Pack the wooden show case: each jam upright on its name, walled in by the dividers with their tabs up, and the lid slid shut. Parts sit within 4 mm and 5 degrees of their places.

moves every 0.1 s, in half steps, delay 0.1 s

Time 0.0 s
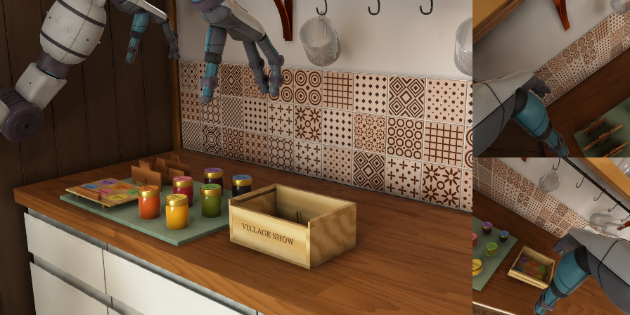C514 R499537525500600500577500564119t521486652i530630654m506630655e448474397 L439532673500600500423500436119t521513652i530370654m506370654e349567650

hold
R499490498e497490499 L499488498
R499470498502500499500e488466499 L497466499502500499500e501472493
R496446497503500496500e481436499 L496440497503500496500e500450487
R494436497e478420501 L495432496e495438482
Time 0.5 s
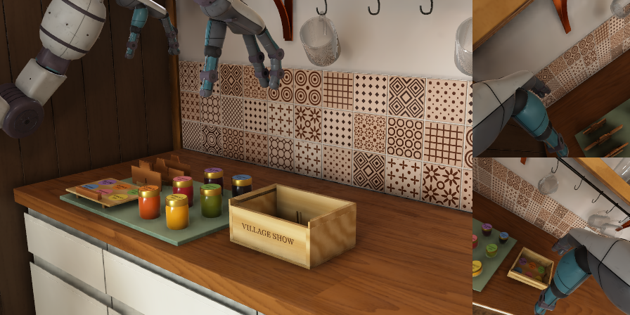C514 R499531525501600500577499564119t521486652i530630654m506630655e446468396 L439525673501600501423501436119t521513652i530370654m506370654e349561649

R494434497e477414503 L495432496502500499500e494432480
R497448499500500500500e479420507 L497448499e490440478
R503462501e481426510 L501464502e487450475
R506480503e485432515 L505484504498500501500e483460473
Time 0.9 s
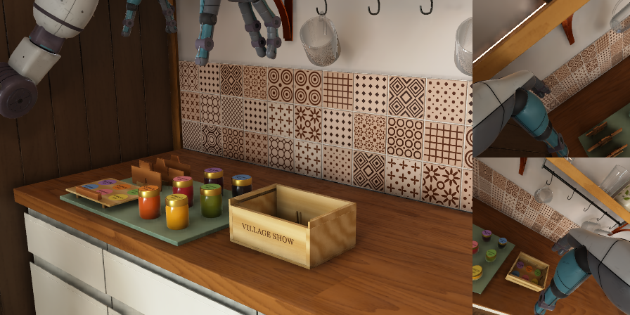C514 R498519524502600501577498564119t521486652i530630654m506630655e441451398 L438512673502600501423502436119t521513652i530370654m506370654e348547644

R507498505499500503500e492442523 L507506505496500502500e481474469
R505514504497500504500e501472520 L507522505497500504500e489496479
R504514503 L504520503
hold
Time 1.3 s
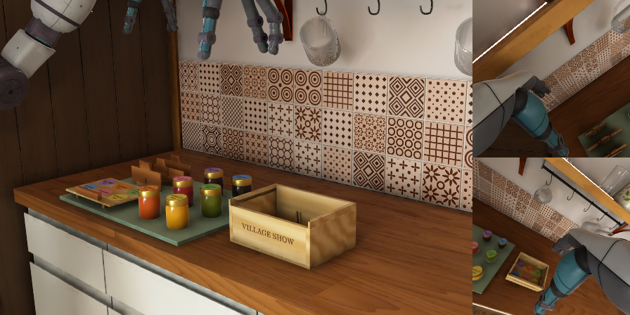C514 R499521525500600499577501564119t521486652i530630654m506630655e441443402 L439516673499600499423498436119t521513652i530370654m506370654e345545640

hold
hold
hold
B499497498
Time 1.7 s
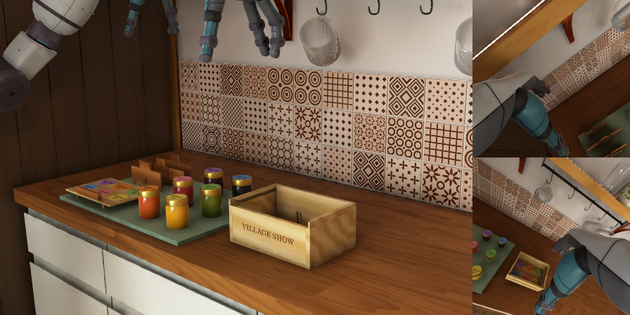C514 R499519525500600499577500564119t521486652i530630654m506630655e441444401 L439514673500600500423500436119t521513652i530370654m506370654e345545640

B498493496
R502500499 B497488495
B496484493
B495480491
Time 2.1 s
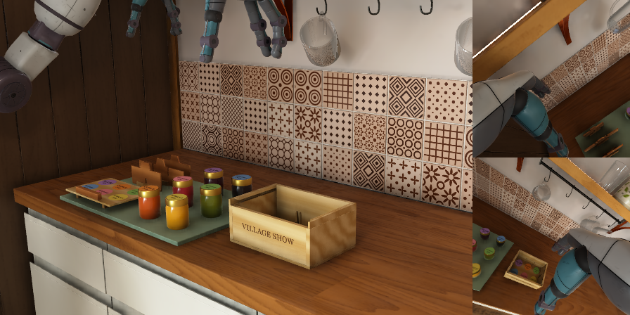C514 R501520517500600499578500562119t521486652i530630654m506630655e441443395 L444515667500600499422499438119t521513652i530370654m506370654e349545636

B494477489
B493474488
B492471486
B491468485
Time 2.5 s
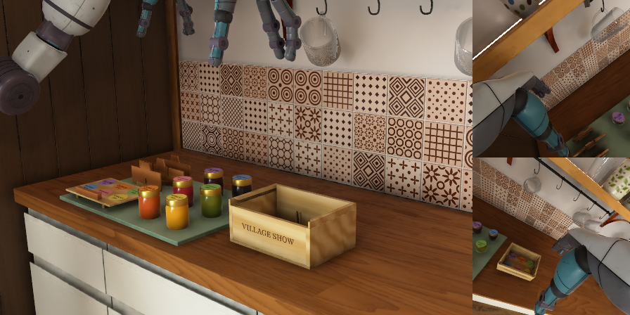C514 R506519502500600499580500560119t521486652i530630654m506630655e442443381 L453514653500600499420500440119t521513652i530370654m506370654e359545625

B491465484
B490463483
B490462482
B490462482
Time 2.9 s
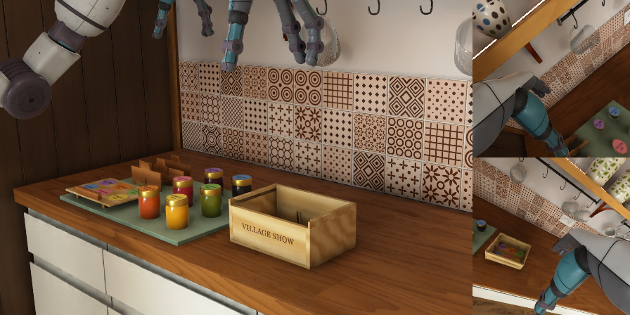C514 R513519475500600500583500555119t521486652i530630654m506630655e442444361 L469514629500600500417500445119t521513652i530370654m506370654e371545608

B489461482
B489460482
B489460482
B490461482
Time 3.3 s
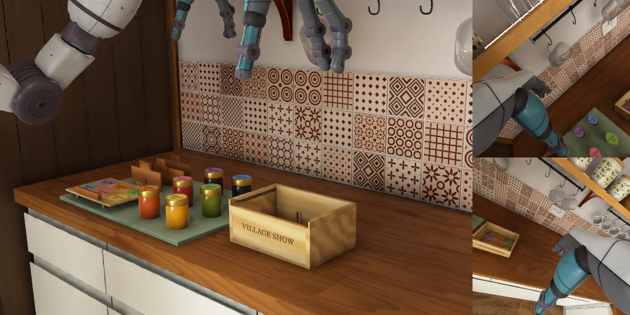C514 R517519453500600499586500551119t521486652i530630654m506630655e441444339 L481514609500600500414500449119t521513652i530370654m506370654e383545590

B490463482
B490464483
B491466484
B492469485
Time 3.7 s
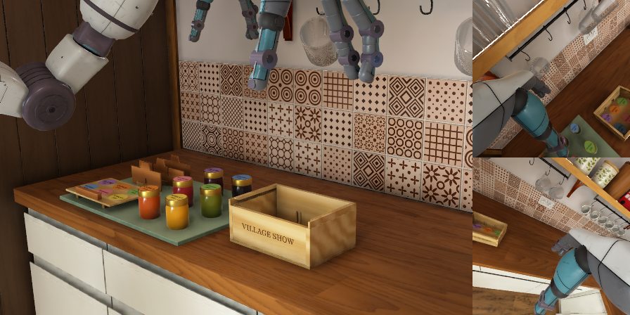C514 R521520428500600500588500547119t521486652i530630654m506630655e440444319 L493514586500600500412500453119t521513652i530370654m506370654e394545572

B492472486
B493474488
B494477490
B495481491
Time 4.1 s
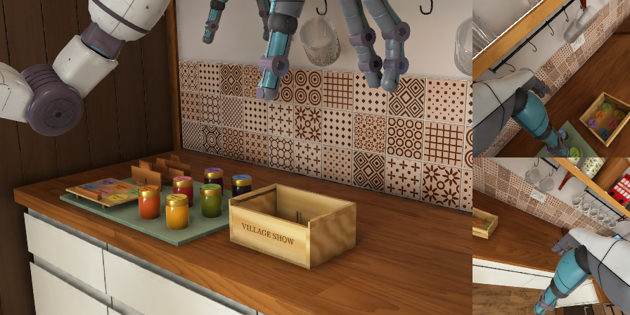C514 R523519409500600500590500543119t521486652i530630654m506630655e438444304 L501514567500600500410500457119t521513652i530370654m506370654e401545559

B496485493
B497489495
B498493497
hold
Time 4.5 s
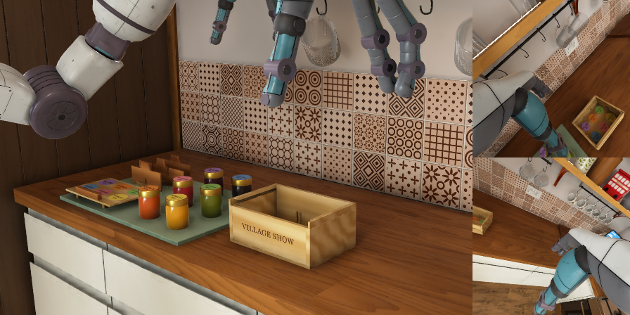C514 R524519403500600500591500542119t521486652i530630654m506630655e436444297 L504514561500600500409500458119t521513652i530370654m506370654e405545553

hold
hold
L485518524500498500500t500497501i500503501m500503500
L471534543500496500500t500494501i500507501m500507500
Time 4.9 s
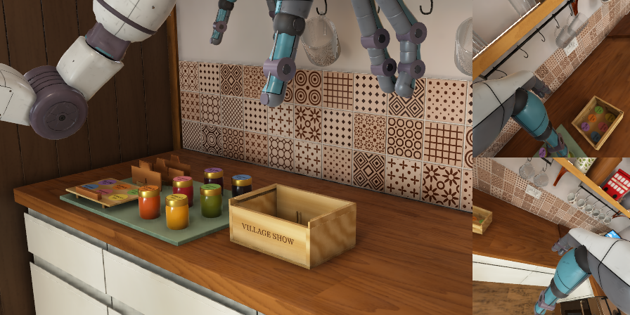C514 R524519403500600499591500542119t521486652i530630654m506630655e436443298 L502516564500600500410500457119t521512652i530372654m506372654e403545554

L457550559500492500500t500491501i500510501m500510500
L451552569501492497500t500489500i500510500m500511500
L447558576502492499500t500489500i500509500m500511500
L447558576500492500500t500489500i500510500m500511500
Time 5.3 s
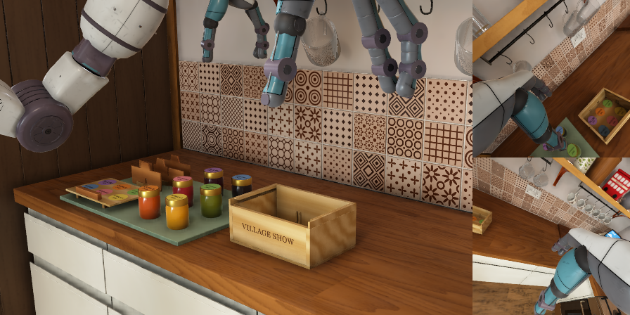C514 R524519403500600500591500542119t521486652i530630654m506630655e436444297 L493526577501600500412501453096t522500653i530384655m506384654e391554559

L448558573500492500500t500490500i500510500m500511500
L450558572502492499500t500489500i500510500m500511500
L450558572502490499500t500489500i500510500m500511500
L449556575500490500500t500489500i500511500m500511500
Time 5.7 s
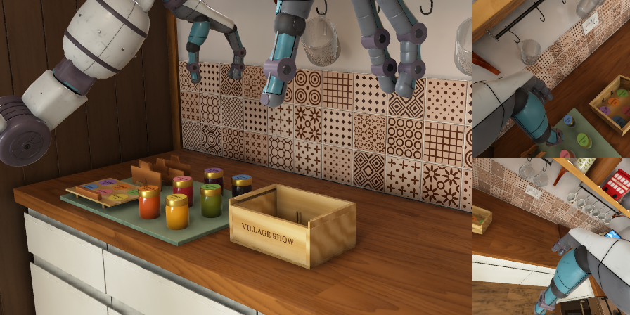C514 R524519403500600500591500542119t521486652i530630654m506630655e436444297 L481540594501600501416502446066t522485653i530399655m506400654e378562563

L449558575500492500500t500490500i500511500m500511500
L448558573502492499500t500491500i500511500m500511500
L448558573502492499500t500491500i500511500m500511500
L450558572502492499500t500491500i500511500m500511500
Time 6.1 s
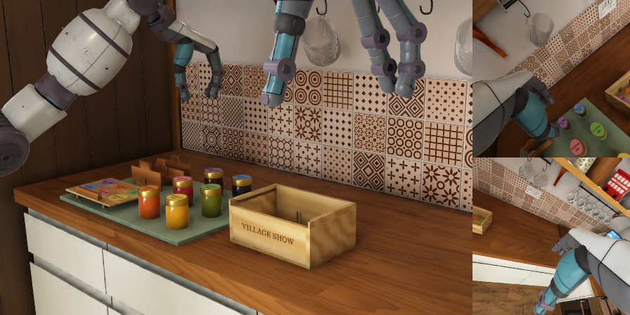C514 R524519403500600500591500542119t521486652i530630654m506630655e436444297 L472551608502600501418502442043t522475653i530411655m506412655e364568566

L450558572502490499500t500490500i500511500m500511500
L448558573502490499500t500490500i500506500m500505500
L448558573502492499500t500495500m500501500
L449558575502492499500t500494498i500507498m500503499
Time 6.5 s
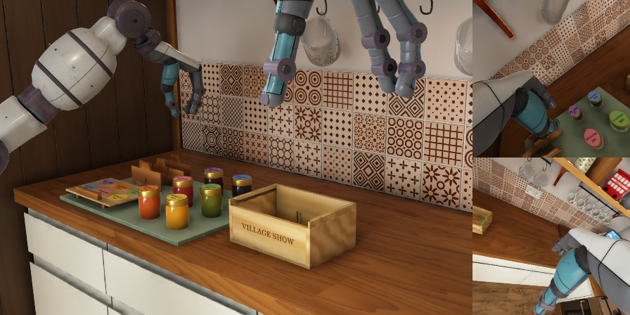C514 R524519403500600500591500542119t521486652i530630654m506630655e436444297 L461563623503600502422503437023t522464653i530421655m506421655e352572567

L450558572500492500500t499500500i500502500m500502500
L450558572500492500500t500498500i500501500m500502500
L448556573502492499500t501492498i500505498m500502499
L450556572502490499500t500500501i500499500m500501500
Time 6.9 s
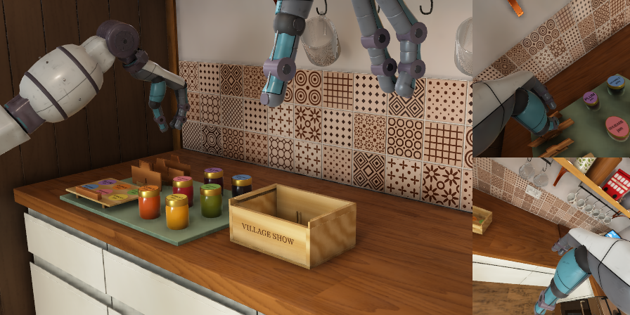C514 R524519403500600500591500542119t521486652i530630654m506630655e436444297 L449576640503600502427503432013t522458652i530427653m506424654e343574568

L455550565502492499500t499500500i500501500
L465540553502494499500t500494498i500504499m500502499
L477528533502496499500t499500500i500498500m500499500
L489516517t500502501i500497501
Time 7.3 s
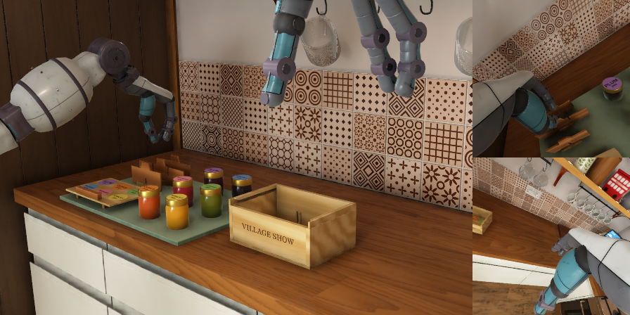C514 R524519403500600499591500542119t521486652i530630654m506630655e436444297 L443584650504600502429504429012t521458652i530426654m506424654e338575568

L497506506m500499501
hold
hold
hold
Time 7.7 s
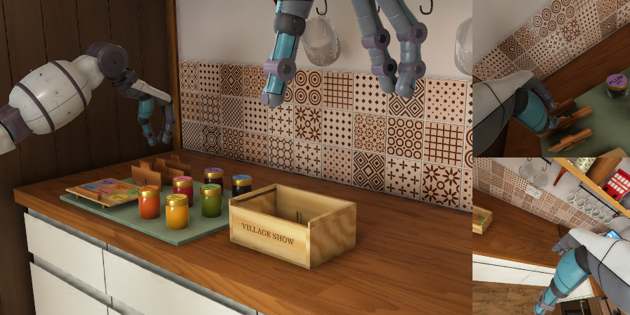C514 R524519403500600499591500542119t521486652i530630654m506630655e436444297 L443584650504600503429504429017t521461653i530423655m506423654e338575568

L502520504
L504542507500498500500
L504556507
L506552506
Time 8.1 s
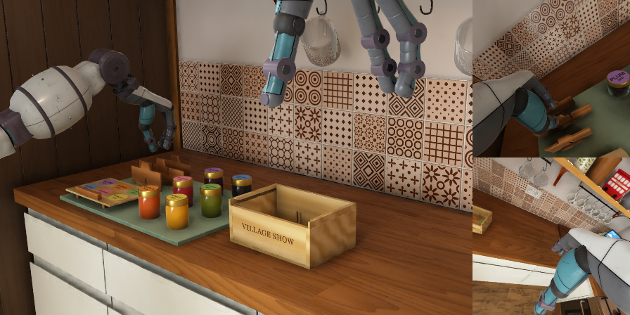C514 R524519403500600499591500542119t521486652i530630654m506630655e436444297 L443593652503600502430504429017t521461653i530423655m506424654e338577567

L503544505
L501534502
L500522500
L500516500
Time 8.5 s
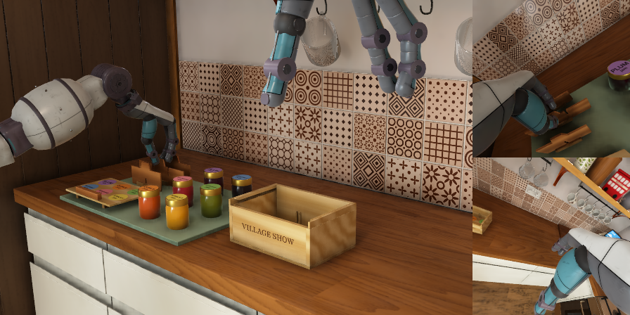C514 R524519403500600499591500542119t521486652i530630654m506630655e436444297 L444599652504600503430504429017t521461653i530423655m506424654e337579565

hold
hold
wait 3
Lt500496500i500504500m500504500
Lt500494500i500506500m500505500
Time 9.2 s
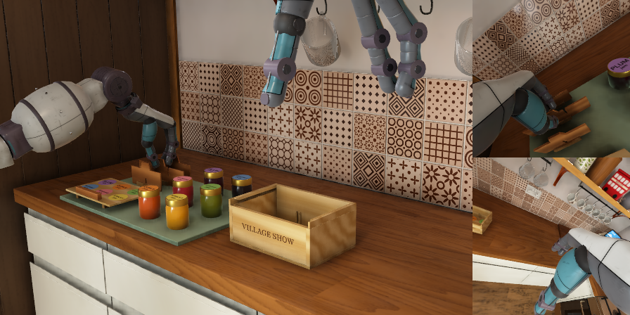C514 R524519403500600499591500542119t521486652i530630654m506630655e436443297 L444600652504600503430504429017t521461653i530424655m506424654e337580565

Li500506500m500505500
Lt500495500i500506500m500505500
Lt500496500i500506500m500505500
Lt500496500i500506500m500505500
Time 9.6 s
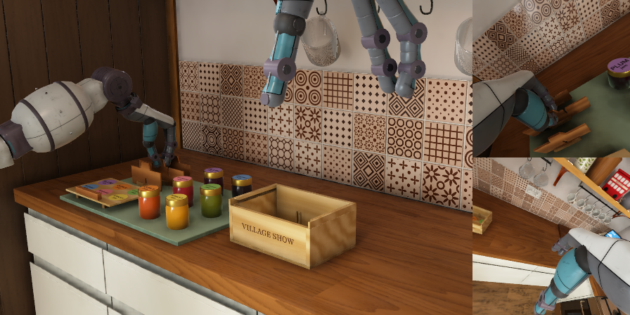C514 R524519403500600499591500542119t521486652i530630654m506630655e436443297 L444600652504600503430504429003t521454653i530432655m506431655e337580565

L500486500t500497499i500503499m500501499
L500460500t501489496i500507497m500502498
L502426499t502481493i499511495m500505497
L502402499t502479492i499513494m500506497
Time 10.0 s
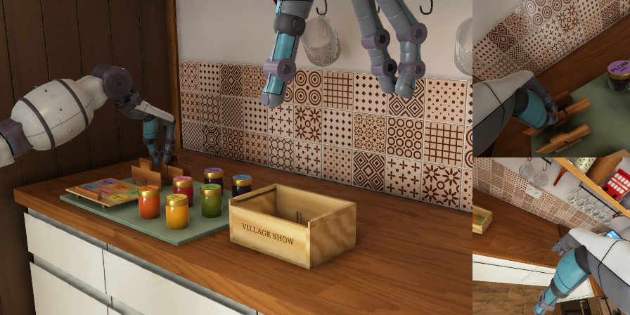C514 R524519403500600499591500542119t521486652i530630654m506630655e436444297 L444592652504600503430505429000t521452653i530433655m506432654e338577567

L512400484i499514494m500507497
L529416462500498500500
L549448435500496500500m501507497
L561476420500494500500
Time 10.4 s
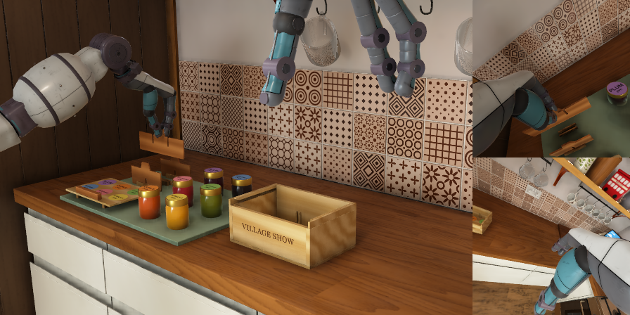C514 R524519403500600499591500542119t521486652i530630654m506630655e436443298 L447576647504600503431505428000t521452653i529433654m505432654e343573569

L567496412498494501500
L567500410500494500500
L567498410500494500500
L566502411500494500500
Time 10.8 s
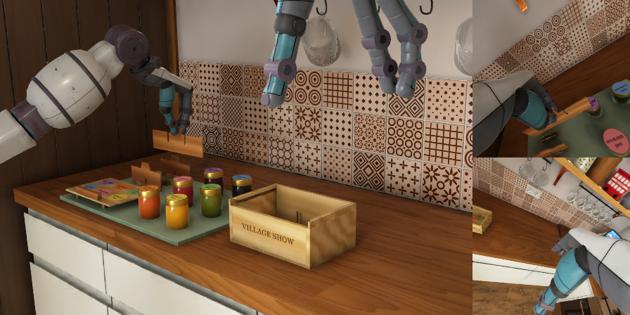C514 R524519403500600499591500542119t521486652i530630654m506630655e436443298 L463574626504600504435505425000t521452653i529433654m506432654e353578563

L566502411
L567502410500496500500
L567500410498494501500
L568500411498494501500
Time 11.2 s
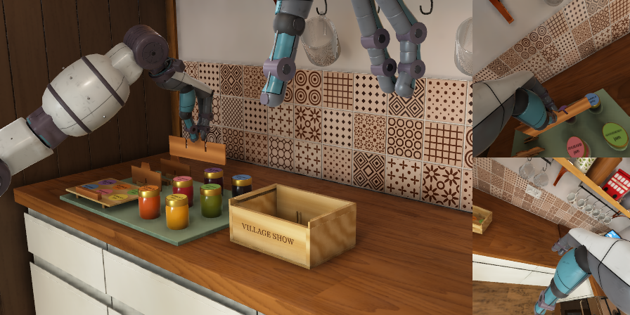C514 R524519403500600499591500542119t521486652i530630654m506630655e436443298 L475574610504600504437505423000t521452653i529433654m506432654e364581556

L568502411500494500500
L567502410
L566502408500496500500
L566500411500494500500
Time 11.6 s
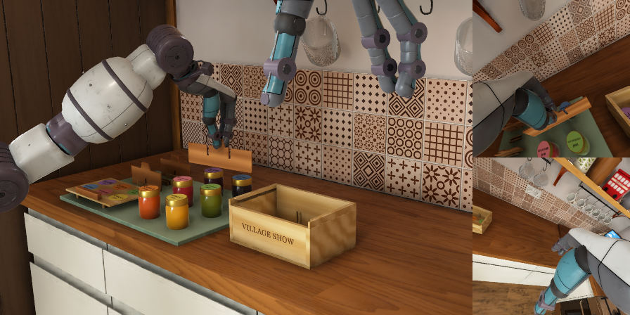C514 R524519403500600499591500542119t521486652i530630654m506630655e436443298 L491575588503600503440505420000t521452653i529433654m506432654e377582547

L567500410500494500500
L567502410500494500500
L567500410500494500500e560490455
L566502411500494500500e558488456
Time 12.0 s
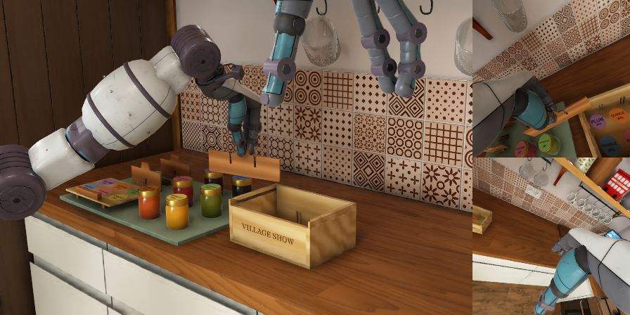C514 R524519403500600499591500542119t521486652i530630654m506630655e436443298 L503575572503600504444505417000t521452653i529433654m506432654e390581537

L567500412500496500500e558484456
L567504410500496500500e551472477
L561500420502496499500e540458503
L548500436500496500500e533464503
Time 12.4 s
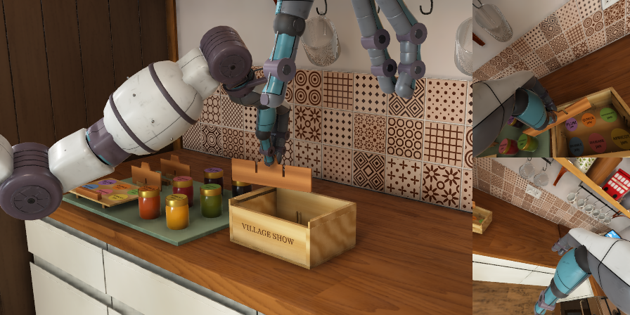C514 R524519403500600499591500542119t521486652i530630654m506630655e436443298 L519575551503600505447505415000t521452653i529433654m506432654e400575532

L532502458e526480489
L518502474497498499500e518494486
L510498488
hold
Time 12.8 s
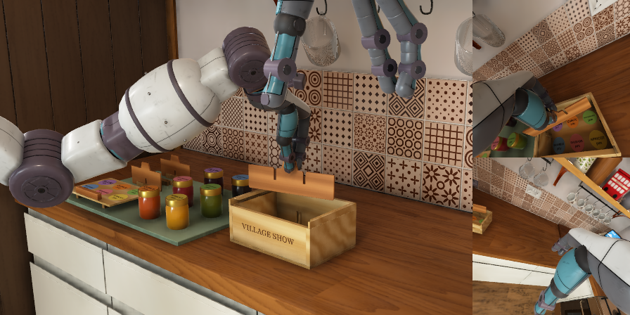C514 R524519403500600499591500542119t521486652i530630654m506630655e436444297 L524576545503600504449505414000t521452653i529433654m506432654e404573530

hold
hold
hold
L497518499502498499500
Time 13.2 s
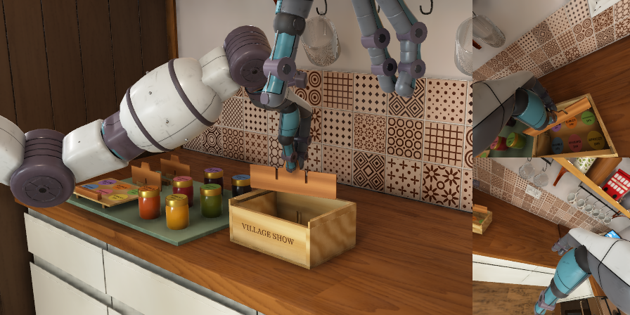C514 R524519403500600499591500542119t521486652i530630654m506630655e436444297 L524575545503600504449505414000t521452653i529433654m506432654e405573530

L497534499506496499500
L497546499504500500500
L500542500502506499500
L500536500500518500500
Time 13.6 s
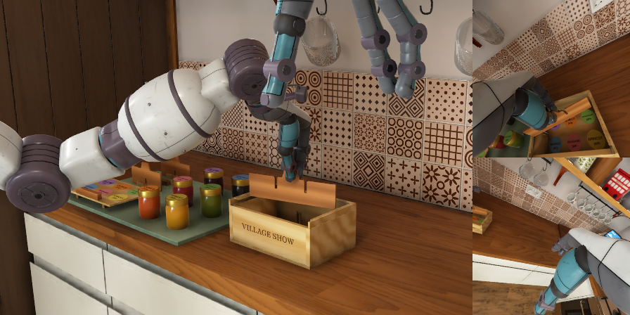C514 R524519403500600499591500542119t521486652i530630654m506630655e436444297 L523582545503600506449507414000t521452653i529433654m506432654e402576530

L499530498500528500500
L497520499500528500500
L497518499500522500500
L500510500499514498500
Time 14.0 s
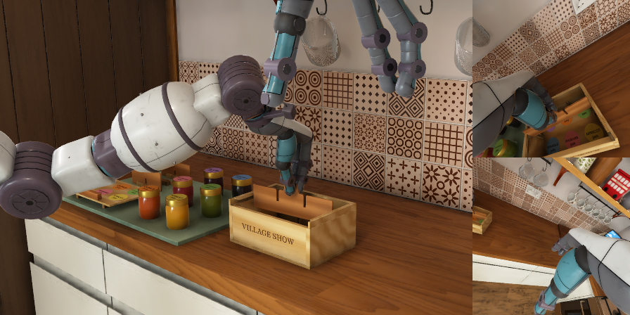C514 R524519403500600499591500542119t521486652i530630654m506630655e436444297 L523588544504600506435507424000t521452653i529433654m506432654e396579532

L500506500
L500502500500502500500
hold
hold
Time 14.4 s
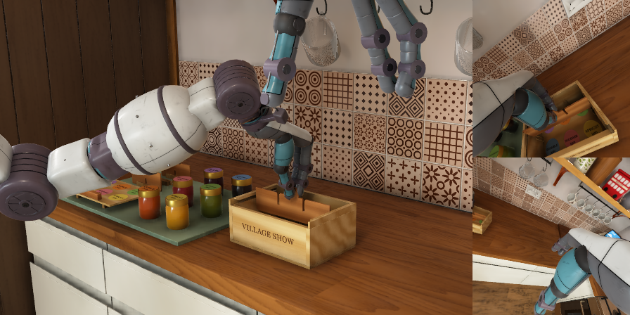C514 R524519403500600499591500542119t521486652i530630654m506630655e436444297 L523589544504600506432507427000t521452653i529433654m506432654e395580533

L498512501
L498522501
L500532500
L503532501
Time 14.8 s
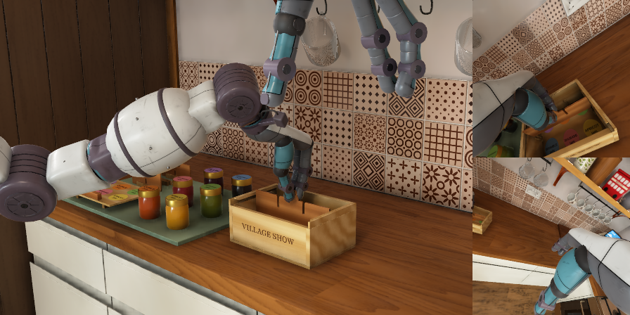C514 R524519403500600499591500542119t521486652i530630654m506630655e436444297 L523593544504600506432507427000t521452653i529433654m506432654e394581532

L500538500e491506500
L500538500
L498530501
L499520498
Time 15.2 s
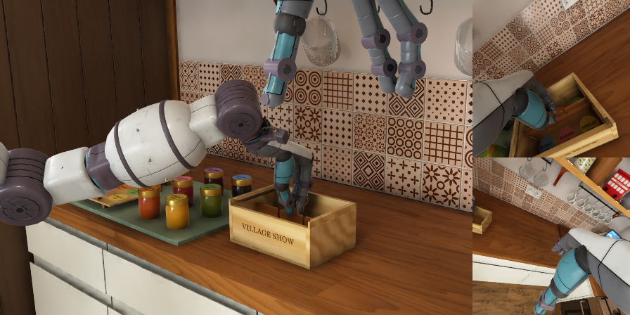C514 R524519403500600499591500542119t521486652i530630654m506630655e436443297 L523600545504600506432507427000t521452653i529433654m506432654e392583532

L500508500
hold
hold
Lt502485495i500511496m500505498
Lt501495499i500504499m500502500
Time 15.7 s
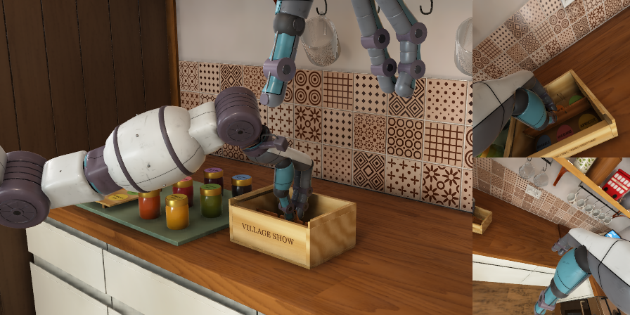C514 R524519403500600499591500542119t521486652i530630654m506630655e436443297 L523601544505600506432507427000t521453653i529433655m506432655e392583532

Lt500501500i500499500m500499500
L500504500
Li500499500
Lt500500499i500499500m500499500
Lt500503500i500497500m500497500
Lt500507500i500491500m500492500
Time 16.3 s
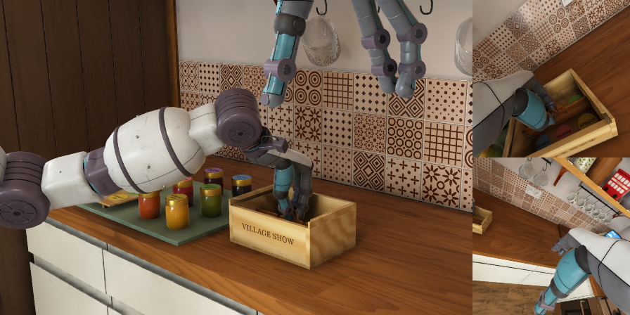C514 R524519403500600499591500542119t521486652i530630654m506630655e436443297 L523602544504600506432507427003t521454653i529431655m506430655e392583532

Lt500507501i500492500m500494500
Lt501504500i501495500m500496500
hold
hold
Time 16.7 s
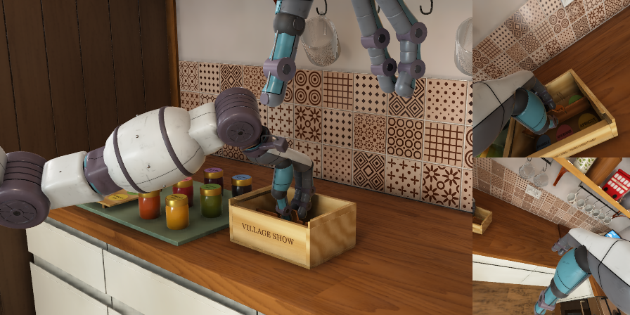C514 R524519403500600499591500542119t521486652i530630654m506630655e436443297 L523602544505600506432507427017t521460653i530423655m506423654e392583532

L500494500
L500472500
L499444503
L490422512
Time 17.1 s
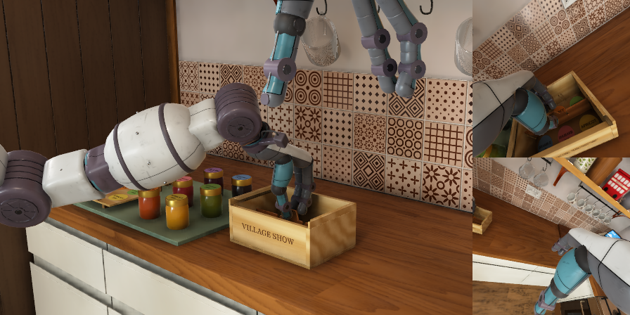C514 R524519403500600499591500542119t521486652i530630654m506630655e436443297 L523596545505600506432507427017t522460653i530423655m506423654e393582533

L474420528
L452446550
L434480572e447502553
L423504582499502503500
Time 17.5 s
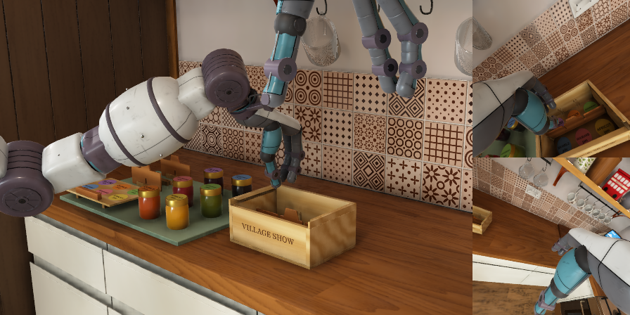C514 R524520402500600500591500542119t521486652i530630654m506630655e436443297 L514585554505600506432508427017t522460653i530423655m506423654e388580540

L424502586
L424500583
L425502581498500501500
L424506579
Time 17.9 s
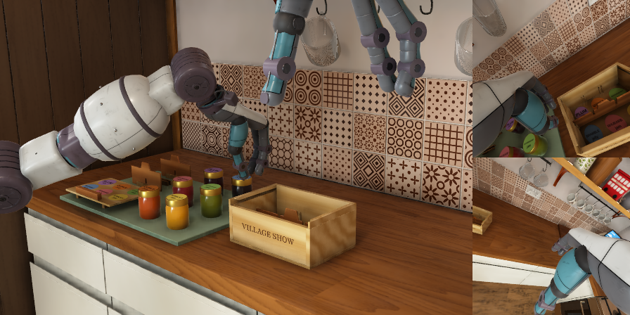C514 R524519403500600500591500542119t521486652i530630654m506630655e436444297 L496585573504600505431507428017t522460653i530423655m506423654e373582550

L425504581e423498543
L423504582e423494543
L424504583498500501500e423492539
L423504582
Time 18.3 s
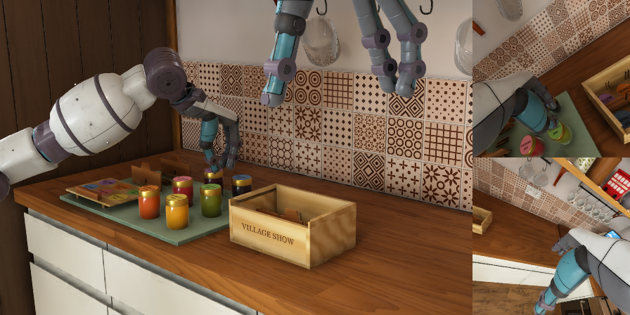C514 R524519403500600500591500542119t521486652i530630654m506630655e436444297 L482586588504600505431506428017t522460653i530423655m506423654e357581559

L425502581
L425504581
L425504581
L423502582500502500500
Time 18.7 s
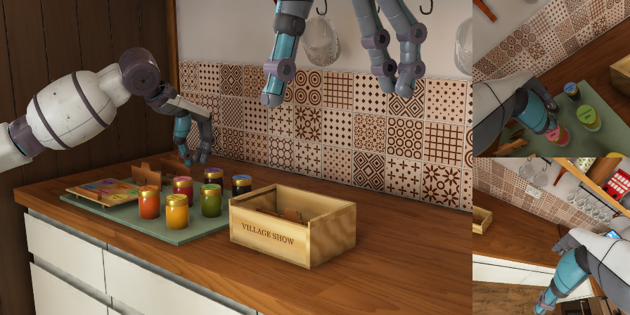C514 R524519403500600500591500542119t521486652i530630654m506630655e436444297 L467586606504600504431506428017t522460653i530423655m506423654e341579565

L423504582498502501500
L423504582
L425502581
L423504582
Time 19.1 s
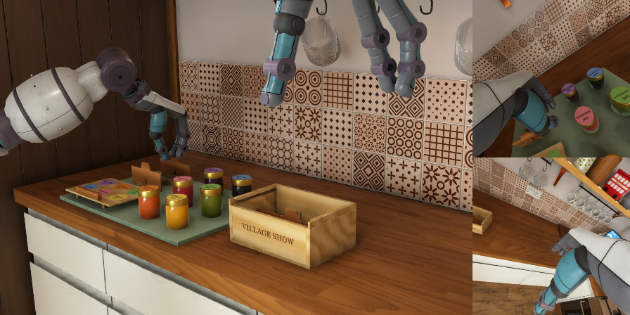C514 R524519403500600500591500542119t521486652i530630654m506630655e436444297 L451587623504600503430505429017t522460653i530423655m506423654e327575569

L423504582
L425504581
L429502579500500500500
L438502567
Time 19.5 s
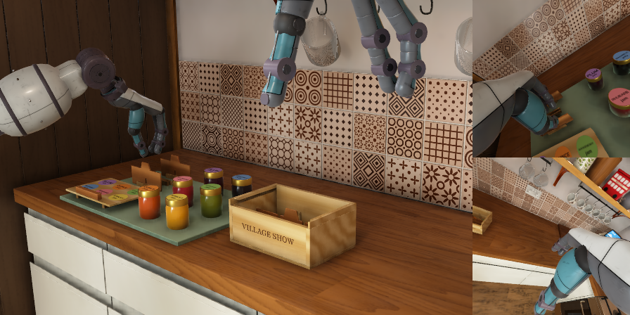C514 R524519403500600500591500542119t521486652i530630654m506630655e436444297 L435588640504600503430505429017t522460653i530423655m506423654e316570572

L452502550
L471502531500500500500
L486500516
L495500507
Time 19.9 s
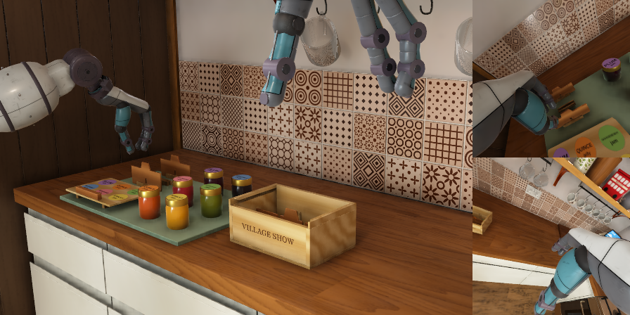C514 R524519403500600499591500542119t521486652i530630654m506630655e436444297 L428588647504600503430505429017t522460653i530423655m506423654e311568573

hold
hold
hold
L502522504
L506542506
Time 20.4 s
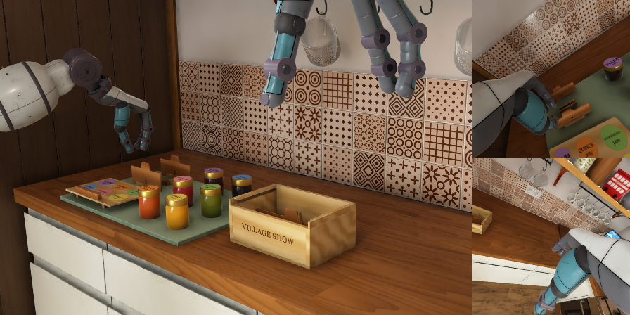C514 R524519403500600499591500542119t521486652i530630654m506630655e436443297 L428589648504600503430505429017t522460653i530423655m506423654e311568573

L506558506
L506554506
L502548504
L501536502
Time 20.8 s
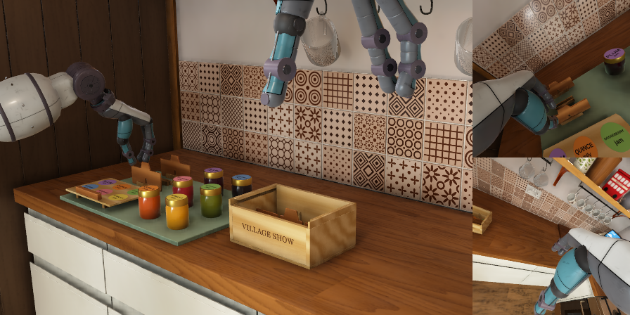C514 R524519403500600499591500542119t521486652i530630654m506630655e436443297 L429601649504600503430505429017t522460653i530423655m506423654e312572571

L501524502
L500516500
hold
L502502499
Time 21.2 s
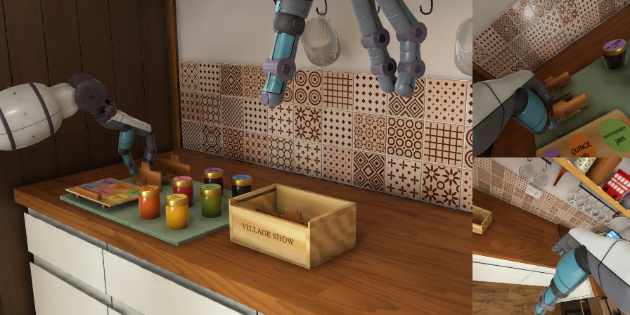C514 R524519403500600499591500542119t521486652i530630654m506630655e436443297 L429604649504600503430505429017t522460653i530423655m506423654e312573570

hold
hold
Lt500499500i500502500m500502500
Lt500496500i500506500m500505500
hold
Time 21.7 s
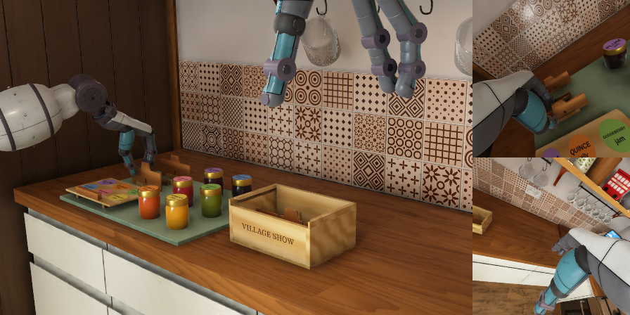C514 R524519403500600499591500542119t521486652i530630654m506630655e436443297 L429604649504600503430505429014t522459653i530425655m506425654e312573570

Li500506500m500505500
Lt500497501i500506500m500505500
Li500506500m500505500
Lt500496500i500505499m500505500
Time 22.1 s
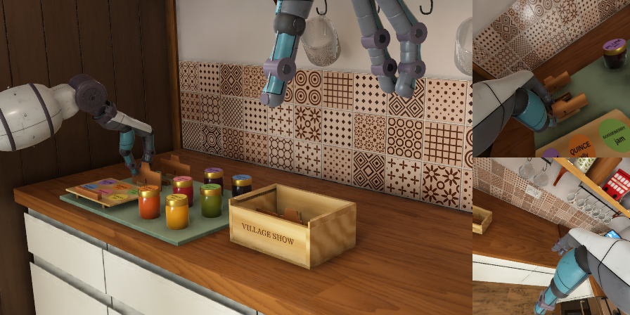C514 R524519403500600499591500542119t521486652i530630654m506630655e436443297 L429604649504600503430505429004t522456653i530432655m506431655e312573570

Lt500498499i500502499m500501500
Lt500491497i500506498m500502499
Lt501483494i499511496m500504497
L500496500t502478492i499515494m500506496
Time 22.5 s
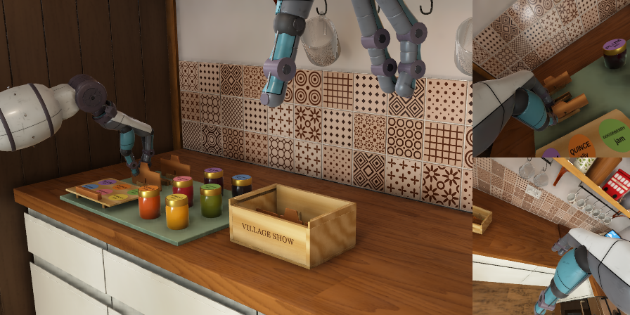C514 R524519403500600499591500542119t521486652i530630654m506630655e436443297 L429604649504600503430505429000t522454653i530434655m506433655e312573570

L500472500
L500442500
L500412500
L504400495
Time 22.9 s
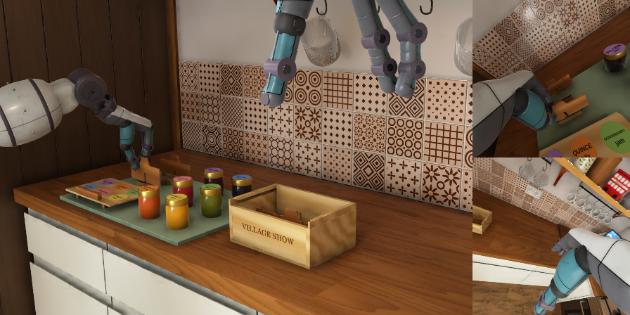C514 R524519403500600499591500542119t521486652i530630654m506630655e436443297 L429596649504600503430506429000t521453653i530435655m505434654e313570572

L524406476500508500500
L545430453498518501500
L565464436498524501500
L577488427500528500500
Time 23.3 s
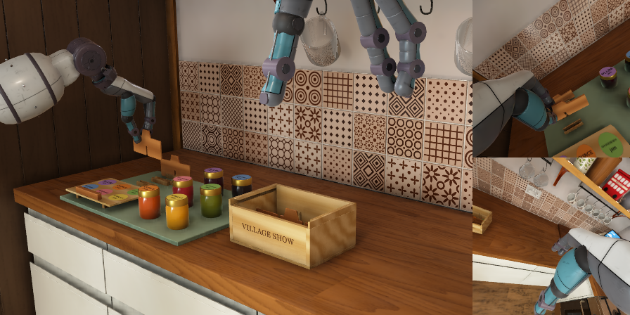C514 R524519403500600499591500542119t521486652i530630654m506630655e436443298 L437579641505600503423505437000t521453653i530435655m505434654e318565576

L580502421500530500500
L579500419499530498500
L578500420497528499500
L579502419497528499500
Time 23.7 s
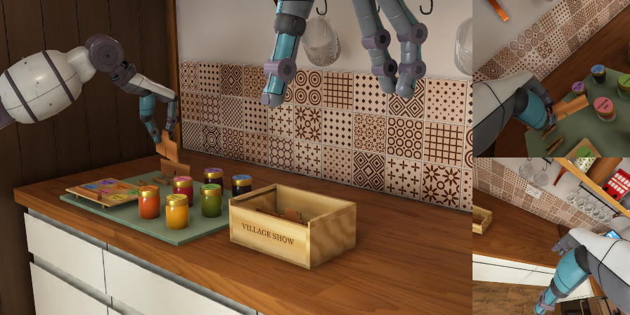C514 R524519403500600499591500542119t521486652i530630654m506630655e436443298 L452579626505600502412505452000t521453653i530435655m505434654e329568574

L580502421500530500500
L580502421500530500500
L578502422500530500500
L578502422497530499500
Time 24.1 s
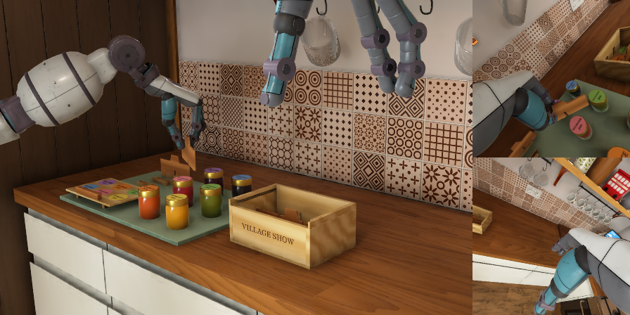C514 R524519403500600499591500542119t521486652i530630654m506630655e436443298 L469579609505600501404505472000t521453653i530435655m505434654e342569572

L578500422499528498500
L578500422499528498500
L578502420500530500500
L580502421500530500500
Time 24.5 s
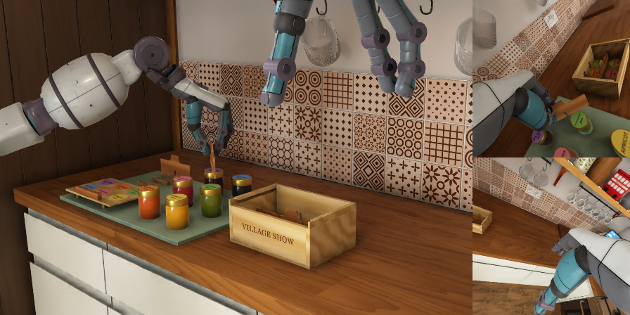C514 R524519403500600499591500542119t521486652i530630654m506630655e436443298 L487579591505600500400505496000t521453653i530435655m505434654e357569568

L580500421500528500500
L578502422499528498500
L578500422499530498500
L578500420500530500500
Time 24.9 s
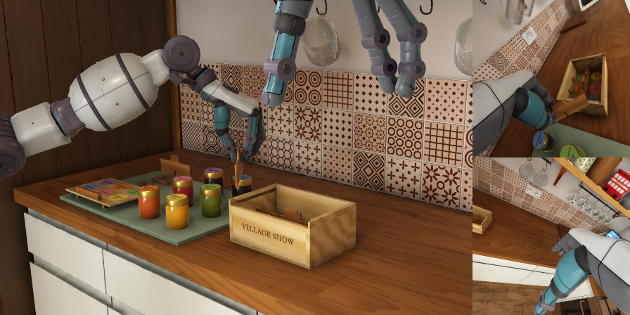C514 R524519403500600499591500542119t521486652i530630654m506630655e436443298 L504580574505600499402505517000t521453653i530435655m505434654e373568562

L580500421500528500500
L580502421500528500500
L578502422500528500500
L575500424499528498500
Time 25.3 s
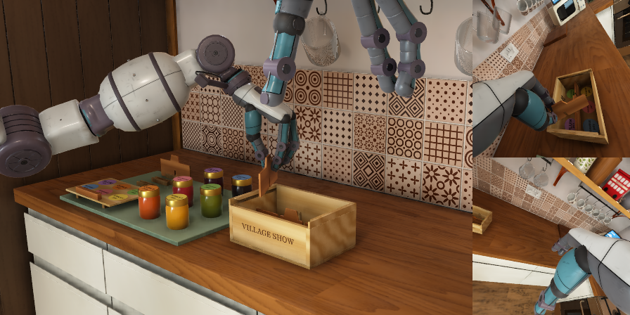C514 R524519403500600499591500542119t521486652i530630654m506630655e436443298 L520580557504600498407504537000t521453653i530435655m505434654e391563554

L563500435499524498500
L548500450500518500500
L531500470500512500500
L517500484
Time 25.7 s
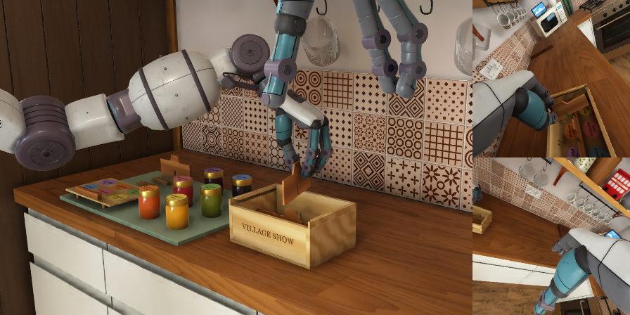C514 R524519403500600499591500542119t521486652i530630654m506630655e436443298 L531580546503600497413504549000t521453653i530435655m505434654e403558547

L506500494
hold
hold
hold
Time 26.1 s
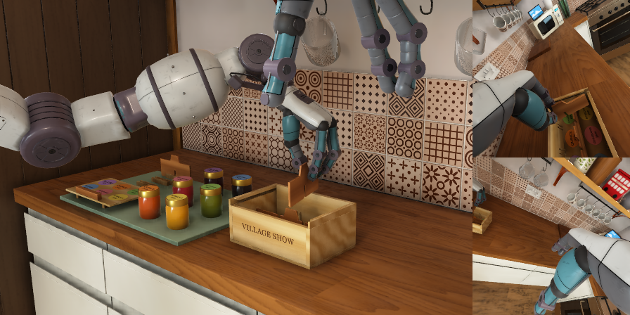C514 R524519403500600499591500542119t521486652i530630654m506630655e436443297 L532580545504600497414505551000t521453653i530435655m505434654e403557546

L501514497499500503500
L503530496498498505500
L503540496497502504500
L502538499498508501500
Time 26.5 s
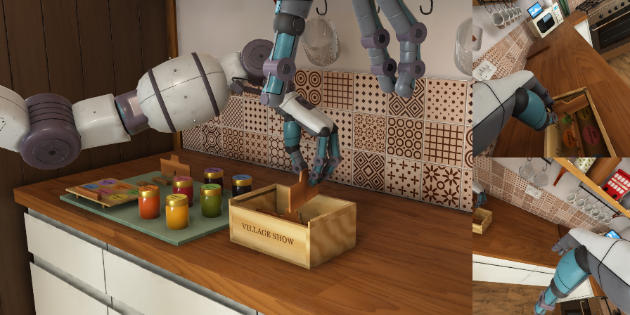C514 R524519403500600499591500542119t521486652i530630654m506630655e436443297 L532586544501600496414503551000t521453653i530435655m505434654e404558545

L504530498500518500500
L505520497500528500500
L506512494500528500500
L504510495500522500500
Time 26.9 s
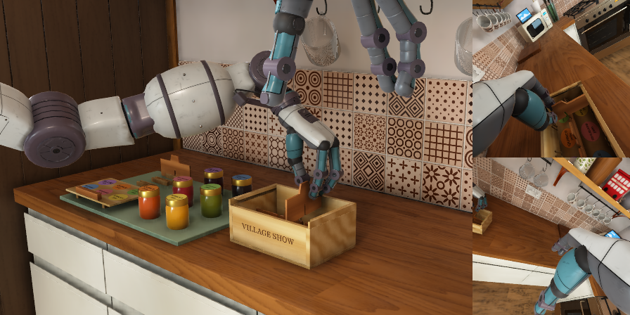C514 R524519403500600499591500542119t521486652i530630654m506630655e436443297 L533590544501600495423504564000t521453653i530435655m505434654e408555542

L504508498501512502500
L500504500501506502500
hold
hold
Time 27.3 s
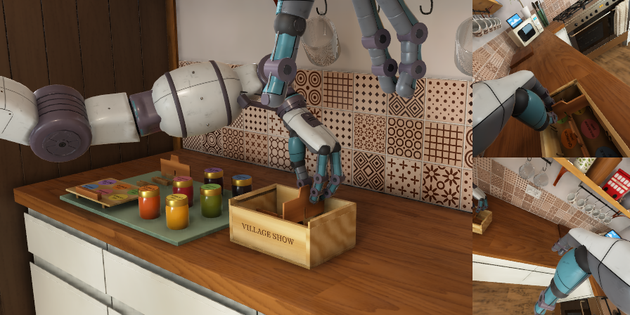C514 R524519403500600499591500542119t521486652i530630654m506630655e436443297 L533591544500600496428503569000t521453653i530435655m505434654e410553541

hold
hold
L502500499
hold
L502506499500502500500i499515494m501505498
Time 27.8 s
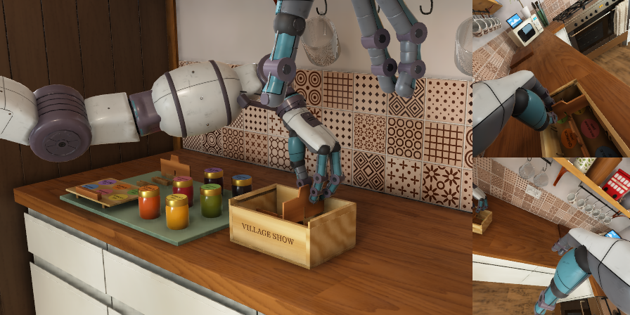C514 R524519403500600499591500542119t521486652i530630654m506630655e436443297 L534591544500600496428503569000t521453653i530435655m505434654e410553541

L500516500499502498500
L500528500
L498538501
L500544500
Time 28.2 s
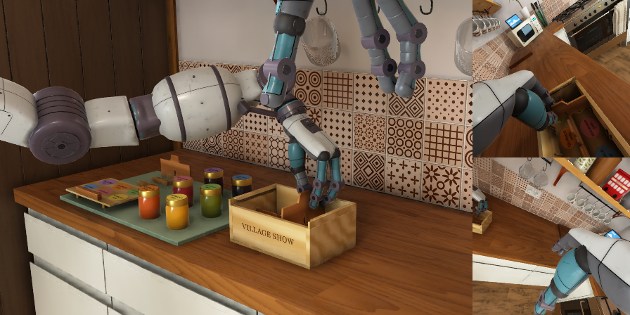C514 R524519403500600499591500542119t521486652i530630654m506630655e436443297 L534596544501600495428504569000t521453653i530435655m506433654e410555540

L500548500
L499560498
L500548500
L503530501
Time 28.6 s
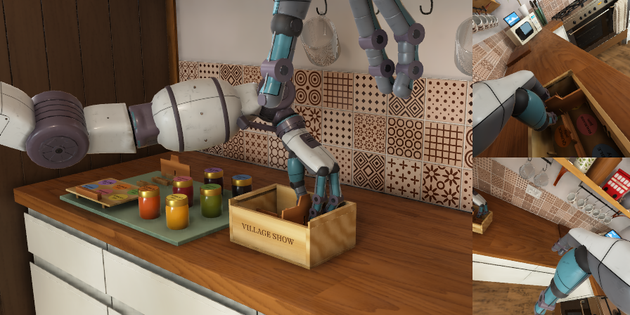C514 R523520403500600499591500542119t521486652i530630654m506630655e437443298 L533603543501600495428504569000t521453653i530435655m506433654e410557538

hold
hold
hold
hold
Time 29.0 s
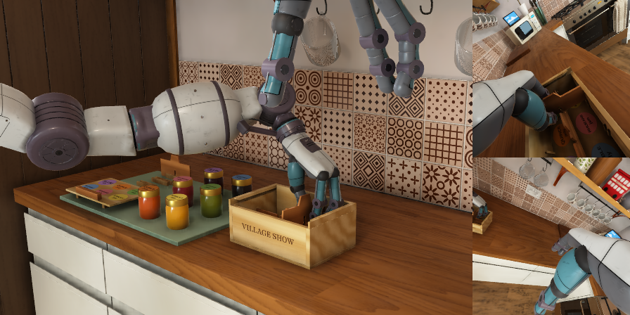C514 R523519403500600499591500542119t521486652i530630654m506630655e436443298 L533604544501600495428504569000t521453653i530435655m506433654e410557538

L502498499t504480493
L502484499
L504478498503498496500
L504476498503494494500
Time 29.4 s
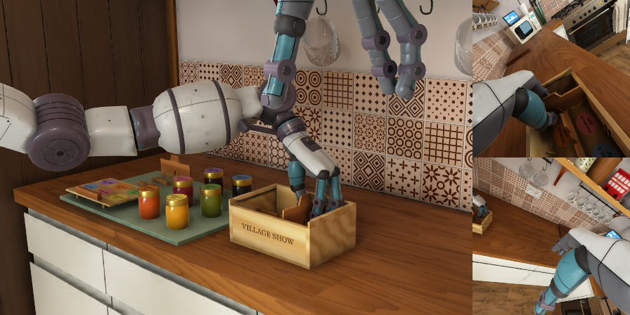C514 R524519403500600499591500542119t521486652i530630654m506630655e436444297 L534602543501600496428504569000t521453653i530435655m506433654e410557539

L499488498504494495500
L500496500
hold
hold
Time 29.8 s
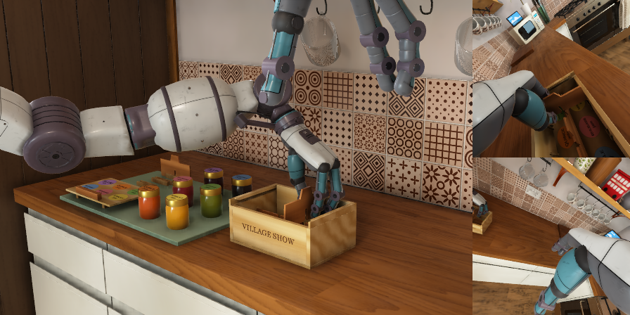C514 R524519403500600499591500542119t521486652i530630654m506630655e436443297 L534600543504600498426504567000t521453653i530435655m506433654e408558540

hold
L500500500499500498500
L498500501
hold
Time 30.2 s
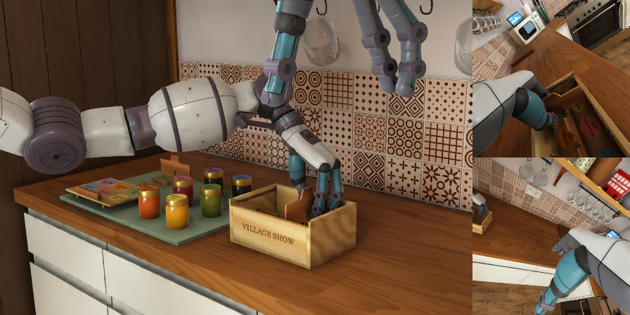C514 R524519403500600499591500542119t521486652i530630654m506630655e436443297 L534600543504600498426505567000t521453653i530435655m506433654e407559540

L500504500
L502512499
L500524500
L501534502499500498500
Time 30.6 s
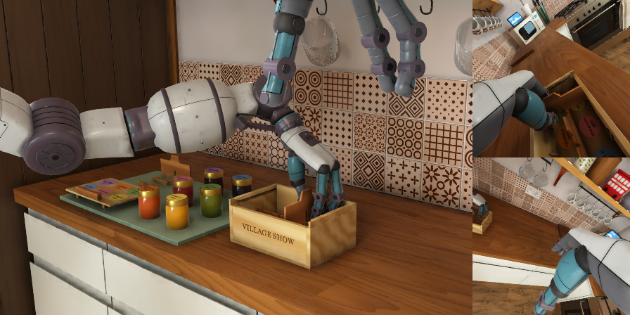C514 R524519403500600499591500542119t521486652i530630654m506630655e436443297 L534602543504600498426505567000t521453653i530435655m506433654e407560539

L501540502
L500548500
L498566501
L501560502
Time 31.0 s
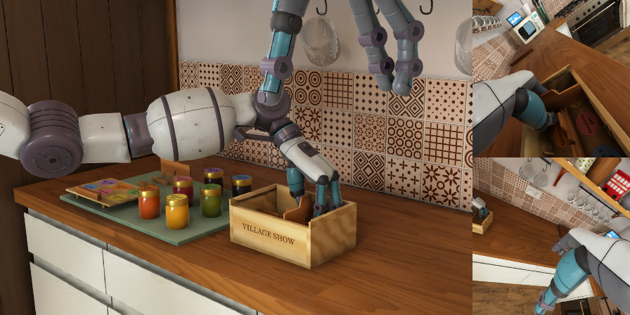C514 R524520403500600499591500542119t521486652i530630654m506630655e437443298 L534613543505600497426506567000t520448651i530438654m506437652e407562537

L505524502t503484494m500503499
L500514500
hold
hold
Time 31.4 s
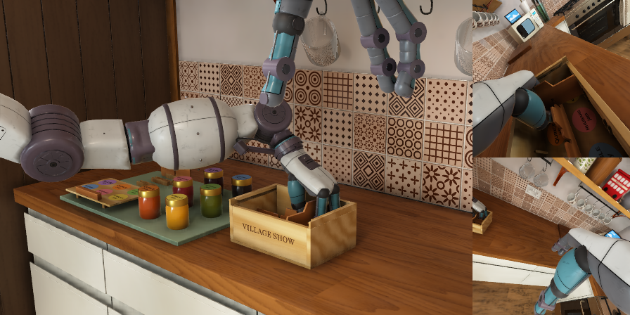C514 R523519402500600499591500542119t521486652i530630654m506630655e436443298 L534613543506600497426506567000t520448651i530437654m506437652e408562537

hold
L500506500i499512495
L500498500t503492497i499505497m500498500
Lt502505500i500490501m500490501
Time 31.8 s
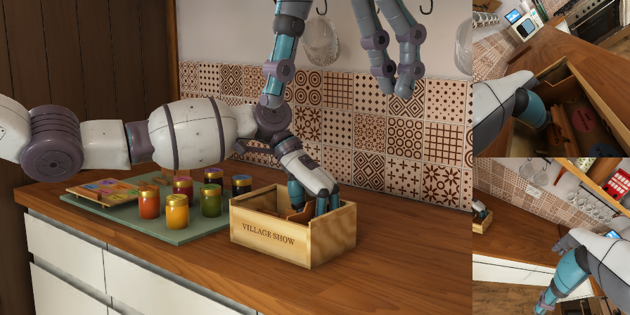C514 R524520403500600499591500542119t521486652i530630654m506630655e437444298 L534613543505600497426506567000t520448651i530437654m506437652e407562537

L501496502t502514502i500490500m500487502
L500484500501502502500t501515502i500488500m500486502
L501474497502506504500i500490500m500492501
L503468496502508504500m500495501
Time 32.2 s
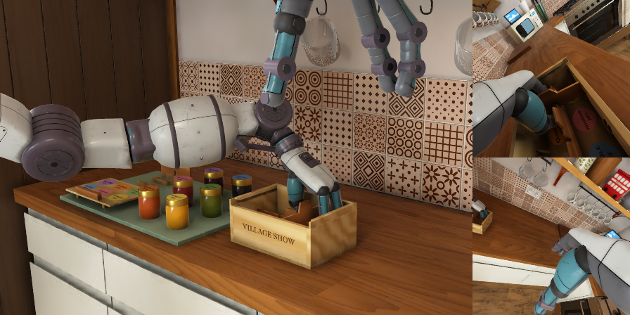C514 R524519403500600499591500542119t521486652i530630654m506630655e436444297 L534609543504600498428504569020t521462653i530423654m506422654e408561538

L504472495502508504500m500497500
L504472495502508504500m500497500
L506472494502506504500
L504474495502506504500
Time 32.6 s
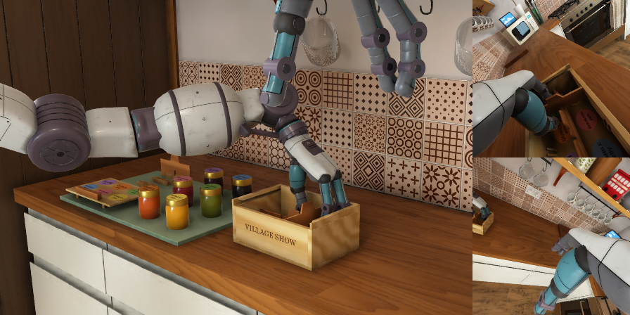C514 R524519403500600499591500542119t521486652i530630654m506630655e436443297 L535603543502600499431502572023t521463653i530421654m506420654e411556537

L504476495502506504500
L504482495500506504500m500501500
L505486497
L502494499501502502500
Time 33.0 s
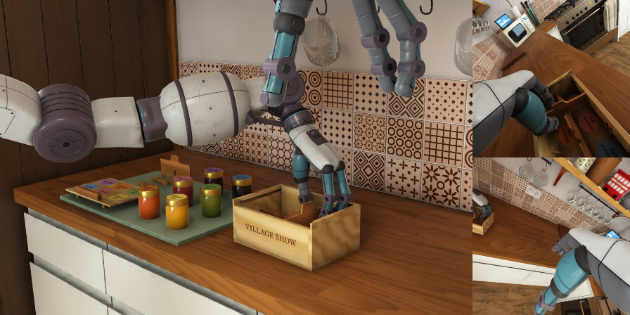C514 R524519403500600499591500542119t521486652i530630654m506630655e436443297 L536599542500600499434501575023t521463653i530421654m506420654e415551536

Lm500501500
L500500500
hold
Lt500499500m500501500
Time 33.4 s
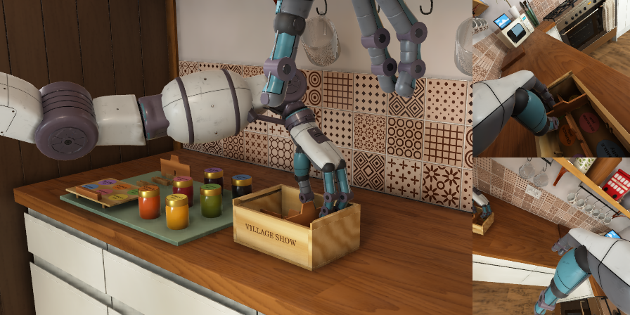C514 R524519403500600499591500542119t521486652i530630654m506630655e436443297 L536598542499600500434500575022t521463653i530421654m506421654e415551536

L499502498497500499500t500496500i500503500m500505500
L500502500496500497500
L498502501496500497500t500496500i500504500m500505500
L498502501495502496500t500497500i500504500m500505500
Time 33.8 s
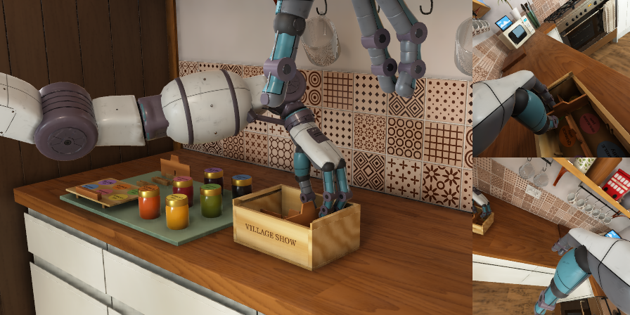C514 R524519403500600499591500542119t521486652i530630654m506630655e436443297 L536599542501600497434503575013t521459653i530424654m506426654e414552537

Lt500497500i500504500m500505500
L498502501496500497500t500497500i500504500m500505500
L500500500495500496500t500496500i500504500m500505500
L498500501i500504500m500505500
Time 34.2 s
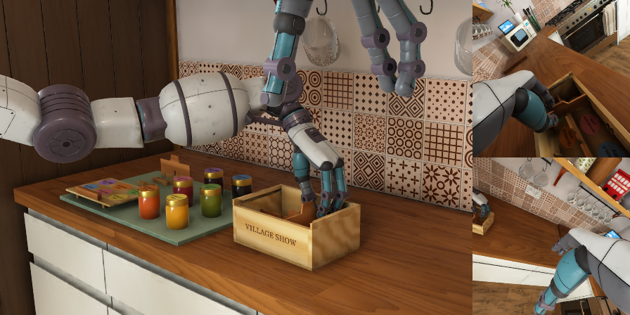C514 R524519403500600499591500542119t521486652i530630654m506630655e436443297 L536599541504600494435507576004t521455653i530429654m506432655e413553537

L498500501497502495500t500496500i500504500m500500499
L498500501495502496500t500501500i500504500m500499499
L498502501495500496500i500504500
L498498501496500497500t501496499i500502499m500504499
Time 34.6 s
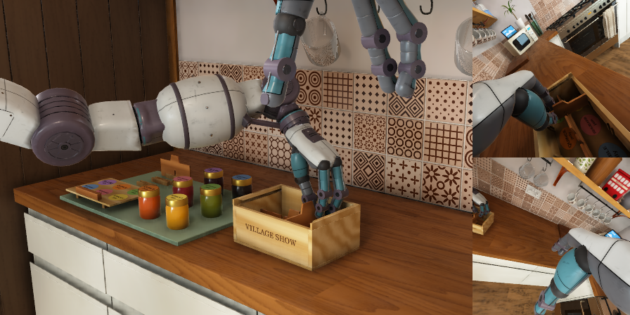C514 R524519403500600499591500542119t521486652i530630654m506630655e436443297 L536598541507599492436511576003t521455653i530433655m506431654e412555537

L498484501t501487496i500506497m500506498
L500468500t502480493i499511495m500508497
L500464500500498500500t502480493i499512495e498488513
L499478498502496504500m501507497
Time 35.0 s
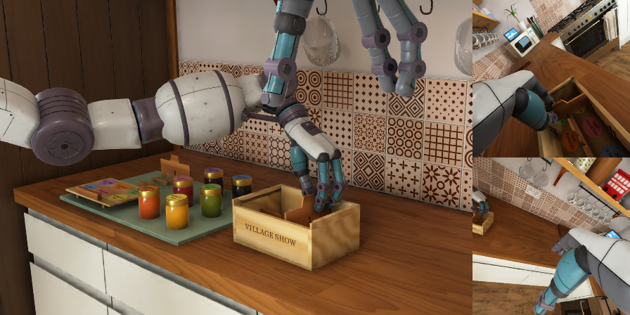C514 R524519403500600499591500542119t521486652i530630654m506630655e436443297 L536593542507599492435511575000t521452653i529433654m505433654e412553539

L500492500503496505500
L502500499503496505500
L500506500503494505500
L499506498505494504500
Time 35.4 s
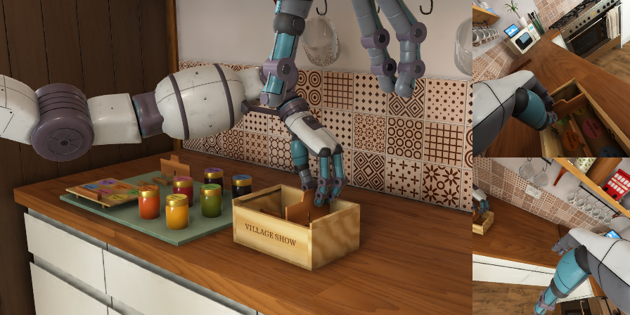C514 R524519403500600499591500542119t521486652i530630654m506630655e436443297 L536593542504600494432507573000t521452653i529433654m506433654e412553539

L500504500504496503500
L500502500502496504500
hold
L500502500
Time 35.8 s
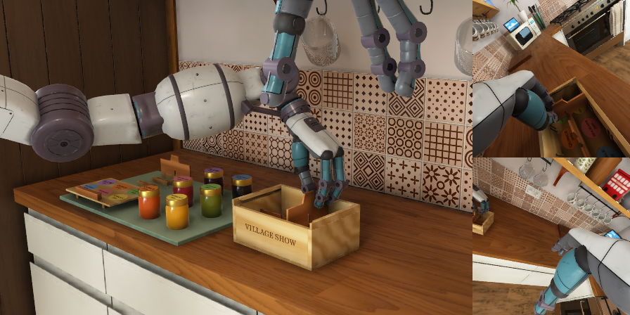C514 R524519403500600499591500542119t521486652i530630654m506630655e436443297 L535593542502600496430504572000t521452653i529433654m506433654e412553539

hold
hold
hold
L498500501499502498500
L499500503499504498500
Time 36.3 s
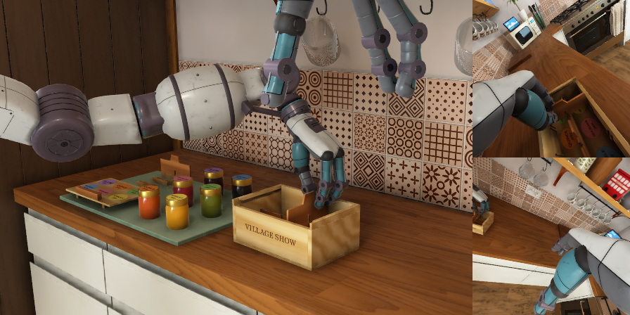C514 R524519403500600499591500542119t521486652i530630654m506630655e436443297 L535593542502600495431505572000t521452653i529433654m506433654e412553539

L499502503499504498500
L498502501499504498500
L498506501
L500508500
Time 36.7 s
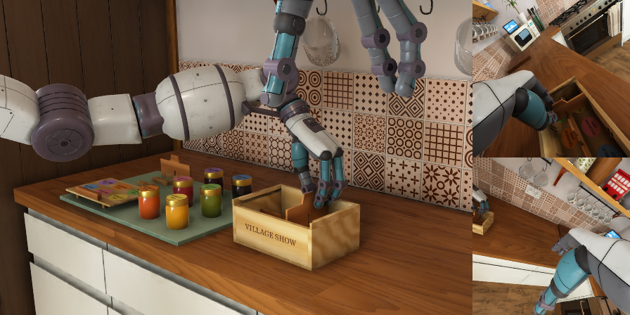C514 R524519403500600499591500542119t521486652i530630654m506630655e436443297 L535594542503600495433506574000t521452653i529433654m506433654e412553539

L500510500
L500512500
L500514500
hold
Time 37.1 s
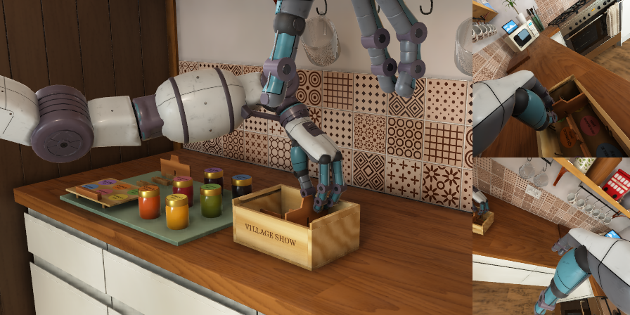C514 R524519403500600499591500542119t521486652i530630654m506630655e436443297 L535596542503600495433506574000t521452653i529433654m506433654e412553539

hold
hold
L500510500500502500500
L500520500
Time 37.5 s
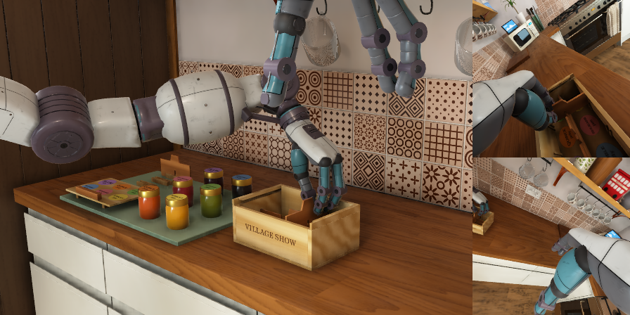C514 R524519403500600499591500542119t521486652i530630654m506630655e436443297 L535597542503600495433506574000t521452653i529433654m506433654e412553538

L500528500
L500530500
L500528500
L500520500
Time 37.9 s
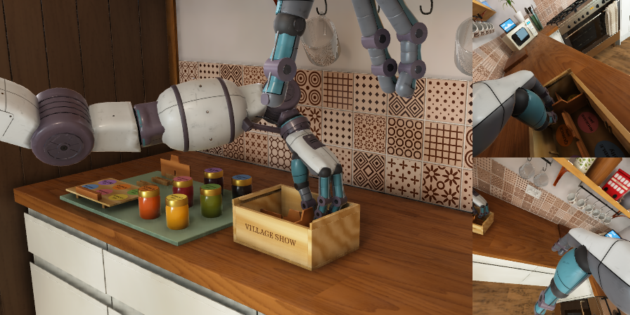C514 R524519403500600499591500542119t521486652i530630654m506630655e436443297 L535604542503600495433506574000t521452653i529433654m506433654e413555537

L500508500
hold
Lt501481493i500511496m500508496
L500502500
hold
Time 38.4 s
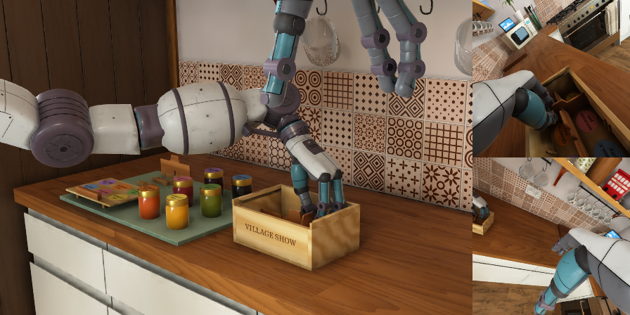C514 R524519403500600499591500542119t521486652i530630654m506630655e436443297 L535605542503600495433506574000t521452653i529433654m505433654e413555537

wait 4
Lt500491497i500505498m501504498
Lt501500500i500501500m500501500
Lt500501500i500499500m500499500
hold
Lt500500499i500499500m500499500
Li500499500m500499500
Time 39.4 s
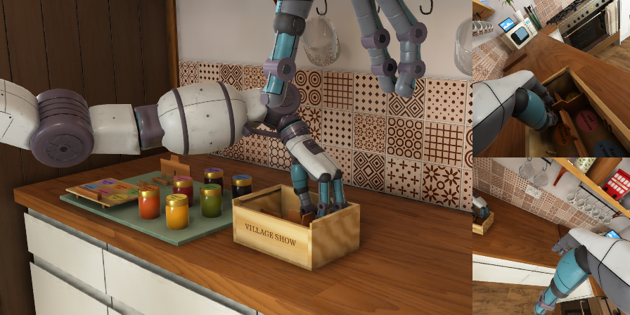C514 R524519403500600499591500542119t521486652i530630654m506630655e436443297 L535605542503600495433506574002t521454653i529432654m505432654e413555537

Lt500505500i500494500m500494500
Lt500508501i500492500m500492500
Lt500507501
Lt500502500
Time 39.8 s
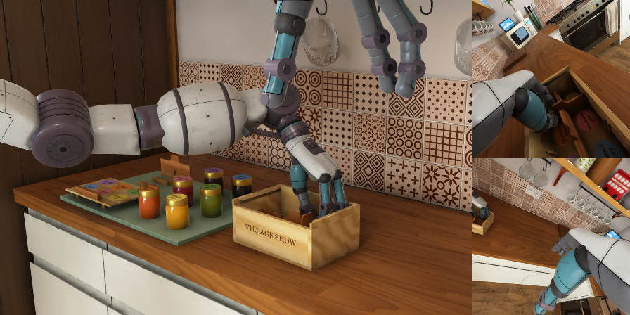C514 R524519403500600499591500542119t521486652i530630654m506630655e436443297 L535605542503600495433506574016t521461653i529424654m505425654e413555537

Lm501499500
Lt500499500m501499500
L502486499
L501458497
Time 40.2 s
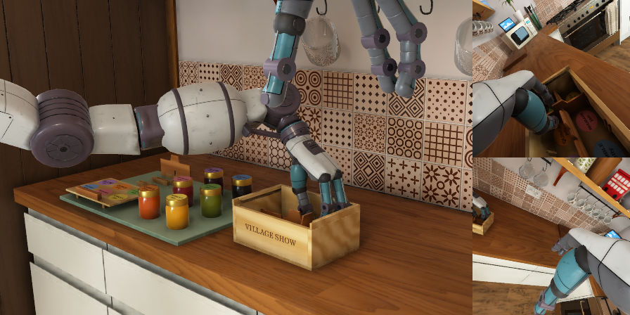C514 R524519403500600499591500542119t521486652i530630654m506630655e436443297 L535604542503600495433506574017t521461653i529423654m506424654e413555537

L498424501500498500500m500499500
L493404508500496500500
L479414529500490500500
L457448559500478500500
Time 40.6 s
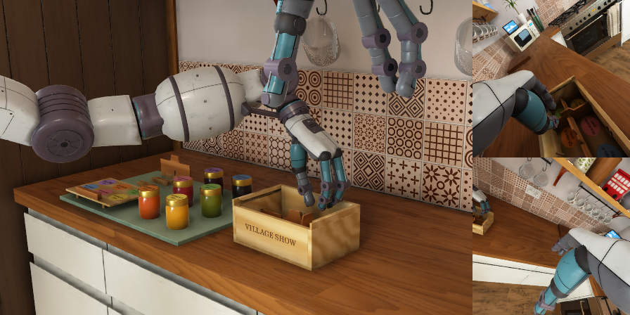C514 R524519403500600500591500542119t521486652i530630654m506630655e436443297 L534586544503600495431506572017t521461653i529423654m506423654e410552542

L438482583498470501500
L432500593498466501500e415540561
L433500595500464500500
L432504593500464500500
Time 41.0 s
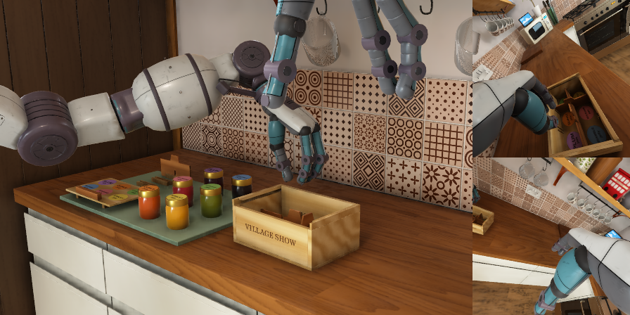C514 R524519403500600500591500542119t521486652i530630654m506630655e436444297 L520584563504600496416505553017t521461653i529423654m506423654e394560554

L432504589500466500500
L433504588500466500500
L433504590500466500500
L434506592500466500500
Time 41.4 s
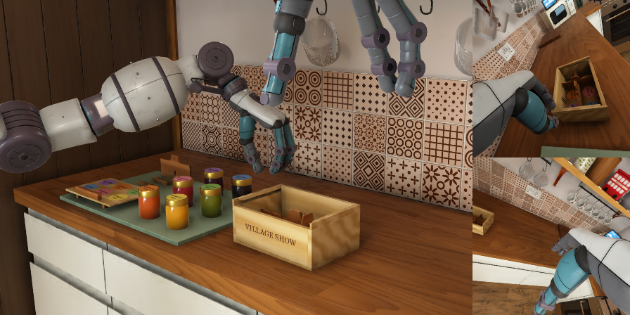C514 R524519403500600500591500542119t521486652i530630654m506630655e436444297 L508585579505600497406506533017t521461653i529423654m506423654e378565562

L434506592500466500500
L433504590500466500500
L433502590500466500500
L433502590501466502500
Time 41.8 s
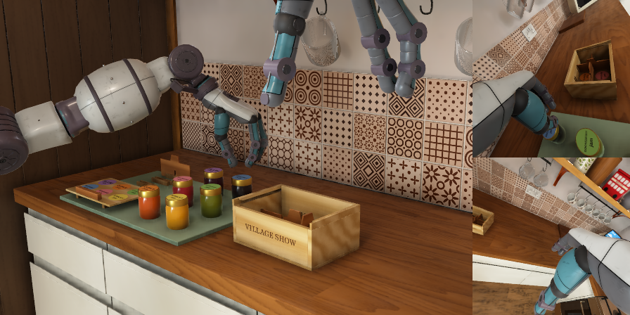C514 R524519403500600500591500542119t521486652i530630654m506630655e436444297 L494586598506600498401506509017t521461653i529423654m506423654e363566568

L434504589501464502500
L434504589501464502500
L433504590500466500500
L434504592502466499500
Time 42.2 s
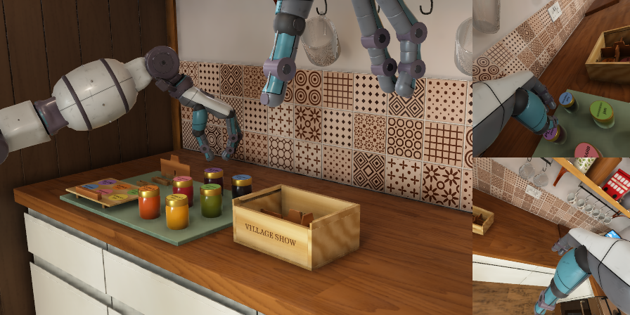C514 R524519403500600500591500542119t521486652i530630654m506630655e436444297 L478587620505600499402505480017t521461653i529423654m506423654e351566572

L434504592503466501500
L434504589501466502500
L434502589500466500500
L433504590503464501500
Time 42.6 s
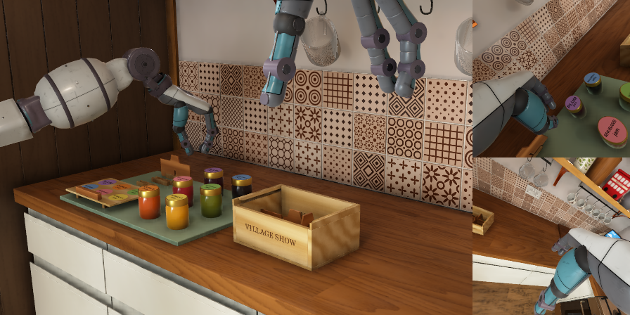C514 R524519403500600500591500542119t521486652i530630654m506630655e436444297 L464587639506600500410505457017t521461653i529423654m506423654e343565575

L433504590503464501500
L434502589503466501500
L441504581501470502500
L452504567501474502500
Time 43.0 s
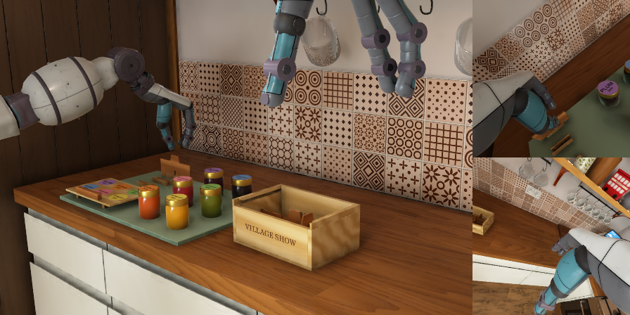C514 R524519403500600500591500542119t521486652i530630654m506630655e436444297 L452588656505600502422505438017t521461653i529423654m506423654e337562577

L466502547503482501500
L480500526503490501500
L490502512
L497500504500498500500
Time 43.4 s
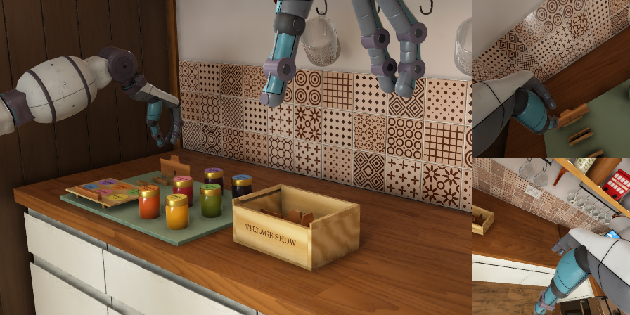C514 R524519403500600499591500542119t521486652i530630654m506630655e436444297 L446588664504600503429505429017t521461653i529423654m506423654e336561578

hold
hold
hold
L502522504
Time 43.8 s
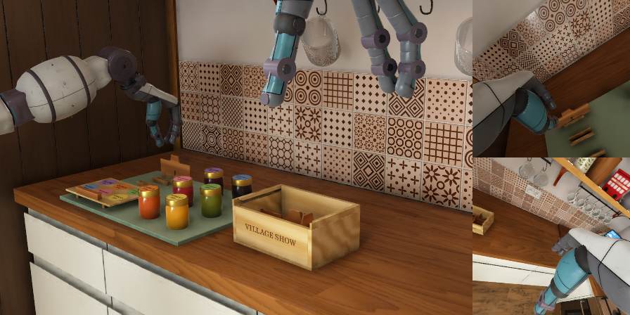C514 R524519403500600499591500542119t521486652i530630654m506630655e436444297 L446588665504600503430505429017t521461653i529423654m506423654e336561578

L505544509
L506558508
L506554508
L503544505
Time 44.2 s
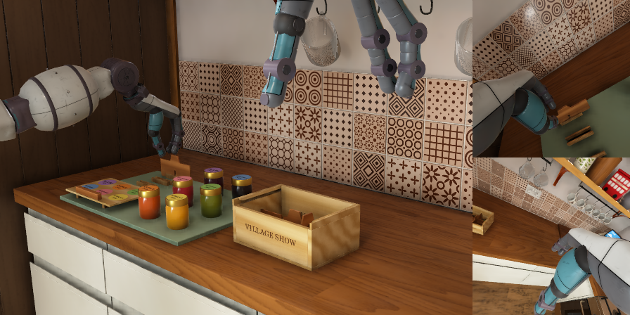C514 R524519403500600499591500542119t521486652i530630654m506630655e436444297 L447598666504600502430505429017t521461653i529423654m506423654e338564576

L501536502
L502522499
L500516500
hold
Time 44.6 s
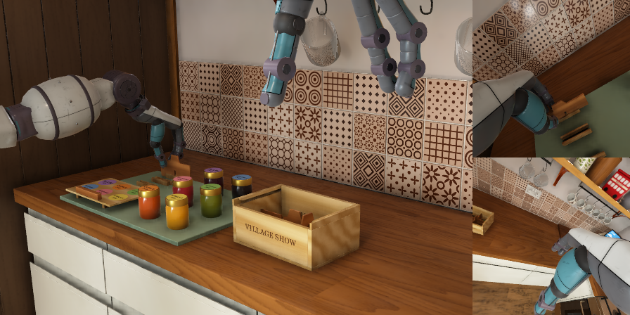C514 R524519403500600499591500542119t521486652i530630654m506630655e436444297 L447604667504600503430505429017t521461653i529423654m506423654e339566575

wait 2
L500500500
Lt500499500i501501500m500502500
Lt500495500i501505500m500505500
hold
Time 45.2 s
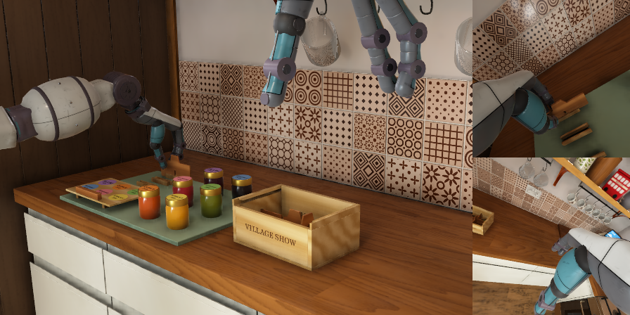C514 R524519403500600499591500542119t521486652i530630654m506630655e436444297 L447604667504600503430505429012t521458653i530426655m506426654e339566575

Lt500496500i500505500m500505500
Lt500496500i500505500m500505500
Lt500496500i500505500m500505500
Lt500496500i500505500m500505500
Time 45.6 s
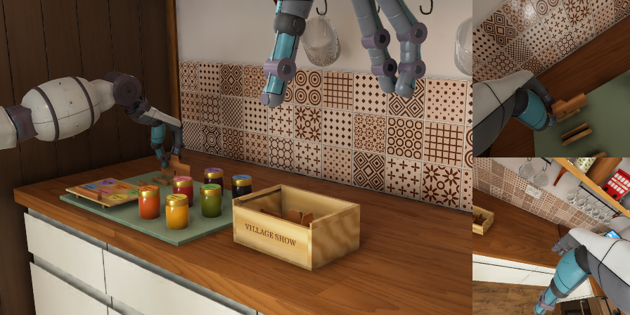C514 R524519403500600499591500542119t521486652i530630654m506630655e436444297 L447604667504600503430505429002t521454653i530432655m506431655e339566575

Lt500499500i500501500m500501500
Lt501492497i499505498m500502498
Lt502484494i499509496m500504497
L500496500t502479492i499513495m500506497
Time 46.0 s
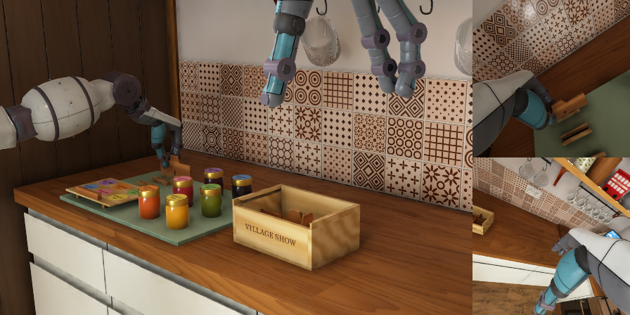C514 R524519403500600499591500542119t521486652i530630654m506630655e436444297 L447604667504600503430505429000t521452653i530433654m506432654e339566575

L500472500t502481493
L500442500t502481493i500513495m501507497
L502410499e497466520
L505398493
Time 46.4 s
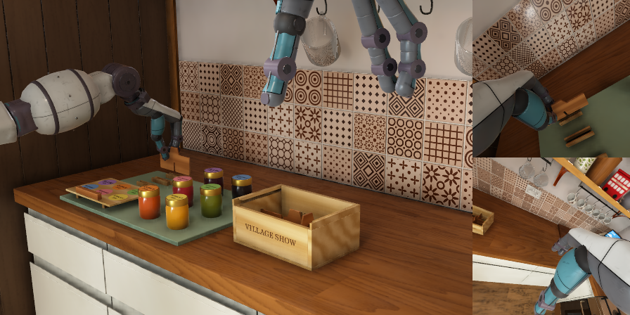C514 R524519403500600499591500542119t521486652i530630654m506630655e436444297 L447591666504600503430505429000t522452653i531433654m506432654e338562577

L517406473500508500500
L537430446500520500500
L553464424498528501500
L562488412498530501500
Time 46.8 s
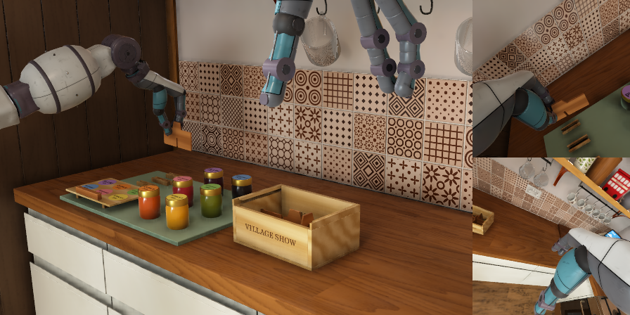C514 R524519403500600499591500542119t521486652i530630654m506630655e436444297 L453578657505600503422506438000t522452653i531433654m507432654e340559579

L564502407498532501500
L564502407500534500500
L564500407499534498500
L564502407497532499500
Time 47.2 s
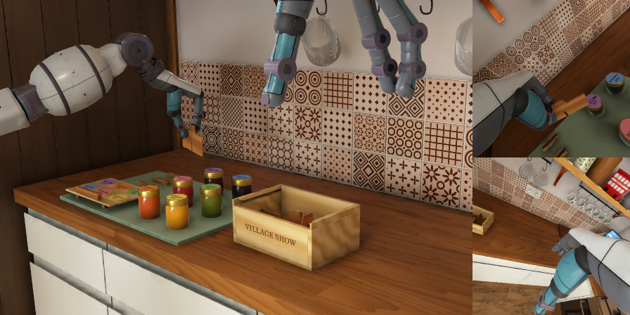C514 R524519403500600499591500542119t521486652i530630654m506630655e436444297 L467579637505600502409505458000t522452653i531433654m507432654e345562576

L562502408497532499500
L564502407498534501500
L564502407500534500500
L566500406499532498500
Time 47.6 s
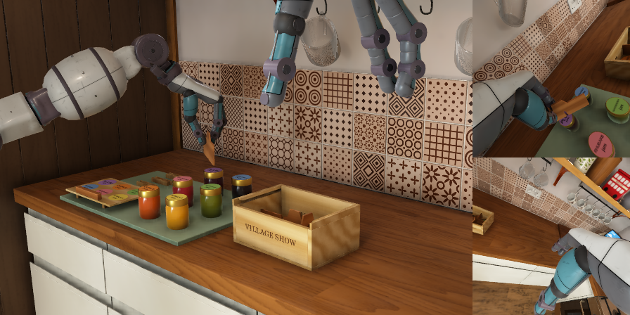C514 R524519403500600499591500542119t521486652i530630654m506630655e436443297 L482579615505600501402505484000t522452653i531433654m507432654e354564573

L562500408497532499500
L562500408498532501500
L564502407498532501500
L564502407500532500500
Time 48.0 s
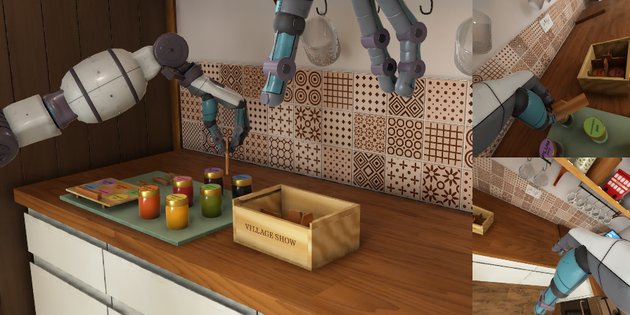C514 R524519403500600499591500542119t521486652i530630654m506630655e436443297 L493579598505600499400505504000t522452653i531433654m507432654e365565568

L564502407500534500500
L562502408500534500500
L564502407497532499500
L563500410497532499500
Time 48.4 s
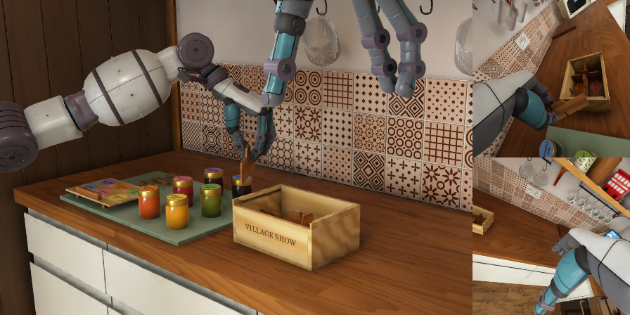C514 R524519403500600499591500542119t521486652i530630654m506630655e436443297 L507580579505600498404505528000t522452653i531433654m507432654e378564562

L564500407500532500500
L561500411500530500500
L553502424500526500500
L540500443500520500500
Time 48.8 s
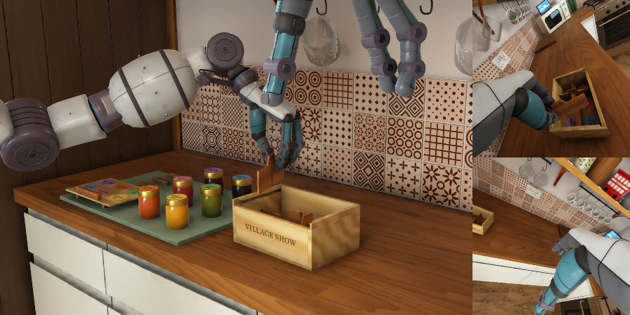C514 R524519403500600499591500542119t521486652i530630654m506630655e436443298 L520580559504600497413505549000t522452653i531433654m507432654e392561555

L523500463500514500500
L512500480
L504500495499502498500
hold
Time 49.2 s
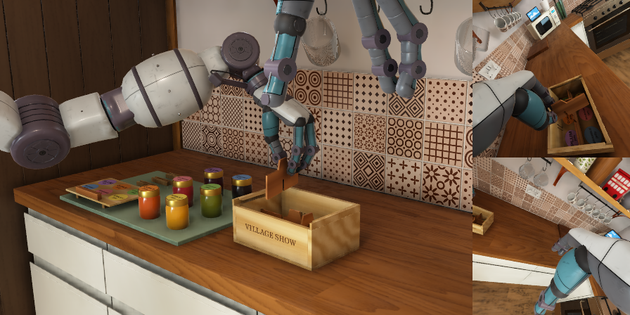C514 R524519403500600499591500542119t521486652i530630654m506630655e436444297 L523580555504600497416505554000t522452653i531433654m507432654e396559552

hold
hold
L498518501497498499500
L498536501
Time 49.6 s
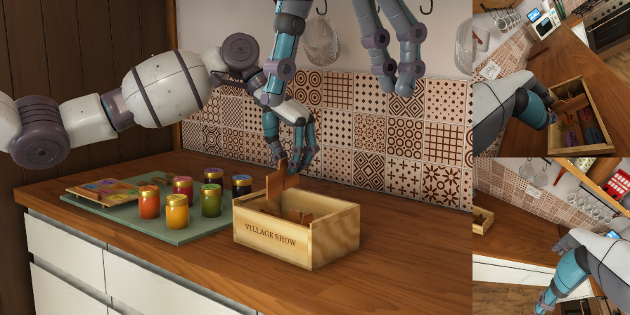C514 R524519403500600499591500542119t521486652i530630654m506630655e436444297 L523581555505600496416506553000t522452653i531433654m507432654e395560552

L498546501497504499500
L502536499500512500500
L505530497500522500500
L508524494500530500500
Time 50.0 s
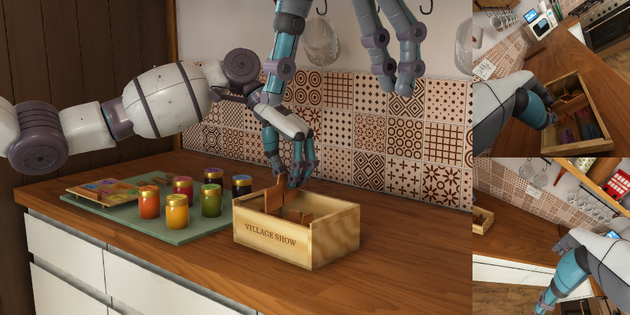C514 R524519403500600499591500542119t521486652i530630654m506630655e436444297 L523590555504600495422507562000t522452653i531433654m507432654e396561550

L506518494500528500500
L504516498500520500500
L500518500
L500516500
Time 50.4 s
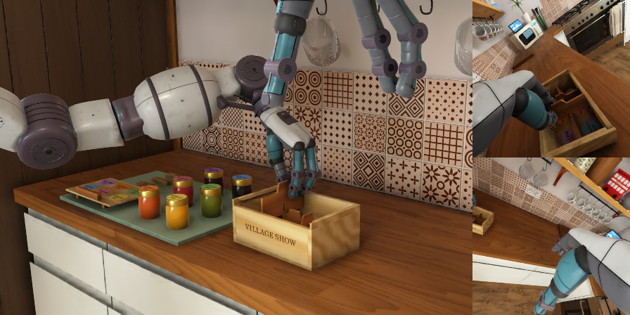C514 R524519403500600499591500542119t521486652i530630654m506630655e436444297 L524593554504600494430507571000t522452653i531433654m507432654e401558548

L500508500501500502500
hold
hold
hold
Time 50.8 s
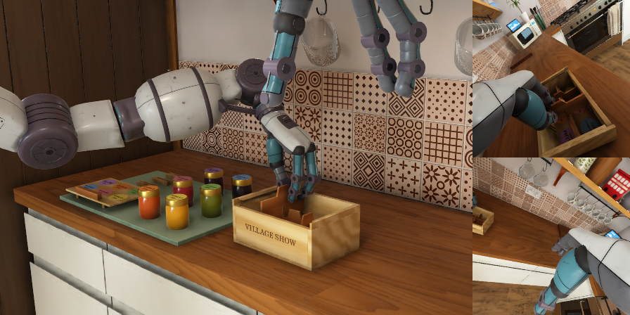C514 R524519403500600499591500542119t521486652i530630654m506630655e436444297 L524594554503600494430506571000t522452653i531433654m507432654e401558548

L498506501t503481493
L498510501499500498500
L498514501
L500516500
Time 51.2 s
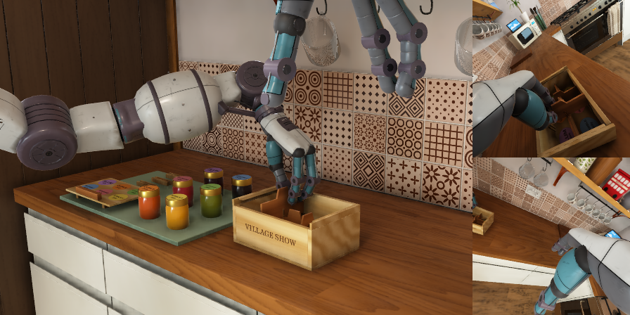C514 R524519403500600499591500542119t521486652i530630654m506630655e436444297 L523596554504600494430507571000t522452653i531433654m507433654e401559548

L500520500
L500526500
L500532500
L500532500
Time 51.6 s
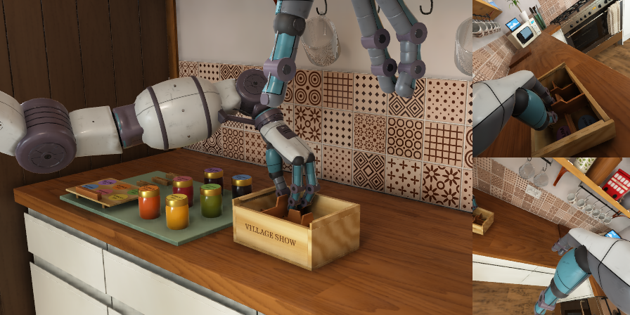C514 R524519403500600499591500542119t521486652i530630654m506630655e436444297 L524601554504600494430507571000t522452653i531433654m507432654e401561547

L500528500
L500518500
L500508500
hold
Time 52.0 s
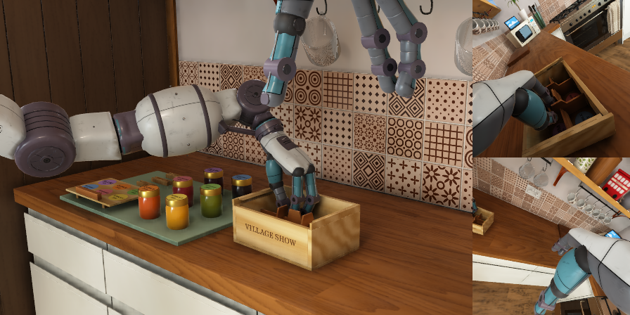C514 R524519403500600499591500542119t521486652i530630654m506630655e436444297 L523605554504600494430507571000t522452653i531433654m507432654e400562546

hold
Lt501490497i499507498m500503499
Lt501500500i500501500m500501500
Lt500501500i500499500m500499500
hold
Lt500500499i500499500m500499500
Lt500501500i500499500m500499500
Lt500505500i500495500m500494500
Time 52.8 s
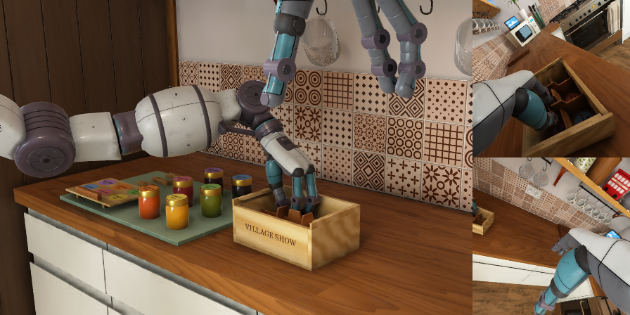C514 R524519403500600499591500542119t521486652i530630654m506630655e436444297 L523605554504600494430507571003t522454653i531432655m506431655e400562546

Lt500508500i500491499m500493499
Lt500506500i499493500m500494500
Lt500502500
hold
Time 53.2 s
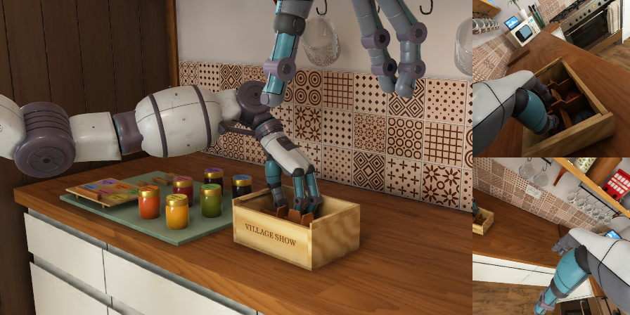C514 R524519403500600499591500542119t521486652i530630654m506630655e436444297 L523605554504600494430507571017t522461653i530423655m506424654e400562546

Lm499500500
L500488500
L500466500
L502442499
L500426500
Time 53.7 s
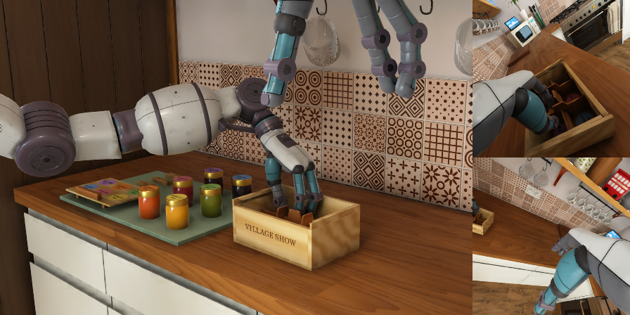C514 R524519403500600499591500542119t521486652i530630654m506630655e436444297 L524601554504600494430507571017t522461653i530423655m505424654e401560547

L500428500
L498442501
L500462500
L501478502
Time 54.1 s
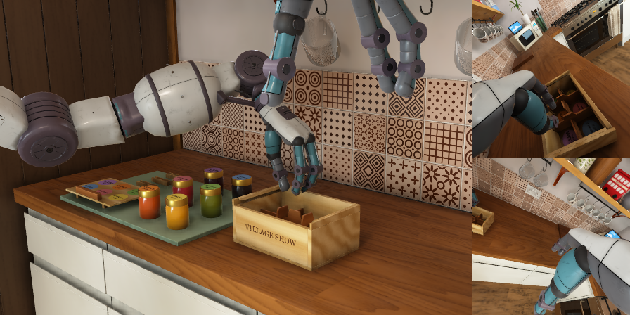C514 R524519403500600499591500542119t521486652i530630654m506630655e436444297 L523587554504600494430507571017t522461653i530423655m505424654e401557549

L500490500
L500496500
hold
hold
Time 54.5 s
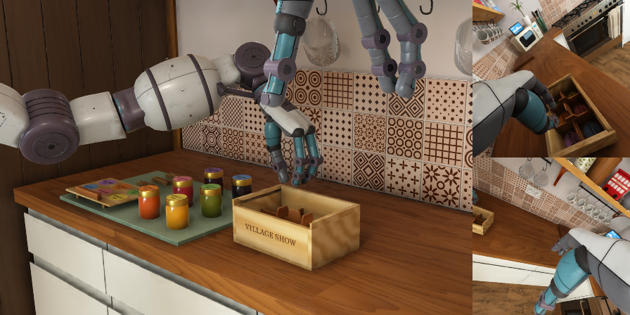C514 R524519403500600499591500542119t521486652i530630654m506630655e436444297 L523585554504600494430507571017t522461653i530423655m505424654e402556549

hold
Lt500502501i500497501
Lt499513503i499484503m501509493
Lt499530503i496467502m502522471
Lt500542500i494460499m502521452
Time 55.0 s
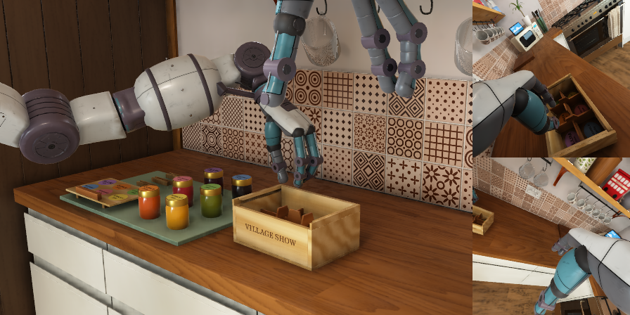C514 R524519403500600499591500542119t521486652i530630654m506630655e436444297 L524585554504600494430507571033t521474656i529406658m506435643e402556549

Lt501536497i493464495m502510453
Lt500525495m501502473
Lt500512497m501501490
Lm500499494
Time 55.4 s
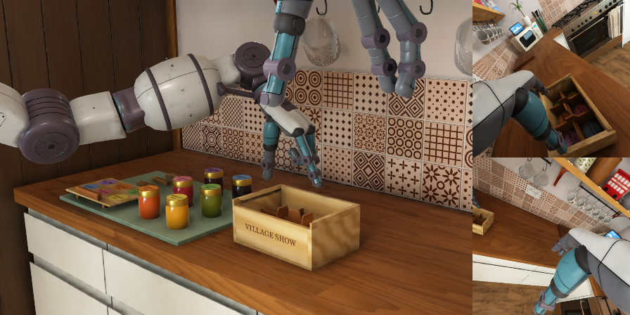C514 R524519403500600499591500542119t521486652i530630654m506630655e436444297 L523585554504600494430507571083t521512652i522371653m508447597e402556549

hold
Lm500499497
L487500505t500493501i500503501
L461498516502500499500t500489501i500506502e460516526
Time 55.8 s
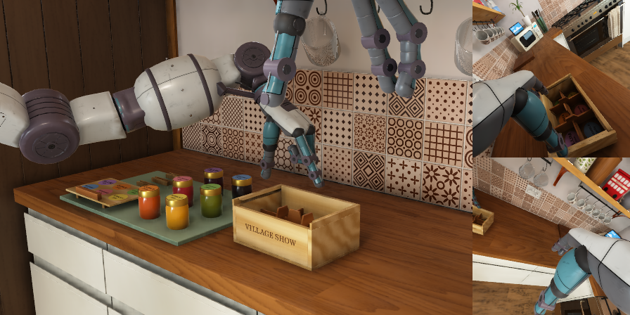C514 R524519403500600499591500542119t521486652i530630654m506630655e436444297 L523585554504600494430507571083t521512652i522371653m509446593e401556549

L432498530504500498500t500489501i500510502
L411496541505500497500t500490500i500511501
L397498546505500497500t500490500i500510500
L395498545505500497500t500490500i500509499
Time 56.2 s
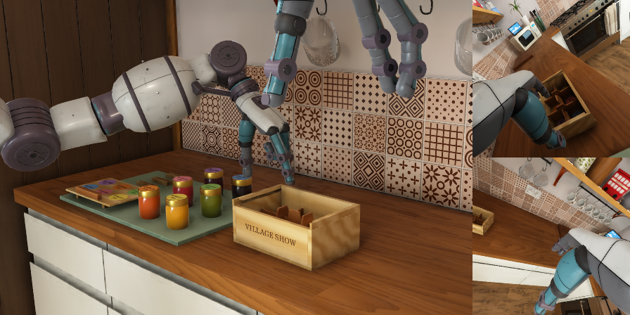C514 R524519403500600500591500542119t521486652i530630654m506630655e436444297 L506584562506600498430505571062t522497653i522385655m509446593e384563559

L396498544505500497500t500489500i500510500
L396498544505500497500t500489500i500510500
L395498545506500499500t500490500i500511500
L395498545504500500500t500497500i500504500
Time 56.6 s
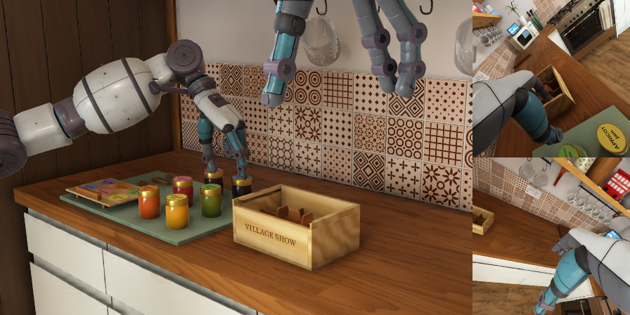C514 R524519403500600500591500542119t521486652i530630654m506630655e436444297 L482584572509600504430503571040t522483653i522399655m509446593e363568567

L396496547504500500500t500498500i500504500
L396498547505500497500t500501500
L396498544505498497500t500493499i500509499m500500498
L396498544506498499500t500499500i500502500m500500501
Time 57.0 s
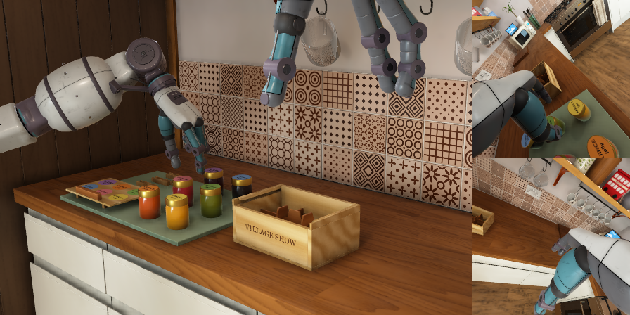C514 R524519403500600500591500542119t521486652i530630654m506630655e436444297 L463583581511599508429502571037t522482653i522403655m509446592e340569572

L408496540504500500500t500494500i500505500m500500499
L425498533504500500500t500502500i500497500m500500501
L449500523
L471500513
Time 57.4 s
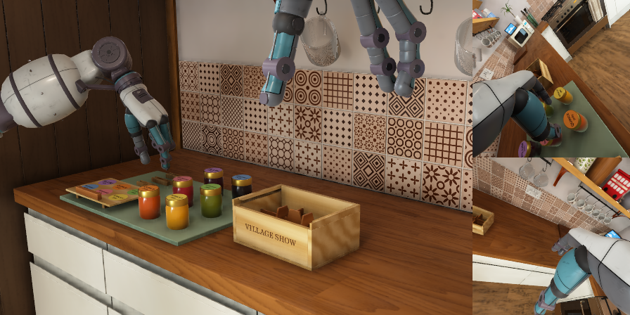C514 R524519403500600500591500542119t521486652i530630654m506630655e436444297 L447583588512599511429501570035t522480653i522404654m509446592e324566575

L488500507
L495500503
hold
hold
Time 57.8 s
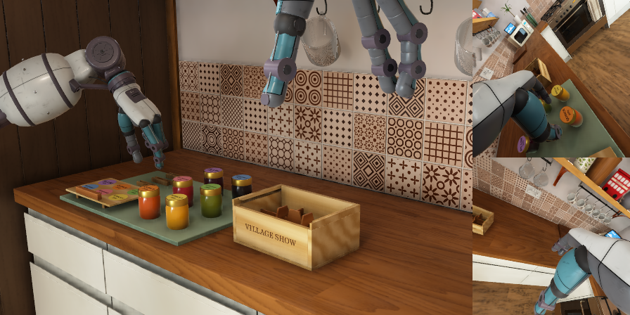C514 R524519403500600499591500542119t521486652i530630654m506630655e436444297 L445583589512599511429500570037t522481653i522403654m509446593e322566576

hold
L500530491
L500558482
L499572480
L499562489
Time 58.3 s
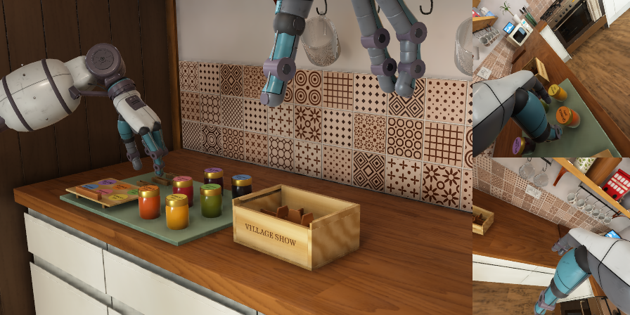C514 R524520403500600499591500542119t521486652i530630654m506630655e436444297 L445591587511599511429500570037t522481653i522403654m509446593e320569573

L499546494
L499528498
L500510500
hold
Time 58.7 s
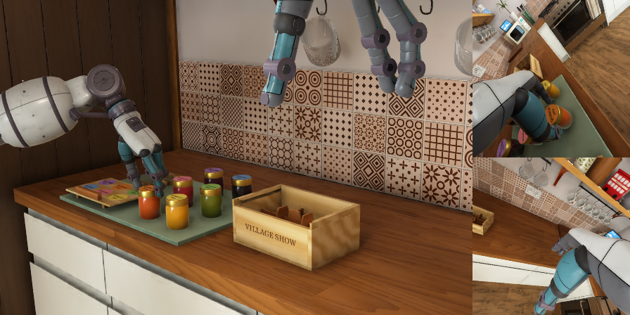C514 R524519403500600499591500542119t521486652i530630654m506630655e436444297 L444599586511599511429500570037t522481653i522403654m509446593e319572572

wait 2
Lt500498500i500501500
Lt500495500i500504500
hold
Lt500496500i500504500
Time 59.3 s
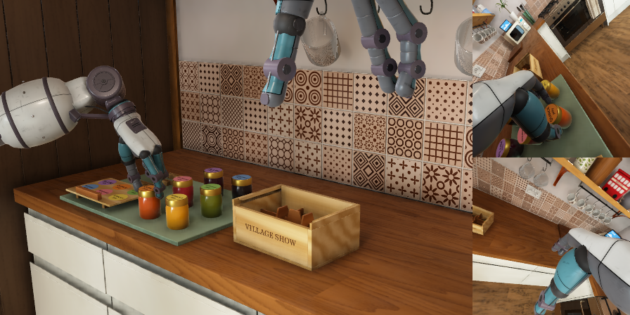C514 R524519403500600499591500542119t521486652i530630654m506630655e436444297 L444599586511599511429500570033t522479653i522405654m509446593e319572571

Lt500497500i500504500
Lt500497500i500504500
Lt500502500i500504500
Li500500501
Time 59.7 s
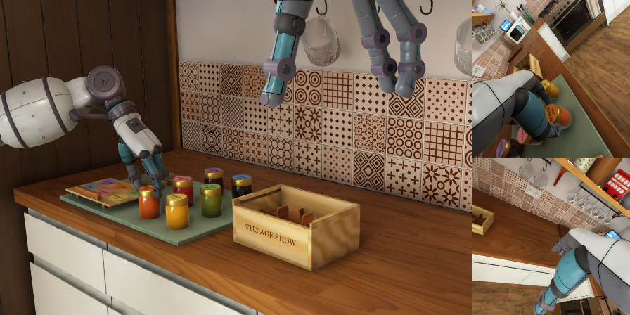C514 R524519403500600499591500542119t521486652i530630654m506630655e436444297 L444599586511599511429500570030t521477653i522409655m509446593e319572571

Lt500495500i500504500m500500499
Lt500489499i501509499m500500496
Lt501484498i502514497
Lm500500496
L500494500t501485497i502515497m500500496
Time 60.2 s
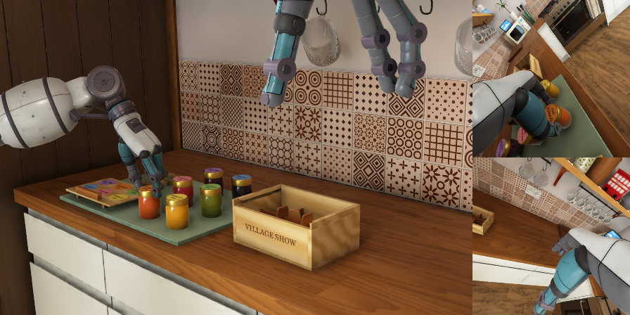C514 R524519403500600499591500542119t521486652i530630654m506630655e436444297 L444599586511599511429500570026t521475653i522411655m509446589e319572571

L500470500m500500496
L500438500m500500496
L504406500m500500496
L512394493
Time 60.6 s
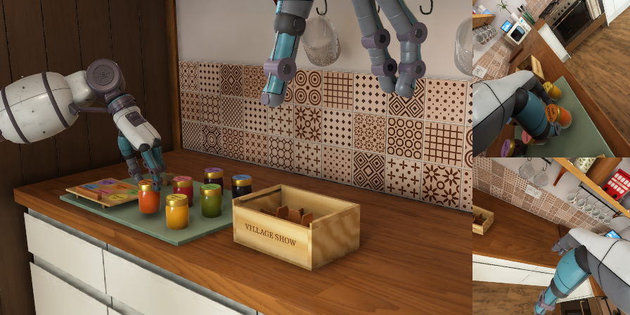C514 R524519403500600499591500542119t521486652i530630654m506630655e436443297 L445588586512599511429500570026t522475653i522411655m509446583e320568574

L541406483m500500496
L570432470500502500500
L594466459
L605488455m500498499
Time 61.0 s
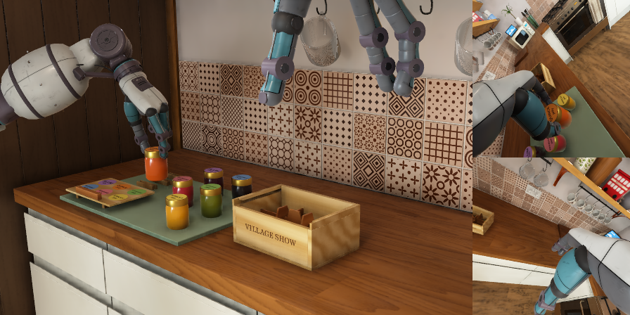C514 R524519403500600499591500542119t521486652i530630654m506630655e436443298 L457573580512599511430500571026t521475653i522411655m509446579e336564576

L609500453
L607500454
L606500452501502497500
L606500452
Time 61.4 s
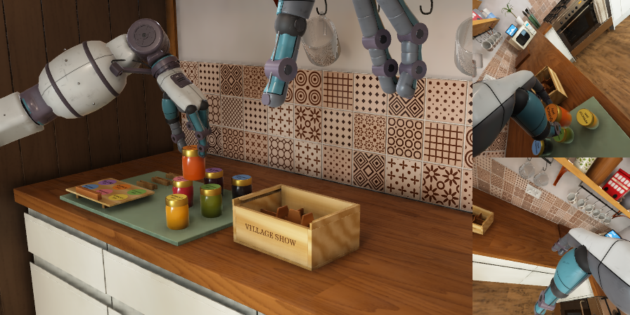C514 R524519403500600499591500542119t521486652i530630654m506630655e436443298 L477573572511599511430500571027t522475653i522411655m509444579e358565571

L606502452
L609502453
L609502453502502499500
L607502454
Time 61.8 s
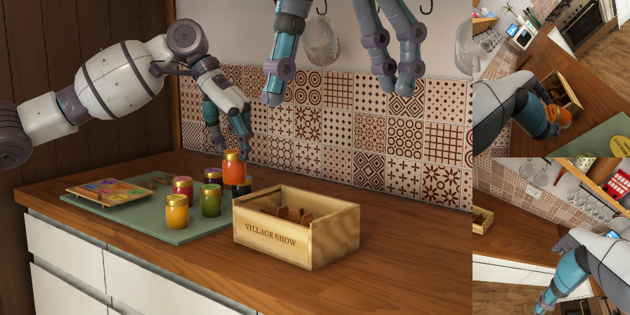C514 R524519403500600499591500542119t521486652i530630654m506630655e436443298 L500574562511599511430500572027t522475653i522411655m509444579e379562563

L607502454
L603502454
L590500461501500497500
L570502470
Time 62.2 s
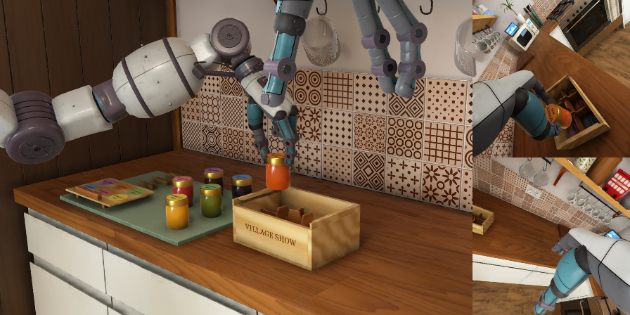C514 R524519403500600499591500542119t521486652i530630654m506630655e436443298 L521574552511599511431500572027t522475653i522411655m509444579e398555553

L544502481
L522502490
L508502498
hold
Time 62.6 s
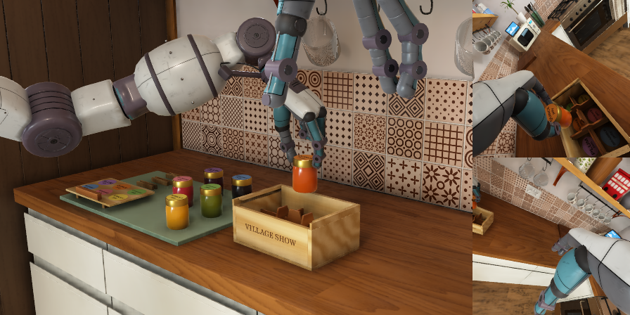C514 R524519403500600499591500542119t521486652i530630654m506630655e436443297 L530574549511599511431500573027t522475653i522411655m509444579e403553549

hold
hold
L497522499
L496544500
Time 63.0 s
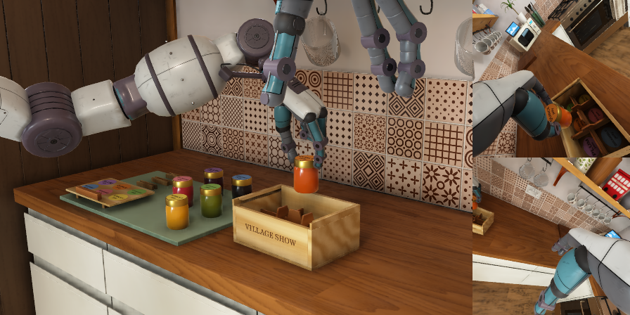C514 R524519403500600499591500542119t521486652i530630654m506630655e436443297 L530575549512599511431500572027t521475653i522411655m509444579e403553549

L496568500
L498570501
L500570500
L499566498
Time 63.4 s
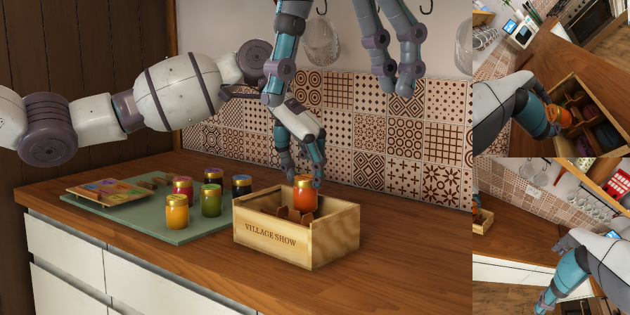C514 R524519403500600499591500542119t521486652i530630654m506630655e436444297 L530588549512599511431500572027t522475653i522411655m509444579e401560547

L499552498
L499540498
L500524500
L500514500
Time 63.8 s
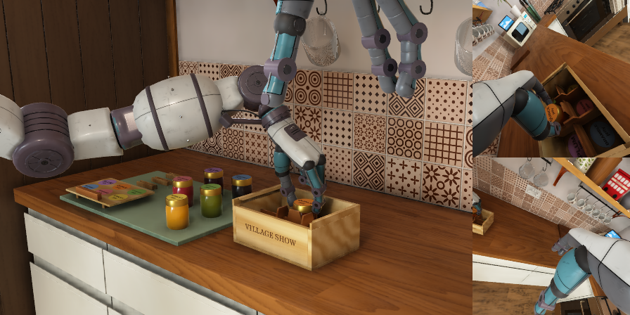C514 R524519403500600499591500542119t521486652i530630654m506630655e436444297 L530599549512599511431500572027t522475653i522411655m509444579e400563546

hold
hold
L500504500t501492499i501507499
Lt499500500i501500500
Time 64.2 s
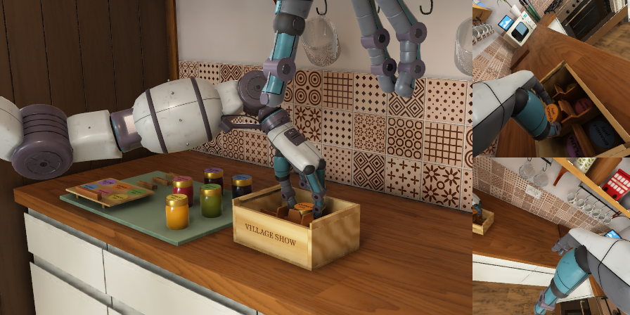C514 R524519403500600499591500542119t521486652i530630654m506630655e436443297 L530600549512599511431500572027t522475653i522411655m509444579e400563545

Lt500501500i500499500
hold
Lt500500499i500499500
Lt500501500i500498500
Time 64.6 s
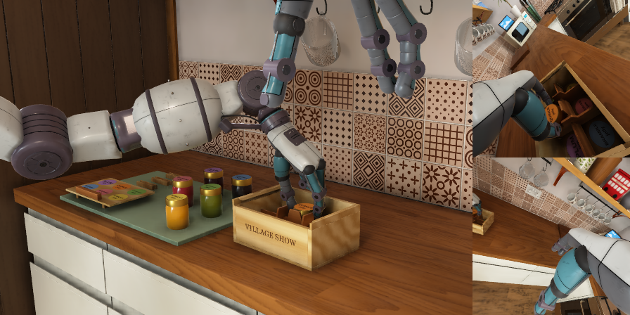C514 R524519403500600499591500542119t521486652i530630654m506630655e436443298 L530600549512599511431501572030t521477653i522410654m509444579e400563545

Lt500504500i499494500m500500501
Lt500505500i499492500m500501506
Lt500503500i499492500m500500507
Lt500501500i500497500m500500507
L500482500t500499500i500501500m500500507
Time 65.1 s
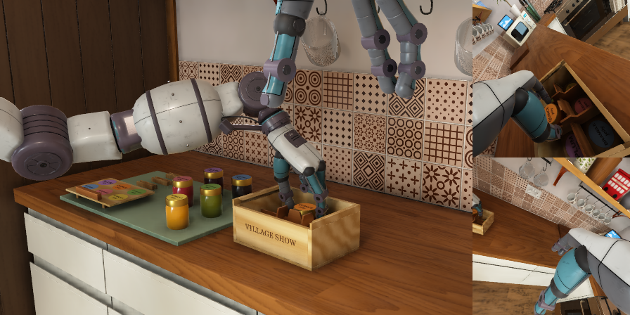C514 R524519403500600499591500542119t521486652i530630654m506630655e436444297 L530600549512599511431500572038t521481653i521402654m509444586e400563545

L500454500m500501506
L489430508m500501505
L472418524
L448438546
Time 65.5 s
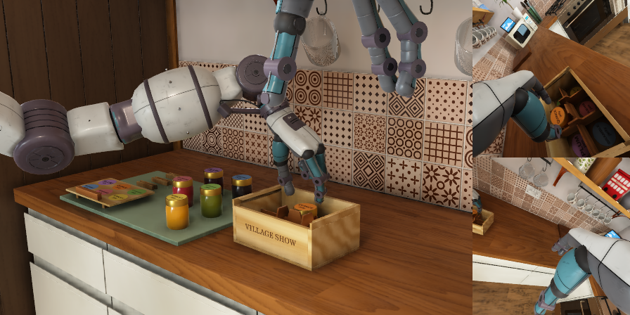C514 R524519403500600500591500542119t521486652i530630654m506630655e436444297 L527588551512599512431500572036t521480653i521404654m509445593e398560549

L427468564
L413494576
L410500578498498501500
L412498577
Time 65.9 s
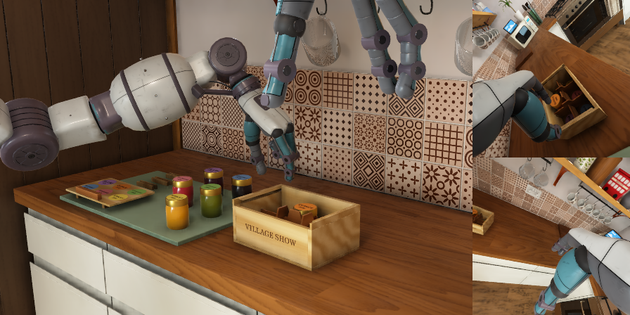C514 R524519403500600500591500542119t521486652i530630654m506630655e436444297 L511584565512599512431500572036t521480653i521404654m509445593e385562559

L411500575
L412500577
L412500577
L412500577498498501500
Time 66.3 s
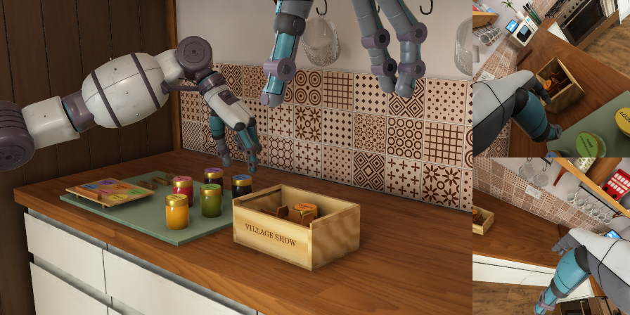C514 R524519403500600500591500542119t521486652i530630654m506630655e436444297 L492583581512599511430500572036t521480653i521404654m509445593e369564567

L412500577
L412500577
L413500576
L421498569501498502500
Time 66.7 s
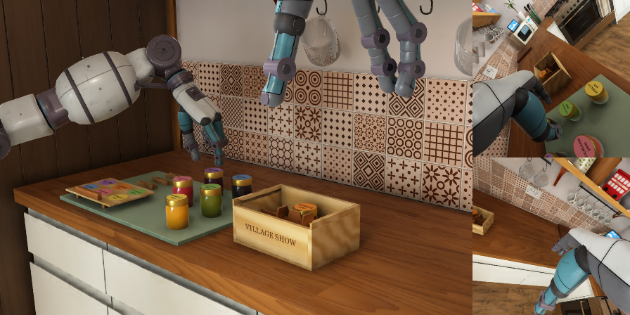C514 R524519403500600500591500542119t521486652i530630654m506630655e436444297 L474583597513599511430501571036t521480653i521404654m509445593e353563573

L434500555
L453500539
L472500524
L488500511
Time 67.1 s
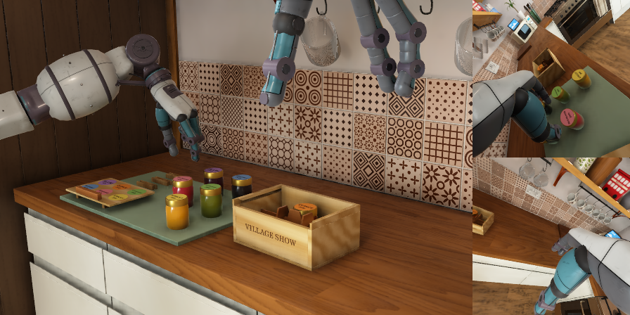C514 R524519403500600500591500542119t521486652i530630654m506630655e436444297 L463583606512599511429501571036t521480653i521404654m509445593e345561576

L497500504
hold
hold
hold
L498528492t500501500i500499500
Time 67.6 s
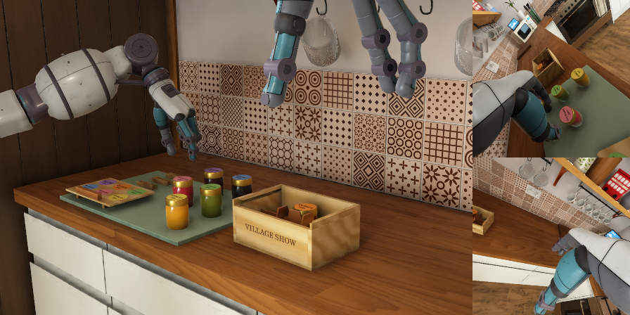C514 R524519403500600499591500542119t521486652i530630654m506630655e436444297 L462583606512599511429500571036t521480653i521404654m509445593e345561576

L499556485
L498572483
L499560489
L499544494
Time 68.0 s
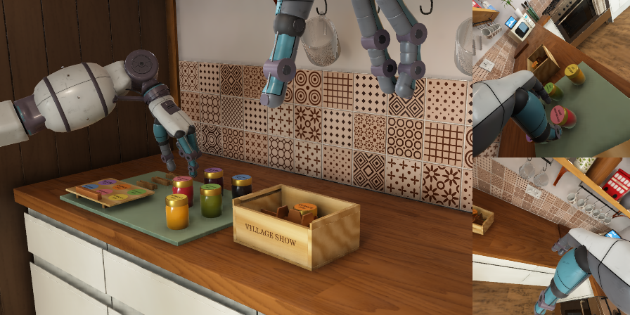C514 R524519403500600499591500542119t521486652i530630654m506630655e436444297 L462595604512599511429500570037t521481653i521403654m509445593e342566574

L500528496
hold
hold
L500500500
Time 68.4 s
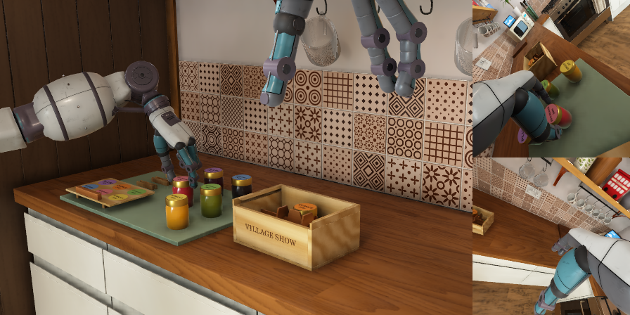C514 R524519403500600499591500542119t521486652i530630654m506630655e436444297 L462599603512599511429500570037t521481653i521403654m509445593e342568573

hold
Lt500498500i500502500
Lt500495500i500505500
hold
Lt500496500i500505500
Lt500497500i500504500
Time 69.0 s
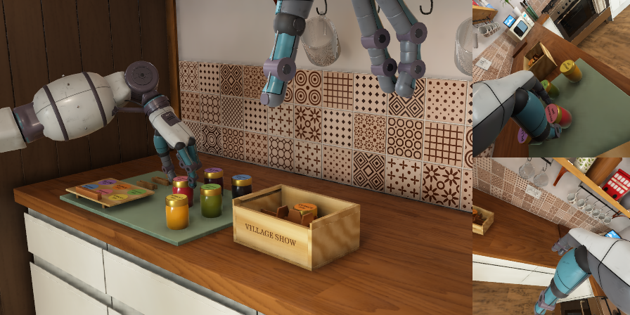C514 R524519403500600499591500542119t521486652i530630654m506630655e436444297 L462599603512599511429500570030t521477653i522408654m509445593e341568573

Lt500497500i500504500
Lt500501500i500499500
Lt501496499i501505499m500500499
Lt501490499i501510499m500501496
Lt501486498i502514498
L500496500m500500496
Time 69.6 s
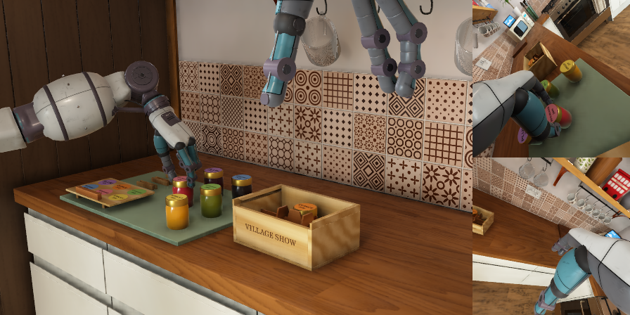C514 R524519403500600499591500542119t521486652i530630654m506630655e436444297 L462599603512599511429500570027t521475653i522411655m509446590e341568573

L500472500t501485497i502514497m500500496
L501442502m500500496
L502412499m500500496
L504400491t501486498m500500496
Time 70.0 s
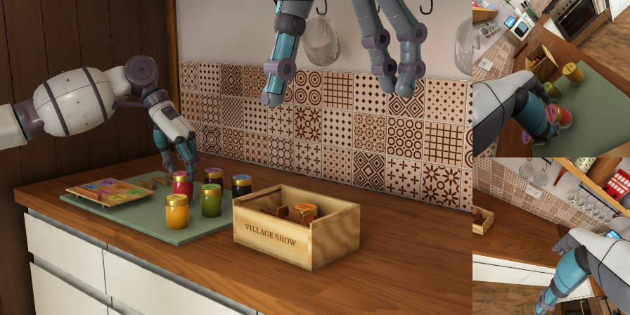C514 R524519403500600499591500542119t521486652i530630654m506630655e436443297 L462591603512599512429500571026t522474653i522411655m509446585e343564575

L523406472
L543426450m500500496
L560462430498502501500
L570484422
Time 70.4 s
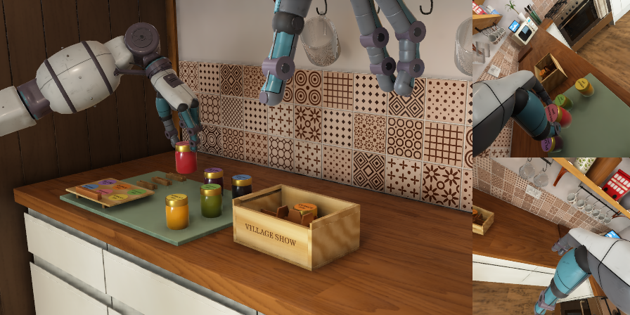C514 R524519403500600499591500542119t521486652i530630654m506630655e436443298 L468574596512599512429500571026t522475653i522411654m509446581e351560575

L573498416m500498498
L572500414
L570500415
L570500415499502498500
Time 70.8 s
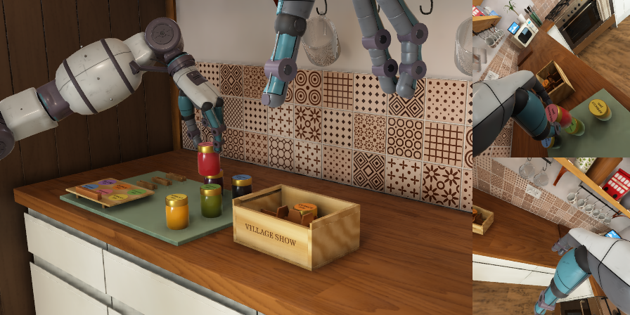C514 R524519403500600499591500542119t521486652i530630654m506630655e436443298 L483573579511599511430500571027t522475653i522411654m509444578e363563570

L570500415
L571502417502502499500
L571502417
L570500415
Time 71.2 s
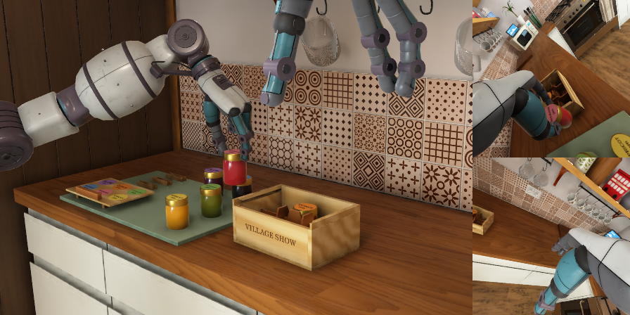C514 R524519403500600499591500542119t521486652i530630654m506630655e436443298 L498574561512599511431500572027t522475653i522411654m509444578e377564563

L570500415499502498500
L568500419
L556500431
L543498450
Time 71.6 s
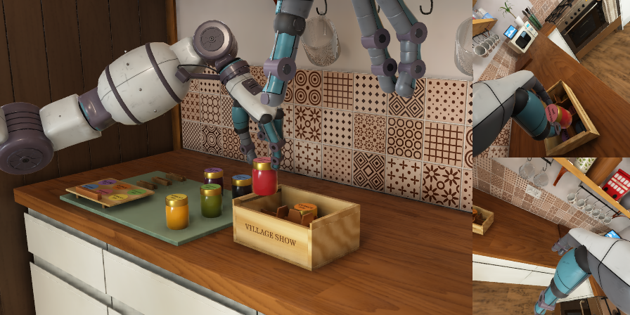C514 R524519403500600499591500542119t521486652i530630654m506630655e436443298 L514574542512599511431500573027t522475653i522411654m509444578e390563555

L526500468
L514498484
L503498494
hold
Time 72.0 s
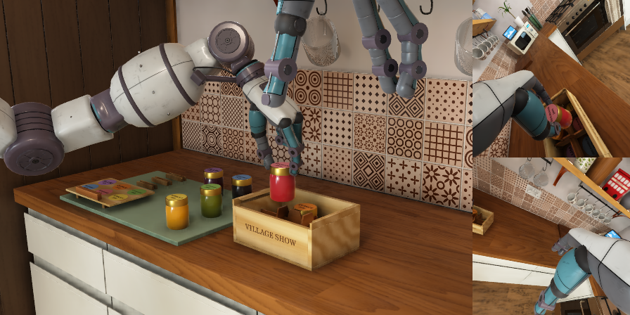C514 R524519403500600499591500542119t521486652i530630654m506630655e436443297 L518574538512599511431500572027t522475653i522411654m509444578e393563552

hold
hold
L500520500
L500544500
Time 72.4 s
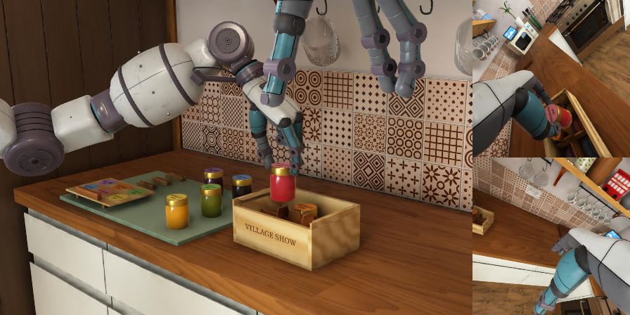C514 R524519403500600499591500542119t521486652i530630654m506630655e436443297 L518574537512599511431501572027t522475653i522411654m509444578e393563552

L500568500
L500572500
L500570500
L499564498
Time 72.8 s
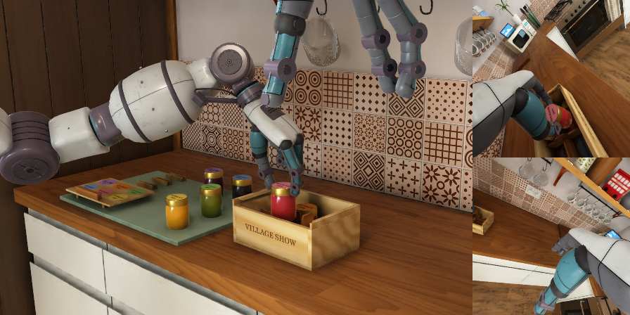C514 R524519403500600499591500542119t521486652i530630654m506630655e436444297 L518590538512599511431501573027t522475653i522411654m509444578e390569550

L499552498
L499540498
L500524500
L500514500
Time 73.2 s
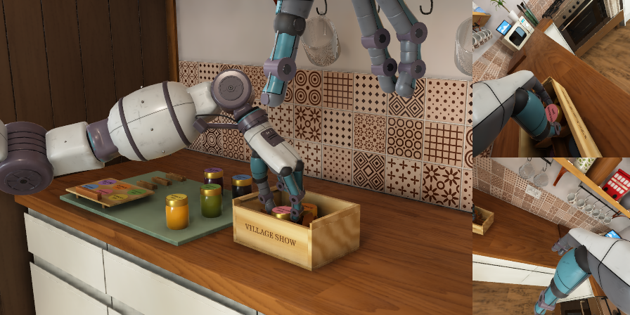C514 R524519403500600499591500542119t521486652i530630654m506630655e436444297 L518599537512599511431501572027t522475653i522411654m509444578e388573548

L498506501
hold
hold
L500502500
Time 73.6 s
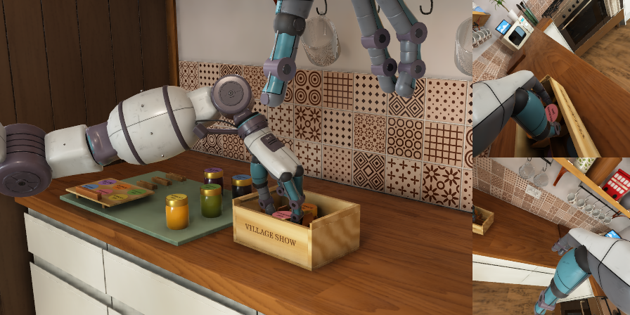C514 R524519403500600499591500542119t521486652i530630654m506630655e436443297 L518600537512599511431501572027t521475653i522411654m509444578e388573548

L500502500501502502500t501489498i501510498
Lt500496500i500504500
Lt500501500i501500500
Li500499500
Lt500501500
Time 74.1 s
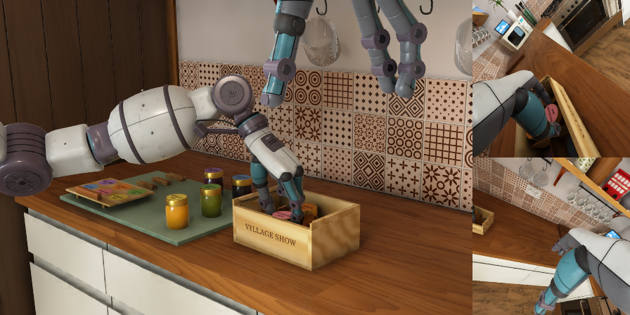C514 R524519403500600499591500542119t521486652i530630654m506630655e436443297 L518600537512599511432500573030t521477653i522409654m509444578e388573548

Li500499500
Lt501503500i500497500
Lt501505500i500494500m500501504
Lt500504500i499493500m500502509
Lt500502500m500502509
L502494499i500499500m500501509
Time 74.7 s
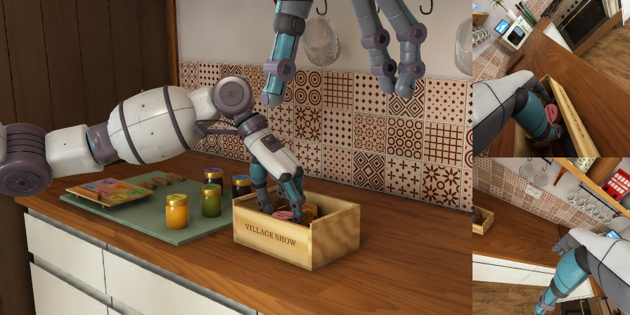C514 R524519403500600499591500542119t521486652i530630654m506630655e436444297 L518600537512599511432500573036t522481653i521403654m509446585e388573548

L500472500t500499500i500501500m500500506
L499446503500498500500
L492424518502494499500m500499502
L483424536502490499500
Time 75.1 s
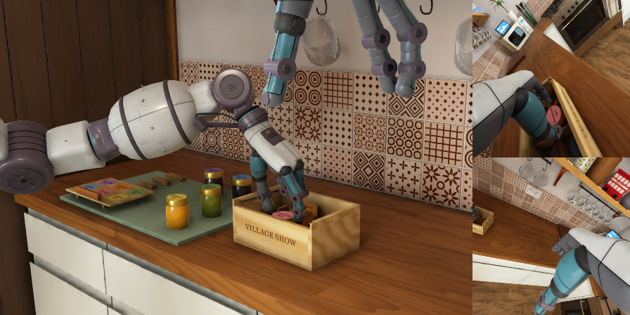C514 R524519403500600499591500542119t521486652i530630654m506630655e436443297 L518592538512599511431500572035t522480653i521404654m509446592e389569550

L469450564504482498500
L459478585504474498500
L452498598504472498500
L452500598505472497500
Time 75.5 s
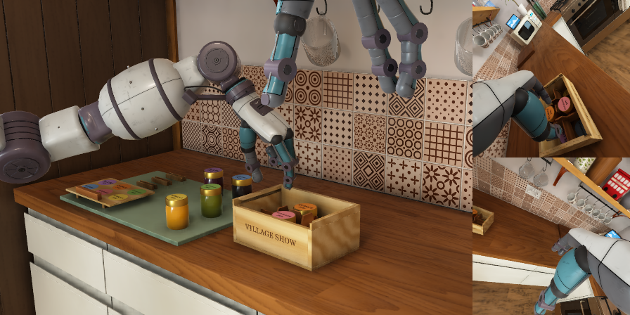C514 R524520403500600500591500542119t521486652i530630654m506630655e436444297 L511584552511598516421499561035t522480653i521404654m509445593e380568558

L454498597505472497500
L453498595506470499500
L453500595508470498500
L453500595507472496500
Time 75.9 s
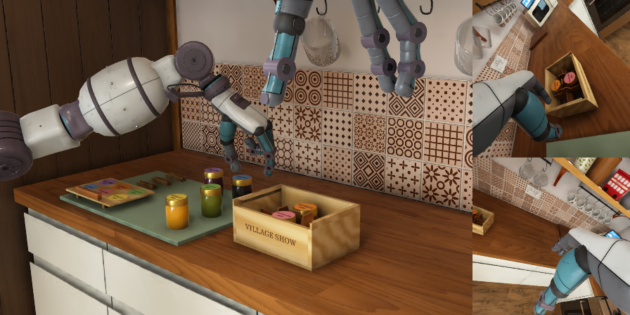C514 R524519403500600500591500542119t521486652i530630654m506630655e436444297 L501583573509597521410498543035t522480653i521404654m509445593e368568564

L454500597505472497500
L454498597506472499500
L456500596506472499500
L453500595508470498500
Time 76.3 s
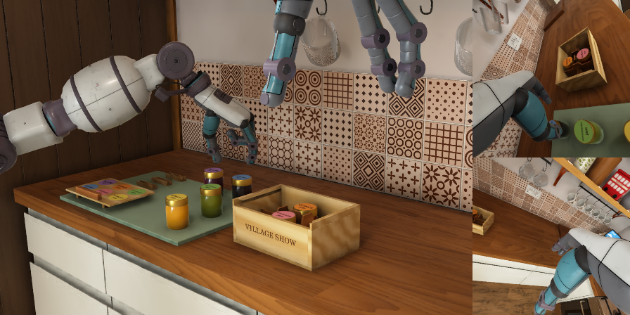C514 R524519403500600500591500542119t521486652i530630654m506630655e436444297 L490583596505596527402499522035t522480653i521404654m509445593e359567569

L455500594507470496500
L456498592507472496500
L463500579506478499500
L474498557504484500500
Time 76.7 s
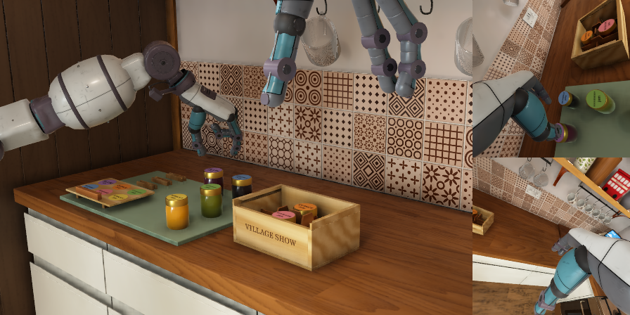C514 R524519403500600500591500542119t521486652i530630654m506630655e436444297 L481583615501595532400500502035t522480653i521404654m509445593e351566572

L483498536504490498500
L492500520502494499500
L498502508
hold
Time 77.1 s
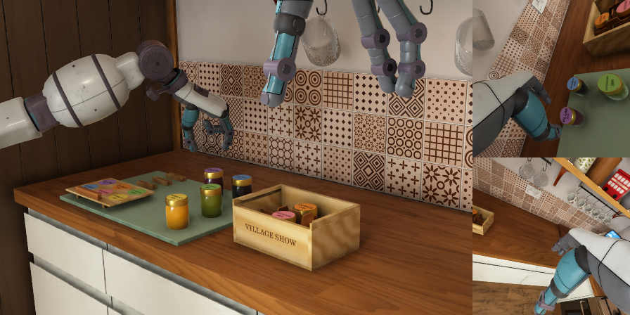C514 R524519403500600499591500542119t521486652i530630654m506630655e436444297 L478583620500595533400501497035t522480653i521404654m509445593e350565573

hold
L503528494
L510556488
L509574486
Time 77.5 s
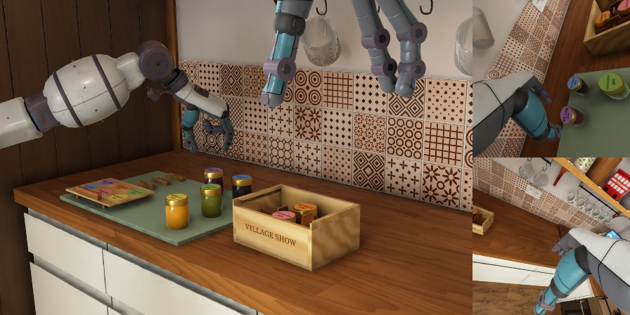C514 R524519403500600499591500542119t521486652i530630654m506630655e436443297 L479586620500594533400501497035t522480653i521404654m509445593e350567572

L507564492
L503544496
L501528497
hold
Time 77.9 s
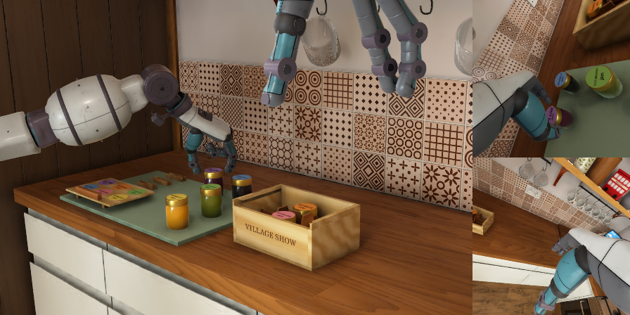C514 R524519403500600499591500542119t521486652i530630654m506630655e436444297 L480598618499594533400500497035t522480653i521404654m509445593e349571569

hold
L500500500
hold
Lt500498500i500502500
Lt500495500i501505500
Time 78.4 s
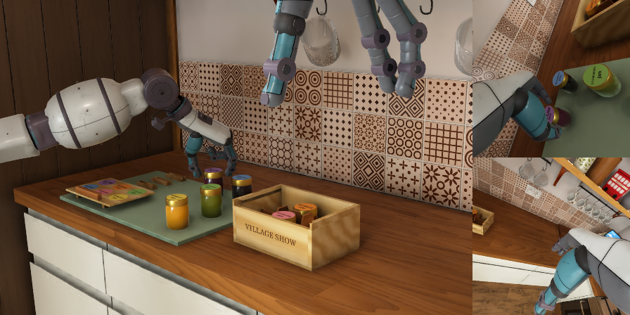C514 R524519403500600499591500542119t521486652i530630654m506630655e436444297 L480599618500594533400501497035t522480653i521404654m509445593e349571569

hold
Lt500496500i501504500
Lt500496500i500504500
Lt500496500i500504500
Lt500496500i500504500
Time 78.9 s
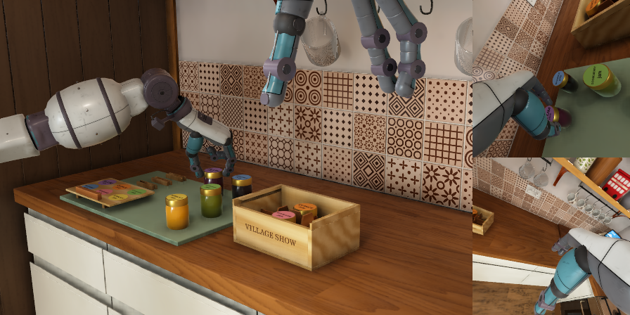C514 R524519403500600499591500542119t521486652i530630654m506630655e436444297 L480599618500594533400501497025t522473654i522411655m509445592e349571569

Lt500498500i500501500
Lt500493499i501506499m500500498
Lt500488497i501512498m500501496
L500496500t501486497i502513497
L500474500t501485497i502514497m500500496
L500446500m500500496
L502414499m500500496
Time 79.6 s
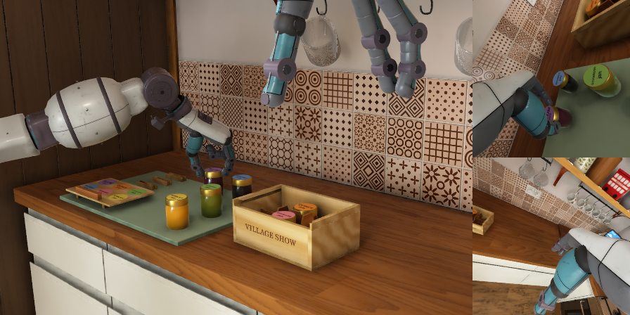C514 R524519403500600499591500542119t521486652i530630654m506630655e436444297 L480594618500594533400501497023t522472653i523412654m509446587e349569570

L505402493m500500496
L517406473
L532424449m500500496
L547458427
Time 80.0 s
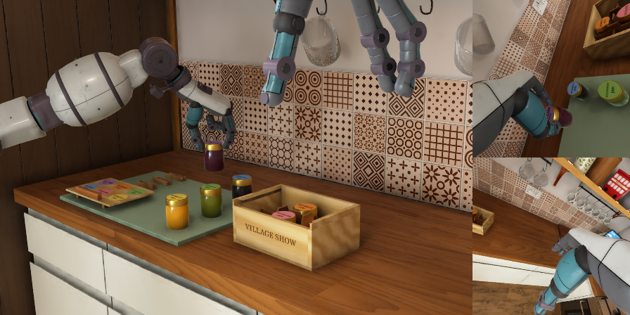C514 R524519403500600499591500542119t521486652i530630654m506630655e436443297 L482577615500594533400501497023t522472653i523412654m509446583e355564572

L557482415m500499497
L560500409
L558498410500502500500
L558500408
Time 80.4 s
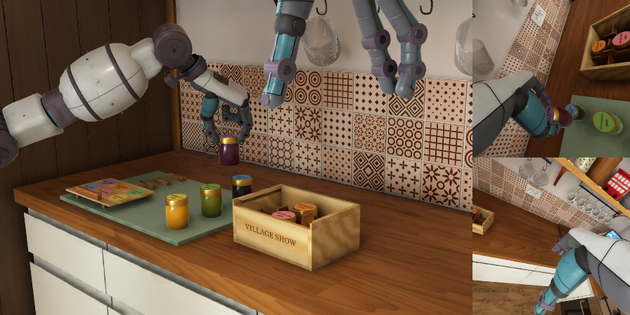C514 R524519403500600499591500542119t521486652i530630654m506630655e436443297 L494574597499594533400500497023t522472653i523412654m509445580e366566567

L556500409500502500500
L558500410
L558500410502502499500
L558502410
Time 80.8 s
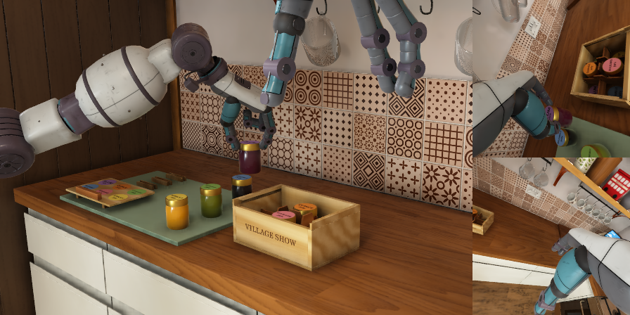C514 R524519403500600499591500542119t521486652i530630654m506630655e436443298 L506574578500594533400500498023t522472653i523412654m509445580e378567560

L556502414500502500500
L546500428
L534502445
L521498466
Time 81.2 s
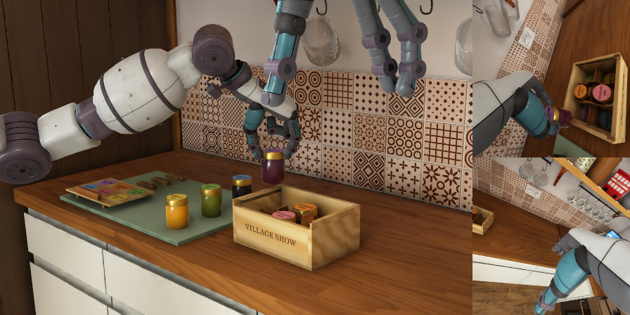C514 R524519403500600499591500542119t521486652i530630654m506630655e436443297 L517574561500594533400500499023t522472653i523412654m509445580e388568552

L510498481
hold
hold
hold
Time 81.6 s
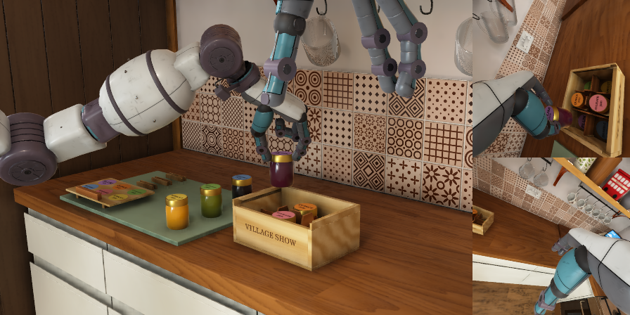C514 R524519403500600499591500542119t521486652i530630654m506630655e436443297 L519574558500594533400500499023t522472653i523412654m509445580e389568551

hold
L501522497504500500500
L501546497509500500500
L500568496
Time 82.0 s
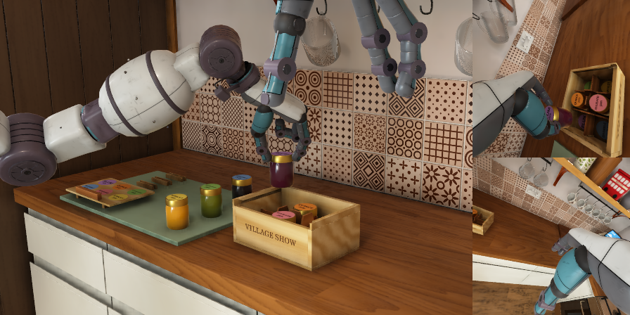C514 R524519403500600499591500542119t521486652i530630654m506630655e436443297 L519579558500593536400500499023t522472653i523412654m509445580e388570550

L500570500504500498500
L500572500e479524495
L497566499
L499550498
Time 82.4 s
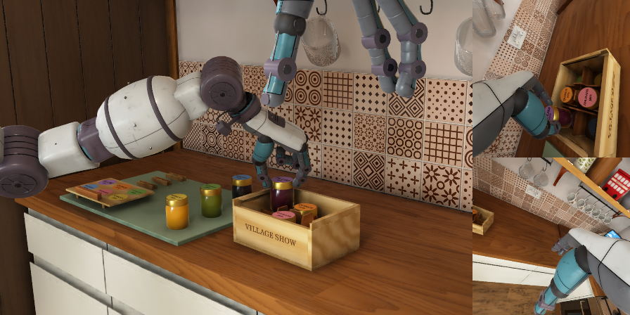C514 R524519403500600499591500542119t521486652i530630654m506630655e436444297 L519594558500593537400501499023t522472653i523412654m509445580e384575549

L499538498
L500526500
L500518500
hold
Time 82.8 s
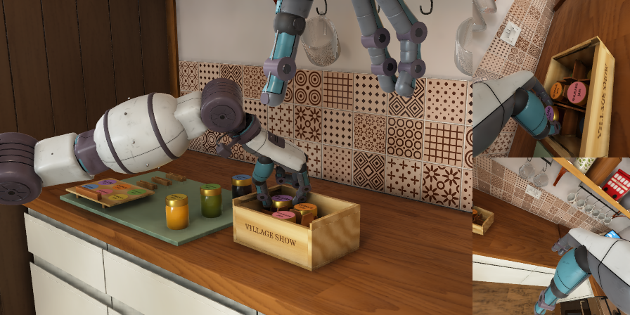C514 R524519403500600499591500542119t521486652i530630654m506630655e436444297 L519600558500593537400501499023t521472653i523412654m509445580e383577548

hold
hold
L500502500
L500504500t502489498i501510498m500500499
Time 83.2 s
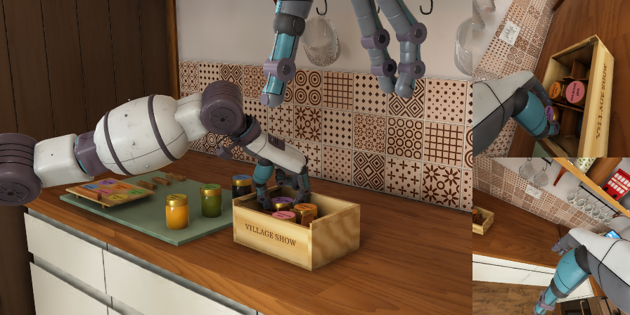C514 R524519403500600499591500542119t521486652i530630654m506630655e436444297 L519600558500593537400501499023t521472653i523412654m509445580e383577548

Lt501496500i500504500
Lt500501500i500499500m500500501
Lm500500501
Lt500501500
Lt501501500i500499500
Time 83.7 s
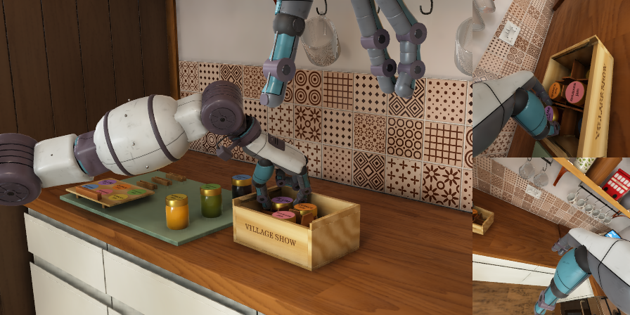C514 R524519403500600499591500542119t521486652i530630654m506630655e436444297 L519600558500593537400501499025t520473653i522410655m509445580e383577547

Lt501504500i500497500
hold
Lt501503500i500497500
Lt501503500i500497500
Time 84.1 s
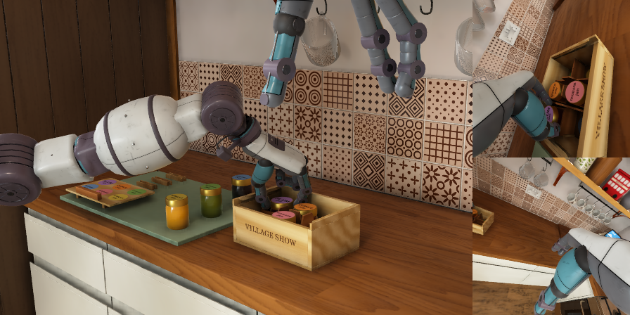C514 R524519403500600499591500542119t521486652i530630654m506630655e436444297 L519600558500593537400501499029t520476653i522409654m509445580e383577548

L500498500
L500474500i500497500
L501444502t501500500
L498420510500492500500i499500500m500501504
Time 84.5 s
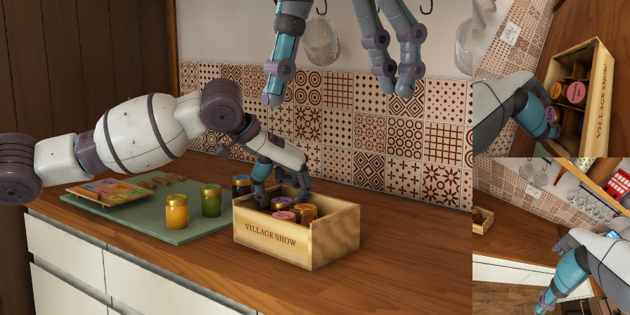C514 R524519403500600499591500542119t521486652i530630654m506630655e436444297 L519593558501593537400501499032t521478653i522406654m509445580e384576549

L493422517498482501500m500500507
L489448526497472499500i500501500m500501509
L486480533499466498500m500500507
L484500538500462500500m500500506
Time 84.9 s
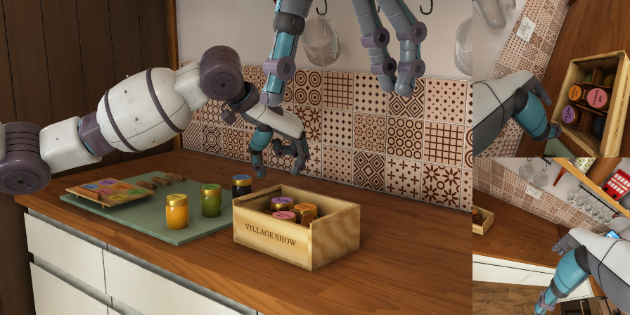C514 R524520403500600499591500542119t521486652i530630654m506630655e436444297 L516584564494593535402502478031t521477653i522407654m509446590e387572549

L485500540500460500500
L485496540499460498500
L484498538499462498500
L484498538500462500500
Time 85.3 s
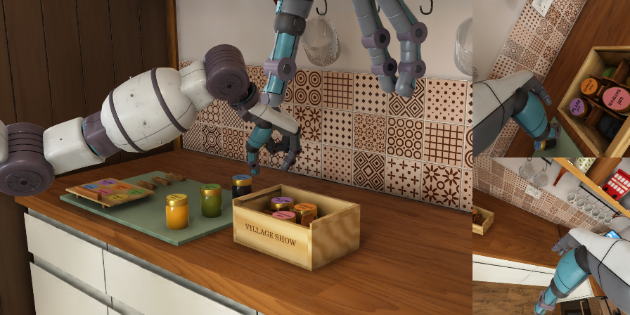C514 R524519403500600499591500542119t521486652i530630654m506630655e436444297 L512584572485594531413502451031t521477653i522407654m509446592e389572547

L486500537500462500500
L484500538502462499500e514488497
L484500538502460499500
L483498541499460498500
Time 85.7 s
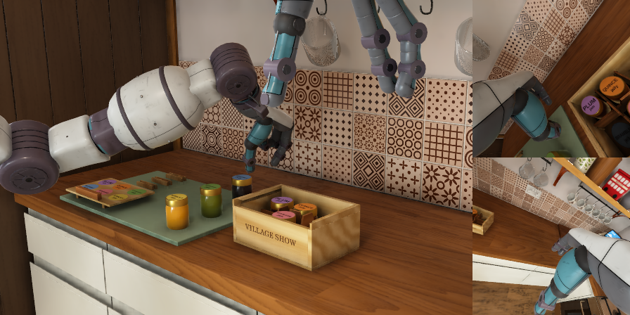C514 R524519403500600499591500542119t521486652i530630654m506630655e436443297 L509583579479594526427502431031t521477653i522407654m509446592e393570546

L484500538499462498500
L484500538500462500500
L484500538500462500500
L485498540499462498500
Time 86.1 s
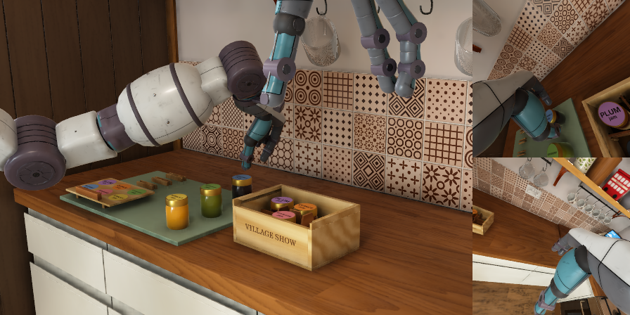C514 R524519403500600499591500542119t521486652i530630654m506630655e436443297 L505583586473595517449502414031t521477653i522407654m509446592e397567544

L482498539499462498500
L484498538500462500500
L482500539500462500500
L482498539500462500500
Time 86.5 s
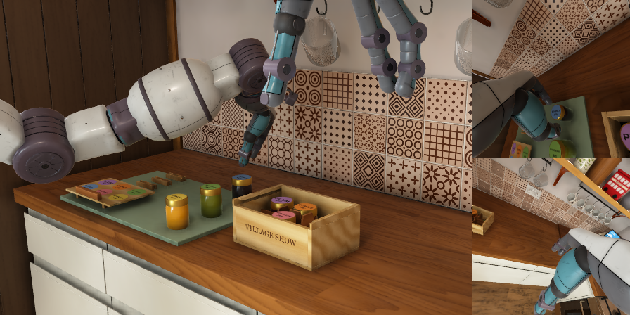C514 R524519403500600499591500542119t521486652i530630654m506630655e436443297 L501583595471595507479501402031t521477653i522407654m509446592e402563543

L481500537500464500500
L487498532500470500500
L491498525500476500500
L492500515502484499500
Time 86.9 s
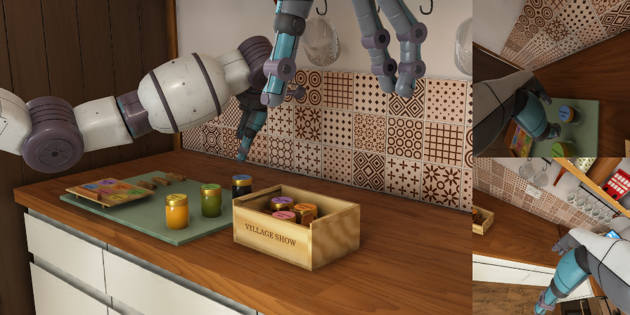C514 R524519403500600499591500542119t521486652i530630654m506630655e436443297 L499583601470595501498500400031t521477653i522407654m509446592e406558543

L496500509502492499500
hold
hold
L500500500500500500500
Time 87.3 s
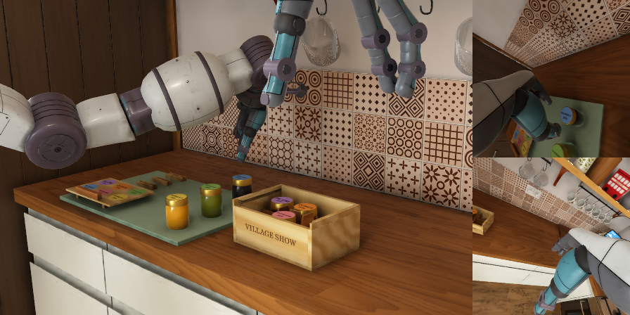C514 R524519403500600499591500542119t521486652i530630654m506630655e436443297 L498583602470596500502500400031t521477653i522407654m509446592e407557543

hold
L500504500t500503500i499497500
L506528503
L511556508
L511572508
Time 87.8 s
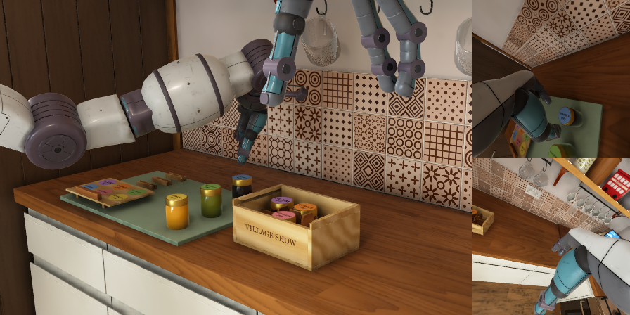C514 R524519403500600499591500542119t521486652i530630654m506630655e436443297 L499591603470595500502500400035t521480653i521404654m509446592e407557541

L510566506e501508493
L506548503
L502526504
L500510500
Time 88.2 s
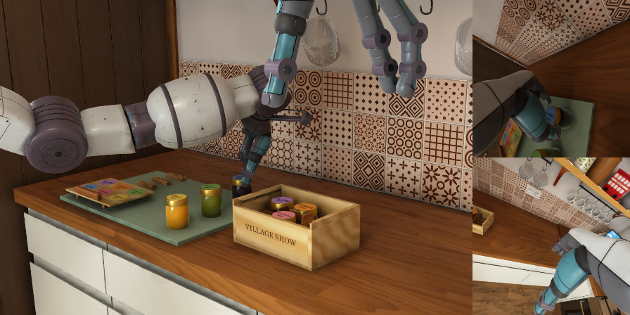C514 R524519403500600499591500542119t521486652i530630654m506630655e436443297 L501599603470595500502500400035t521480653i521404654m509446592e408558540

hold
hold
hold
Lt500498500i500501500
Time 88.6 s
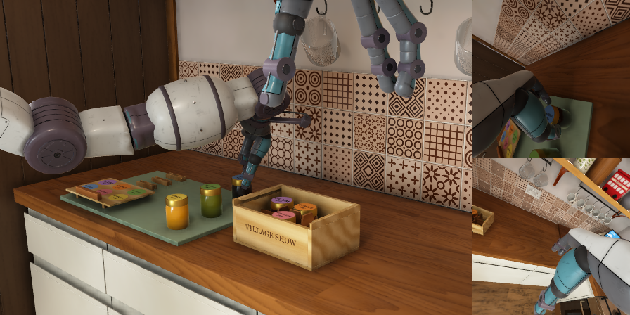C514 R524519403500600499591500542119t521486652i530630654m506630655e436443297 L500599603470596500502500400035t521480653i521404654m509446592e408559540

Lt500495500i500505500
hold
Lt500496500i500504500
Lt500497500i500504500
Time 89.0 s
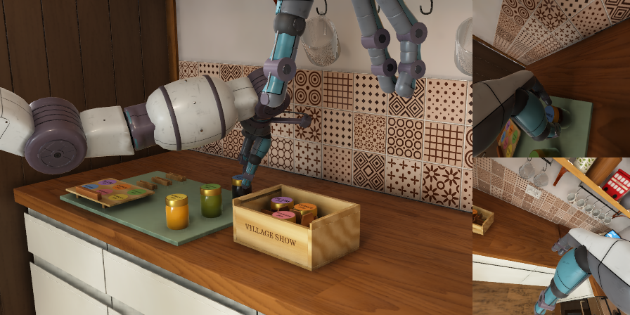C514 R524519403500600499591500542119t521486652i530630654m506630655e436443297 L500599603470596500502500400026t521474653i522410654m509446592e408559540

Lt500497500i500504500
Lt500497500i500504500
Lt500499500i500502500
Lt501493499i501507499m500500497
Lt501488498i502512498m500501496
L500496500t501487498i502512498
L500472500t501486497i502514497m500500496
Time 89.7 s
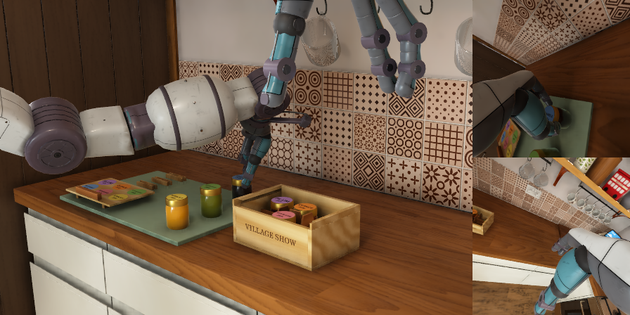C514 R524519403500600499591500542119t521486652i530630654m506630655e436443297 L500599603470595500502500400023t522473653i523412655m509446589e408559540

L500440500m500500496
L501408497t501486497m500500496
L500396487m500500496
L507406458
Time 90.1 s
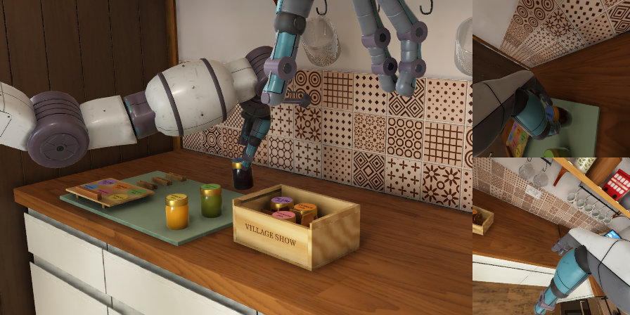C514 R524519403500600499591500542119t521486652i530630654m506630655e436443297 L500580602471596500502501400023t522472653i523412655m509446583e409555542

L514428429m500500496
L519464408e522516461
L521488403501502502500e535544413
L520502394m500499498e547558371
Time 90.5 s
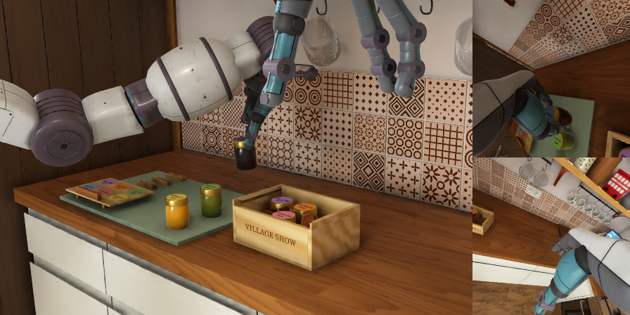C514 R524520403500600499591500542119t521486652i530630654m506630655e437444297 L504573584471596500500501400023t522472653i523412655m509446580e413558533

L519502388499502503500e547548359
L518502384e540534367
L518506384e532524377
L516506398e524516396
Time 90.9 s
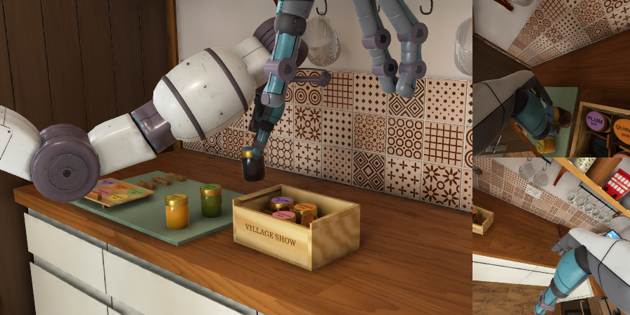C514 R524519403500600499591500542119t521486652i530630654m506630655e436443297 L508574560471596500500500400024t522472653i523412655m509445579e421566506

L515504417501502502500e517508421
L511504444e510504447
L506502469e506500469
L502502487
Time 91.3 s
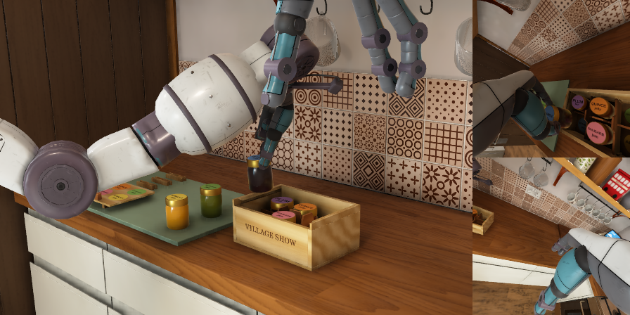C514 R524519403500600499591500542119t521486652i530630654m506630655e436443297 L510574550471596501499500400024t522472653i523412655m509445579e424568494

hold
hold
hold
L501522497501500506500
L501544497501500511500e496504509
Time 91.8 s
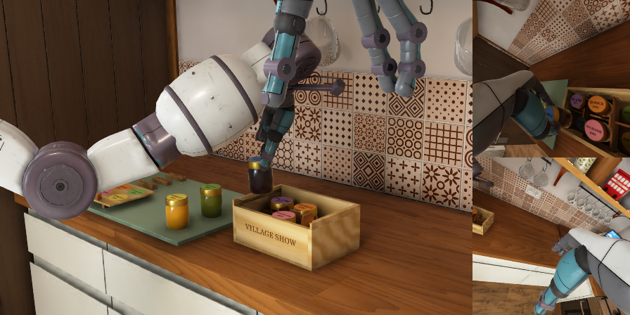C514 R524519403500600499591500542119t521486652i530630654m506630655e436443297 L510575550470596501499500400024t522472653i523412655m509445579e424568493

L501568497500500509500e484516522
L501572502e477522533
L501574502e474522536
L498566501e476518536
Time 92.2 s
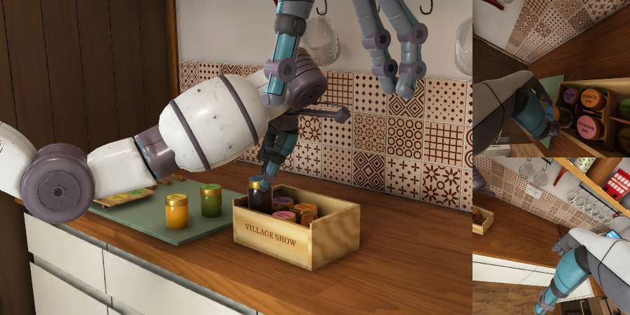C514 R524519403500600499591500542119t521486652i530630654m506630655e436444297 L510589549465594501499501400024t522472653i523412655m509445579e420571499

L499554498e481514533
L499538498e486508528
L500526500e491504521
L501514502e494500514
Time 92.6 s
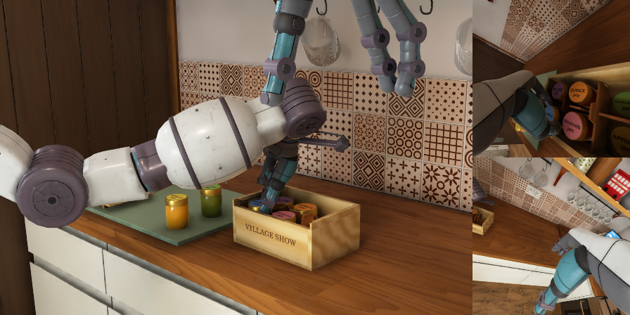C514 R524519403500600499591500542119t521486652i530630654m506630655e436444297 L510600549465594501499501400024t522472653i523412655m509445579e417573505

Le498500508
hold
hold
hold
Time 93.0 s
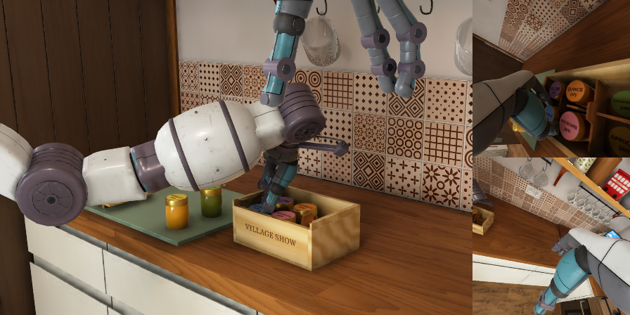C514 R524519403500600499591500542119t521486652i530630654m506630655e436444297 L510600549466594501499500400023t521472653i523412655m509445579e417573506

L500504500t502490499i501511498m500499500
Lt501497500i500504500m500499500
Lt501500500i500499500m500501500
Lt500501500m500501500
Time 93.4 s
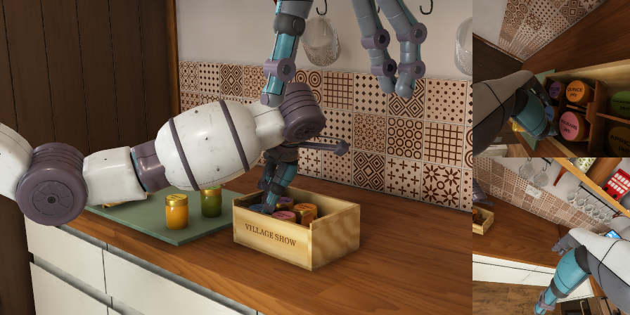C514 R524519403500600499591500542119t521486652i530630654m506630655e436444297 L510600549466594500499500400025t521473653i522410655m509444579e417573506

hold
Lt500502500i500500499
Lt501504500i500498500
Lt501505500
L499498498i500498500
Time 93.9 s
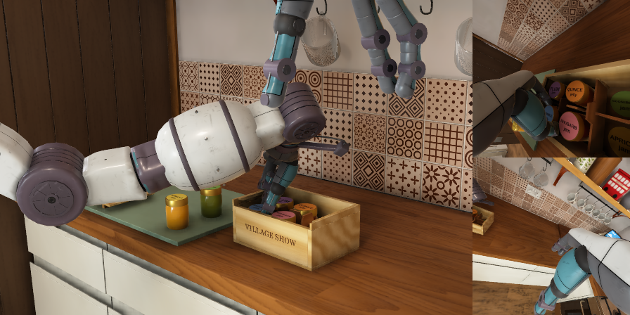C514 R524519403500600499591500542119t521486652i530630654m506630655e436444297 L510600549466594501499500400028t520475652i522408654m509445579e417573506

L500472500t501503500e507498483
L497442504501500497500e513496466
L484420513502500490500t500501500m500500502e503508467
L460424528501500481500t500499500m500501507e479528486
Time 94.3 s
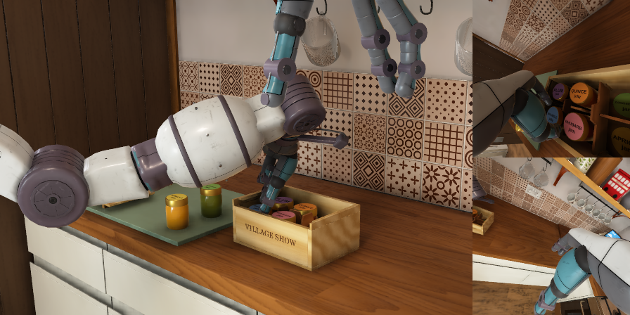C514 R524519403500600499591500542119t521486652i530630654m506630655e436444297 L509590550469595501499500400032t521478652i522407654m509445579e418573501

L436456546501500472500i499500500m500502509e442558527
L423486559500498466500t500499501m500501509e412576556
L417508565500498462500t500500501m500499507e400582558
L418510564500498462500e399576536
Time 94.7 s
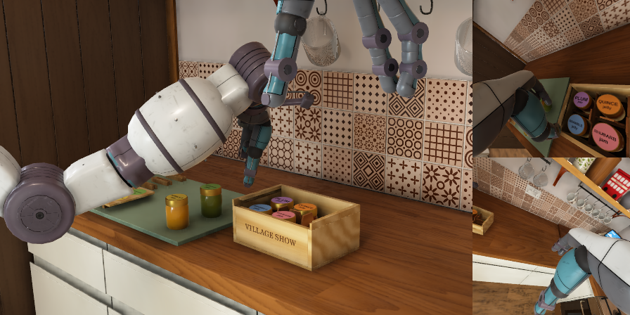C514 R524520403500600500591500542119t521486652i530630654m506630655e437444297 L498585559489599501500501400030t521477653i522407654m509447589e402588509

L419504561500498462500e405568517
L420504558500498462500m499500501
L417510558500500462500
L423508559500500462500m500500501e397554512
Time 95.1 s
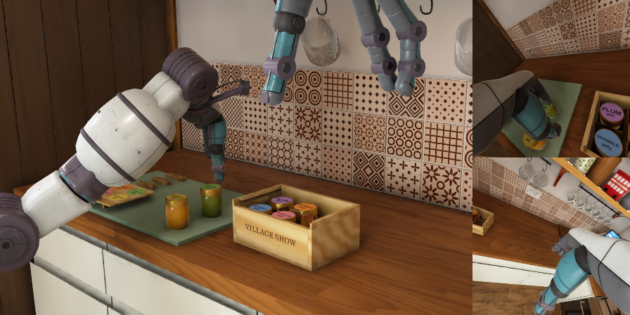C514 R524520403500600500591500542119t521486652i530630654m506630655e436444297 L482586572518598501501501400031t521477653i522407654m508446592e382602511

L433508554500498466500e396538530
L446508543499498473500e407526538
L467504527500500482500e434514533
L482504512500500491500e459506524
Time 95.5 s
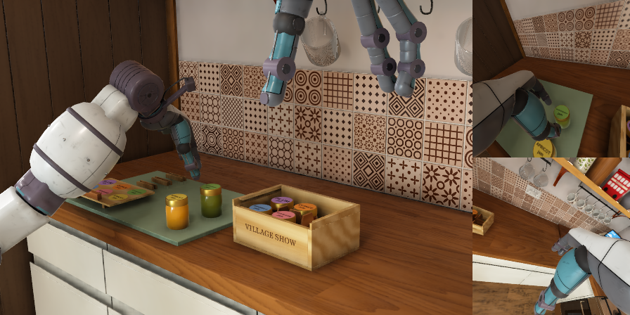C514 R524519403500600500591500542119t521486652i530630654m506630655e436444297 L470587583540592501502500400031t521477653i522407654m509446593e364608517

Le482500514
L500500500
hold
hold
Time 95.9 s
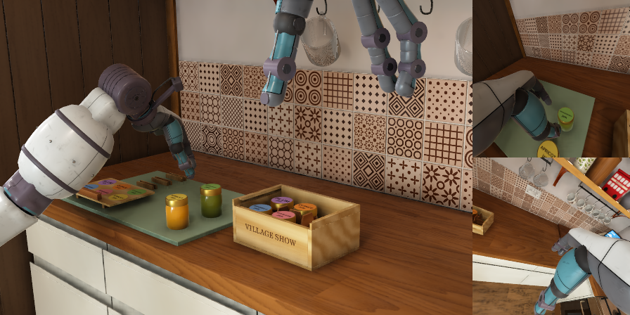C514 R524519403500600499591500542119t521486652i530630654m506630655e436444297 L469587583542591501502500400031t521477653i522407654m509446593e361608519

hold
hold
L521520505t500503500i500497500
L540540511
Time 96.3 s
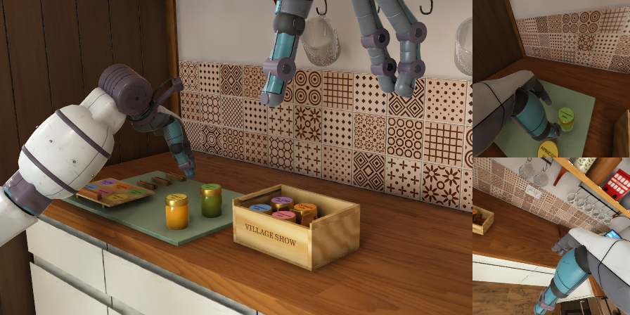C514 R524519403500600499591500542119t521486652i530630654m506630655e436443297 L469587584542591501502500400031t521477653i522407654m509446593e362608519

L542552511e502498504
L531550511e490498512
L514538509e486502508
L504524503
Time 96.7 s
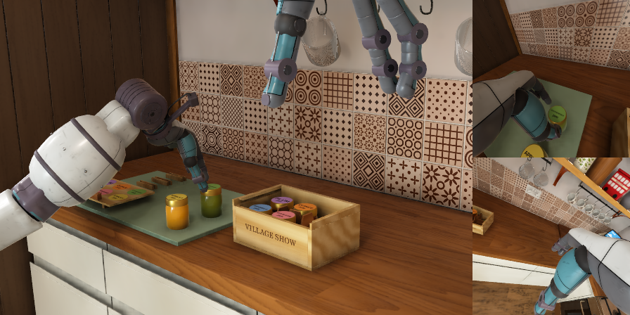C514 R524519403500600499591500542119t521486652i530630654m506630655e436443297 L477597586541591501502500400035t521480653i522404654m509446593e362607520

hold
hold
hold
L500502500
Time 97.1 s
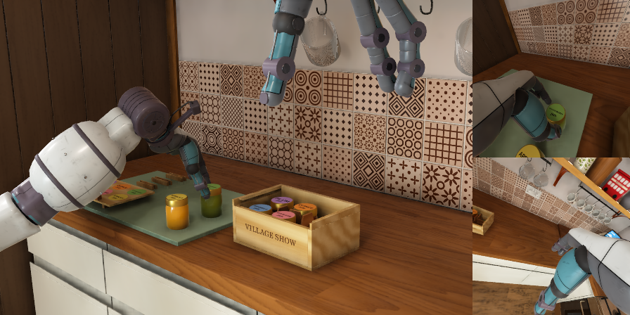C514 R524519403500600499591500542119t521486652i530630654m506630655e436444297 L477599586542591501502500400035t521480653i522404654m509446593e361608520

L500502500t500497500i500501500
Lt500494500i500504500
hold
Lt500495500i500504500
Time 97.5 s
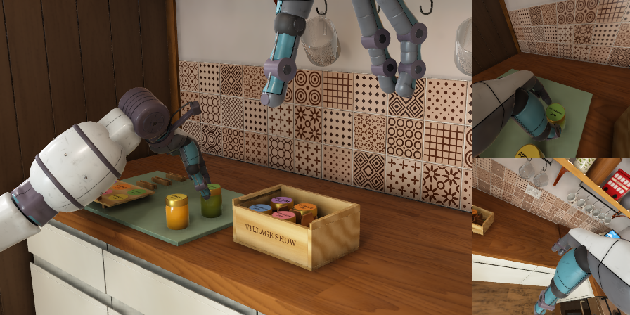C514 R524519403500600499591500542119t521486652i530630654m506630655e436444297 L477599586542591501502500400030t521476653i522406654m509446593e361608519

Lt500496500i500504500
Lt500501500
Li500504501
Lt500497499i500502500
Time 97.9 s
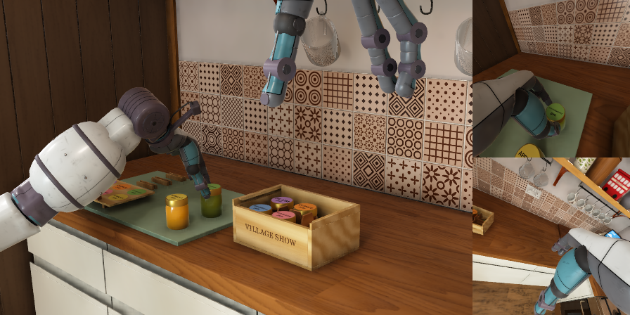C514 R524519403500600499591500542119t521486652i530630654m506630655e436444297 L477599586542591501502500400026t521475653i522411655m509446593e361608519

Lt501490499i501507499m500500497
Lt501485497i501511497m500501496
L500496500i502512497
L500470500t501485497i502514497m500500496
L500438500m500500496
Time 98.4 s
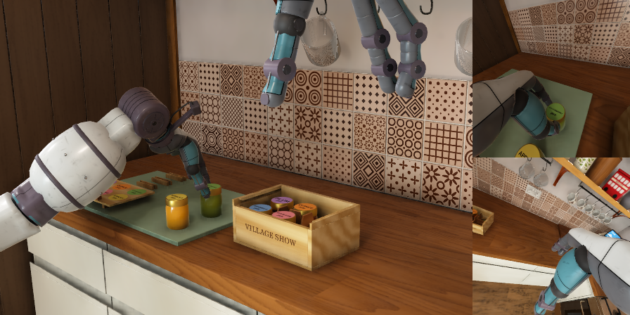C514 R524519403500600499591500542119t521486652i530630654m506630655e436444297 L477598586541591501502500400023t521472653i522411654m509447588e362607520

L504408498m500500496
L510396493m500500496e549466528
L532406474e560462520
L558430456m500500496e567464507
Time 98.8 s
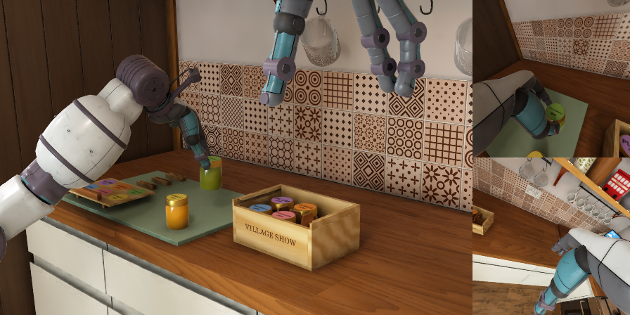C514 R524519403500600499591500542119t521486652i530630654m506630655e436443297 L479578584542591501502500400023t521472653i522411654m509446583e372601524

L578464438500502500500e556466511
L588488431m500499497e547468511
L589500430e542466514
L589500430499502498500e543460518
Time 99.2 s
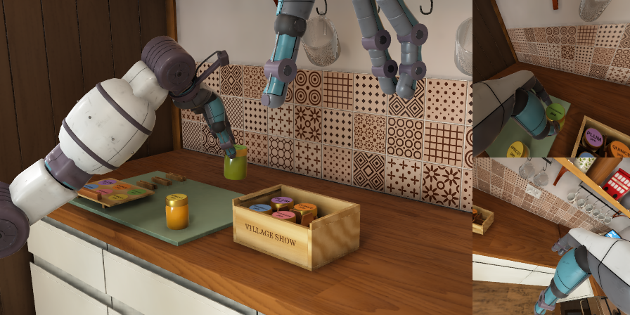C514 R524519403500600499591500542119t521486652i530630654m506630655e436443298 L499574568541591501501501400023t521472653i522411654m509445580e383594526

L588500431m500499499e545458517
L588502428e549456515
L590502427499502498500e556460495
L589502430e564466471
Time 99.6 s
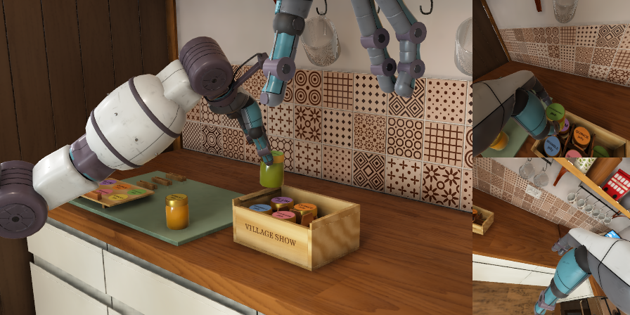C514 R524519403500600499591500542119t521486652i530630654m506630655e436443298 L516574555542591501501501400024t521472653i522411654m509444579e393585528

L589500430e568468453
L587500429499502498500e565468452
L574500440
L557500454500502500500
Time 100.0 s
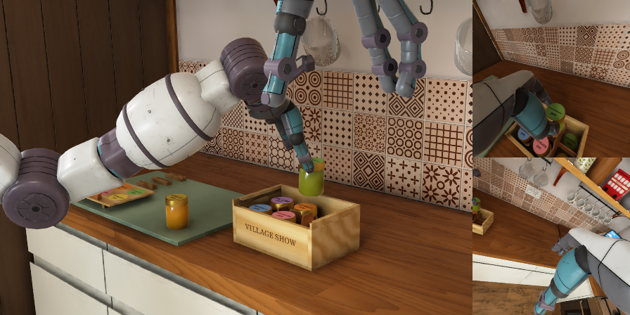C514 R524519403500600499591500542119t521486652i530630654m506630655e436443298 L533575541542591500500500400024t521472653i522411654m509444579e407578519

L535498472
L518498486
L504500495
L501500497
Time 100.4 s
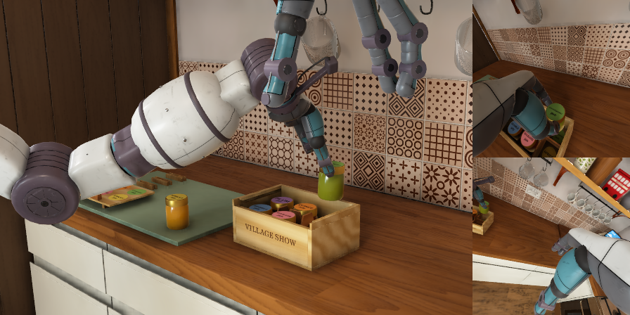C514 R524519403500600499591500542119t521486652i530630654m506630655e436444297 L539575537541591500499500400024t521472653i522411654m509444579e411575515

Lt503485498
hold
L498504501499500498500
L496528500499500494500
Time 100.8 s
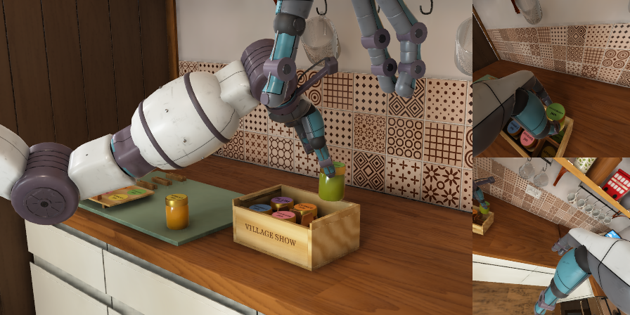C514 R524519403500600499591500542119t521486652i530630654m506630655e436444297 L539575537542591500499500400024t522472654i522411654m509444579e411576515

L494558501500500491500
L494584501501500493500
L498588501e469534496
L499578498499500498500
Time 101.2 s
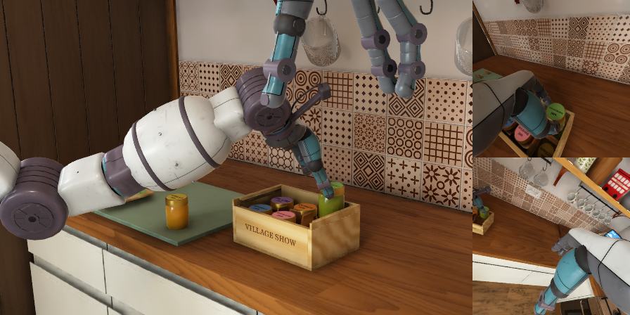C514 R524519403500600499591500542119t521486652i530630654m506630655e436444297 L538590537546589500499500400024t522472654i522411654m509444579e404584514

L499560498
L499540498
L499524498
hold
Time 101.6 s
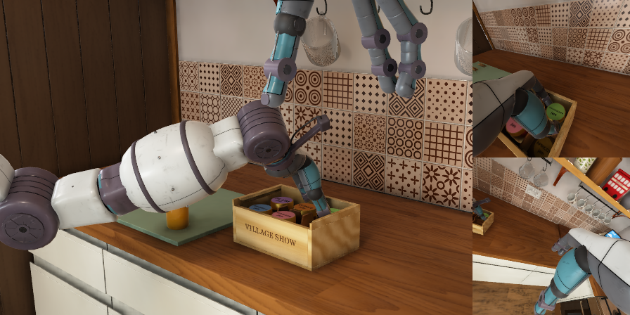C514 R524519403500600499591500542119t521486652i530630654m506630655e436443297 L538600537546589499499500400024t522472654i522411654m509444579e402586512

hold
L498500501
hold
L500500500t501486497
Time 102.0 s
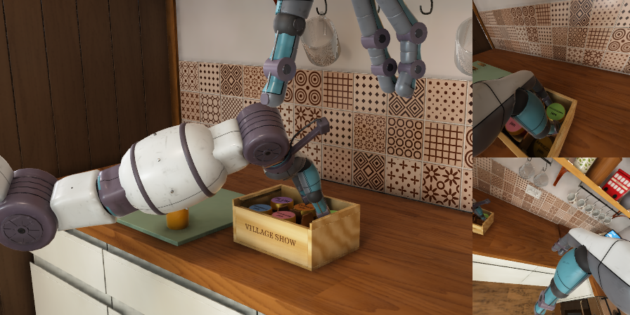C514 R524519403500600499591500542119t521486652i530630654m506630655e436443297 L538600537546589499499499400024t522472654i522411654m509444579e401587512

hold
Lt500486497i502513498
L500500500t500493499i501506499
Lt500501500i500501500
Li500500499
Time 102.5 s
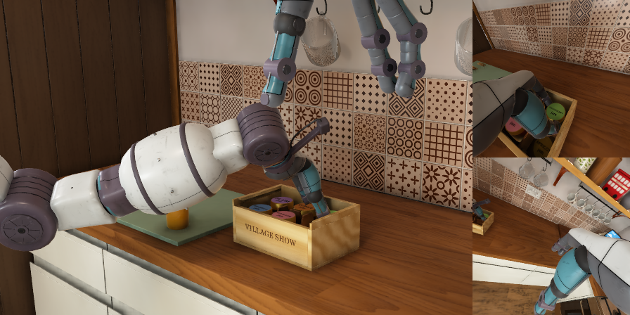C514 R524519403500600499591500542119t521486652i530630654m506630655e436443297 L538600537546589499499499400025t522472654i522410655m509444579e402587512

Lt500501500i500500499
Lt500501500i500499500
Lt500502500i500499500
Lt500503500i499497501
Li500498500
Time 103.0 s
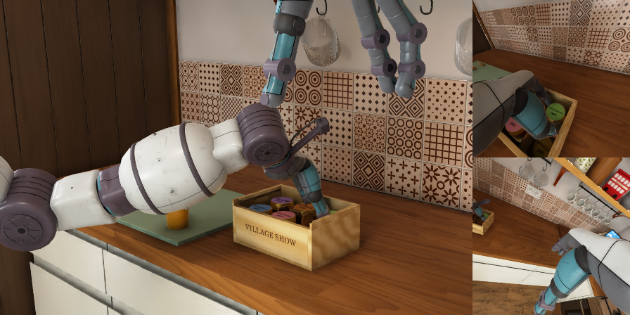C514 R524519403500600499591500542119t521486652i530630654m506630655e436443297 L538600537546589499499499400029t522475654i522407655m509444579e402587512

L500482500t500503500i500499500
L500452500i500501500
L490428507500506500500i500502500m500500501e503474544
L473422517501516502500m500501504e481472583
L452434530501528502500e452484598
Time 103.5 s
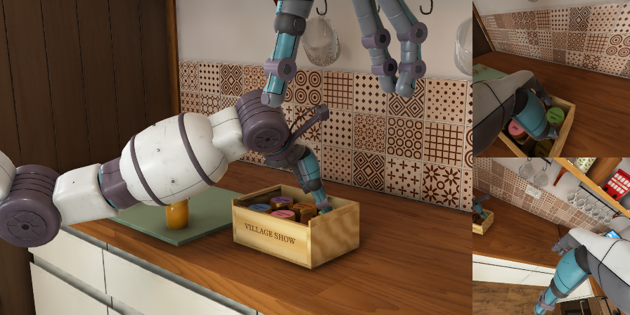C514 R524520403500600499591500542119t521486652i530630654m506630655e436444297 L537591538546589499496500400030t520477653i522408654m509445579e401583521

L434466538498536501500t503502500e427506589
L425498542499540503500t501500500m500500505e409520580
L425508542499542503500t500499500i500499500m500500507
L430502542499542503500m500500507
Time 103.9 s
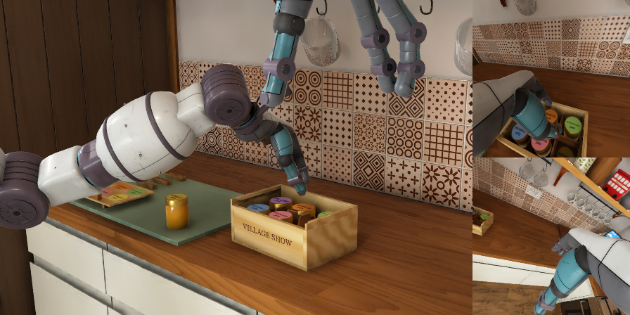C514 R524519403500600500591500542119t521486652i530630654m506630655e436444297 L521585546542590487468501405030t522478654i522409654m509446587e384585537

L430502542499542503500m500500505
L428504543499542503500m500500504
L426502544500542500500
L426502544500542500500e406482566
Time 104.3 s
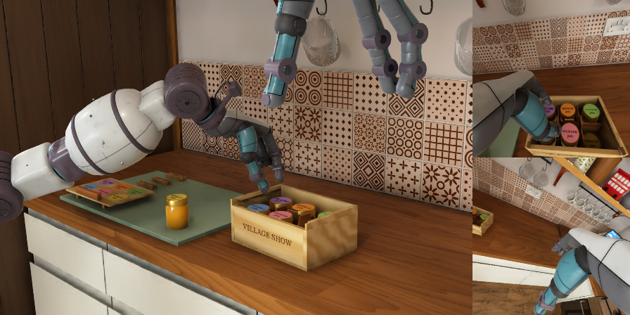C514 R524519403500600500591500542119t521486652i530630654m506630655e436444297 L507585554535590476442502419030t522477654i522408654m509446592e366585551

L428502543499540503500
L428502543499540503500
L430504542499542503500
L430504542500542500500
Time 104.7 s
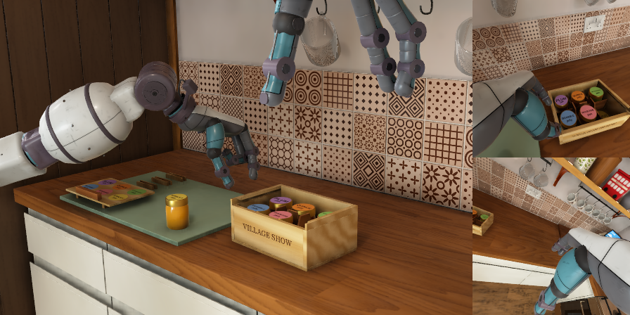C514 R524519403500600500591500542119t521486652i530630654m506630655e436444297 L491586562526591468421501439030t522477654i522408654m509446593e348580562

L430502542500542500500
L428502543499542503500
L428502543499540503500
L430502542499540503500
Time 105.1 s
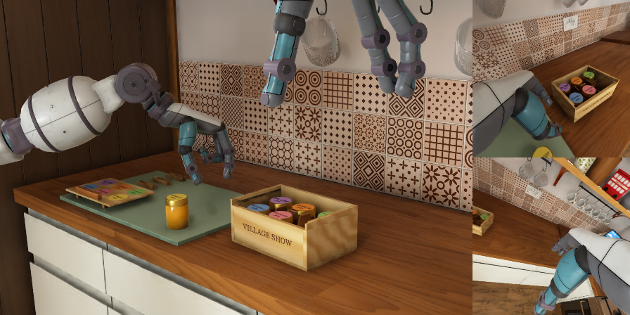C514 R524519403500600500591500542119t521486652i530630654m506630655e436444297 L478586569516592464408501462030t522477654i522408654m509446593e335573570

L431504541499542503500
L438502537501538502500
L447502533501530502500
L462502522499522503500
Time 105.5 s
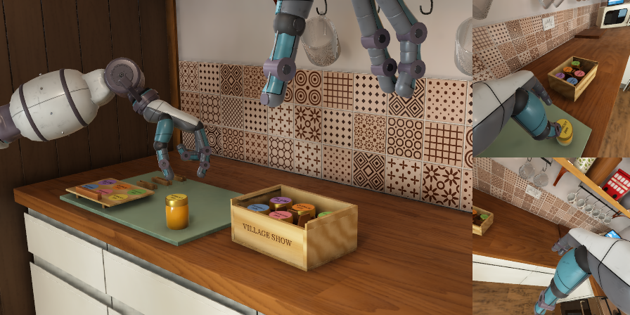C514 R524519403500600500591500542119t521486652i530630654m506630655e436444297 L464587576505592462401501488030t522477654i522408654m509446593e327568574

L478500514499512503500
L491502505498506501500
hold
hold
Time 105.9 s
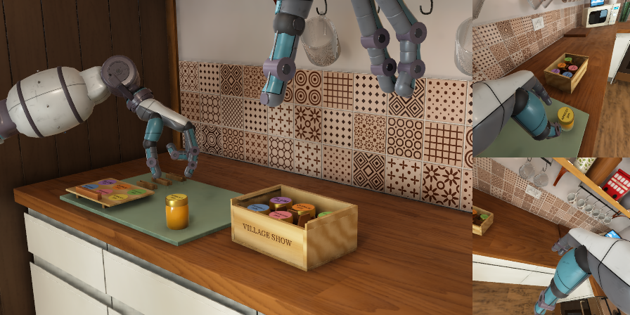C514 R524519403500600499591500542119t521486652i530630654m506630655e436444297 L460587579501592461400500496030t522477654i522408654m509446593e327567575

hold
L508516480t499502499i499498500
L514534463t499504499i499496500
L513548461
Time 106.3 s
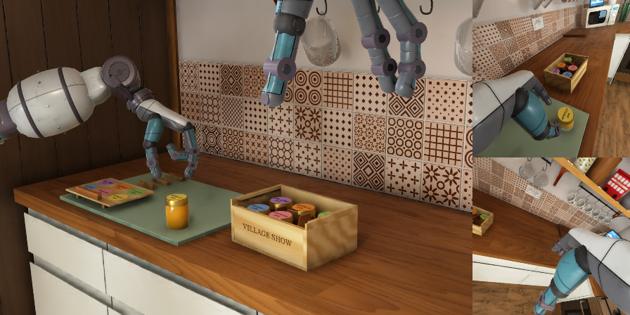C514 R524519403500600499591500542119t521486652i530630654m506630655e436443297 L461589576501592461400500496031t522478653i521407654m509446593e327569574

L508546473t500502500i500498500
L504538486
L502524495
L500508500
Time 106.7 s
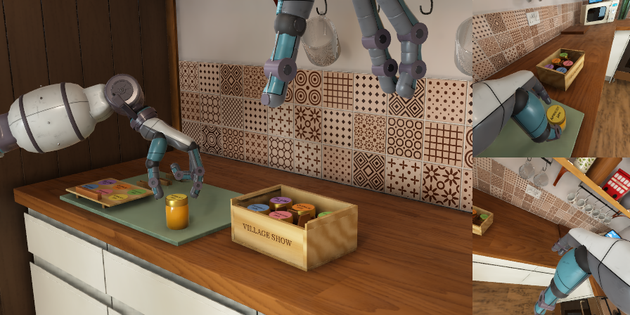C514 R524519403500600499591500542119t521486652i530630654m506630655e436444297 L463598571501592461400500496036t521481653i521404654m509446593e327572572

hold
hold
hold
Lt500496500i500503500
Lt500495500i500505500
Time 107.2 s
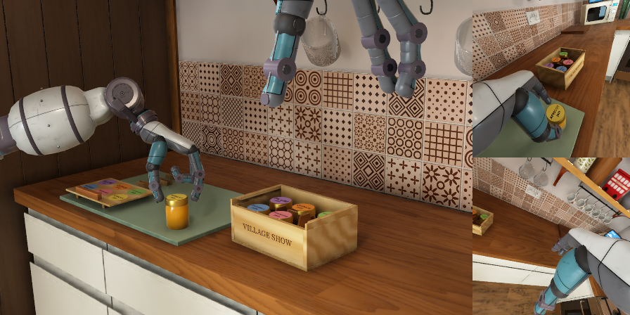C514 R524519403500600499591500542119t521486652i530630654m506630655e436443297 L463599571501592461400500496033t521479653i521405654m509446593e327572571

Lt500495500
Lt500496500i500505500
Lt500497500i501504500
Lt500497500i501504500
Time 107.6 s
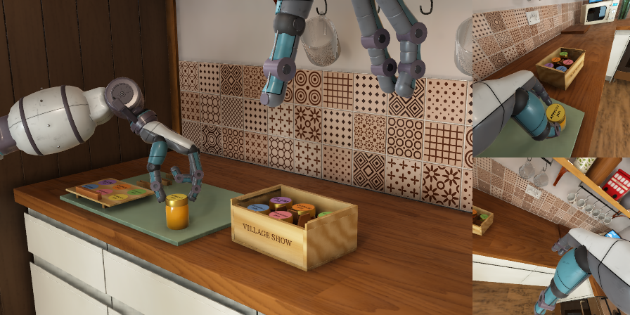C514 R524519403500600499591500542119t521486652i530630654m506630655e436443297 L462598571501592461400500496027t521475653i522410655m509446593e327572571

Lt500501500i500499500
Lt500496499i500505499m500500499
Lt501490498i501510498m500501496
Lt501486498i502514498
L500484500i502513498m500500496
L500456500t501487498i502513498m500500496
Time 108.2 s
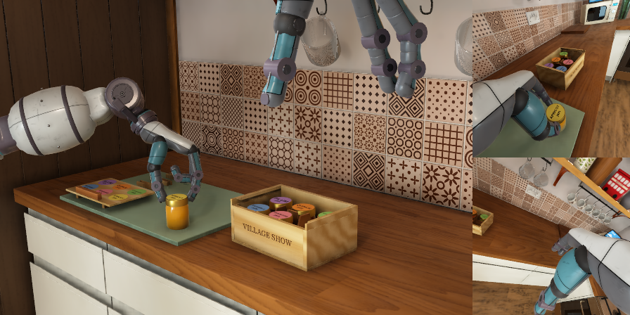C514 R524519403500600499591500542119t521486652i530630654m506630655e436444297 L462598571501592461400500496024t521473653i522412655m509446589e327572572

L502424499t501487498i502514497m500500496
L505398497m500500496
L522400486m500500496
L552418470
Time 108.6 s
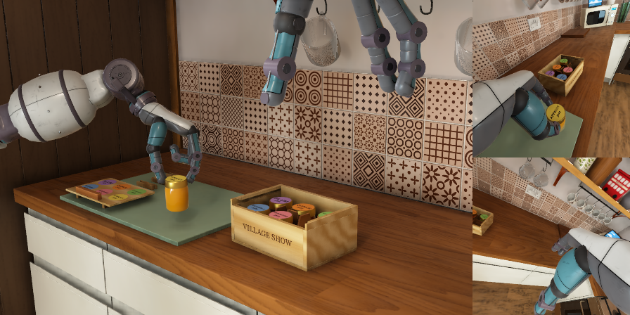C514 R524519403500600499591500542119t521486652i530630654m506630655e436443297 L463582571501592461400500496024t521473653i523413655m509446584e331566575

L578452451500502500500m500500496
L592478442
L597496439
L596500438m500498499
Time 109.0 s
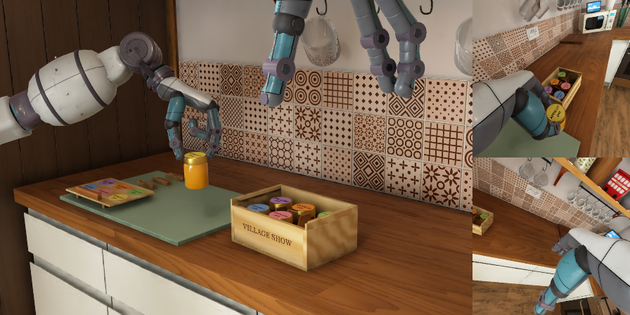C514 R524520403500600499591500542119t521486652i530630654m506630655e436443298 L482574559500592461400499497024t521473653i523413655m509446580e350566572

L596500438500502500500
L596500438
L596502438
L597502439501500497500
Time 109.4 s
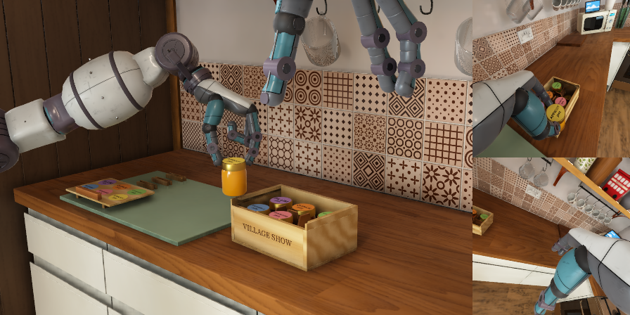C514 R524519403500600499591500542119t521486652i530630654m506630655e436443298 L499574548499592461400499499025t521473653i523413655m509444579e371566564

L597502439
L596500438
L585500443
L571500455501500497500
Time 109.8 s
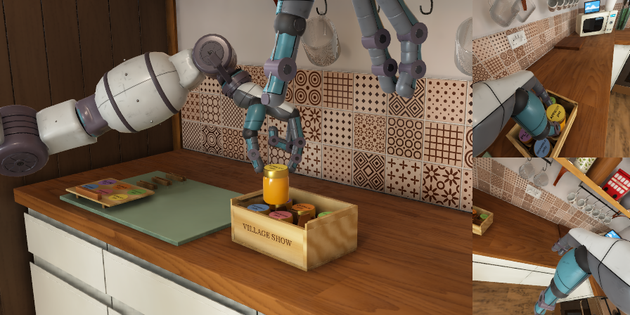C514 R524519403500600499591500542119t521486652i530630654m506630655e436443298 L522574533499592461400499499025t521473653i523413655m509444579e389564555

L549500469
L529502482502500499500
L512502493
hold
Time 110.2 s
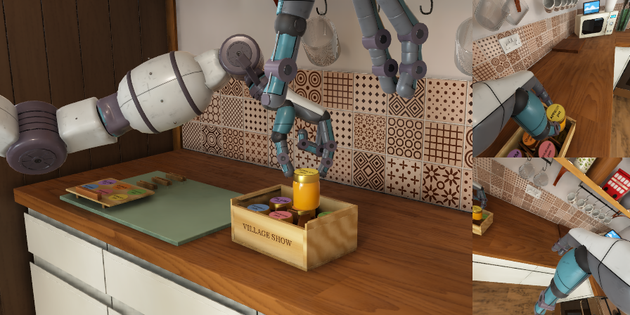C514 R524519403500600499591500542119t521486652i530630654m506630655e436443297 L529574529499592462400499500025t521473653i522413655m509444579e396562550

hold
hold
L500498500
hold
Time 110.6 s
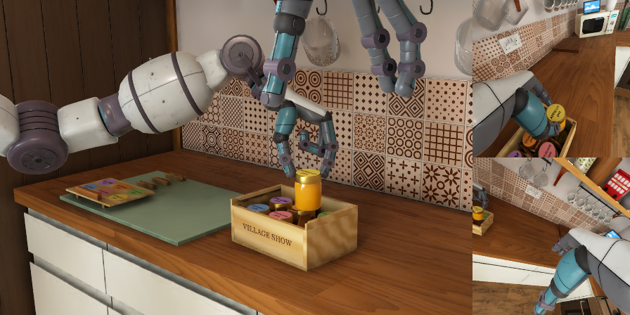C514 R524519403500600499591500542119t521486652i530630654m506630655e436443297 L529574529500592462400499499025t521473653i523413655m509444579e396562550

hold
L500498500
hold
Lt502486497i501513497
hold
L500498500
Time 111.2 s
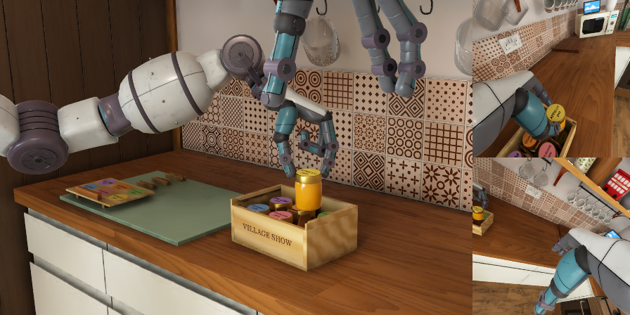C514 R524519403500600499591500542119t521486652i530630654m506630655e436444297 L529574529500592462400499499025t521473653i522412654m509444579e396562550

L498500501497500499500
L496516500494504501500
L491538500491506500500
L493560499494506501500
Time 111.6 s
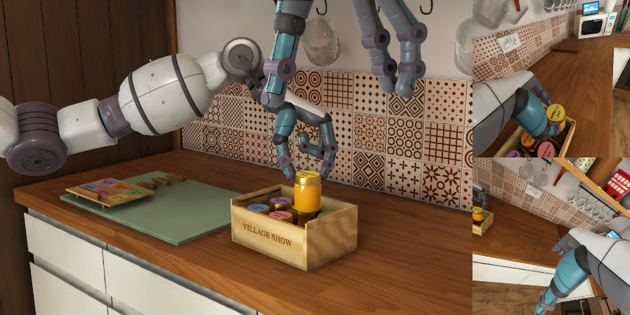C514 R524519403500600499591500542119t521486652i530630654m506630655e436443297 L528578529499591458400499502025t521473653i522412654m509444579e395564550

L496572502496502500500
L500572500
L498568501500500500500
L499552498
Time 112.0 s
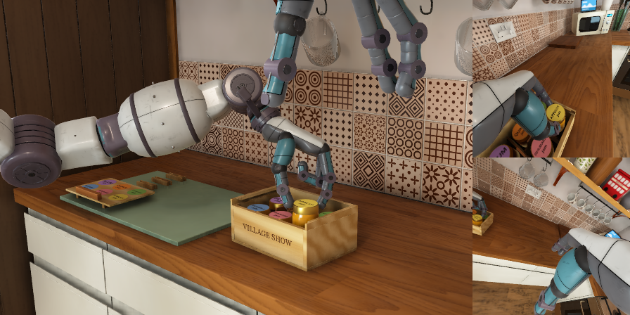C514 R524519403500600499591500542119t521486652i530630654m506630655e436444297 L528594529498590457400499503025t521473653i522412654m509444579e393569547

L498538501
L500526500
L500516500
L500508500
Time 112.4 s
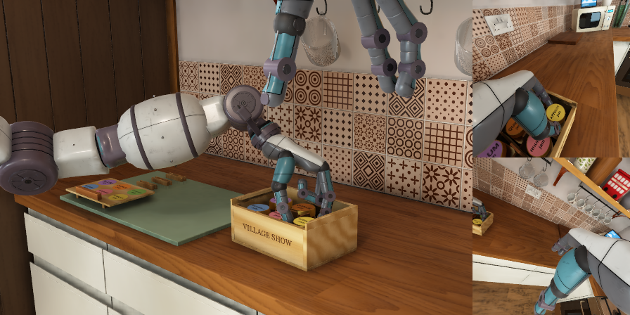C514 R524519403500600499591500542119t521486652i530630654m506630655e436443297 L528599529498590457400499503025t521473653i522412654m509444579e392572546

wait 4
Lt501493499i501507499
Lt499500500i500501500
Lt500501500i500499500
hold
Lt500501500i500499500
Li500499500
Lt500503500i499497500
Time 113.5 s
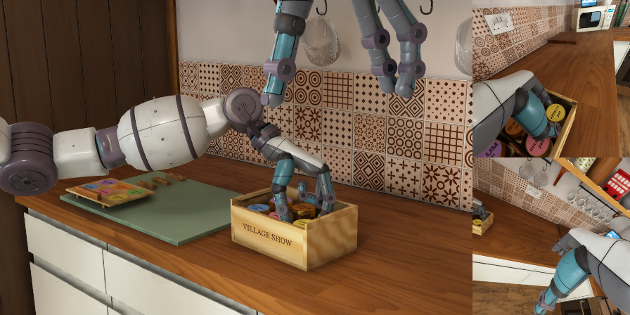C514 R524519403500600499591500542119t521486652i530630654m506630655e436443297 L528599529498590457400499503029t521476653i522410655m509444579e392572546

hold
Lt500501500
hold
L500486500
L500460500
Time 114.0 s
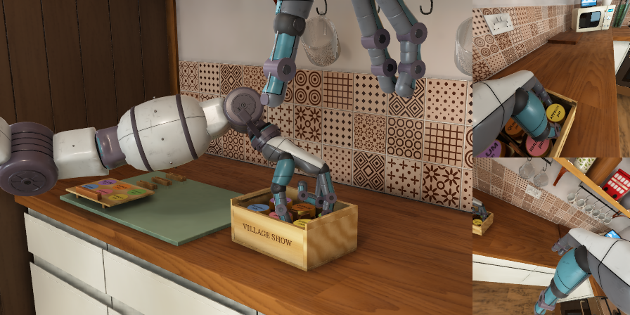C514 R524519403500600499591500542119t521486652i530630654m506630655e436444297 L528599529498590457400499503031t521477653i522408655m509444579e392571546

L500440500t501501500
L500436500m500501503
L500450500m500501507e506478515
L500468500i500499500m500500507
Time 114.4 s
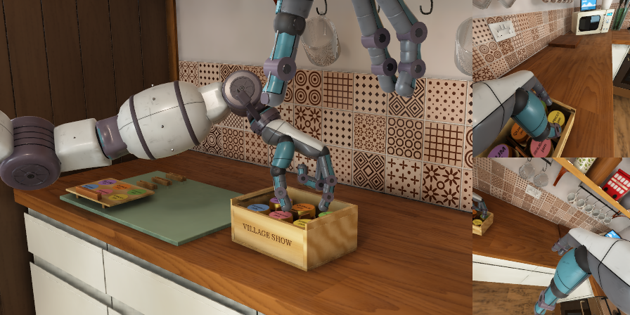C514 R524519403500600499591500542119t521486652i530630654m506630655e436443297 L528587529498590457400499503031t522477653i522408655m509445582e393567548

L500486500m500500508
L502494499m500500507
hold
hold
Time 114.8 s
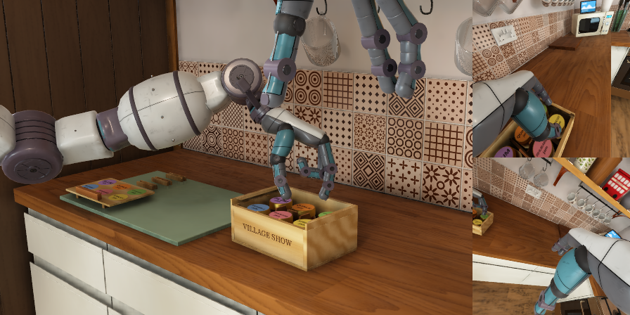C514 R524519403500600499591500542119t521486652i530630654m506630655e436444297 L528585529498590457400499503031t522477653i522407655m509445591e394566549

Lm500500501
L498500501500494500500t500497500i500503500
L499500503500484500500t500496500i500504500
L497502504499474498500t500499500i500501500
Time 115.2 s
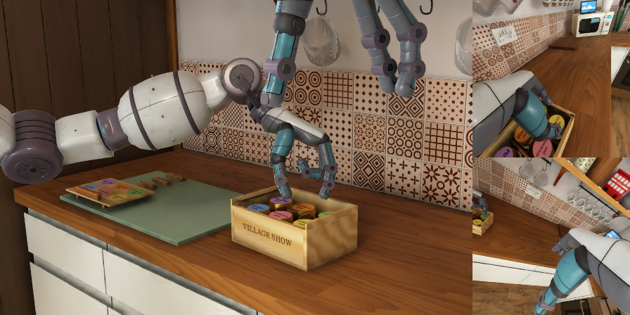C514 R524519403500600499591500542119t521486652i530630654m506630655e436444297 L528585529499590457400499500029t522476653i522408655m509445592e392567549

L497500504499466498500t500499500i500502500
L496502505499460498500i500500499
L497500504499458498500i500501500
L497502504499460498500i500499500
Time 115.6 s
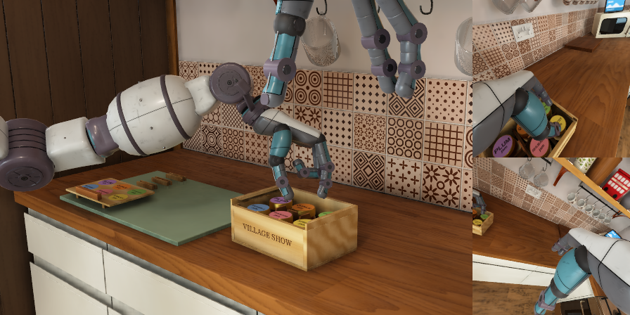C514 R524519403500600499591500542119t521486652i530630654m506630655e436444297 L528585530513590458404500471027t522475653i522410654m509445592e386573550

L499502503499460498500
L499502503499460498500
L499502503499460498500
L499500503499460498500
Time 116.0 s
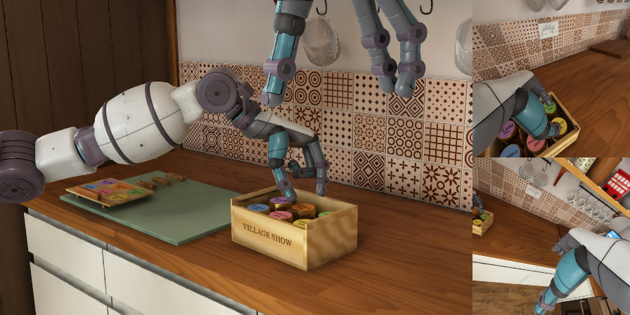C514 R524519403500600499591500542119t521486652i530630654m506630655e436444297 L528585531526589462417500444027t522475653i522409655m509445592e384578547

L498500501500458500500
L498502501502458499500
L500504500502460499500
L501502502500460500500e514512472
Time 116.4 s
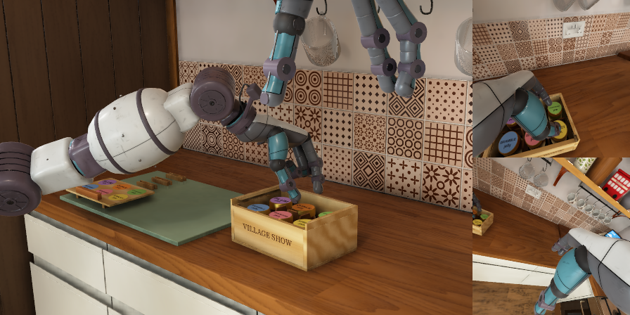C514 R524519403500600499591500542119t521486652i530630654m506630655e436444297 L528586532537588471437501422027t522475653i522409655m509445592e384583541

L501502502500460500500
L499502503500458500500
L500506500500458500500
L500502500500458500500
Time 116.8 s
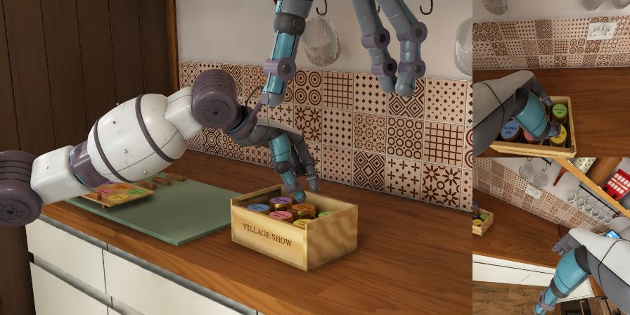C514 R524519403500600499591500542119t521486652i530630654m506630655e436444297 L528586533544588480459500409027t522475653i522409655m509445592e388585534

L502502499500460500500
L502504499500462500500e530496468
L501504502501468502500
L501502502501478502500
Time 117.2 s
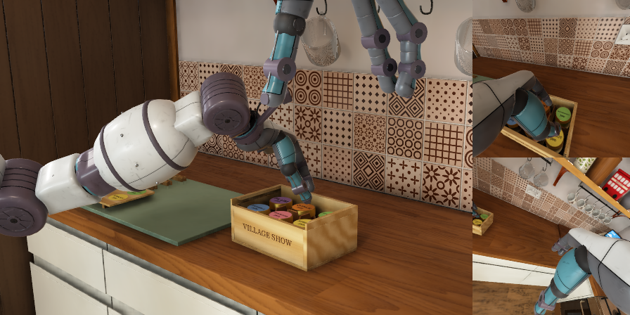C514 R524519403500600499591500542119t521486652i530630654m506630655e436443297 L529586533549587493486500401027t522475653i522409655m509445592e394585527

L500502500501486502500
hold
hold
hold
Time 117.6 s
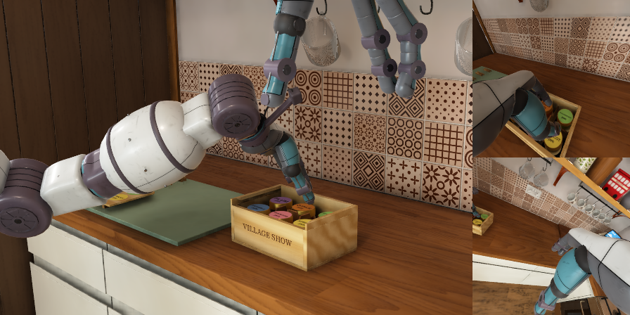C514 R524519403500600499591500542119t521486652i530630654m506630655e436443297 L529586534548587497495500400027t522475653i522409655m509445592e396585525

hold
L522506507
L540514511500498500500
L541522510
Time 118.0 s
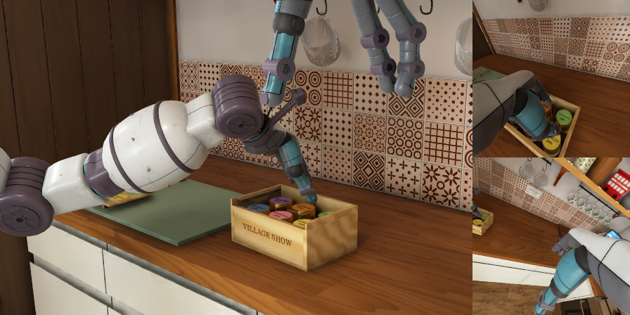C514 R524519403500600499591500542119t521486652i530630654m506630655e436443297 L533587535548588498495500400027t522475653i522409655m509445592e398583524

L528532506
L514532504
L504526503
L498522501
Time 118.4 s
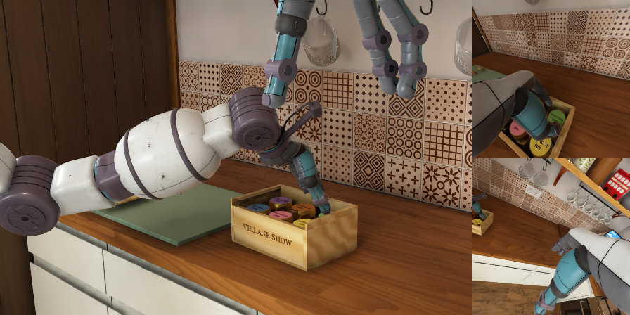C514 R524519403500600499591500542119t521486652i530630654m506630655e436443297 L537594536548588498496500400027t522475653i522409655m509445592e400583522

L497522499
L500522500
L502520499
L500518500e496502505
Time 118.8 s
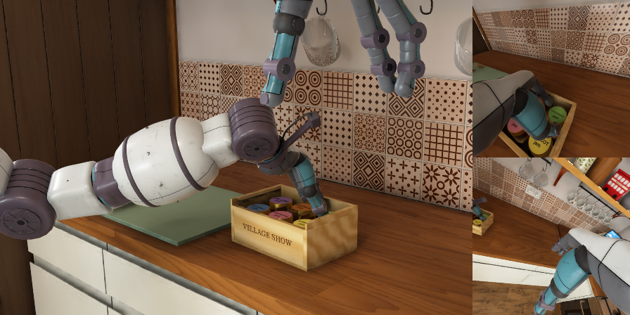C514 R524519403500600499591500542119t521486652i530630654m506630655e436443297 L536598536548588498496500400027t522475653i522409655m509445592e398585521

L500514500
L499508503
hold
hold
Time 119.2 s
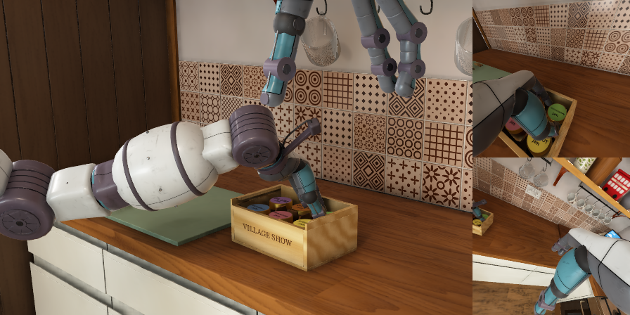C514 R524519403500600499591500542119t521486652i530630654m506630655e436443297 L536600536548588498496500400027t522475653i522409655m509445592e398585521

hold
Lt499501500i500503500
Lt500501500i501504500
Li501504500
Li500504500
Lt500498500i500501500
Lt500492499i500506499m500500498
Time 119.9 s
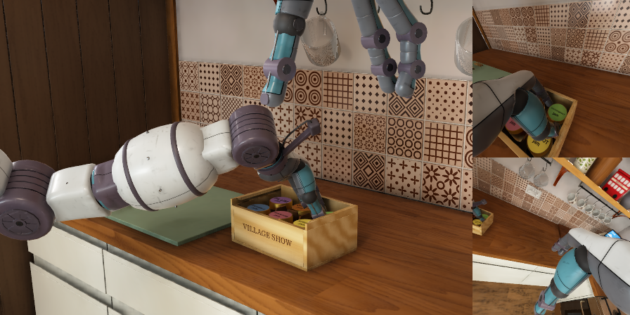C514 R524519403500600499591500542119t521486652i530630654m506630655e436443297 L536600536548588498496500400026t521475653i522413655m509445592e398585522

Lt501487498i502511498m500501496
Lt501486498i502513497
L500498500t501486498i502514497m500500496
L499496503m500500496
L497498504t502488498i502513497m500500496
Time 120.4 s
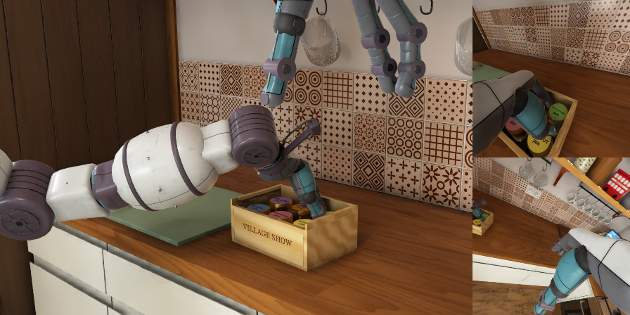C514 R524519403500600499591500542119t521486652i530630654m506630655e436443297 L536600536548588498496500400019t521470653i523416654m509446587e398585522

L497502504t502490498i501511498m500500496
L499504503t502490498m500500496
Lt502492499i501507499m500500496
Lt501496499i500504499m500500497
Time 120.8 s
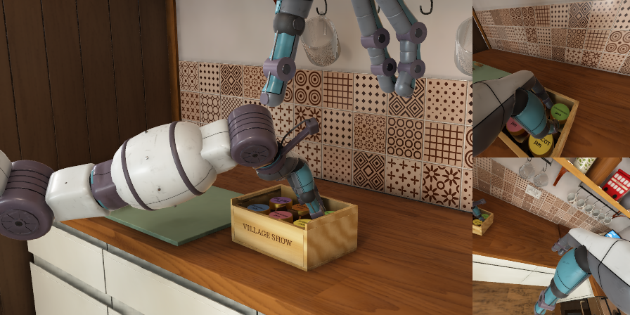C514 R524519403500600499591500542119t521486652i530630654m506630655e436443297 L536600537548588498496500400016t521468653i523419654m509446581e397585522

Lt502496499m500499498
Lt502494499i501506499m500498498
Lt501497500i501503500m500499500
Lt500499500i500500501m500501501
Lt499500500i500499500
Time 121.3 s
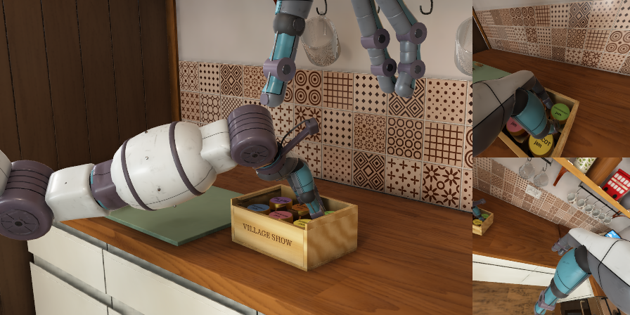C514 R524519403500600499591500542119t521486652i530630654m506630655e436443297 L536600537548588498496500400018t521469653i523418655m509444579e397585522

Lt500501500
Li500499499
Lt500502500i500499500
Lt500506500i499494500m500500501
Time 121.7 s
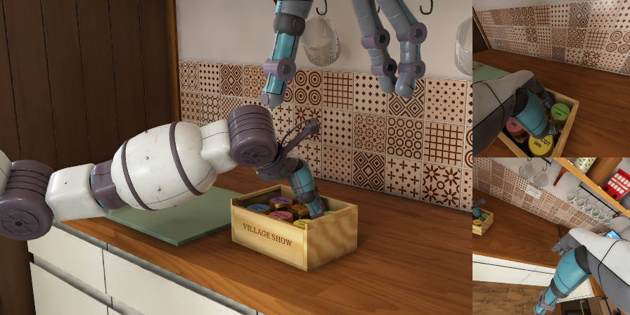C514 R524519403500600499591500542119t521486652i530630654m506630655e436443297 L536600537548588498496500400019t521470653i523417654m509446580e397585522

Lt500508500i498492500m500501506
Lt500508500i499493500m500500507
Lt500507500m499500508
Lm499499507
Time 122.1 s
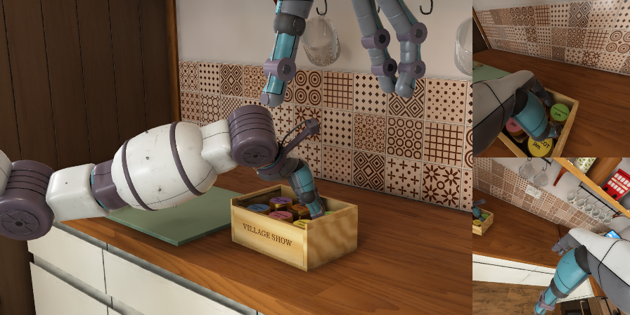C514 R524519403500600499591500542119t521486652i530630654m506630655e436443297 L536600537548588498496500400030t522478653i522409654m509446588e397585522

hold
Lt500501501
Lt500500501
Lt500499501m500500501
Lt500498500
Lt500497500
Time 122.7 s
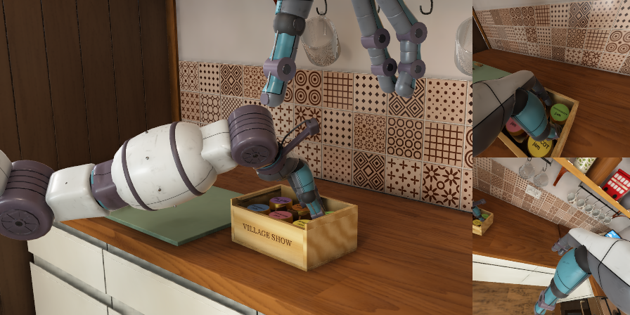C514 R524519403500600499591500542119t521486652i530630654m506630655e436443297 L536600537548588498496500400032t522479654i522408655m508446593e397585522

Lt500496499i500501500
Lt500496499i500503500
Lt500492499i501507499m500500497
Lt499500500i499500500m500500501
L500500500499500498500t499500500i499498500m500500501
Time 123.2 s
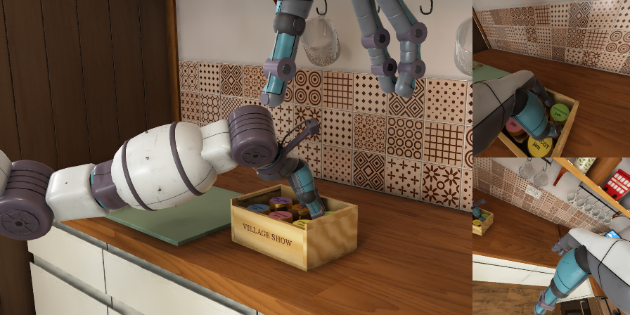C514 R524519403500600499591500542119t521486652i530630654m506630655e436443297 L536600537548588498496500400024t522473653i522412654m508446591e397585522

L502500499500500496500
L504502498499502494500
L504502498500502491500
L504500500500502491500
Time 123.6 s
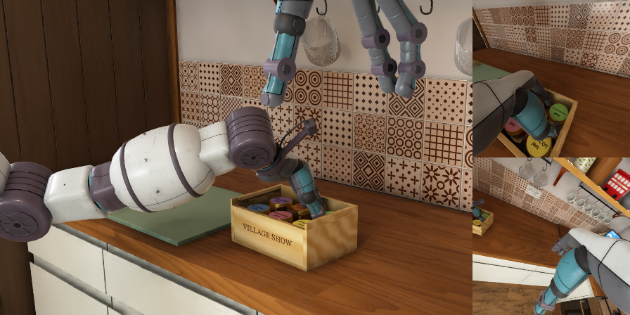C514 R524519403500600499591500542119t521486652i530630654m506630655e436443297 L537600537553585497495500400027t521474653i522409654m508446593e396587522

L504500498501502493500
L504500500499500494500
L504502500499500494500
L504502500500500496500
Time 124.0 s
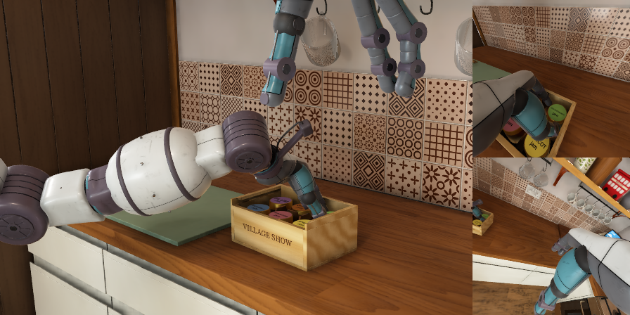C514 R524519403500600499591500542119t521486652i530630654m506630655e436443297 L538600537556583496494500400027t521474653i522409654m508446593e394588522

hold
Lt501501501
Lt502501501
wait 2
L504500500
L506500499t502501500
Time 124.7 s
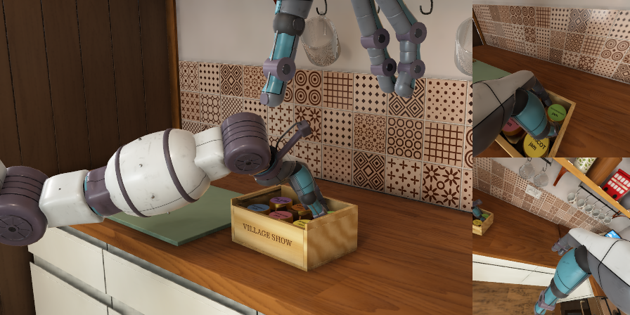C514 R524519403500600499591500542119t521486652i530630654m506630655e436443297 L538600537557582496494500400027t521474653i522409654m508446593e394588522

hold
hold
Lt501500500i500503500
Li500504500
hold
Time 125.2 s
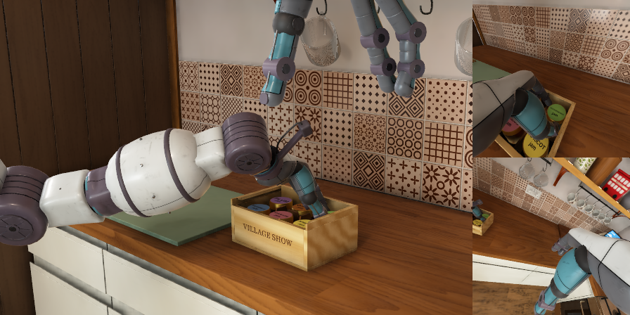C514 R524519403500600499591500542119t521486652i530630654m506630655e436443297 L538600537557582496494500400026t520474653i522410654m508446593e394588522

Lt502498500i500501500
Lt502492499i501506499m500500498
Lt502487498i501511498m500501496
L500500500t502486497i502513497
L498498501t502486497i502514497m500500496
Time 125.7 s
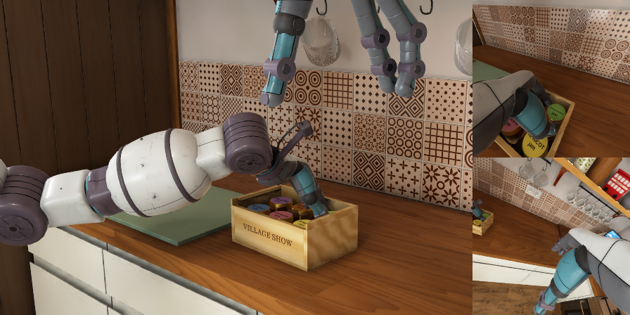C514 R524519403500600499591500542119t521486652i530630654m506630655e436443297 L538600536557582497494500400022t520471653i522412654m508447589e395588522

L494496501m500500496
L492494502m500500496
L490496503m500500496
L494502501
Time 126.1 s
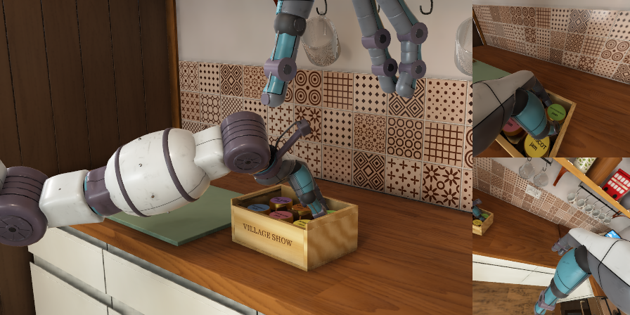C514 R524519403500600499591500542119t521486652i530630654m506630655e436443297 L537599537557582497494500400022t521471653i522412654m508446585e394588522

L496506500m500500496
hold
Lm500499497
hold
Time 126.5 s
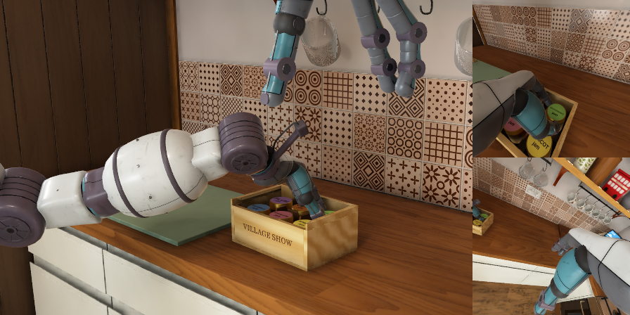C514 R524519403500600499591500542119t521486652i530630654m506630655e436443297 L536600537557582497494500400022t521471653i522412654m508446580e393589522

hold
Lt501493499i501507499
Lt499500500i500501500m500501501
Lt500501500i500499500
hold
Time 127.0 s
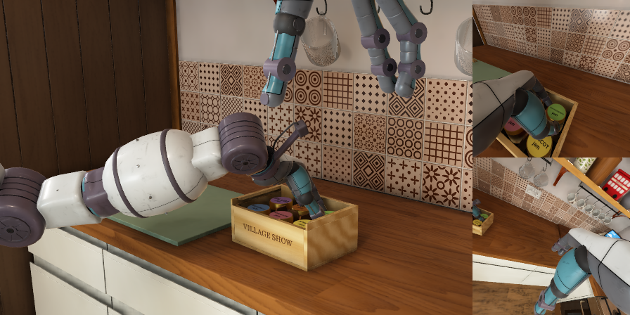C514 R524519403500600499591500542119t521486652i530630654m506630655e436443297 L536600537557582497494500400024t520473653i522410655m508446581e393589522

Lt500501500i500499500
Lt500501500i500499500
Lt500502500i500499500
Li500499500
L502494499
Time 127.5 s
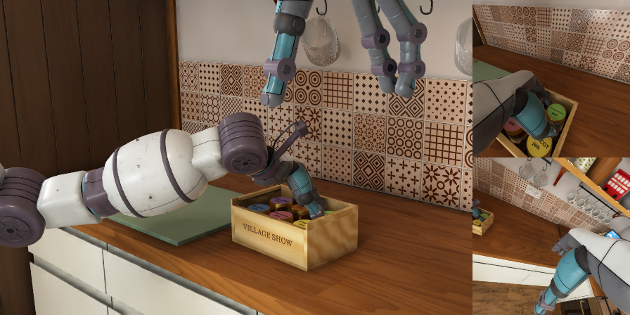C514 R524519403500600499591500542119t521486652i530630654m506630655e436443297 L536600537557582497494500400026t521474653i522409654m508446581e393589522

L502480499i500501500
L500460500t500502500i500501500m500500502
L500442500499502498500i499500500m500500507e511478521
L497444499500510500500t501501500i500499500m500500508e501474540
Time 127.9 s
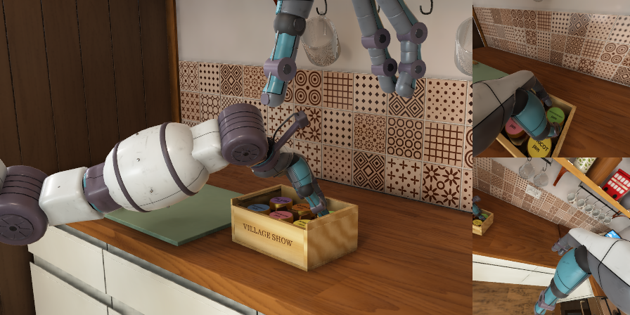C514 R524519403500600499591500542119t521486652i530630654m506630655e436443297 L537593537557582496494500400028t520476653i522409654m508447583e394587524

L496460500500524500500m500500508e485482549
L493486499501536502500i500499500m500499505
L493494499500542500500m500500503
L492496498500542500500m500499502
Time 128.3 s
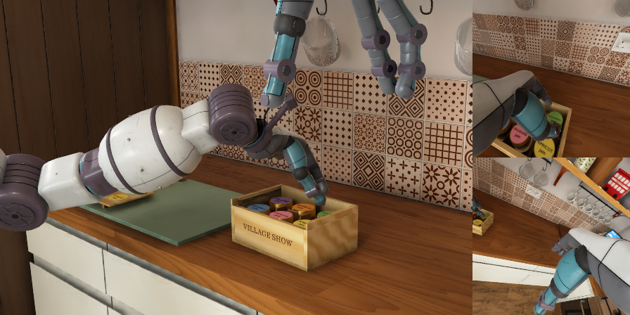C514 R524519403500600499591500542119t521486652i530630654m506630655e436444297 L535588536554582483468501405029t521476653i522408655m508446592e390584533

L492498498500542500500
L494500497500542500500
L494498497498542501500
L494498497498542501500e475478543
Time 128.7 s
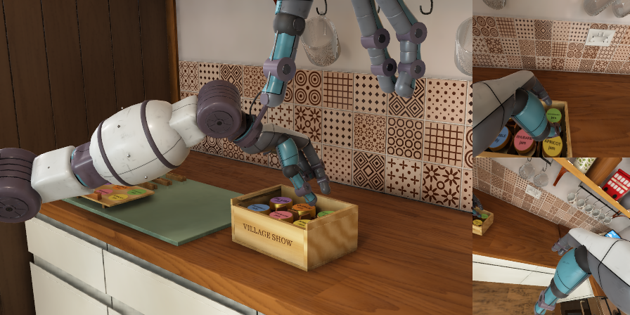C514 R524519403500600500591500542119t521486652i530630654m506630655e436444297 L534588534547583470445501416029t521476653i522408655m509446593e384582541

L495498498500542500500
L495498498500542500500
L494500497498542501500
L494500497498542501500
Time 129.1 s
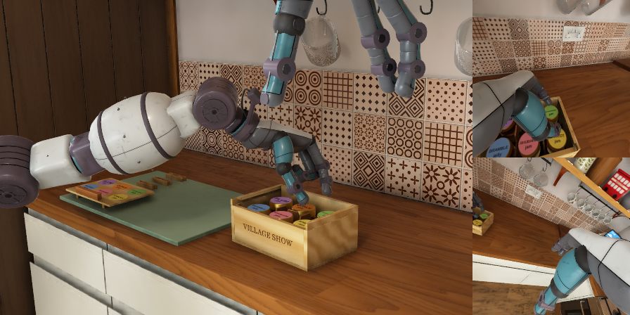C514 R524519403500600499591500542119t521486652i530630654m506630655e436443298 L532587533535584458423500436029t521476653i522408655m509446593e381577549

L495498496499542498500
L495498496500542500500
L495500496498542501500
L497498495498542501500
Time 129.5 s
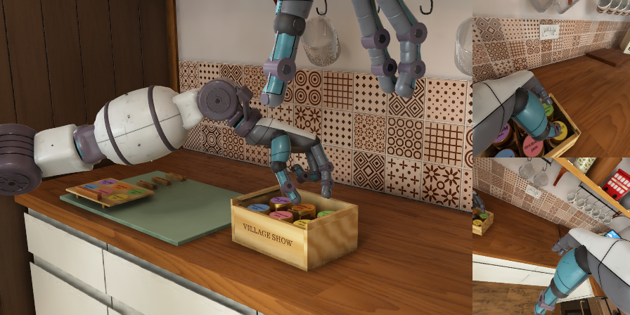C514 R524519403500600499591500542119t521486652i530630654m506630655e436443297 L530587531521584450408500462029t521476653i522408655m509446593e383572553

L497500495500540500500
L496500493500540500500
L496498493500542500500
L497498495501538502500
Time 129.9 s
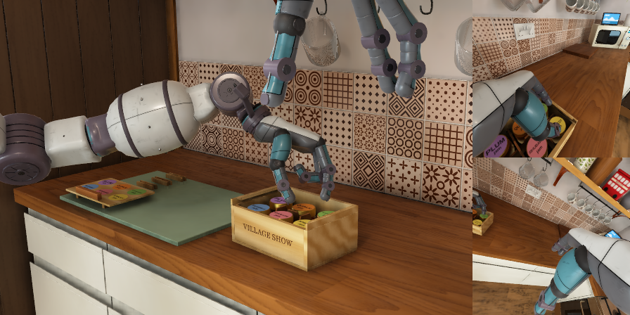C514 R524519403500600499591500542119t521486652i530630654m506630655e436443298 L528587529504584446400501495029t521476653i522408655m509446593e388567553

L498498496501532502500
L498500496499522503500
L498500496498514501500
L499500498500506500500
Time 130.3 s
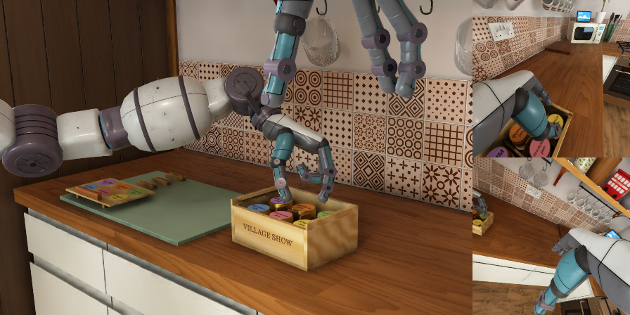C514 R524519403500600499591500542119t521486652i530630654m506630655e436443298 L528587529495584446400500509029t521476653i522408655m509446593e394563551

hold
L500498500
hold
hold
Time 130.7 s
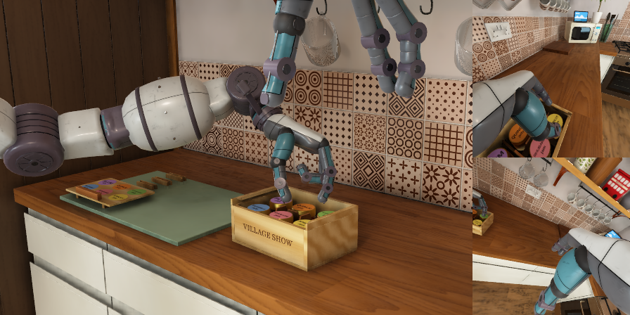C514 R524519403500600499591500542119t521486652i530630654m506630655e436443297 L528586529495584446400500509029t521476653i522408655m509446593e394563551

L500520500
L502538499
L502548499
L504542498
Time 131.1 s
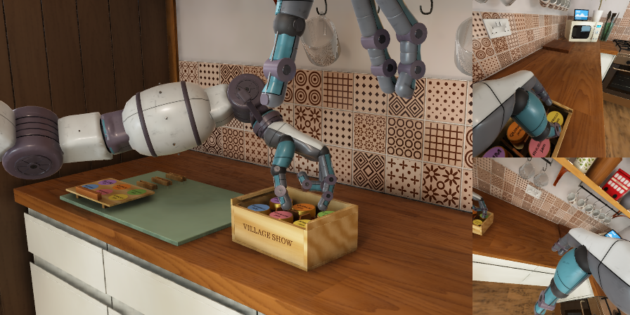C514 R524519403500600499591500542119t521486652i530630654m506630655e436443297 L528594529495584446400500509029t521476653i522408655m509446593e394565549

L502534499
L499528498
L500520500
L500516500
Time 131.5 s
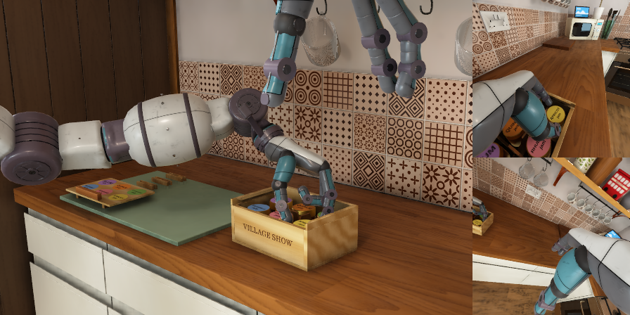C514 R524519403500600499591500542119t521486652i530630654m506630655e436443297 L528599528495584446400500509029t521476653i522408655m509446593e393567548

hold
L500504500
hold
hold
Lt500497500i500503500
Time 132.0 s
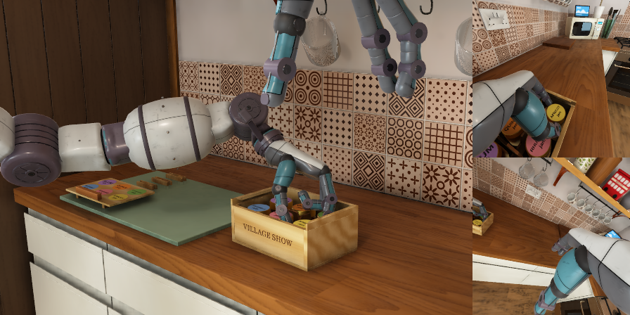C514 R524519403500600499591500542119t521486652i530630654m506630655e436443297 L528600528495584446400500509029t521476653i522408655m509446593e393568547

Lt500496500i500504500
Lt500496500i500504500
Lt500501500i499500500
Lt500496499i501505499m500500499
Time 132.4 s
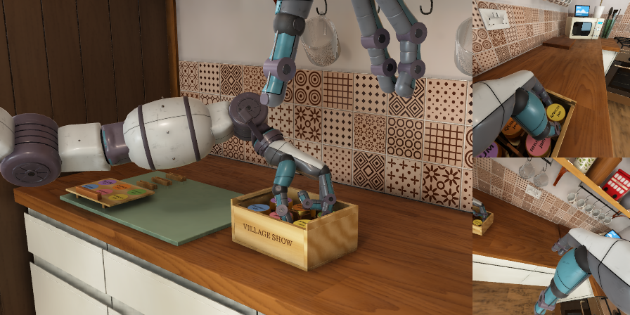C514 R524519403500600499591500542119t521486652i530630654m506630655e436443297 L528600528495584446400500509026t522474653i522410655m509446593e393568547

Lt500490498i501510498m500500496
Lt501486498i502514498
Lm500500496
L500498500t501486498i502513498m500500496
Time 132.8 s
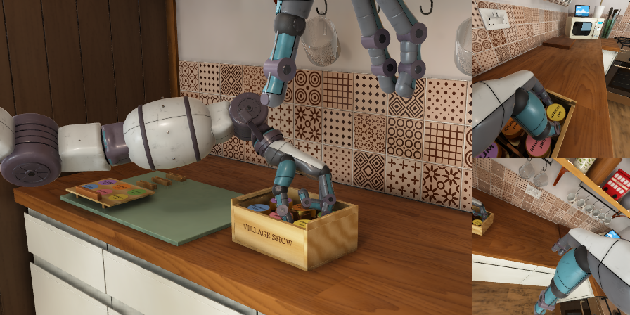C514 R524519403500600499591500542119t521486652i530630654m506630655e436443297 L528600528495584446400500509024t522473653i522412655m509446588e393568547

L501496502i502513497m500500496
L501494502500498500500m500500496
L501494502500496500500t501491498i501509498m500500496
Lt501492499i501507499m500500496
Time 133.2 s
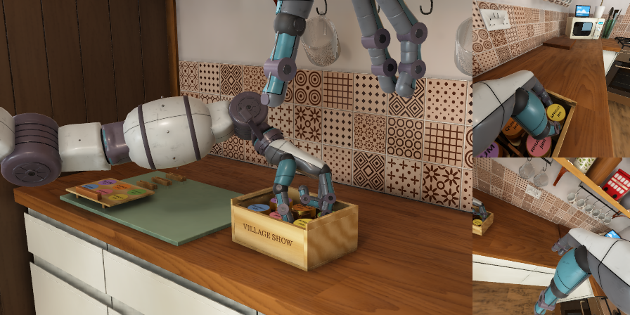C514 R524519403500600499591500542119t521486652i530630654m506630655e436443297 L528599529496584446400500508024t521473653i522412655m509445583e393568548

L498498501500496500500t501490498i501509498m500500496
Lt501489498i501511498m500499497
L500500500500496500500t501487498i501512498
Lt502486497i502513497
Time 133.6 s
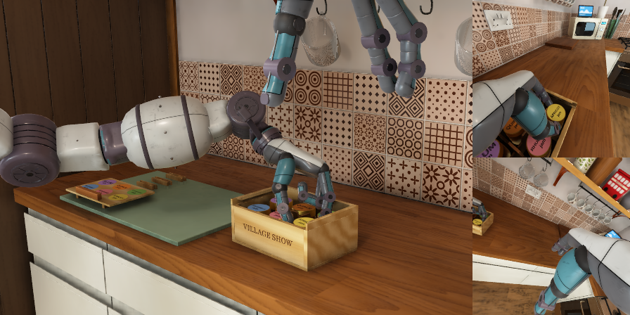C514 R524519403500600499591500542119t521486652i530630654m506630655e436443297 L528599529497584446400500505024t521473653i522412655m509445579e392568548

L500500500500498500500
L498498501500498500500t502485497i502515497
L498498501500496500500
L498500501500496500500
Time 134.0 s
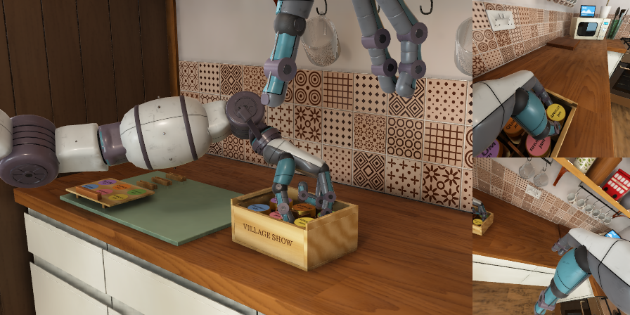C514 R524519403500600499591500542119t521486652i530630654m506630655e436443297 L528599529498584446400500503024t521472653i522412655m509444579e391569549

L500500500500496500500
L500502500
L500504500500498500500
L500506500
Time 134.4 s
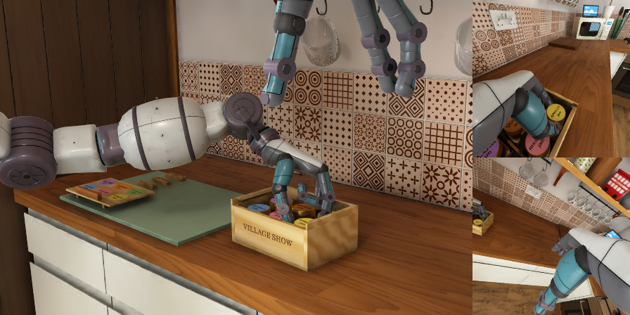C514 R524519403500600499591500542119t521486652i530630654m506630655e436443297 L528600529499584446400500501024t521472653i522412655m509444579e391569549

hold
L500502500
hold
hold
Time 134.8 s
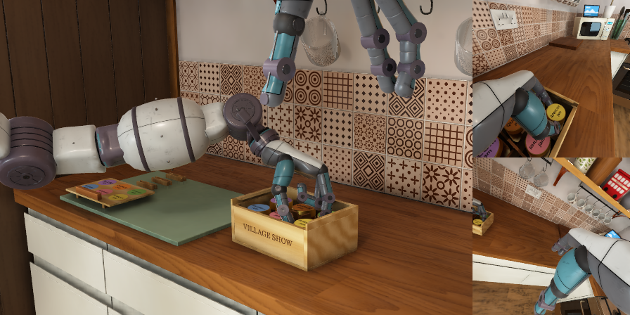C514 R524519403500600499591500542119t521486652i530630654m506630655e436443298 L528600529499584446400500501024t522472653i522412655m509444579e391569549

Lt501493499i501507499
Lt499500500i500500501
Lt500501500i500499500
hold
Lt500501500i500500499
Lt500501500i500499500
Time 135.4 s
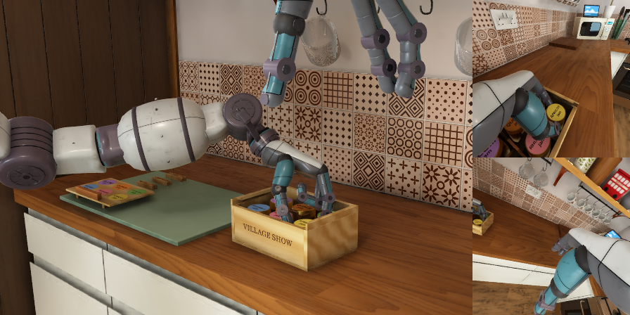C514 R524519403500600499591500542119t521486652i530630654m506630655e436443297 L528600529499584446400500501027t521474653i522410655m509444579e391569549

L500486500t500501500
L500460500t500501500i500498500e499484514
L500438500i500499500
L500436500m500501505
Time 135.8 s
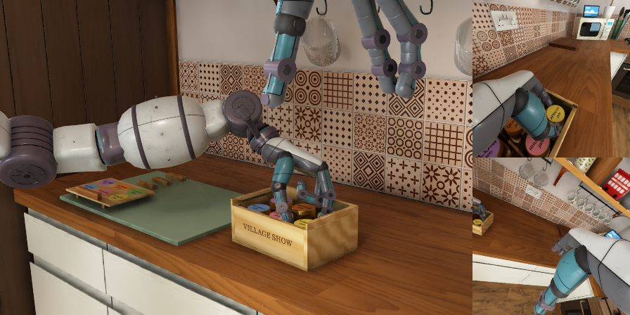C514 R524519403500600499591500542119t521486652i530630654m506630655e436443297 L528595529499584446400500501028t521475653i522409655m509444579e391567551

L499452498m500500507
L500468500m500500507
L501484502m500500507
Lm500501506
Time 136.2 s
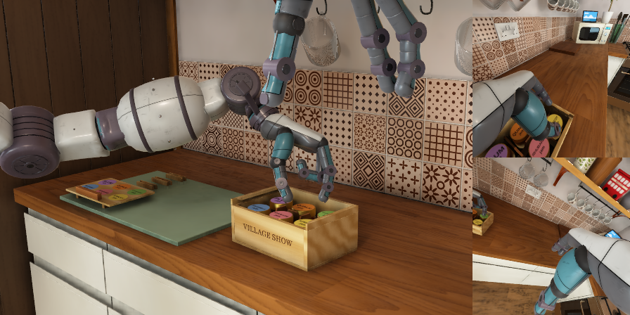C514 R524519403500600499591500542119t521486652i530630654m506630655e436443297 L528585529499584446400500501028t521475653i522408655m509445587e391564552

Lm500501505
Lm500500503
hold
Lt500501501i500498501m500500502
Lt500509502i501489502m499501512
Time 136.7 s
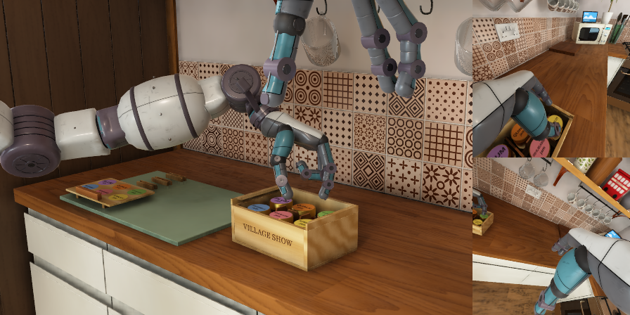C514 R524519403500600499591500542119t521486652i530630654m506630655e436443297 L528585529499584446400500501028t521475653i522408655m509446592e392564552

Lt500522502i503477501m498485539
Lt501528500i505470499m497449557
Lt500529497i505478498m498434547
Li505486497m499447520
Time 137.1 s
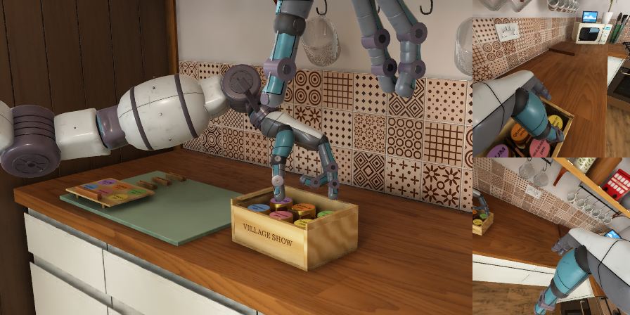C514 R524519403500600499591500542119t521486652i530630654m506630655e436443297 L528585529499584446400500501083t522501655i526379656m506416646e392564552

Lm500473502
Lm500485499
hold
hold
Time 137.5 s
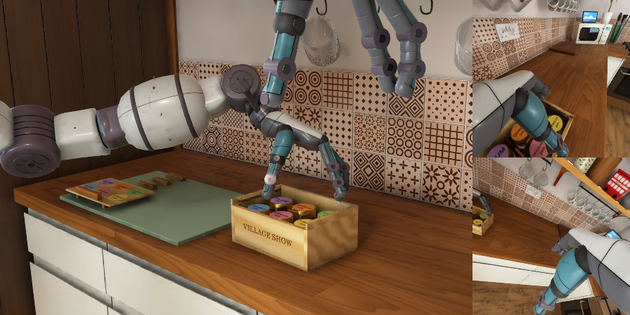C514 R524519403500600499591500542119t521486652i530630654m506630655e436443297 L528585529499584446400500501119t521514652i529373655m505371655e392564552

L474502514503496501500t500494502i500499500m500501500
L446502531505490502500t500490502i500503500m500505500
L418502550510486502500t500488501i500507500m500509500
L407500559512484501500t500488500i500509500m500510500
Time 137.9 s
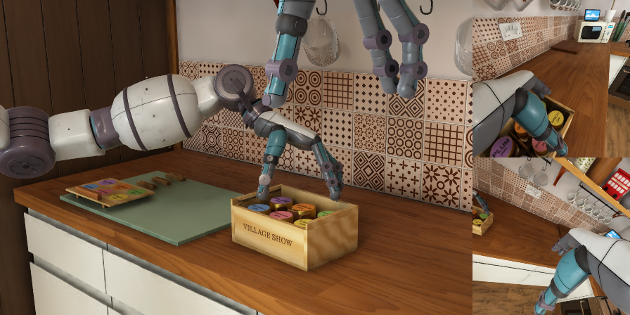C514 R524520403500600500591500542119t521486652i530630654m506630655e436444297 L521586533501586449400499496111t521506654i529376655m506374655e381567558

L400502563513482502500t500491500i500509500m500511500
L400504560511482503500t500491500i500510500m500511500e390498554
L402504559511484503500t500490500i500510500m500511500
L402504559511484503500t500489500i500511500m500511500
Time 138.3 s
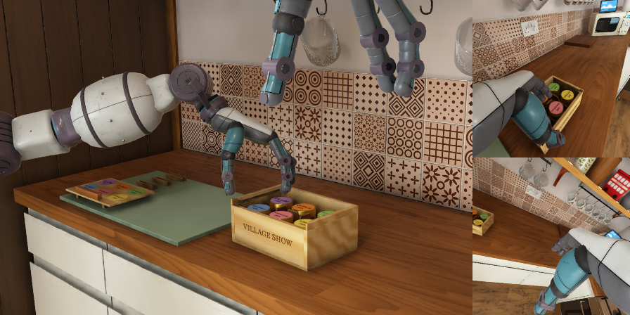C514 R524519403500600500591500542119t521486652i530630654m506630655e436444297 L501586547507590457401499483085t521494654i529389655m506388655e358567569

L400504560511484503500t500490500i501511500m500511500
L400504560513482502500t500491500i501511500m500511500
L401504562514482504500t500492500i500511500m500511500
L400504560512484505500t500492500i500511500m500511500
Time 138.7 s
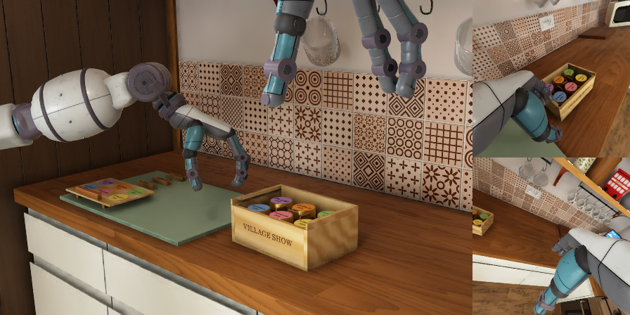C514 R524519403500600500591500542119t521486652i530630654m506630655e436444297 L480587560510594467405500470059t521481654i530402655m506402655e335563577

L403504561512484505500t500491500i500511500m500511500
L402504559511484503500t500491500i500511500m500511500
L402504559513482502500t500490500i500506500m500506500
L400504560513482502500t500496500i500505500m500506500
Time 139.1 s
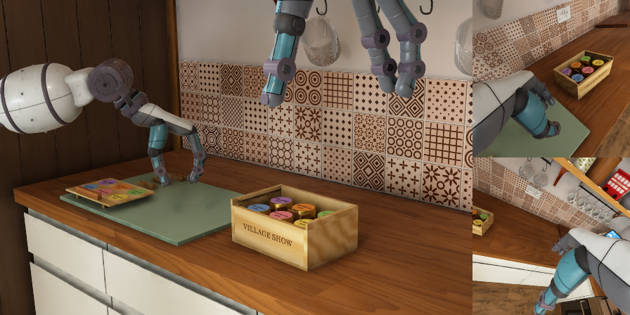C514 R524519403500600500591500542119t521486652i530630654m506630655e436444297 L459588573512597477409501458035t521471654i530416655m506416655e312554581

L400504560514482504500t500495500
L401504562512484505500t500498499i500503499m500502499
L403506561512484505500t501492498i500505499m500502499
L405506560513482502500t500499500i499500500m501500500e420368511
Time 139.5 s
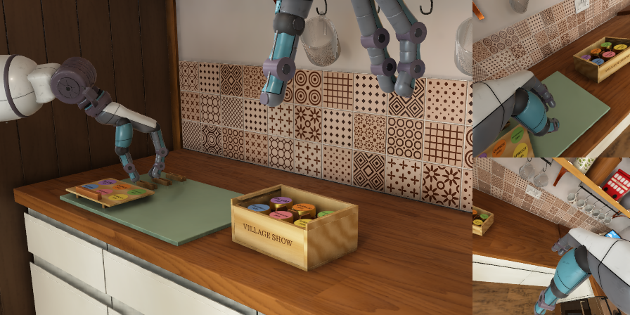C514 R524519403500600500591500542119t521486652i530630654m506630655e436444297 L436589588512599489416504446023t521464653i530421654m506420654e291536584

L411504554513484502500i500499500m500500501
L417502549511486503500
L419502548509486504500e480326504
L411504554511484503500e489332488
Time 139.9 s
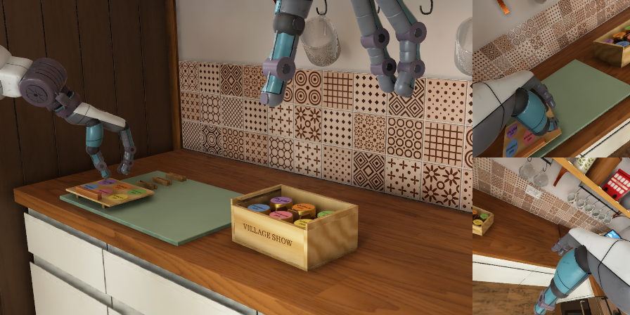C514 R524519403500600500591500542119t521486652i530630654m506630655e436444297 L420590598512599497422508438024t521465653i530420654m506420655e282501585

L412504556511484503500
L424504545508486502500
L444504532505490502500
L467502520505494502500
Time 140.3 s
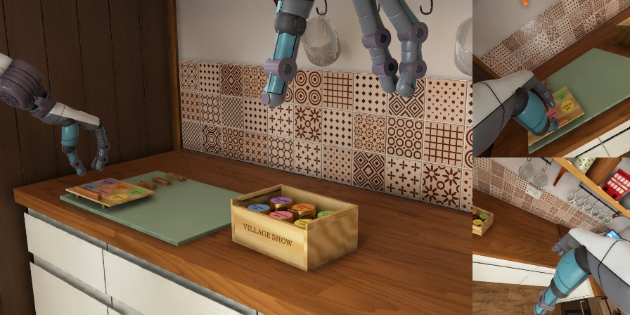C514 R524520403500600500591500542119t521486652i530630654m506630655e436443298 L404591608510599505428511431025t521465653i530420654m506420655e280480582

L485500510
L496502505501498502500
hold
L502500499
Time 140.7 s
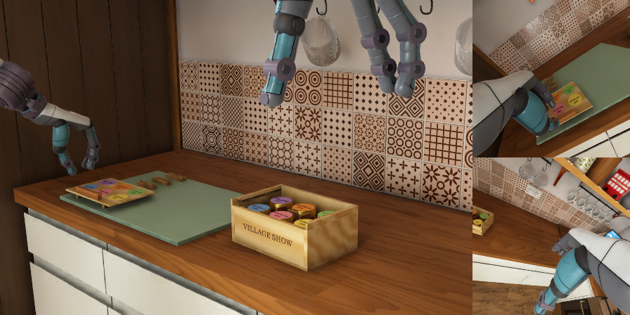C514 R524519403500600499591500542119t521486652i530630654m506630655e436443298 L401591610510599507430512430025t521465653i530420654m506420655e279479582

hold
L504510503
L508530507
L510548510
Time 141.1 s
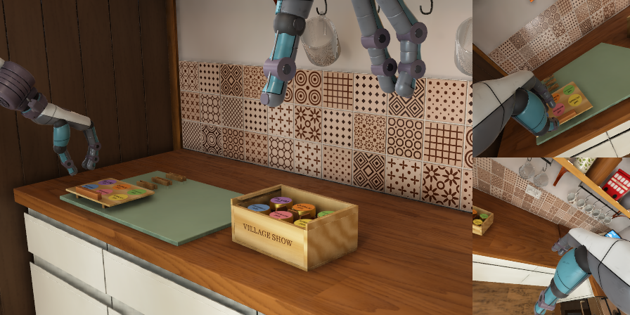C514 R524519403500600499591500542119t521486652i530630654m506630655e436443298 L401592611509599507430512430025t521465653i530420654m506420655e279482583

L510554510500498500500
L507550510
L506540506
L504530503
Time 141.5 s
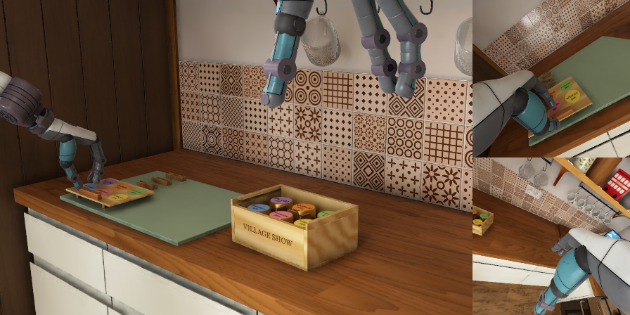C514 R524519403500600499591500542119t521486652i530630654m506630655e436443298 L403604613509599507431512429025t521465653i530420654m506420655e280494584

L503518501
L502510499
L500504500
hold
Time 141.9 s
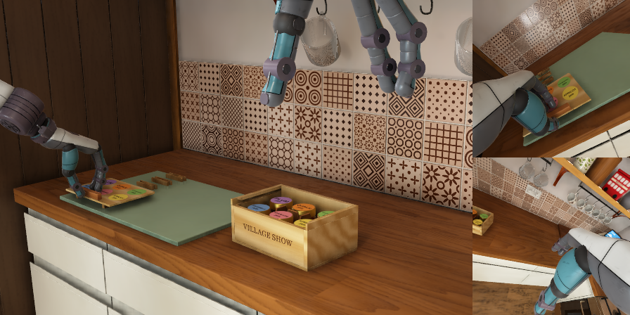C514 R524519403500600499591500542119t521486652i530630654m506630655e436443298 L404606613509599507431512429025t521465653i530420654m506420655e280497585

hold
hold
Lt500495500i500502501m500504500
Lt500494500i500503501m500506500
Lt500494499i500505500m500506499
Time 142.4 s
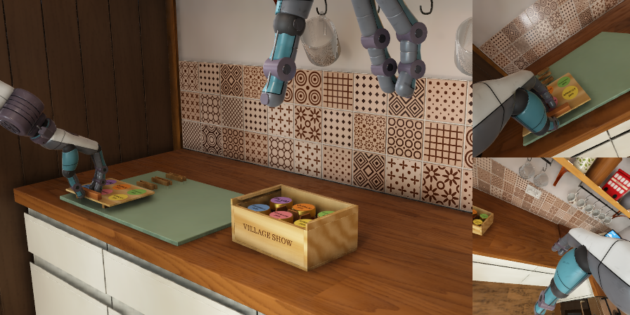C514 R524519403500600499591500542119t521486652i530630654m506630655e436443298 L403606613509599508431512429017t521460654i530422655m506424655e280497585

Lt500495500i500507500m500506500
Lt500495500i500506500m500506500
Lt500501500i500506500m500501500
Lt500498499i500502499m500502499
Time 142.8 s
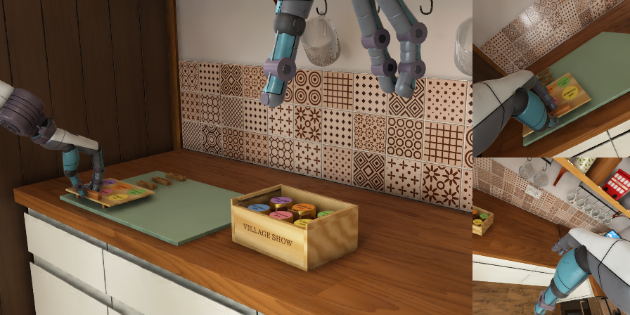C514 R524519403500600499591500542119t521486652i530630654m506630655e436443298 L403606613509599508431512429011t521459654i530428655m506428655e280497585

Lt501492497i500505498m500503498
Lt501485496i500508497m500505498
Lt502482494i499511496m500506497
L500484500
L500456500
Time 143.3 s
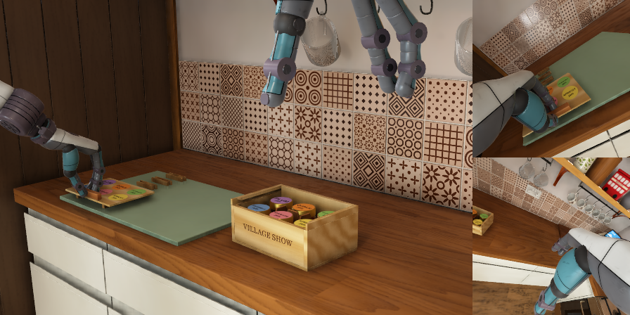C514 R524519403500600499591500542119t521486652i530630654m506630655e436443298 L403606613509599507431512429008t522457653i530429655m505428655e280496585

L503428501t501484495i500511496
L501410497
L509408486
L525414466
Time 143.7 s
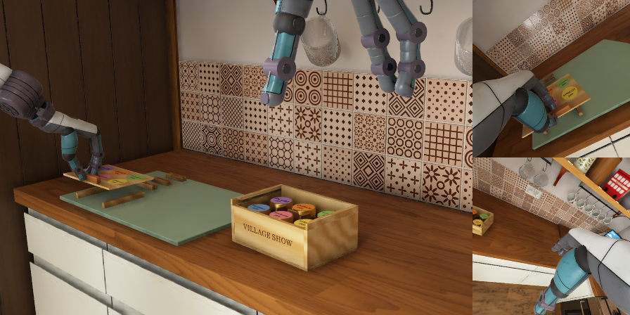C514 R524519403500600499591500542119t521486652i530630654m506630655e436443298 L403591613509599508431512429008t521457653i530429655m505428654e279482582

L542438443500502500500e505498502
L558466422e515558515
L563492414e514610522
L557496424500502500500e510644515
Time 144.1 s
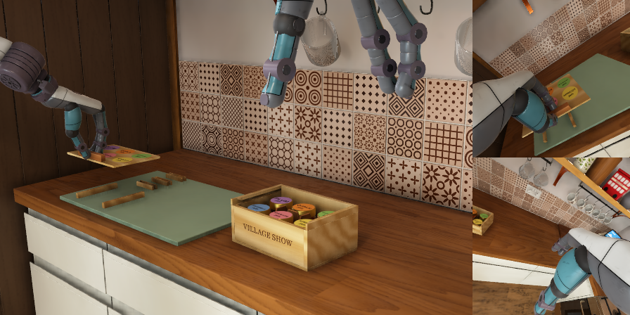C514 R524519403500600499591500542119t521486652i530630654m506630655e436444297 L415580597509599508430512430008t521457653i530429655m505428654e281492585

L548500433e515660508
L548494433e527664499
L551504425
L558502422500502500500
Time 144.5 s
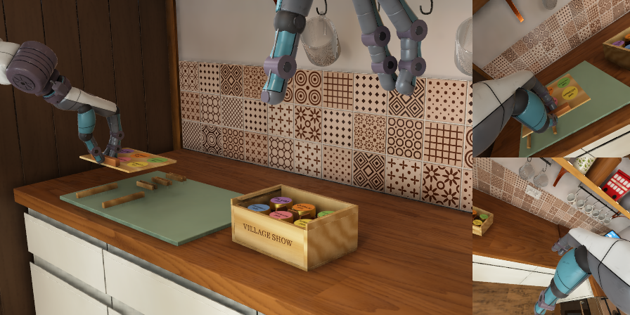C514 R523519403500600499591500542119t521486652i530630654m506630655e436443298 L425580583509599507429512430008t521457653i530429655m505428654e287526585

L565502413
L568500407502502499500
L570498402
L568498402500502500500
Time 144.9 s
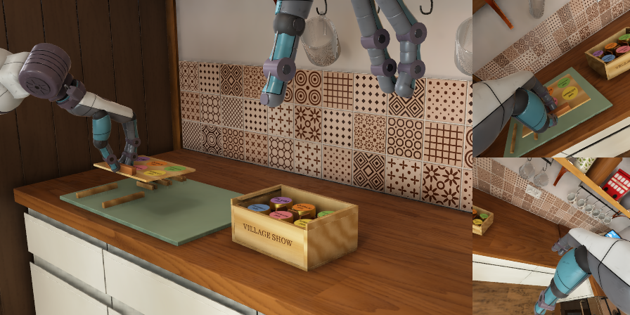C514 R524519403500600499591500542119t521486652i530630654m506630655e436443298 L438580564510599507429512431008t521457653i530429655m505428654e307553581

L568500402500502500500e618566478
L569502404500502500500e618550478
L569500404e617550469
L569502404500502500500
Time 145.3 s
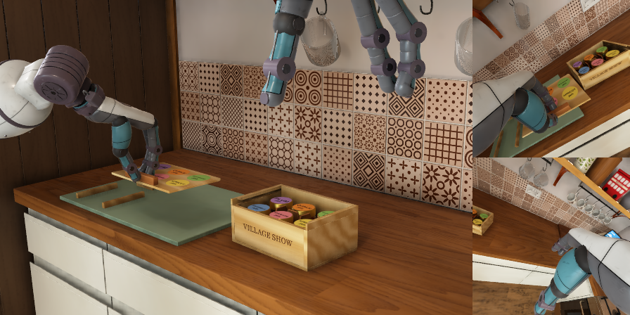C514 R524519403500600499591500542119t521486652i530630654m506630655e436443298 L451580546510599507428512432008t521457653i530429655m505428654e332566575

L569498404
L568500402500504500500
L568500402e610530446
L568502402e605522446
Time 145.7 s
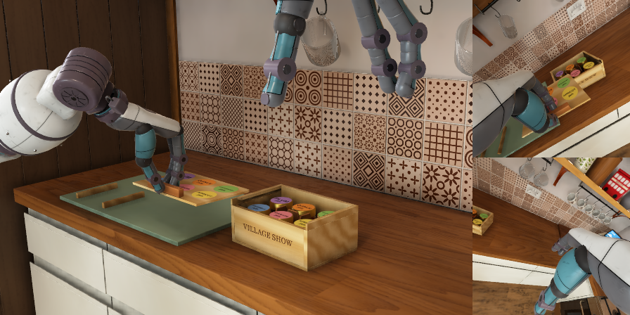C514 R524519403500600499591500542119t521486652i530630654m506630655e436443298 L465580526509599507426511433008t521457653i530429655m505428654e356575564

L566506406501502497500
L560516413
L542536439
L523548467
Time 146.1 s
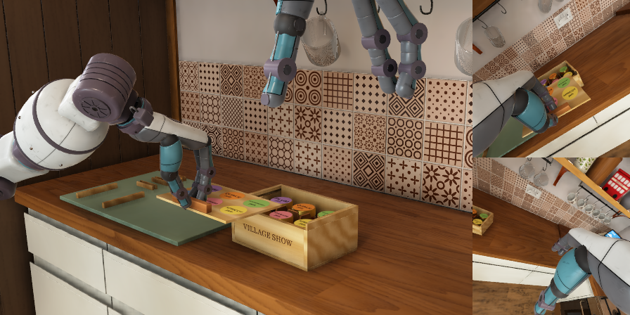C514 R524519403500600499591500542119t521486652i530630654m506630655e436443298 L479582507510599507426512434008t521457653i530429655m505428654e373580552

L508544489
L502524499e492504502
hold
hold
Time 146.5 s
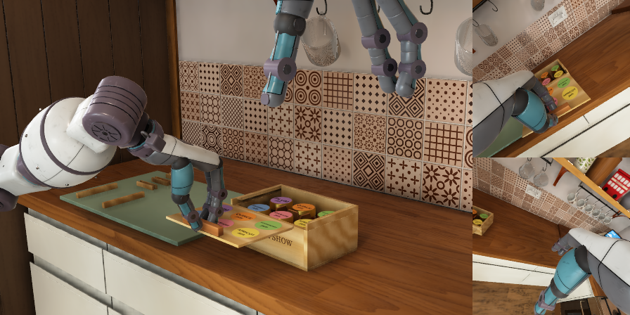C514 R524519403500600499591500542119t521486652i530630654m506630655e436443297 L481590504510599507426512434008t521457653i530429655m505428654e372582551

hold
hold
L511502512500502500500
L523502526499502498500
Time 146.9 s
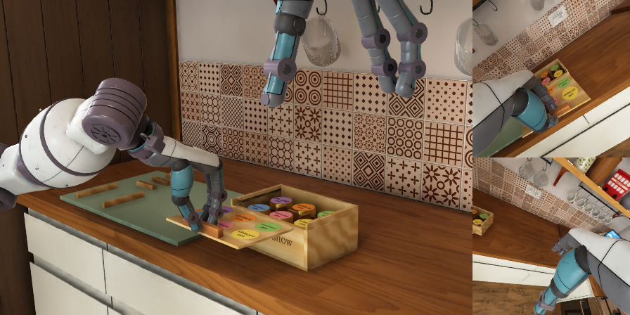C514 R524519403500600499591500542119t521486652i530630654m506630655e436444297 L482590505510599507425512434008t521457653i530429655m505428654e371581551

L526504532499502498500
L525506525
L522506520
L520502516
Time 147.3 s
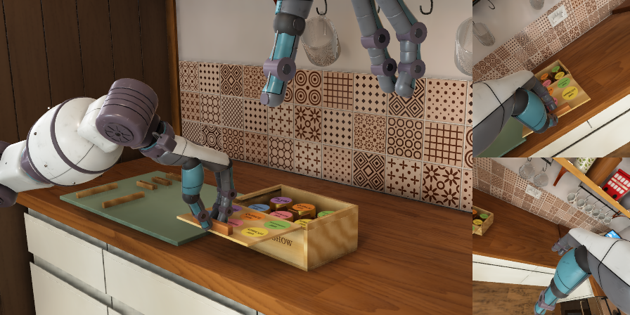C514 R524519403500600499591500542119t521486652i530630654m506630655e436444297 L486591510511599506425512435008t521457653i530429655m505428654e371580553

L520502516
L520504516
L516504514502500499500
L510502510
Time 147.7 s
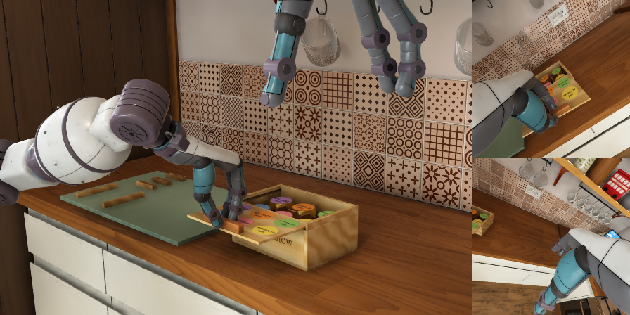C514 R524519403500600499591500542119t521486652i530630654m506630655e436444297 L491592514511599506425512435008t521457653i530429655m505428654e373580553

L506500506501500497500
hold
hold
hold
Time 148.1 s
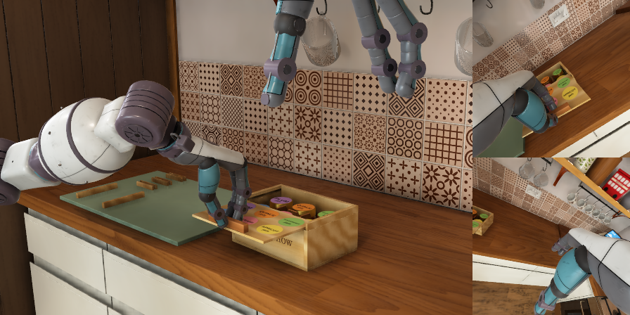C514 R524519403500600499591500542119t521486652i530630654m506630655e436444297 L492592515512599507425514435008t521457653i530429655m505428654e372579553

L516500514e507490505
L534500530e513484507
L548500543e516482505
L551502545502500499500e519484501
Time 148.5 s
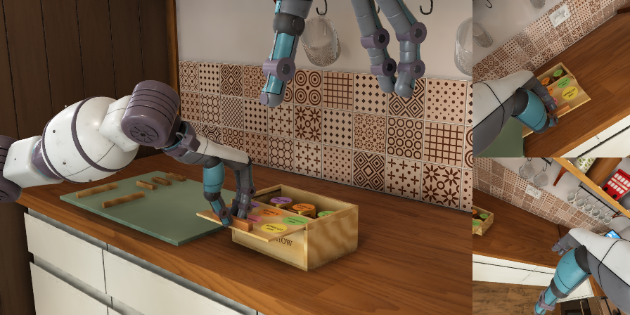C514 R524519403500600499591500542119t521486652i530630654m506630655e436443297 L496592519512599507425513435008t521457653i530429655m505428654e375577554

L552502547e520486503
L550500546e519486501
L542498541e516488500
L532498530e512488501
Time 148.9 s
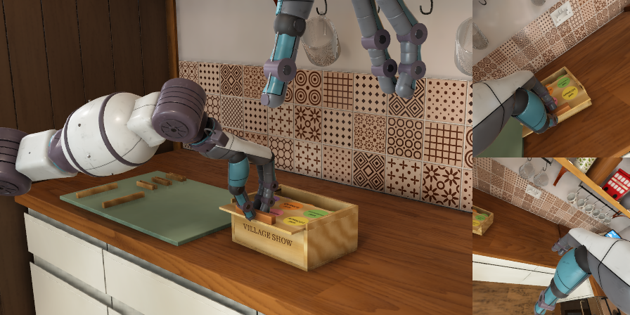C514 R524519403500600499591500542119t521486652i530630654m506630655e436443297 L508592529512599508425514435008t521457653i530429655m505428654e379574554

L521502518
L513500511
L506500506
hold
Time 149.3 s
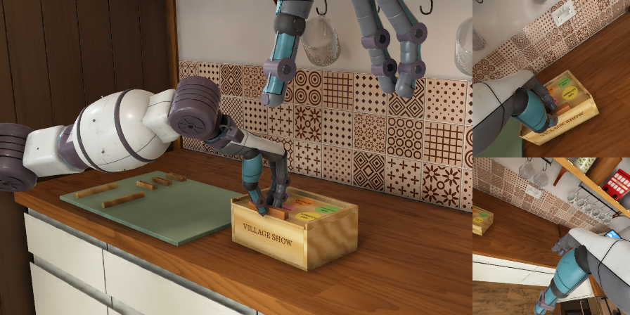C514 R524519403500600499591500542119t521486652i530630654m506630655e436443297 L511592532512599508425514435008t521457653i530429655m505428654e380573554

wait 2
Lt500492498i500506498m501503499
Lt501500500i500501500m500501500
Lt500501500i500499500m500499500
hold
Lt500500499i500499500m500499500
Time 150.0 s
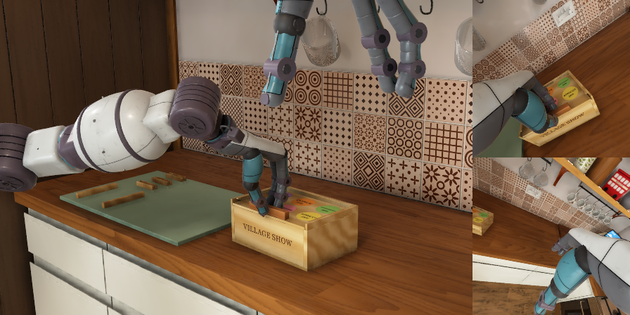C514 R524519403500600499591500542119t521486652i530630654m506630655e436443297 L511592532512599508425514435012t522459653i530427655m505427655e380573554

Lt500501500i500499500m500499500
Lt500505500i500495500m500494500
Lt500509500i500491499m500491499
Lt500507500i500492500
Lt500503500
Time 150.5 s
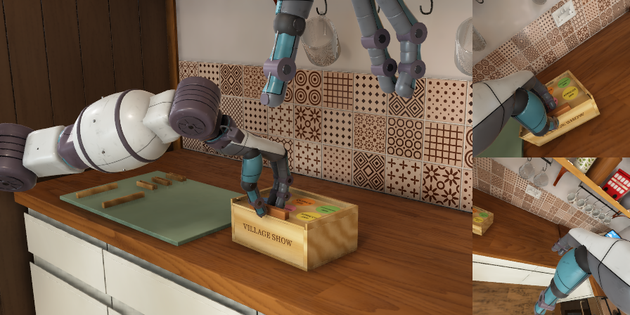C514 R524519403500600499591500542119t521486652i530630654m506630655e436443297 L511592532512599508425514435028t521467653i530418655m505418654e380573554

hold
hold
L500486500
L500464500
L494440492
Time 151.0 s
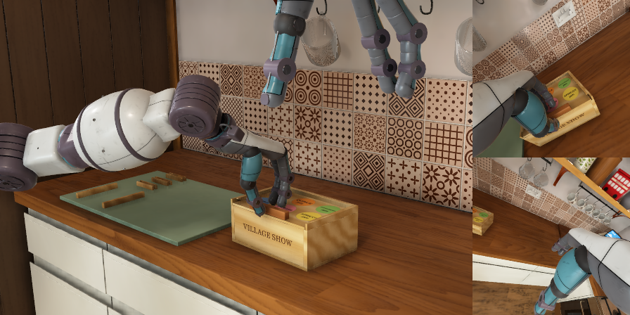C514 R524519403500600499591500542119t521486652i530630654m506630655e436443297 L511589532512599508425514435029t521467653i530418655m505418654e381572554

L482426483
L466424470e508480511
L452432457e504484512
L451446456e504490507
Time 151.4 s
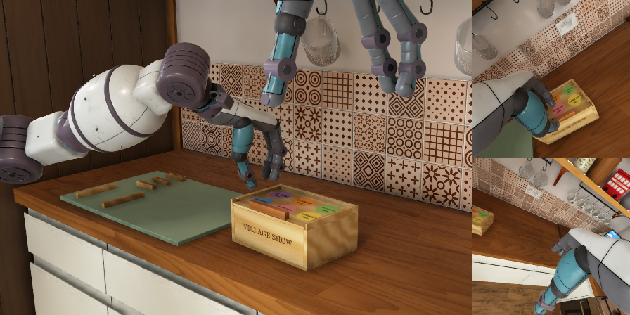C514 R524519403500600499591500542119t521486652i530630654m506630655e436443297 L505574526513599508425515435029t521467653i530418655m505418654e383568556

L461458464
L474472477
L486484487
L494492494
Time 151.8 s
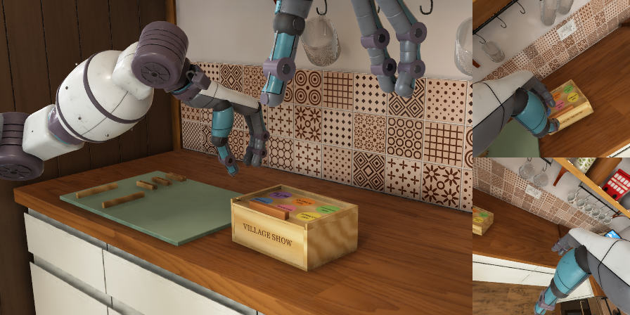C514 R524519403500600499591500542119t521486652i530630654m506630655e436444297 L498568521513599508425515435029t521467653i530418655m505418654e383568556

hold
hold
L498500501
hold
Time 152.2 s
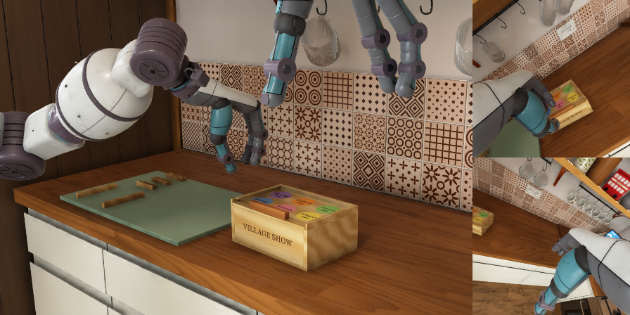C514 R524519403500600499591500542119t521486652i530630654m506630655e436444297 L498567521512599508425514435029t521467653i530418655m505418654e384567556

hold
hold
hold
hold
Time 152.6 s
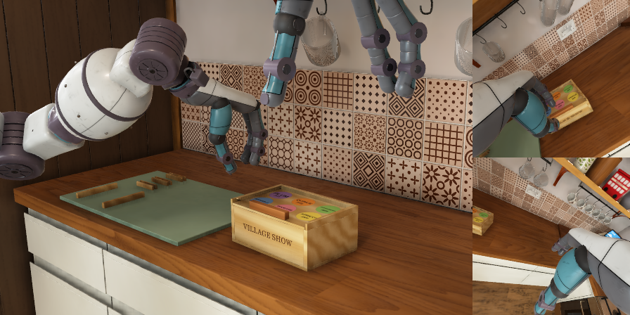C514 R524519403500600499591500542119t521486652i530630654m506630655e436444297 L498567521512599508425514435029t521467653i530418655m505418654e383567556

hold
hold
hold
hold
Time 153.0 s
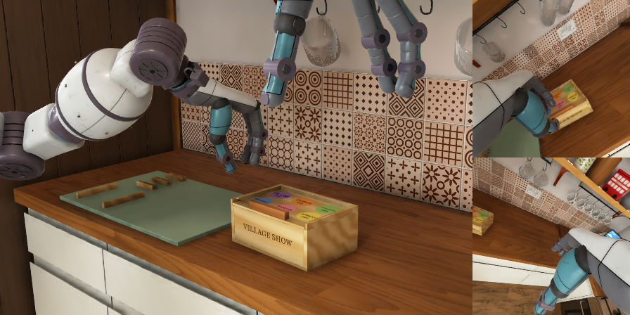C514 R524519403500600499591500542119t521486652i530630654m506630655e436444297 L498567521512599508425514435029t521467653i530418655m505418654e383567556

done
